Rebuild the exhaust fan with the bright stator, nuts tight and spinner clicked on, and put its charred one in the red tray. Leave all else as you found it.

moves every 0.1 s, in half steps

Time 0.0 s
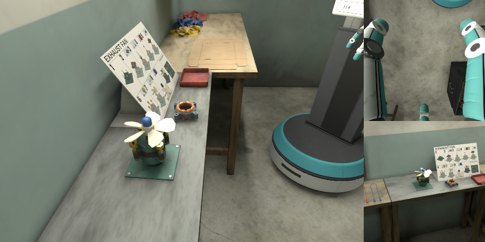C537 R657576427500600500557500418158t500410647i585472647m553573647r447573647l415472647e692447496

R500498503
R500490503t500504500i496501500m498497500r502497500l504501500
R500476503t500507500i493502500m496494500r504494500l507502500
R500468503t500510500i491503500m494492500r506492500l509503500
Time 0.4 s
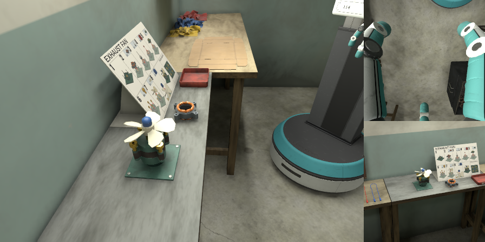C537 R657573427500600500557500418153t500416647i580474647m550568647r450568647l420474647e693446497

R500468503t500510500i490503500m494492500r506492500l510503500
R500478503t500509500i490503500m494491500r506491500l510503500
Rt500506500i490504500m494491500r506491500l510504500
Rt500505500i490504500m494491500r506491500l510504500
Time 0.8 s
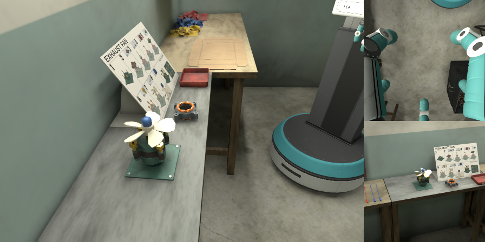C537 R657569427500600500557500418131t500426647i570477647m543559647r457559647l430477647e694445499

R500498503t500505500i490504500m493491500r507491500l510504500
Rt500507500i490503500m493491500r507491500l510503500
Rt500508500i489503500m493491500r507491500l511503500
Rt500508500i489503500m493491500r507491500l511503500
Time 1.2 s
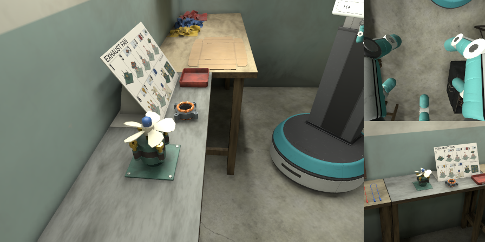C537 R656569427500600500557500418105t500434647i556482647m534547647r466547647l444482647e694445499

R502496504t500508500i489503500m493491500r507491500l511503500
Rt500509500i489504500m493491500r507491500l511504500
Rt500509500i489504500m493490500r507490500l511504500
Rt500509500i489504500m493490500r507490500l511504500
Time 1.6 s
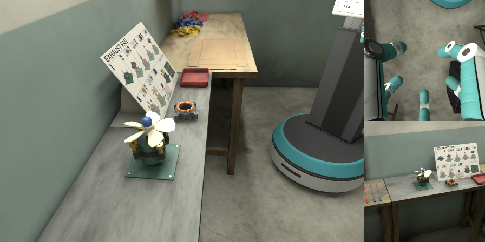C537 R657569427500600500557500418081t500445647i543486647m526537647r474537647l457486647e694445500

Rt500509500i488504500m493490500r507490500l512504500
Rt500510500i488504500m493490500r507490500l512504500
Rt500511500i488504500m493490500r507490500l512504500 B501501499
Rt500512499i494502499m496495499r504495499l506502499 B503503497
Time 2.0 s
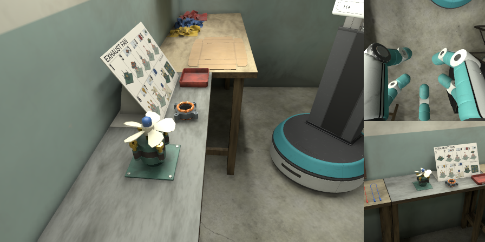C537 R656569427500600500557500418054t500457647i530490647m518525647r482525647l470490647e694445500

Rt500512499i495502499m497496499r503496499l505502499 B508507494
Rt500511500 B513512491
Rt500502500i496501499m497496499r503496499l504501499 B517516487
Rt500511496i481506492m489484492r511484492l519506492 B522520483
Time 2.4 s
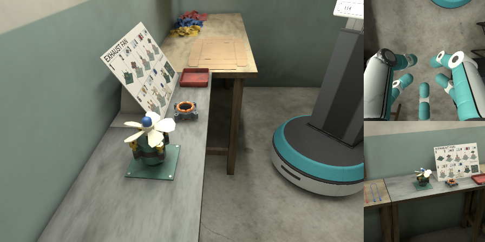C537 R651569421500600500554500416041t500468647i526492646m516522646r484522646l474492646e692445494

Rt500502500i500500501m500500501r500500501l500500501 B527524479
Rt500504499i497501499m498498499r502498499l503501499 B531528476
R499500502t500499502i509497504m506508504r494508504l491497504 B534531473
B538534470
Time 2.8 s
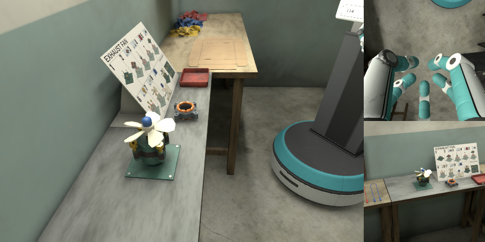C537 R638569409500600500548500412035t500472646i523493646m514520646r486520645l477493646e684445479

B542537467
B545540465
B548543463
B551545461
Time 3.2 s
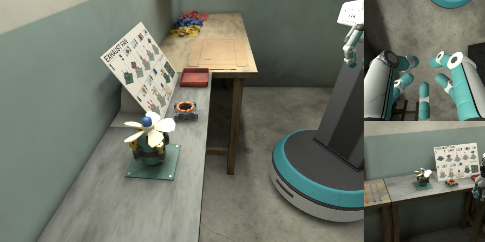C537 R619569394500600500538500408039t500472647i526492647m516522647r484522647l474492647e672445459

B553546459
B554547458
R499498504 B555548457
B556549457
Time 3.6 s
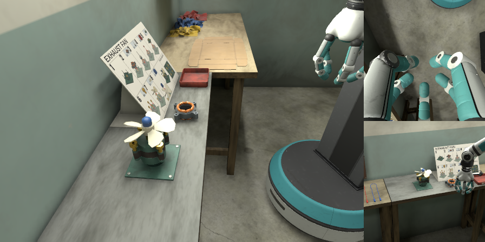C537 R593569378500600500526500404040t500472647i526492647m516522647r484522647l474492647e654445437

B557550457
B556550456
B556549456
B555548458
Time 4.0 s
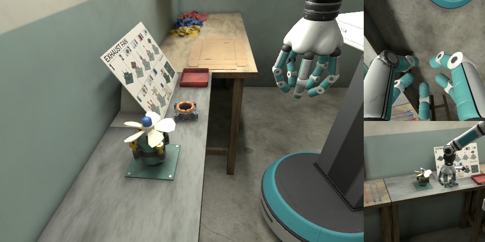C537 R568569367500600500515500401040t500472647i526492647m516522647r484522647l474492647e633445416

B554547459
B552545460
B550543461
B547541463
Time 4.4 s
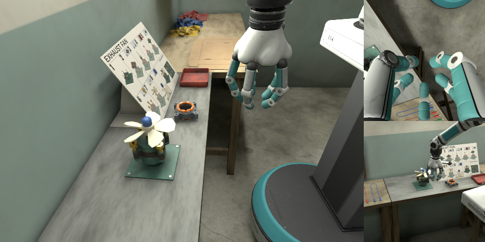C537 R537569357500600500502500400040t500472647i526492647m516522647r484522647l474492647e611445399

B544539466
B540537469
B537534471
B533530474
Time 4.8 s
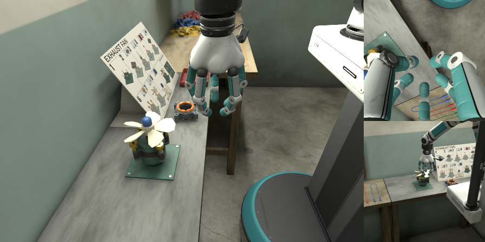C537 R518569353500600500494500400040t500472647i526492647m516522647r484522647l474492647e593445387

B529526477
B525523480
B521519484
B516515488
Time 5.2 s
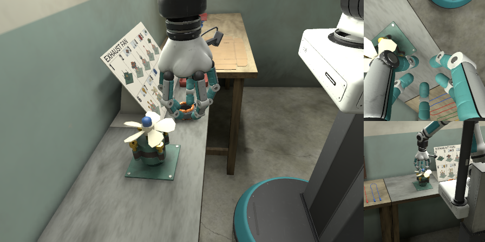C537 R503569351500600500487500401040t500472647i526492647m516522647r484522647l474492647e580445381

B511510491
B506506494
hold
hold
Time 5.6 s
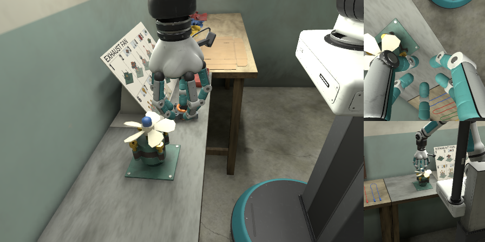C537 R500569351500600500486500401040t500472647i526492647m516522647r484522647l474492647e577445379

hold
hold
R484502516500506500500
R465504533500512500500
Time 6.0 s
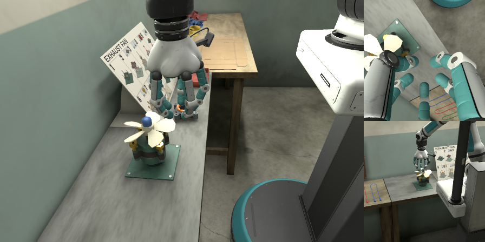C537 R497569353500600500483500401040t500472647i526492647m516522647r484522647l474492647e576445379

R448506550500518500500
R436506559500520500500
R433506562500522500500
R435506560499522502500
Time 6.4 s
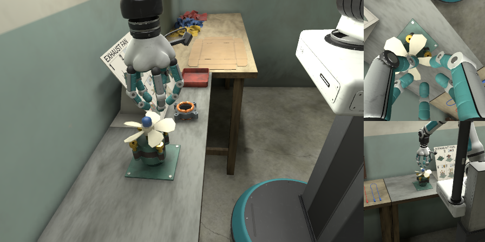C537 R484571365501600500469500405040t500472647i526492647m516522647r484522647l474492647e566449382

R449504549500518503500
R466502534502512501500
R485500519502506501500
R496500507
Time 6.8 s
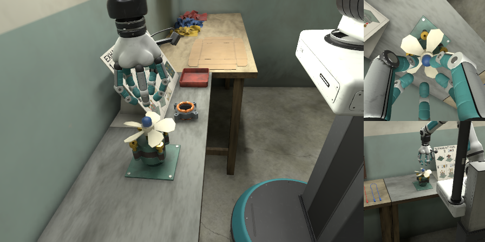C537 R477572371500600500461500408040t500472647i526492647m516522647r484522647l474492647e561452384

hold
hold
R500504500500518500500
R500512500500536500500
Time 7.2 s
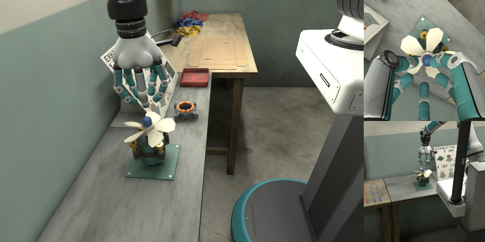C537 R477572371500600500457500410040t500472647i526492647m516522647r484522647l474492647e560453384

R500520497500552500500
R501522496500562500500
R500524497500566500500
R500524497499566502500
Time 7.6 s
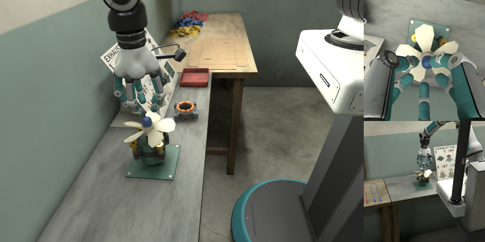C537 R476577370500600500423501436040t500472647i526492647m516522647r484522647l474492647e558455383

R500524497499566502500
R500524497500568500500
R500524497500568500500
R500524497500566500500
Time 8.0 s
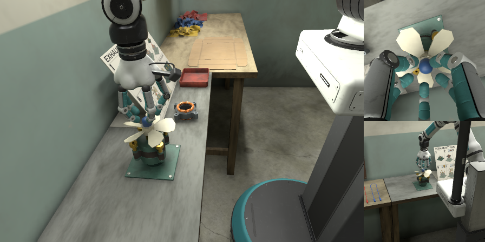C537 R476584369500600500401500486040t500472647i526492647m516522647r484522647l474492647e555457382

R500524497502566501500
R500522497502564501500
R503520497499552502500
R501514498499538502500
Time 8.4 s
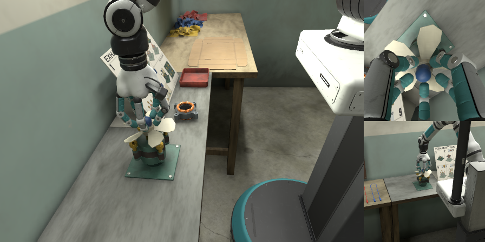C537 R475588368500600500403500525040t500472647i526492647m516522647r484522647l474492647e552459381

R502506501500522500500
hold
hold
R504496501
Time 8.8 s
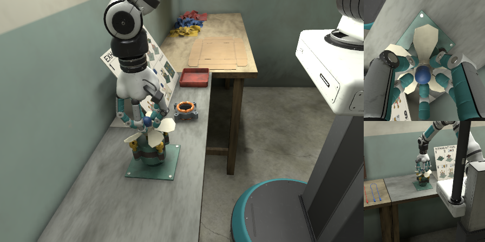C537 R475589368500600501406500534040t500472647i526492647m516522647r484522647l474492647e551460381

R506496502499500502500
hold
hold
hold
Rt500503500i496501500m498497500r502497500l504501500
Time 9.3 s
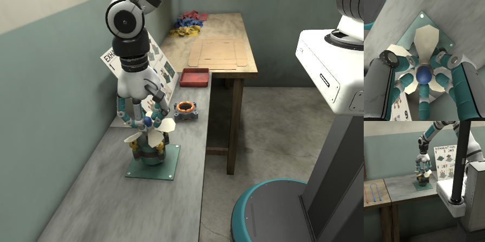C537 R475589368500600500406500534039t500472647i526492647m516522647r484522647l474492647e552459381

Rt500507500i493502500m496494500r504494500l507502500
Rt500510500i490503500m494492500r506492500l510503500
Rt500511500m493491500r507491500
Rt500505500i494502500m496495500r504495500l506502500
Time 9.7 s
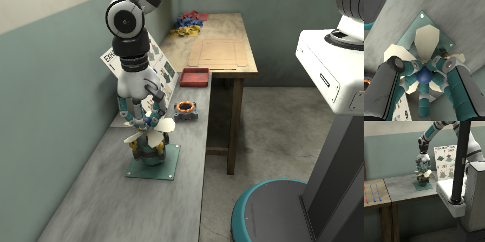C537 R476589368500600500406500534022t500481648i519494648m512516648r489516648l481494648e552459381

Rt500501500i497501499m498498499r501498499l503501499
Rt500509494i486505491m491488491r509488491l515505491
Rt500518489i475508483m485479483r515479483l525508483
Rt500523485i468510476m481473476r519473476l532510476
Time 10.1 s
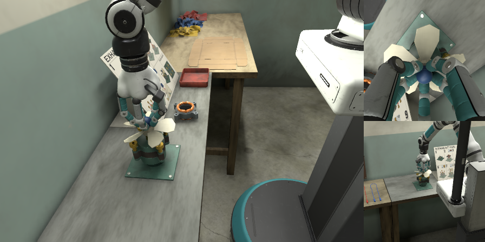C537 R476589368500600500406500534020t500482646i517494647m511515647r489514647l482494647e552459381

hold
R502494501i469511476r519474477
R502490501l531511476
R502484501
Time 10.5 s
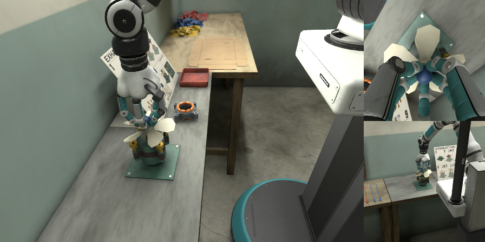C537 R476588368500600500406500534019t500483646i517494647m510515647r489514647l483494647e552459381

R502480501
R503468503
R503452503
R517452514498498499500
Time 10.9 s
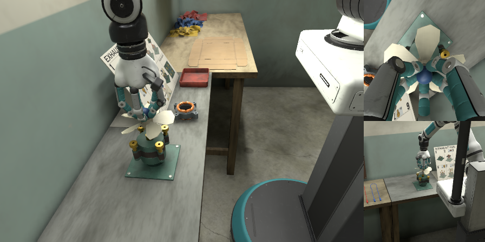C537 R476581368499600500406499534019t500483646i517494647m510515647r489514647l483494647e555456382

R540468533
R562494551498498499500
R571518561500498500500
R574536564500496500500
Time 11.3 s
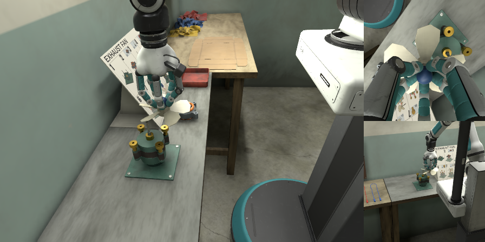C537 R488582379500600499405500532019t500483646i517494647m510515647r489514647l483494647e563451386

R576542562
R569548557501498498500
R562556551501498498500
R549568541500498500500t500521487m483472476l531513476
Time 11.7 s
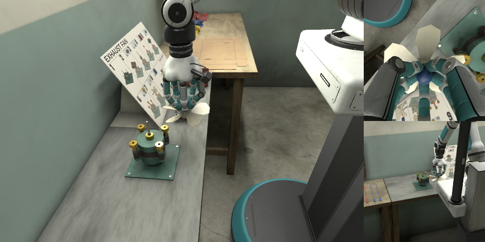C537 R502593390500600499405501530019t500483646i517494647m510515647r489514647l483494647e565450390

R535578529
R522582518
R512582507
R505580504
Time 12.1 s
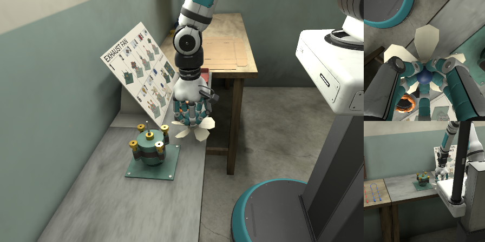C537 R506611393501600499405501530019t500483646i517494647m511515647r490515647l482494647e554457393

R503578503
R503564503
R504544501t500521486i469511477m481475478l532510476
R504550501
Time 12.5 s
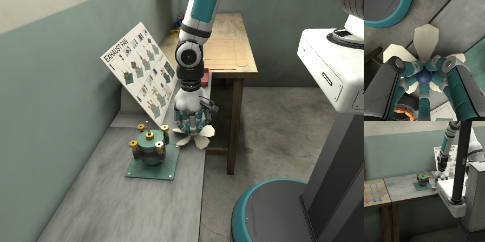C537 R505617394499600499405499530019t500482646i517493646m511514646r490514646l482494647e547462393

R504552501
hold
R496502502500500500500
hold
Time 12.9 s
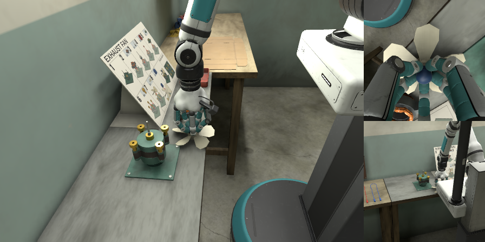C537 R505617394500600499404500530019t500482646i517493646m510514646r490514646l482493647e548462393

hold
hold
hold
R504500501
hold
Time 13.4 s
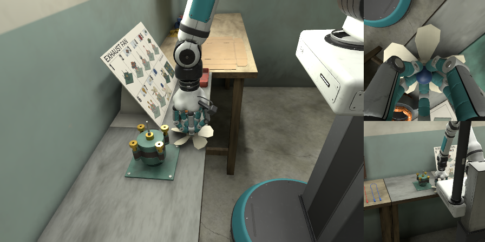C537 R504617394499600499404499530019t500482646i517494646m510514646r489514646l482493647e548462393

R502498501
R502496501
R502492501
R502486501
R502478501501500498500
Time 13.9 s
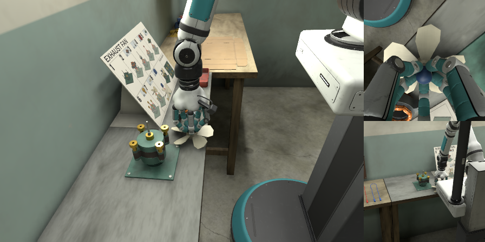C537 R504617394499600499405499530019t500482646i517494647m510514646r489514646l482493647e549461393

R502476501
R502478501
hold
R502494501
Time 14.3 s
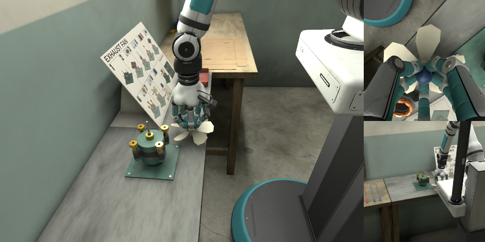C537 R504612394500600500405500530019t500482646i517494647m510514646r489514646l482493647e551459393

hold
hold
hold
R502470501
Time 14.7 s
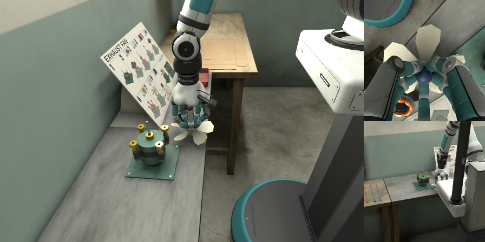C537 R504612394500600500405500530019t500482646i517494647m510514646r489514646l482493647e551459393

R502440501
R503418500l532512477
R503412497
R497410485
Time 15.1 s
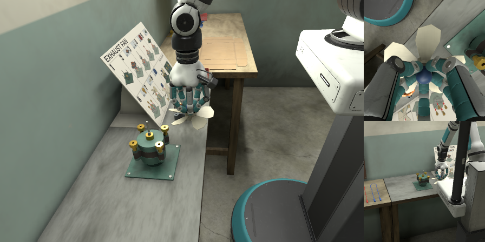C537 R504595393500600500405500530019t500482646i517494646m510514646r489514646l482493647e563451392

R494414466
R489428441
R484444422
R477462408
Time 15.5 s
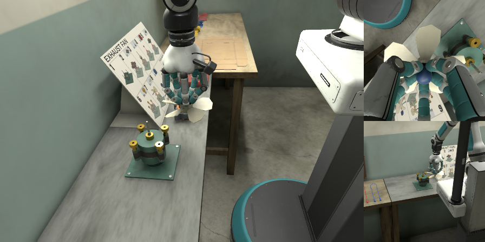C537 R501581379500600500405500530019t500482646i517494646m510514646r489514646l482493647e572446388

R469474402
R458482403
R445486410m483474478l532513476
R428486420
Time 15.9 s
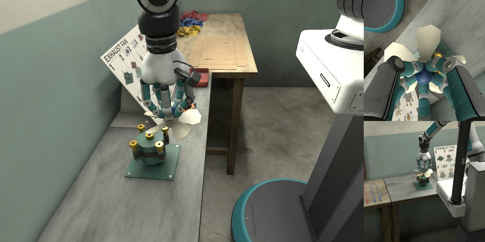C537 R490577359500600501405500530019t500482646i517494647m510514646r489514646l482493647e568449380

R417486431
R411488442
R406490448
R404490450
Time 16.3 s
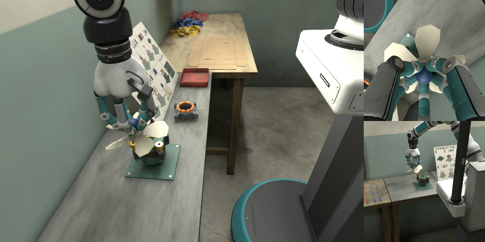C537 R471575346501600500405501530019t500482646i517494647m510514646r489514646l482493647e555458374

R406492451
R410504452
R413520454
R428546461
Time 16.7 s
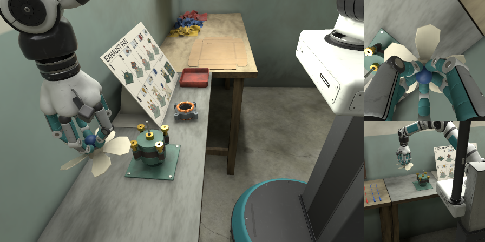C537 R451578335501600500405501530019t500482646i517494647m510514646r489514646l482493647e542474367

R448568472
R470582486
R484586494
R496588499
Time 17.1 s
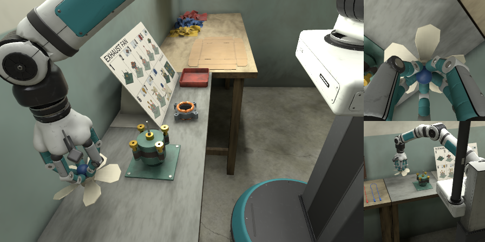C537 R445593332501600500405501530019t500482646i517494647m510514646r489514646l482493647e533490364

R502588501
R503586503
R503580503
R503560503
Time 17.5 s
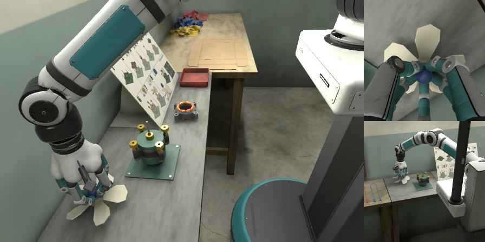C537 R445614332501600500405500530019t500482646i517494647m510514646r489514646l482493647e529500362

R503538503t500521487l532512475
R502514501
R502502501
hold
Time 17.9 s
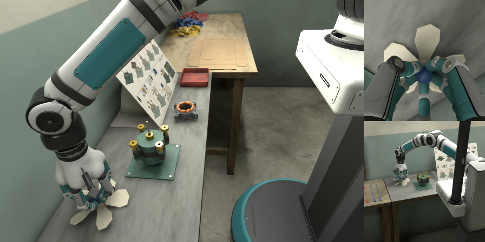C537 R445617332500600500405500530019t500482646i517494647m510514646r490514646l482494647e528503362

R502500501500502500500
hold
hold
Rt500516491i475508484m486480485r515480485l526509483
Rt500506497i491503495m495493495r505493495l509503495
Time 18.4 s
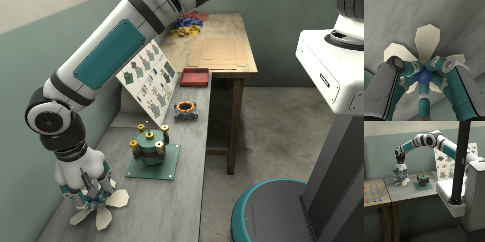C537 R445617332500600500405500531019t500482646i517494647m510514646r490514646l482494647e528504362

Rt500499500i501500500m500501500r499500500l499500500
Rr500501500
Rt500499500i501500500m501500500r500501500
Ri501500499m500500499r500500499l498499500
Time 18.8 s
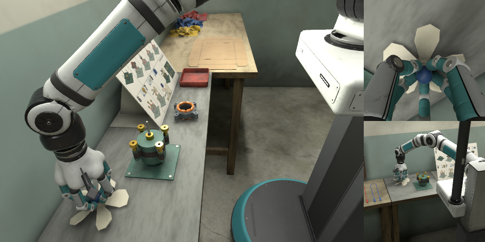C537 R445617332500600500405500531023t500480646i519493647m511516647r489516647l481493647e528504362

Rt500497499i503499499m501502499r498502499l496499500
Rt500493499i507498499m504505499r496505499l492497500
Rt500492500i506499500m504505500r496506500l492498500
Rt500496501i504499501r497504501l496499500
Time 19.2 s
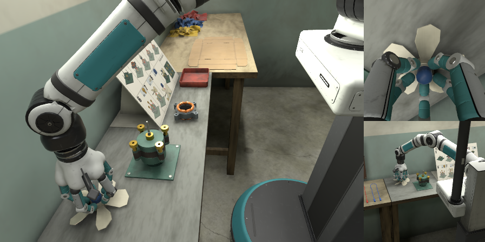C537 R445618332500600500405500531033t500474646i524492646m514520646r486519646l476492646e528504362

Ri501500501l499500500
R503496503l501501500
Rt500501500
R502494501
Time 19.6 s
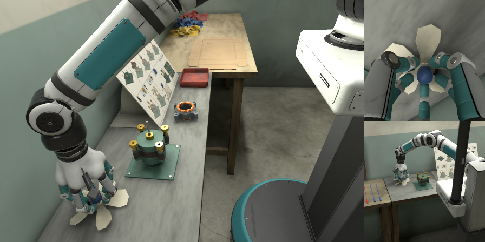C537 R445617332500600500405500531037t500474646i525492647m516521646r484522647l475492647e528504362

R502492501
R502490501
R503492503
hold
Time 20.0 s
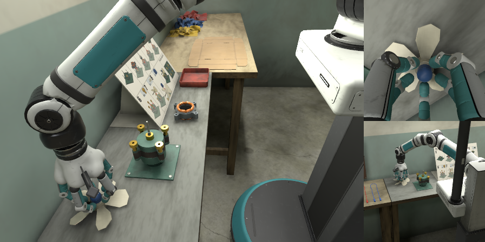C537 R445616332500600500405500531037t500474646i525492647m516521646r484522647l475492646e528503362

R502496501
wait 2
Rt500501500i498501500m499499500r501498500l502500500
Rt500505500i495502500m497496500r503495500l505501500
Rt500508500i492503500m495494500r505493500l508502500
Rt500510500i492503500m494492500r507491500l510503500
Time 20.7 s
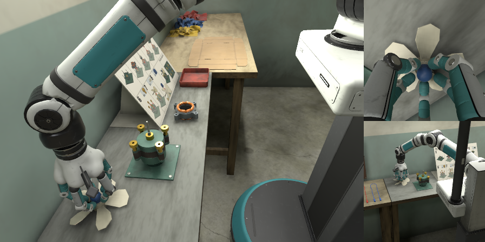C537 R445616332500600500405500531029t500478646i521493647m513519647r486518647l479493647e528503362

Rt500505500m497496500r504495500l505502500
Rt500499500i499500499m500500499r501499499
Rt500509495i487504492m493490493r509489492l512504493
Rt500518489i475508483m486480484r516479483l523508484
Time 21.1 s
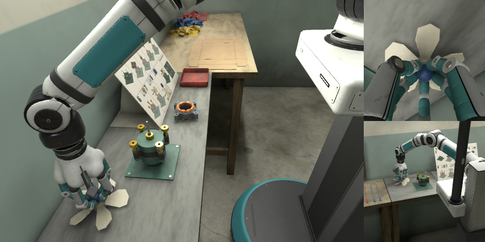C537 R445616332500600500405500531022t500481647i518494647m512516646r489515647l482494647e528503362

Rt500524485i468511476m481474478r520473476l531510476
R503492503t500522486i469510478l529510478
R503486503i470510478
R502478501
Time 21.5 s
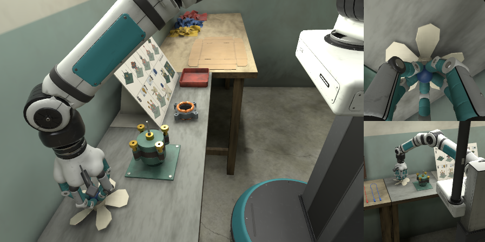C537 R445615332500600500405500531019t500483646i516494646m510515645r490515646l484494646e529502362

R503476500
R504484501
R503492503
hold
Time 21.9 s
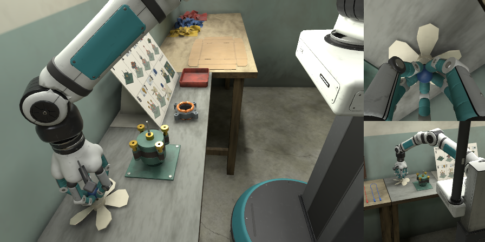C537 R445612332500600500405500531019t500483646i516494646m510515645r490515646l484494646e529500362

hold
R532498503
R563498503500502500500
R590498504500504500500
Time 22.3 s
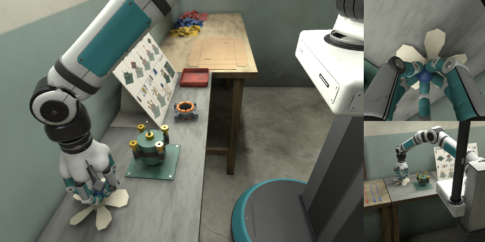C537 R451612332500600500405500531019t500483646i516494646m510515645r490515646l484494646e532494362

R603500504500504500500
R610500505500506500500i471511479m483475480r518473477l528511479
R611500506500506500500
R611500506500506500500
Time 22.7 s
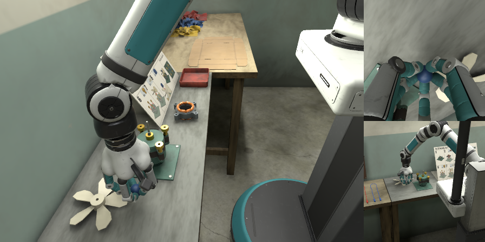C537 R473613333500600500406500535019t500483646i517495646m510515645r490514646l484494646e541478362

R610500508500506500500
R606502520500508497500
R595508532500512497500
R569528539500514500500
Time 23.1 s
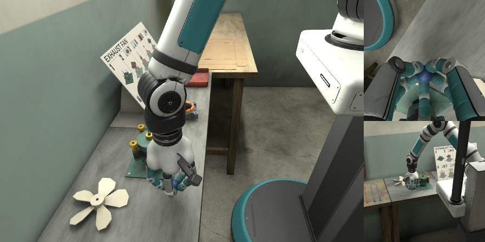C537 R495614337500600500409500541019t500483646i517495646m510515645r490514646l484494646e549468362

R542546537500512500500
R519546524
R505532509
R502514501
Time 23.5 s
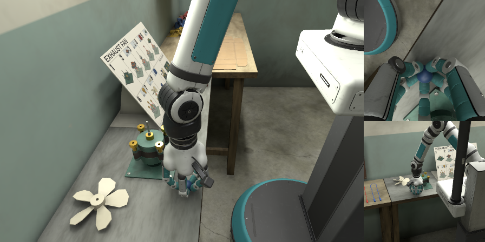C537 R500622342500600500411500546019t500483646i517495646m510515645r490514646l484494646e546471362

hold
R502500501
hold
Rt500516490i477509485m487480486r514478484l522509485
Rt500506497i492503496m495493496r505492496l508503496
Rt500499500i500500501m500500501r500500501l500500501
Ri501500500m500501500r500501500l499500500
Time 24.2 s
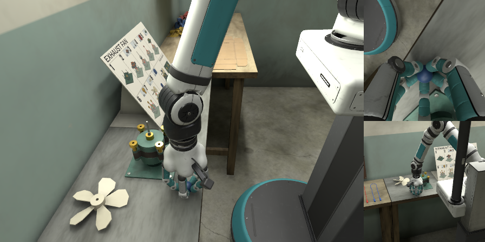C537 R500623342500600500411500546022t500482646i518494647m511516646r489516647l483494647e546471362

Rm500500499r500500499
Rt500500499i500500499m500500499r500500499l500500499
Rt500497499i502499499m502502499r498502499l498499499
Rt500492500i507498500m505506500r495506500l493498500
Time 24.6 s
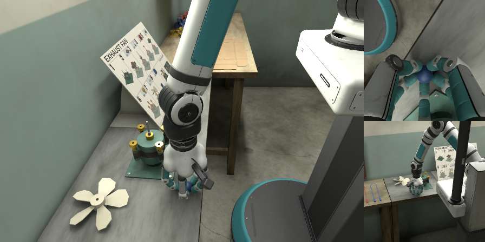C537 R500623342500600500411500546025t500480645i520493646m512518645r488517646l481493646e546471362

Rt500488501i512496500m508510501r492510500l488497500
Rt500488501i515495500m508511501r490514500l487496501
Rt500489501i516495500m506509501r489515500l489497501
Rt500491500i509497500m504505500
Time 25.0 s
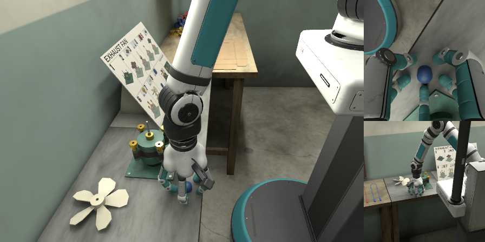C537 R500623342500600500411500546055t500466646i535489646m520528646r477531646l468489647e545471362

Rt500493500i502499500r499502500
Ri498501501m502503501r502497501
Rt500500501i498501501m500500501r502498501
Rt500500501i501500500
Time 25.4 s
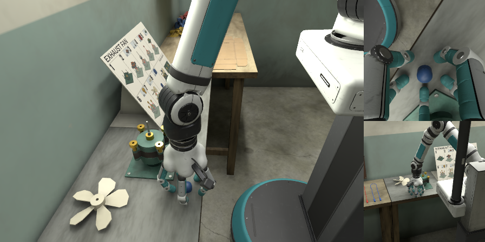C537 R500623342500600500411500546060t500461647i535488647m522530647r477531647l466489647e546471362

Rt500508498i490504496m493490496r507491496l511503496
Rt500517493i478507490m486481490r514481491l522507490
Rt500518493i477508490m486480489r514480490l522507489
Rt500495502i507497503m505507503r496505503l491497503
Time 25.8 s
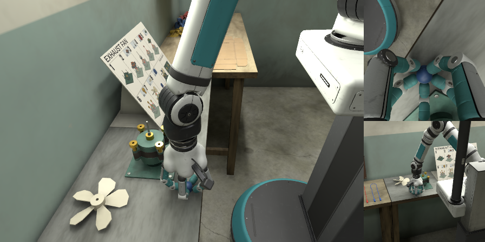C537 R500624342500600500411500546023t500478641i518494639m511515639r489515639l482494640e545472362

Ri516495507m511515507l482494507
Ri520494507m513518507r489516507l479494507
R502496501i508497503m505507503r495507503l491498503
R502480501i502499501m502502501r498503501l498500501
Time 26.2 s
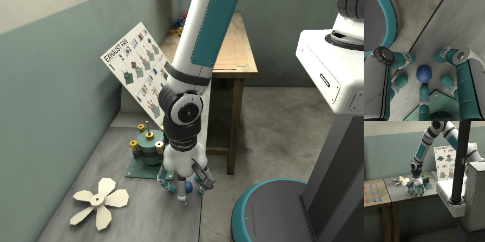C537 R500623342500600500411500546057t500464646i535489647m522530647r479529647l464488647e546471362

R503466503i499500500
R502464501m499499499
R504474501
Rr501499500
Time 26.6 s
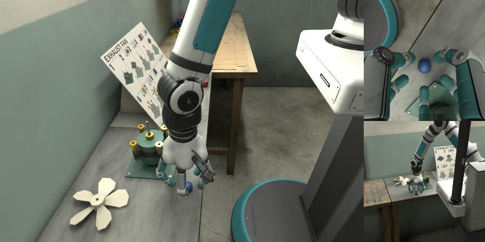C537 R500617342500600500411500546057t500464647i535489647m521529646r478530647l465489647e549467364

R502496501
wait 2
Rm500500501r500501500
Rt500492503i511497503m505506503r495507502l489496503
Rt500475505i532490504m515520505r485521504l467489504
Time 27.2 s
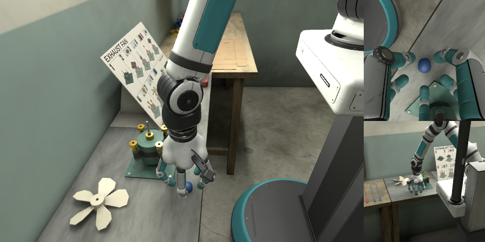C537 R500617342500600500411500546059t500462647i536488647m522530647r478530647l464488648e549467364

Rt500458502i559481494m524533502r477531502l441481494
Rt500459498i565479482m524534498r473537497l436479481
Rt500468495i548484479m519527495l452484479
Ri525492484m511515496
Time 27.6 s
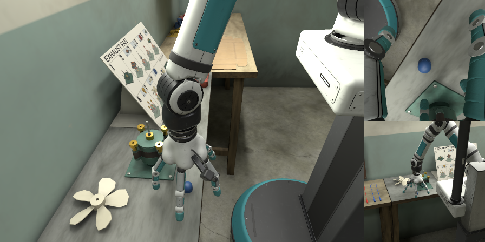C537 R500617342500600500411500546149t500416649i603467637m548566649r451567648l398467638e549467364

Ri509497492l489496492
Ri504499496
R502494501t500506500i505498496m499499500r501499500
R502474501t500511500m497496500r503495500
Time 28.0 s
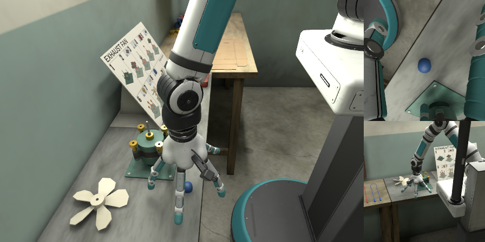C537 R500617342500600500411500546158t500410647i609465633m553572647r448572646l389463630e549467364

R502450501t500513500m495493500r505493500
R502430501t500510500m494492500r506492500
R503422503t500507500m494491500r506492500
R503418503t500505500m494491500r506491500
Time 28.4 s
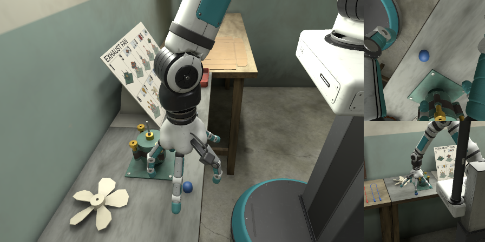C537 R500604342500600500411500546138t500425647i613463629m546563647r455563647l389464631e556459367

R497422503500498500500t500504500m494492500r507491500
R488436505500480500500t500505500m494492500r507491500
R482452509501458498500t500506500m495493500r503496500
R480470509501438498500t500507500m498497500r503496500
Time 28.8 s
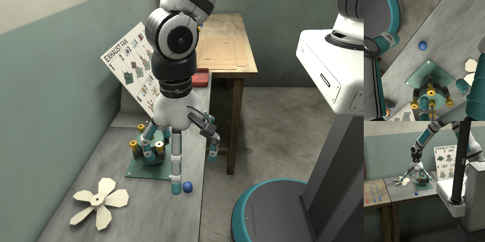C537 R498590343500600500405500532118t500431647i613463629m539553647r462553647l389464631e563454371

R480484509500424500500t500504500m501501500r500499500
R480494509500418500500t500505500i498501502m495493500r506491500l499500499
R480496512500416500500t500497500i500501500m500500499r501499500l498500498
R477500512500416500500t500500499i501500500m499499500
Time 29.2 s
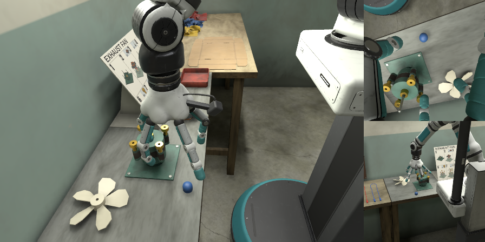C537 R493588344500600500404500474107t500436647i612464630m536549647r465548647l390464631e561454372

R475502511500418500500t500501500r498503500l497499497
R475504511500418500500
R474502512500416500500t500502500
R477502512500416500500
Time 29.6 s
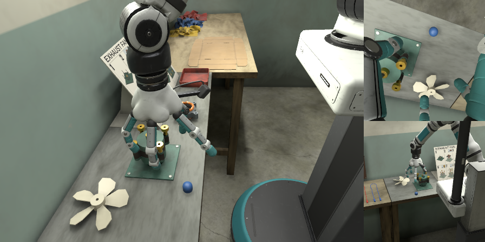C537 R487589346501600500436500423110t500437647i613463629m537551647r463551647l389464631e557457372

R478506511499420502500
R480520509499432502500
R482534509500446500500
R491542505500468500500
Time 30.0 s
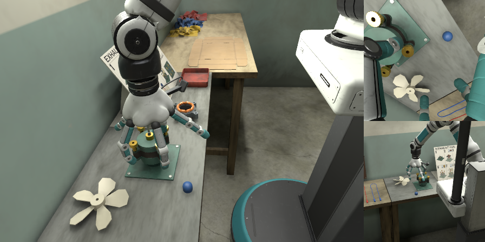C537 R482594348501600500482500402110t500437647i613463629m537551647r463551647l389464631e553461372

R497542503
R503526503
R503508503
hold
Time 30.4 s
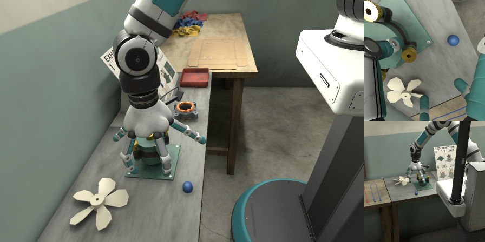C537 R482600348501600500487500401110t500437647i613463629m537551647r463551647l389464631e549464371

hold
R502498501
R500498497
R495498493
R495498491
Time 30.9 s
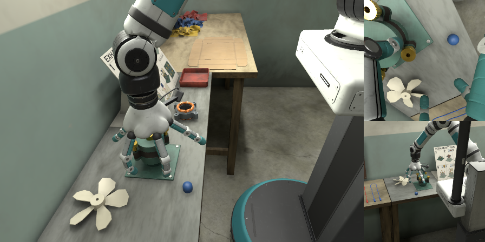C537 R481600348501600500487500401110t500437647i613463629m537551647r463551647l389464631e549464371

R495498491
R496498492
R495498493500500503500
R494498492t500503500
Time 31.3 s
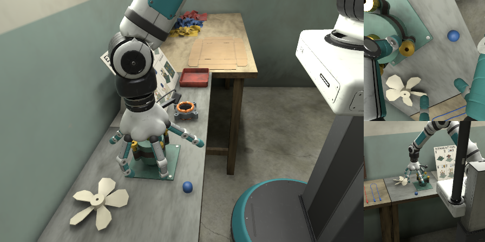C537 R480600346500600500487500401112t500434646i613463629m537551647r463551647l389464631e548465370

R493496489t500504500
R493496489t500506501
R495498491t500508501
R498498490t500510501
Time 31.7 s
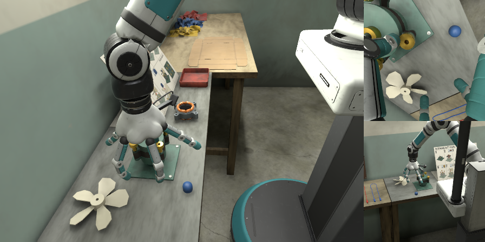C537 R478600344500600500487500401114t500431647i613463629m537551647r463551647l389464631e548466369

R502498488t500511500
R506498487t500512500
R509500486t500512499
R515500489
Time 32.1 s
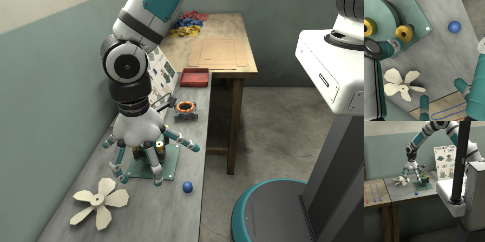C537 R477600342499600500488500401108t500440647i613463629m537551647r463551647l389464631e548466368

R518500494
R517500498t500501500
R513498500t500497501
R513498503t500495501
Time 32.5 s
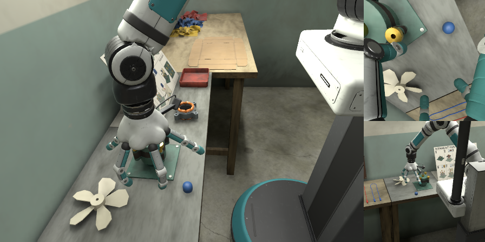C537 R480600340499600500487500401105t500445646i613463629m537551647r463551647l389464631e549466367

R515498504t500494501
R516498506t500492500
R515498507t500490500
R514498509t500488500
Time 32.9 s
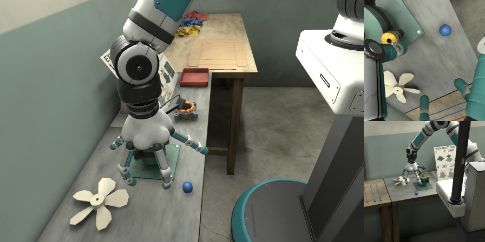C537 R482600340499600500487500401104t500446646i613463629m537551647r463551647l389464630e550464367

R513498513t500487500
R511498515t500485500
R506498518t500483500
R499498517t500483499
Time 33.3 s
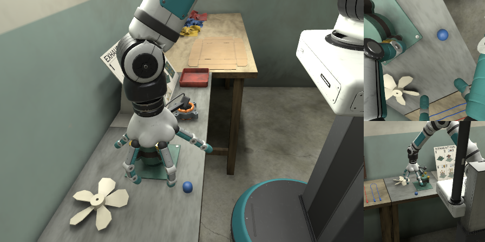C537 R485600342500600500486500401106t500443647i613463629m537551647r463551647l388464630e551463368

R493498518t500483499
R489498514t500488499
R490498510t500497500
R492498506t500507501
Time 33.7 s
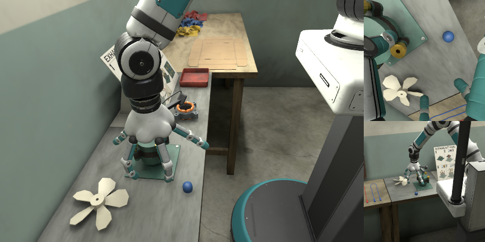C537 R483600345500600500487500401117t500426646i613463629m537551647r463551647l388464630e550464369

R493498505t500510501
R492498504t500509501
R489498501t500508500
R487498500t500509500
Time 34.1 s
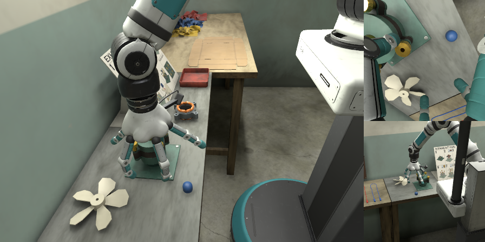C537 R481600345500600500487500401114t500431647i613463629m537551647r463551647l388464630e549465369

R488498498t500510500
R489496494t500511500
R492496491t500511500
R495498488t500512500
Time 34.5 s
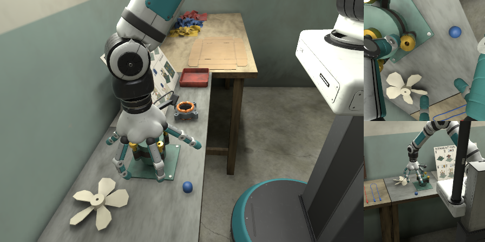C537 R478600345500600500487500401113t500433646i613463629m537551647r463551647l388464630e548466369

R500498487t500512500
R504498485t500512500
R509498486
R512498489t500504500
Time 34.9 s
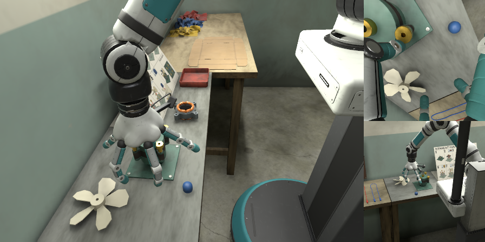C537 R478600342499600500488500401106t500443647i613463629m537551647r463551647l388464630e548467368

R514498493t500501500
R514498496t500498500
R514498499t500496500
R516498500t500494500
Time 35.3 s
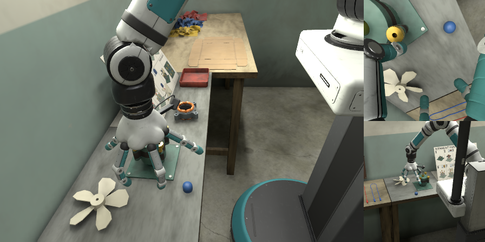C537 R480600340499600500488500401105t500445646i613463629m537551647r463551647l388464630e549466367

R516498503t500493500
R516498506t500492500
R515498507t500490500
R516498508t500489500
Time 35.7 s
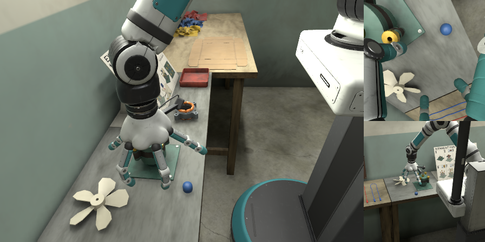C537 R482600340499600500487500401105t500445646i613463629m537551647r463551647l388464630e550465367

R517500511t500487500
R514500514t500485500
R509500518t500483500
R503498518t500482500
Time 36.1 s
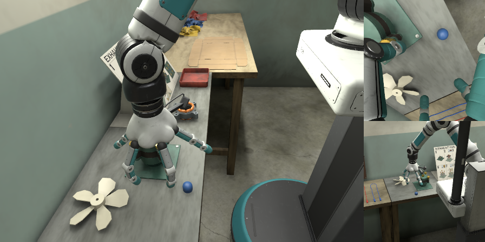C537 R485600341500600500486500401106t500442646i613463629m537551647r463551647l388464630e551464368

R496498517t500483500
R490498518t500486499
R490498512t500495499
R492498506t500506500
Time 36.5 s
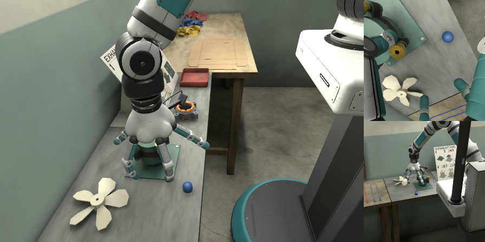C537 R483600345500600500486500401118t500425646i613463629m537551647r463551647l388464630e550464369

R493498505t500510501
R493498505t500510501
Rt500509501
Rt500509500
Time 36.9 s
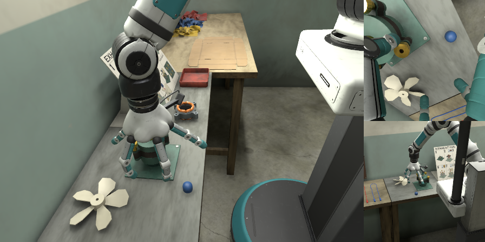C537 R482600345500600500487500401114t500431647i613463629m537551647r463551647l388464630e549464369

Rt500509500
Rt500510500
R498498499t500511500
R494496498t500511500
R490496497t500512500
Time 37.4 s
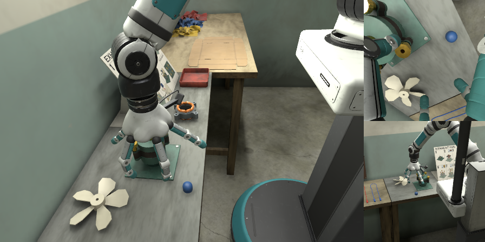C537 R481600346500600501486501401113t500432646i613463629m537551647r463551647l388464630e549465369

R485496496t500513500
R487498494t500514500
R489498491
R495498488t500515499
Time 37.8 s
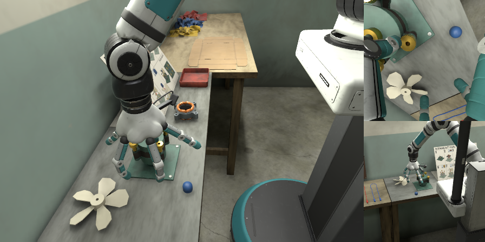C537 R478600345499600500487500401111t500435647i613463629m537551647r463551647l388464630e548466369

R500498487
R505498488
R507496488
R509496489t500501500
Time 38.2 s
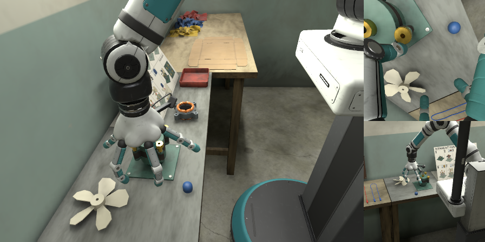C537 R478600342499600500488500401104t500446646i613463629m537551647r463551647l388464630e548467368

R510498490t500498501
R509498495t500492501
R511498496t500491501
R514498499t500490500
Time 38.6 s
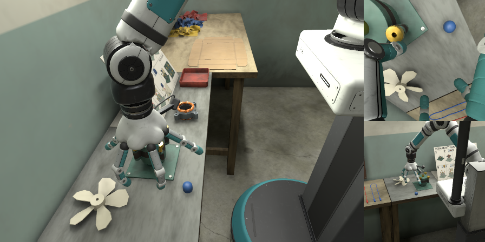C537 R479600340499600500487500401106t500443647i613463629m537551647r463551647l388464630e549466367

R516498503t500490500
R518498507t500489500
R519500508t500488500
R518500510t500487500
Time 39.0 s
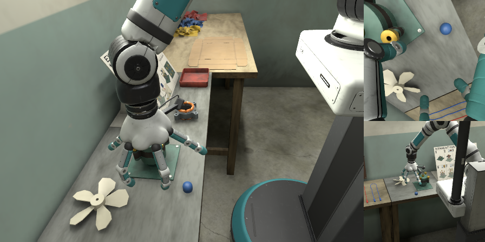C537 R482600340499600500487500401106t500444647i613463629m537551647r463551647l388464630e550465367

R517500511t500485500
R514500514t500484499
R512500517t500482499
R506500521t500481499
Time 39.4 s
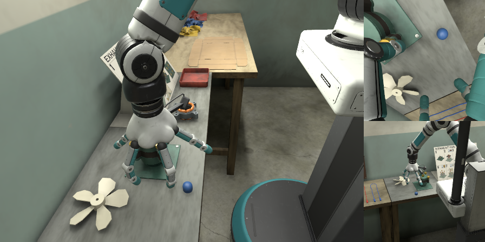C537 R485600341500600500486500401107t500441646i613463629m537551647r463551647l388464630e551464368

R499500520t500481499
R493498518
R493498512
R494498508t500508501
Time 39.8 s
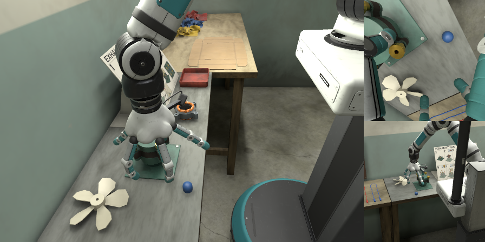C537 R483600344500600500487500401119t500424646i613463629m537551647r463551647l388464630e550464369

R495498506t500512501
R492498506t500512501
R491498505t500509501
R489498501t500508501
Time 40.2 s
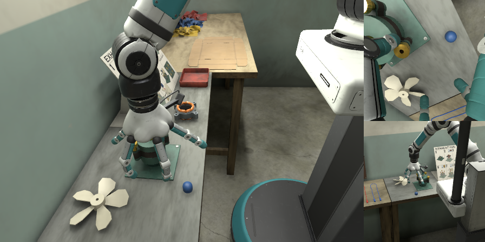C537 R482600345500600500486500401114t500431646i613463629m537551647r463551647l388464630e549464369

R487496497t500509500
R487496497t500510500
R488498495t500511500
R492498491t500512500
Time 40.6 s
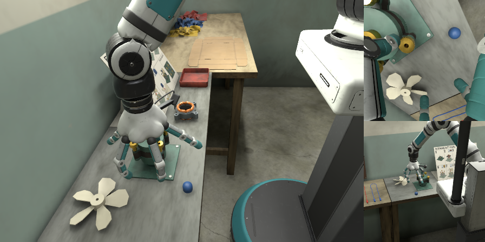C537 R479600345500600500487500401113t500432647i613463629m537551647r463551647l388464630e548466369

R495496488t500512500
R497496487t500513500
R503498487t500513500
R509498486t500511499
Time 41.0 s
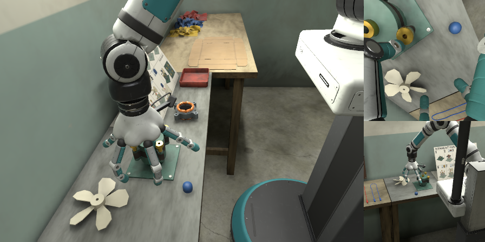C537 R477600342499600500488500401106t500442647i613463629m537551647r463551647l388464630e548467368

R510498488t500505499
R512498492t500501500
R514498496t500496501
R511496499t500492501
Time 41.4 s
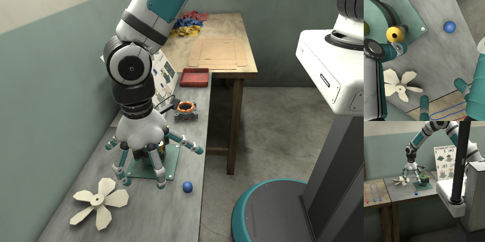C537 R480600340499600500487500401105t500445647i613463629m537551647r463551647l388464630e548466367

R513498500t500491500
R516498503t500491500
R518500507t500490500
R516500508t500489500
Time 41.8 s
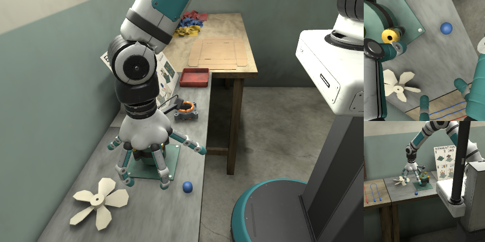C537 R481599340499600500487500401105t500444647i613463629m537551647r463551647l388464630e550465367

R518500510t500487500
R517500511t500485500
R514500514t500484500
R510500519t500482499
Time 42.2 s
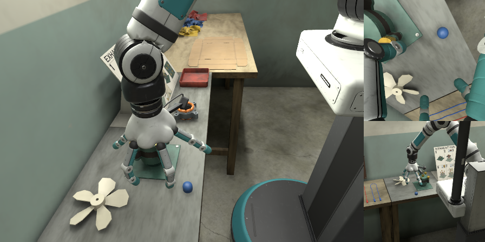C537 R484599340499600500487500401106t500444647i613463629m537551647r463551647l388464630e551464367

R502500520t500482499
R495500519t500482499
R492498516t500488499
R497498513t500497499
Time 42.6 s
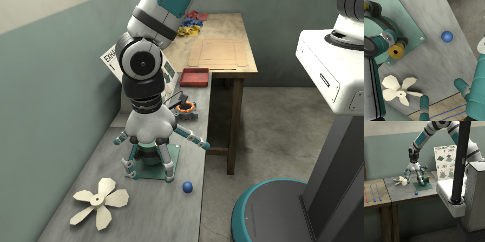C537 R483600344500600500486500401118t500425646i613463629m537551647r463551647l388464630e551464369

R501498511t500508501
R498498512t500512501
R497498513
R497498513
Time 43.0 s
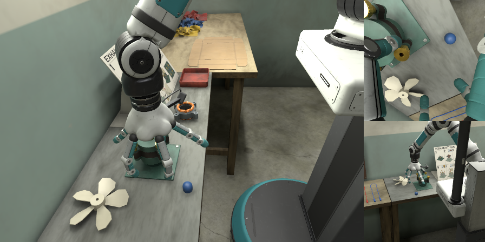C537 R483600346500600500487500401112t500434647i613463629m537551647r463551647l388464630e550464370

R498498512t500503500
R498498512
R498498512
hold
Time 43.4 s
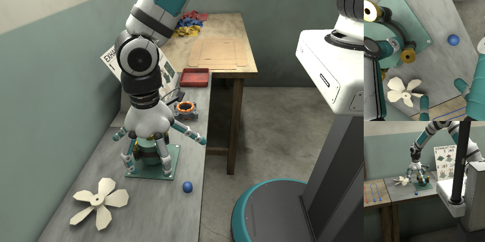C537 R482600348499600500487500401110t500437647i613463629m537551647r463551647l388464630e550464371

hold
R503494503
R503476503
R503454505
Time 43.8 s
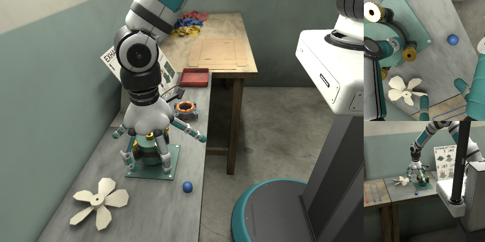C537 R482597349499600500487500401110t500437647i613463629m537551647r463551647l388464630e551463371

R505444525
R509450552
R511468574
R512492580
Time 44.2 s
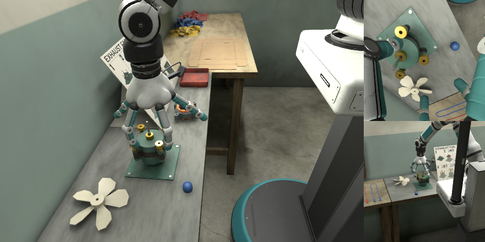C537 R483588360499600500487500401110t500437647i613463629m537551647r463551647l388464630e556456377

R508526559
R506554531
R504556511
R503538503
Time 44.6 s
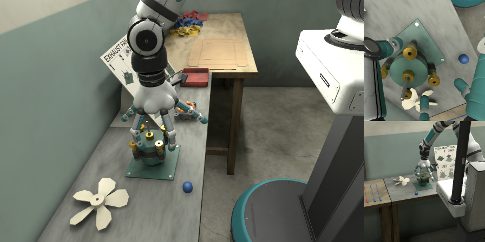C537 R484598366500600500487500401110t500437647i613463629m537551647r463551647l388464630e552459380

R503516503
R504504501
hold
R502498501
hold
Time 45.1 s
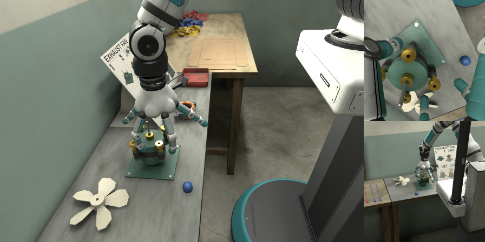C537 R484600366499600500487500401110t500437647i613463629m537551647r463551647l388464630e551460379

R498498499
R497498495
R495498491
R495498491
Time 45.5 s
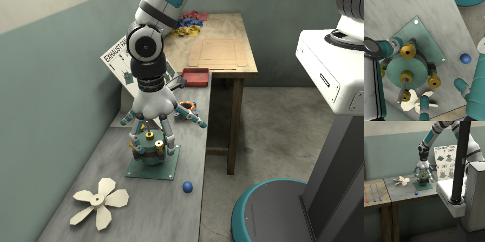C537 R483600365500600500487500401110t500437647i613463629m537551647r463551647l388464630e550461379

R494498492
R494498492
R494498492498500499500
R495500491t500504500
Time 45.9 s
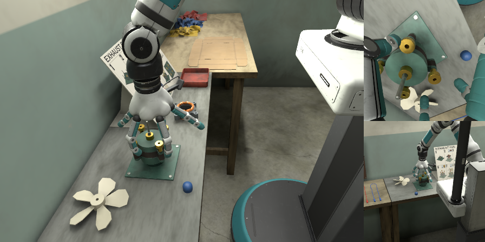C537 R481600363500600500487500401113t500432646i613463629m537551647r463551647l388464630e549462378

R495500491500500500500t500506501
R495498491t500508501
R496498489
R502498488t500510500
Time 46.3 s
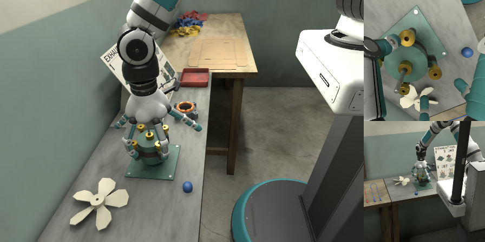C537 R480600361500600500487500401113t500433647i613463629m537551647r463551647l388464630e549463377

R507498488t500510500
R510498488t500510500
R513500490t500507500
R517500496t500504499
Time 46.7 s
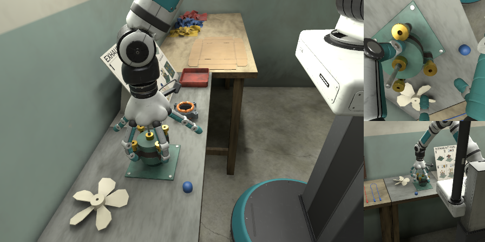C537 R480600358500600500488500401106t500443647i613463629m537551647r463551647l388464630e549463376

R517500498t500501499
R518498500t500497500
R514498501t500495500
R515498504t500493500
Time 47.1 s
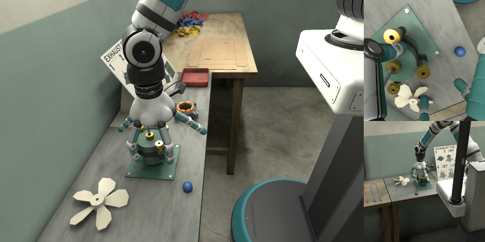C537 R483600358500600500487500401105t500445646i613463629m537551647r463551647l388464630e550462375

R513500506t500492500
R515500507t500490501
R516500508t500488501
R515500513t500486501
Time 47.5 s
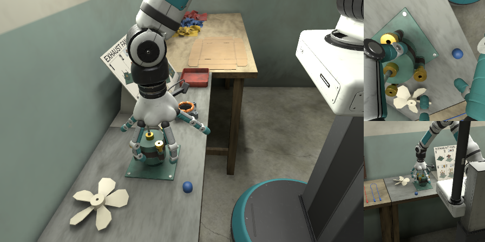C537 R485600358500600500487500401104t500446646i613463629m537551647r463551647l388464630e551461375

R513500516t500484500
R508500519t500482500
R499500520t500481499
R493498518t500483499
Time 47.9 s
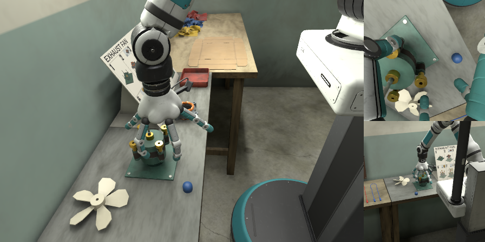C537 R487600361500600500486500401114t500430646i613463629m537551647r463551647l388464630e552460377

R490498512
R491498508t500502500
R492498506t500509501
R492498506t500510501
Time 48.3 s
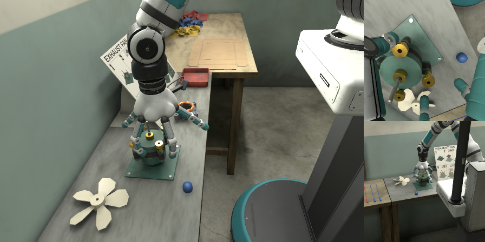C537 R485600362500600500487500401115t500429646i613463629m537551647r463551647l388464630e551461378

R492498504t500509501
R489496501t500508500
R487496500t500509500
R487498497t500510500
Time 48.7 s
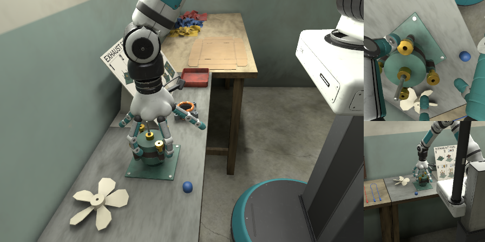C537 R482600363500600500486500401113t500432646i613463629m537551647r463551647l388464630e550462378

R489498494t500511500
R492498491t500511500
R496498489t500512500
R500498487
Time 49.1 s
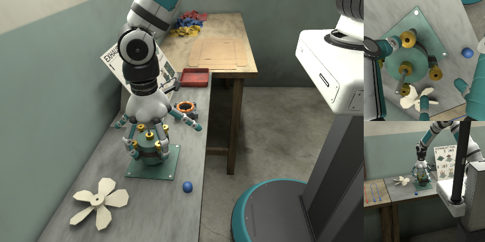C537 R480600361500600500487500401111t500436647i613463629m537551647r463551647l388464630e549463377

R506498487t500511500
R509498486
R509498489t500503500
R514498493t500500499
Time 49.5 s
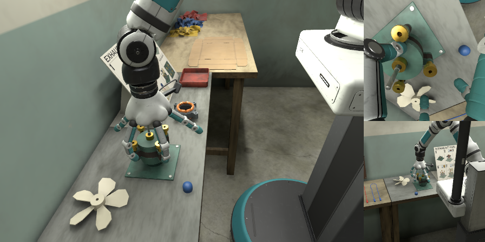C537 R481600358500600500488500401105t500445647i613463629m537551647r463551647l388464630e549463376

R514498496t500495500
R514498499t500493500
R514498501t500492501
R516498503t500491501
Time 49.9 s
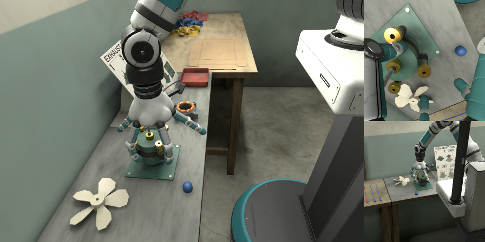C537 R482600357500600500487500401105t500444646i613463629m537551647r463551647l388464630e550462375

R516500506t500490501
R516500508t500489500
R518500510t500487500
R515500513t500485500
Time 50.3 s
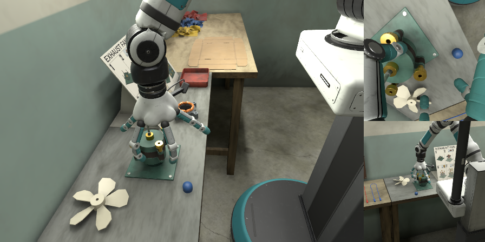C537 R485600358500600500487500401104t500445647i613463629m537551647r463551647l388464630e551461375

R511500515t500483499
R509500518t500481499
R503500518t500480499
R495500519t500481499
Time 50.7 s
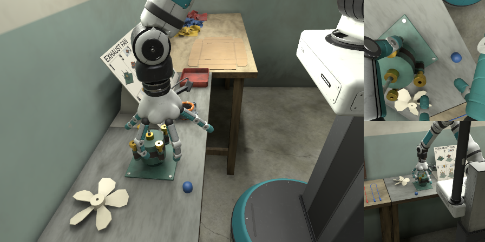C537 R487600360500600500486500401111t500435646i613463629m537551647r463551647l388464630e552460376

R492500516t500488499
R492498509t500502500
R493498505t500510501
R493498505t500512501
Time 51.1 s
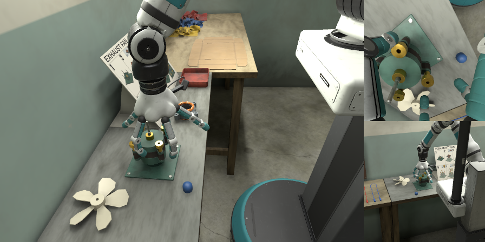C537 R485600362500600500487500401115t500429646i613463629m537551647r463551647l388464630e551461377

R492498506t500509501
Rt500508501
Rt500509501
Rt500509500
Rt500510500
hold
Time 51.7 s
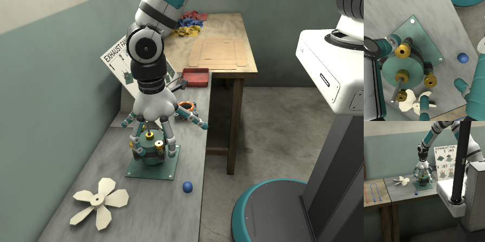C537 R484600363501600500486501401113t500433647i613463629m537551647r463551647l388464630e550461378

R494498498t500511500
R488498495
R485498496t500512499
R488498495t500514499
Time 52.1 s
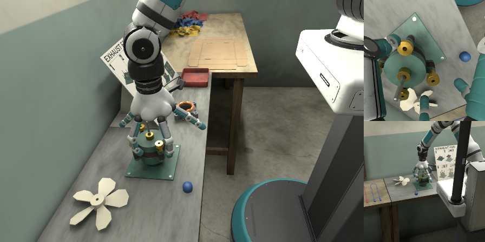C537 R483600363500600500486501401113t500432647i613463629m537551647r463551647l388464630e549462378

R492498491t500514499
R495496488t500514499
R497496487
R503498487
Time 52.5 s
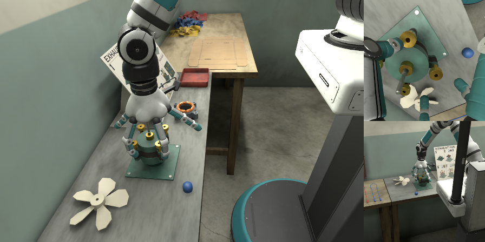C537 R480600361500600500488500401107t500441646i613463629m537551647r463551647l388464630e549463377

R509498486
R507498488t500500501
R509498492t500498501
R509498495t500493501
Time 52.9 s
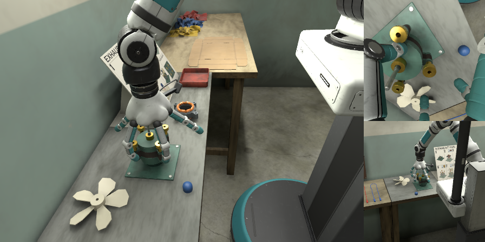C537 R481600359500600500487500401104t500446646i613463629m537551647r463551647l388464630e549463376

R513498497t500492501
R516498500t500491500
R516498503t500490500
R516500506t500489500
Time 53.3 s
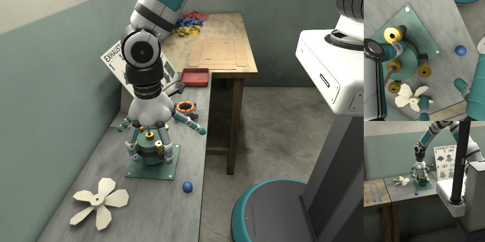C537 R482600357500600500487500401105t500444647i613463629m537551647r463551647l388464630e550462375

R518500507t500488500
R519500508t500486500
R517500511t500484500
R514500514t500483499
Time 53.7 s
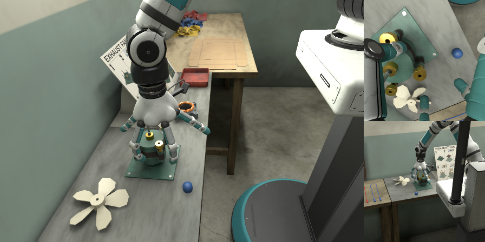C537 R485600357500600500487500401105t500445646i613463629m537551647r463551647l388464630e551461375

R512500517t500481499
R506500518t500480499
R498500519t500480499
R493500518
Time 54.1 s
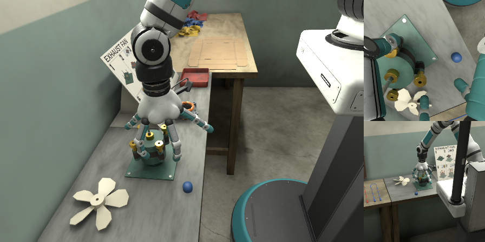C537 R487600360500600500486500401114t500431646i613463629m537551647r463551647l388464630e552460377

R493498512t500499500
R494498508t500510501
R493498505t500513501
R492498506
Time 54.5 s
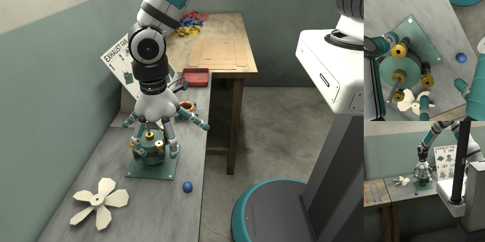C537 R485600362500600500487500401115t500429646i613463629m537551647r463551647l388464630e551461377

R491496505t500508501
R489496501t500508501
R487498497t500509500
R487498497t500510500
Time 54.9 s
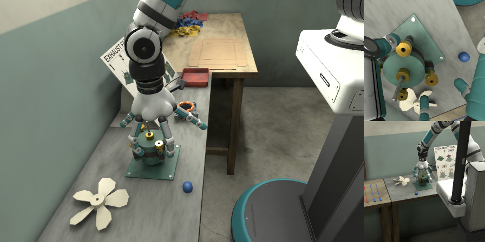C537 R483600363500600500486500401114t500431647i613463629m537551647r463551647l388464630e550462378

R488498495t500512500
R492496491t500512500
R495496488t500512500
R499498489t500513500
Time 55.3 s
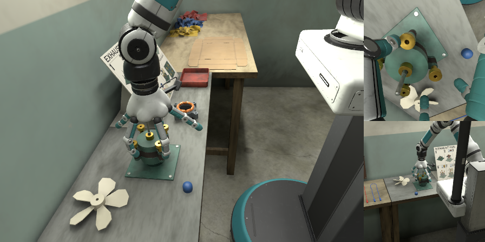C537 R480600362500600500487500401112t500434647i613463629m537551647r463551647l388464630e549463377

R505498488
R509498486t500510499
R510498488t500505499
R512498492t500501500
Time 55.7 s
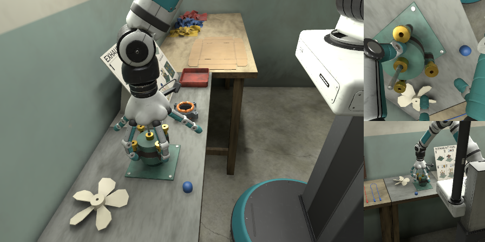C537 R480600359500600500488500401104t500445646i613463629m537551647r463551647l388464630e549463376

R514498496t500496501
R513498497t500492501
R513498500t500491500
R516498503t500490500
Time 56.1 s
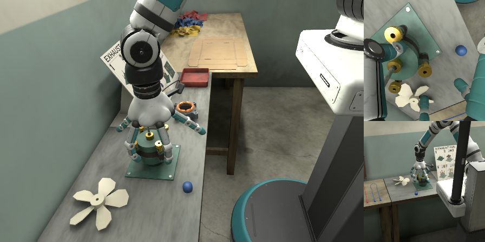C537 R482600357500600500487500401105t500444647i613463629m537551647r463551647l388464630e550462375

R516500506t500489500
R518500507t500488500
R518500510t500486500
R517500511t500485500
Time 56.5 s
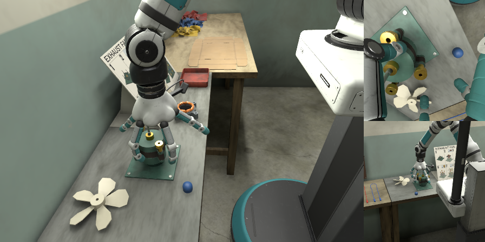C537 R485599357500600500487500401105t500445646i613463629m537551647r463551647l388464630e551461375

R513500516t500483499
R509500518t500481499
R503500518t500480499
R495500519t500481499
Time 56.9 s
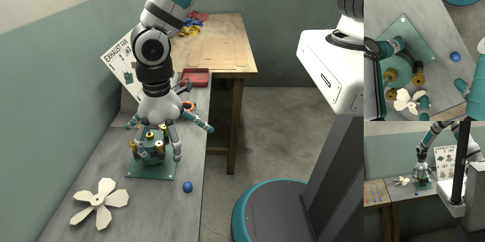C537 R487600360500600500486500401112t500434646i613463629m537551647r463551647l388464630e552460376

R493498518
R497498513t500502500
R500498510t500511501
R498498512t500512501
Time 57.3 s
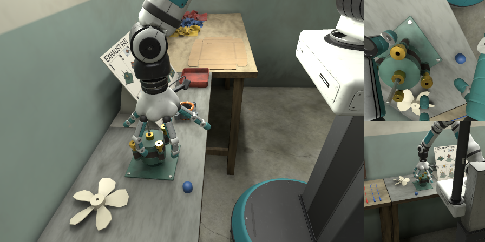C537 R486600362500600500487500401117t500426646i613463629m537551647r463551647l388464630e551460378

R498498512
R497498513t500504501
R497498513t500503501
R498498512t500502500
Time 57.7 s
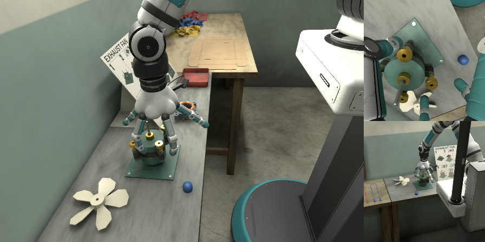C537 R485600365500600500487500401110t500437647i613463629m537551647r463551647l388464630e551461379

R500498510
hold
Rt500499500
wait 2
R500498500
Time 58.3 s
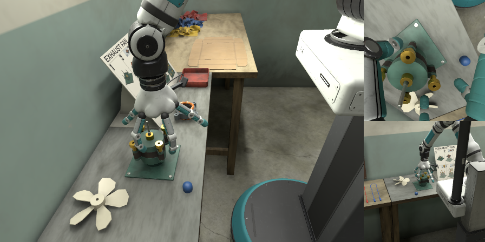C537 R484600366500600500487500401110t500437647i613463629m537551647r463551647l388464630e551461379

R497498497
R497498495
R496498492
R495498491
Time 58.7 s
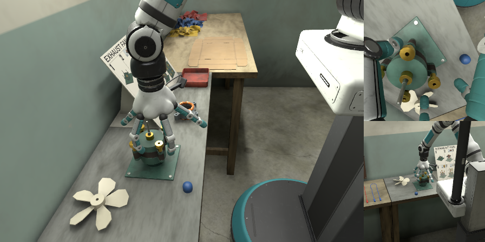C537 R483600365500600500487500401110t500437647i613463629m537551647r463551647l388464630e550461379

R494498492
R494498492t500502500
R494498492
R495498491t500505500
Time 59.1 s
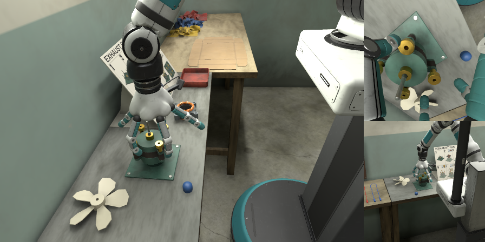C537 R482600363500600500487500401113t500432647i613463629m537551647r463551647l388464630e549462378

R495498491t500507500
R495498491t500509500
R499496489t500510500
R503496487t500511500
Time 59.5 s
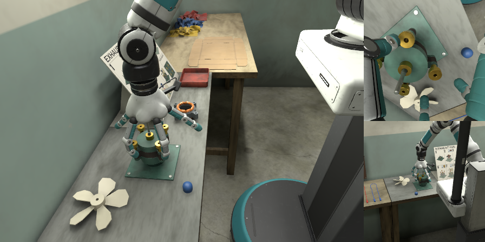C537 R480600361500600500487500401113t500432646i613463629m537551647r463551647l388464630e549463377

R506498487t500511500
R510498488t500510500
R515498491
R518498497
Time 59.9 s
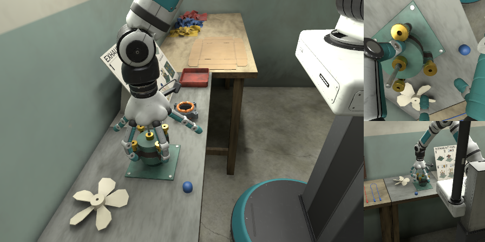C537 R480600358500600500488500401106t500443646i613463629m537551647r463551647l388464630e549463376

R518498500t500499500
R516498500t500496500
R514500501t500494500
R515500504t500493500
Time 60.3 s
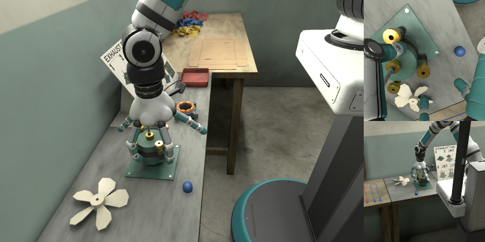C537 R483599357500600500487500401105t500445646i613463629m537551647r463551647l388464630e550462375

R515500507t500491501
R515500507t500489501
R513500503t500487500
R510498498t500488500
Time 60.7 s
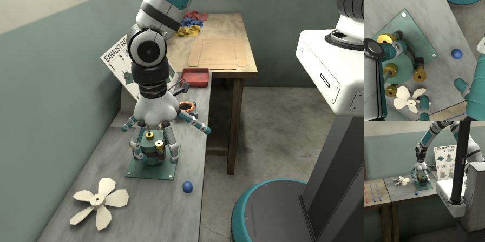C537 R486600358500600500487500401107t500442647i613463629m537551647r463551647l388464630e551461375

R507496495t500488499
R505496491
R504496493
Rt500500499
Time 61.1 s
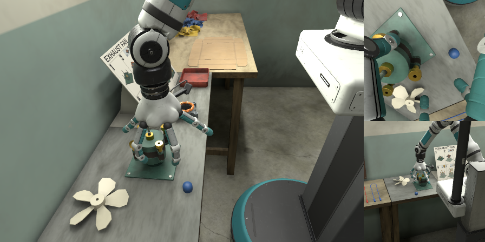C537 R487599356500600500486500401114t500431646i613463629m537551647r463551647l388464630e552461375

Rt500505501
R504498501t500506501
Rt500505501
hold
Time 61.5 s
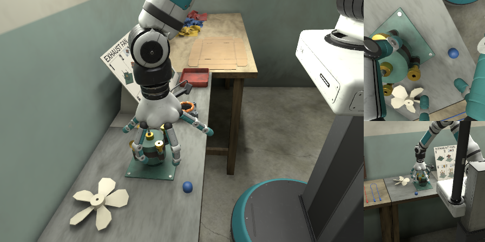C537 R487599356500600500487500401111t500436647i613463629m537551647r463551647l388464630e552460375

R500486503
R500462503
R488446511
R461448528
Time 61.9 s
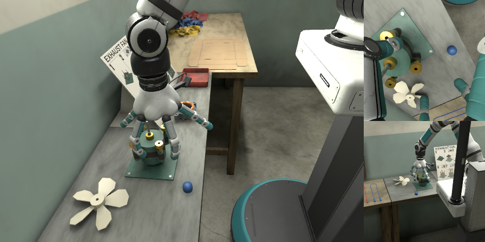C537 R486593356500600500487500401110t500437647i613463629m537551647r463551647l388464630e555458376

R433464543
R418478552
R426502548
R451536535
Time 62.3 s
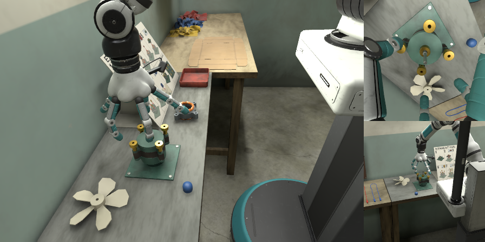C537 R470589366501600500487500401110t500437647i613463629m537551647r463551647l388464630e549462380

R476558519
R494554508
R500534503
R503514503
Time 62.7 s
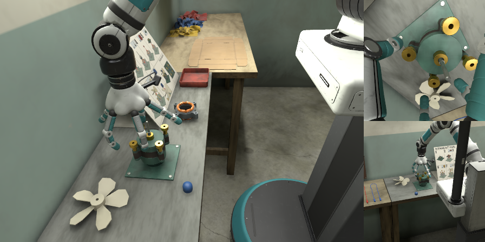C537 R467599368501600500487500401110t500437647i613463629m537551647r463551647l388464630e542469380

R502502501
hold
hold
hold
R498498496
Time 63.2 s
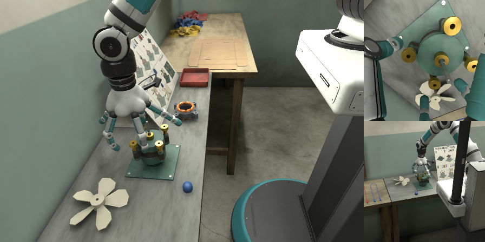C537 R467600368500600500487500401110t500437647i613463629m537551647r463551647l388464630e542469380

R496498492
R495498491
R495498493
R495498493
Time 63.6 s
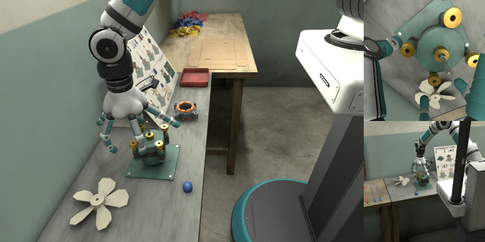C537 R465600366500600500487500401111t500435647i613463629m537551647r463551647l388464630e541470379

R495496491
R493496489t500503500
R493496489t500505500
R493498489t500507500
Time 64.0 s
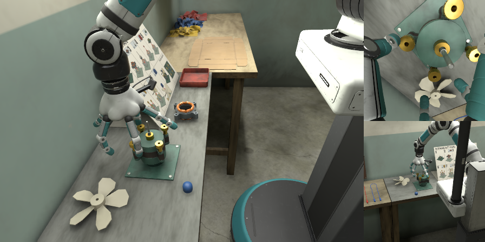C537 R463600365500600500487500401114t500431646i613463629m537551647r463551647l388464630e541471378

R496498489t500509500
R499498489t500510500
R505498488t500511500
R507498488
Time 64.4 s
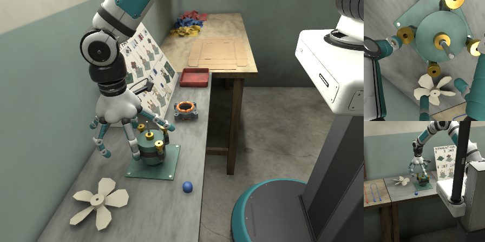C537 R462600362500600500488500401110t500437647i613463629m537551647r463551647l388464630e540472377

R512498489t500509500
R515498491t500504500
R517500496t500501500
R517500498t500498500
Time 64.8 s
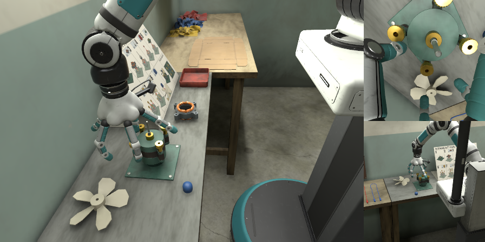C537 R464600360500600500488500401105t500444646i613463629m537551647r463551647l388464630e541472376

R516498500t500496500
R516498503t500494500
R515498504t500493500
R515498507t500491500
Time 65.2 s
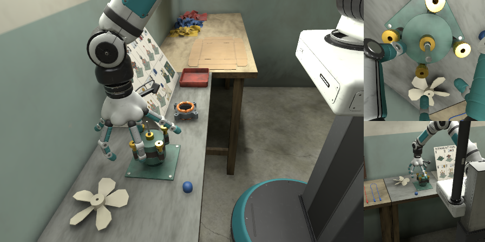C537 R466600360500600500487500401105t500444646i613463629m537551647r463551647l388464630e542470376

R516498508t500490500
R514498511t500488500
R511498515t500486500
R509498518500500500500t500484500
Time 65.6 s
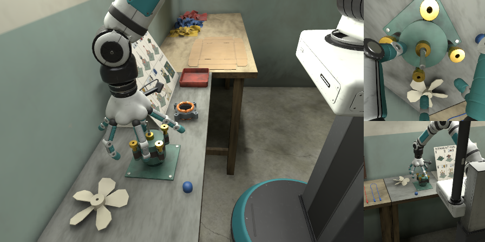C537 R469600360500600500487500401105t500445646i613463629m537551647r463551647l388464630e543469377

R505498519t500483500
R496498517t500484500
R492498516t500487499
R490498512t500494499
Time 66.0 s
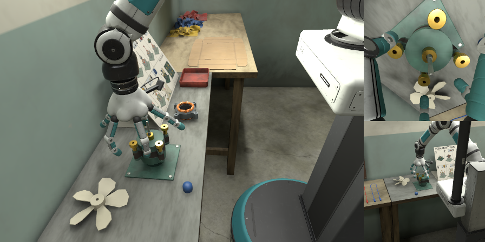C537 R469600364500600500486500401116t500428646i613463629m537551647r463551647l388464630e543469378

R491498508t500503500
R492496506t500509501
R492496506t500510501
R492498504t500509501
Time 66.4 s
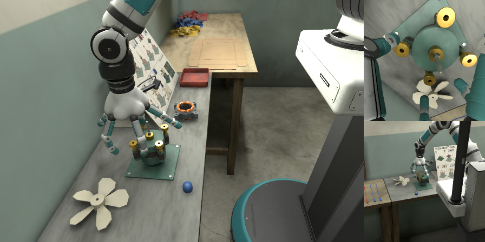C537 R467600365500600500487500401114t500430647i613463629m537551647r463551647l388464630e542470379

R490498500t500509500
R488498498t500510500
R488498495t500511500
R491498492t500511500
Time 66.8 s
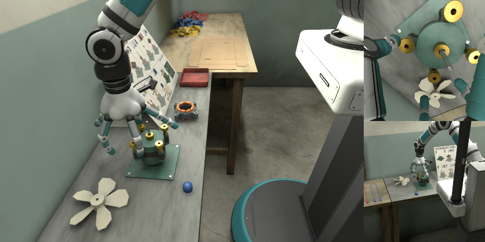C537 R464600365500600500487500401113t500433647i613463629m537551647r463551647l388464630e541471379

R493498489t500511500
R497498487t500512500
R501498486
R506498487t500511500
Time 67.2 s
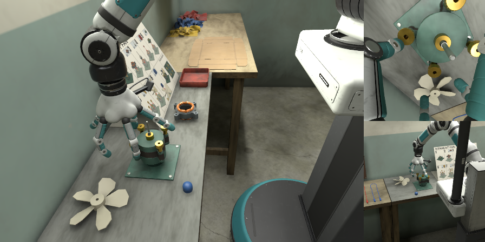C537 R462600363500600500488500401109t500439647i613463629m537551647r463551647l388464630e540472378

R510498488t500507499
R510498490t500502500
R514498493t500499500
R514498496t500495500
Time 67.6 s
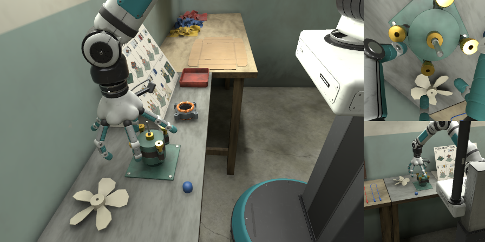C537 R464600360500600500488500401105t500445646i613463629m537551647r463551647l388464630e541472377

R514500499t500493500
R513498500t500491500
R515498504t500490500
R516498506t500489500
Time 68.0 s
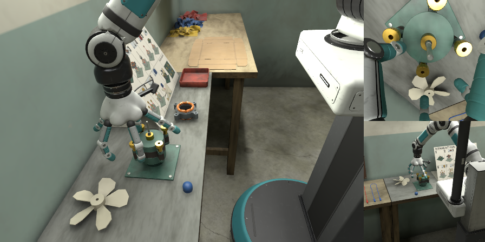C537 R466600360500600500488500401105t500444646i613463629m537551647r463551647l388464630e542470376

R516500508t500488500
R517500511t500487500
R514500514t500485500
R513500516t500483500
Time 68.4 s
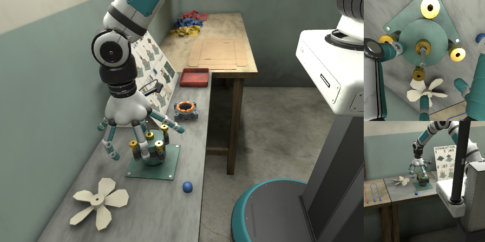C537 R469600360500600500487500401105t500444646i613463629m537551647r463551647l388464630e543469377

R508500519t500482500
R499500520t500482500
R493498518t500487499
R493496512t500495499
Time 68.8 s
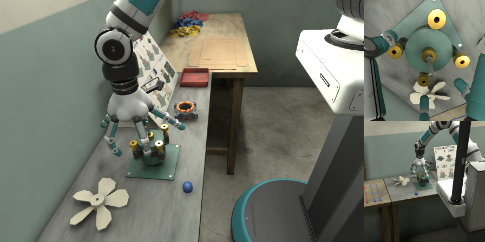C537 R469600364500600500487500401118t500425646i613463629m537551647r463551647l388464630e543469378

R494496508t500507500
R493498505t500511501
R492498506t500510501
R492498506t500509501
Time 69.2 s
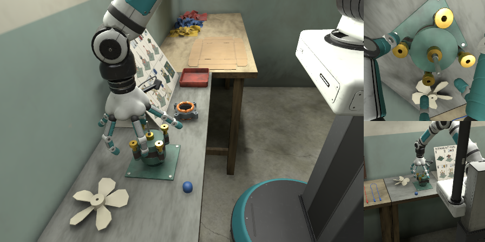C537 R467600365500600500487500401114t500431647i613463629m537551647r463551647l388464630e542469379

Rt500509500
Rt500510500
Rt500510500
Rt500511500
hold
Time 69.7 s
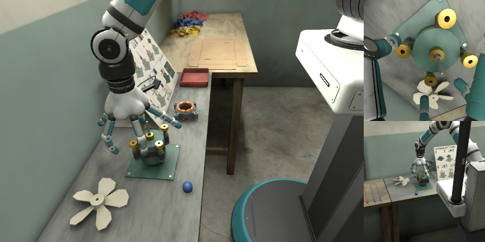C537 R467600365500600500487500401113t500433647i613463629m537551647r463551647l388464630e542470379

R493498496t500512500
R488498495
R487498494t500513500
R491498492t500514500
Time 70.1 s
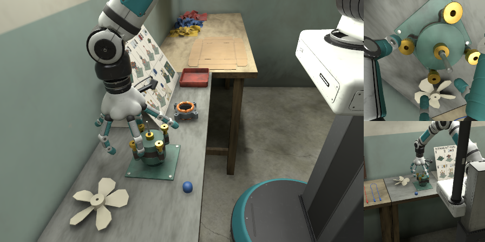C537 R464600365500600500487500401112t500434647i613463629m537551647r463551647l388464630e541471379

R493496489t500514499
R496496486t500514499
R499498486t500514499
R506498487t500511499
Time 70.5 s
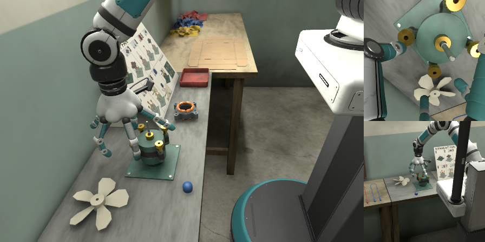C537 R462600363500600500488500401104t500446646i613463629m537551647r463551647l388464630e540472378

R506498489t500503500
R508498491t500495501
R506498492t500490501
R509498495t500490501
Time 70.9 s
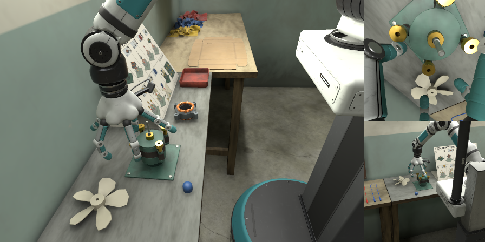C537 R463600360500600500487500401105t500444647i613463629m537551647r463551647l388464630e541472377

R514500499t500491500
R517500501t500491500
R519498502t500490500
R518498507t500488500
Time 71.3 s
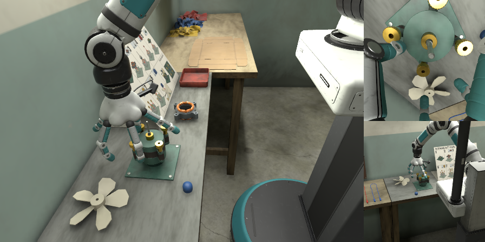C537 R466600359500600500488500401106t500443647i613463629m537551647r463551647l388464630e542471376

R516498508t500487500
R515500510t500486499
R515500513t500484499
R516500516t500483499
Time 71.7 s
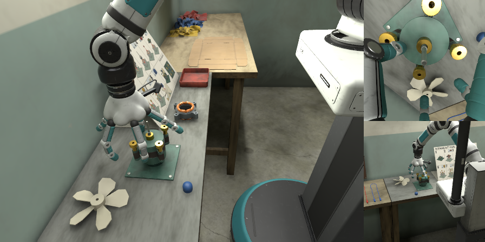C537 R468600360500600500488500401105t500444646i613463629m537551647r463551647l388464630e543469376

R513500519t500481499
R506500521t500480499
R496498520t500482499
R493498515
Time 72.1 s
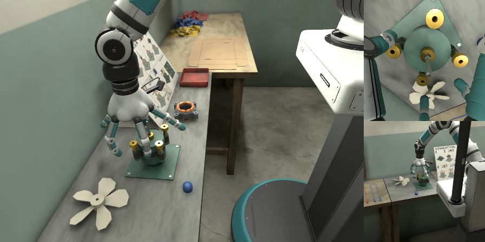C537 R469600364500600500487500401118t500424646i613463629m537551647r463551647l388464630e543468378

R495498509t500504501
R495496506t500511501
R494496508t500512501
R491498508t500509501
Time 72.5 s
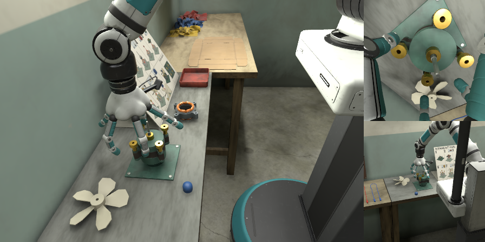C537 R467600365500600500487500401114t500431646i613463629m537551647r463551647l388464630e542469379

R489498504t500509500
R489498501t500509500
R488498498t500510500
R488498495t500511500
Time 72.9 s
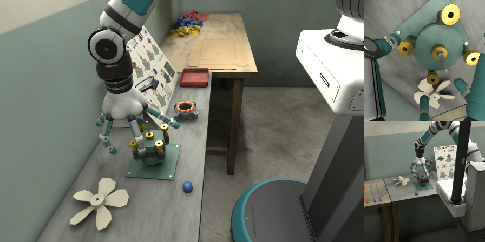C537 R465600365500600500487500401113t500432646i613463629m537551647r463551647l388464630e541471379

R489498494t500511500
R492496491t500512500
R495496488t500512500
R500498487
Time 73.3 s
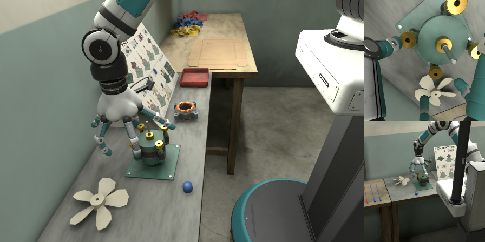C537 R462600364500600500488500401109t500438647i613463629m537551647r463551647l388464630e540472378

R506498487t500510500
R509498486
R509498489t500501500
R512498492t500499500
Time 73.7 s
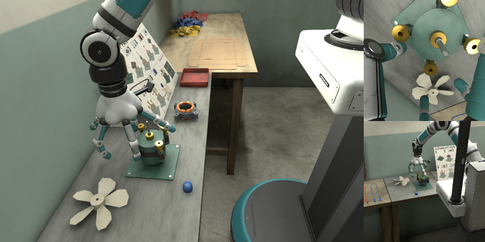C537 R463600361500600500488500401105t500444647i613463629m537551647r463551647l388464630e540472377

R515500494t500497500
R518500497t500495500
R518498500t500494500
R516498503t500492500
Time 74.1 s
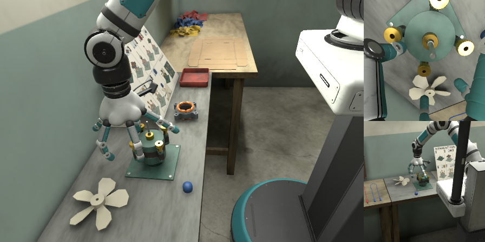C537 R465600360500600500488500401105t500444647i613463629m537551647r463551647l388464630e542471376

R516498506t500491500
R518500507t500489500
R516500508t500488500
R517500511t500486500
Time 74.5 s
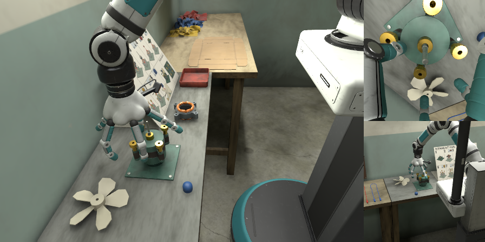C537 R468599360500600500488500401105t500445646i613463629m537551647r463551647l388464630e543469376

R514500514t500485499
R512500517t500483499
R505500519t500482499
R495498519t500483499
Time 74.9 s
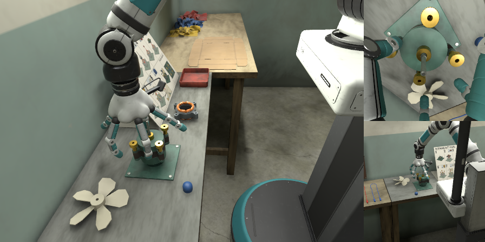C537 R470600362500600500486500401113t500432646i613463629m537551647r463551647l388464630e543468377

R492498516
R495498512t500497500
R500498510t500508501
R500496513t500511502
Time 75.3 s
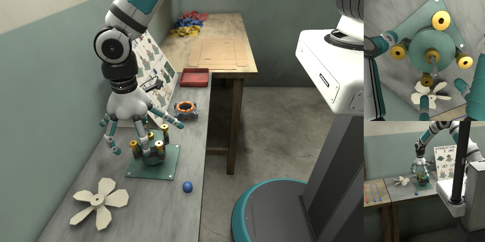C537 R468600365500600500487500401115t500429646i613463629m537551647r463551647l388464630e543469379

R499498514t500510501
R497498513
R498500512t500503500
R498498512
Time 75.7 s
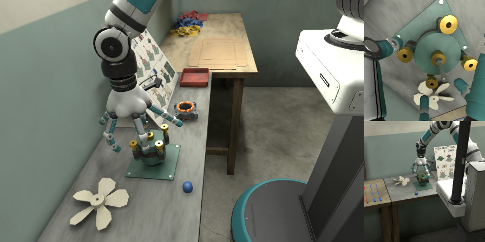C537 R467600367500600500487500401110t500437647i613463629m537551647r463551647l388464630e542469380

R498498512
hold
hold
hold
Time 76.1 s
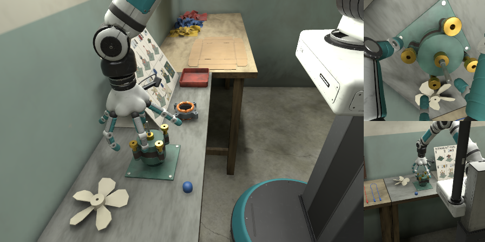C537 R467600368500600500487500401110t500437647i613463629m537551647r463551647l388464630e542469380

R503476503
R503454497
R499442476
R495450452
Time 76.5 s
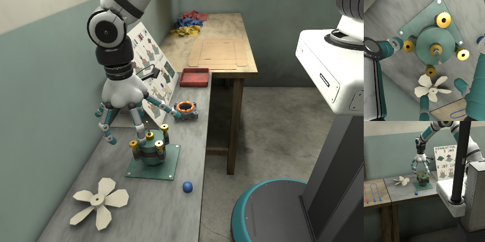C537 R466591365500600500487500401110t500437647i613463629m537551647r463551647l388464630e545466380

R492468431
R491490423
R495526444
R497554472
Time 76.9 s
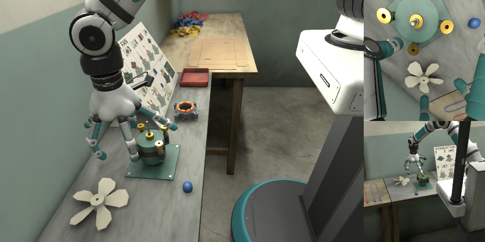C537 R465593351500600501487501401110t500437647i613463629m537551647r463551647l388464630e545468373

R501554493
R503538500
R504518501
hold
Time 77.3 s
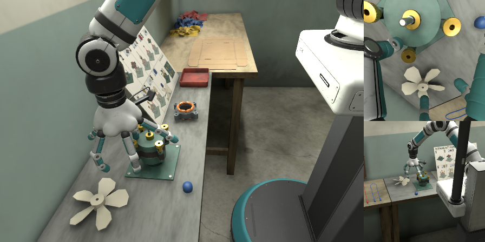C537 R465600351500600500487500401110t500437647i613463629m537551647r463551647l388464630e541473372

R502498501
hold
hold
R498498499
R497498495
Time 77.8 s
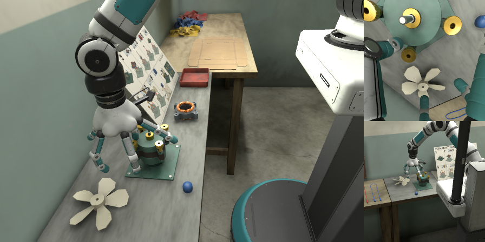C537 R464600350500600500487500401110t500437647i613463629m537551647r463551647l388464630e541473372

R495496491
R494496492
R495498493
R495498493
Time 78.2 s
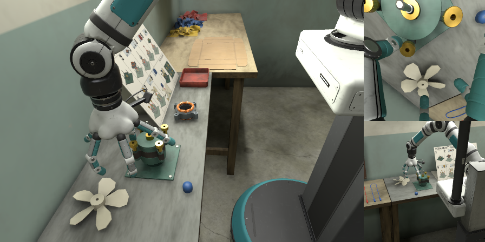C537 R463600349500600500487500401112t500435647i613463629m537551647r463551647l388464630e540474371

R495498491
R493498489499498502500
R493498489t500505500
R495496491t500507500
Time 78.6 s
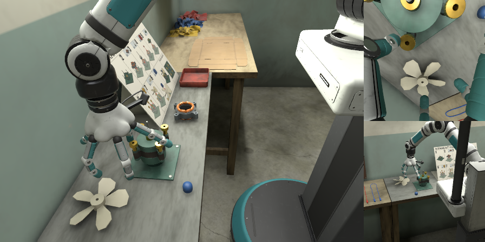C537 R461600347500600500488500401113t500432647i613463629m537551647r463551647l388464630e539475370

R496496489t500508500
R500498487t500509500
R506498487t500510500
R509498486
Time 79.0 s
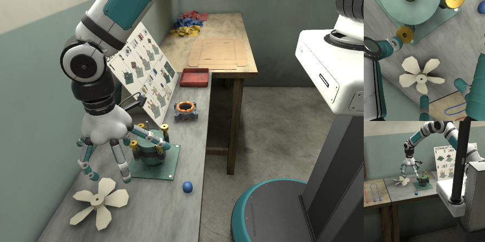C537 R460600344499600500489500401109t500438647i613463629m537551647r463551647l388464630e539476369

R512498489t500507500
R515500494
R517500498t500501500
R518500500t500498500
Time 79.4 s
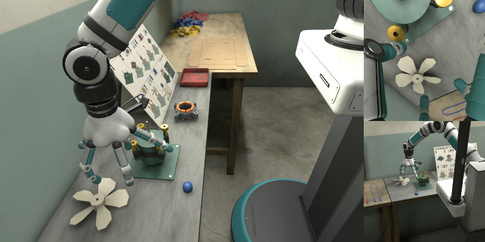C537 R462600342499600500489500401105t500444646i613463629m537551647r463551647l388464630e540475368

R516498503t500496500
R515498504t500494500
R515498507t500492500
R516500506t500491500
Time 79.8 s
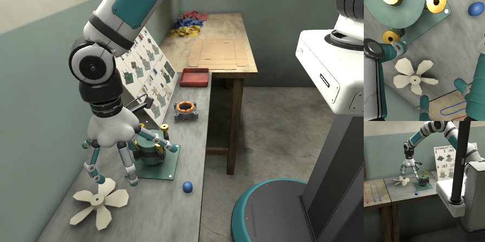C537 R464600342499600500488499401105t500445646i613463629m537551647r463551647l388464630e541474368

R515500510t500489500
R515498513t500487500
R513498516t500485500
R506498518t500483500
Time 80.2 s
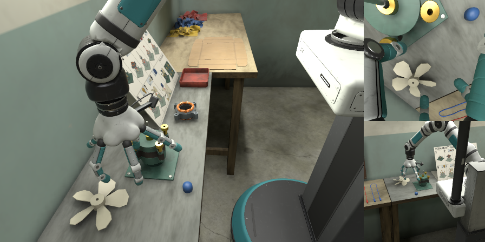C537 R467600343500600499488499401106t500444646i613463629m537551647r463551647l388464630e542472369

R499498520t500482500
R492498519t500483500
R489498517t500487499
R490498510
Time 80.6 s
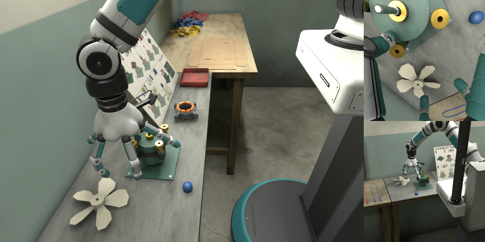C537 R466600347500600500487500401117t500427646i613463629m537551647r463551647l388464630e542472370

R492498506t500506500
R493498505t500510501
R492498504t500510501
R490496502t500508501
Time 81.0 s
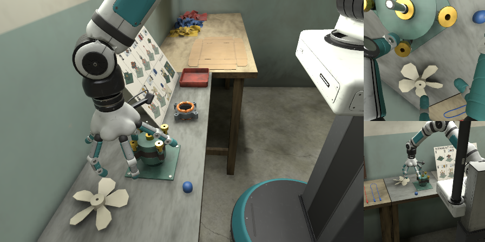C537 R464600348500600500488500401114t500431646i613463629m537551647r463551647l388464630e541474371

R487496500t500509501
R488498498t500510500
R491498495t500510500
R494498492t500510500
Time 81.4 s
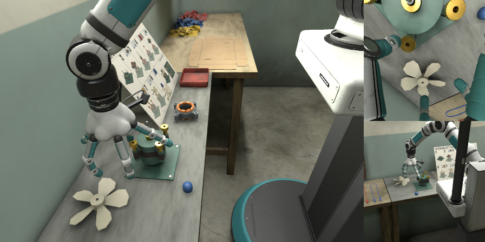C537 R461600347500600500488500401112t500434647i613463629m537551647r463551647l388464630e540475370

R496498489t500510500
R499498486
R504498485t500510500
R509498486
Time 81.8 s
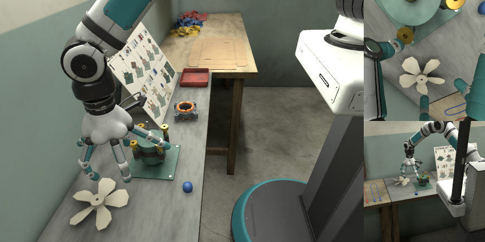C537 R460600345499600500489500401107t500441647i613463629m537551647r463551647l388464630e539476369

R509498489
R512498492t500501500
R515498494t500499500
R517498498t500497500
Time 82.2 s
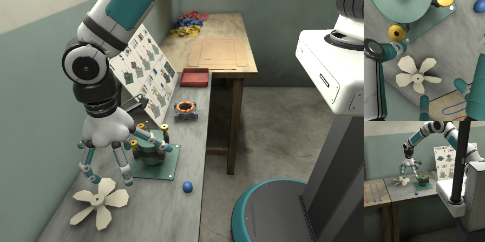C537 R462600343499600500489500401105t500444647i613463629m537551647r463551647l388464630e540476368

R517498501t500495500
R516498503t500493500
R516500506t500492500
R516500508t500490500
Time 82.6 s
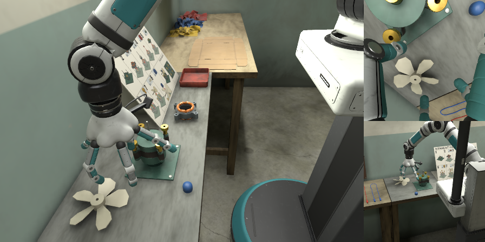C537 R464600342499600500489500401105t500445647i613463629m537551647r463551647l388464630e541474368

R516500508t500489500
R517500511t500487500
R514500514t500485499
R512500517t500483499
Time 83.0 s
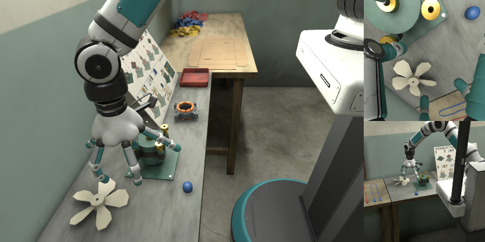C537 R467600343499600500488500401105t500445646i613463629m537551647r463551647l388464630e542472369

R505500519t500481499
R496500520t500482499
R491498521t500482499
R487498515
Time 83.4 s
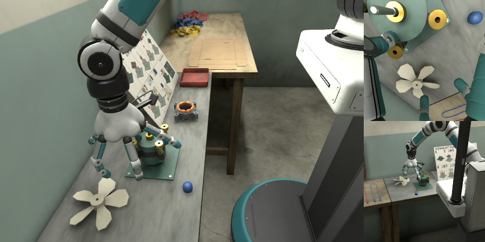C537 R466600347500600500487500401117t500426645i613463629m537551647r463551647l388464630e542472370

R491498508t500502501
R493498505t500510502
R493496505t500511502
Rt500508501
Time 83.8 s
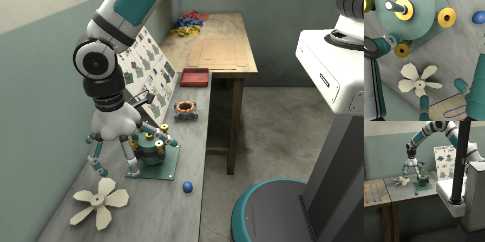C537 R464600348500600500488500401114t500431647i613463629m537551647r463551647l388464630e541473371

Rt500508500
Rt500508500
Rt500509500
Rt500510500
R494496498t500510500
R490496497t500511500
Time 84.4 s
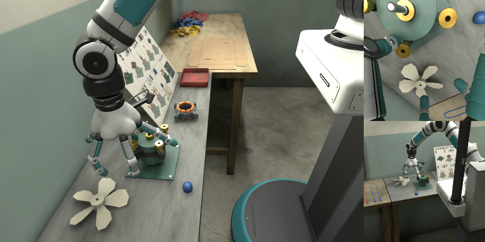C537 R464600348500600500488500401113t500433646i613463629m537551647r463551647l388464630e541474371

R488498495t500512500
R489498494t500513500
R492496491
R496498489t500513500
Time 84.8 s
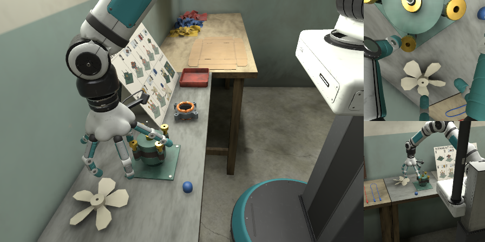C537 R461600347500600500488500401111t500435647i613463629m537551647r463551647l388464630e540475370

R497498487t500513499
R503498487
R507498488
R508498491t500499500
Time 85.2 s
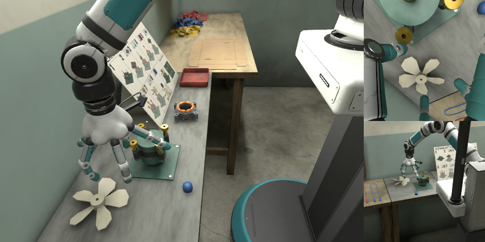C537 R460600345499600500489500401104t500446646i613463629m537551647r463551647l388464630e539476369

R508498491t500497500
R511498493t500496501
R514498496t500495501
R517498498t500494501
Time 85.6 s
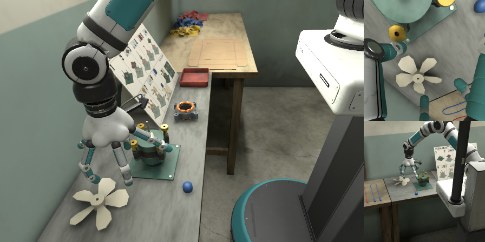C537 R461600343499600500489500401105t500444647i613463629m537551647r463551647l388464630e540475368

R517498501t500493500
R517498504t500491500
R518498507t500490500
R516500508t500489500
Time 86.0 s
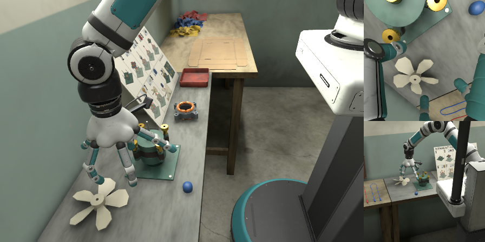C537 R464599342499600500489499401105t500444647i613463629m537551647r463551647l388464630e541474368

R517500511t500487500
R514500514t500486499
R512500517t500484499
R508500519t500482499
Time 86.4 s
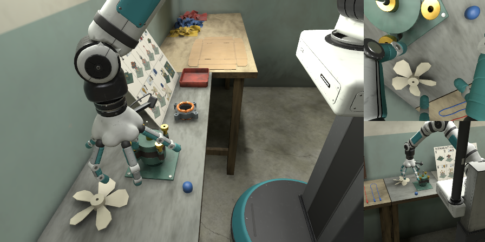C537 R467600343500600500488500401105t500445646i613463629m537551647r463551647l388464630e542472369

R501500521t500481499
R495500522t500481499
R489498520t500483499
R488498511
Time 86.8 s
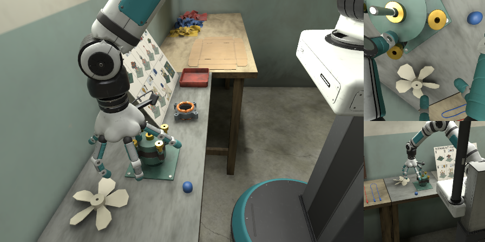C537 R466600347500600500487500401118t500425645i613463629m537551647r463551647l388464630e542472370

R492498506t500507501
R493498505t500512502
R493496505t500512502
R490496502t500508501
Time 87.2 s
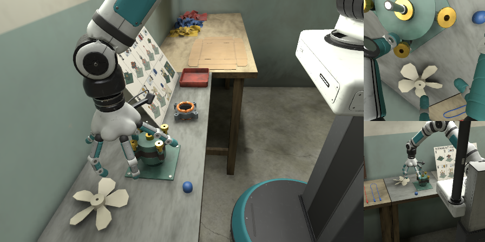C537 R464600348500600500488500401114t500431647i613463629m537551647r463551647l388464630e541473371

R488496498t500508500
R488498498t500508500
R490498497t500510500
R492498491
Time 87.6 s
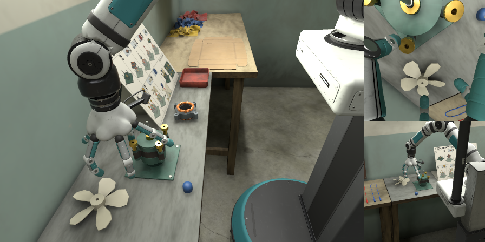C537 R461600348500600500488500401113t500433647i613463629m537551647r463551647l388464630e540475370

R495498488t500510500
R497496487
R503496487t500510499
R507498488t500509499
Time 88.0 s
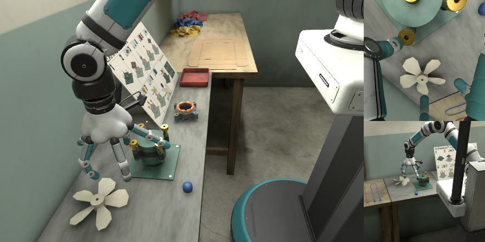C537 R460600345499600500489500401109t500439647i613463629m537551647r463551647l388464630e539476369

R510498488t500506499
R512498492t500502500
R515498494t500499501
R517498498t500497501
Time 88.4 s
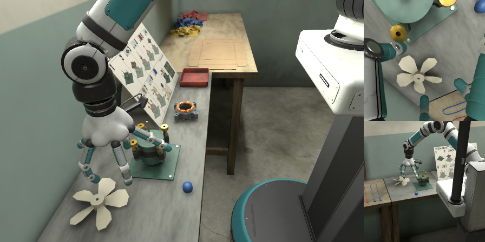C537 R461600343499600500489500401105t500444646i613463629m537551647r463551647l388464630e540476368

R517498498t500495501
R516500503t500493500
R516500506t500492500
R518500507t500491500
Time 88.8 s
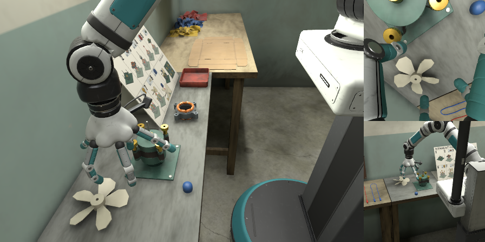C537 R463599342499600500489500401105t500445647i613463629m537551647r463551647l388464630e541474368

R518500507t500489500
R517500511t500487500
R514500514t500485500
R512500517t500483500
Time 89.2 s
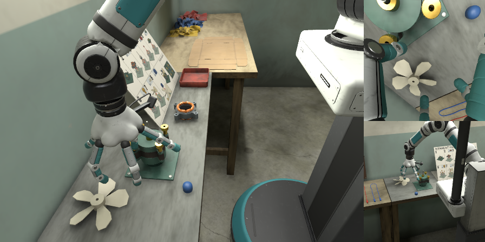C537 R466599343499600500488500401105t500445646i613463629m537551647r463551647l388464630e542472369

R505500519t500482500
R498500522t500481499
R492498519
R492498516
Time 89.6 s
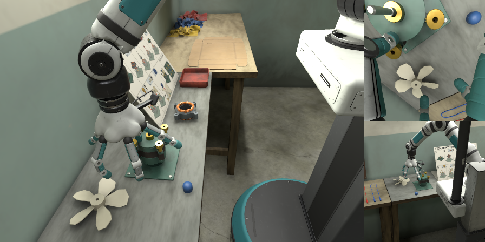C537 R466600346500600500487500401117t500427646i613463629m537551647r463551647l388464630e542472370

R498498512t500505500
R501498511t500510501
R501498511t500510501
R500498513
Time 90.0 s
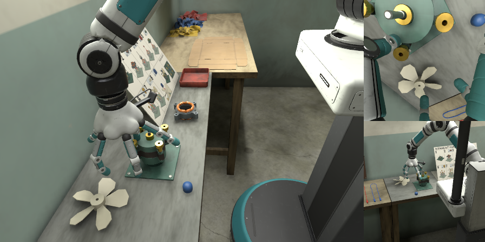C537 R466600348500600500488500401113t500432646i613463629m537551647r463551647l388464630e542472371

R497498513t500503500
R497498513
R498498512
hold
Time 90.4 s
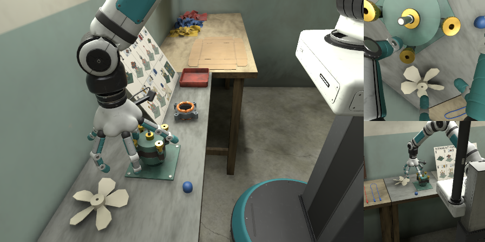C537 R465600351500600500488500401110t500437646i613463629m537551647r463551647l388464630e541472372

hold
hold
R502484501t500501500m499499500r501498500l499500499
R503468503t500505500m497496500r503495500
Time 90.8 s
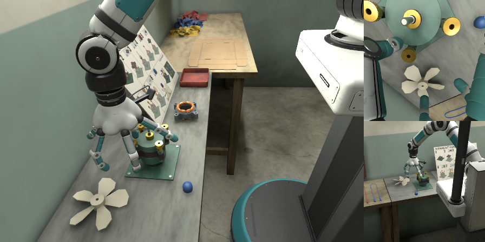C537 R464598351500600500488500401109t500437646i613463629m537551647r464550647l389464631e542472372

R503452503t500508500m495493499r505493500
R503448503500504500500t500510500m494491500r507491500
R502456507500516500500t500511500m493491500r507491500
R502470510500532500500t500511500m493491500r507490500
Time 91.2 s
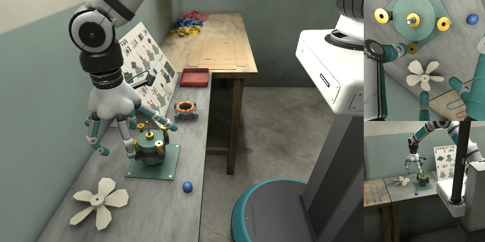C537 R465589352499600500480500402085t500449647i613463629m530542647r471540647l389464631e545467373

R502486510500546500500t500512500m493490500r507490500
R502492507500556500500t500512500m493490500r507490500
R502496507500560500500t500512500m493490500r507490500
R502496507500560500500t500511500m493490500r507490500
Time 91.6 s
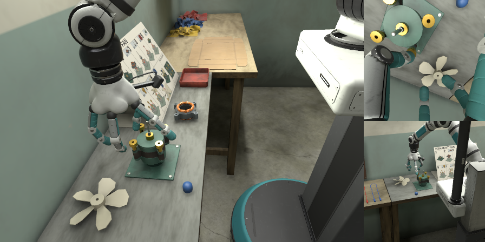C537 R465588353500600500442500418057t500464647i613463629m522530647r479529647l389464631e546466374

R502498507500558500500t500511500m493490500r507490500
R504498508500558500500t500511500m493490500r505494500
R504498508500560500500t500505500m496495500r504495500
R504498508500560500500t500502500m498498499r501498499
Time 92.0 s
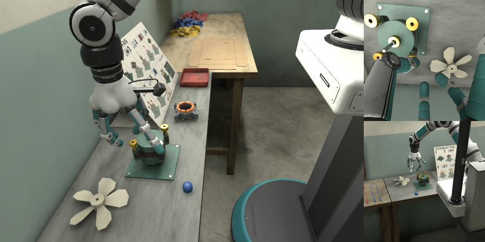C537 R465587354500600500413500451036t500474647i613463629m515521647r485521647l389464631e546466375

R504500508500558500500t500508497i497501502m495494497r506492497l499500499
R504500508500558500500t500502500i499500500m499498500r501498500l498499498
R502500507500560500500t500505498i499500501m497496498r503496498
R504500508499560502500t500498501i502499499m501501501r499502501l497499497
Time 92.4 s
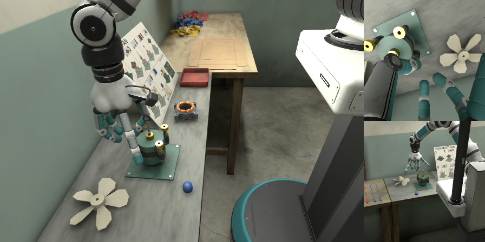C537 R465588355500600501401500487028t500478646i612464630m513518646r487517646l389464631e546466375

R504500508499558502500
R504500508500558500500
R504500508500560500500t500499501
R502500510500560500500
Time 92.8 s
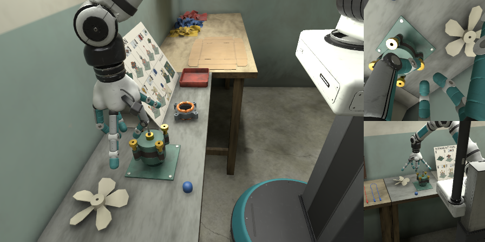C537 R465589357500600500407500536030t500477646i612463630m514519646r487519646l389464631e546466376

R504500508500558500500
R502502507500558500500
R502502507500560500500
R502500507500560500500
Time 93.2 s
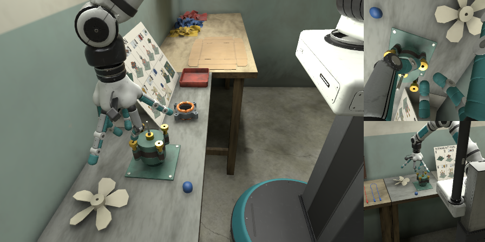C537 R465589358500600501431500572030t500477647i612463630m514519646r487519646l389464631e546466376

R502500507500558500500
R503502505500558500500
R503502505500560500500
R504504508500558500500
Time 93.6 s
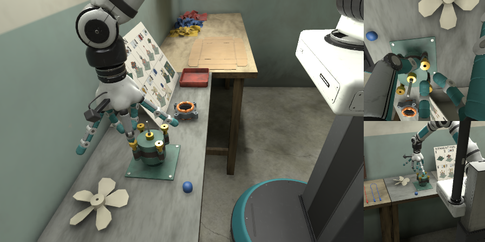C537 R465590359501600500468500595030t500477647i612463630m514519646r487519646l389464631e545466377

R504516511499548502500
R504532511500536503500
R502542507502520501500
R503542503
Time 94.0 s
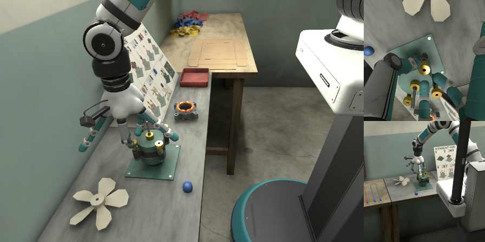C537 R466597361500600501490499599030t500477647i612463630m514519646r487519646l389464631e543469377

R502526501
hold
hold
hold
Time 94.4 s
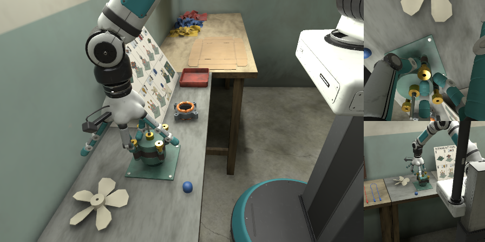C537 R466600361500600501490499599030t500477647i612463630m514519646r487519646l389464631e542471376

R503498503t500502500m499499500r501499500
Rt500505500m497496500r503496500
Rt500505500
Rt500505500m497496500r503496500
Rt500505500m497496500r503496500
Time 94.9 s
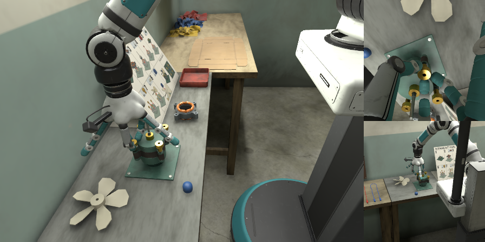C537 R466600361500600501489499599021t500481647i612463630m511515647r489515647l389464631e542471377

R502498501t500501500m497496500r503496500
Rt500503498i500501500m499498499r501498499l499500499
Rt500504497i497501503m499498498r502498498l502500502
R502498501498494499500t500505497i496501504l504501503
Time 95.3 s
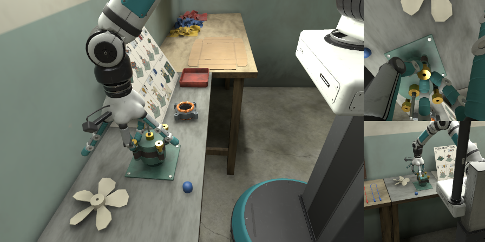C537 R466600361500600501489499599018t500482647i610464632m510514647r490514647l390464632e542471377

R502498501497460500500t500506498i496501503m498497498r503496498l504501503
R502498501499420502500i496501503l503501503
R502496501499400502500t500506498i497501503r503496498l506502504
R502498501500394500500i495502504m498496499l506502505
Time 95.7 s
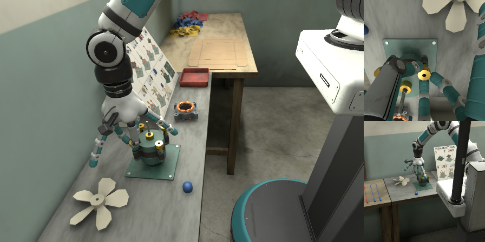C537 R466600361500600500444500583018t500483647i606465635m509514646r490514647l394466635e542470377

R503498503500392500500l505502503
R502498501500392500500i499500501l504501503
R502498501500392500500l502501501
R502498501500392500500l503501502
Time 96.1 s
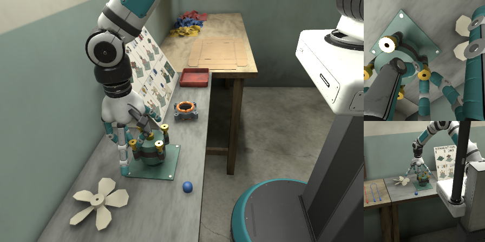C537 R466600361500600500402500519018t500483647i601467639m509514647r490514647l400467639e542471377

R503498503500402500500
R503498503500440500500
hold
hold
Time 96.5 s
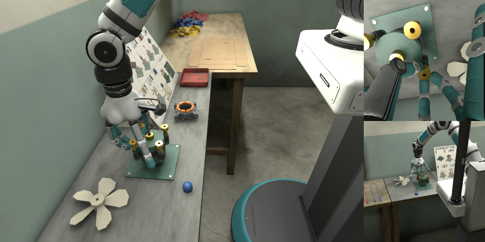C537 R466600361500600500404500472018t500483647i603466638m510514647r490514647l402468640e542471377

hold
Rt500509496m496493496r505493496l501501500
Rt500513493i500501500m494490494r507490494l502501501
R502494501t500514492i498501501m493489493r508490493l504501502
R502492501l506502503
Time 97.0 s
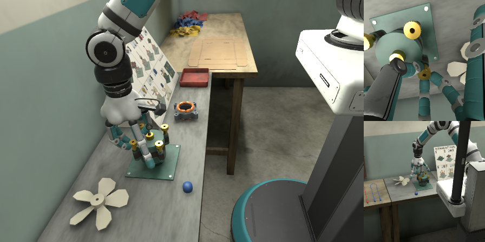C537 R466600361500600500404500473016t500484647i601467639m509513647r491514647l403469641e542470377

R502492501t500509495i499500501m496493495r505493495l506502503
Rl505502503
hold
Rm496493496r504493496
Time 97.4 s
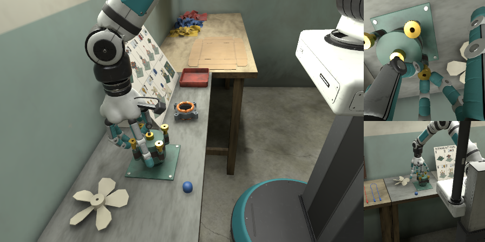C537 R466599361500600500404500473017t500484647i599468640m510513646r491514646l410471645e542470377

R502494501
R503472503
R507446501
R525432498
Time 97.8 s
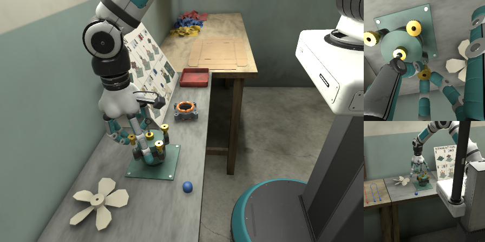C537 R466594361500600500404500473017t500484647i600468640m510513646r491513646l410471645e544467377

R546440494498504499500
R573472490498508499500
R593506488500512500500
R601526487500512500500
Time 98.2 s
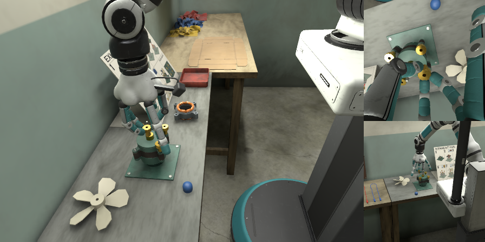C537 R480588359500600500402500478017t500484647i600468640m510513646r491513646l410471645e555458377

R600534486500512500500
R591548487500516500500t500511494m495493496r505492496l501500500
R578562487500520500500
R559576492500518497500m495492496r505492495
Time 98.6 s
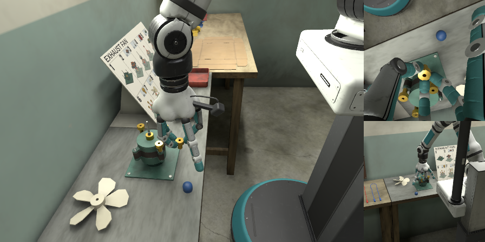C537 R499598355500600500401500490017t500484647i600467640m509514646r490514647l411471645e559455375

R538582495498512499500t500512493m495491495r506490494
R517582498500506500500t500513492m494490494r507489493
R507576501500502500500t500513493r507490494
R504556501
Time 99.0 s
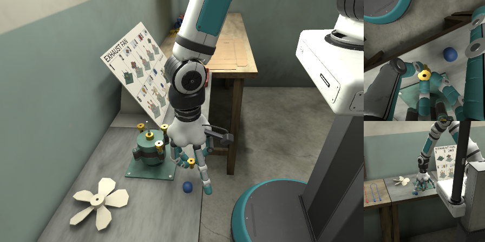C537 R504616355501600501400501496016t500484646i600467640m509513646r491513646l411471645e550464371

R502532501
R502512501
Rt500511494m495492495r506491495
Rt500510495m496493496r505492495
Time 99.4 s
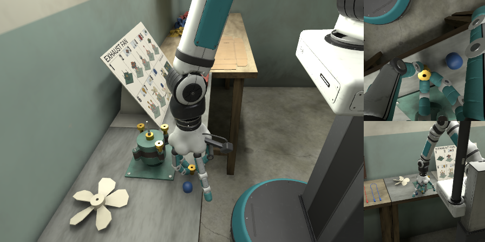C537 R504620355500600500400500495016t500484647i600467640m509513646r491513646l411471645e547466370

Rt500511494m495492496r506491495
Rt500509496m496493497r505493496
Rt500503499m499498499r502498499
Rt500499500m500500499r499500500
Rm500501500r499501500
Rm500501500
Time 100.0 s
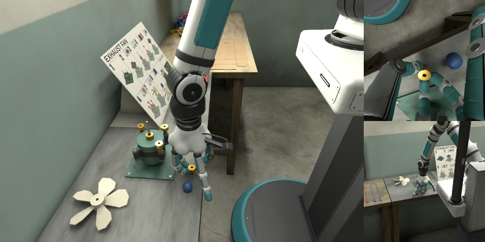C537 R504620355500600500400501495019t500482647i600467640m510515646r490515647l411471645e547466370

Rt500499500m501501500r499501500
Rt500497500m502502500r498502500
Rt500493499i504499497m504505499r496505499l492497496
Rt500495500i507498495m503504500r497504500l485495491
Rt500497500i510497492l484495490
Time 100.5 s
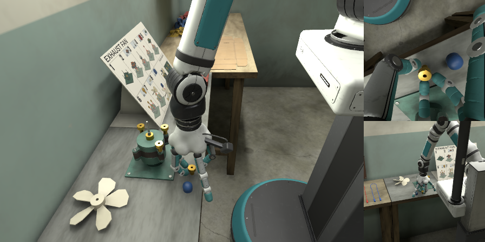C537 R504620355501600500400501495029t500477646i603467638m513518646r487518646l405469642e547467370

Ri509497492l485495490
Rl489497492
Rl493498494
Ri504499496l496499497
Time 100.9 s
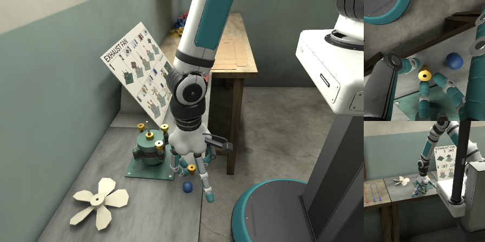C537 R504620355501600500400501495031t500476647i608465633m514519646r486519647l390464631e547467370

R502494501i503499498
R502470501
R500442503i504499496
R489420504i503499497
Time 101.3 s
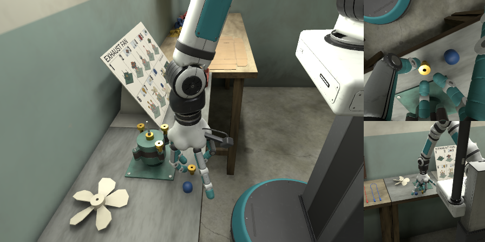C537 R503614355500600500400500495031t500476647i611464631m514519646r486519647l387464629e551463371

R476408507500498500500
R455406510500496500500
R440410513500496500500
R430416515500494500500
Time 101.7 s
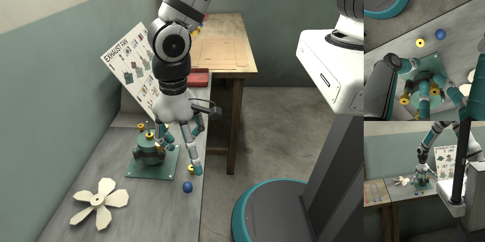C537 R495595356500600500400500493031t500476647i613464629m514519646r486519647l387464629e558455376

R430432515500494500500
R451492512
R475552505
R492568504
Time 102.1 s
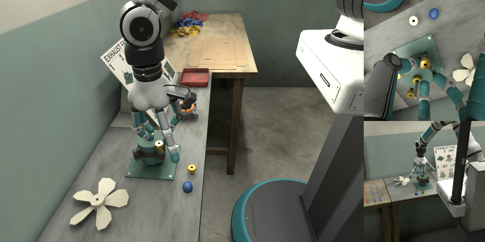C537 R484592358501600500400501491031t500476647i613464629m514519646r486519647l387464629e554458377

R500552503
R504526501
R504508501
hold
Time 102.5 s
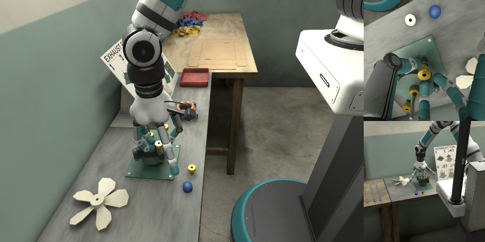C537 R483600358500600500400500491031t500476647i613464629m514519646r486519647l387464629e550462376

hold
Rt500502500m500499500r501498500
Rt500506500m497496500r503496500
Rm495493500
Rt500506500m497496500r503496500
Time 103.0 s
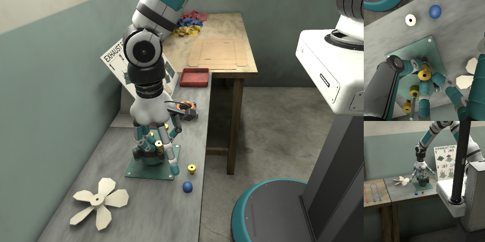C537 R483600358500600500400500491024t500481647i613464629m512516647r488516647l387464629e550462376

Rt500505500m497496500r503496500
Rt500502499m499499499r501499499
R502498501500492500500t500503498i497501503m498497498r502498498l503501503
R502498501500456500500i494502505l505501504
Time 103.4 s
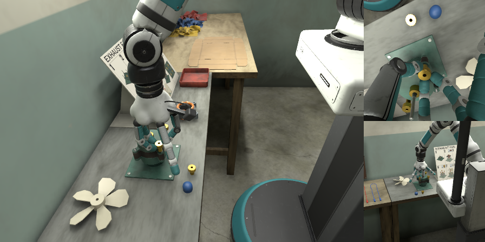C537 R483600358500600500401500489019t500483647i612464629m510515647r489515647l388464630e550462376

R502498501500416500500t500505498m497496498r503496498l505502505
R503498503500396500500i494502505
R503498503500392500500t500505498i494502505m498495499l505502504
R502496501500392500500t500506497i494502504m498495498l503501503
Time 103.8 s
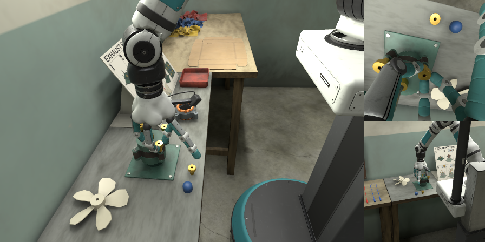C537 R483600358500600500431500428018t500484647i605466636m509515647r490514647l393466635e550462376

R502498501500392500500i495502504l503501502
R502498501500392500500i496501503m498494497l503501502
R502498501500392500500i496501502l503501502
R502498501500406500500i498500501l504501503
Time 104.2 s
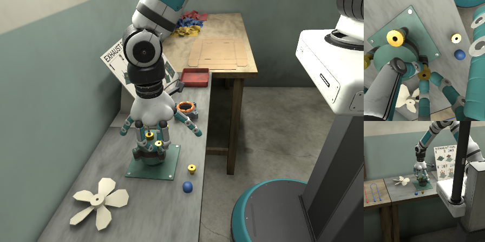C537 R483600358500600501493501400018t500484647i600468639m509514647r490514647l397467637e550462376

R502498501500446500500
R503498503500482500500i499500501l503501502
hold
hold
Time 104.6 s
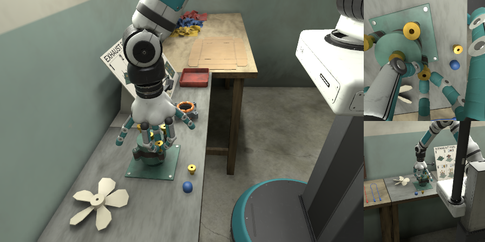C537 R483600358500600501527501404018t500484647i597468641m509514647r490514647l401468640e550462376

R502498501t500507497m498494497r504496498l501500500
Rt500511494m496491495r506493496l502500501
R502494501t500514492i499501501m494488493r508491494l503501502
R503492503i498501501l505502503
R503492503r507491494l505502503
Ri498501501
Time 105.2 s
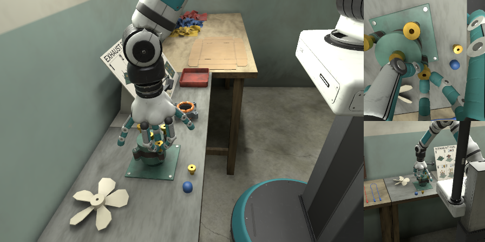C537 R483600358500600501527501404016t500484647i595469642m509514647r490514647l406470643e550462376

Ri497501501l503501502
hold
Rt500510495m495491496r505493496
R502496501t500503499i501500500m498497499r502498499l500500499
R502500501t500499500i503499499m500500499r500501500l499500499
Rm500500499
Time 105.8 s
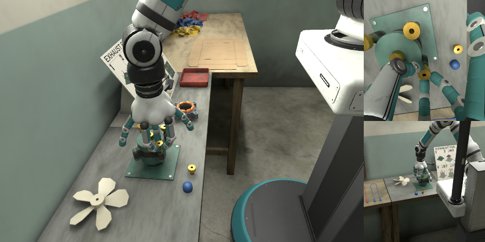C537 R483600358500600501527501404018t500484647i593470643m509514647r490514647l409471644e550462376

R502500501499506502500t500499499m501501499r499501499
R502500501500544500500
R502498501500584500500t500497500m502502500r498503500
R502498501500604500500t500495500i505498496m503504500r497504500l493497496
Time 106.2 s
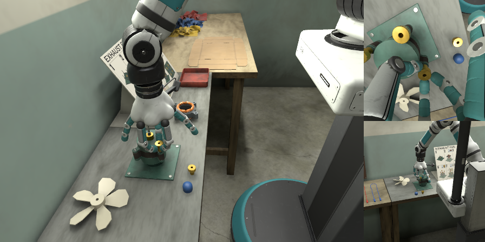C537 R483600358500600501496501400022t500481647i595469642m511516647r489516646l408470644e550462376

R503498503500606500500t500495500i511496492r498503500l488496492
R503498503500608500500t500497500i512496491m502502500r499501500l486495490
R502498501500608500500i511497492l493498495
R503500503500608500500i508498494l491495493
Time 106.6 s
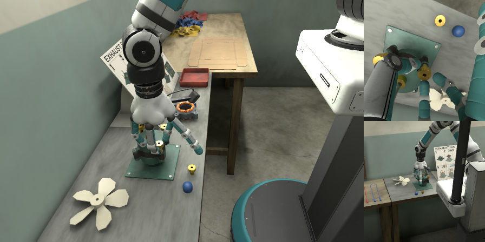C537 R483600358500600500426501433030t500477647i607465634m513518647r487518646l395466635e550462376

R502498501500608500500t500501500i506498495l494497495
R502498501499594502500l494498495
R502498501499554502500
R503498503500518500500l496499496
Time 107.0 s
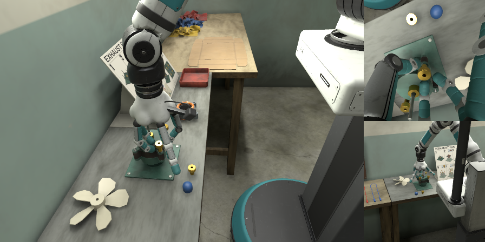C537 R483600358500600500401500489029t500478647i611464631m514518647r487518646l390464632e550462376

Ri502499498l497499497
R502498501500500500500
hold
Rt500503500i501500499m499498500r501498500
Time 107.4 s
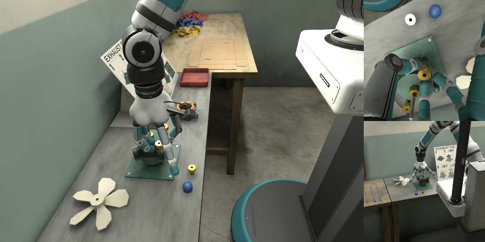C537 R483600358500600500400500491029t500478647i613463629m514518647r487518646l389464631e550462376

Rt500505500m497496500r503496500
Rt500505500
Rt500505500m497496500r503496500
Rt500500499m497496500r503496500
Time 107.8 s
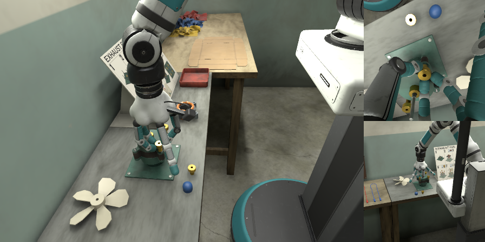C537 R483600358500600500400500490020t500482647i611464631m511515647r490514647l389464631e550462376

Rt500503498m499498499r501499499l499500499
R502498501500486500500t500505497i499500501m498498498r501498498l501501501
R503498503500448500500t500506498i497501503m498498498r502498498l503501503
R502496501500412500500i496501504l503501503
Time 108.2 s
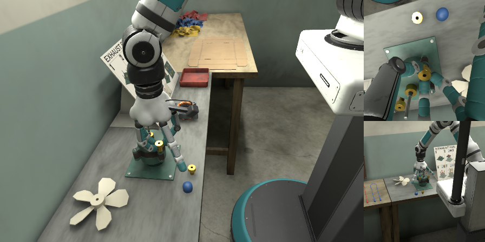C537 R483600358500600500406501466018t500483646i610464632m510514647r489514646l392465633e550462376

R502496501499394502500
R502498501499392502500i497501502m499496498r503497498l502500502
R502498501500392500500t500505498i498501501l502500501
R502498501500392500500m498496498l502501501
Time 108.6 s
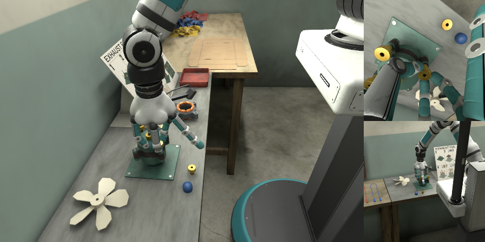C537 R483600358500600500459500409018t500483647i602467638m510514646r490514646l395466636e550462376

R502498501500392500500i501500499l502501502
R503496503500394500500l505502503
R504496501500412500500
R504498501500454500500
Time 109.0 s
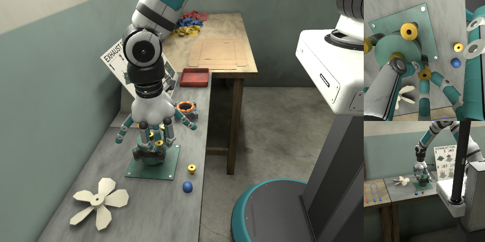C537 R483600358500600500525500403018t500483647i600468640m510514646r490514646l400468639e550462376

R502498501l504501502
hold
R502498501500500500500t500504498r502497499l501500501
Rt500503498i505498496m498497499r501497499l499500500
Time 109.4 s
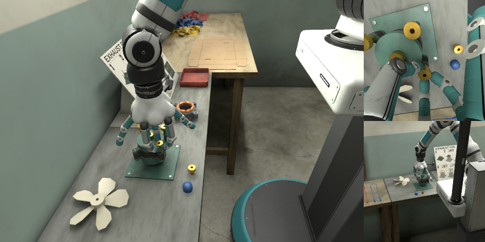C537 R483600358500600500527500404018t500483647i600468640m510514646r490514646l402468640e550462376

Rl498499499
Rt500506497m497495497r503495497l498499499
Rt500509495i503499498m495493496r505493496l502501501
R503496503t500510495i501500500l505502503
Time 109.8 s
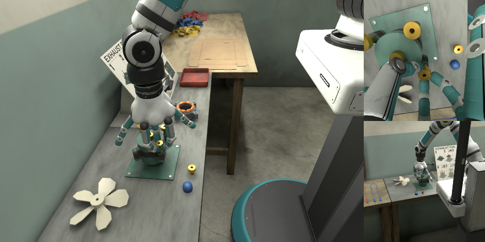C537 R483600358500600500527500404017t500483647i602467639m510514646r490513646l401468640e550462376

R503492503i499500500
Ri498501501l506502503
R502494501i496501502m496493496l505502503
Ri494502504l505501502
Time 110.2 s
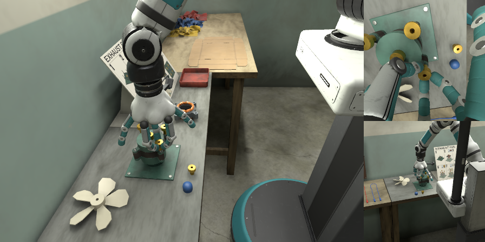C537 R483599358500600500527500404017t500484646i599468640m510514647r490513646l408470644e550462376

Ri493502504
hold
R503486503
R506460502t500508496i497501501r505494496
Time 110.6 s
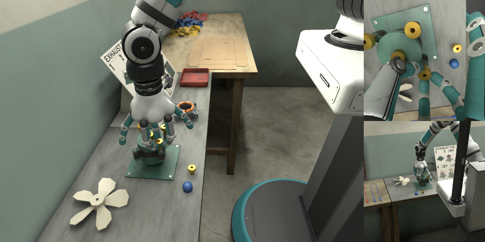C537 R483597358500600500527500404017t500484646i593470643m510514647r490513646l411471645e551461376

R510446503499512502500
R521456507500540500500i497501501
R528478510500564500500
R531494510500582500500t500509495m495493495
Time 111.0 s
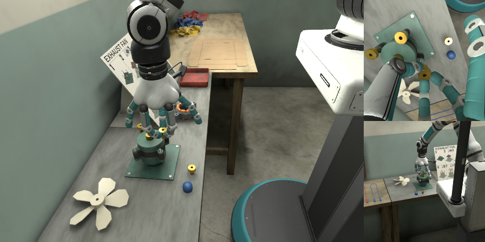C537 R487590359500600500501500400017t500484646i590471644m510514647r490513646l411471645e557456377

R531504510500590500500t500511495m494492495r506492495
R534510510500592500500t500512494m494491494r506491494
R535512511500592500500t500512493r507491494
R537512512500592500500m494490494
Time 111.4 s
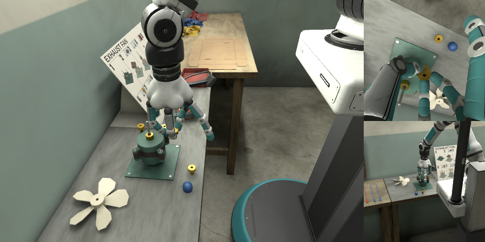C537 R494592361500600500432500427016t500484646i590471645m510513646r491513646l411471645e560454378

R535514511500592500500
R534516510498594499500
R529518509498594499500
R526522509500592500500
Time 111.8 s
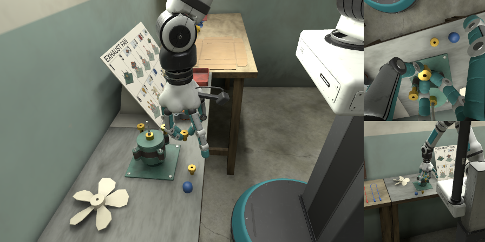C537 R500596363500600500402500478016t500484646i590471645m510513646r491513646l411471645e561453379

R526538509500574500500
R525562508500540500500
R519580508
R510584503
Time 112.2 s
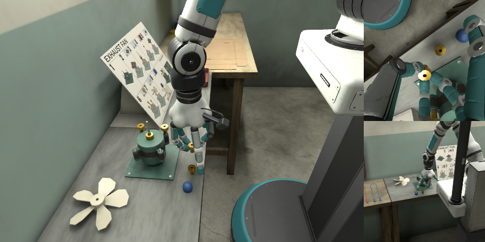C537 R504608364501600500401501513016t500484646i590471645m510513646r491513646l411471645e554458377

R503572503
R503548503
R503526503
Rt500510495i499500501m494492495r505492495l501501501
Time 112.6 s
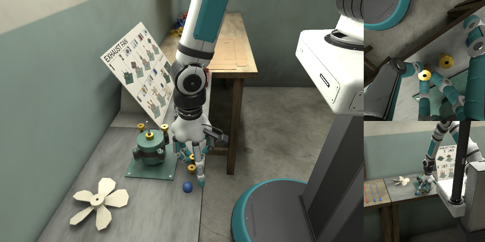C537 R505620365501600500401501512016t500484646i590471645m510513646r491513646l411471645e547465375

Rt500508496m495494496r504494496
Rt500509496m494493496r505493496
Rt500508496m495494496r504494496
Rt500505498m498496498r503497498
Rt500501500m500499500r500499500
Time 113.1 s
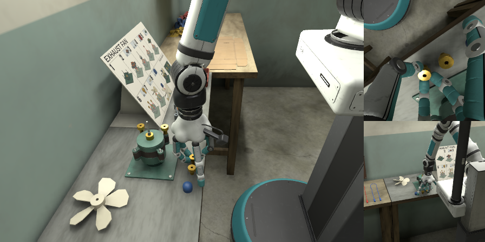C537 R505620365500600500401500512017t500484647i589471645m510514646r490513646l412471645e547465375

Rt500499500m501500500r500501500
Rm500501500
Rt500499499i501500500m501501499r500501499
Rt500499499r499501499
Rt500495500m503504500r497504500
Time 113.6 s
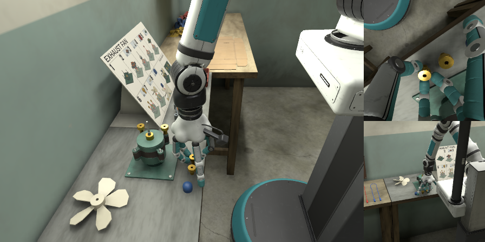C537 R505620365500600500401500512021t500482646i590471645m511515646r489515646l412471646e547465375

Rt500494500i510497494r497504501l488496493
Rt500496500i512496493l482494489
Ri518494488l482494488
Ri514495489l486495490
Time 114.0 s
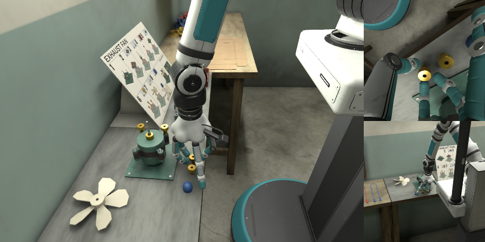C537 R505620365500600500401500512030t500477646i602467639m514518646r487518646l397467637e547465375

Ri510497491l492497493
Ri504499496l495498496
Ri504499497l498500498
R502488501l497499497
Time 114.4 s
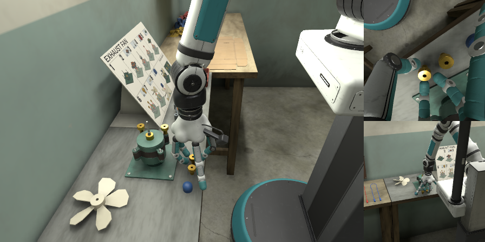C537 R505620365500600500401500512030t500477646i607465634m514519646r487518646l390464632e547465375

R502462501
R500436503i503499497l497499497
R496420505
R491422508500514500500
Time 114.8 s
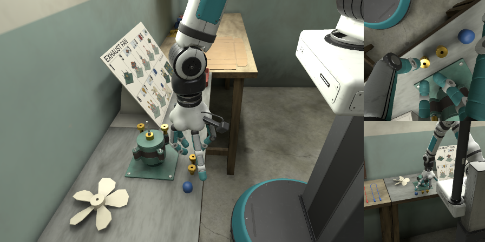C537 R504609365500600500401500512030t500477646i612464630m514519646r487518646l389464631e554458377

R484438513500540500500
R480456515500564500500
R479466513500580500500
R479472513500586500500
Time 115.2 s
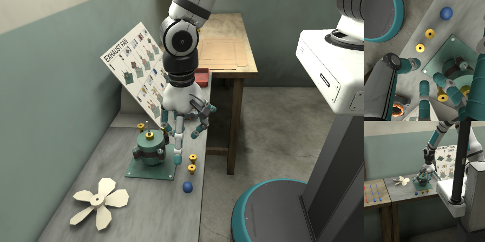C537 R500598367500600500414500552030t500477646i612463629m514519646r487518646l389464631e559454380

R478474518500588500500
R473474520500590500500
R473476520500590500500
R472476518500588500500
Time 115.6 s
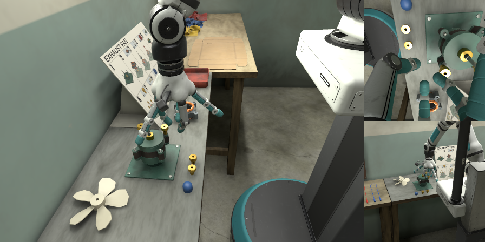C537 R495594370500600500456500590030t500477646i612463629m514519646r487518646l389464631e560453382

R472476518500588500500
R475478518500590500500
R479484516500590500500
R483502514500576500500
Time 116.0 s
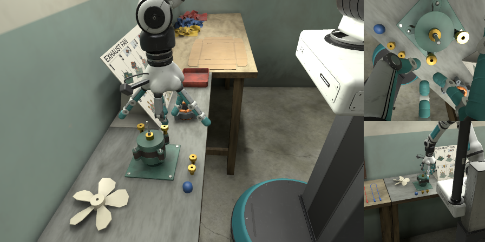C537 R488589374500600500529500596030t500477646i612463629m514519646r487518646l389464631e559453384

R484530513502548501500
R487550510502524501500
R495550506
R500534503
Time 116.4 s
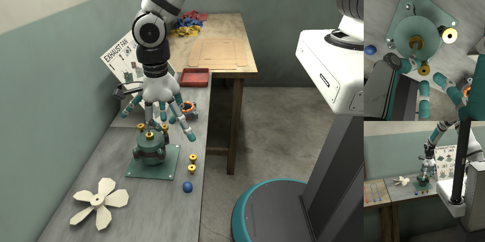C537 R485598376500600500551500586030t500477646i612463629m514519646r487518646l389464631e552459384

R504514501
hold
hold
hold
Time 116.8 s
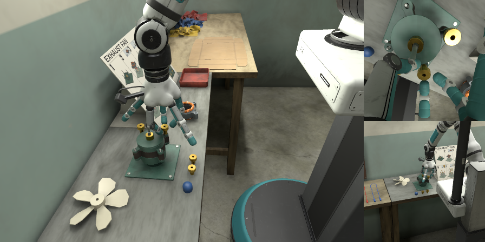C537 R486600376500600500550500586030t500477646i612463629m514519646r487518646l389464631e551459384

Rt500503500m498498500r502498500l498500498
Rt500505500m497496500r503496500
hold
Rt500505500m497496500r503496500l498499498
Rt500505500m497496500r503496500
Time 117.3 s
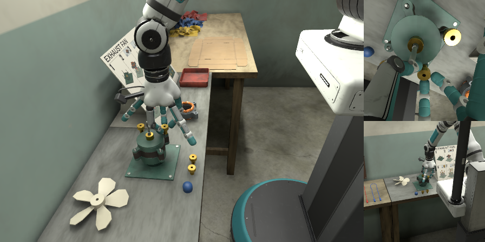C537 R486600376500600500550500586022t500481646i612463629m511515647r489515647l390465632e551459384

Rt500503500m499498500r501498500
Rt500504497i499500501m498497497r502496497l499499499
Rt500509494i494502505m495494495r505493494l502501502
Rt500512492m493491493r507490493l505502505
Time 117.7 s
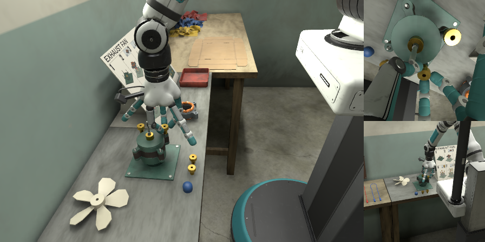C537 R486600376500600500550500586018t500483647i612463630m510514646r490514647l389464631e551459384

Ri494502505m494492495r507491494l508503506
R502498501500480500500t500511494i494502505l507502506
R502498501498438499500t500507497i494502505m496495498r505493497l506502505
R502498501498406499500i494502504m495495497r505493496l506502504
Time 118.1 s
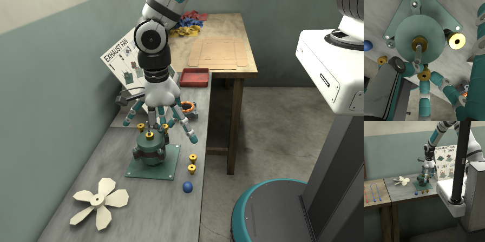C537 R485600376500600500532500595017t500484645i604466637m510513646r490514646l396466637e551460384

R502498501500394500500t500508495i494502504m494494496r505492495l505501503
R503498503500392500500t500511494i494502504m493493495r506491494l502500501
R503498503500392500500i493502504
R502498501500394500500r507491494l496499497
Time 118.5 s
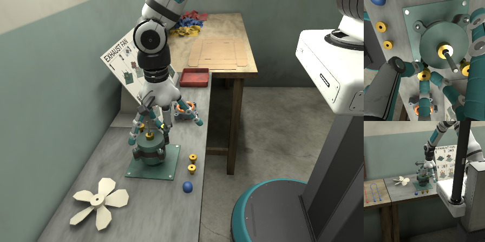C537 R485600376500600500455500590017t500484646i597469642m510513646r490514646l405469643e551460384

R502498501498394499500
R502498501498392499500i496502502
R503498503499420502500
R503498503499462502500i496501502
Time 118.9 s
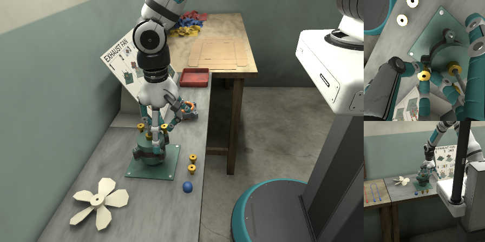C537 R485600376500600500408500538017t500484646i592470644m510513646r490514646l405469643e551460384

hold
Rt500509495m494495496r505492495
Rt500506497m495496497r504494496
Rt500503498m498498498r502497498l498499499
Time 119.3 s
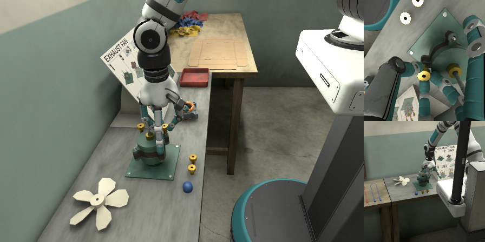C537 R485600376500600500406500534017t500484646i589471645m510513646r490514646l405469643e551460384

R502496501t500501500i501500500m501500500r501500500l499500500
Rt500500499r500501500
Rt500499500m500501500
Rm500501500r499501500
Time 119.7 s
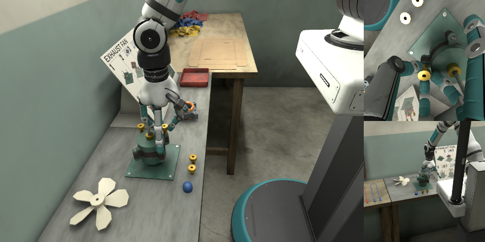C537 R485600376500600500406500534020t500482646i590470645m511514646r490515647l406470644e551460384

Rt500498500i502499498m501502500r499501500l497499498
Rt500497500i504499498m502503500r498502500l495498497
hold
Ri507498496l493497495
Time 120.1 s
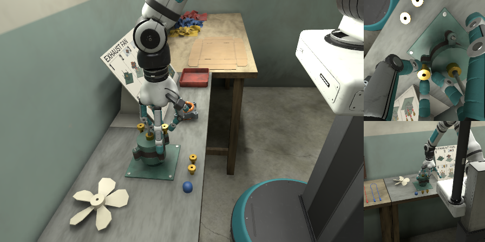C537 R485600376500600500406500534024t500480646i593470644m512516646r488517647l405469643e551459384

Ri511496493r499501500l491497493
Rt500499500i514495490m500501500l487496490
hold
R503500500500528500500i508498493l492498493
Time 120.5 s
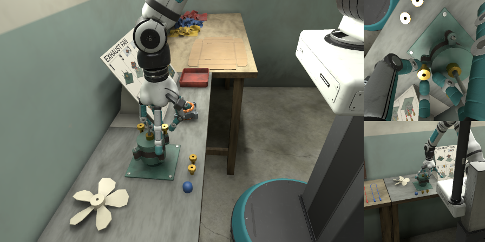C537 R485600376500600500406500534027t500478646i605466636m513517646r487518647l397466637e551459384

R503500500500570500500i506498495l496499496
R502498501500598500500l495498496
R502498501500606500500
R503498503500608500500i501500499
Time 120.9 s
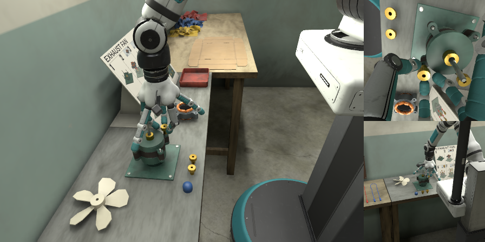C537 R485600376500600500444500583028t500478646i612463630m513518646r487518647l389464630e551460384

R503498503500608500500
R502498501500608500500
R502498501500608500500
R502498501500604500500
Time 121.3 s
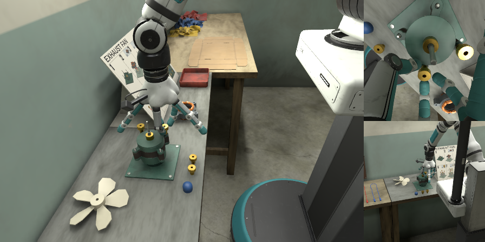C537 R485600376500600500520500598028t500478646i613463629m513518646r487518647l388463629e551460384

R503498503500572500500
hold
hold
hold
R502498501500500500500t500502500m499498500r501498500
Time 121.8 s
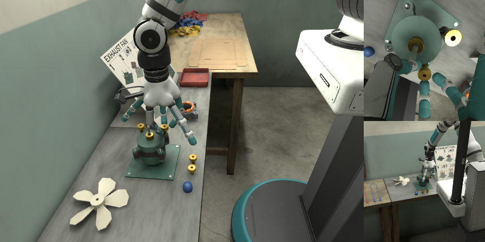C537 R485600376500600499550500587028t500478646i613463629m513518646r487518647l388463629e551460384

Rt500504500m498496500r503496500
hold
Rt500504501m497496500r503496500
Rt500504501m497496500r503496500
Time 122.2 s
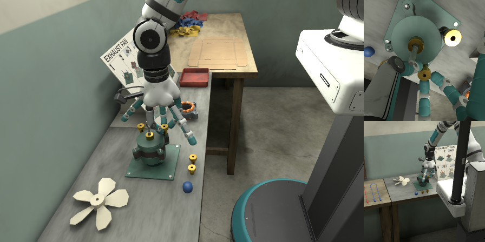C537 R485600376500600500550500586019t500482647i613463629m511514647r490514647l388463629e551460384

Rt500504500r500499500
R502498501t500503497i499500501m498497497r503496497l501500501
Rt500508494i494502505m495494495r506492494l505502504
Rt500512492m493491493r508489493l506502505
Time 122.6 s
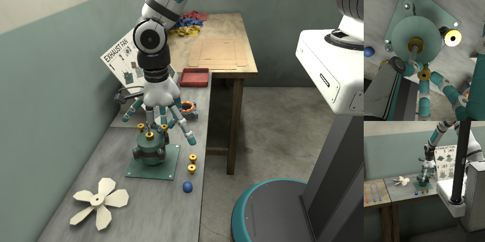C537 R485600376501600500550500586017t500483646i610464632m510513646r490513646l390464631e551460384

Ri494502505r507491494l506502505
R502498501500484500500i494502505l506502505
R502498501499444502500i494502505l506502505
R502498501499408502500t500511494i494502504l506502504
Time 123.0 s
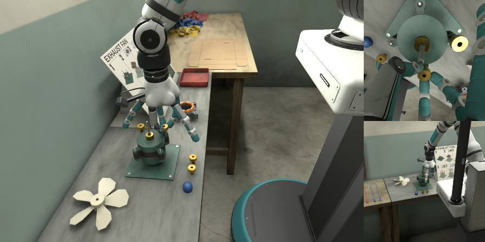C537 R485600376500600499525501597016t500484646i603467637m510513646r491513646l397466637e551460384

R502496501500394500500i494502504l506502504
R502496501500392500500i494502504l506502504
R502498501500392500500i493502504l507502504
R503498503499392502500i493502504l507502504
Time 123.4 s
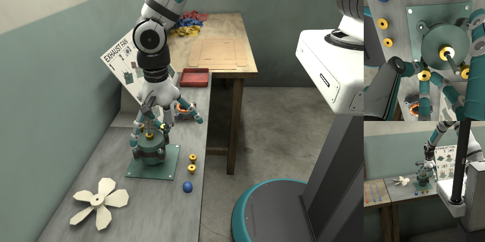C537 R485600376501600500448500586016t500484646i596469642m510513646r491513646l405469642e551460384

R502498501499392502500l506502503
R502498501500394500500i495502502l505502503
R502496501500416500500
R502492501500458500500
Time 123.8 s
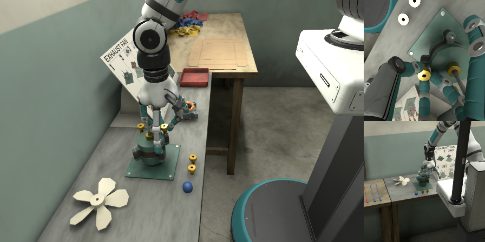C537 R485600376500600500406500535016t500484646i590471645m510513646r491513646l410471645e551460384

R503492503
hold
hold
hold
R507472501
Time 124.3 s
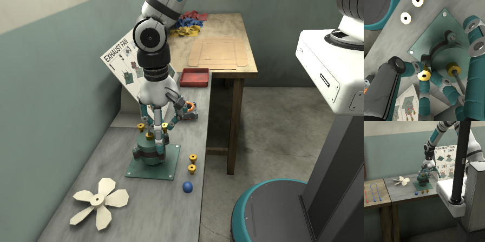C537 R485599376500600500406500534016t500484646i589471645m510513646r491513646l411471645e552459384

R516454500500498500500
R548468498500486500500
R579500495500474500500
R588530494500470500500
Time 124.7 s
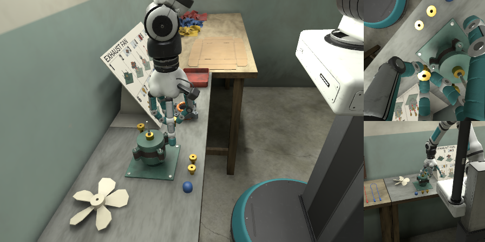C537 R495594375500600500403500525016t500484646i589471645m510513646r491513646l411471645e560453384

R576550496500474500500
R549568497498484499500
R526576500
R510578503
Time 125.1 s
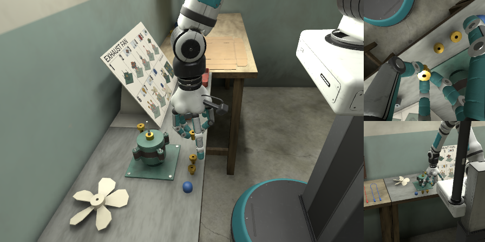C537 R506608374501600500401501513016t500484646i589471645m510513646r491513646l411471645e555457382

R504572501
R503552500
R502530501m495491495r506490494
R503512503
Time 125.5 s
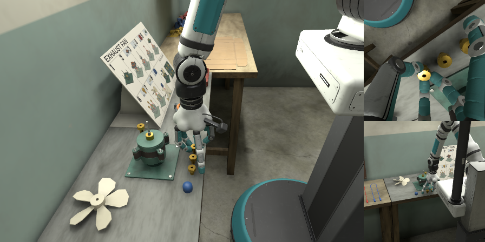C537 R506620374501600500401501513016t500484646i589471645m510513646r491513646l411471645e547464381

R503504503
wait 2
Rt500506497m497496497r503495497
Rt500501500m499500500r500500501
Rt500499500m500501500r500501500
Rm501501500r499501500
Rt500499499
Rt500499500i502499499m501501500r499501500l498500499
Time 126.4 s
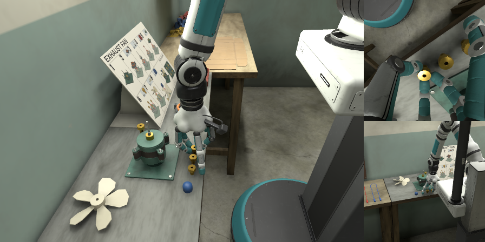C537 R506620374501600500401501513020t500482646i589471645m511514646r490514647l411471645e546464381

Rt500496500m503504500r497504500
Rt500496500m502503500
Ri506498497l494498497
Ri513496492m501502500l487495492
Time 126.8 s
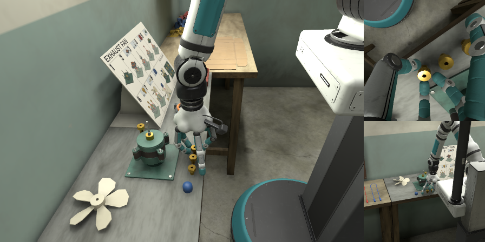C537 R506620374501600500401501513028t500478646i593470643m513517646r487518647l406470643e546464381

Rt500499501i516495490r499501500l485495490
Ri514495490l485495489
Ri510497492m500501501l490497492
Ri506498495l493498494
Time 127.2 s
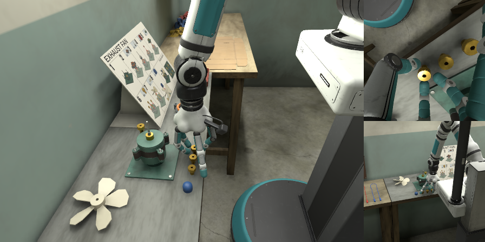C537 R506620374501600500401501513030t500477647i609464632m514519646r486519647l390465632e546464381

R502484501i504499497
R502458501l498499498
R502434501i501500499
R503418503
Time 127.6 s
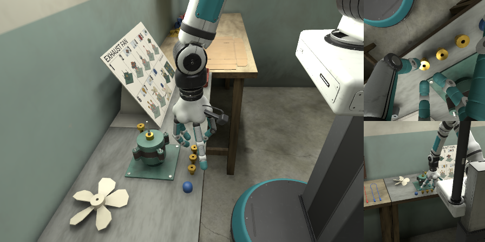C537 R506613374500600500401500513030t500477647i612464630m514519647r486519647l388464630e552459382

R500414503500504500500l499500499
R496418502500512500500
R492434501500534500500
R489456501500564500500
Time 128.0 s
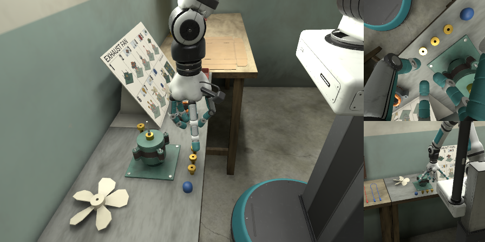C537 R505595374500600500405500531030t500477647i613464629m514519647r486519647l387464629e564451384

R486472501501584498500
R485478503501590498500
R483480504500590500500
R482482503499590502500
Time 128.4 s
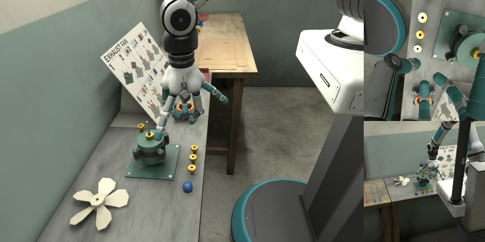C537 R501591375500600500443500582030t500477647i613464629m514519647r486519647l387464629e565450384

R479482503500592500500
R471482504500592500500
R462484505500592500500
R448484506500590500500
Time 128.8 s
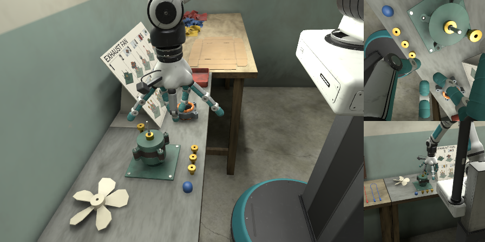C537 R495588375501600500500500600030t500477647i613464629m514519647r486519647l387464629e563451385

R438482509500590500500
R433482509502592501500
R433482509502592501500
R434484511499590502500
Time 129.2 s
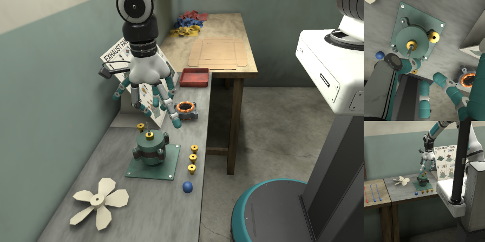C537 R479584377501600500568500573030t500477647i613464629m514519647r486519647l387464629e557455385

R440494510499584502500
R447510508502574501500
R462534505502552501500
R482562503500526500500
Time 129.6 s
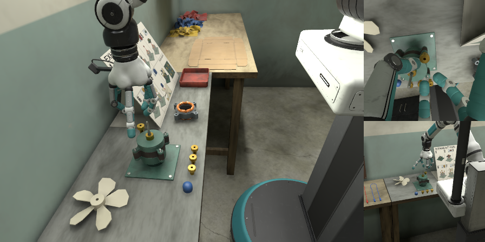C537 R468589378500600500594500534030t500477647i613464629m514519647r486519647l387464629e549461385

R495570503
R500558503500500503500
R503534503
R504514501
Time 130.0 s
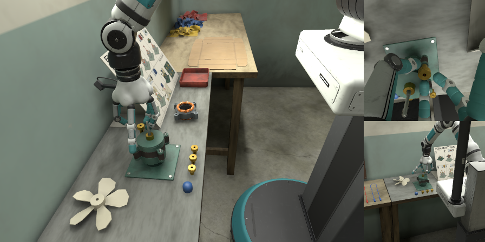C537 R468600378500600500594500533030t500477647i613464629m514519647r486519647l387464629e543468385

hold
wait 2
Rt500504500m498497500r502497500
Rt500505500m497495500r503496500
Rt500505500m497495500r503496500
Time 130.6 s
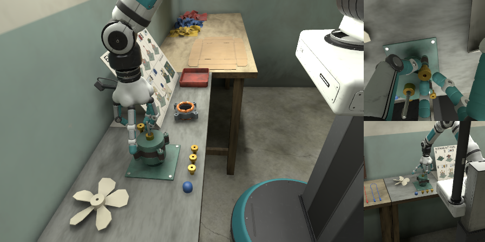C537 R468600378500600500594500533026t500480647i613464629m512517647r488517647l387464629e543468385

Rt500505500m496495500r503496500
Rt500505500r503496500
Rt500503498i499500501m498497497r502498498l501500501
R502498501t500506496i497501503m496495496r503496497l504501504
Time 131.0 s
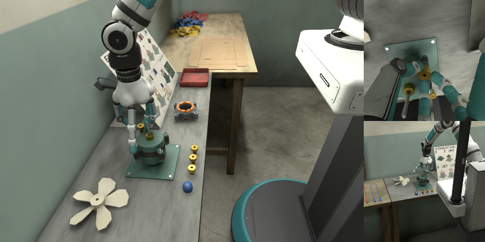C537 R468600378500600500594500533019t500483647i612464629m511514647r490514647l387464629e543468385

Rt500508494i494502505m495493494r504494495l506502505
R502498501500478500500i494502505l506502505
R502496501500438500500t500508496i494502505m495492496r505494496l506502505
R502496501500408500500i494502505m495493496l506502505
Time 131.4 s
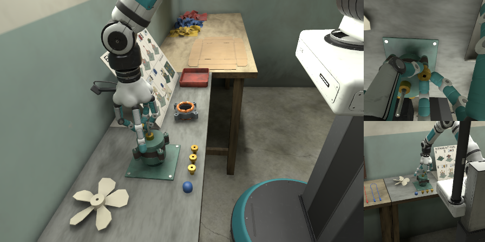C537 R468600378500600500580500559017t500484646i606466635m510514646r490514646l394466635e543468385

R502496501500398500500t500509496i494502504m494492496r506493496l506502505
R502496501500398500500t500510494i494502504m494491494r507492495l506502504
R502496501498398499500t500511494i493502504m493490494r508491494l506502504
R502496501498398499500i493502504l506502504
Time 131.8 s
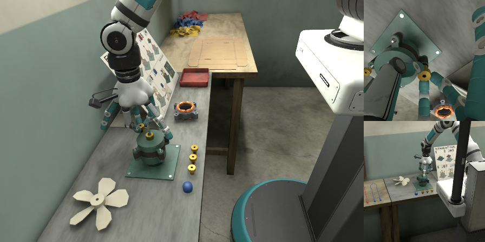C537 R468600378501600500518500598017t500484646i598468640m510514646r490514646l401468640e543468385

R502496501499398502500i493502504l506502504
R502496501499422502500i494502503m494490494
R502496501500462500500i495502503l502500501
R502496501500490500500
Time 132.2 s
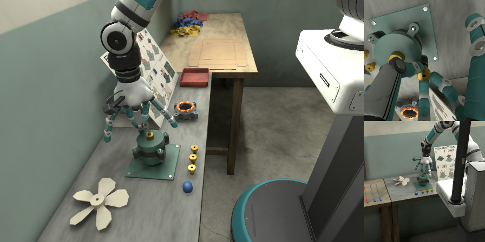C537 R468600378500600500473500596017t500484646i591470644m510513646r490513646l406470643e543468385

Rt500509495i497501502m495492495r507493495
Rt500507496m496493496r506494496l501500500
Rt500504498i499500500m498497498r503497498
Rt500501500i501500499m500499500r500499500l499500500
Rt500500499m500501500r500501500l499500500
Rt500500499r500501500
Rt500499499m501501499r500501499
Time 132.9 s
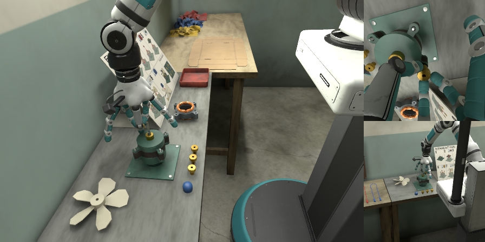C537 R468600378500600500473500596020t500483646i590471644m510515647r488515647l406469643e543468385

Rt500499500r500501499
R503498503t500496500m502503500r498503499
Rt500497500
Ri504498498m502502500r499502500l497499498
Rt500499501i511496494m501501500l491497494
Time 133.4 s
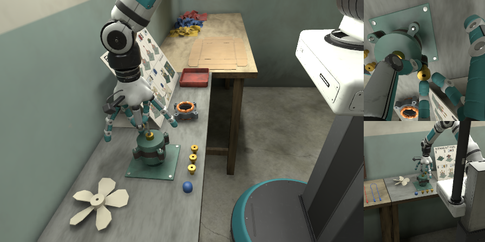C537 R468600378500600500473500596027t500479646i591471644m512517646r487518646l406469643e543468385

Rt500499501i517494490r500500501l487496491
Ri515495490r500500501l487496490
R502498501500522500500t500499500i511496491l490497491
R502498501500562500500i505498495l496499496
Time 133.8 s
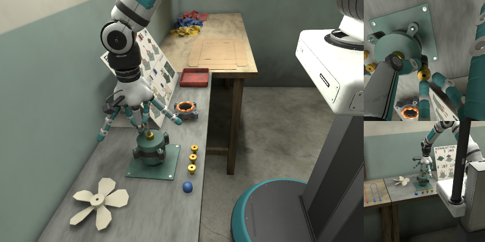C537 R468600378500600500479500598028t500478647i608465634m513518646r487518647l393465634e543468385

R503498503500590500500i506498494l498499498
R503498503500600500500i507498494
R502496501500602500500l497499497
R502498501500602500500i504499496
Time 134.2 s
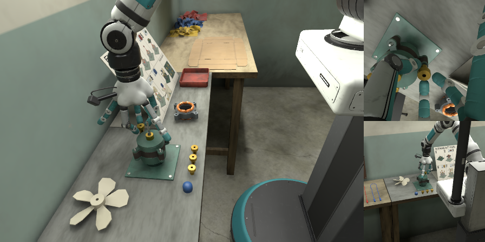C537 R468600378500600500547500588028t500478647i611464631m513518646r487518647l394465635e543468385

R503498500500602500500
R504498501500602500500l496499496
R503498503502578501500
R502498501502538501500i502499498
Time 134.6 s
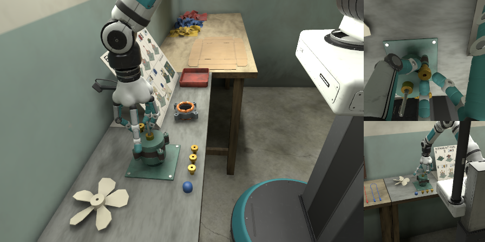C537 R468600378500600500591500542028t500478647i610464632m513518646r487518647l395466636e543468385

R502498501500510500500
hold
Ri504499496
Rt500503500i503499497m498498500r503497500l492497493
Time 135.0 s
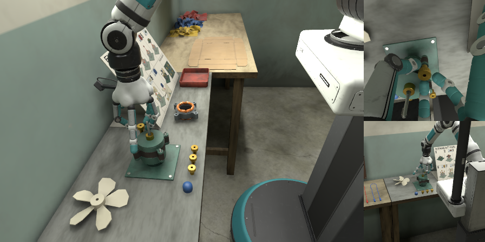C537 R468600378500600500594500534028t500478647i610464632m513518646r487518647l395466636e543468385

Rt500505500m498496500r503496500
Rt500505500r504496500
Rt500505500m497496500r504495500
Rt500503500m498498500r502498499l499500499
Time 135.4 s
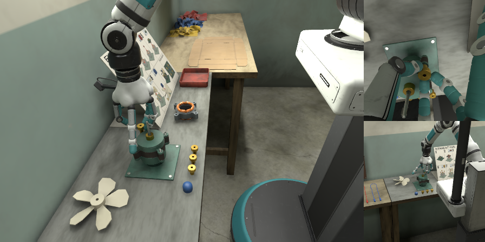C537 R468600378500600500594500534020t500482647i610464632m511515647r489515647l388463630e543468385

Rt500504497i502499498m497497498r503496497l501500501
R502498501t500509494i499500501m495493495r505492494l504501503
Rt500512492i496501504m493491493r507490493l506502505
R502496501499478502500i494502505l506502505
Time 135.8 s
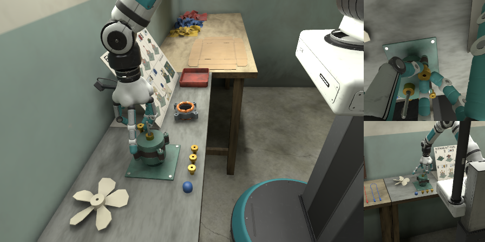C537 R468600378500600500594500535017t500484645i607465634m510513646r490513646l392465633e543468385

R502496501499438502500t500511494i493502505l506502505
R502496501500410500500i494502505r508491494l506502505
R502496501500400500500i494502504l506502505
R502496501500398500500i494502504m495491495l506502504
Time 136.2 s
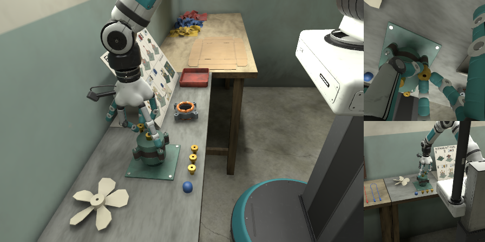C537 R468600378500600500553500585017t500484645i600467640m509514646r489513646l398467638e543468385

R502496501499398502500i496501502r509492494l506502504
R502496501499398502500i496502502l503501502
R502496501500398500500i496502502l504501502
R502494501500420500500i495502503l503501502
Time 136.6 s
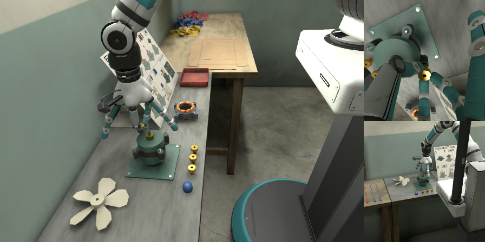C537 R468600378500600500482500598017t500484646i595469643m510514646r490513646l404468642e543468385

R502492501500460500500
R502490501i496501502l503501501
Rl501501500
hold
Ri499500500m494491494l503501501
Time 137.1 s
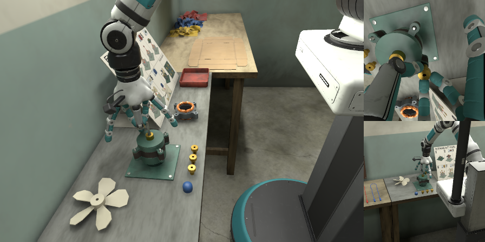C537 R468600378500600500473500596017t500484646i590471645m510514646r490513647l408470644e543468385

hold
R502494501t500506497m497495497r505495497l502500501
R502498501t500500499m500500501r500499500l498499499
Rt500499500m500501500r500501500
R502498501m501501500
R502500501500522500500t500499500r500501499
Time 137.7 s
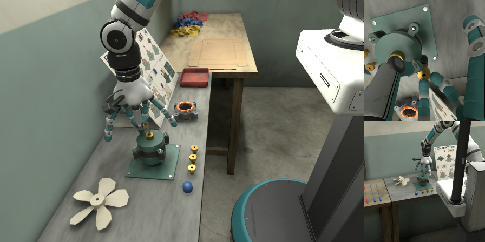C537 R468600378500600500475500597021t500482646i589471645m511515646r488515647l407470643e543468385

R503500503500562500500m501501500r500501499
R503500503500590500500t500497500m502503500r498503499
R503498503500600500500
R503498503500602500500m501502500r499501500
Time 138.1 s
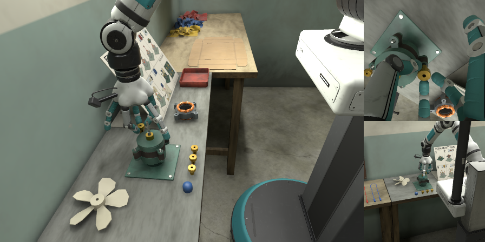C537 R468600378500600500538500592026t500480646i589471645m512517646r487517646l407469643e543468385

R503498503500602500500t500499500i511497494m501501500r499501500l490497494
R504498501500602500500t500499500i513496492l487496492
R503498500500602500500i513496492r500501500l487496491
R502498501500580500500t500499500i512496491l489497491
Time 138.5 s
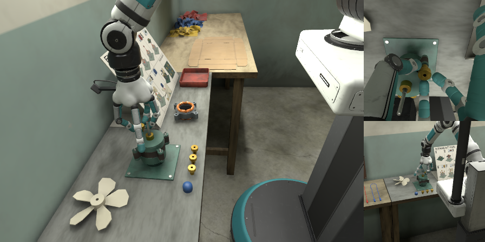C537 R468600378500600500590500543028t500479646i602467638m513518646r487518646l394466635e543468385

R502498501500540500500i509497493
Ri507498494l494498495
Ri505498496
Ri503499498
Rt500502500i503499498m498498500r502498500
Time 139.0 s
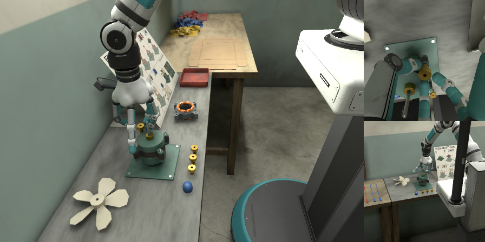C537 R468600378500600500594500533028t500478646i611464630m513518646r487518646l387463629e543468385

Rt500504500m497496500r503496500
hold
Rt500504501m497496500r503496500
Rt500504501m500499500r503496500
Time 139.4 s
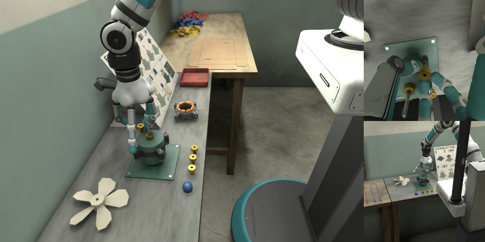C537 R468600378501600500594500534020t500482646i613463629m511515647r489515647l387463629e543468385

Rr500499500
Rt500503497i499500501m497496497r503496497l501500501
Rt500507495i496501504m494492495r505493495l504501504
R503500503499478502500t500507494i494502505l506502505
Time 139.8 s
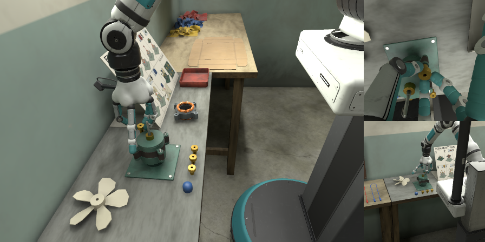C537 R468600378501600500594500534019t500484647i613463629m511514647r490514647l387463629e543468385

R502498501499438502500t500508496i493502506l507502506
R502496501500408500500t500508496i494502505m494492496r506493496l506502505
R502496501500400500500t500509495i494502505m494491495r507493495l506502505
R502498501500398500500t500511494i494502505r508492494l506502505
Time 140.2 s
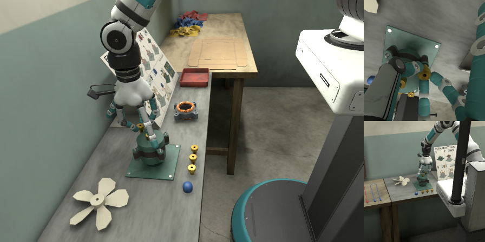C537 R468600378501600500561500579017t500484646i605466636m510514646r490513646l395466636e543468385

R502498501499398502500i494502504m493491494l506502504
R502498501499398502500i497501502l503501502
R502498501500398500500
R502496501500420500500
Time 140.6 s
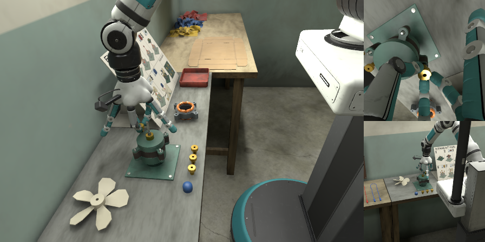C537 R468600378500600500490500599017t500484646i597468642m510513646r490513646l403468642e543468385

R502492501500462500500
R503490503
Rt500509495m494492495r506494496
R503498503500500500500t500507496m495493496r505495497
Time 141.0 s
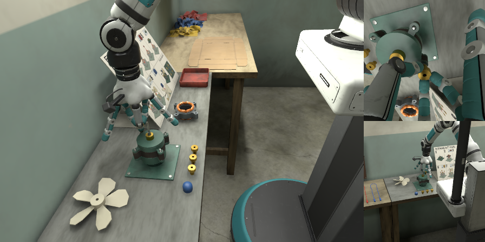C537 R468599378500600500473500596017t500484646i597468642m510513646r490513646l403468642e543467385

hold
R502498501
R502482501t500508496
R503456500
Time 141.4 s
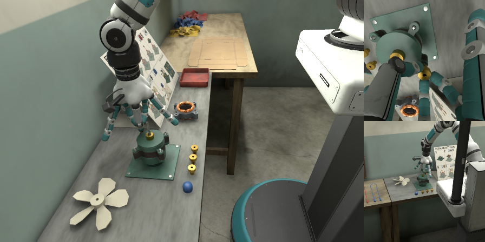C537 R468598378500600500473500596017t500484646i597468642m510513646r490513646l403468642e544467385

R514434501499498502500
R536426504499494502500
R563440505500488500500
R589470506500480497500
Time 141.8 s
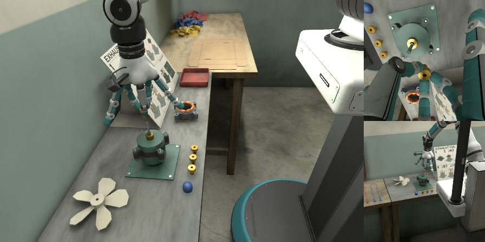C537 R475585378499600500469500595017t500484646i597468642m510513646r490513646l403468642e554457386

R606496507500476497500t500509495m494492495r507494495
R610506508500474500500t500508496m495493496r506495496
R607514515500466500500
R599524527500452500500m494494496r505495497
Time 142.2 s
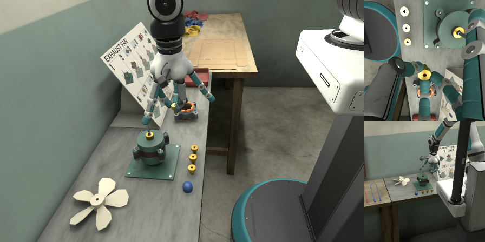C537 R497585380500600500450500586017t500484646i597468642m510513647r491513646l403468642e567449387

R575544528498454499500m493493496
R542568519500474497500t500510495m493492495r506493496
R515586507501492498500t500511494m493491494r507492495
R503588503m493490493r508492494
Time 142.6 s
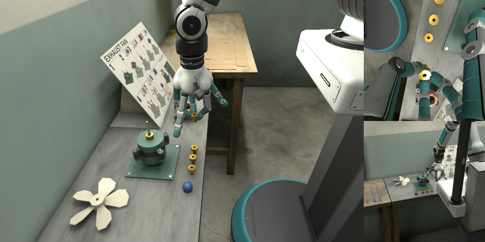C537 R507599384501600500432500573017t500484646i597468642m510514647r490514646l403468642e562451388

R502586501
R503584503
R503570503
R502546501
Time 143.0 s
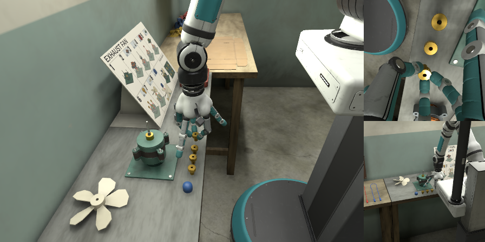C537 R507617384501600500432500573016t500484646i597468642m510513646r491513646l403468642e549461387

R502522501
R504508501
hold
hold
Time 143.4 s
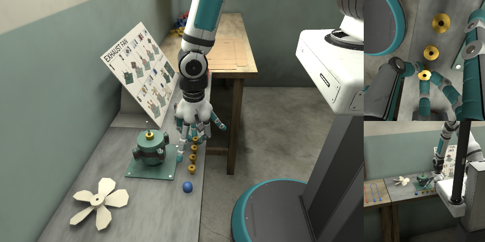C537 R507620384500600500432500574016t500484646i597468642m510513646r491513646l403468642e547463387

R502500501
Rt500506497i502500499m496495497r503496497l498500499
Rt500501500i501500500m500500501r501500500l499500500
Rt500499500m500501500r500501500
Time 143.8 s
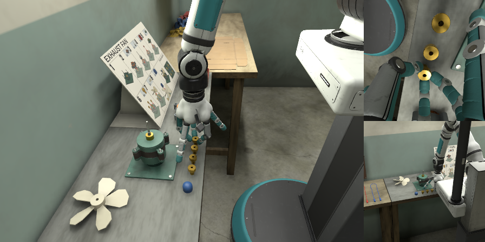C537 R507620384500600500432500573017t500483646i597469642m510513647r490514646l403469642e547463387

Rm501501500r500501500
Rt500499499
Rt500499500m501501500r499501500
Rt500495500i502499499m503505500r497505500l498499499
Rt500489500i509497494m505507500r494508500l491497494
Rt500488500i511496491m506509500r493509500l489496491
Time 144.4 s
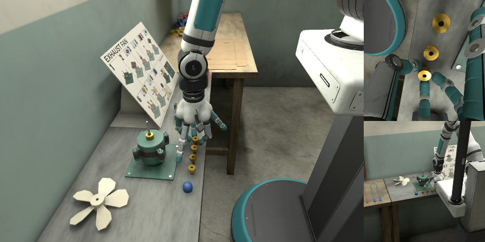C537 R507620384500600500432500574029t500477646i600467640m513518647r488518646l400467640e547464387

Rt500488500m507510500r492510500l491497493
Rt500489501i506498495m507510500r492510501l494498495
Rt500489500m507510500r492510500
Rt500489500m507510500r493510500l496499496
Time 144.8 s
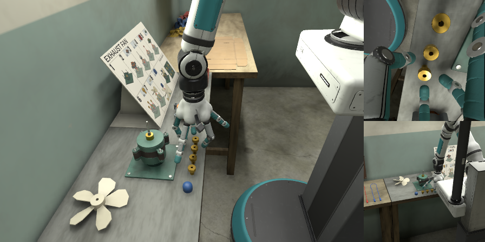C537 R507620384500600500432500574057t500462647i605466636m521529647r479530647l392465634e547464387

Rt500489500i504499497m507510500r493510500l495498495
Rt500489500i504499497m507510500r493510500
Rt500491500i504499497m506508500r494508500
Ri504499496
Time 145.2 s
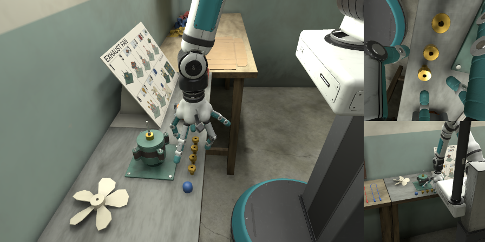C537 R507620384500600500432500574084t500449646i609465633m529540647r471541646l388463630e547464387

Ri504499496
hold
Ri502499498
hold
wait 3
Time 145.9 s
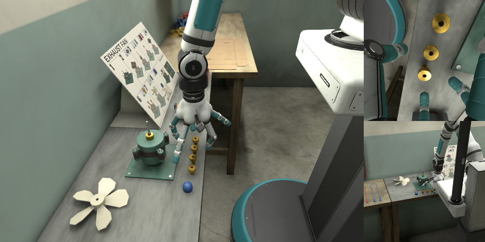C537 R507620384500600500432500574090t500447646i613463629m531542647r469543646l388463629e547464387

R502484501
R502460501
R503434503
R503420503
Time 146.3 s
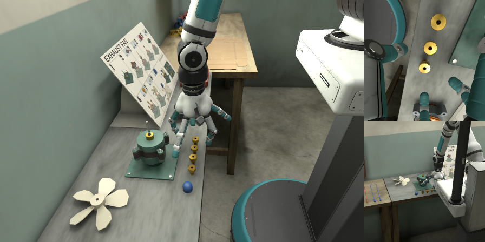C537 R507613384500600500432500573090t500447646i613463629m531542647r469543646l388463629e552459387

R502414501
R502414501
R498412496
R495414491500496500500
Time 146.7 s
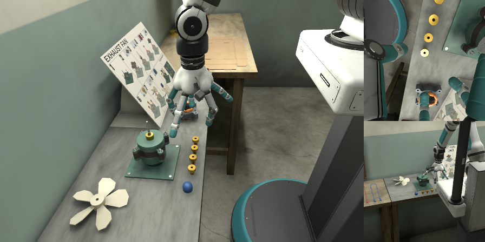C537 R507595384500600500432500574090t500447646i613463629m531542647r469543646l388463629e566449388

R480426471500490500500
R460444448498480499500
R435462444500478497500
R415476458500482500500
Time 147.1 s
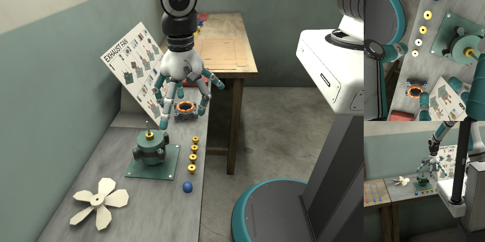C537 R499582375500600500424500565090t500447646i613463629m531542647r469543646l388463629e570447385

R405488471500486500500
R404500478500486500500
R420524483499488502500
R449554489499494502500
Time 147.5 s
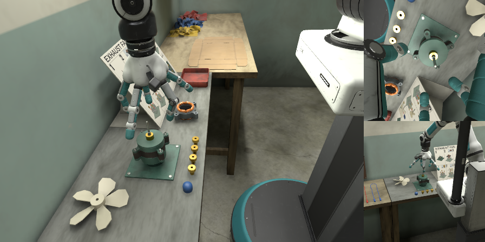C537 R481582369501600501418500558090t500447646i613463629m531542647r469543646l388463629e557455382

R475574495
R493582499
R499574502
R503558503
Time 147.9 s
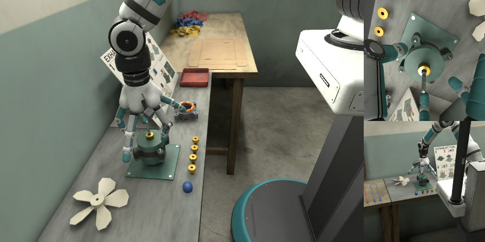C537 R475599368501600500417501556090t500447646i613463629m531542647r469543646l388463629e546465380

R504534501
R504512501
R502500501
hold
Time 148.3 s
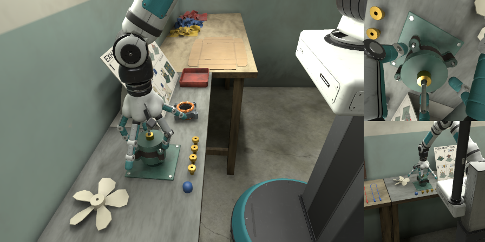C537 R476604368500600500417500556090t500447646i613463629m531542647r469543646l388463629e544467380

hold
Rt500503500m498497500r502497500
Rt500507500m496494500r504494500
Rt500510500m494492500r506492500
Rt500511500m493491500r507491500
Rt500503500m498497500r502498500
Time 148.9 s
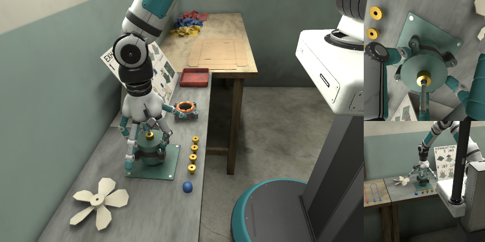C537 R475604368500600500417500556073t500455647i613463629m526536647r474536647l388463629e544467380

Rt500511497i496501504m494492498r505493498l503501503
Rt500520492i494502505m489485494r510485494l505502505
Rt500526490i494502505m486481492r514481492l506502505
R502484501i494502505m487481492l506502505
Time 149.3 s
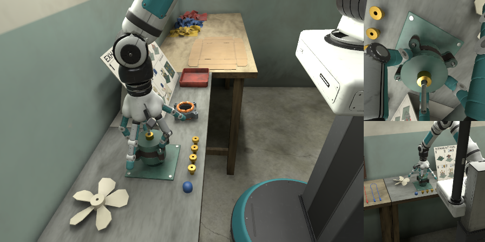C537 R475604368500600500417500556070t500457646i608465634m525535646r474535646l391464633e544467380

R502460501t500526490i494502505m486479491r514480492l506502505
R503438503i494502505l506502505
R503430503i494502504l506502504
R502428501i494502504l506502504
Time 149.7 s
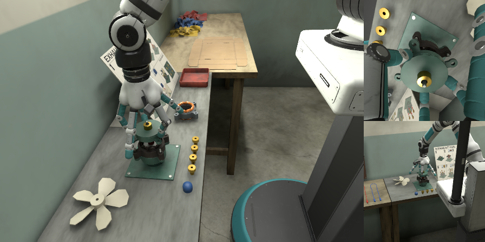C537 R476593368500600500417500556069t500458646i601467639m525535646r475535646l398467639e550461381

R502428501
R504428498i494502503l506502503
R509428492
R521450471499506502500
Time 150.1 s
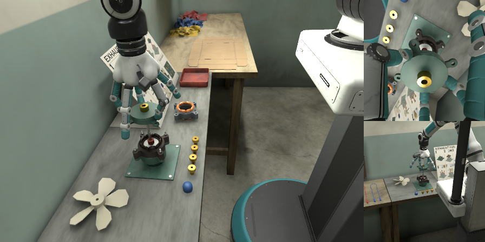C537 R476578367500600500417500556069t500458646i594469643m525535646r475535646l405469642e557455382

R541494441499516502500i495502502l505502502
R552530421500522500500
R551546413501524498500
R537552411498526499500
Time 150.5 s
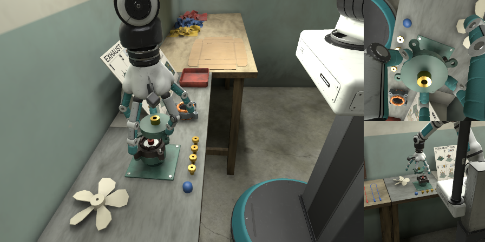C537 R485582352500600501426499568069t500458646i590471644m525535646r475535646l410471644e560454375

R518558409498526499500
R497562412499528502500
R482566418499528502500
R480574437497522500500
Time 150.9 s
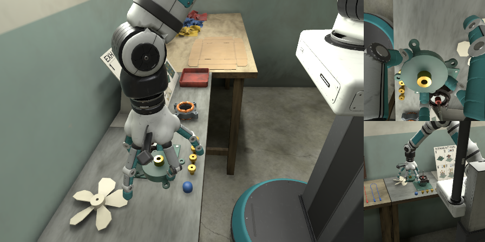C537 R486596333500600501442499581069t500458646i590471644m525535646r475535646l410471644e553463364

R485584459497512500500
R492588481499504502500
R497588495
R500574500
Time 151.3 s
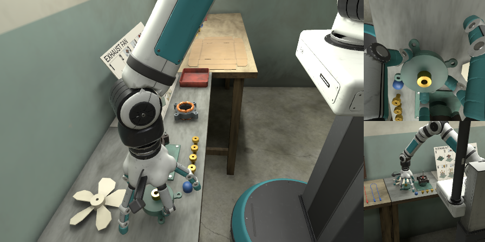C537 R483612327500600500446500584069t500458646i590471644m525535646r475535646l410471644e544476358

R503550503
R503526503
hold
hold
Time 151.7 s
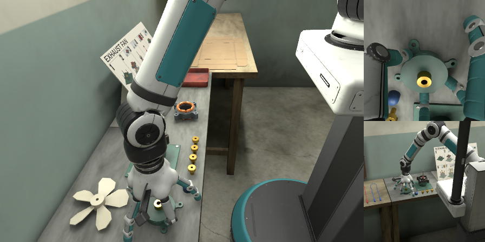C537 R483622327500600500446500584069t500458646i590471644m525534646r475535646l410471644e541480356

R500500503t500520493m489485494r511485494
Rt500507499m496495499r504495499
Rt500499500m501500500r500501500
hold
Rm501501500r500501500
Rt500500499r500501500
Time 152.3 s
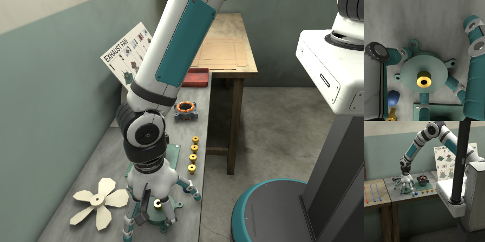C537 R483622327500600500446500584074t500455646i590471644m526536647r474537646l410471644e541481356

Rt500498500i502500499m502503500r498502500l499500499
Rt500493500i509497496m504507500r495506500l491497496
Rt500488500i512496493m506508500r494508500l488496493
Rt500488500i516495490m507509500r493509500l483495490
Ri512496491m505507500l486495490
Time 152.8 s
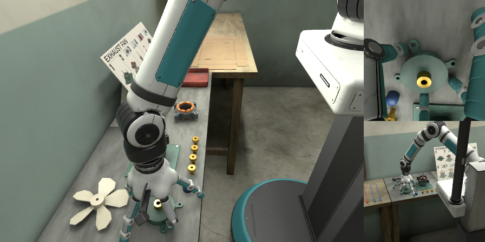C537 R483623327500600500446500584089t500446646i598468640m531542647r469542646l401468640e541481356

Rt500497501i511496491l490497492
Ri507497494l495498495
Rl497499497
Rl498499498
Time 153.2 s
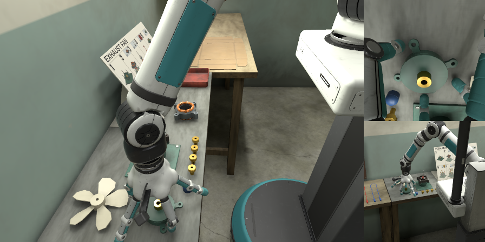C537 R483622327500600500446500584101t500441647i612463630m534548647r465547646l391465633e541481356

Ri501500499
Rl496499496
hold
R502494501l496499496
R502472501
R503446503
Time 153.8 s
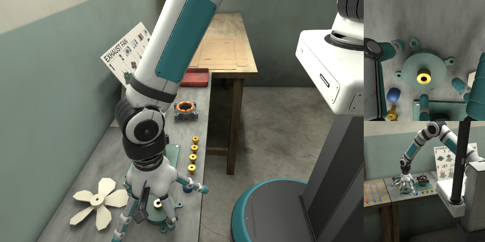C537 R483619327500600500446500584101t500441647i613463629m535548647r465547646l391465632e542479357

R505424504
R505416509
R511416527500494500500
R517420545500486500500
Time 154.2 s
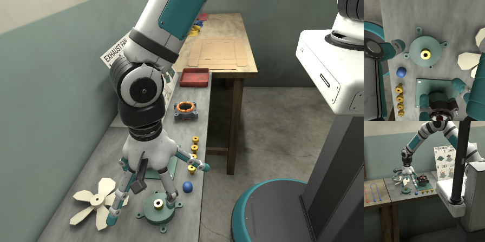C537 R485602331499600500444500583101t500441647i613463629m535548647r465547646l391465632e549468361

R523430566501480498500
R523440579501476498500
R510446589501474498500
R491448589500474500500
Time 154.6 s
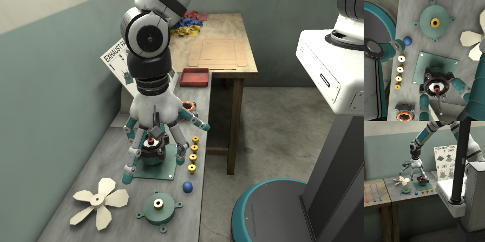C537 R488591345499600500431500573101t500441647i613463629m535548647r465547646l391465632e557457371

R471454588500476500500
R457464584501478498500
R453490576501480498500
R459522565500482500500
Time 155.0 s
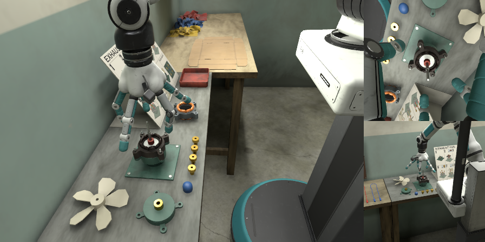C537 R478585364500600499419501559101t500441647i613463629m535548647r465547646l391465632e556456379

R474554544
R489574522502496501500
R498584506
R502580501
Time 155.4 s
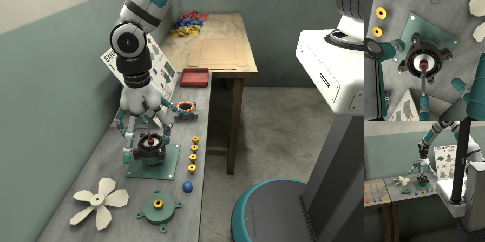C537 R475601368500600500417500556101t500441647i613463629m535548647r465547646l391465632e547464380

R504564501
R504546501
R502522501
R502506501
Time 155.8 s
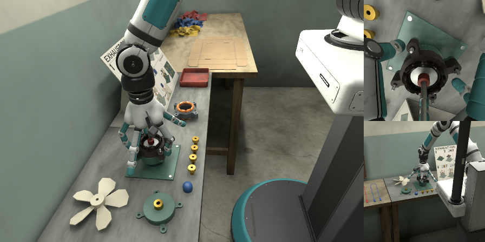C537 R475610368500600500417500556101t500441647i613463629m535548647r465547646l391465632e542470380

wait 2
Rt500502500m499499500r501499500
Rt500505500m497496500r504496500
Rt500508500m495493500r506493500
Rt500510500m494491500r507491500
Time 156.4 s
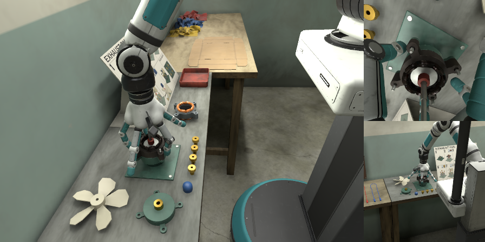C537 R475610368500600500417500556096t500444647i613463629m533546647r467545646l391465632e542470380

Rt500511500m493490500r507490500
Rt500512500m493490500r507490500
Rt500504499m498498500r502498500
Rt500513496i497501503m494491497r506492497l499499499
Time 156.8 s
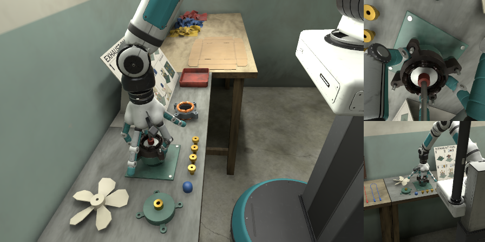C537 R476610368500600500417500556072t500456647i613463629m526536647r474536647l391465632e542470380

Rt500524490i495502504m488484493r512483493l501500501
Rt500531487i494502505m484478490r516478490l504501503
R502492501i494502505l506502505
R502470501t500530487i494502505r516478490l506502505
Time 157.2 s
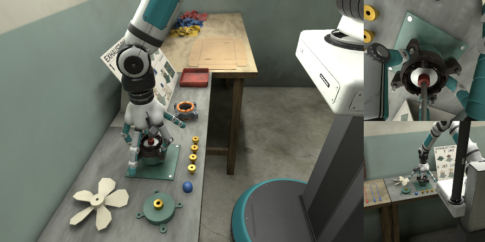C537 R476610368500600500417500556069t500458646i607465634m525534646r475535646l394465635e542470380

R502446501i494502505l506502505
R502428501i494502504r516477490
R502420501i494502504
R502418501i493502504
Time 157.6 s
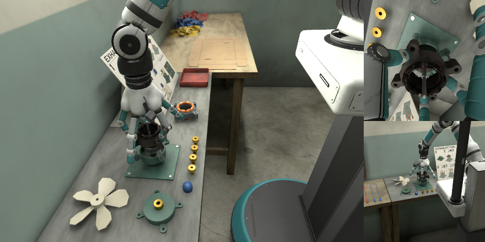C537 R476597368500600500417500556069t500458646i600468639m525534646r475535646l400467640e548463381

R502422501i493502504
R502426501i493502504
R502424501i494502503
R502422504
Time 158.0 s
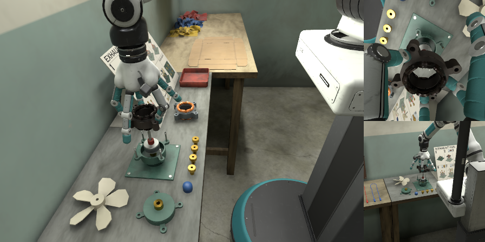C537 R476582368500600500417500556069t500458646i592470643m525534646r475535646l400467640e555456382

R504428514500498500500
R513452544500484500500i498501501
R524480577500470500500
R529506599500460500500
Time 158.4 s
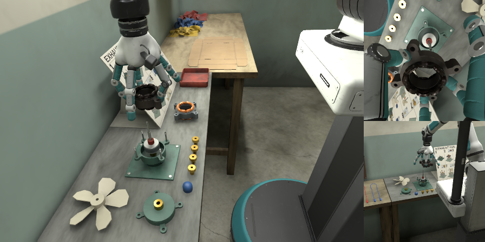C537 R478573377500600500411500546069t500458646i590471645m525534646r475535646l400467640e562452386

R531520606500458500500
R531528606501458498500
R531528606501458498500
R531526606500458500500
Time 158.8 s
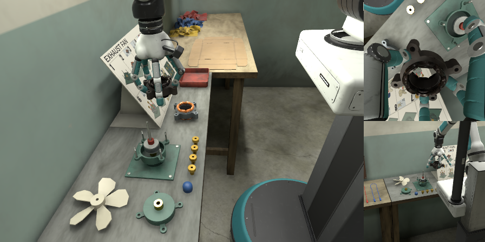C537 R484579399500600500401501517069t500458646i589471645m525534646r475535646l400467640e562451394

R533526608502458501500
R533526608502456501500
R531526606500456500500
R531526606501458498500
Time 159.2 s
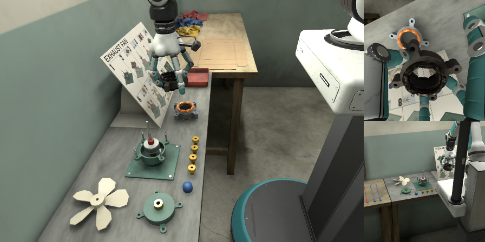C537 R490586422500600499401500485069t500458646i589471645m525534646r475535646l400467640e562453403

R531526606503458500500
R533526605502458501500
R533526605502458501500
R531526606500458500500
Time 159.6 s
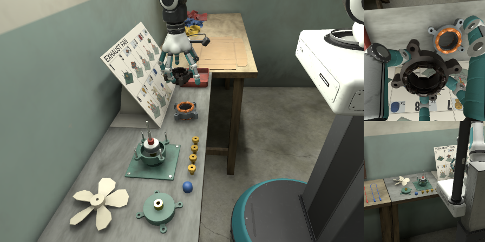C537 R496592441500600499409500459069t500458646i589471645m525534646r475535646l400467640e560456414

R529526607500458500500
R531526606503456500500
R533526605503456500500
R531526604502458501500
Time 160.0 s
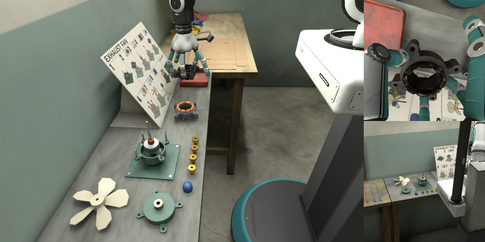C537 R503599467500600499429500429069t500458646i589471645m525534646r475535646l400467640e559462427

R530526605502458501500
R530526605502458501500
R530524602503460500500
R525518583503466500500
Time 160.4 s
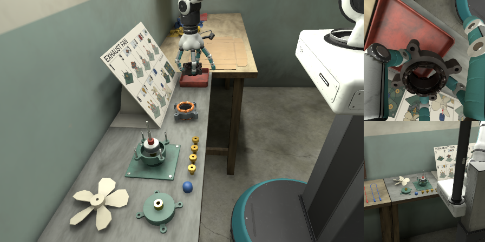C537 R508605487500600499451499413069t500458646i589471645m525534646r475535646l400467640e560471439

R518512559500474500500
R510504529500486500500
R504496508
hold
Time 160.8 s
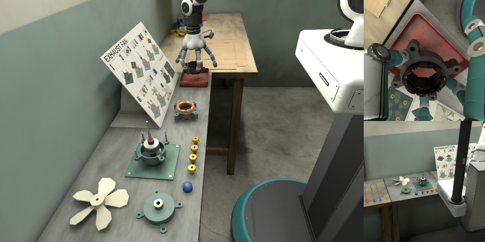C537 R511609498500600499465499406069t500458646i589471645m525534646r475535646l400467640e560475444

hold
R501494498502500501500
hold
R499496494500504500500
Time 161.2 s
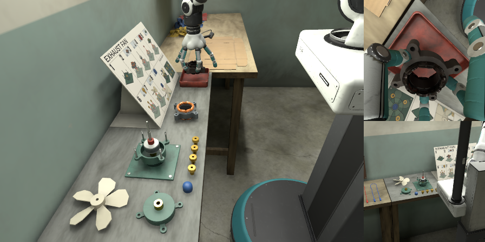C537 R511609498500600500465500406069t500458646i589471645m525534646r475535646l400467640e561475444

R493498489500512500500t500529488m484479491r515476490
R493514489500514500500
R498538493
R501546496
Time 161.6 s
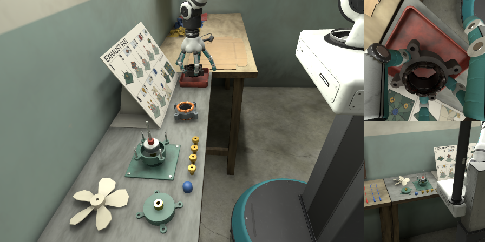C537 R510613497500600500458500409069t500458646i589471645m524535646r474534646l400467640e559478445

R501532498
R501512498
hold
hold
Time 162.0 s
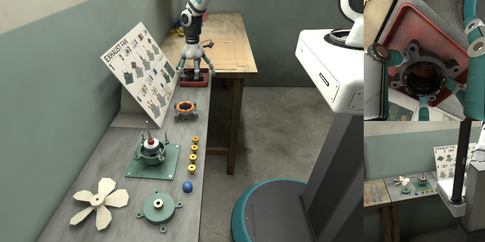C537 R510619497500600500458500409069t500458646i589471645m524535646r474534646l400467640e557481446

R501500498t500516495m492489496r509488496
Rt500501500m500500501r501500500
Rt500499500m500501500r500501500
hold
Rt500500499m500500499r499500500
Rt500499500r499501500
Rt500496500i502499499m503504500r497504500l499500499
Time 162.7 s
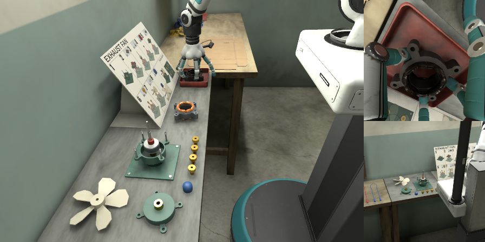C537 R510619497500600500458500409074t500455646i589471645m525537646r472536646l400467640e557481446

Rt500490500i511496494m507508500r495508500l493498495
Rt500488500i516495491m509510500r494510500
Rt500489500m508509500r495509500l491497493
Ri512496491m504505500l493498494
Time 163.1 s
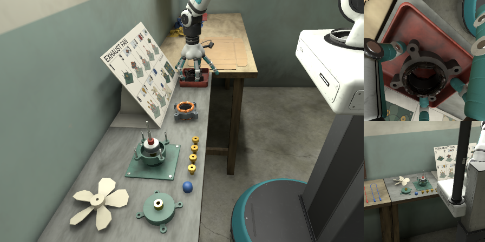C537 R510619496500600500458500409096t500444646i603467638m533545646r467545646l394465635e557481446

Ri509497492l494498495
Rl496499496
Ri505498496
hold
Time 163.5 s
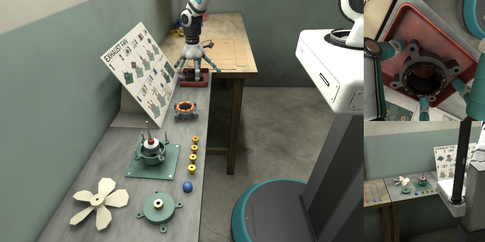C537 R510619496500600500458500409101t500441646i613464629m534547646r465547646l388464630e557481446

hold
R503484500
R503458500
R503430497
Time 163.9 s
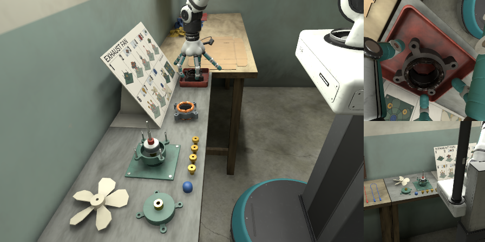C537 R510613497500600500458500409101t500441646i613463629m534547646r465547646l387464629e558478445

R499414494
R498420477500510500500
R494440451500528500500
R490470424500548500500
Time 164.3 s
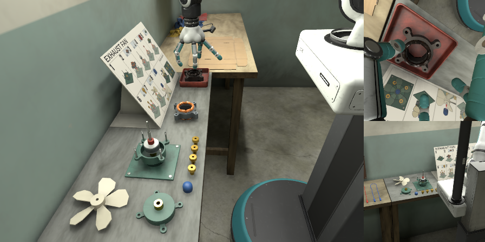C537 R509599490500600500446500416101t500441646i613463629m534547646r465547646l387464629e562468438

R487498406500560500500
R486514395498566499500
R485520392498568499500
R487520393500568500500
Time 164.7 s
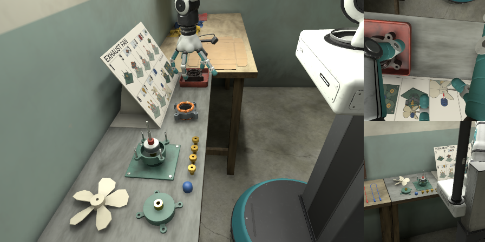C537 R506602468501600500413501451101t500441646i613463629m534547646r465547646l387464629e560463429

R487520393500568500500
R487520393499568502500
R487522393499568502500
R486522395499568502500
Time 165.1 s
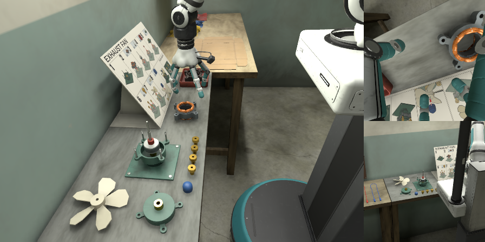C537 R503607445500600501400500499101t500441646i613463629m534547646r465547646l387464629e556461419

R486520395499568502500
R490518406497560500500
R491514426498546499500
R494508454500530500500
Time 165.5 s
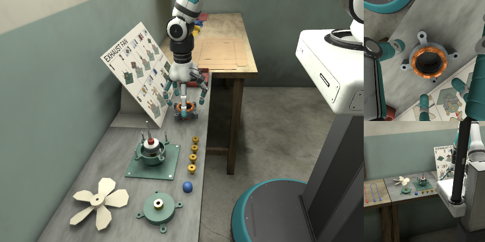C537 R500611427501600501407500537101t500441646i613463629m534547646r465547646l387464629e552462410

R498502480499514502500
hold
hold
hold
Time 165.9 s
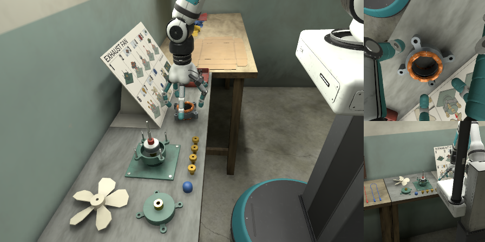C537 R500611425500600500409500541101t500441646i613463629m534547646r465547646l387464629e551462409

R502516501
R502534501
R500540503
R500532503
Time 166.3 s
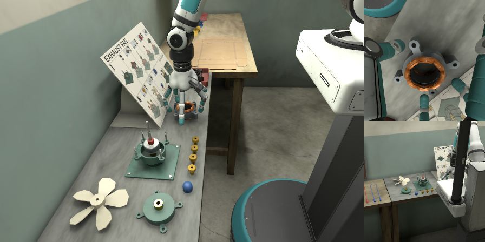C537 R499618426500600500409500541101t500441646i613463629m534547646r465547646l387464629e548465410

R502518501
hold
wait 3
Rt500504500m498497500r502497500
Rt500507500m496494500r504494500
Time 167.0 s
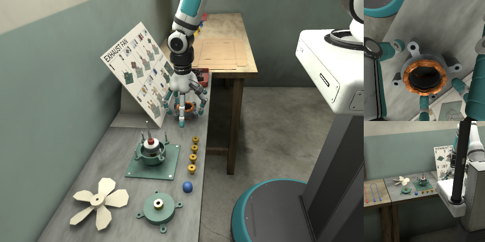C537 R500619426500600500409500541101t500441646i613463629m534547646r466547646l387464629e546467411

Rt500510500m494491500r506492500
Rt500511500m493490500r507491500
Rt500511500m493490500r507491500
Rt500511500m494491500r507491500
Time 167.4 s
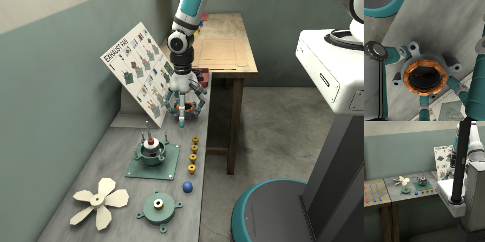C537 R500619426500600500409500541076t500454646i613463629m527537646r473538646l387464629e546467411

Rt500507499i499501501m496495499r504495499l502500502
Rt500517494i497501503m491488495r508489496l505501504
Rt500528488i494502505m485480490r513481491l506502505
Rt500529487i494502505m485478490r514480491l506502505
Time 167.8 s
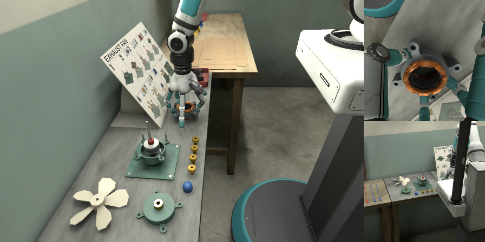C537 R500619425500600500409500541069t500457646i610464631m525535646r476534646l391465633e546467411

R502484501t500530487i494502505m483476490r515478491l506502505
R500456500i494502505l506502505
R494432485i494502505l506502504
R483418455500502500500i494502504m484476489r516478490l506502504
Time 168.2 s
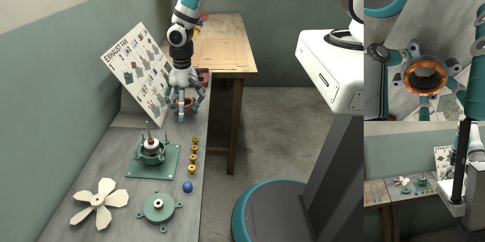C537 R499612424500600500409500541069t500458646i603467637m524535646r475534646l398467638e550463409

R474418431500506500500i495502503l506502504
R467424421500508500500i497501502l507502504
R467430421500508500500i495501503l507502504
R467430421500508500500
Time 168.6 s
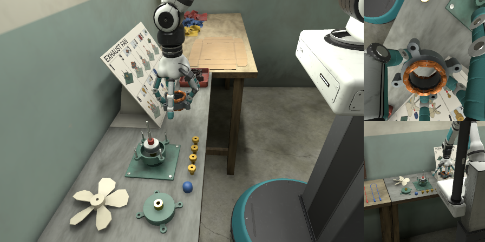C537 R493597408500600501411500545069t500458646i598468641m525535646r476534646l406469642e557455399

R467428421497508500500l505502502
R467430421497506500500
R465430420500506500500
R467430421500508500500i498501501l501500501
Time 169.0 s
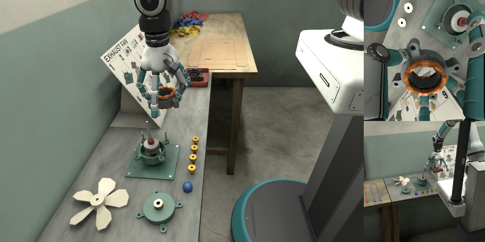C537 R485583391500600501413500550069t500458646i595469643m525535646r476534646l411471645e561452391

R467428421499508502500
R467430421497508500500
R470454426498508499500
R474498437500506500500i498501501
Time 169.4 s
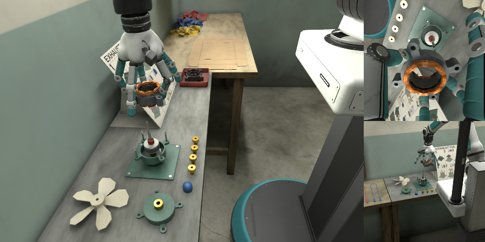C537 R478571374500600500417500555069t500458646i593470644m525535646r476534646l411471645e562451385

R483540458
R494568482
R501580498
R505586504
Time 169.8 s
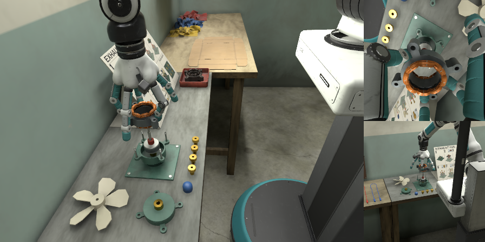C537 R475584368501600501417500556068t500458646i591470645m525535646r476534646l411471645e554458381

R503578503
R503562503
R503536503499500502500
R503512503
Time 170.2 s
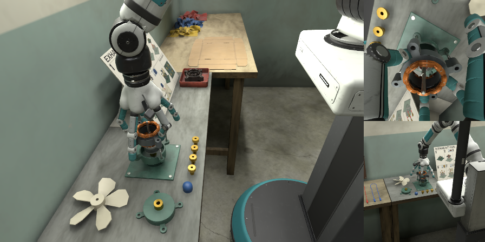C537 R475599368500600500417500556068t500458646i591470645m525535646r476534646l411471645e547464380

R503498503
hold
hold
R503496503i499500500m485475489r516479490
R503500503500502500500
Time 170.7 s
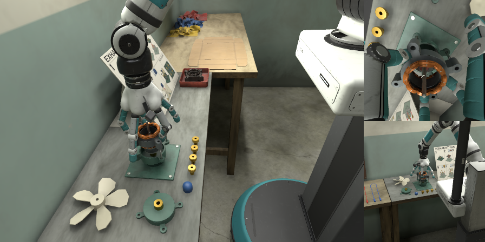C537 R476599368500600500417500556068t500458646i591470645m525535646r476534646l411471645e547464380

R505504504
R503504503i499500500
R503504503
R502504501
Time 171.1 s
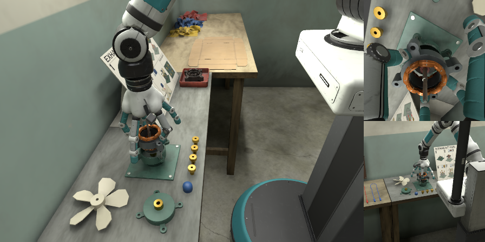C537 R476601369500600500418500557068t500458646i590471645m526534646r476534646l411471645e546465380

R502506501
R502506501
R503506500
R504504501
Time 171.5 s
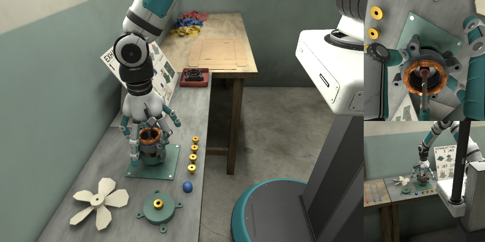C537 R476604368500600500418500557068t500458646i589471645m526534646r476534646l411471645e545467380

R503504503
R503504503
R502506501
R502506501
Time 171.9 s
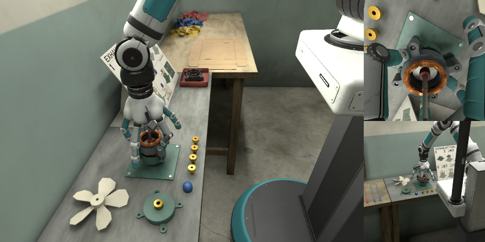C537 R476606369500600500418500557068t500458646i589471645m526534646r476534646l411471645e543468380

R502506501
R504504501
R504504501m483476488r514478490
R502504501
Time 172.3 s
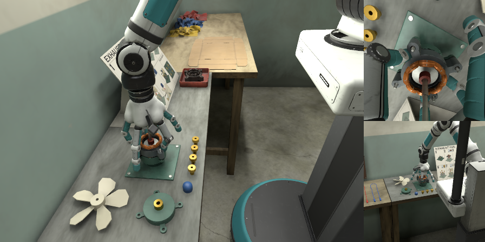C537 R476609368500600500418500557069t500458646i589471645m525535646r476534646l411471645e542469380

R502502501
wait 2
R503500503t500516495m492487496r508489496
Rt500499500m500499500r500499500
Rm500501500r500501500
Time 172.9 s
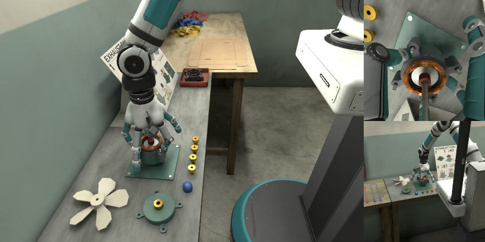C537 R476610369500600500418500557071t500456646i589471645m526535647r475535646l411471645e542470380

Rr500501500
Rt500500499m500501500r500501500
Rr499501500
Rt500496500i502500499m503504500r497504500l498500499
Rt500491501i511496494m506507500r494508500l488496493
Rt500491501i516495491r495506500l485495491
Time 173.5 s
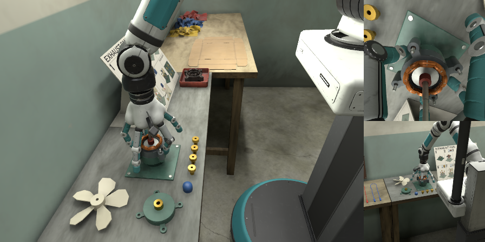C537 R476610369500600500418500557084t500449646i595469642m529541647r471540646l405469642e542470380

Rt500496501m503504500l485495490
Ri512496491m501501500l488496491
Ri509497492l490497492
hold
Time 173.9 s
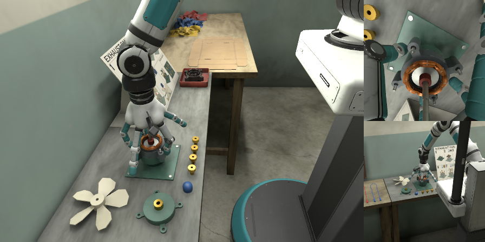C537 R476610369500600500418500557090t500447647i609464632m531543647r469542646l390464632e542470380

hold
R502484501i502499498
R502460501l499500499
R503436500
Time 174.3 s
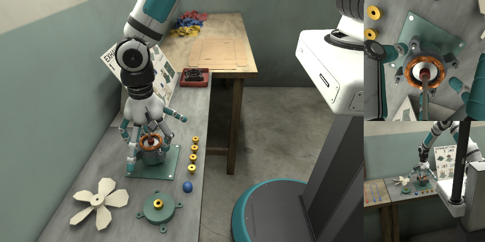C537 R476605369500600500418500557090t500447647i612463629m531543647r469542646l388464630e543468380

R503420500
R517428488500504500500
R540456468500510500500
R559490447500514500500i501500500
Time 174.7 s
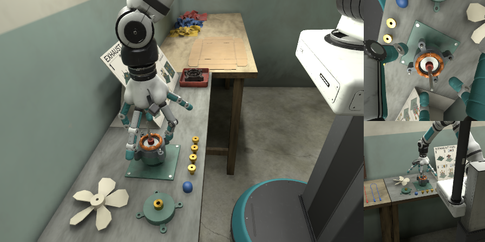C537 R480593365500600500420500560090t500447647i612463629m531543647r469542646l388464629e552459379

R569514438500514500500
R569532432498516499500
R560540427498518499500
R536544421500520500500
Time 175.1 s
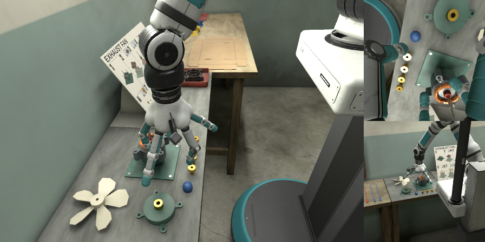C537 R494600348500600500429500570090t500447647i613463629m531543647r469542646l387464629e555458372

R508550418500522500500
R480550421498524499500
R456548427497522500500
R450540441499518502500
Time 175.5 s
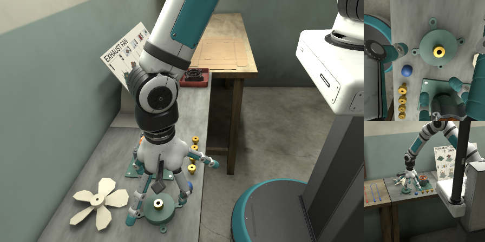C537 R488611332500600500441500581090t500447647i613463629m531543647r469542646l387464629e549468362

R458528457499514502500
R472516474499510502500
R489504491
hold
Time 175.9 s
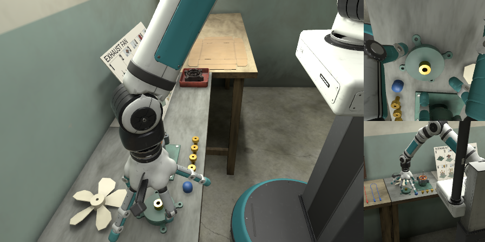C537 R483614327500600500446500584090t500447647i613463629m531543647r469542646l387464629e544476358

R502496501
hold
R502508501
R502522501
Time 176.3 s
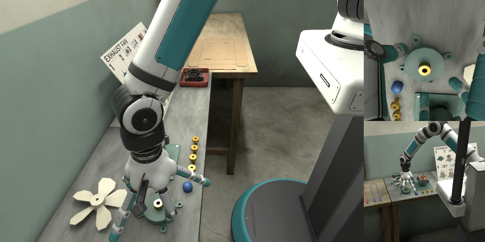C537 R483616327500600500446500584090t500447647i613463629m531543647r469542646l387464629e544476358

R500532503
R500534503
R500524503499500502500
R503510503
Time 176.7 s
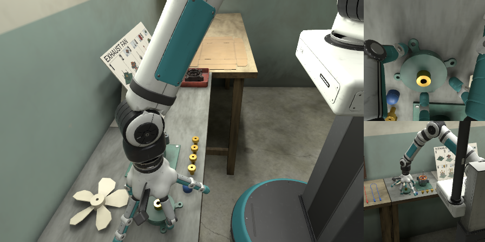C537 R483622327500600500446500584090t500447647i613463629m531543647r469542646l387464629e541480357

hold
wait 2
Rt500504500m498497500r502497500
Rt500507500m496494500r504494500
Rt500510500m494492500r506492500
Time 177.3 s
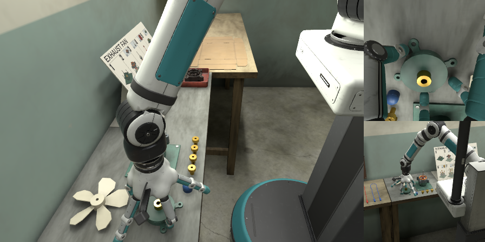C537 R483622327500600500446500584084t500450647i613463629m530541647r471540646l387464629e541480357

Rt500511500m493491500r507491500
Rt500506500m497496500r503496500
Rt500502499m499500500r500499500
Rt500512496i498501502m495493497r506492497l502501502
Rt500522492i495502505m489485494r511485494l506502505
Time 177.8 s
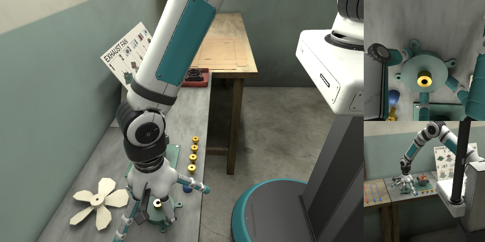C537 R483622327500600500446500584073t500456647i613463629m526536647r474536647l387464629e541480357

Rt500528488i494502505m485479491r515479491
Rt500527489i494502505m486480492l506502505
R502484501i494502505l506502505
R502460501i494502505m486479492l506502505
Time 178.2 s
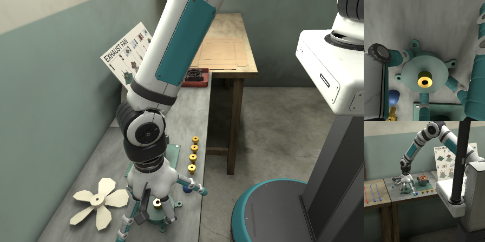C537 R483621327500600500446500584070t500459646i606466635m525536646r475535646l395466635e542480357

R502434504i494502505l506502504
R502418510i494502504l507502504
R497414526501494498500i497501502l507502504
R493418546501486498500l507502504
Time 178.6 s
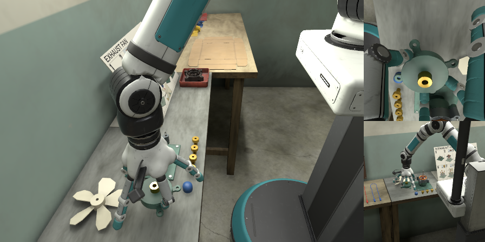C537 R483606329500600500445500583070t500459646i599468641m526535646r475535646l403469641e547470361

R489422564498480499500i498501501l507502504
R490426575498480499500m485480492l507502503
R489428576501480498500
R489428576503478500500i496501502
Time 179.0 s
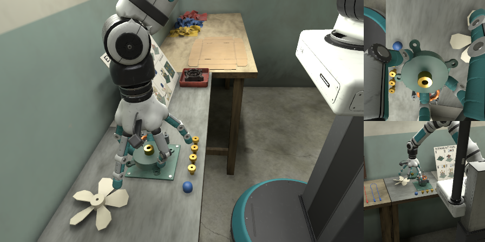C537 R480590344500600499433501574070t500459646i597469642m525536646r474535646l411471645e553461371

R489428576502478501500
R489428576500480500500
R488438578500480500500i496501502r515480492
R488454578501478498500
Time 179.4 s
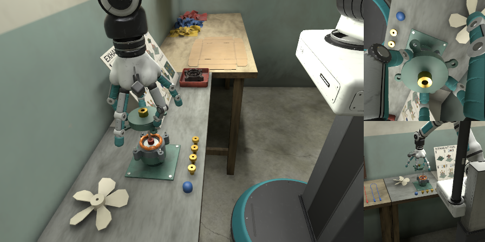C537 R477577358500600499424500564070t500459646i594469643m525536646r474535646l411471645e559454379

R492492563501482498500
R496540533
R501566511i498501501
R503562503
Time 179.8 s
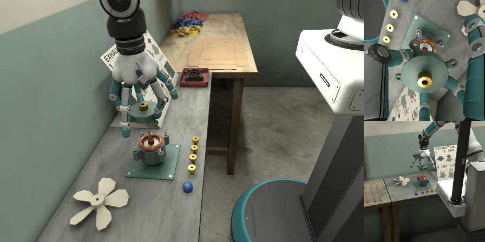C537 R476582368501600500417501556070t500459646i591470645m525536646r474535646l411471645e555457382

R503540503
R503516503
hold
R502496501
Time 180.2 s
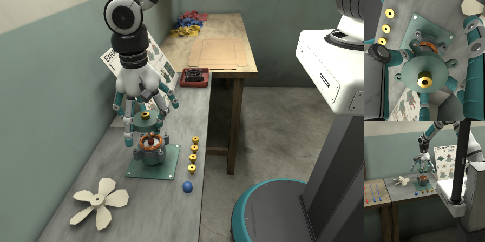C537 R476587369501600500418500557070t500459646i590471645m525536646r474535646l411471645e552459381

hold
R503500500500498500500
R504504498
R503508500
R503508500
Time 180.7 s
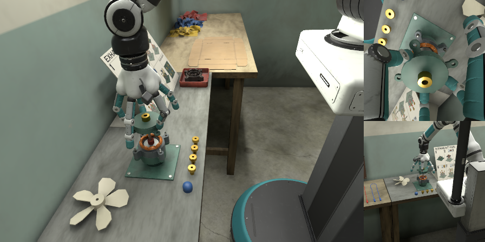C537 R476589368501600500417501556070t500459646i590471645m525536646r474535646l411471645e552459381

R502508501
R503508503
R503508503
R502508501m486479491r516480491
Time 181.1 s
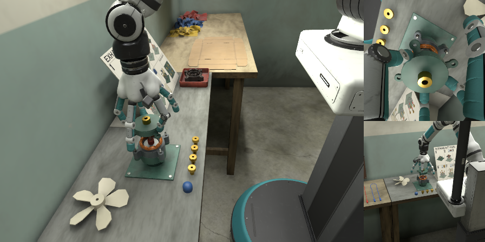C537 R476591368501600500417501556070t500459646i590471645m525536646r474535646l411471645e551460381

R502508501
R502508501
R504508501500500503500
R504508501502500507500
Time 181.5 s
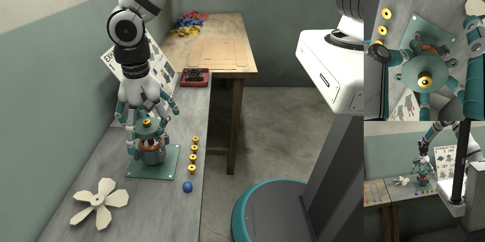C537 R476593368501600500417500556070t500459646i590471645m526535646r475536646l411471645e550461381

R506508499505500509500
R506508499506500508500
R504508498506500508500
R503508500504500508500
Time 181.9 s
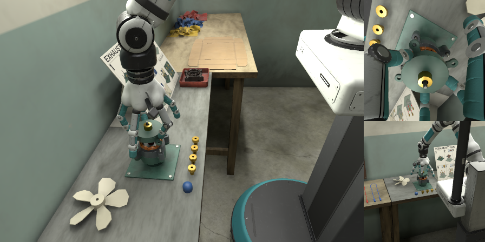C537 R476596368494600504417493556070t500459646i590471645m526535646r475536646l411471645e551461379

R504508501503500505500
R503508503
R502508501
R502506501498500499500
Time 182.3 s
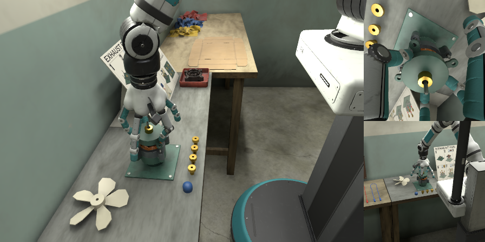C537 R476598368492600506418490556070t500459646i590471645m526535646r475536646l411471645e550461379

R502506501494500495500t500526490m484480491r514479491
R500508503490500490500
R499508504492500488500
R499508504495500491500
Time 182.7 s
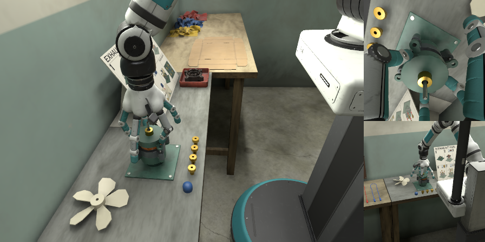C537 R476600368498600501417498556070t500459646i590471645m525536646r474535646l411471645e547464380

R502508501
R502508501
R502508501
R502510501
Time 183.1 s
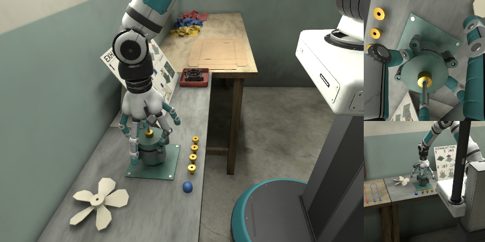C537 R476602368500600500417500556070t500459646i590471645m525536646r474535646l411471645e545466380

R502510501
R503508503r516480491
R503506503
hold
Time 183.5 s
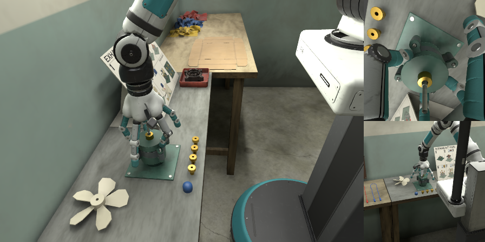C537 R476604368500600500417500556070t500459646i590471645m525536646r475535646l411471645e544467380

hold
R502498501
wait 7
Rt500525491m486481492r515481492
Rt500512496m493490497r508491497
Rt500499500m500500501r500500501
Rm500501500r500501500
Rm500501500r500501500
Rt500500499r500500499
Rt500498500i503499499m501501500r499501500l497499499
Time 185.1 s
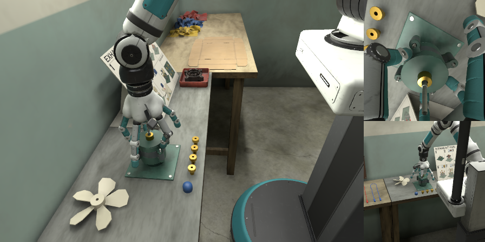C537 R476604368500600500417500556074t500456646i590471645m526537646r474537647l411471645e544467380

Rt500495500i505498497m503503500r497503500l494498497
Rt500494500i513496492m503504500r497504500l488496493
Rt500496500i513496492m502502500r498503500l487496492
Rt500499500i513496491r499501500l484495489
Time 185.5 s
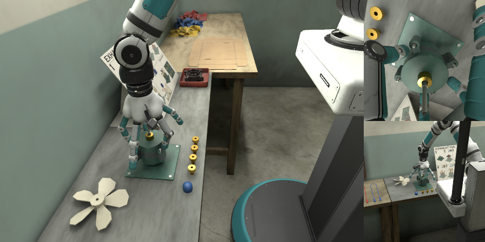C537 R476604368500600500417500556083t500450646i603467638m529540646r471540646l399467638e544467380

Ri511496491l488496491
Rl491497493
R502486501i506498495
R504470501l497499498
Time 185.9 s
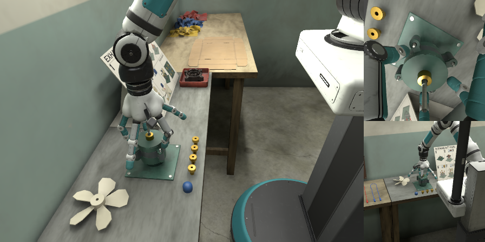C537 R476604368500600500417500556083t500451646i611464631m529540646r471540646l389464630e545466380

R504468501
hold
hold
hold
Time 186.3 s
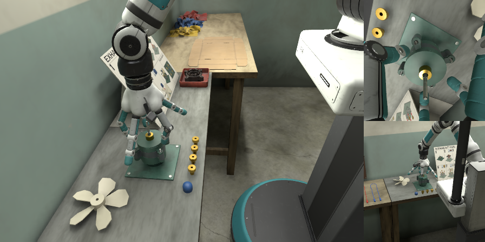C537 R476600368500600500417500556083t500451646i613463629m529540646r471540646l387463629e547464380

hold
R502496501
R502488501t500503500m498497500r502497500
R502482501t500507500m496494500r504494500
R503474503t500510500m494492500r506492500
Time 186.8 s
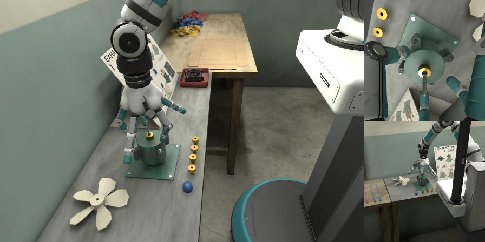C537 R476598368500600500417500556078t500454646i613463629m528538646r472538646l387463629e547463380

R503468503t500511500m493491500r507491500
R502462501t500511500m493490500r507491500
R504462501t500511500m493490500r507491500
R507462498t500511500m493490500r507491500
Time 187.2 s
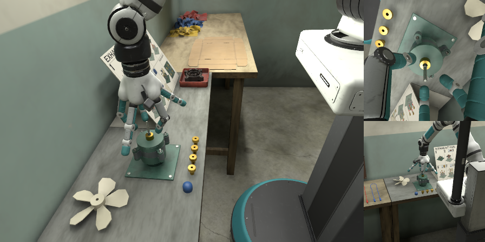C537 R476592368500600500417500556054t500466646i613463629m521529647r479529646l387463629e551460381

R511462496t500505500m497496500r503496500
R521466494500496500500t500509497i499500501m495493497r505493497l501500501
R529474490500492500500t500501500i500500499m499499500r501499500l500500499
R534490487500486500500t500503501m498497501r502497501
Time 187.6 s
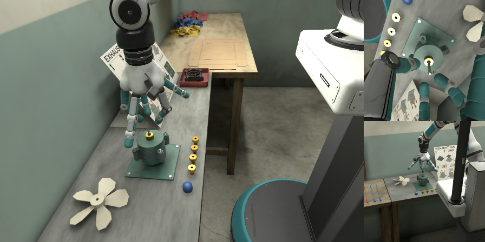C537 R480584366500600500416500554033t500477645i612464630m515520645r485521645l388464630e557456381

R537504484500480500500m499499501l499500499
R537514484500478500500t500507497i502500498m496495497r504495497l499500499
R538520485498480499500t500520489i501500500m489484491r511485491l501500500
R537524487498484499500t500499500i504499496m500500501r500499500l496499496
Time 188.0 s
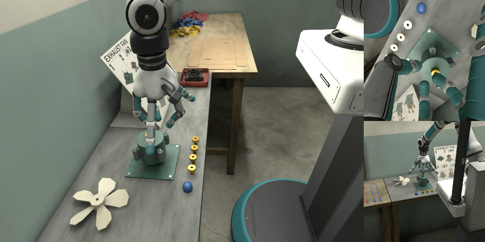C537 R487587363500600500409500540020t500484643i609465633m511515644r489516644l391465633e559454379

R536524485500486500500i504499496m503504503l497499498
R536524485500484500500t500488506i503499497l498499498
R536522485500484500500l496499496
R537524487500486500500l497499497
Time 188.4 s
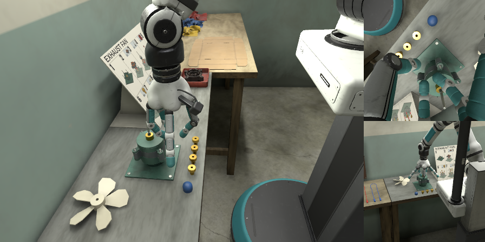C537 R494593359500600500405500530029t500477646i612464629m513518646r486518646l390464632e560454377

R536524485499486502500
R534528487499484502500
R530536489500482500500
R525558489
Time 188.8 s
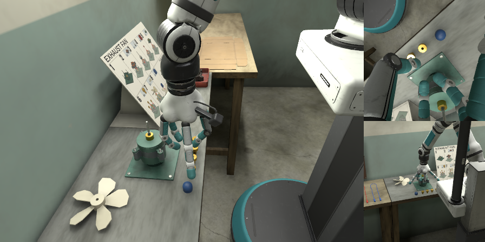C537 R501599356500600500402500518030t500477646i613464629m514519647r486518646l387464629e559455375

R518576494498496499500
R511572499
R506556502
R504530501
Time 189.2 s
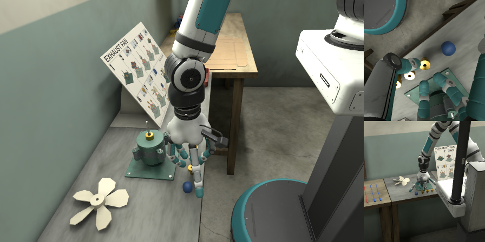C537 R503614355501600500401501517030t500477646i613464629m514519647r486518646l387464629e551463371

hold
R502498501
hold
R502500501
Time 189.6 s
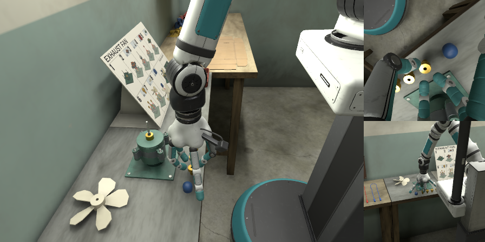C537 R504616355500600500401500517030t500477646i613464629m514519647r486518646l387464629e550463371

R500516500
R500530500502500501500
R502522501
R502506501
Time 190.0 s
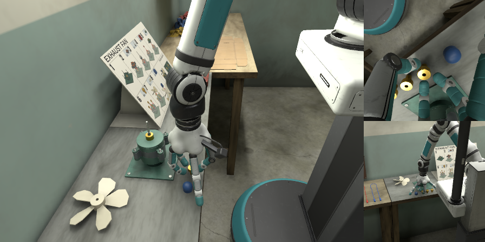C537 R503620355500600500401500517030t500477646i613464629m514519647r486518646l387464629e547466370

hold
hold
Rt500503500m498497500r502498500
Rt500505500m497496500r503497500
Rm497496500
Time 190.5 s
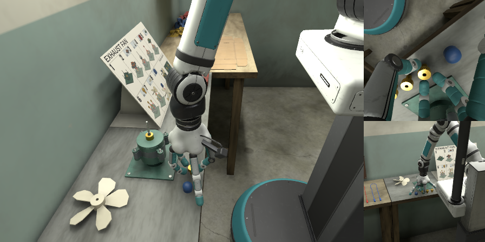C537 R503620355500600500401500517026t500479646i613464629m512517647r487517646l387464629e547466370

Rt500505500m497496500r503496500
Rt500505500m497496500r503496500
Rt500499500m499498500r503496500
Rt500503498m498497498r501498499l501500501
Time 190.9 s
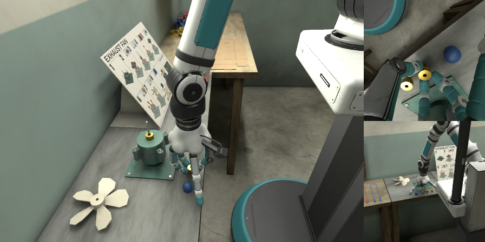C537 R503620355500600500401500517019t500482647i613464629m511515648r490514647l387464629e547466370

Rt500508495i495501504m495493495r503496496l505501504
Rt500511494i494502505r503496496l506502505
Rt500510495i494502505m495493495l506502505
R503484500i494502505r504496498l506502505
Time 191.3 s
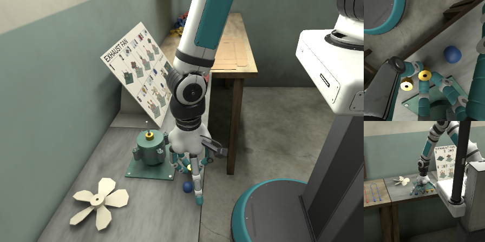C537 R503620355500600500401500517017t500484646i608465633m510514647r490513646l392465633e547466370

R503458500t500508496i494502505l506502505
R502434501i494502504m495492496r504495497l506502504
R500420503i494502504r505495497l506502504
R500414503i493502504l506502504
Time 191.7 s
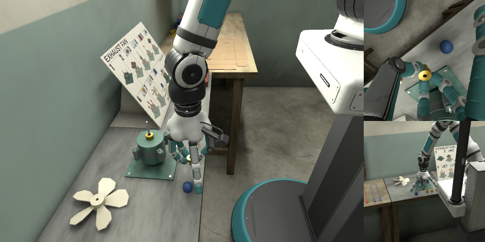C537 R503608355500600500401500517017t500484646i601468639m510514647r490513646l400467639e555459372

R496412502498496499500i493502504m495491495l507502504
R474422507498482499500t500510495i493502504m494490494r506494496l507502504
R440438513500462500500t500511494i494502503m493489493r506493495l506502503
R414458517500458500500t500512494i494502503l506502503
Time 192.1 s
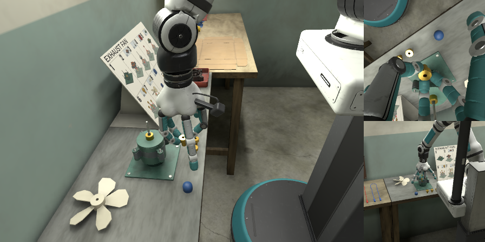C537 R499593355500600499400500507017t500484646i594469643m510514647r491513646l406469643e562453376

R402474518500466500500
R399484518500474500500
R399484518500478500500
R414500517502482501500
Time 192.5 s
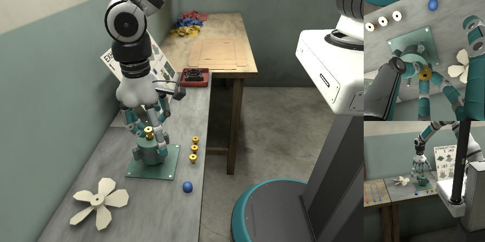C537 R475588359501600499402501481016t500484646i589471645m510514647r491513646l411471645e552460378

R437530513500488503500
R465548508499494502500t500510494r506495496
R487544503t500512493m493489493r506494495
R499528502t500510494m494490494r505495496
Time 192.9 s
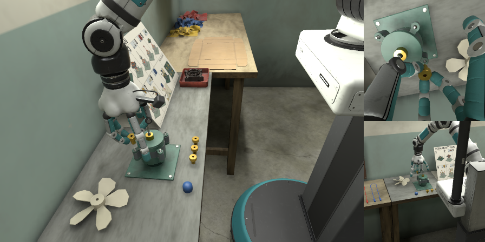C537 R466596361501600499403501475016t500484646i589471645m510514647r491513646l411471645e543469377

R503512500t500508496m495492495r504497497
Rr504497498
hold
R503498503
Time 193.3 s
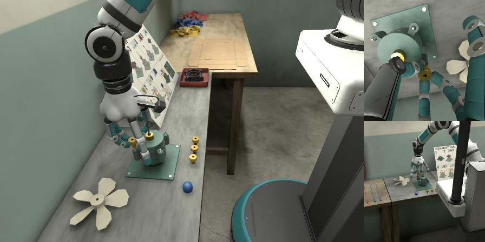C537 R466598361500600499403500475017t500484646i589471645m510514647r491513646l411471645e543469377

R503500503
R502502504
R502504504
R502506504
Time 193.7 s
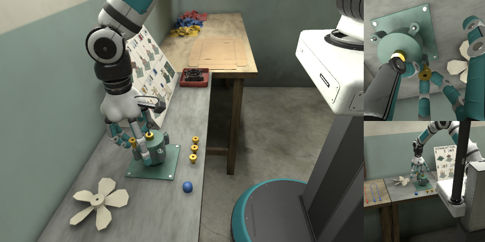C537 R466599361500600499403500475017t500484646i589471645m510514647r491513646l411471645e542470377

R503508503
R502508501
R503506500
hold
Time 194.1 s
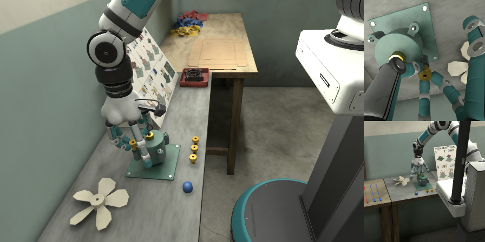C537 R466600361500600499403500475017t500484646i589471645m510514646r491513646l411471645e541471377

Rm494491495r505496497
R503500503t500510494m493490494r505495496
Rt500511494m493489494r506494496
R503500503500522500500t500512494m492489493
R504500501500564500500t500511494r506494496
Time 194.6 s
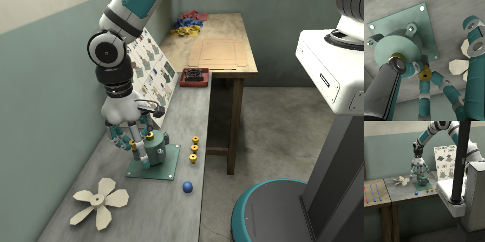C537 R466600361500600499402500481017t500484646i589471645m511514646r491513646l411471645e541471377

R503500500500596500500
R503500500500608500500
R502500501500610500500
R502500501500610500500
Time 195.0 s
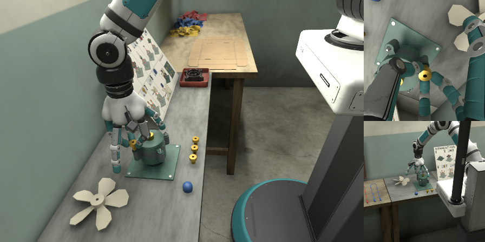C537 R466600361499600500415500552017t500484646i589471645m510514646r491513646l411471645e542471377

R500500500500604500500
R500500500500570500500
hold
hold
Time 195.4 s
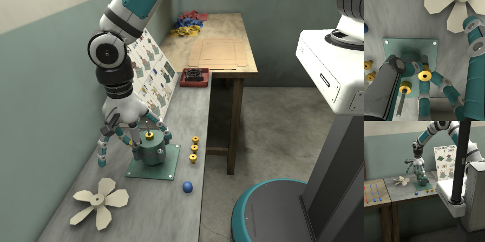C537 R466600361500600500450500587016t500484646i589471645m510514646r491513646l411471645e541471377

hold
R502498501
hold
hold
hold
R502498501
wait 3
Rt500509495m494492495r504496497
Rt500503498m498497498r502499499
Rt500499500m500501500r500501500
hold
Rt500499500m501501500r500501500
Rr499501500
Rt500497500m502502500r498502500
Rt500496500m503503500r497504500
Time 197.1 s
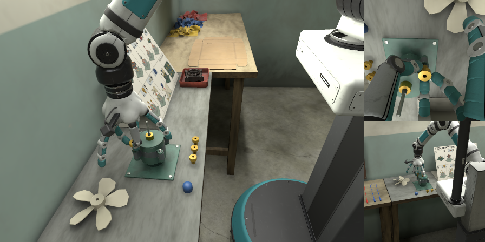C537 R466600361500600500450500587022t500481646i589471645m511516646r489515646l411471645e542471377

Rm502503500r498503500
Ri511496494l489496494
Rt500499500i513496492r499501500l487496492
Rt500499500i516495490l487496492
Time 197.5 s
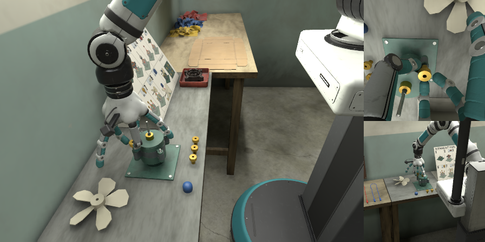C537 R466600361500600500450500587028t500478646i596469641m513518646r487518646l404468641e542471377

R503494503i515495490l487496491
R502472501r499501501
R502448501i507498494l492497493
R507428504l495498495
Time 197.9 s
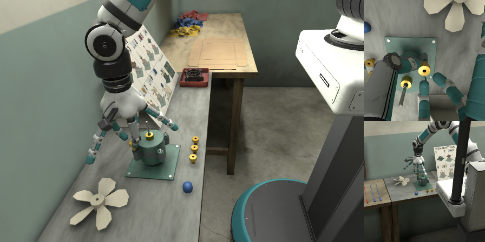C537 R466597361500600500450500587030t500477646i610464632m513518646r486519646l392465633e544468377

R518424510500498500500
R539438525500478500500
R563462537500456500500
R581484546500444500500l499500500
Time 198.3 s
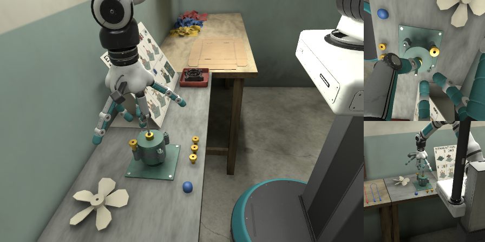C537 R473583365499600500437499578030t500477646i612464629m513518646r486519647l388463629e554458380

R589500553501442498500
R592510552501440498500
R590514551500438497500
R586526550498432499500
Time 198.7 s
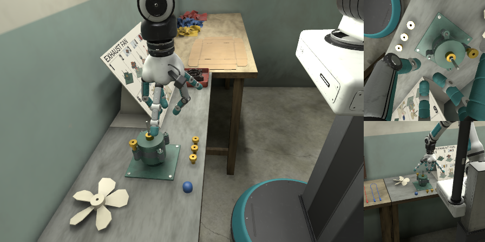C537 R490584374499600500412499548030t500477646i612464629m513518646r486519647l387463629e564450385

R578542546500432500500
R563562537501456498500
R548580527501482498500
R530594517
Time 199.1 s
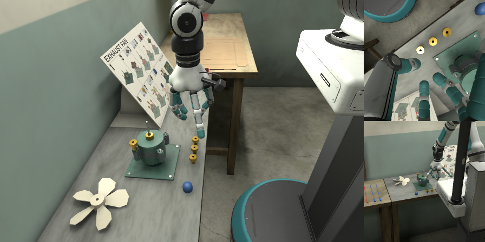C537 R506597384500600500401500511030t500477646i612464629m513518646r486519647l387463629e563451388

R516594508
R507578504
R503556503
R503528503
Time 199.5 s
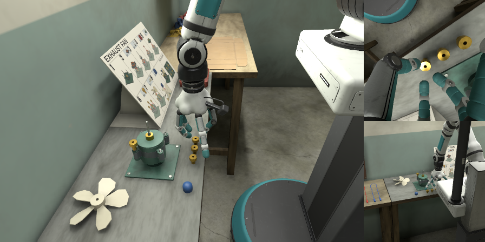C537 R507615385501600500401501511030t500477646i612464629m513518646r486519647l387463629e551460387

hold
hold
hold
R498514499
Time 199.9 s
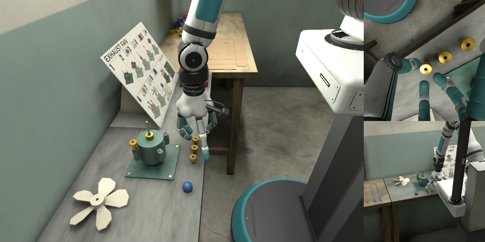C537 R508616385500600500401500511030t500477646i612464629m513518646r486519647l387463629e550460387

R497528497
R498524499
hold
hold
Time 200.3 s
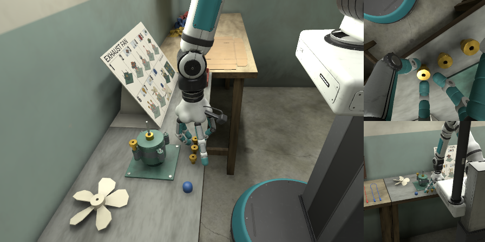C537 R507620384500600500401500511030t500477646i612464629m513518646r486519647l387463629e547464387

hold
Rt500501500m499499500r501498500
Rt500505500m497496500r503496500
Rr503496500
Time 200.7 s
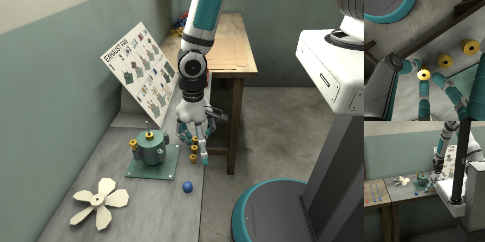C537 R507620384500600500401500511025t500480646i612464629m512517647r487517647l387463629e547463387

Rt500505500m497496500r504495500
Rt500505500m497496500r504495500
Rt500501500m499499500r501499499
Rt500505497i499500502m497496497r503496497l501501501
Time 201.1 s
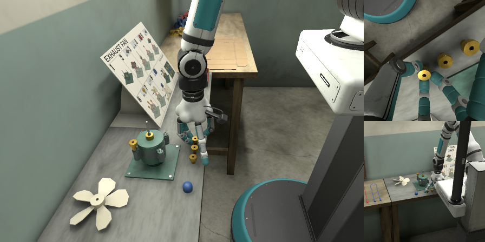C537 R507620384500600500401500511019t500482647i612464629m510514647r490514648l387463629e547463387

Rt500510494i496501503m495493495r505493495l504502504
R502494501t500512493i494502505m494491494r507491494l506502505
R502472501i494502505l506502505
R502448501t500512493i494502505r506491494l506502505
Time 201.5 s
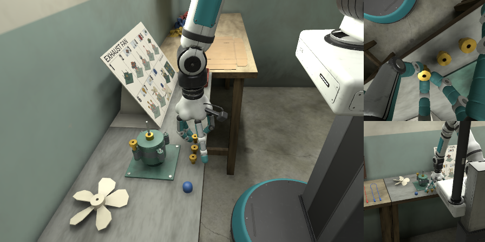C537 R507616384500600500401500511016t500484646i607465634m510513646r491513646l393466635e548462387

R500430503500500503500i494502505m494491495l506502505
R496420502t500511494i494502504l506502505
R483418499i494502504l506502504
R465422495501496498500i493502504
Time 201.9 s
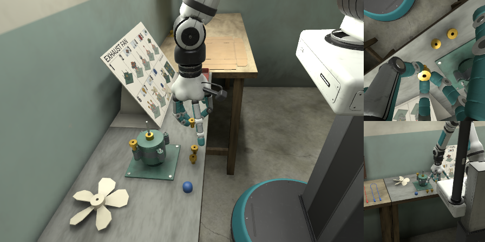C537 R504600384499600500401499511016t500484646i599468639m510513646r491513646l400468640e560453388

R441436493501484498500i493502504r505491495l502500501
R422450490500470500500i493502504l504501502
R411464489498466499500i494502503l505501503
R406474488500468500500i495502503
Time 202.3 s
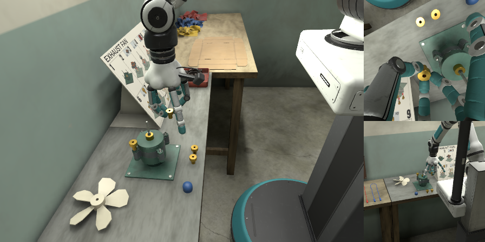C537 R487590381500600500400500490016t500484646i592470644m510513646r490513646l404469642e559453387

R405478486500470500500l504501502
R409484487499470502500
R430512491499476502500
R457542496499486502500m494491494l502501501
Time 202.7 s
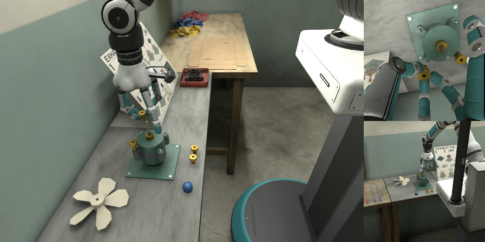C537 R470591379500600500404500471016t500484646i589471645m510513646r490513646l408470644e549461386

R480548499
R494534501500498503500
R502516501
hold
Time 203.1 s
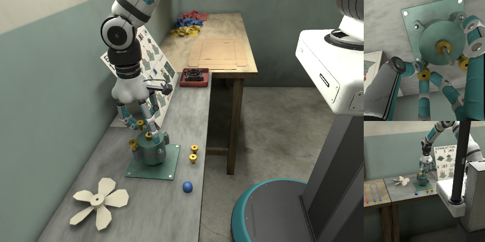C537 R468598378499600500405499470016t500484646i589471645m509513646r490513646l409470645e544466385

Rt500512494l502501500
hold
hold
R502502501
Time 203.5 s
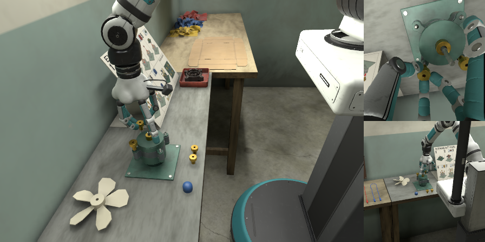C537 R468598378499600500405499470016t500484646i589471645m509513646r490513646l411471645e544466385

R503504500
R503506500
R502506501
R503508503
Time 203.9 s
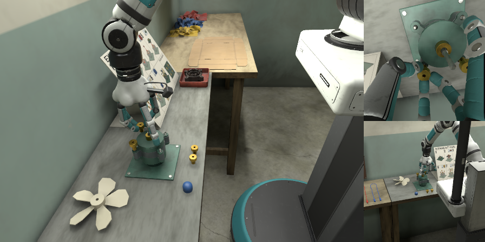C537 R468600378499600500405499470016t500484646i589471645m509513646r490513646l411471645e543467385

R503508503
hold
hold
R502500501500544500500
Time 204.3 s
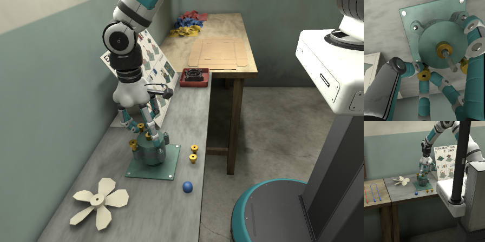C537 R468600378499600500404499473016t500484646i589471645m509513646r490513646l411471645e543468385

R502500501500586500500
R503500500500604500500
R503500500500604500500
R503500500500572500500
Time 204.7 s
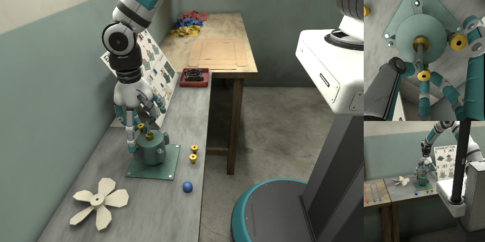C537 R468600378499600501410499544016t500484646i589471645m509513646r490513646l411471645e543468385

R503500500500530500500
hold
hold
R502498501500500500500
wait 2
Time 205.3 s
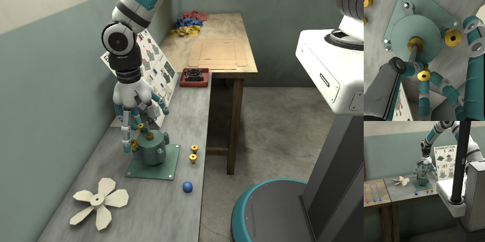C537 R468600378500600501413499550016t500484646i589471645m509513646r490513646l411471645e543468385

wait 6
Rt500507496m497495497r503495497
Rt500501500m500499500r500499500
Rt500499500m500501500r500501500
Rm500501500r500501500
Rt500499499m501501499r500501499
Rm501501500r499501500
Rt500495500i503499499m503504500r497504500l497499499
Rt500495500i513496493m503504501r497504500l489496494
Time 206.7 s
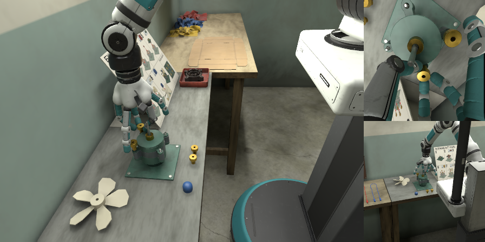C537 R468600378500600501413499550021t500481646i589471645m510515646r489515646l411471645e543468384

Ri516495490l483494490
Ri516495489
Ri512496490m501501500l489496492
Ri508497493l491497493
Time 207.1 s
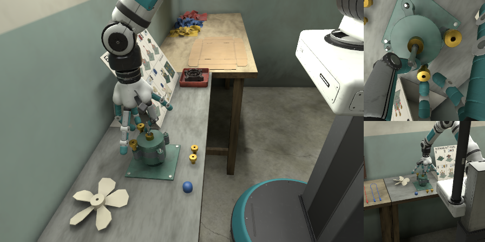C537 R468600378500600501413499550030t500477646i608465634m513518646r486519646l394466635e543468385

R503486503
R503464503i503499497
R513444500500498500500l499500499
R531436497499494502500
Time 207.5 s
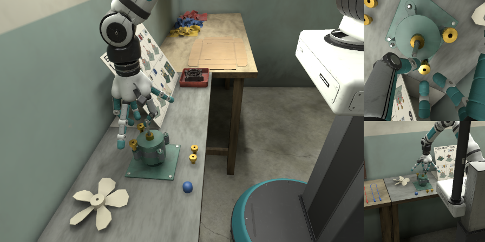C537 R469594378499600501413499549031t500477646i612464630m513519646r486519646l388463630e546464385

R556452495498492499500
R580486494498488499500l498499498
R597514492500484500500
R604524490500482500500l497499497
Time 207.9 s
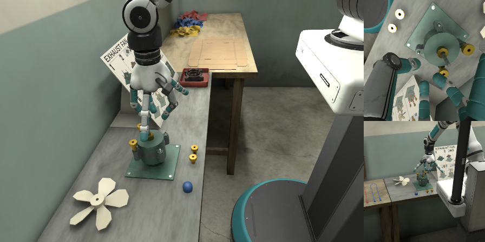C537 R484590376499600500409499541031t500477646i613464629m513519646r486519646l388464630e557455385

R601530490500480500500l499500499
R592544495500472500500
R575564500501470498500l499500499
R548582501500478497500
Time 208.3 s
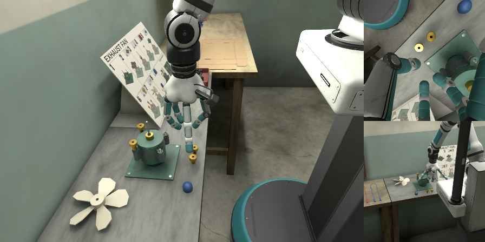C537 R503600375499600501403499524031t500477646i613464629m513519646r486519646l389464631e560453383

R523586501498488499500
R509572502
R504546501
R504518501
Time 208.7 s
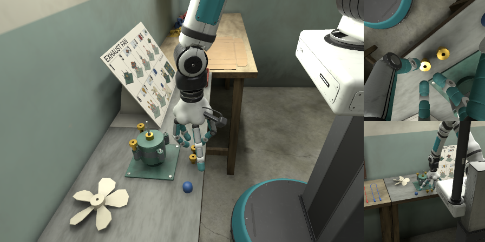C537 R506615375500600500402500518031t500477646i613464629m513519646r486519646l389464631e550461382

hold
hold
hold
R500516500
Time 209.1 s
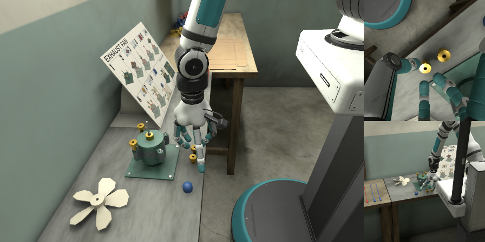C537 R506616375499600500402499518031t500477646i613464629m513519646r486519646l389464631e550461382

R498530499500498500500
R501524498
hold
hold
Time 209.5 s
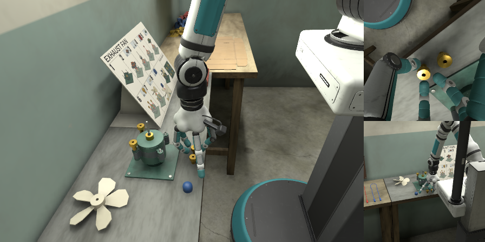C537 R506620374500600500402500518031t500477646i613464629m513519646r486519646l389464631e547464381

hold
Rm500499500r501499500
Rt500504500m498496500r503496500
Rt500508500
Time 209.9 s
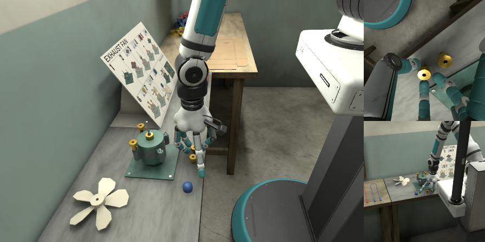C537 R506620374500600500402500518027t500478646i613464629m513517646r487517647l389464631e547464381

Rm497496500r503496500
Rt500504500m497496500r503496500
Rm497496500r503496500
Rt500502499m499499499r501498499
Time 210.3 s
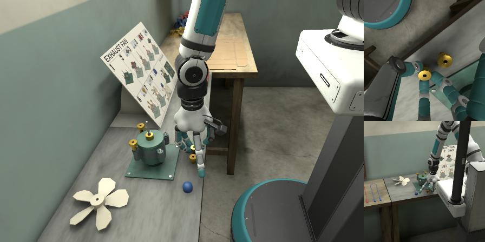C537 R506620374500600500402500518019t500483647i613464629m511514647r489514647l389464631e547464381

Rt500508496i497501503m497496497r503496497l501500500
Rt500513493i494502505m494493494r506493494l504501503
Rt500513493m494492494r506492494l506502505
R502494501i494502505m494491494r506491494l505502504
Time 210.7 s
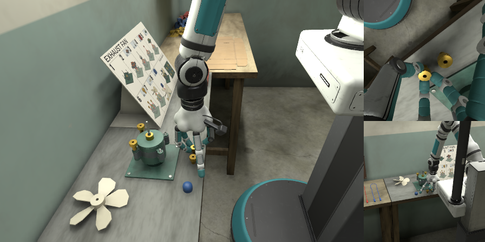C537 R506620374500600500402500518017t500485646i608465633m510514646r490514646l397466637e547464381

R502470501i494502505m494491495l503501503
R499442502i494502505l502501501
R490420502498502499500t500512493i494502504l501500500
R478410505498506499500i494502504l502500501
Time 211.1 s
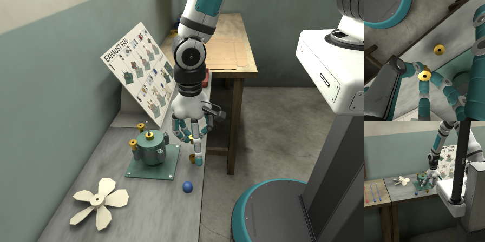C537 R504607374500600500402500519017t500485646i601467639m510514646r490513646l400468640e554458382

R456408506500512500500i493502504l505502503
R440412507501518498500i493502504l506502504
R432416506501522498500i493502504l505502503
R432428506500522500500i493502504l503501502
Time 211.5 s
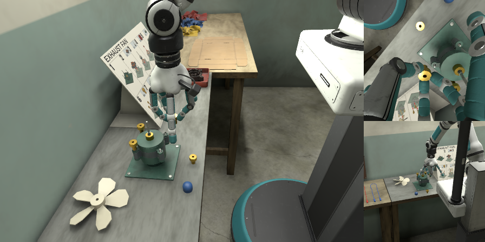C537 R491589376500600500405500532017t500485646i593470643m510514646r490513646l406469643e561452384

R451482506500514500500
R472540506500506500500
R489562504
R499546502
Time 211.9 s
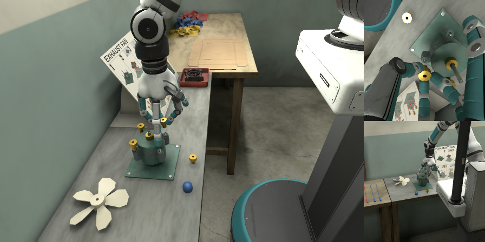C537 R485596376501600500407501536017t500485646i589471645m510514646r490513646l407470644e554457384

R504522501
R504506501
hold
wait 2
R503502500
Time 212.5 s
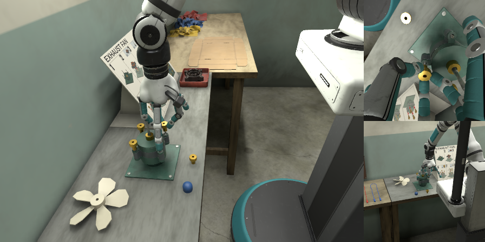C537 R485598376500600500407500536017t500485646i589471645m510514646r490513646l407470644e552459384

R503504500
R503506500m495490494r506492495l500500499
R502506501
R502508501
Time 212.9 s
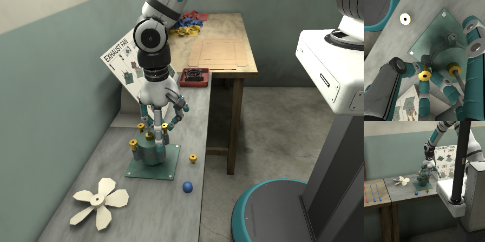C537 R486599376500600500407500536017t500485646i589471645m510513646r490514646l407470644e552459384

R502506501l503501501
hold
hold
R502500501500534500500
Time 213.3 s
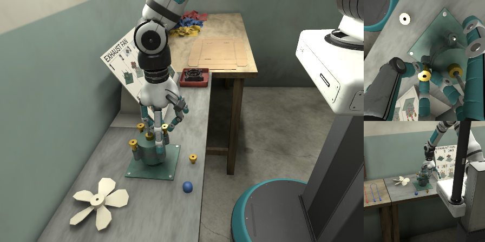C537 R486600376500600500407500536016t500484646i589471645m510513646r490514646l410471644e551460384

R502500501500566500500
R502498501499580502500m495492495r505492495l501500501
R502500501499576502500
R502500501500548500500
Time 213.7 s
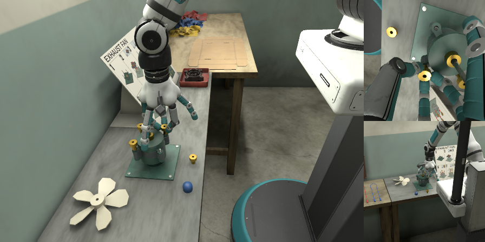C537 R486600376500600500437500578016t500484646i589471645m511513646r490513646l410471645e551460384

hold
R500498500500502500500
hold
R502500501t500510495m496494497r503494497
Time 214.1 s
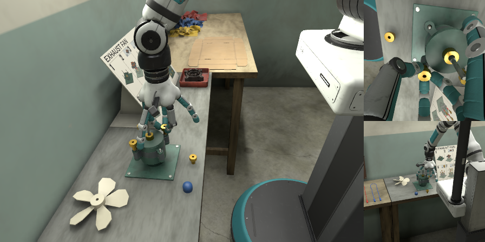C537 R486600376500600500443500582017t500484646i589471645m510513646r490514646l411471645e551460384

Rt500503498m499498499r501498499
Rt500499500m501500500r500501500
Rm501500500
Rt500499500m501501500r500501500
hold
Rt500497500m502503500r498502500
Rt500496500m502503500r497503500
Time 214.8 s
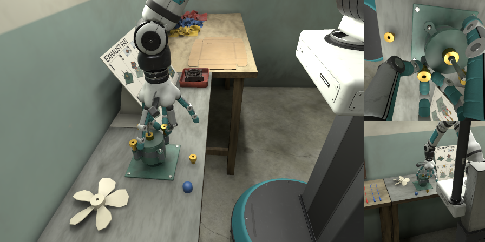C537 R485601376500600500443500582023t500481646i589471645m512515646r488516646l411471645e551460384

hold
Rt500497500i510497495r499502500l490497495
Ri513496492m500502500l487496492
Ri513496492r500501500l483495489
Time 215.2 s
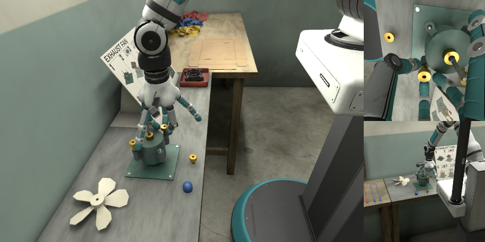C537 R486601376500600500443500582029t500477646i598468641m513518646r487518646l402468640e551460384

R502494501t500499500i511496492l486495489
R503472500i512496491m501501501l489496491
R507452498500496500500i509497492l493498494
R526458488500470500500i506498494
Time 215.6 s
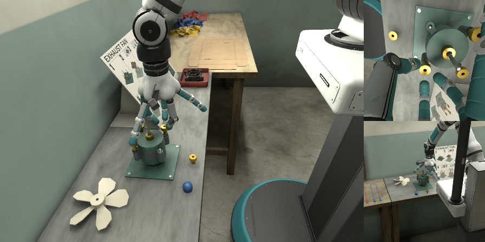C537 R486596375500600500442500582030t500477646i610464632m514519647r487519646l389464631e554457384

R548480477500442500500i503499497
R561498467500424500500
R563508464500416500500
R558526470498422499500
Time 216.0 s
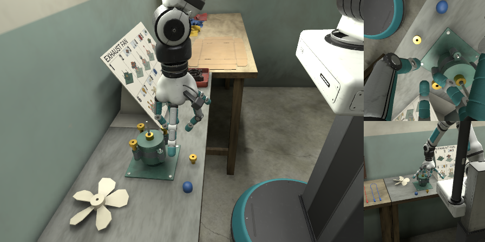C537 R499595368500600500407500536031t500477646i613463629m514519647r487519646l388464630e561453381

R550544477498436499500
R533568486498462499500
R518584491
R507578498
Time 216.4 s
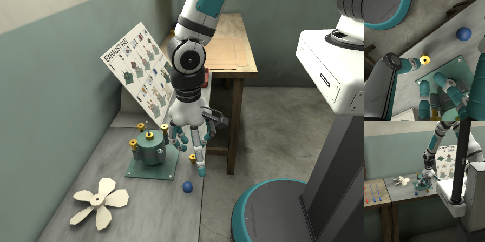C537 R504610365501600500401501513031t500477646i613463629m514519647r487519646l388464630e555458378

R504556501
R503528503
hold
hold
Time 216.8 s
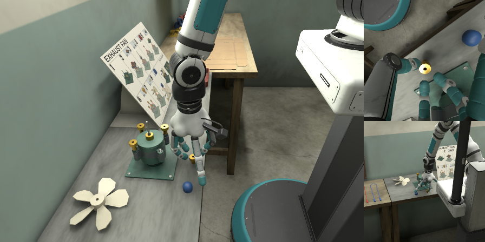C537 R504616365501600500401501514031t500477646i613463629m514519647r487519646l388464630e549462376

hold
R500514500502500501500
R501528498
R503522500
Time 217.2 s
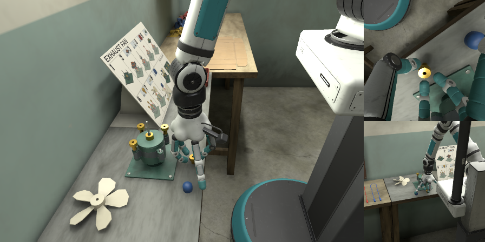C537 R504619365500600500401500514031t500477646i613463629m514519647r487519646l388464630e547465375

R502506501499500502500
hold
hold
Rt500501501m498498500r500499501
Rt500504501m496496500r502497501
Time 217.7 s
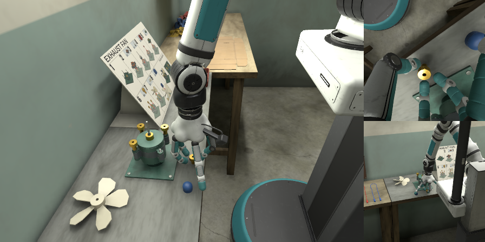C537 R504620365500600500401500514031t500477646i613463629m514519647r487519646l388464630e547465375

Rt500505500
Rt500506500m497495500r503495500
Rt500506499m497495499r504495499
Rt500502499m499498499r502498499
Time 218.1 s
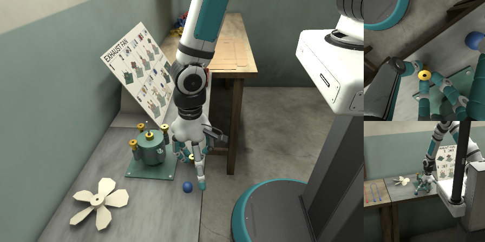C537 R504620365500600500401500514020t500482647i613463629m510514647r489514647l388464630e547465375

Rt500506496i498501502m497495497r503496497l502500502
Rt500510494i494502505m494492495r505493495l506502505
R502494501t500513493m493490494r506491494
R502470501i494502505r506492495l506502505
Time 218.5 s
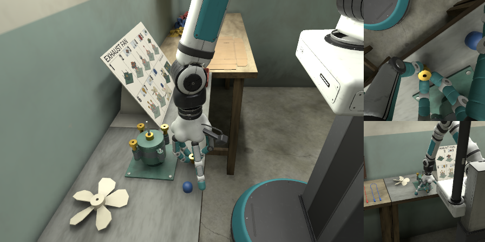C537 R504620365500600500401500514017t500484646i608465633m510514646r490513646l392465634e547465375

R502444501i494502505l506502505
R503422503i494502505l506502505
R503414503i494502504l506502504
R500410500i494502504m494490494l506502504
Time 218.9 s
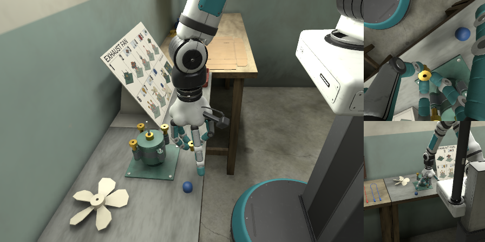C537 R504605365499600500401499514017t500484646i602467638m510514646r490513646l399467639e557456378

R496412499500496500500i494502504l505501503
R478424495500476500500i493502504l506502503
R459446490501454498500i493502504
R440478484501432498500l504501502
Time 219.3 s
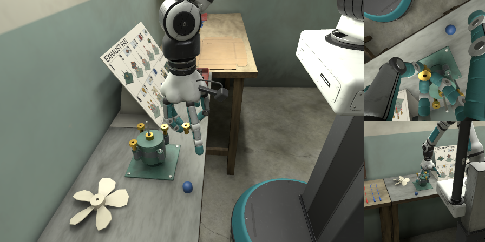C537 R501591364499600500400499502016t500484646i595469642m510513646r490513646l405469642e565450380

R430504481500418500500t500511494i495502502l505502502
R430520481500416500500
R439526483500424500500
R464530491499454502500
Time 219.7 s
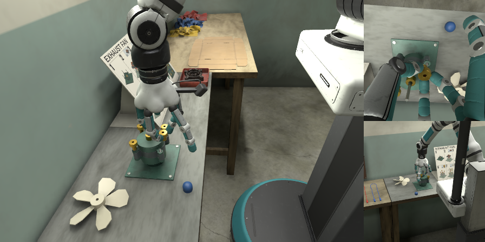C537 R487592360500600500415500447016t500484646i589471645m510513646r490513646l410471644e555458377

R488532498499484502500
R502520501
hold
hold
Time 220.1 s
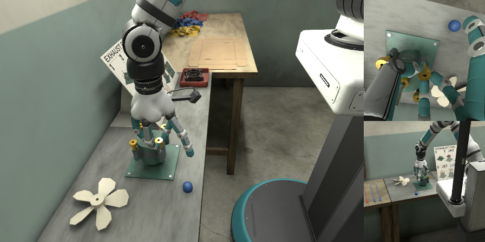C537 R483598358500600500423500436016t500484646i589471645m510513646r490513646l411471645e551461376

hold
hold
R502502501m493490493
R502504501
R502506501
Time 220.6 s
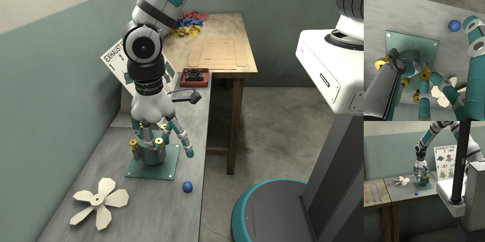C537 R483598358500600500423500436016t500484646i589471645m509513646r490513646l411471645e551461376

R503506503
R503508503
R503508503
hold
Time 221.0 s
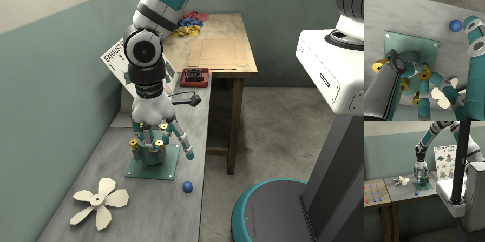C537 R483600358500600500423500436016t500484646i589471645m509513646r490513646l411471645e550462376

hold
R503500503
hold
R503500503500504500500
R503500503500532500500
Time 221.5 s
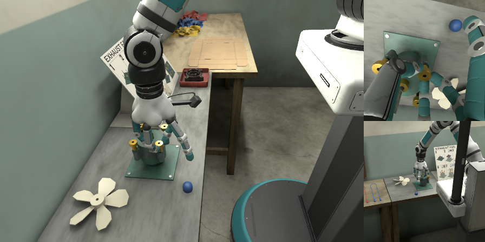C537 R483600358500600500422500437016t500484646i589471645m509513646r490513646l411471645e550462376

R504500501500560500500
R504500501500576500500
R504500501500574500500
R503500500500546500500
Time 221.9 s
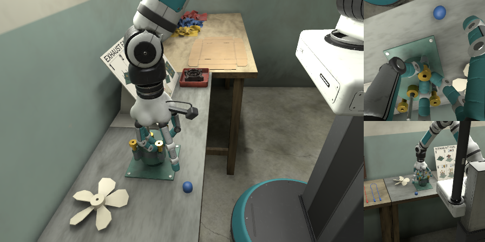C537 R483600358499600500401499485016t500484646i589471645m510513646r490513646l411471645e550462376

R503500500500518500500
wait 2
Rt500509496m495492496r505495497
Rt500503499m498497499r502498499
Rt500499500m500501500r500501500
hold
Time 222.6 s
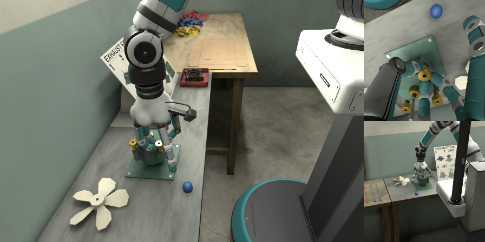C537 R483600358499600500401499488019t500483647i589471645m510514646r490514646l411471645e550462376

Rt500499499m501501499r499501499
Rr499501500
R503498503t500497500i502499499m502502500r498502500l498499499
Rt500492500i509497496m505505500r496506500l491497496
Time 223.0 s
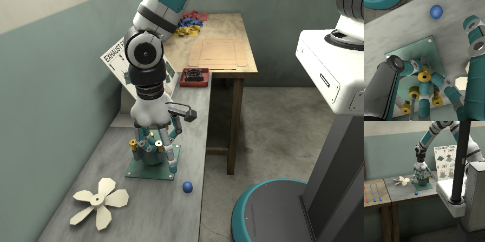C537 R483601358500600500401500488023t500481646i590471644m511516646r488516646l410471644e550462375

Rt500489501i513496493m506508501r493510500l487496493
Rt500488501i516495490m507510501r493510501l484495490
Rt500489501i513496491m508510501r493510501l488496491
Rt500489500i511496491m508510500r493509500l489496491
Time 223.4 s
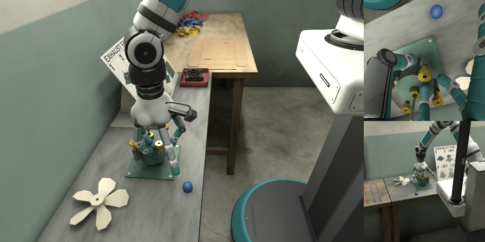C537 R483601358500600500401500488050t500466647i607465634m519526647r481526646l394466635e550462376

R502498501t500489500m508510500r492511500
Rt500488500i504499496m507510500r492511500l495498496
Rt500488500m507510500r493510500
Rt500489500m507510500r493509500
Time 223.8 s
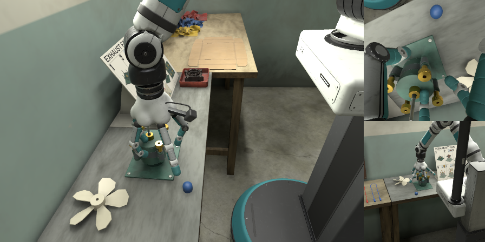C537 R483601358500600500401500488075t500454647i612464630m527536647r473537646l387463629e550462376

Rt500489500m507510500r492511500
Rt500489500m507510500r493510500
Rt500490500m506509500r493510500
hold
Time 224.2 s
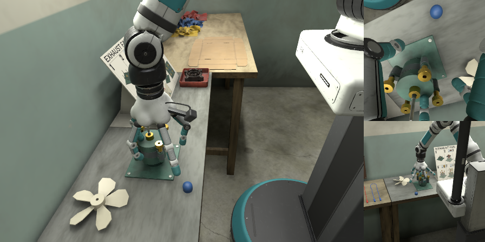C537 R483601358500600500401500488105t500439647i612464629m535549647r464550647l387463629e550462376

Rr498503500
hold
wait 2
R502494501
R502472501
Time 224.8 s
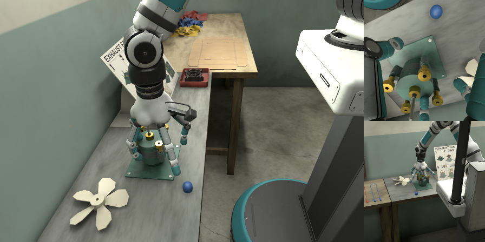C537 R483600358500600500401500488109t500438647i612464629m537550647r463551647l387463629e550462376

R502444501
R503424503
R503414503
R502410501
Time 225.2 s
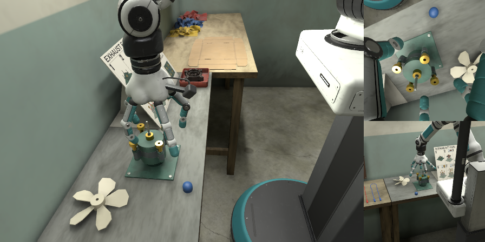C537 R483586358499600500401499488109t500438647i612464629m537551647r463551647l387463629e558455378

R502410501
R502410501
R502410501
R501410498
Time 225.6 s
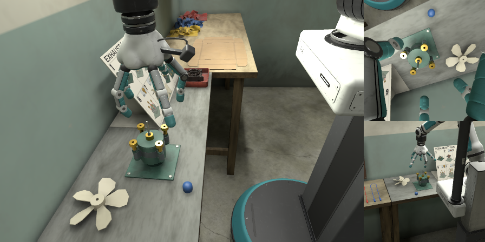C537 R483565358499600500401499488109t500438647i612464629m537551647r463551647l387463629e567449380

R500416497500492500500
R501440493501462498500
R500468484501430498500
R499488479498412499500
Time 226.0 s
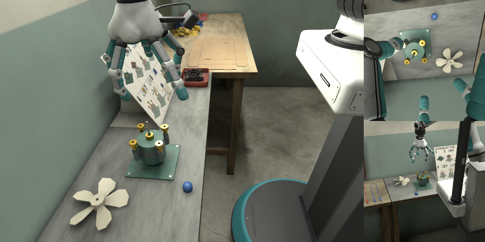C537 R483554356500600500411500455109t500438647i612464629m537551647r463551647l387463629e572447380

R499494479498408499500
R500498482500408500500
R500504482500410500500
R500512482500412500500
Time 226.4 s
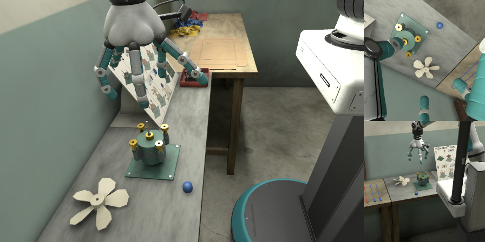C537 R482555351500600500459500409109t500438647i612464629m537551647r463551647l387463629e570448379

R500524482499420502500
R500550487499450502500
R503574497
R502586501
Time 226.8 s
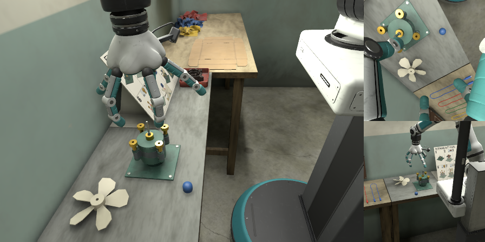C537 R482567349500600500488500401109t500438647i612464629m537551647r463551647l387463629e566450376

R503586503
R503584503
R503584503
R503586503
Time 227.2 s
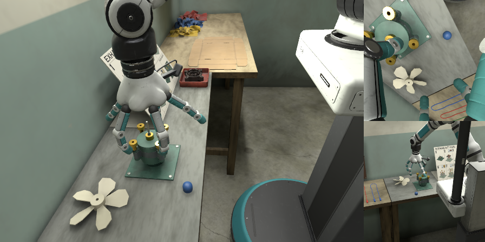C537 R482586349500600500487500401109t500438647i612464629m537551647r463551647l387463629e557457374

R503582503
R503566503
R502546501
R502524501
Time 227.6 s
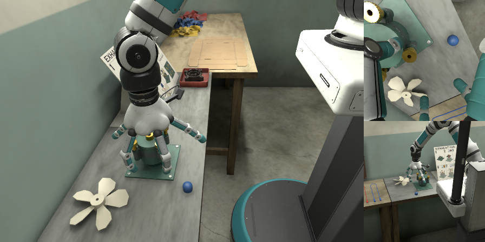C537 R482599349500600500487500401109t500438647i612464629m537551647r463551647l387463629e550463371

hold
hold
hold
R503498500
R505498497
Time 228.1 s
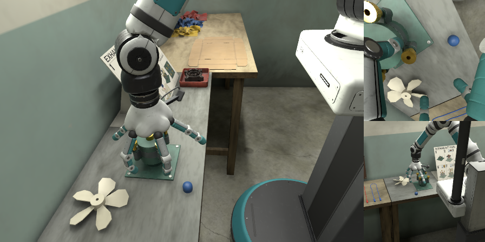C537 R482600348500600500487500401109t500438647i612464629m537551647r463551647l387463629e550463371

R506498492
R506496492
R506496489
R508498491
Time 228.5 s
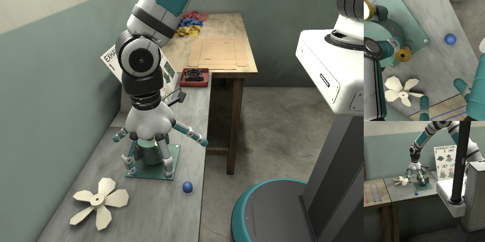C537 R483599346500600500487500401111t500436647i612464629m537551647r463551647l387463629e550463370

R506498489
R506498489500500500500
R506498489
R506498489t500504500
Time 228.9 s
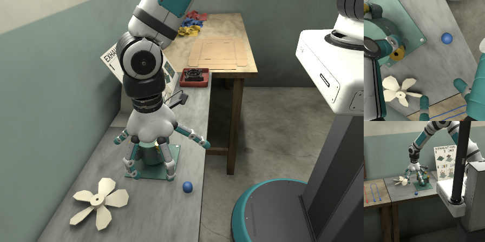C537 R484600344500600500487500401112t500433647i612464629m537551647r463551647l387463629e551463369

R505496488t500505499
R503496487t500507499
R499496489
R496496489t500508500
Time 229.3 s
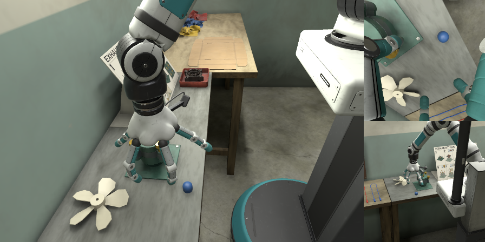C537 R485600342500600500487500401112t500434646i612464629m537551647r463551647l387463629e551463368

R492496488t500508500
R489496491
R486498499t500505500
R483498502t500502501
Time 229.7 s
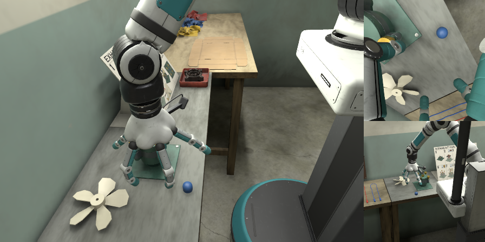C537 R484600340500600500486500401105t500444646i612464629m537551647r463551647l387463629e550464367

R482498503t500499501
R486498504t500495501
R489498507t500493501
R491498511t500492500
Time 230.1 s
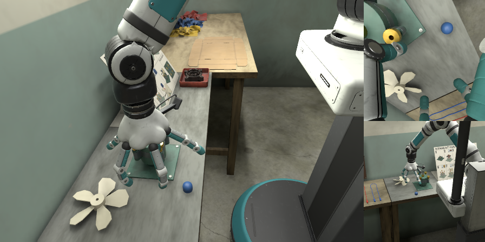C537 R480599340500600500487500401104t500445647i612464629m537551647r463551647l387463629e549466367

R493498512t500490500
R491498514t500488500
R494498516t500486500
R498498519t500484500
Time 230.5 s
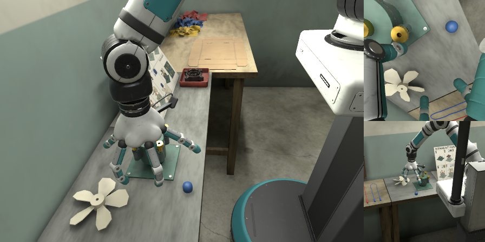C537 R478599342500600500487499401104t500446647i612464629m537551647r463551647l387463629e548466368

R503500518t500482500
R509500518t500482499
R514498517t500485499
R517498511
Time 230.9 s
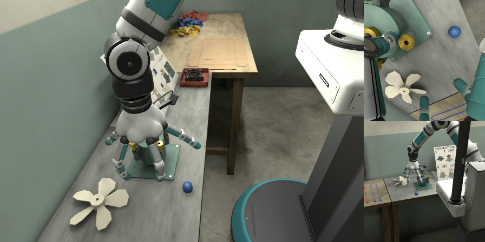C537 R479599345500600500488500401116t500427646i612464629m537551647r463551647l387463629e548466369

R513498506t500501500
R512500505t500509500
R512498505t500510501
R513498503t500509501
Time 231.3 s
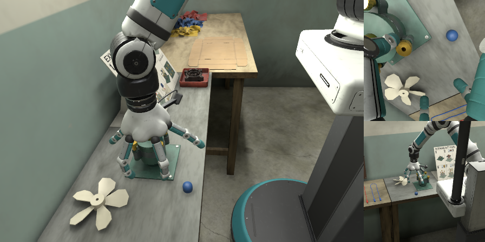C537 R481600345500600500488500401114t500431646i612464629m537551647r463551647l387463629e549465370

R514498499t500508501
R515498494t500508500
R515498494t500509500
R512498492t500510500
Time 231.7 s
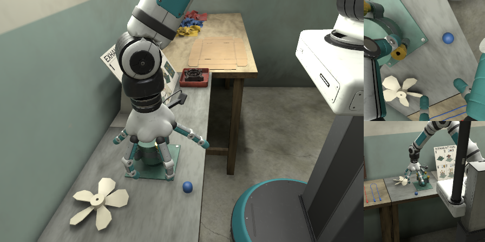C537 R484600345500600500487500401112t500433647i612464629m537551647r463551647l387463629e550464369

R509498489t500510500
R506498487t500510500
R500498487t500510500
R496496486t500509500
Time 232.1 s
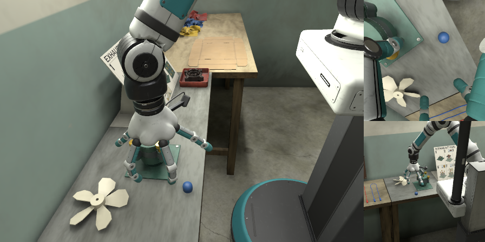C537 R485600342500600500486500401109t500438647i612464629m537551647r463551647l387463629e551464368

R492496488
R490498490
R489498494t500502500
R487498500t500500499
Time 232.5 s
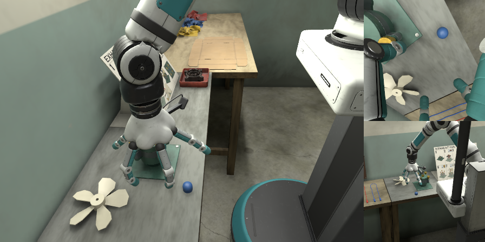C537 R484600340500600500486500401105t500444647i612464629m537551647r463551647l387463629e550464367

R486498501t500497500
R487498503t500494500
R488498505t500492501
R491498508t500491500
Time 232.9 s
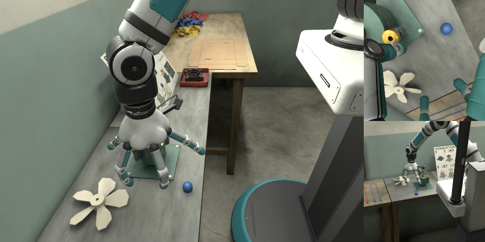C537 R481600340500600500487500401104t500445646i612464629m537551647r463551647l387463629e549466367

R491498511t500489500
R493498512t500488500
R493498515t500486500
R496498517t500484500
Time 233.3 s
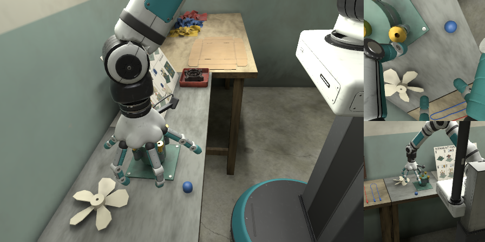C537 R478600341500600500487499401104t500446646i612464629m537551647r463551647l387463629e548466368

R498498519t500482500
R506500518t500481500
R513500516t500483499
R515500513t500489499
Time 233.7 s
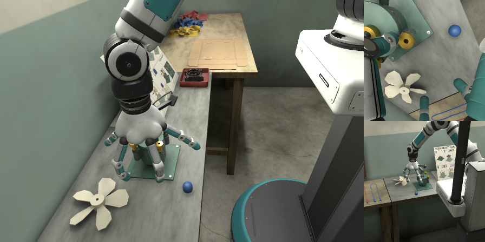C537 R479600344500600500488500401116t500427646i612464629m537551647r463551647l387463629e548466369

R514498509t500497499
R512498507t500507501
R512498505t500511501
R513498503t500510501
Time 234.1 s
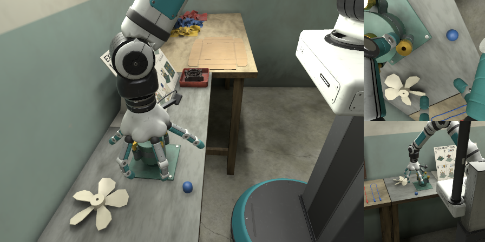C537 R481600345500600500487500401114t500431646i612464629m537551647r463551647l387463629e549465370

R513498500t500508500
R514498496t500508500
R515496494t500509500
R514496493
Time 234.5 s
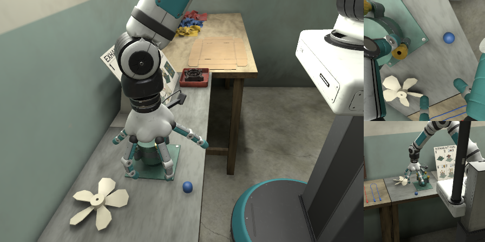C537 R483600345500600500487500401113t500432646i612464629m537551647r463551647l387463629e550464369

R509498492t500510500
R506498489t500510500
R506498487t500510500
R501496486t500511500
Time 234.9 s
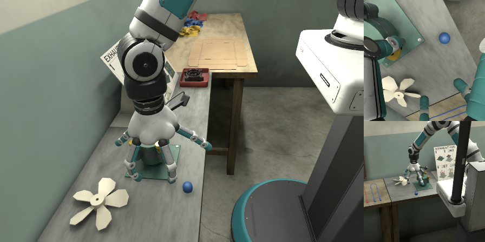C537 R485600343500600500487500401110t500436646i612464629m537551647r463551647l387463629e551463369

R496496486
R492496488
R489498491
R488498495t500501500
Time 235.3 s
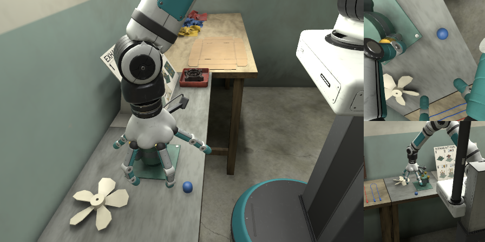C537 R484600341500600500486500401105t500444646i612464629m537551647r463551647l387463629e550464367

R486498499t500498500
R486498501t500495501
R489498504t500493501
R489498507t500491501
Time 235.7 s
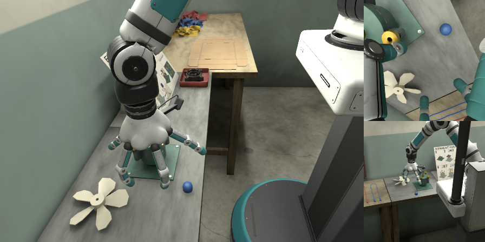C537 R481600340500600500487500401104t500445647i612464629m537551647r463551647l387463629e549465367

R491498508t500490500
R491498511t500488500
R491498514t500487500
R493498515t500485500
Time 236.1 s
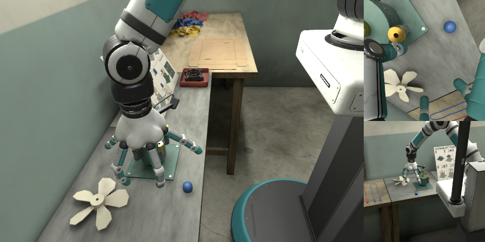C537 R479600341500600500487500401104t500446647i612464629m537551647r463551647l387463629e548466368

R496498517t500483499
R500500518t500481499
R509500518t500481499
R514498514t500485499
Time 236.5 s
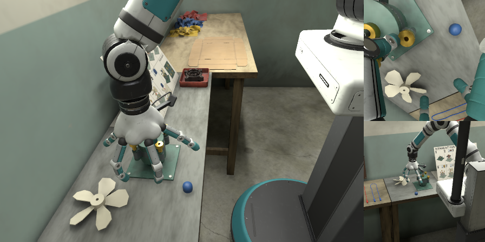C537 R478600344500600500488500401116t500428646i612464629m537551647r463551647l387463629e548466369

R514498511t500493499
R511498506t500505500
R512500505t500511501
R513498503t500511501
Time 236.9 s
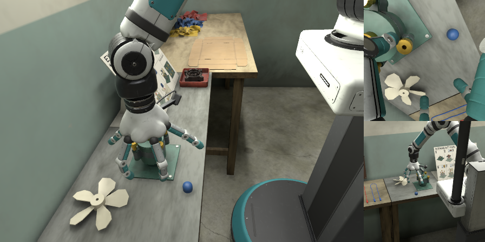C537 R480600345500600500487500401115t500429646i612464629m537551647r463551647l387463629e549465369

R513496503t500509501
Rt500509500
R506498499t500509500
Rt500509500
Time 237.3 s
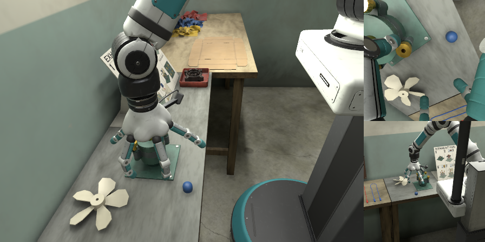C537 R482600346500600500488500401113t500433646i612464629m537551647r463551647l387463629e549464370

Rt500510500
Rt500510500
R508498496t500511500
R512498495t500512500
R512496492t500512500
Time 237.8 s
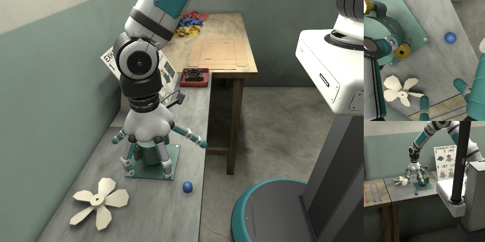C537 R483600345500600500488500401112t500433646i612464629m537551647r463551647l387463629e550464369

R510496490t500513500
R509498489t500513500
R506498487t500513500
R501496486t500512500
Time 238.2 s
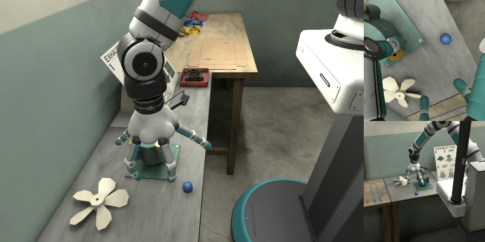C537 R485600344500600500487500401110t500437647i612464629m537551647r463551647l387463629e551463369

R497496485
R493496486
R495498491t500501500
R492498494t500498500
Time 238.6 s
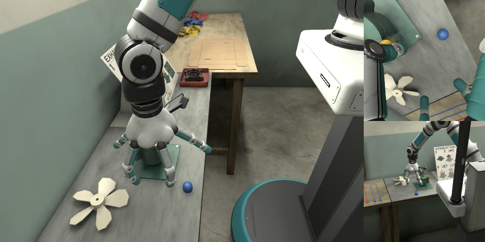C537 R484600341500600500487500401103t500447647i612464629m537551647r463551647l387463629e550464367

R491498498t500493500
R490496500t500491500
R489496501t500490500
R488496505t500489500
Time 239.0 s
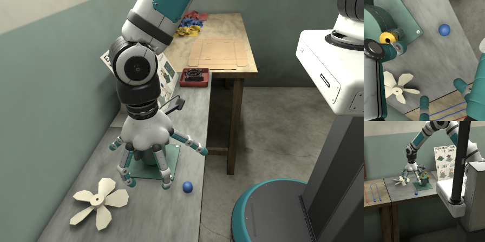C537 R482600340500600500487500401105t500444647i612464629m537551647r463551647l387463629e549465367

R490496510t500489499
R491498511t500488499
R493498512t500486499
R493498515t500484500
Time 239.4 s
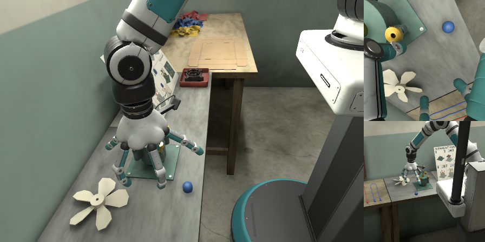C537 R480600340500600500487499401105t500444646i612464629m537551647r463551647l387463629e548466367

R496498517t500483500
R498498519t500481500
R503498521t500480499
R512498517t500482498
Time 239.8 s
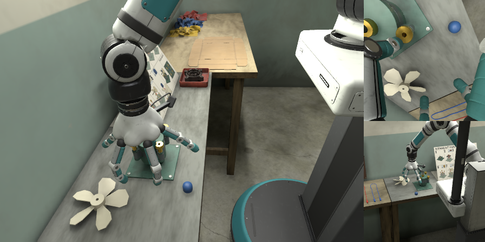C537 R477600343500600499488499401113t500433647i612464629m537551647r463551647l387463629e548466369

R514498514
R511498509t500504500
R511500506t500511502
R512500505t500512502
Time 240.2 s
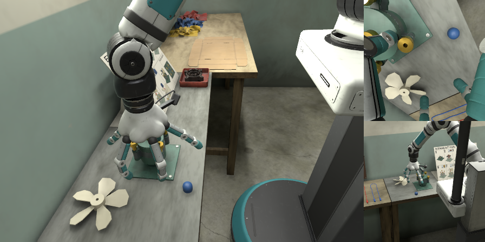C537 R480600345500600500487500401117t500426645i612464629m537551647r463551647l387463629e548465369

R513498503t500509501
R514498501t500508500
R517498498t500508500
R515498494t500509500
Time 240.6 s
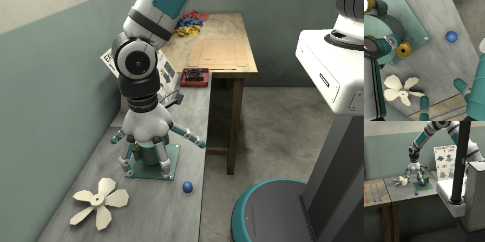C537 R482600345500600500488500401113t500432646i612464629m537551647r463551647l387463629e550464370

R514496493t500510500
R512496492t500511500
R509498489t500511500
R506498487t500511500
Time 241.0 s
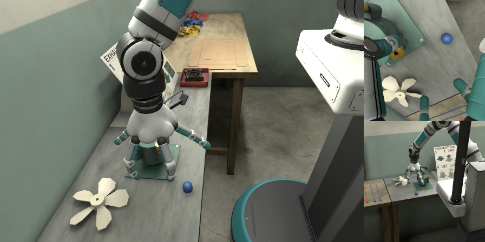C537 R484600344500600500487500401112t500434646i612464629m537551647r463551647l387463629e551463369

R501496486t500511500
R496496486t500511500
R493496486
R492496488
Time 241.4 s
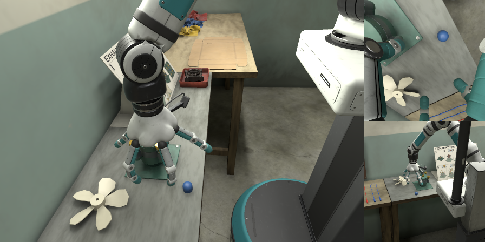C537 R485600342500600500486500401108t500440647i612464629m537551647r463551647l387463629e551464368

R489498494t500504500
R487498497t500502500
R484496500t500499500
R485496503t500496500
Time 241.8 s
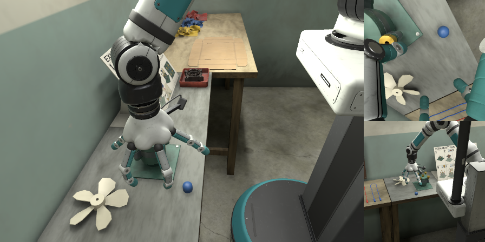C537 R483600340500600500486500401104t500445647i612464629m537551647r463551647l387463629e550465367

R485496506t500494500
R486498507t500493500
R491498508t500491500
R492498509t500489500
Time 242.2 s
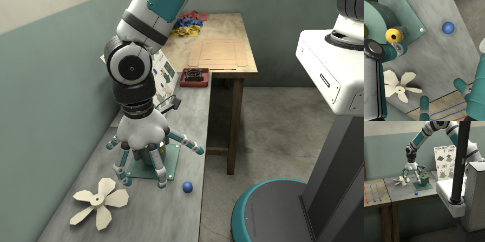C537 R480600340500600500487500401104t500446646i612464629m537551647r463551647l387463629e548466367

R493498512t500487500
R494498516t500485500
R495498519t500483500
R499498520t500480500
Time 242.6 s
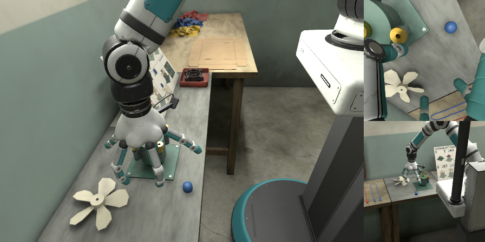C537 R479600341500600500486500401103t500448646i612464629m537551647r463551647l387463629e548466368

R503498521t500477500
R508498522t500474499
R512498520t500471499
R503498503500500500500t500468498
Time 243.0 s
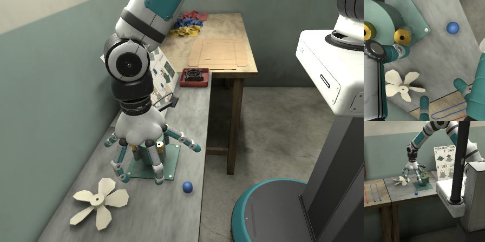C537 R478600342499600499487499401101t500450646i612464629m537551647r463551647l387463629e548466369

Rt500465497
Rt500465496
Rt500466496
Rt500466496
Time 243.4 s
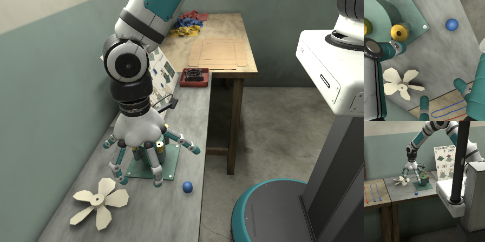C537 R478600341499600498487498401106t500443646i612464629m537551647r463551647l387463629e548466368

hold
Rt500466495
hold
R509498515t500466494
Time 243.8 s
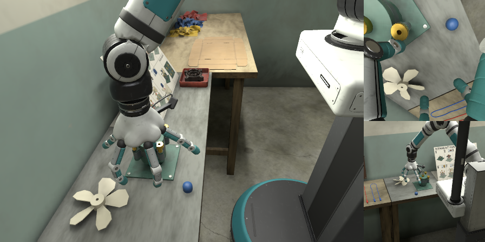C537 R478599341499600498487498401107t500442646i612464629m537551647r463551647l387463629e548466368

R510500510
R513500506t500466494
R515500504t500467494
R517500504
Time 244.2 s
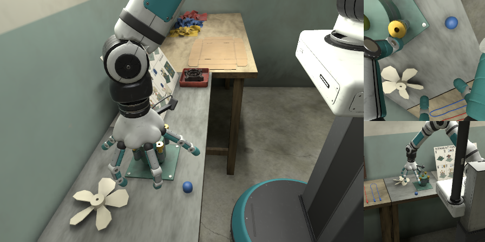C537 R478600340498600498488497401110t500437646i612464629m537551647r463551647l387463629e548466368

R515500510
R513500519t500472495
R511500525t500474495
R510500526
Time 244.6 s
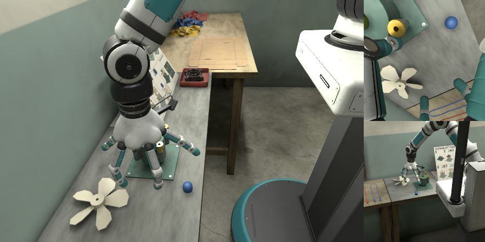C537 R478599340498600498488497401110t500437646i612464629m537551647r463551647l387463629e548466368

R512500526t500473496
R517500527
R520500527
R525502523
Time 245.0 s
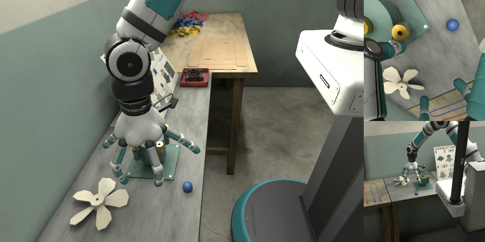C537 R478599341498600497488497401105t500444646i612464629m537551647r463551647l387463629e549465369

R527502520t500466495
R503496503500500500500t500465495
Rt500464494
Rt500466494
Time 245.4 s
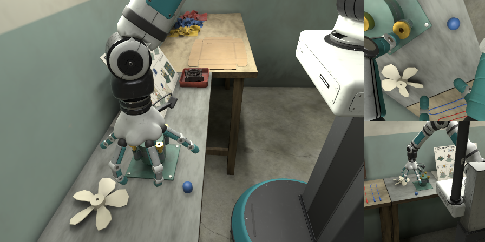C537 R478599341497600497490496401121t500420644i612464629m537551647r463551647l387463629e549465369

Rt500495499
Rt500520505
Rt500525505
Rt500521503
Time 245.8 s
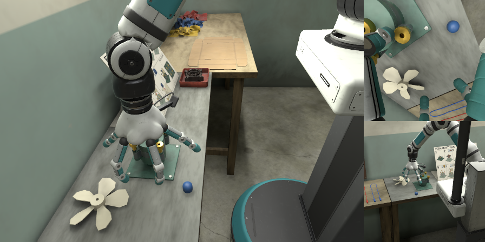C537 R478599342497600498489497401119t500423645i612464629m537551647r463551647l387463629e549465369

Rt500515501
Rt500515501
R504500498t500516501
R507504516t500513501
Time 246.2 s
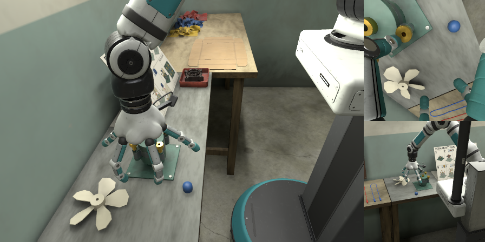C537 R478599342497600498489498401112t500434646i612464629m537551647r463551647l387463629e549465369

R512506541t500510500
R514492543500502497500t500504500
R512470526501502496500t500494501
R514456530503502497500t500491501
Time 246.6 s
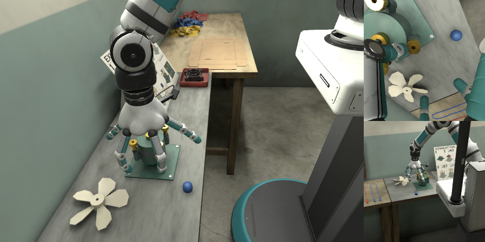C537 R479597348499600499489499401104t500446646i612464629m537551647r463551647l387463629e550463372

R516452552503502497500t500492500
R521464575501504498500t500494500
R525478583t500496500
R521508566
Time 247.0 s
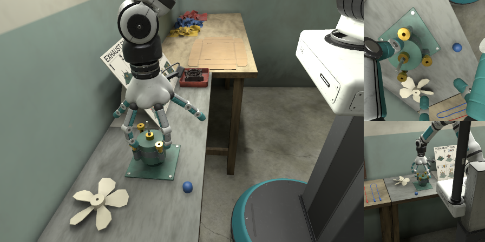C537 R483589362499600500487500401109t500438647i612464629m537551647r463551647l387463629e556456379

R512542539
R506556515
R502544504
R503522503
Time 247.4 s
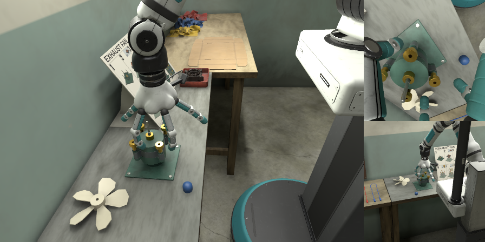C537 R484599367500600500487500401109t500437647i612464629m537551647r463551647l387463629e552460380

hold
hold
R502498501
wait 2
R503498500
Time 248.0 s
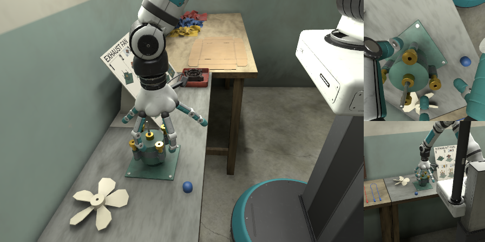C537 R484600367500600500487500401109t500437647i612464629m537551647r463551647l387463629e551460380

R504498495
R506498492
R506498489
R506498489
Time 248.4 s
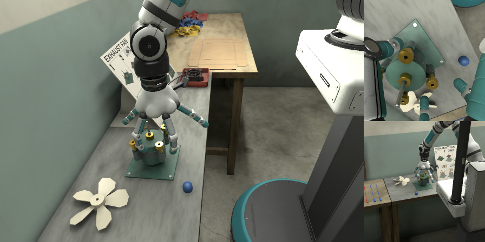C537 R485600365500600500487500401109t500437647i612464629m537551647r463551647l387463629e551460379

R505498491
R506496492
R506496489
R506498489
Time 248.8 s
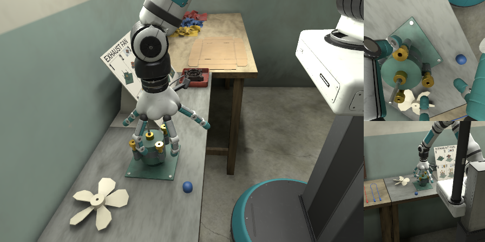C537 R486600363500600500487500401112t500434647i612464629m537551647r463551647l387463629e552460378

R506498489t500504500
R505498488498500499500t500506500
R505498488t500507500
R502498488500500500500t500508500
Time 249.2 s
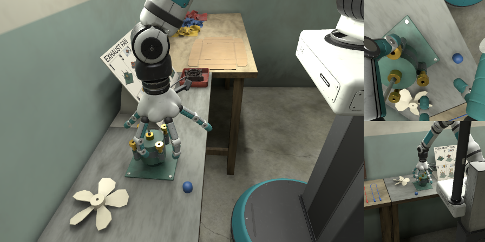C537 R487600361501600500487500401113t500432646i612464629m537551647r463551647l387463629e552460377

R497498487t500509500
R495498488t500510500
R490496490
R487496494t500507500
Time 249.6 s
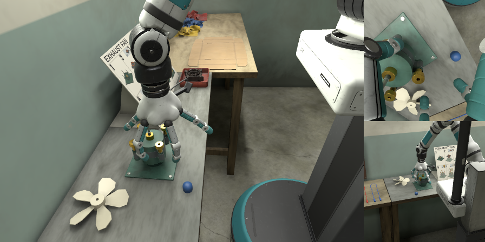C537 R487600358501600500486500401108t500440646i612464629m537551647r463551647l387463629e552461376

R486498499
R483498502t500500501
R485498503t500497501
R488498505t500494501
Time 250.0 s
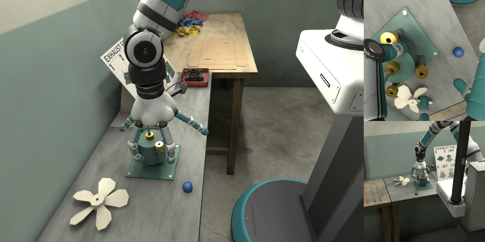C537 R484600357500600500486500401104t500445647i612464629m537551647r463551647l387463629e550462375

R491498508t500493500
R491498511t500491500
R493498512t500489500
R493498515t500487500
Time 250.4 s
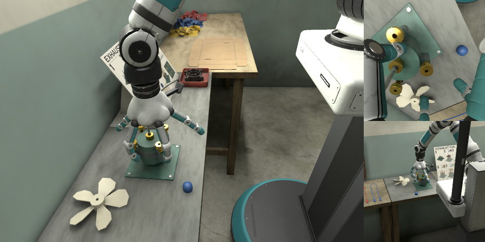C537 R481600358500600500487500401104t500446647i612464629m537551647r463551647l387463629e549463376

R496498517t500485500
R500498518t500484499
R507500516t500483499
R513500516t500485499
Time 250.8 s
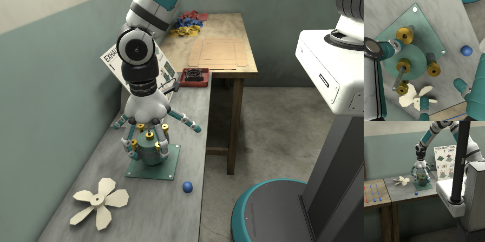C537 R480600361500600500488500401110t500437646i612464629m537551647r463551647l387463629e549463377

R517498514t500489499
R515498510t500495499
R512498505t500504500
R512500505t500509501
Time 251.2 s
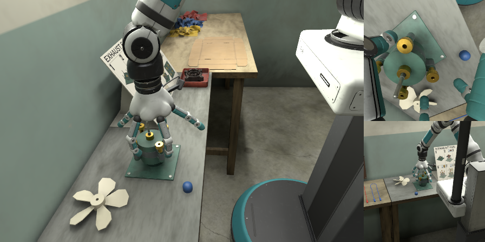C537 R482600362500600500487500401117t500427645i612464629m537551647r463551647l387463629e550462378

R513498503t500509501
R514498501t500509501
R515498497t500509501
R515498494t500509500
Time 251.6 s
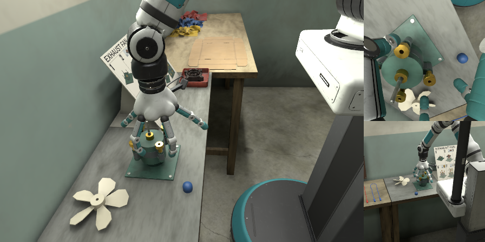C537 R484600363500600500487500401113t500432646i612464629m537551647r463551647l387463629e551461378

R514498493t500510500
R510498490t500511500
R505498488
R503498487t500510500
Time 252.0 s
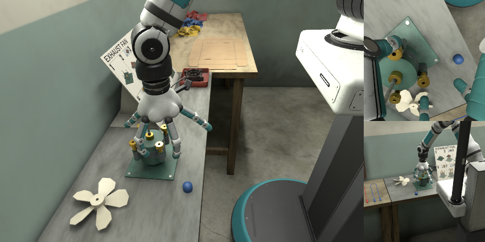C537 R487600362500600500487500401112t500434646i612464629m537551647r463551647l387463629e552460377

R499498486t500510500
R495496488t500510500
R490496490t500507500
R491496492t500502500
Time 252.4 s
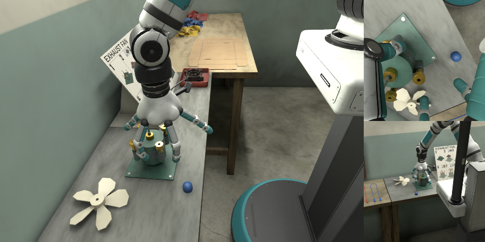C537 R487600359501600500486500401106t500442647i612464629m537551647r463551647l387463629e551461376

R488496495t500499500
R486498499t500497500
R486498501t500495500
R486498504t500493500
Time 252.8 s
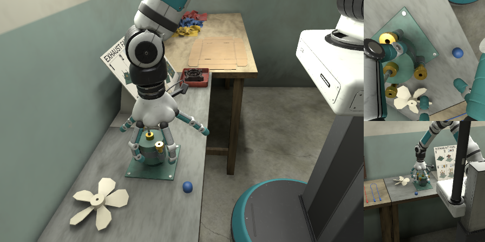C537 R485600357501600500486500401105t500445646i612464629m537551647r463551647l387463629e550462375

R489498507t500492500
R490498510t500490500
R491498511t500488500
R493498512t500487500
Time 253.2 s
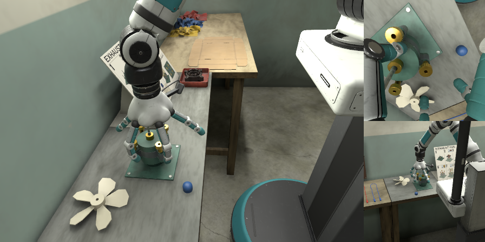C537 R482600358500600500487500401104t500445646i612464629m537551647r463551647l387463629e549463376

R496498515t500485500
R498498519t500483500
R502498520t500482499
R510498516t500482499
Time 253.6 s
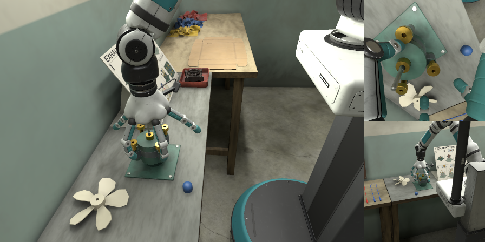C537 R480600360500600500488500401110t500437647i612464629m537551647r463551647l387463629e549463377

R514498514
R514498511t500495499
R511498506t500505500
R510500503t500510501
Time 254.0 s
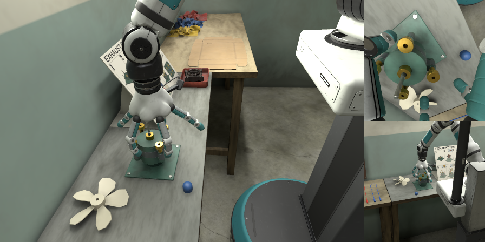C537 R482600362500600500487500401117t500427646i612464629m537551647r463551647l387463629e550462378

R513498503t500510501
R514498501t500509501
R517498498t500509501
R514498496t500509500
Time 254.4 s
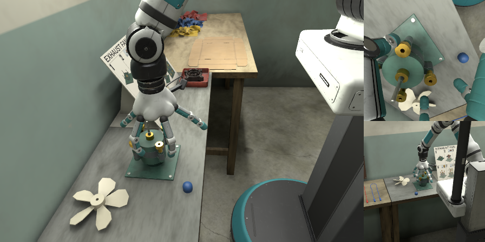C537 R484600363500600500487500401113t500431646i612464629m537551647r463551647l387463629e551461378

R514498493t500510500
R512498492t500511500
R509498489t500511500
R505498488t500511500
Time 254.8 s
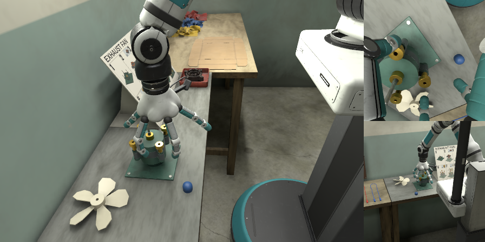C537 R487600362500600500487500401112t500434646i612464629m537551647r463551647l387463629e552460377

R503498487t500512500
R497496487
R493496486
R490496490
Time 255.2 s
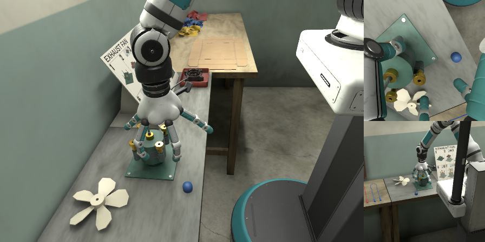C537 R487600359501600500486500401106t500442647i612464629m537551647r463551647l387463629e552461376

R489496494t500501500
R487496497t500499500
R487496500t500496500
R487498503t500494500
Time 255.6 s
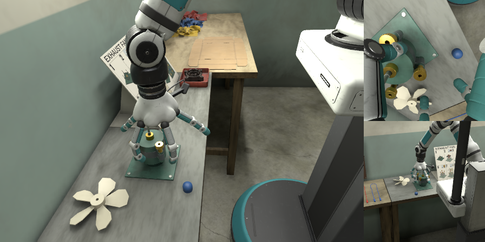C537 R485600358501600500486500401104t500445646i612464629m537551647r463551647l387463629e551462375

R489498504t500492500
R489498507t500491500
R490498510t500489500
R491498511t500488500
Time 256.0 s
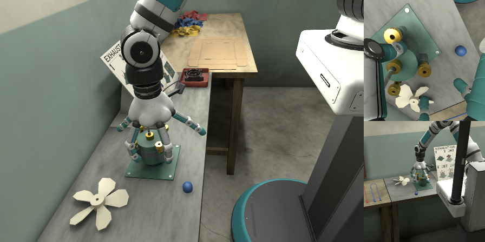C537 R482600358500600500486500401104t500445646i612464629m537551647r463551647l387463629e549463375

R493498512t500486500
R494498516t500485500
R498498519t500483500
R505498519t500482499
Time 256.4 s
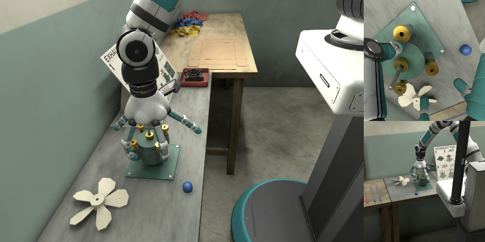C537 R480600359500600500487500401106t500443647i612464629m537551647r463551647l387463629e549463376

R513498516t500485499
R515498513
R512498507t500498500
R511498506t500508501
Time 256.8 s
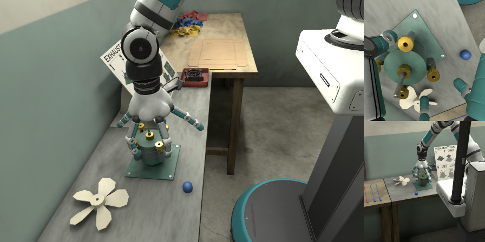C537 R482600362500600500487500401117t500426646i612464629m537551647r463551647l387463629e549462378

R512498505t500510501
R513498503t500509501
R512500502t500508500
Rt500509500
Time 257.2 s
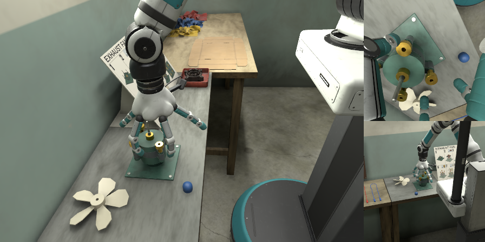C537 R483600363500600500487500401114t500431647i612464629m537551647r463551647l387463629e550461378

Rt500509500
Rt500510500
Rt500510500
R505498497t500511500
R509498495t500512500
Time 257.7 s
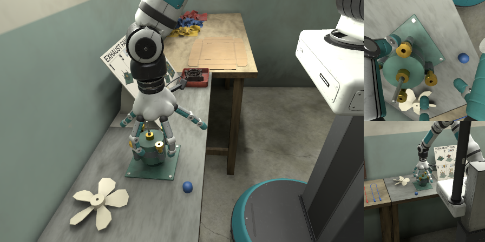C537 R484600363500600500487500401113t500433646i612464629m537551647r463551647l387463629e550461378

R514498493
R514496493t500513500
R510496490t500514500
R506498487
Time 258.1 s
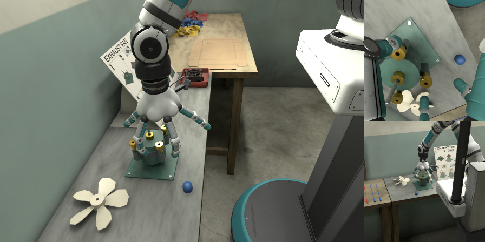C537 R487600362501600500487500401111t500435647i612464629m537551647r463551647l387463629e552460377

R503498484t500513499
R500496484
R493496486
R493498489t500502500
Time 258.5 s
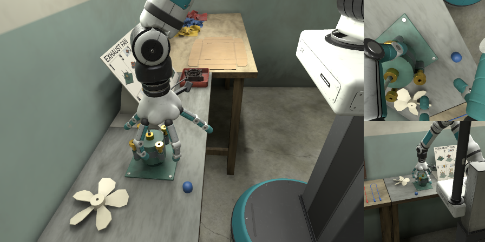C537 R487600359501600500486500401104t500446646i612464629m537551647r463551647l387463629e552461376

R494498492t500499500
R493498496t500496501
R493498499t500492501
R489496501t500491501
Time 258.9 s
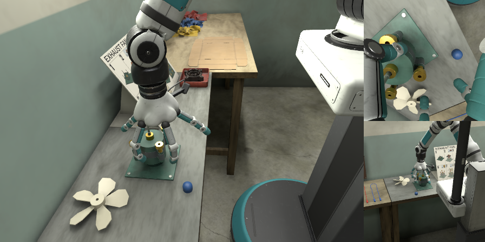C537 R485600358501600500487500401104t500446646i612464629m537551647r463551647l387463629e551461375

R487496503t500489500
R488498505t500489500
R490498510t500488500
R491498511t500487500
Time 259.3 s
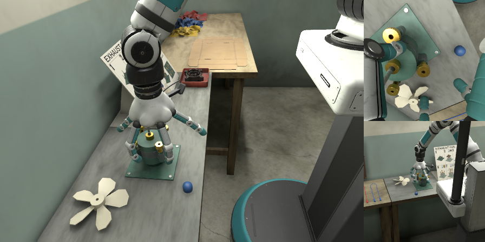C537 R482600357500600500486500401105t500444647i612464629m537551647r463551647l387463629e550462375

R491498514t500485499
R494498516t500484499
R498500519t500482499
R503498518t500482499
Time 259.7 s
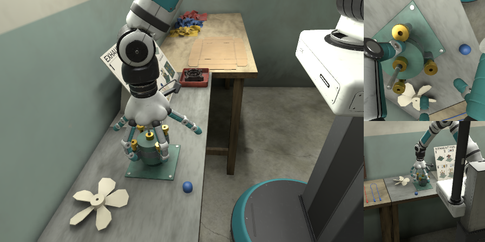C537 R480600359500600499487499401107t500441646i612464629m537551647r463551647l387463629e549463376

R510498516t500483499
R514498514t500488499
R513498513t500495499
R511498509t500507501
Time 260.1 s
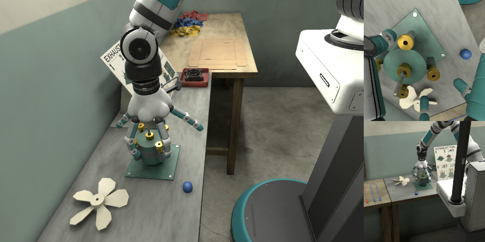C537 R481600362500600500487500401118t500424645i612464629m537551647r463551647l387463629e549462377

R512500505t500511501
R513498503t500511501
R513498503t500508500
R516498500t500509500
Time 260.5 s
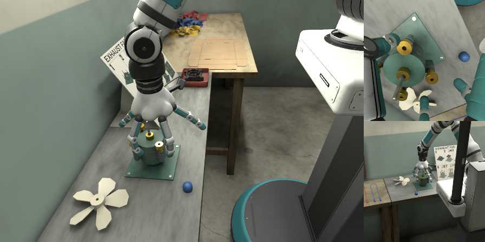C537 R483600363500600500487500401114t500431646i612464629m537551647r463551647l387463629e550461378

R515498497t500509500
R514498493t500510501
R512498492
R510498490t500511500
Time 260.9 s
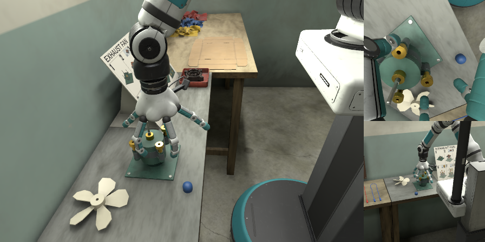C537 R486600362500600500487500401113t500432647i612464629m537551647r463551647l387463629e551460377

R507498488t500512500
R504498485t500512500
R499498486t500512500
R495496488
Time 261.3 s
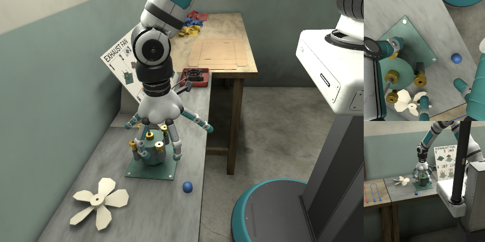C537 R487600360501600500486500401109t500438647i612464629m537551647r463551647l387463629e552460376

R490496490
R491496492
R488496495t500501500
R484496497
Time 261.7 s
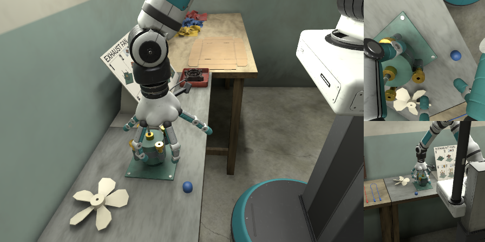C537 R486600358501600500485500401106t500443647i612464629m537551647r463551647l387463629e551461375

R480496499t500499500
R479496501t500497500
R481498505t500495500
R480498509t500493500
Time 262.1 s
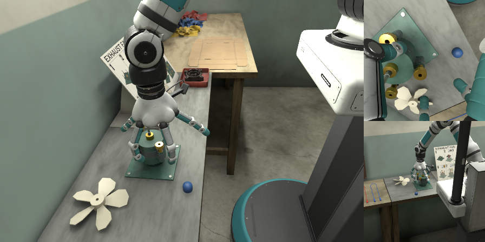C537 R485600357501600500484500401105t500445646i612464629m537551647r463551647l387463629e550462375

R478496511t500492500
R483498512t500489500
R493500515t500488500
R494500516t500485500
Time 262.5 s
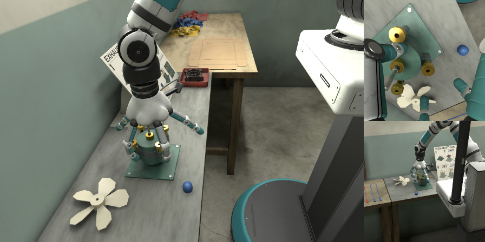C537 R481600359500600500486500401104t500446646i612464629m537551647r463551647l387463629e549463376

R498500519t500483500
R504502517t500482500
R513502516t500484499
R519502515t500483499
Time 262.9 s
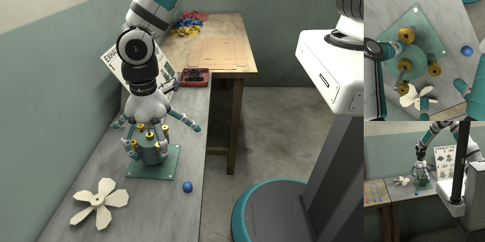C537 R479599361499600500488500401106t500443646i612464629m537551647r463551647l387463629e549463377

R521502515t500481499
R525502513t500479499
R503496503500500500500t500477499
Rt500475499
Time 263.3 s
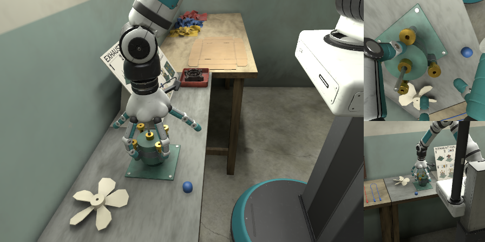C537 R480599361498600499490499401105t500444646i612464629m537551647r463551647l387463629e550462377

Rt500482498
R502500501t500507501
Rt500515502
Rt500515502
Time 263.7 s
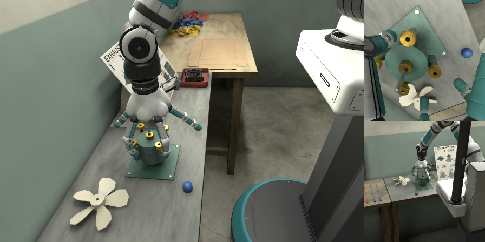C537 R480599361499600500489500401115t500429646i612464629m537551647r463551647l387463629e549462377

hold
R503500513t500504500
R504500527t500504500
R502480525t500503500
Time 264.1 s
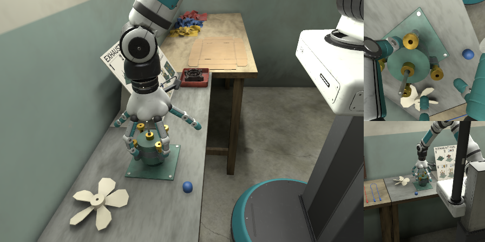C537 R480600364499600500489500401110t500437647i612464629m537551647r463551647l387463629e549462378

R497454513t500501500
R471444513500502497500
R438450522t500499500
R434490523501502498500
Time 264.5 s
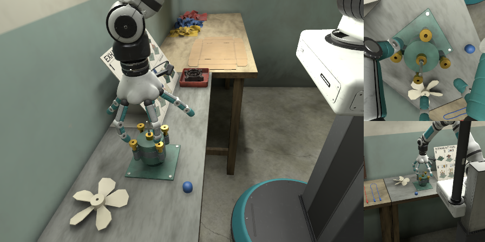C537 R474590367500600500488500401109t500438647i612464629m537551647r463551647l387463629e550461381

R453534519500502500500
R480552509
R495544503
R502524501
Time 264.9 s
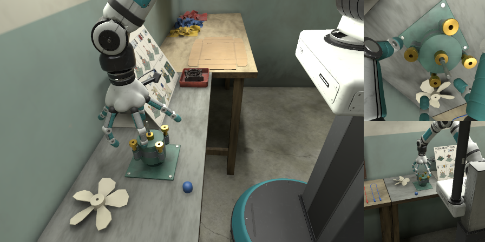C537 R467598369501600500487500401110t500437647i612464629m537551647r463551647l387463629e543468381

hold
hold
hold
R504498498
R505498494
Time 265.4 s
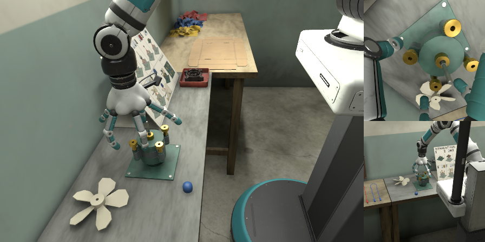C537 R467599369500600500487500401110t500437647i612464629m537551647r463551647l387463629e542469381

R506498489
R506498489
R508498491
R506498492
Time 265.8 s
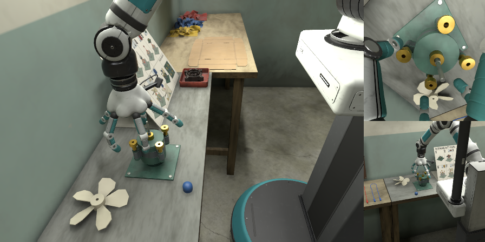C537 R468600367500600500487500401110t500437647i612464629m537551647r463551647l387463629e543469380

R505498491
R506498489
R507498488t500502500
R506498489t500504500
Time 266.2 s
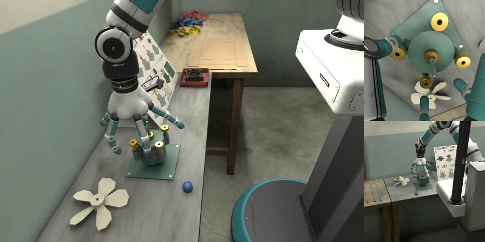C537 R469600365500600500487500401112t500433647i612464629m537551647r463551647l387463629e543468379

R505498488t500505500
R505498488t500506500
R502498488500500503500t500508500
R496498489
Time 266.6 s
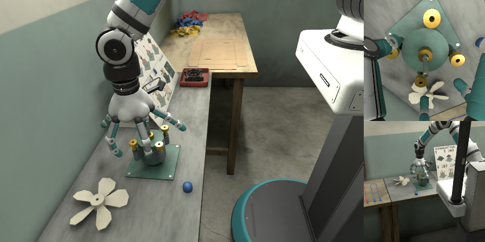C537 R470600363500600500486500401113t500433646i612464629m537551647r463551647l387463629e544468377

R493498489t500509500
R489498491
R485496496t500507500
R484496500t500503500
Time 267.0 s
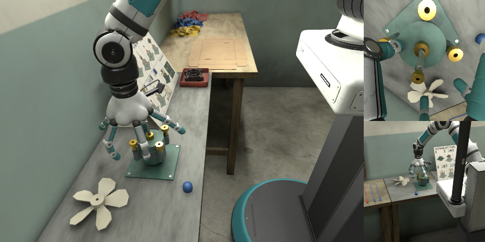C537 R469600360500600500485500401108t500440646i612464629m537551647r463551647l387463629e543469376

R482496503
R486498507t500496500
R491498508500498500500t500494500
R492498509t500492500
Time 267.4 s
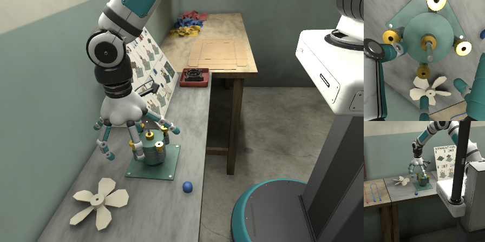C537 R465600360500600500486500401104t500446646i612464629m537551647r463551647l387463629e542470376

R491498511t500490500
R491498514t500488500
R494498516t500486500
R496498517t500484500
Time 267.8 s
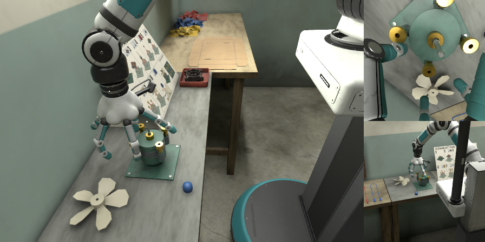C537 R463600361499600500486500401104t500446646i612464629m537551647r463551647l387463629e541471377

R502498520t500482500
R510498519t500482500
R516500516t500484500
R517500511
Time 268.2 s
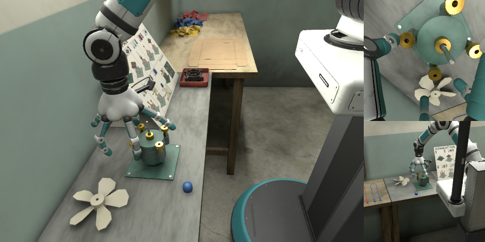C537 R463600364499600500487500401116t500428646i612464629m537551647r463551647l387463629e541471378

R512498507t500501500
R512498505t500509500
R513500503t500510500
R514498501t500508500
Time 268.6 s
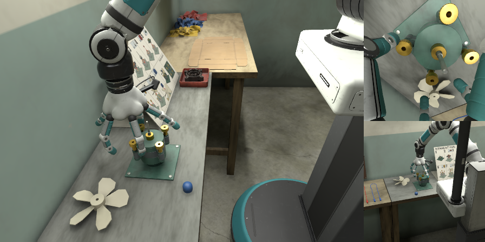C537 R466600365499600500487500401114t500431646i612464629m537551647r463551647l387463629e542470379

R514498499t500508500
R514498496t500508500
R515498494t500509501
R514498493t500510501
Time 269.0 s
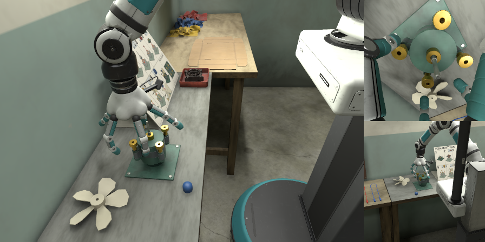C537 R468600365500600500487500401113t500433646i612464629m537551647r463551647l387463629e543469378

R508498491t500510501
R505498488t500510500
R503498487
R497498487t500510500
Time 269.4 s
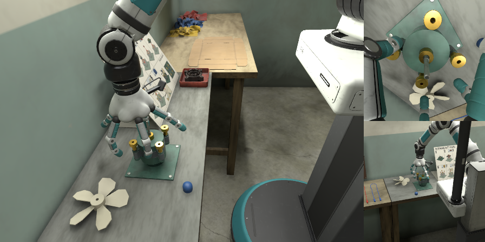C537 R470600363500600501486500401111t500436647i612464629m537551647r463551647l387463629e544468377

R493496489
R490496490
R489496494t500501499
R487496497t500499499
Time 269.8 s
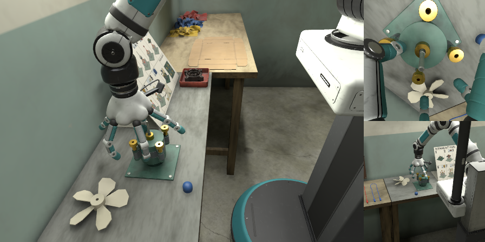C537 R469600360500600500485500401105t500444647i612464629m537551647r463551647l387463629e543469376

R486496501t500496500
R487496503t500494500
R488496505t500492500
R490498510t500490500
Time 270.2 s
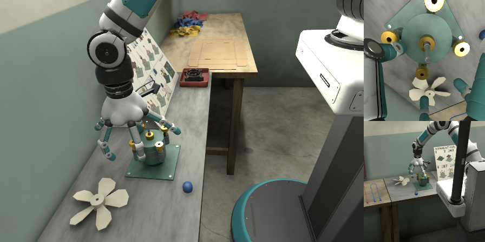C537 R466600360500600500486500401104t500445646i612464629m537551647r463551647l387463629e542470376

R491498511t500489500
R491498511t500487500
R491498514t500485500
R494498516t500483500
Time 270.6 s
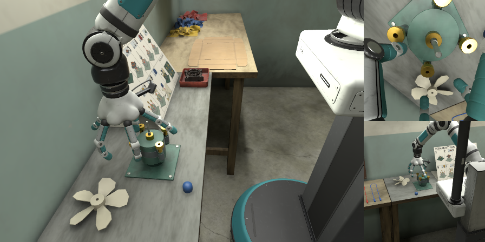C537 R463600361499600500486500401104t500445646i612464629m537551647r463551647l387463629e541471377

R498498519t500482500
R505500519t500481500
R513500519t500483499
R515498513
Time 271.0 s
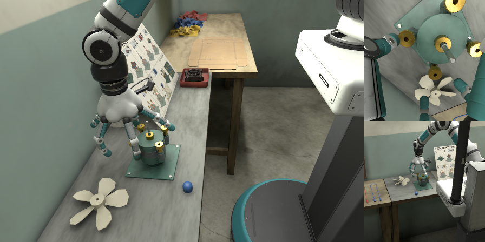C537 R463600364500600500487500401116t500428646i612464629m537551647r463551647l387463629e541471378

R512498507t500499500
R511498506t500509501
R512498505t500511501
R513498503
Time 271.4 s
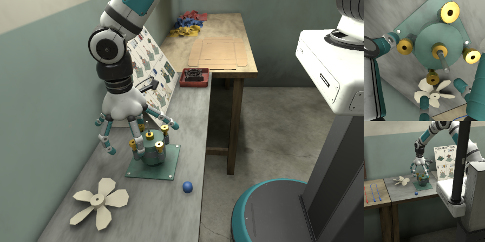C537 R465600365499600500487500401114t500430646i612464629m537551647r463551647l387463629e542470379

R516498500t500508500
R515498497t500508500
R515498494t500509500
R514498493t500509500
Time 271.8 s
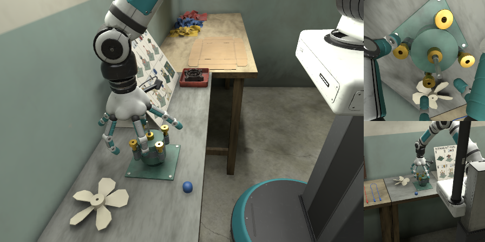C537 R468600365500600500487500401113t500432646i612464629m537551647r463551647l387463629e543469379

R512498492t500510500
R506496489t500510500
R505496488t500510500
R500498487t500510500
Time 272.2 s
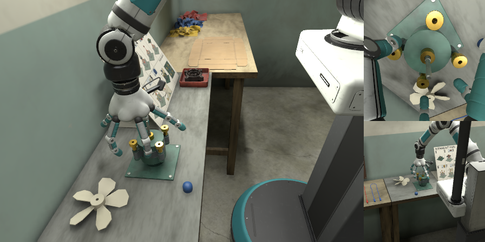C537 R470600363500600500486500401111t500435646i612464629m537551647r463551647l387463629e543468378

R496498486t500510500
R492496488
R490496490
R488496495t500501500
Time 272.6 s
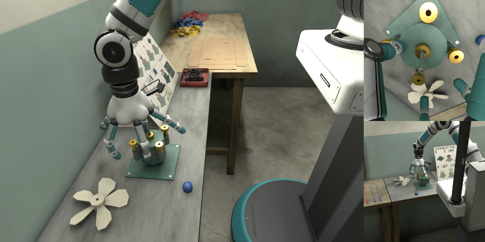C537 R469600361500600500485500401106t500443646i612464629m537551647r463551647l387463629e543469377

R486496499t500499500
R486496501t500496500
R489496504t500494500
R489498507t500492500
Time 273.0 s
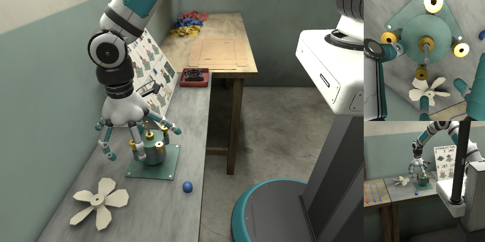C537 R466600360500600500486500401104t500445646i612464629m537551647r463551647l387463629e542470376

R491498508t500490500
R491498511t500489501
R490498512t500487500
R493498515t500485500
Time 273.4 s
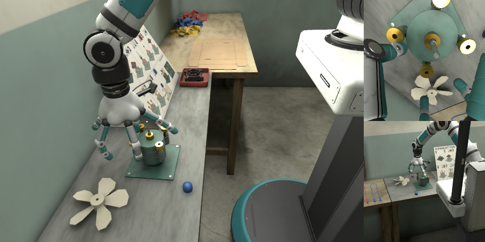C537 R464600361500600500486500401104t500446646i612464629m537551647r463551647l387463629e541471377

R496498517t500483500
R500498518t500481500
R509500518t500481499
R514500514t500484499
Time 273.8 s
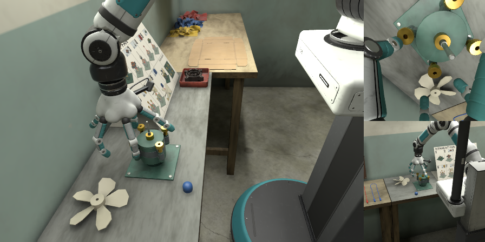C537 R462600363499600500487500401113t500433647i612464629m537551647r463551647l387463629e541471378

R515500513t500492499
R512498507t500502500
R512498505t500510501
R512498502t500511501
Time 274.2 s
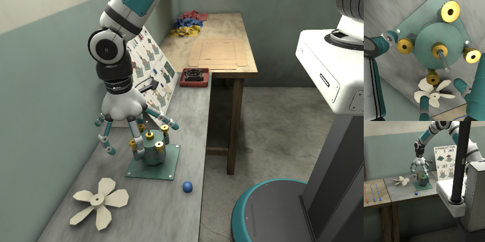C537 R465600365499600500487500401117t500427646i612464629m537551647r463551647l387463629e541470379

R513498503t500509500
Rt500508500
Rt500509500
Rt500509500
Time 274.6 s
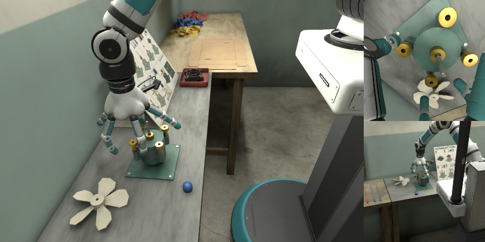C537 R466600366499600500487500401113t500433646i612464629m537551647r463551647l387463629e542470379

Rt500510500
R504498498t500510500
R508498496t500511500
R512498495t500511500
R514496493t500512500
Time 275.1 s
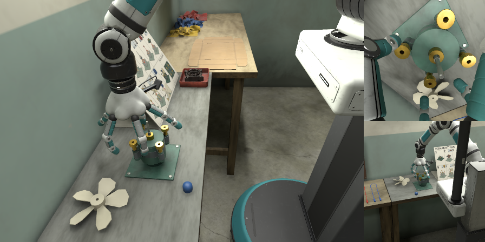C537 R467600365500600500487500401112t500433646i612464629m537551647r463551647l387463629e543469379

R512496492t500513500
R509496489t500513500
R506498487
R501498486
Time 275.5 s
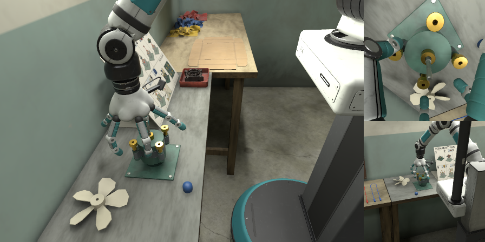C537 R470600364500600500486500401109t500438647i612464629m537551647r463551647l387463629e543468378

R496498486
R493496489
R494496492t500501500
R492496494t500498500
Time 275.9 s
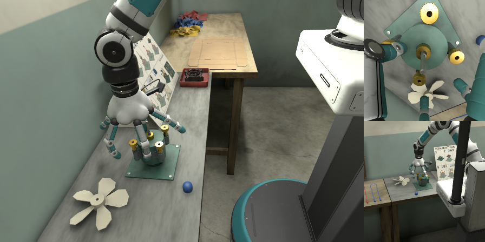C537 R469600361500600500486500401104t500445647i612464629m537551647r463551647l387463629e543469377

R488496495t500496500
R487496500t500495500
R486496501t500493500
R488496505t500491500
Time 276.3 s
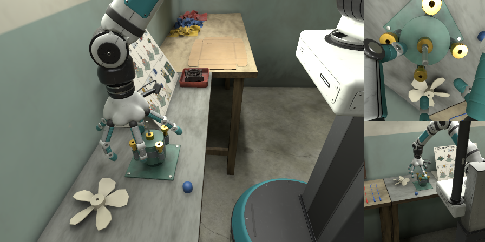C537 R467600360500600500486500401104t500445646i612464629m537551647r463551647l387463629e542470376

R489496507t500490500
R491498511t500489500
R490498512t500487500
R491498514t500485500
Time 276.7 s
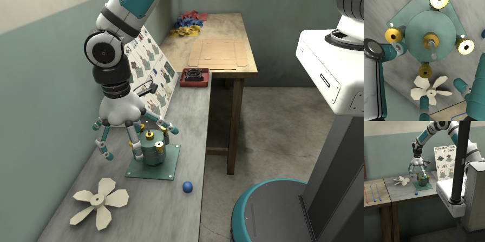C537 R464600360500600500486500401104t500445646i612464629m537551647r463551647l387463629e541471377

R494498516t500483500
R498498519t500482499
R503500518t500481499
R512500517t500481499
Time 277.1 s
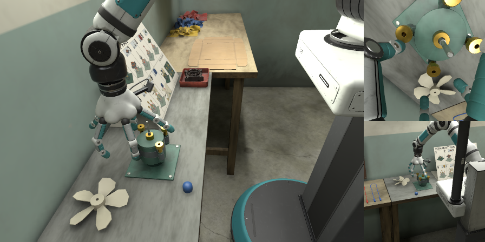C537 R462600362499600500487500401109t500439646i612464629m537551647r463551647l387463629e540472378

R516498516t500484499
R514498511t500493499
R511498506t500506501
R512498505t500512501
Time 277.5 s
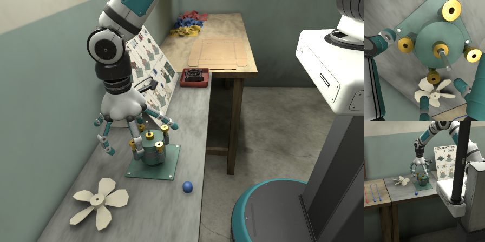C537 R465600365499600500487500401118t500425646i612464629m537551647r463551647l387463629e541471379

R513498503t500512501
R513498503
R514498499t500508500
R515498494t500508500
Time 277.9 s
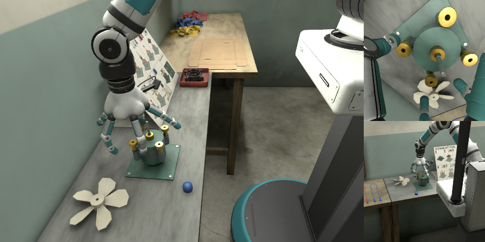C537 R466600365499600500487500401113t500432646i612464629m537551647r463551647l387463629e542469379

R515498494t500509500
R514498493t500510500
R509498489t500511500
R506498487t500511500
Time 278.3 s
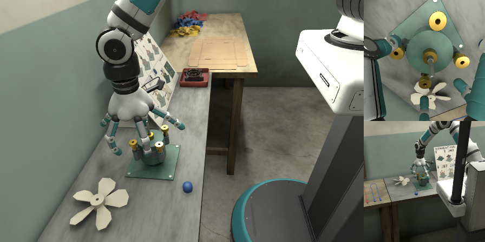C537 R469600364500600500486500401112t500433646i612464629m537551647r463551647l387463629e543468378

R503498487
R497496487t500512500
R495496488
R492496488
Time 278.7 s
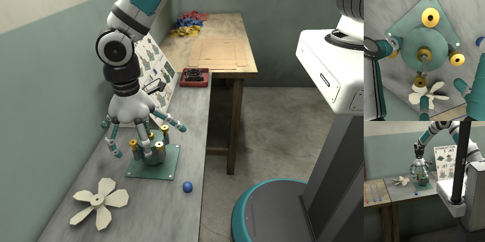C537 R470600362500600501485501401111t500435646i612464629m537551647r463551647l387463629e543469377

R489496488t500511500
R484496492t500510500
R484498500t500504500
R489498504t500497500
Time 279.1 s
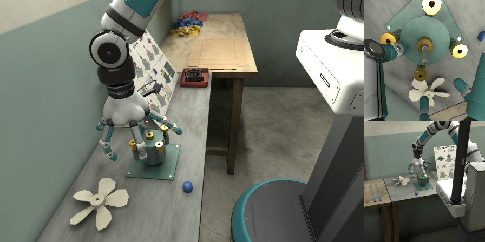C537 R467600360500600500486500401104t500446646i612464629m537551647r463551647l387463629e542470376

R492496504t500492500
R493498505t500490500
R491498508t500489500
R488498511t500487500
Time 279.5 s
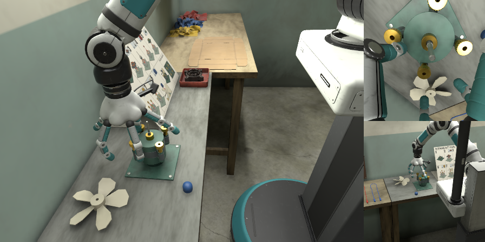C537 R465600360500600500486500401104t500445646i612464629m537551647r463551647l387463629e541471376

R491498514t500486500
R494498516t500484500
R498498519t500482500
R502498520t500480500
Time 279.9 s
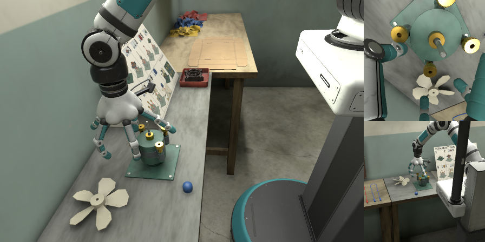C537 R463600361499600500486500401103t500447646i612464629m537551647r463551647l387463629e541472377

R506500521t500478499
R512500520t500475499
R516500521t500473499
R503498500500500500500t500470498
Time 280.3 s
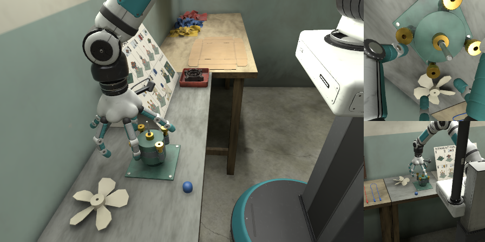C537 R462600363498600499488499401103t500448646i612464629m537551647r463551647l387463629e541471378

Rt500468498
Rt500472496
R505498504t500496499
R500498500500502500500t500515502
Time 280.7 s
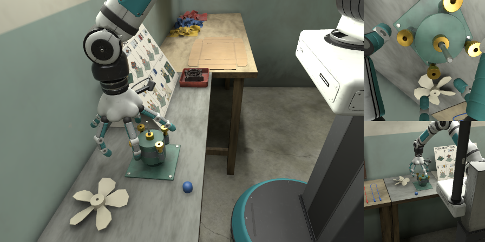C537 R463600363499600499487499401124t500416644i612464629m537551647r463551647l387463629e541471378

Rt500520503
R505498512t500516502
R513500531t500511501
R515488536t500509500
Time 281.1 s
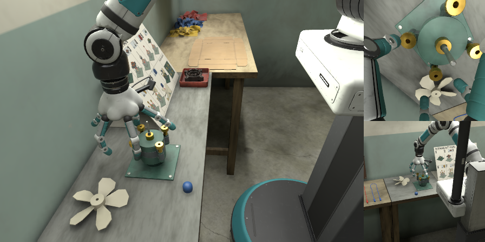C537 R463600365499600500487500401111t500435647i612464629m537551647r463551647l387463629e541471379

R509464520t500506500
R504442498501500498500t500501500
R502434476t500498500
R502450450
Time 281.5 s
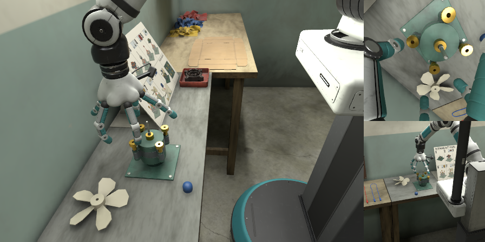C537 R464590365499600500487500401109t500439646i612464629m537551647r463551647l387463629e545466380

R503478427
R503516430
R503550453
R502560481498502499500
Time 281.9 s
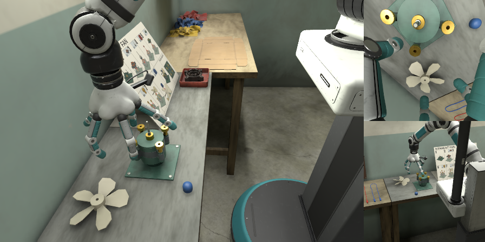C537 R464590353500600501487500401110t500437646i612464629m537551647r463551647l387463629e544469373

R503550497
R502530501
R504510501
hold
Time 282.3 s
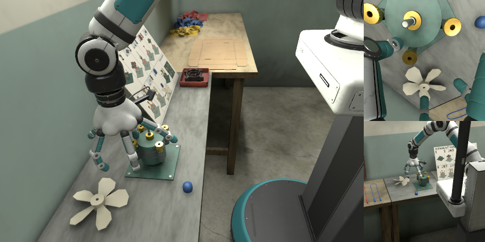C537 R464600351500600500486500401110t500437646i612464629m537551647r463551647l387463629e541473372

hold
R502498501
hold
hold
R502498501
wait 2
R503498500
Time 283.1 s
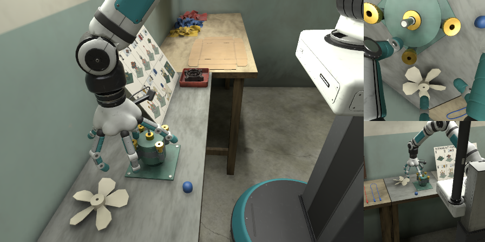C537 R464600351500600500486500401110t500437646i612464629m537551647r463551647l387463629e541473372

R504498495
R506498492
R505496491
R505496491
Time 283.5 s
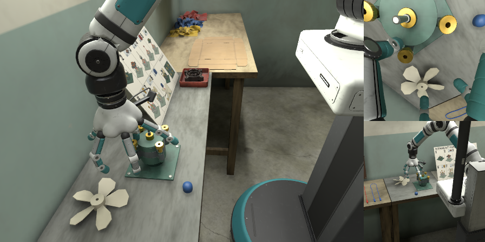C537 R465600350500600500486500401110t500437646i612464629m537551647r463551647l387463629e541473372

R506498492
R508498491
R506498489
R506498489t500503500
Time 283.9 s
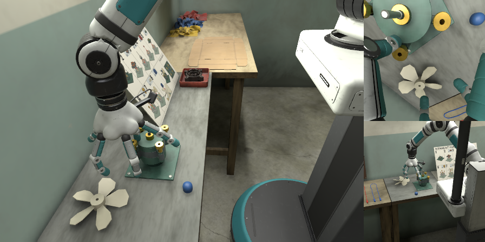C537 R466600348500600500486500401112t500433646i612464629m537551647r463551647l387463629e542472371

R507498488t500505501
R506496487t500506501
R505496488t500508501
R502498488t500509500
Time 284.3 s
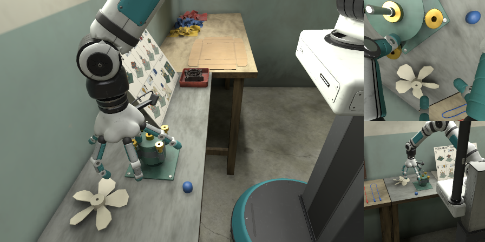C537 R467600345501600500486500401113t500432647i612464629m537551647r463551647l387463629e542472369

R496498489t500510500
R492498488t500510500
R489496488t500509500
R487496494500496503500t500507500
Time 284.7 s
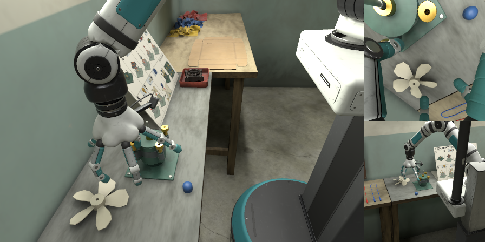C537 R467600343501600500485500401108t500439647i612464629m537551647r463551647l387463629e542473368

R484496500t500503499
R486496504t500499500
R489498504t500496500
R491498505t500494500
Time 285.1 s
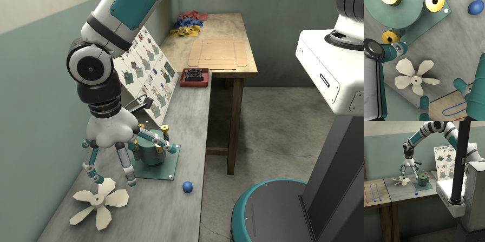C537 R463600342500600500486500401104t500445646i612464629m537551647r463551647l387463629e541475368

R492498509t500492500
R491498511t500491500
R491498511t500489500
R494498513t500487500
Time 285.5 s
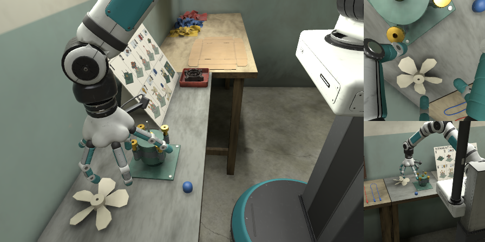C537 R461600343500600500486500401104t500445646i612464629m537551647r463551647l387463629e540476368

R497498516t500485500
R500498518t500484500
R508498519t500483500
R514498517t500485499
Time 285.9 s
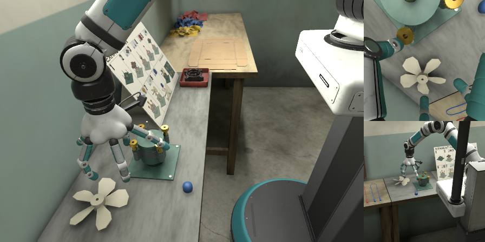C537 R460600346499600500487500401111t500435647i612464629m537551647r463551647l387463629e539476370

R515498513
R513498506t500497500
R512498505t500507501
R513500503t500510501
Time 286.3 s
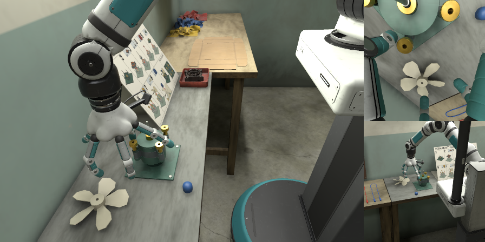C537 R462600347500600500487500401117t500427646i612464629m537551647r463551647l387463629e540474370

R513498503
R514498499t500508500
R514498496t500508500
R514498493t500509500
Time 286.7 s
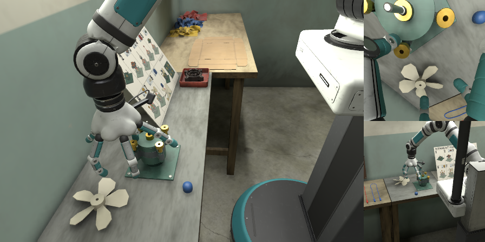C537 R464600348500600500487500401113t500432646i612464629m537551647r463551647l387463629e541473370

R512496492t500510500
R510496490t500511500
R507498488t500511500
R504498485t500512500
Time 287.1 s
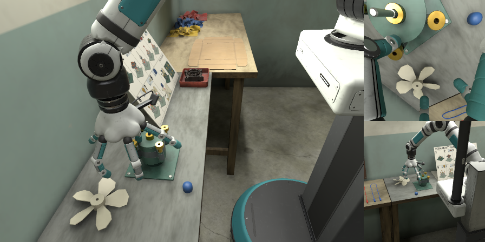C537 R467600346500600501486501401112t500434646i612464629m537551647r463551647l387463629e542472370

R499496486
R493496486t500511500
R490496490
R489498494t500502500
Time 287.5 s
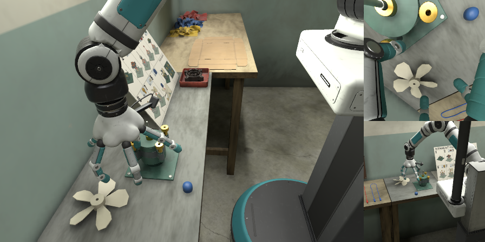C537 R467600343500600501485501401106t500443646i612464629m537551647r463551647l387463629e542473368

R487498497
R487498500t500497500
R489496501t500495501
R491496505t500493501
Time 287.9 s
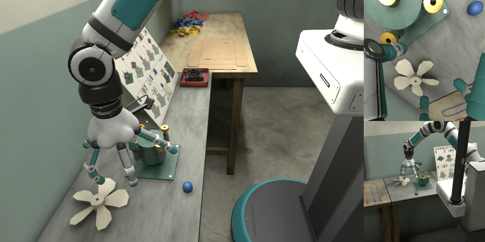C537 R464600342500600500486500401104t500445646i612464629m537551647r463551647l387463629e541475368

R491498508t500491500
R492500509t500490500
R491500511t500488500
R491498514t500487500
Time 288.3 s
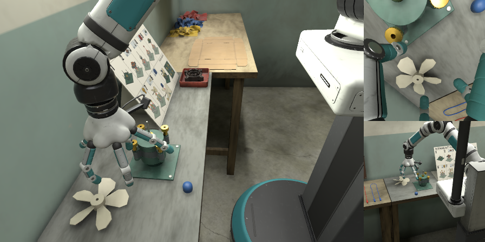C537 R462600343500600500486500401105t500445647i612464629m537551647r463551647l387463629e540476368

R494498516t500485500
R498500519t500484499
R502500520t500482499
R509500518t500483499
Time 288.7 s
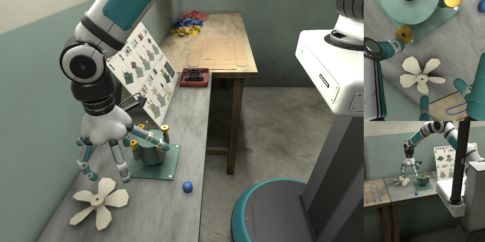C537 R460600345499600500487500401110t500437646i612464629m537551647r463551647l387463629e539476369

R514498514t500488499
R514498509t500496500
R512496505t500507501
R512498505t500510501
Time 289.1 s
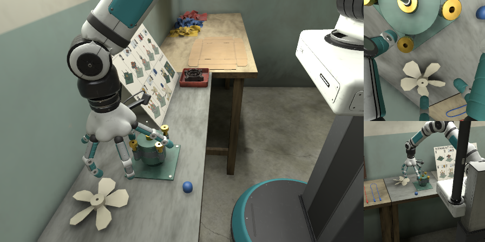C537 R462600347500600500487500401116t500427646i612464629m537551647r463551647l387463629e540475370

R513498503t500510501
R514498501t500508500
R515498497t500508500
R515498494t500509500
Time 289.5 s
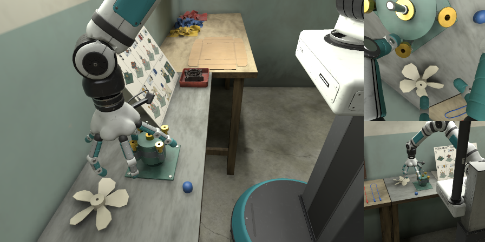C537 R464600348500600500487500401113t500432646i612464629m537551647r463551647l387463629e541473370

R514498493t500509500
R512498492t500510500
R509498489t500511500
R506496487t500511500
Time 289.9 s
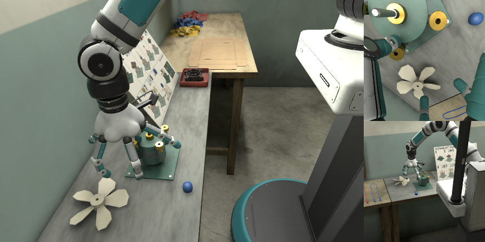C537 R466600347500600501486501401112t500433646i612464629m537551647r463551647l387463629e542472370

R501496486t500512500
R496496486
R492496488t500510500
R490496490
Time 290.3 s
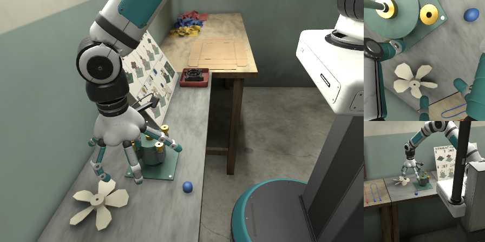C537 R467600344500600501485501401106t500443647i612464629m537551647r463551647l387463629e542473368

R489496494t500501500
R487496497t500499500
R487498500t500496500
R487498503t500494500
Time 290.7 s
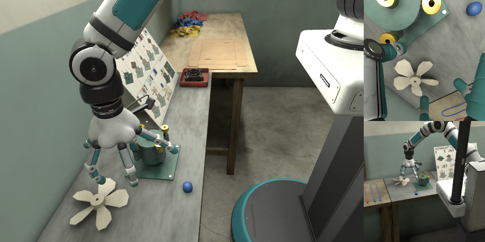C537 R464600342500600500486500401104t500445646i612464629m537551647r463551647l387463629e541474368

R491498505t500493500
R491498508t500492500
R491498511t500490500
R490498512t500489500
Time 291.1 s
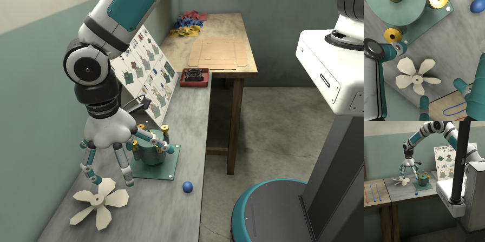C537 R462600343500600500486500401105t500445646i612464629m537551647r463551647l387463629e540476368

R493498515t500487500
R496498517t500485500
R499498517t500483500
R506498518t500482499
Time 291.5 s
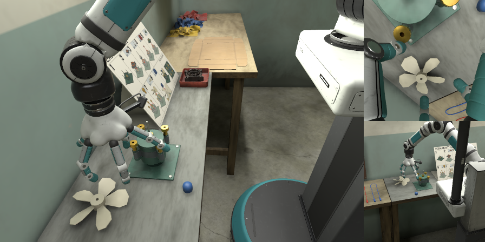C537 R460600344499600500487500401107t500441647i612464629m537551647r463551647l387463629e539476369

R512498517t500485499
R514498514
R512498507t500497500
R512498505t500507501
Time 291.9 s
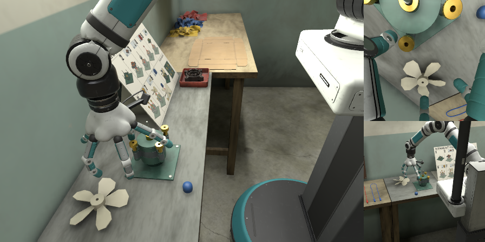C537 R461600347500600500487500401117t500426646i612464629m537551647r463551647l387463629e540475370

R513500503t500510501
R513498503t500509501
R512498502t500508500
Rt500508500
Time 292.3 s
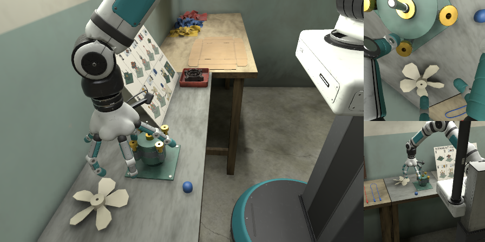C537 R464600348500600500487500401113t500432647i612464629m537551647r463551647l387463629e541474371

Rt500509500
Rt500509500
Rt500510500
R505496497t500511500
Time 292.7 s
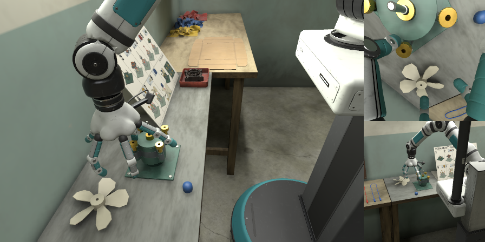C537 R464600348500600501487501401113t500433646i612464629m537551647r463551647l387463629e541474370

R509496495t500511500
R512498492t500512500
R513498490
R510496488t500513500
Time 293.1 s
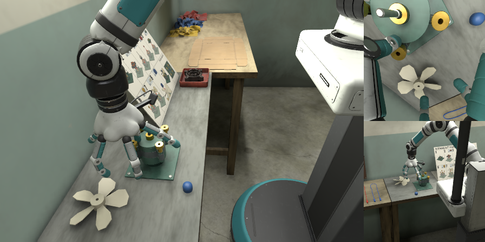C537 R466600347500600501486501401112t500434646i612464629m537551647r463551647l387463629e542473370

R506496487t500513500
R503496487t500513499
R499496486t500513499
R493496486
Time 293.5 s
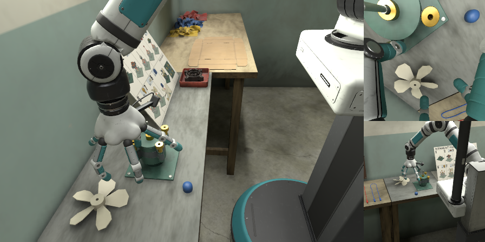C537 R467600344500600501486501401104t500445646i612464629m537551647r463551647l387463629e542472369

R492498491t500503500
R492498494t500499500
R493498496t500493501
R493496499t500491501
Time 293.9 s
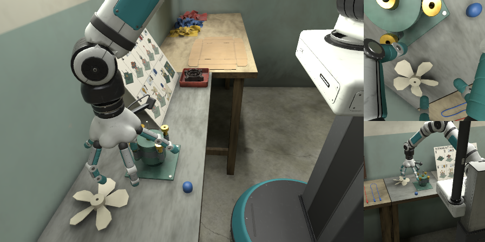C537 R465600342500600500486500401104t500445646i612464629m537551647r463551647l387463629e541474368

R492496501t500490501
R489498504t500489500
R489498507t500489500
R491498511t500488499
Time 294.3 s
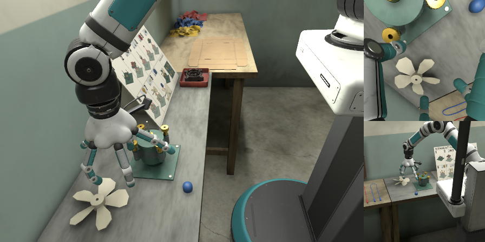C537 R463600342500600500486500401106t500443647i612464629m537551647r463551647l387463629e540475368

R491498514t500487499
R493498515t500486499
R494498516t500484499
R498498519t500482499
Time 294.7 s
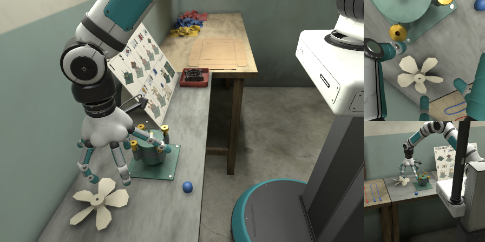C537 R460600343499600500487500401106t500443646i612464629m537551647r463551647l387463629e539476369

R501498521t500481499
R508498519t500482499
R514498517t500486499
R512498510t500498500
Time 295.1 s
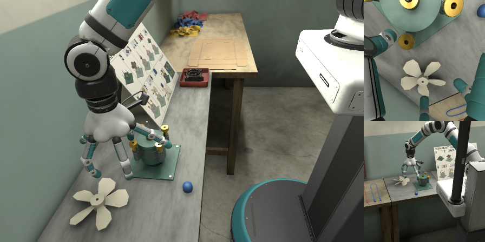C537 R461600347500600500487500401118t500424645i612464629m537551647r463551647l387463629e539475370

R511498506t500509501
R512498505t500512501
R515498504t500510501
R516498503t500508501
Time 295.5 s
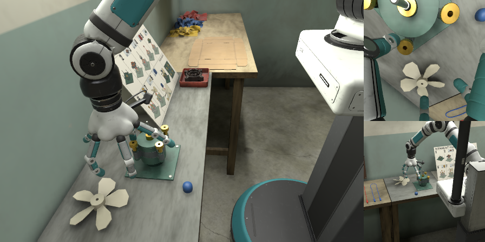C537 R463600348500600500487500401113t500432646i612464629m537551647r463551647l387463629e540474370

R514498499t500508500
R515498494t500509500
R514498493t500509500
R512498492t500510500
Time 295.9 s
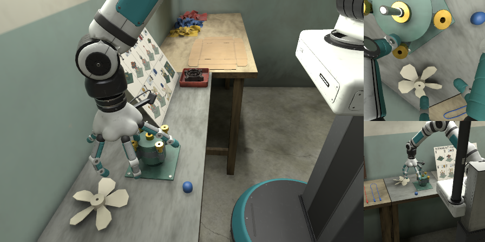C537 R466600347500600501487501401113t500432646i612464629m537551647r463551647l387463629e541473370

R510498490t500511500
R507498488t500512500
R504496485t500512500
R499496486t500513500
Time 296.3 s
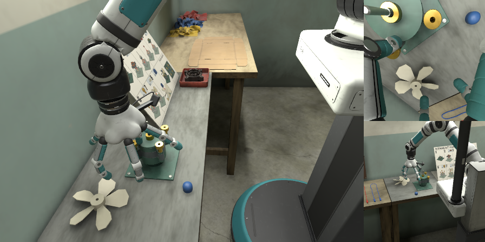C537 R467600345500600501486501401110t500436647i612464629m537551647r463551647l387463629e542472369

R493496486
R490498490
R491498492t500502500
R490496497t500499500
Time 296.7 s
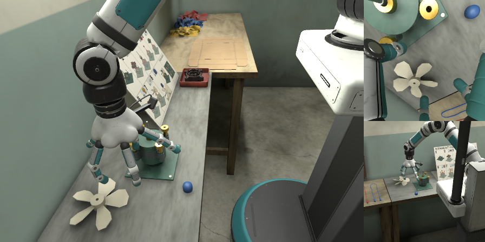C537 R466600343500600501485501401104t500445646i612464629m537551647r463551647l387463629e542473368

R487496500t500497500
R487496503t500495500
R489496504t500493500
R491498505t500492500
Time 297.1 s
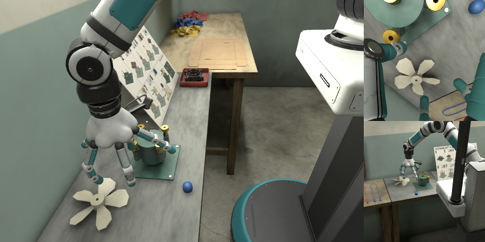C537 R463600342500600500486500401105t500444646i612464629m537551647r463551647l387463629e541475368

R491498508t500491500
R491498511t500490500
R491498514t500488500
R493498518t500486500
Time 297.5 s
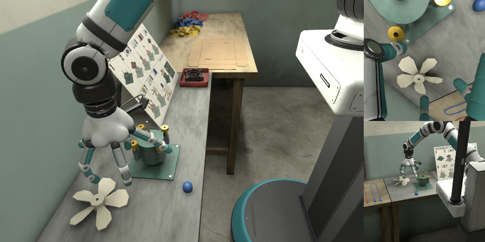C537 R461600343500600500486500401105t500445646i612464629m537551647r463551647l387463629e540476368

R496498517t500485500
R502498520t500483500
R509500518t500482499
R514500517t500483499
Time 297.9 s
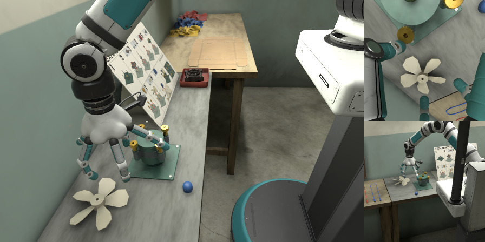C537 R460600345499600500487500401106t500443646i612464629m537551647r463551647l387463629e539476370

R517500517t500481499
R521500515t500480499
R525502513t500479498
R530504511t500479498
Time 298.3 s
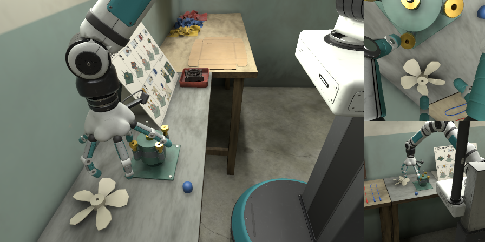C537 R461599347499600500489500401113t500433646i612464629m537551647r463551647l387463629e540474370

R494496498499500502500t500487498
Rt500507501
Rt500514502
Rt500514502
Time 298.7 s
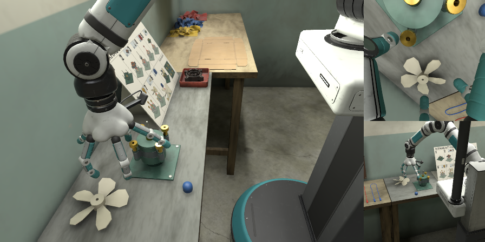C537 R460599346498600500489500401115t500429646i612464629m537551647r463551647l387463629e540475370

Rt500508501
Rt500504500
R504498501t500503500
R507500504t500503500
R511502506500500497500
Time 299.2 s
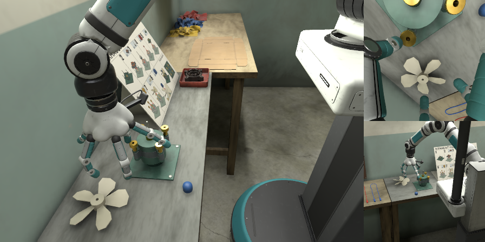C537 R460599346498600500489500401110t500436647i612464629m537551647r463551647l387463629e540475370

R515504507
R516504506
R520502504
R523504503
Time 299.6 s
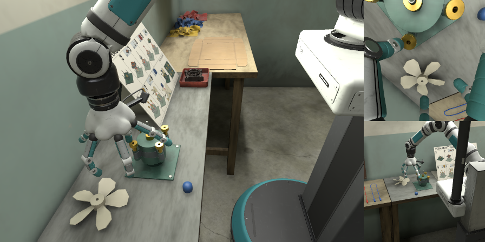C537 R461599347499600500490500401109t500439646i612464629m537551647r463551647l387463629e541474370

R522506502
R518506500
R517506498t500499500
R515506497
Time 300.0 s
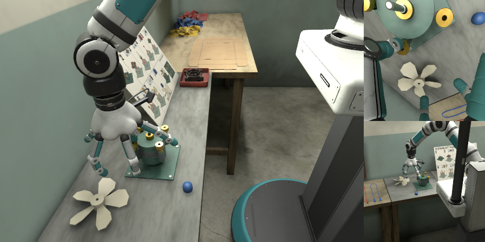C537 R465599347499600501489501401109t500438646i612464629m537551647r463551647l387463629e542472370

R515506497
R515506494
R512504492t500500501
R509504492
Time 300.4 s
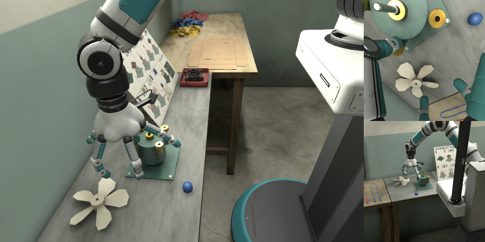C537 R467599346499600501489501401111t500435646i612464629m537551647r463551647l387463629e543472369

R506504489t500502501
R500504490
R498504490t500505501
R496504489
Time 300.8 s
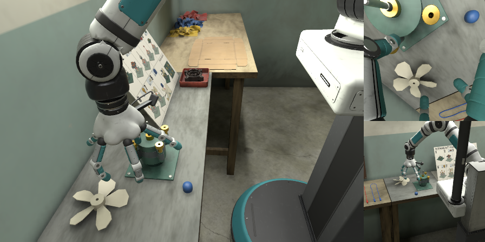C537 R467599344500600501488501401113t500432647i612464629m537551647r463551647l387463629e543472368

R495504491t500508500
R489504494t500511500
R485502496t500513500
R483502496t500515500
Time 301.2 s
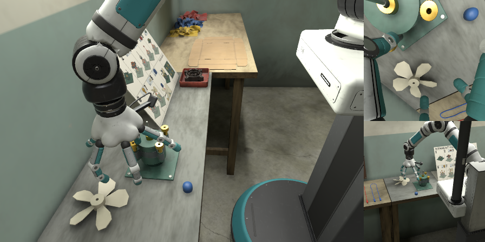C537 R467599343501600502487502401115t500429646i612464629m537551647r463551647l387463629e542474368

R480502499t500517500
R502498501500498500500t500519500
Rt500520500
Rt500519500
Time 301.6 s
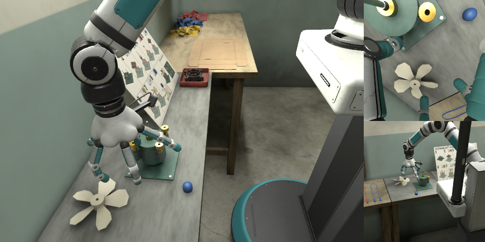C537 R466599343502600503485503401106t500443646i612464629m537551647r463551647l387463629e542474367

Rt500502500
Rt500492500
Rt500489500
hold
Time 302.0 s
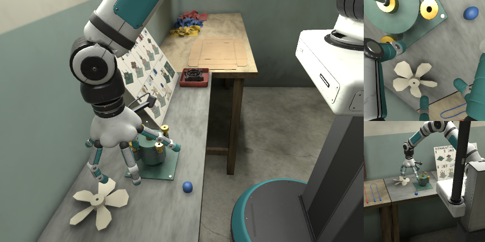C537 R466599343501600502486502401106t500443646i612464629m537551647r463551647l387463629e542473368

Rt500494500
R498500496t500494500
R497500485t500493500
R496486483499500502500t500494500
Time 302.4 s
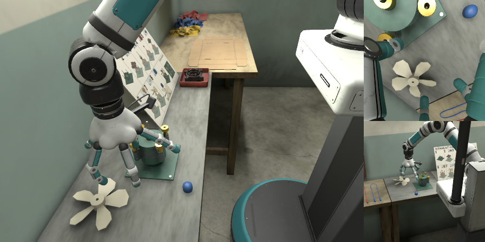C537 R466599341501600502487502401110t500437646i612464629m537551647r463551647l387463629e541474367

R498462493497500503500
R503448518496500502500t500501500
R506448546496500502500
R507462573t500502500
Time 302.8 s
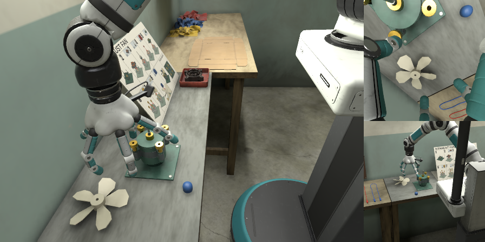C537 R466592342500600500486500401111t500435646i612464629m537551647r463551647l387463629e545469370

R507476589
R508488597500498500500
R508496597
R508516579
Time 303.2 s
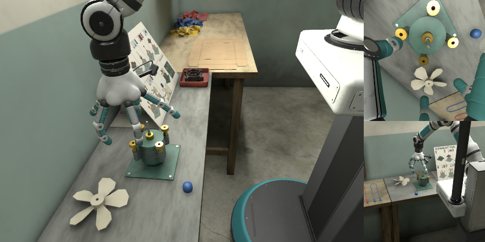C537 R467588361499600499487499401110t500436646i612464629m537551647r463551647l387463629e548464379

R507548548
R503560521
R502548507
R502526501
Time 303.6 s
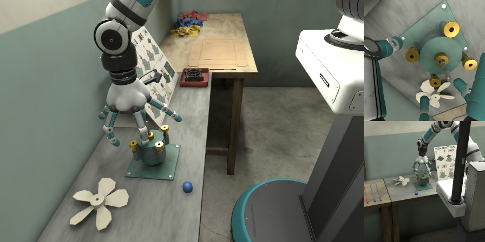C537 R467598370500600499487499401110t500436646i612464629m537551647r463551647l387463629e543468381

R504510501
hold
hold
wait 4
R503496503
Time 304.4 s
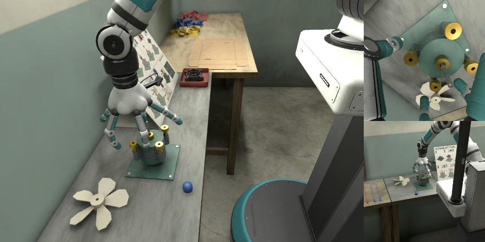C537 R467600370499600500487499401110t500436646i612464629m537551647r463551647l387463629e543468381

hold
hold
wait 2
R503500497
R504500493
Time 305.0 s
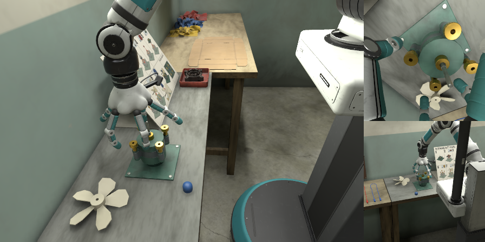C537 R467600370499600500487499401110t500436646i612464629m537551647r463551647l387463629e543468381

R503498490
R505498491
R505498491
R506498489
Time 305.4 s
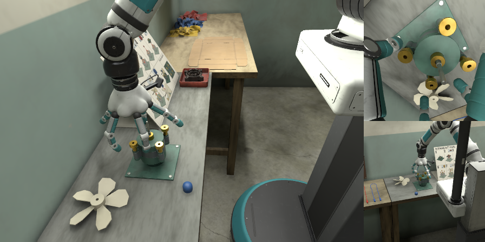C537 R468600367499600500487500401110t500436646i612464629m537551647r463551647l387463629e543468380

R505498488501500498500
R506498489
R503498490
R503498490t500503501
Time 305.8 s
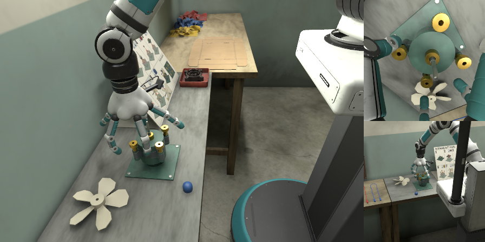C537 R468600365500600500487500401112t500433646i612464629m537551647r463551647l387463629e543468379

R506498489t500505501
R507498488t500507501
R503498487t500508500
R499498489t500509500
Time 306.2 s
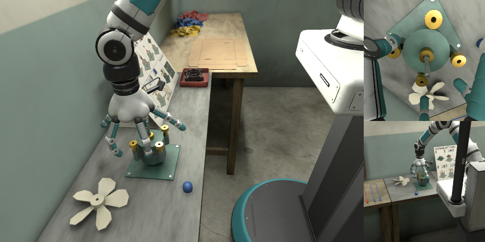C537 R470600363500600501487501401113t500432647i612464629m537551647r463551647l387463629e543468377

R495498488t500511500
R493498486t500513500
R489496488t500514500
R484496494t500512500
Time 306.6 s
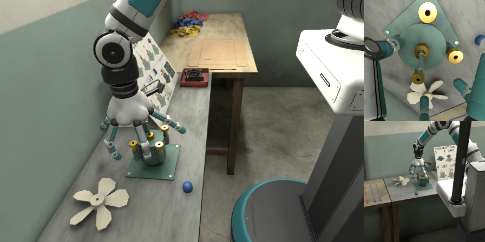C537 R469600360501600501486501401109t500438647i612464629m537551647r463551647l387463629e543469376

R482496500
R477496502
R475496502
R499500502500500500500t500507499
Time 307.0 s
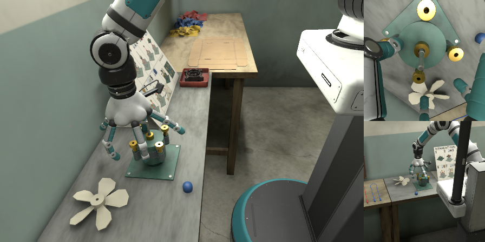C537 R469600360502600501483501401109t500438647i612464629m537551647r463551647l387463629e542471376

R502500501
Rt500502500
Rt500494500
Rt500493501
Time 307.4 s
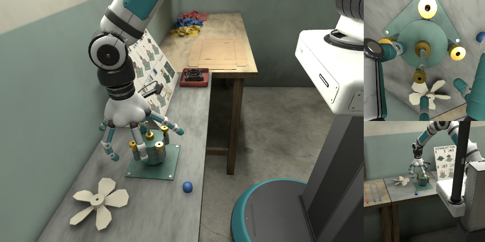C537 R468601360502600501483501402105t500445646i612464629m537551647r463551647l387463629e542470376

Rt500492500
Rt500492500
R502496501t500492500
R502494491t500492500
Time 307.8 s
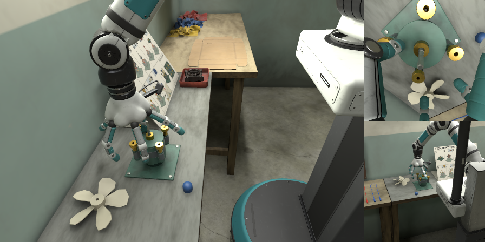C537 R469601360502600501483501401107t500441646i612464629m537551647r463551647l387463629e542470376

R503488484t500492500
R505472488500500503500t500495500
R504460498499500504500t500502500
R503462513t500504500
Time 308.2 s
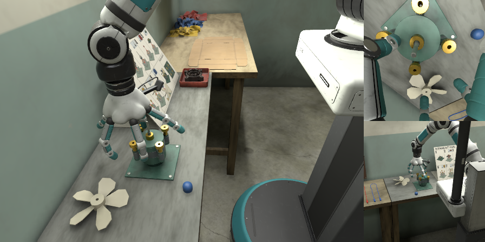C537 R469596358500600501483501401113t500433647i612464629m537551647r463551647l387463629e545467376

R501474521499500502500
R499486517
hold
hold
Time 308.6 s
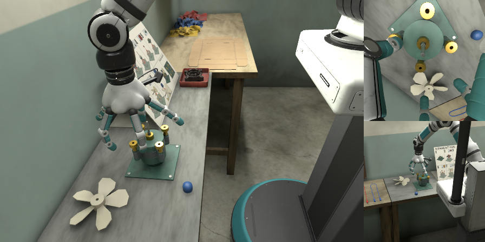C537 R468592361500600500483500401110t500436647i612464629m537551647r463551647l387463629e546465377

hold
Rm501501500
Rt500496501i496501504m503504501r498503501l504501504
Rt500487502i487504510m508511502r492511502l513504510
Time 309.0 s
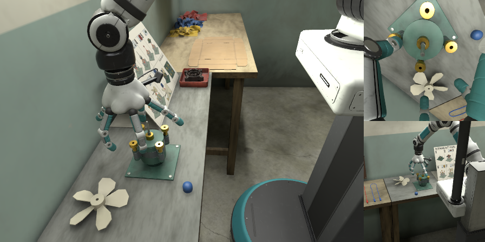C537 R468592360500600500484500401115t500434647i611464631m538553647r462553647l389464631e546465377

Rt500480501i478507515m513518501r487517501l522507515
Rt500481500i477507514m513518499r487518499l523508514
Rt500489499
Rt500493499
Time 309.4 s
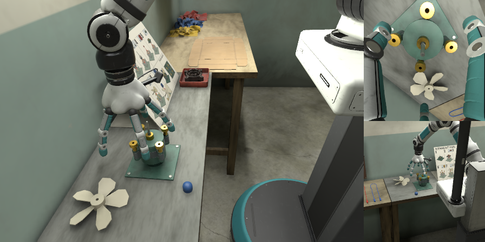C537 R468592360500600500483500401158t500414648i588471646m552572647r447572647l412472646e546465377

Rt500496498
Rt500497499
R503496503t500504500i497501500m499499500r501498500l503501500
R502494501t500508500i494502500m497496500r503495500l506502500
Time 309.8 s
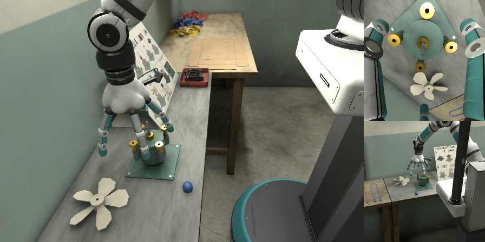C537 R469592361500600500484500401158t500413647i584473647m552572647r448572647l416473647e546465377

R502492501t500511500i491503500m495493500r505493500l508502500
R503490500t500510500i490503500m494492500r506492500l509503500
R501490498t500508500i490503500m494492500r506492500l510503500
R498492499t500506500i490503500m494492500r507491500l510503500
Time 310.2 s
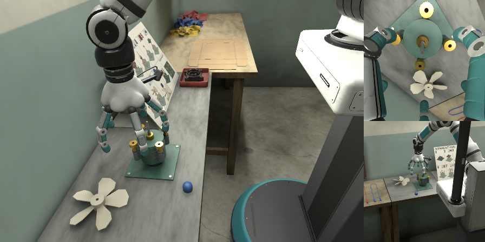C537 R468591360500600500483500401138t500424647i574476647m546563647r454563647l426476647e547465377

R495496496498502499500t500504500i490503500m494492500r507491500l510503500
R495500493498504499500t500504500i489504500m494492500r507491500l510503500
R496500492500506500500t500505500i489504500m494492500r506491500l510503500
R495500491500506500500t500507500i489504500m494492500r506491500l510503500
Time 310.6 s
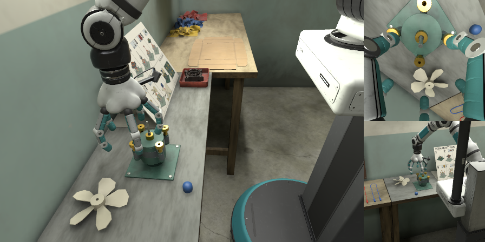C537 R467591358500600500480500402115t500431647i560481647m538553647r463551647l439480647e546466377

R492502491500506500500t500508500i489504500m494492500r507491500l510503500
R492504491500506500500t500508500i489503500m494491500r507491500l510504500
R492502488500506500500t500508500i489503500m494491500r507491500l511504500
R490500487499506502500t500509500i489504500m493491500r507491500l511504500
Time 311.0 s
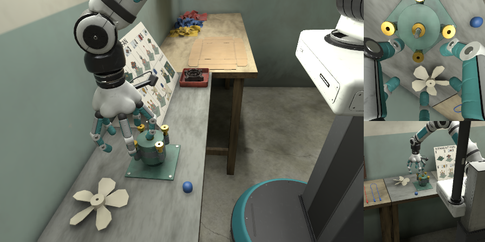C537 R465592356500600500476500403092t500441647i547484647m531543647r470541647l451484647e544468375

R492502488499506502500t500509500i488504500m493491500r507490500l511504500
R492502488500506500500t500509500i488504500m493490500r507490500l511504500
R490502487500506500500t500510500i489503500m493490500r507490500l512504500
R490502487500506500500t500511500i495502500r503495500l506502500
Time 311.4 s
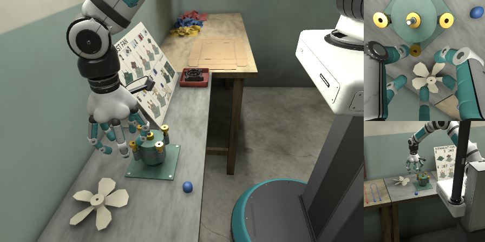C537 R462593353500600500472500404069t500451647i536488647m524533647r478531647l462488647e543470374

R490502490500508500500t500511499i496501499m496495499r503496499l506502499
R490502490500508500500t500511499m497496499l504501499
R490502487499506502500t500504499i493502498m496494498r505494498l508502498
R492504488499506502500t500514495i478507490m486480490r514481490l523507490
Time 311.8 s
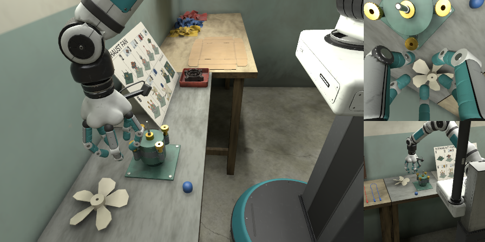C537 R460594350500600500467500406050t500463646i530490646m519526646r482525646l470490646e541473372

R492502488500506500500t500501500i500500501m500499500r500500501l500500501
R492502488500506500500t500502501m503504502l495498502
R490502487500506500500
R489502488500508500500
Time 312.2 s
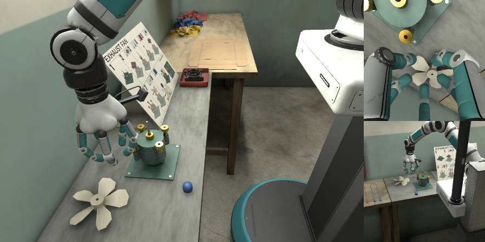C537 R458595347501600500463500407047t500466646i529490646m518525646r482525647l471490646e539475371

R490502490500508500500
R492502488499506502500i501500500r499501500
R492502488499506502500l499500500
R490502487500506500500
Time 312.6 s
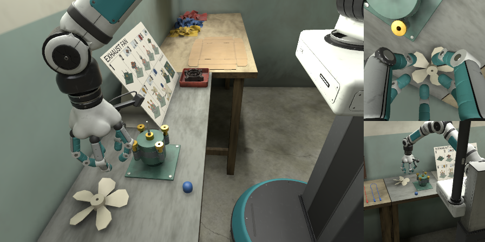C537 R455596344500600500457500410050t500467646i531490647m519526647r481527647l469490646e538478369

R492502488500506500500
R490502487500506500500
R492502488500508500500
R492502488500508503500
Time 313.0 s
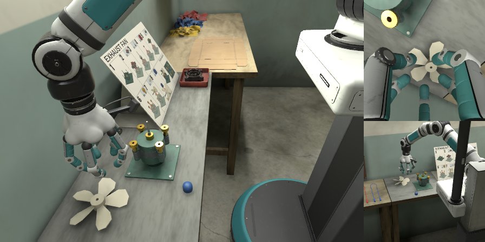C537 R452597341501600500453500412050t500467646i531490647m519526647r480527647l469490646e536481368

R492502488499506502500
R489502488500506500500
R489502488500506500500
R492502488500508500500
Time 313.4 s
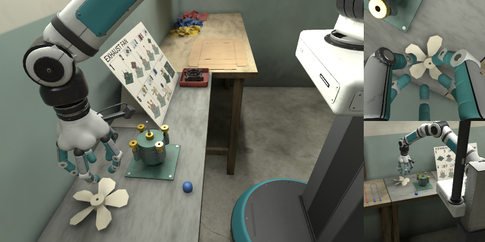C537 R450598338500600500449500414050t500467646i531490647m519526647r480527647l469490646e535485366

R492502488500508500500
R492504488499508502500
R492504488499508502500
R493506489500510500500
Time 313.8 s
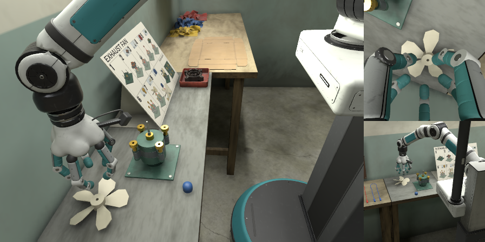C537 R448599335500600500443500418050t500467646i531490647m519526647r480527647l469490646e533488365

R490514490500510500500
R490544487
R489568485
R494572492
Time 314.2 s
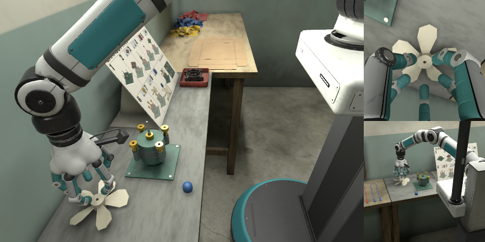C537 R445610332501600500441500420050t500467646i531490647m519526647r480527647l469490646e530497363

R498556499
R503528503
hold
hold
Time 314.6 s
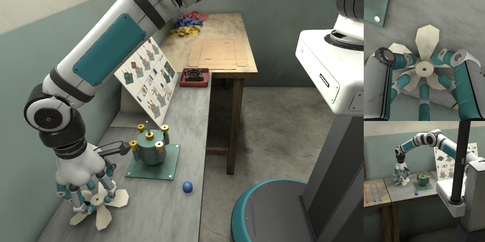C537 R445615332500600500441500420050t500467646i531490647m519526647r480527647l469490646e529502362

hold
R502500501
R502510501
R502520501
R500522500
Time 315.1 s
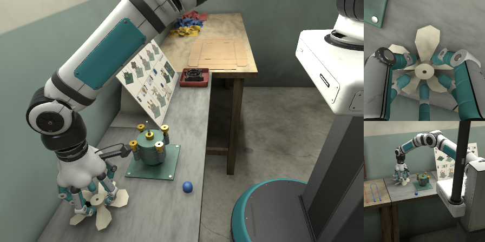C537 R445617332500600500441500420050t500467646i531490647m519526647r480527647l469490646e528504362

R500516500
R502510501502502501500
hold
hold
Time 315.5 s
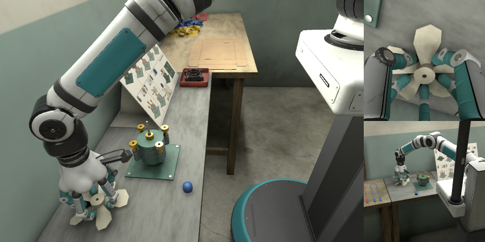C537 R445621332500600501440500420050t500467646i531490647m519526647r480527647l469490646e528506361

hold
Rt500503500i496501500m498497500r503496500l503501500
Rt500506500i493502500m496495500r505494500l506502500
Rt500509500i490503500m494492500r506491500l509503500
Rt500511500i489504500m493491500r507491499l511504500
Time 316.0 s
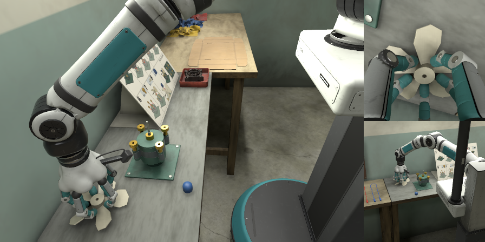C537 R445621332500600501440500420039t500472646i526491647m516522647r484522647l473491647e528506361

Rt500510500i494502499m497496500r504495499l507502500
Rt500499500i493502499m496495500r504495499l505502500
Rt500503498i493502497m496495497r504494497l505501497
Rt500509495i486504493m491488493r508488493l513504493
Rt500516492i479507488m487483488r513483488l520507488
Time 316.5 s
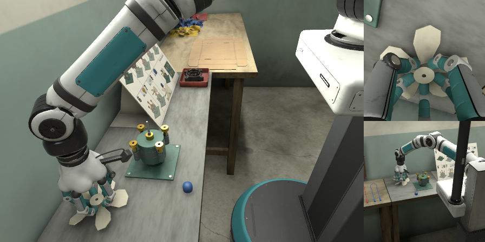C537 R445620332500600500440500420029t500476647i521493647m513518647r486518647l478493647e528506361

Rt500516492i478508487m487483487r514482487l521507487
R503484503i479507488
R503456503l520506488
R503426503499500502500
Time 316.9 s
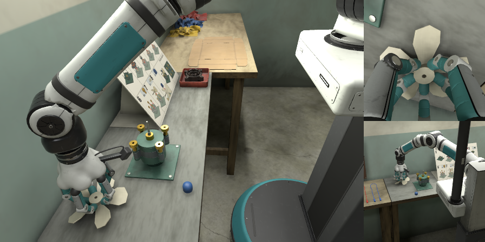C537 R445619332500600501440500420028t500477646i521493647m513517646r487517647l479493646e528503362

R506410505
R513406513
R522408526
R537416543498500499500
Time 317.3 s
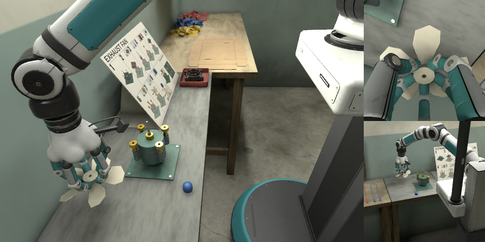C537 R447598334499600500440499420028t500477646i520493647m513517646r487517647l479493646e533488365

R553428559
R564440571
R567448579
R570452581
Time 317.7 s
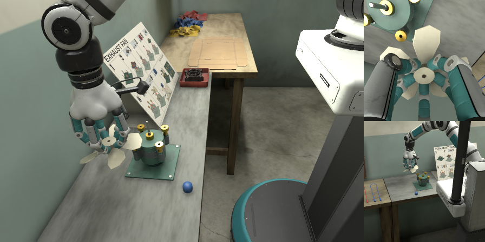C537 R459585348499600499440499420028t500477646i520493647m513517646r487517647l479493646e544469373

R570454581
R567462579
R564474576
R549496556
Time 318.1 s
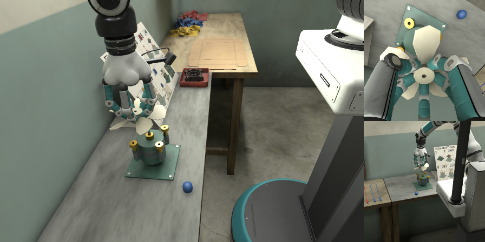C537 R473578365499600499440499420028t500477646i520493647m513517646r487517647l479493646e556456381

R524522528
R508532506
R502518501
hold
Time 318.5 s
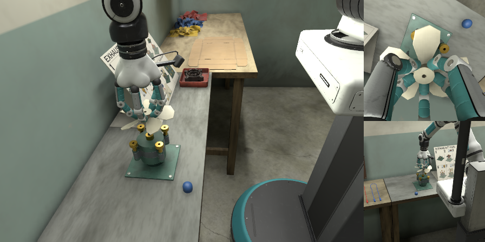C537 R476582368500600499440499420027t500477646i520493647m513517646r487517647l479493646e555456382

hold
hold
R502500501
R500504500
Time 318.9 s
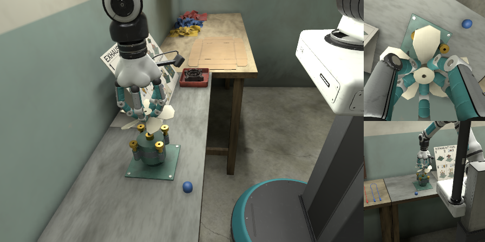C537 R476582368500600499440499420027t500477646i520493647m513517646r487517647l479493646e555456382

R500508500
R502508501
R502508501
R503508503t500515492i480507488m486484488r513482488l520505489
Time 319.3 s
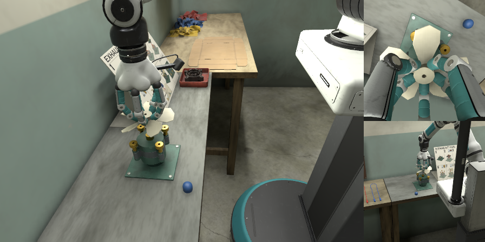C537 R476584368500600499440499420027t500477646i520493647m513517646r487517647l479493646e554457382

R503508503
R503508503
R502510501
R502510501
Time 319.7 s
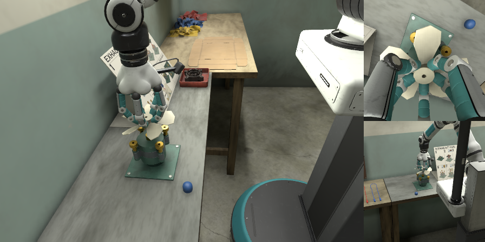C537 R476587368500600499440499420027t500477646i520493647m512517646r487517647l479493646e553458382

R502510501
R502508501
R503508503
R503508503
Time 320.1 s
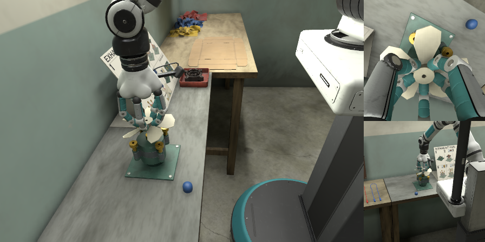C537 R476589368500600499440499420027t500477646i520493647m512517646r487517647l479493646e552459381

R503510503
R502510501
R502510501
R502508501
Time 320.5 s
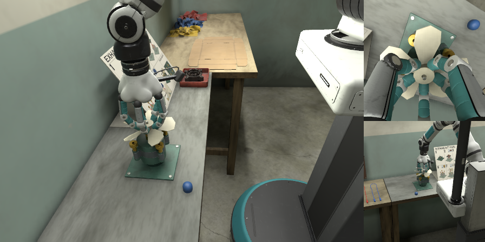C537 R476592368500600499440499420027t500477646i520493647m512517646r487517647l479493646e550461381

R502506501
Ri480505489r514483488l520507489
hold
hold
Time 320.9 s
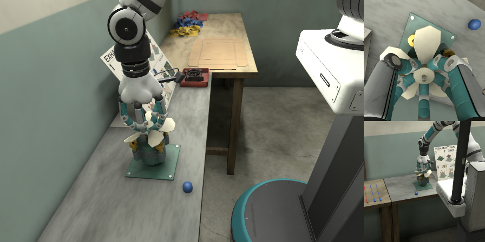C537 R475592368500600499440499420027t500478646i520493647m512517646r487517647l479493646e550461381

R502498501
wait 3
Rt500509495i488503494m492490493r508489493l513504493
Rt500502499i498501499m499498499r502498499l502501499
Rt500499500i501500500m500501500r500501500l499500500
hold
Rt500499500m500500499r499500500l499500500
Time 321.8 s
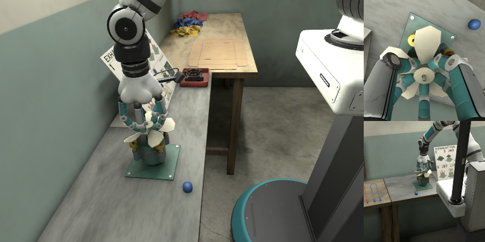C537 R475592368500600499440499420031t500476646i522493647m514519647r486519647l477493647e550461381

Rt500499500i501500500m500500499r499500500
Rt500496500i504499500m502503500r498503500l497499500
Rt500496500m502503500l496499500
Rr498503499
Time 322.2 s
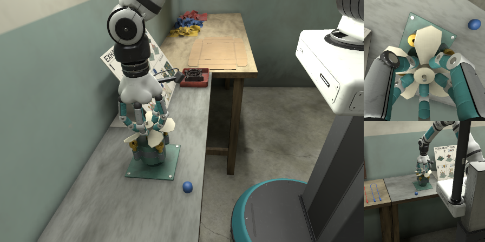C537 R475592368500600499440499420038t500472647i525492647m515521647r484521647l475492647e550461381

Rt500500499r499501500l498499500
Rt500501500
Ri499500500l501500500
R503488503i501500500r500501500l501500500
R504466501l500500499
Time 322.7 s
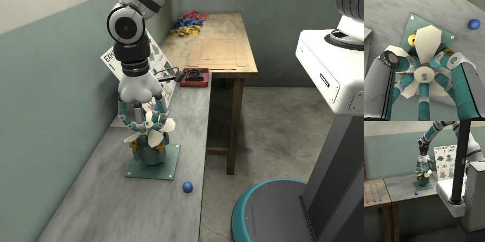C537 R475591368500600499440499420039t500473646i526492647m516522646r484522647l474492647e550461381

R511446493500504500500l499500500
R529442475500512500500l499500500
R548454454500522500500t500499500
R565476434500532500500
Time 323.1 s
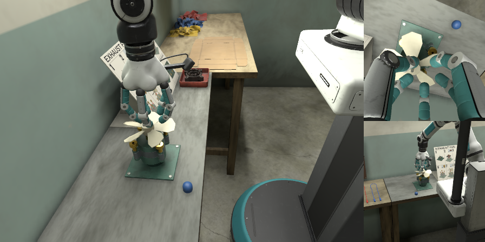C537 R482581361499600500431499428039t500472646i527492647m516522646r483523647l473492646e559454380

R572492425500538500500
R576498423498540499500
R571510429498538499500
R561538439498532499500
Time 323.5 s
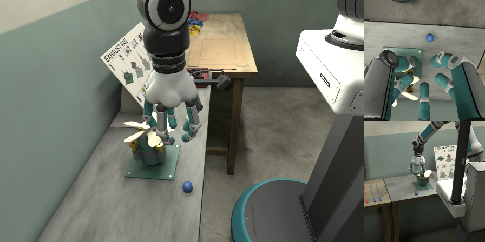C537 R497582345499600500414499450040t500472646i527492647m516522646r483523647l473492646e567450374

R543568458498524499500
R521592481
R506602499
R499602507500500500500
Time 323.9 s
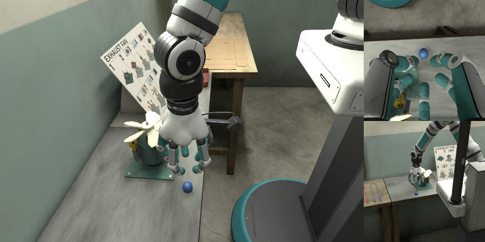C537 R501602341500600500410500457040t500472646i527492647m516522646r483523647l473492646e559457368

R498590506
R499572504
R501548506
R502522504
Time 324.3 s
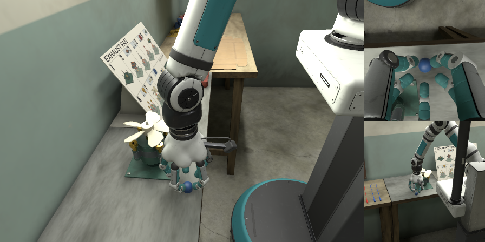C537 R501616342500600500410500457040t500472646i527492647m516522646r483523647l473492646e550466364

hold
hold
R500498500500488500500
R500500500500474500500
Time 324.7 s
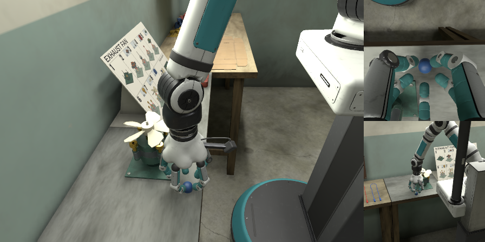C537 R500617342500600500413500451040t500472646i527492647m516522646r483523647l473492646e549467364

R500504500499466502500
R500508500499464502500
R500522500500476500500
R500532500
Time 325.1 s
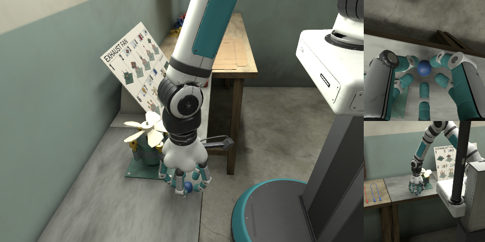C537 R500619342500600500424499435040t500472646i527492647m516522646r483523647l473492646e548469363

R502524501
hold
hold
hold
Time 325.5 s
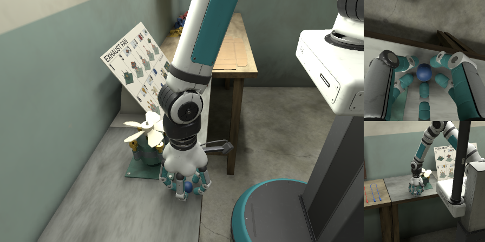C537 R500623342500600500424500435040t500472646i527492647m516522646r483523647l473492646e546471363

Rt500502500i497501500m499499500r501498500l501500500
Rt500505500i494502500m497496500r503495500l505501500
Rt500508500i491503500m495493500r505493500l508502500
Rt500510500i489503499m494491500r507491499l510503500
Rt500510500i494502499m497496500r504495499l510503500
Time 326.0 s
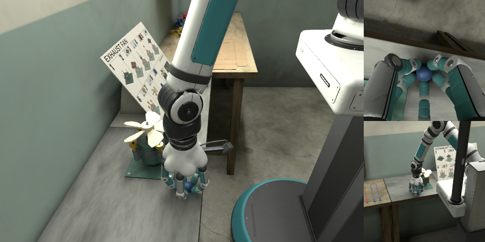C537 R500623342500600500424500435025t500479647i519494647m512517647r488517647l480493647e546471363

Rt500505500i494502500m497495500r504495500l505502500
Rt500504497i492503496m495493496r505493496l507502496
Rt500512491i479506487m487483487r512482487l518506487
R503496503t500521486i470509477m482475477r518474477l528509478
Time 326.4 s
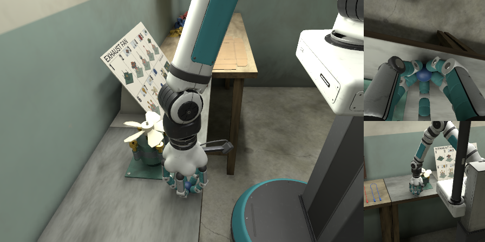C537 R500622342500600500424500435021t500481647i517495647m511514647r489515647l482494647e546471362

R502470501t500522485i469510476m481475477r519474476l530510477
R503438500t500521486i471510477r519475477
R508412496i471510478m483477479r519476478
R512396492t500521487
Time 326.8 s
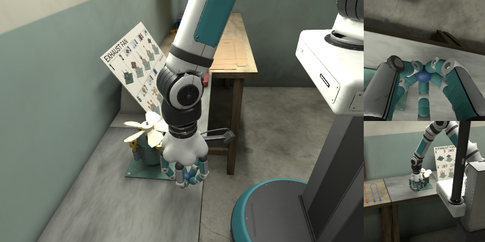C537 R500614341500600500424499435019t500482645i515495646m510513646r489514646l482494646e552463365

R510388490
R505388497
R495394509501498498500
R482404524501496498500
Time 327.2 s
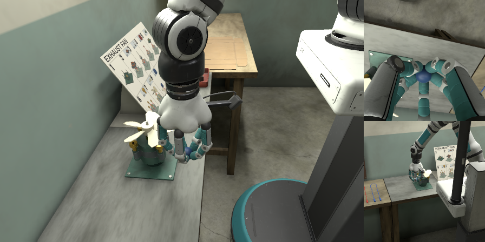C537 R501588340499600500424499435019t500482645i515495646m510514645r489514646l482494646e566452371

R458436548501490498500
R437470570500484500500
R427492582500482500500
R427498582500482500500
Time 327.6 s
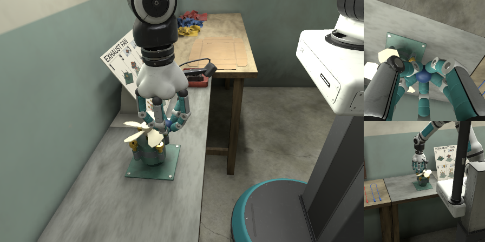C537 R489580353500600500431500427019t500482645i515495646m510514645r489514646l482494646e564451377

R430500582500482500500
R436502577502484501500
R458516551502490501500
R483530520
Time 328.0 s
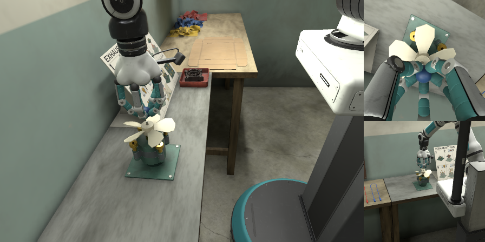C537 R476580367500600500439500421019t500482645i515495646m510514645r489514646l482494646e556456382

R499524504
Ri471509478m483477480r520476477
hold
hold
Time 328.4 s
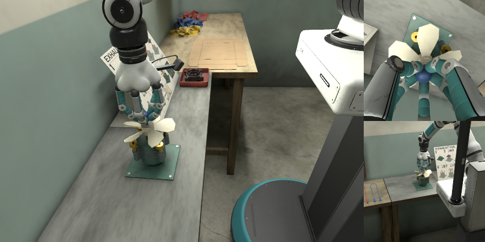C537 R475585369500600500440500420019t500482645i515495646m510513646r489514646l482494646e554458382

hold
R501502498
R503504497
R503506500
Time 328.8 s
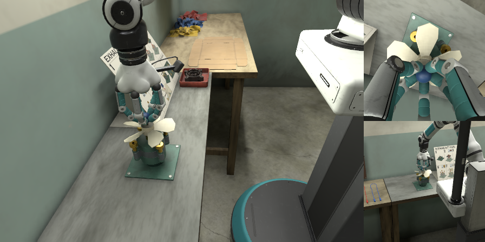C537 R475585368500600500440500420019t500482645i515495646m510513646r489514646l482494646e554458381

R504506501
R503508503
R502508501
R502498501
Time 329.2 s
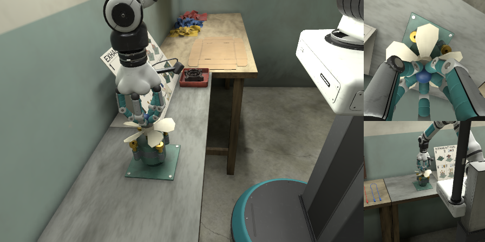C537 R475586368500600500440500420019t500482645i515495646m510513645r489514646l482495646e553458381

hold
hold
Ri472509479m482477480l530508478
hold
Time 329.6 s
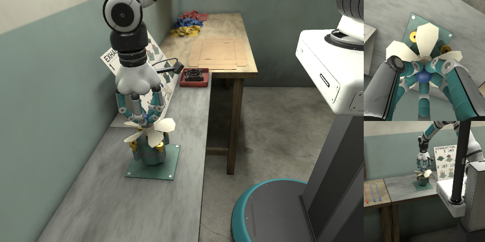C537 R475586368500600500440500420019t500482645i515495646m510513646r489514646l482494646e553458381

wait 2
R503500503
R503502503
R503504503
hold
R504504501
hold
R503502503
R505500504
hold
R503498500
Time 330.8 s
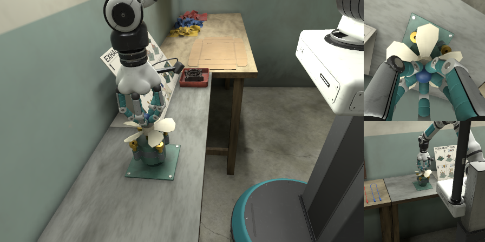C537 R475586368500600500440500420019t500482645i515495646m510513646r489514646l482494646e553458381

hold
R503502500
hold
R502504501
R502504501
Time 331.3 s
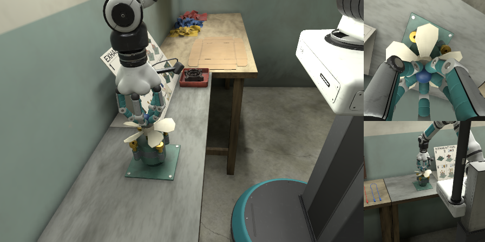C537 R475586368500600500440500420019t500482645i515495646m510513645r489514646l482494646e553458381

R502502501
R500500503t499520488m482478481r520476478
hold
R502498504
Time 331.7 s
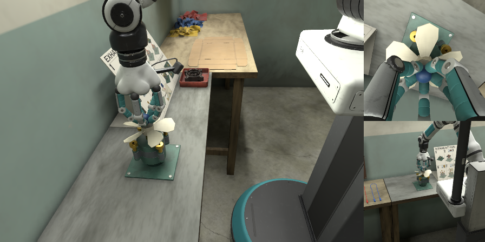C537 R475586368500600500440500420019t500482645i516495646m510513646r489514646l482494646e553459381

R502498507
R502500504
R502502501
hold
R503504503
R504504501
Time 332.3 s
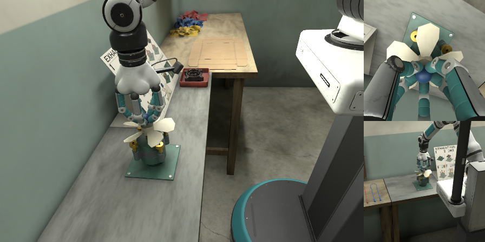C537 R475586368500600500440500420019t500482645i515495646m510513646r489514646l482494646e553459381

R506502502
R506500502
R505500504
R506498502
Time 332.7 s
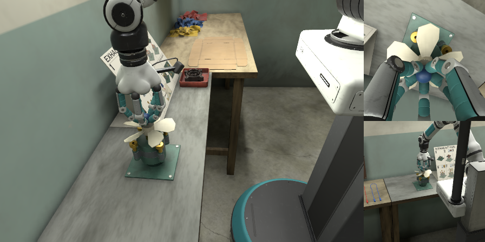C537 R475586368500600500440500420019t500482645i516495646m510514646r489514646l482494646e553458381

R507498501
R506500499t499520487r521476478l530509477
R502502501
R502504501
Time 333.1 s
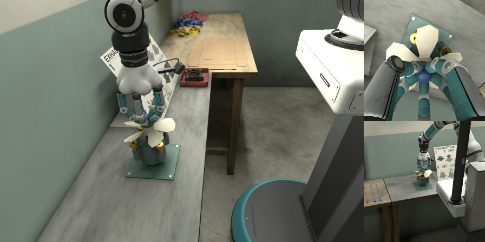C537 R476586368500600500440500420019t500482645i516495646m510514646r489514646l483494646e553458381

R502504501
R502502501
R502502501
R502504501t499520488r520476478
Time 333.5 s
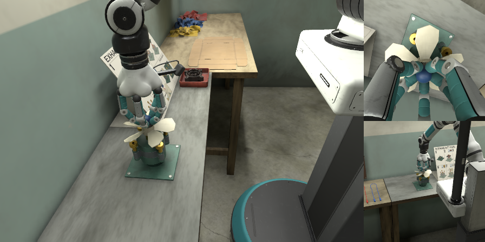C537 R476588368500600500440500420019t500482645i516495646m510514646r489514646l483494646e553459381

R502506501
R502504501
R503506503
hold
R503508503t499520488m481478481
Rt499520488
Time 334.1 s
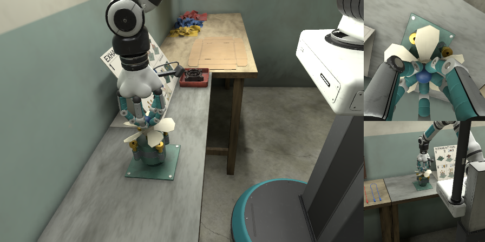C537 R476588368500600500440500420019t500482645i516495646m510514646r489514646l483494645e552459381

R504506501t499520488
R504504501t499520488
Rt499520488
R502498501t499520488
Rt499520488
Rt499520488
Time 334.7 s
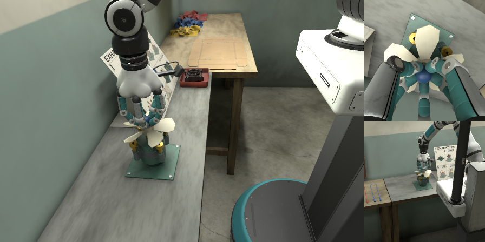C537 R476588368500600500440500420019t500482645i516495646m510514646r489514646l483494645e552459381

Rt499520488m481478480
Rt499520488
R503502503t499520488
R503506503t499520488
R503512503t499520488
R503516503t499520488
R503518503t499520488
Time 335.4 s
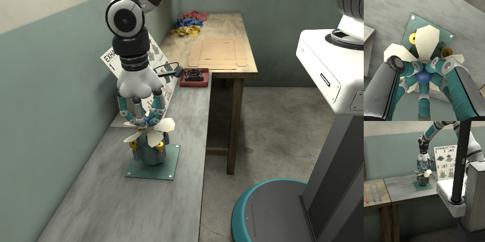C537 R476589368499600500440500420019t500482645i516495646m510514646r489514646l483494645e552459381

Rt500521487i471509478m482476479r519475479l529509480
R503514503
R503510503
R503504503
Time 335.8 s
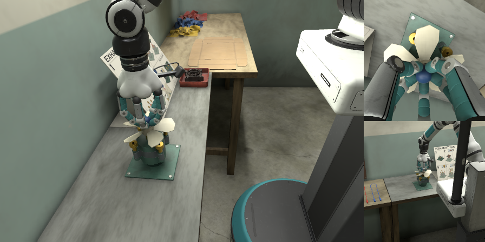C537 R476589368500600500440500420019t500482645i515495646m510513645r489514646l482494646e552459381

R503496503
R503492503
hold
hold
hold
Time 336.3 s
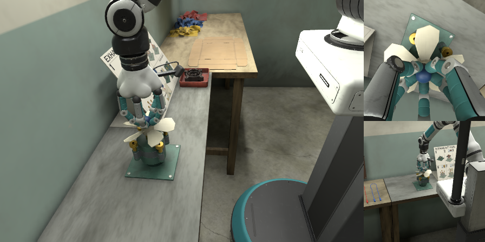C537 R476588368500600500440500420019t500482645i515495646m510513645r489514646l482494646e552459381

R502496501t500514492i480507487m488483487r513483487l521507487
R502500501t500503499i495502498m497496498r503496498l505502498
Rt500499500i501500500m500501500r500501500l499500500
R502494501
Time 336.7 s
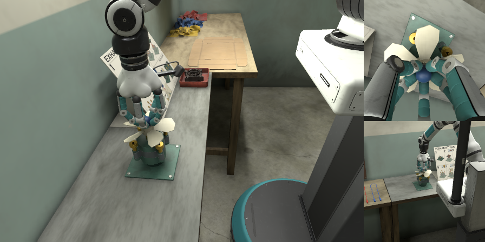C537 R476588368500600500440500420022t500480646i517494647m511515646r488516647l480494647e552459381

R502472501t500500499i500500499m500500499r500500499
R504442501t500500499i500500499m500500499r500500499l500500499
R510418500t500497499i503499499m502502499r498502499l497499499
R518414500t500492500i509497500m505507500r495507500l493498500
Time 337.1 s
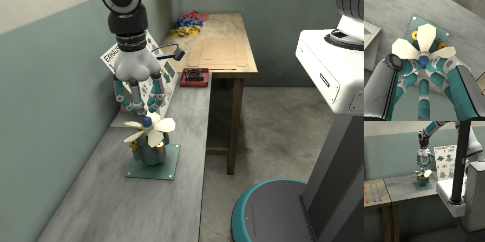C537 R476578368500600500440500420023t500480645i518494646m511515645r488516646l480494646e558455382

R548432495t500488501i512496501m507510501r494509501l490496501
R582456492t500487501i513496501m508511501r493511501l488496501
R604480490t500487501i513496501m508511501r493511501l488496501
R607496490t500488500i512496500m508511500r493510500l488496500
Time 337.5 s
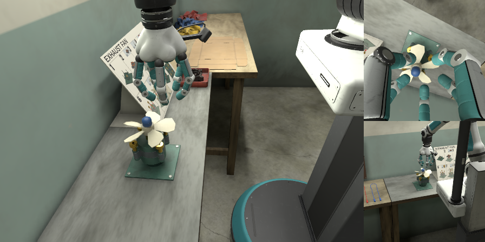C537 R494568366499600500440500420055t500463646i533489647m520528646r479528647l466489647e573446383

R591504490t500492500i510497500m506508500r494508500l491497500
R568504494
R538502498
hold
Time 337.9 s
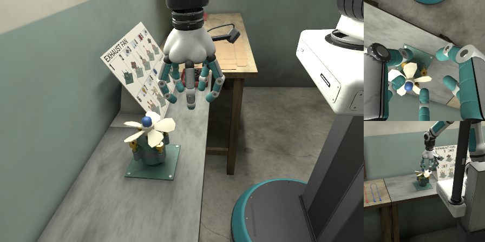C537 R506569365499600500440500420069t500457646i541487647m525534646r475535647l459487647e583442384

hold
hold
hold
hold
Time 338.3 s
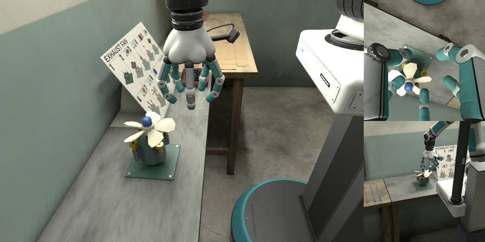C537 R505569365500600500440500420069t500457646i541487647m525534646r475535647l459487647e583442384

hold
hold
hold
hold
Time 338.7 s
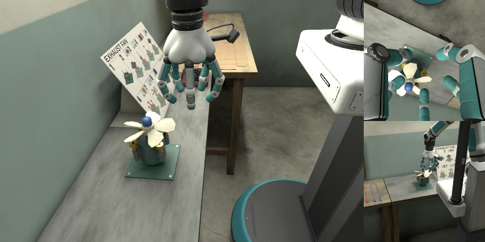C537 R505569365500600500440500420069t500457646i541487647m525534646r475535647l459487647e583442384

hold
hold
hold
hold
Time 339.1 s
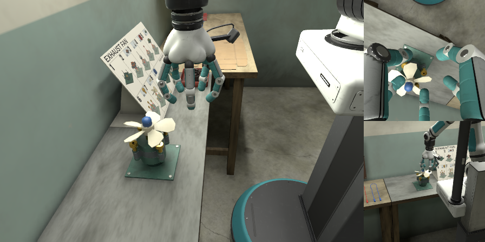C537 R505569365500600500440500420069t500457646i541487647m525534646r475535647l459487647e583442384

done
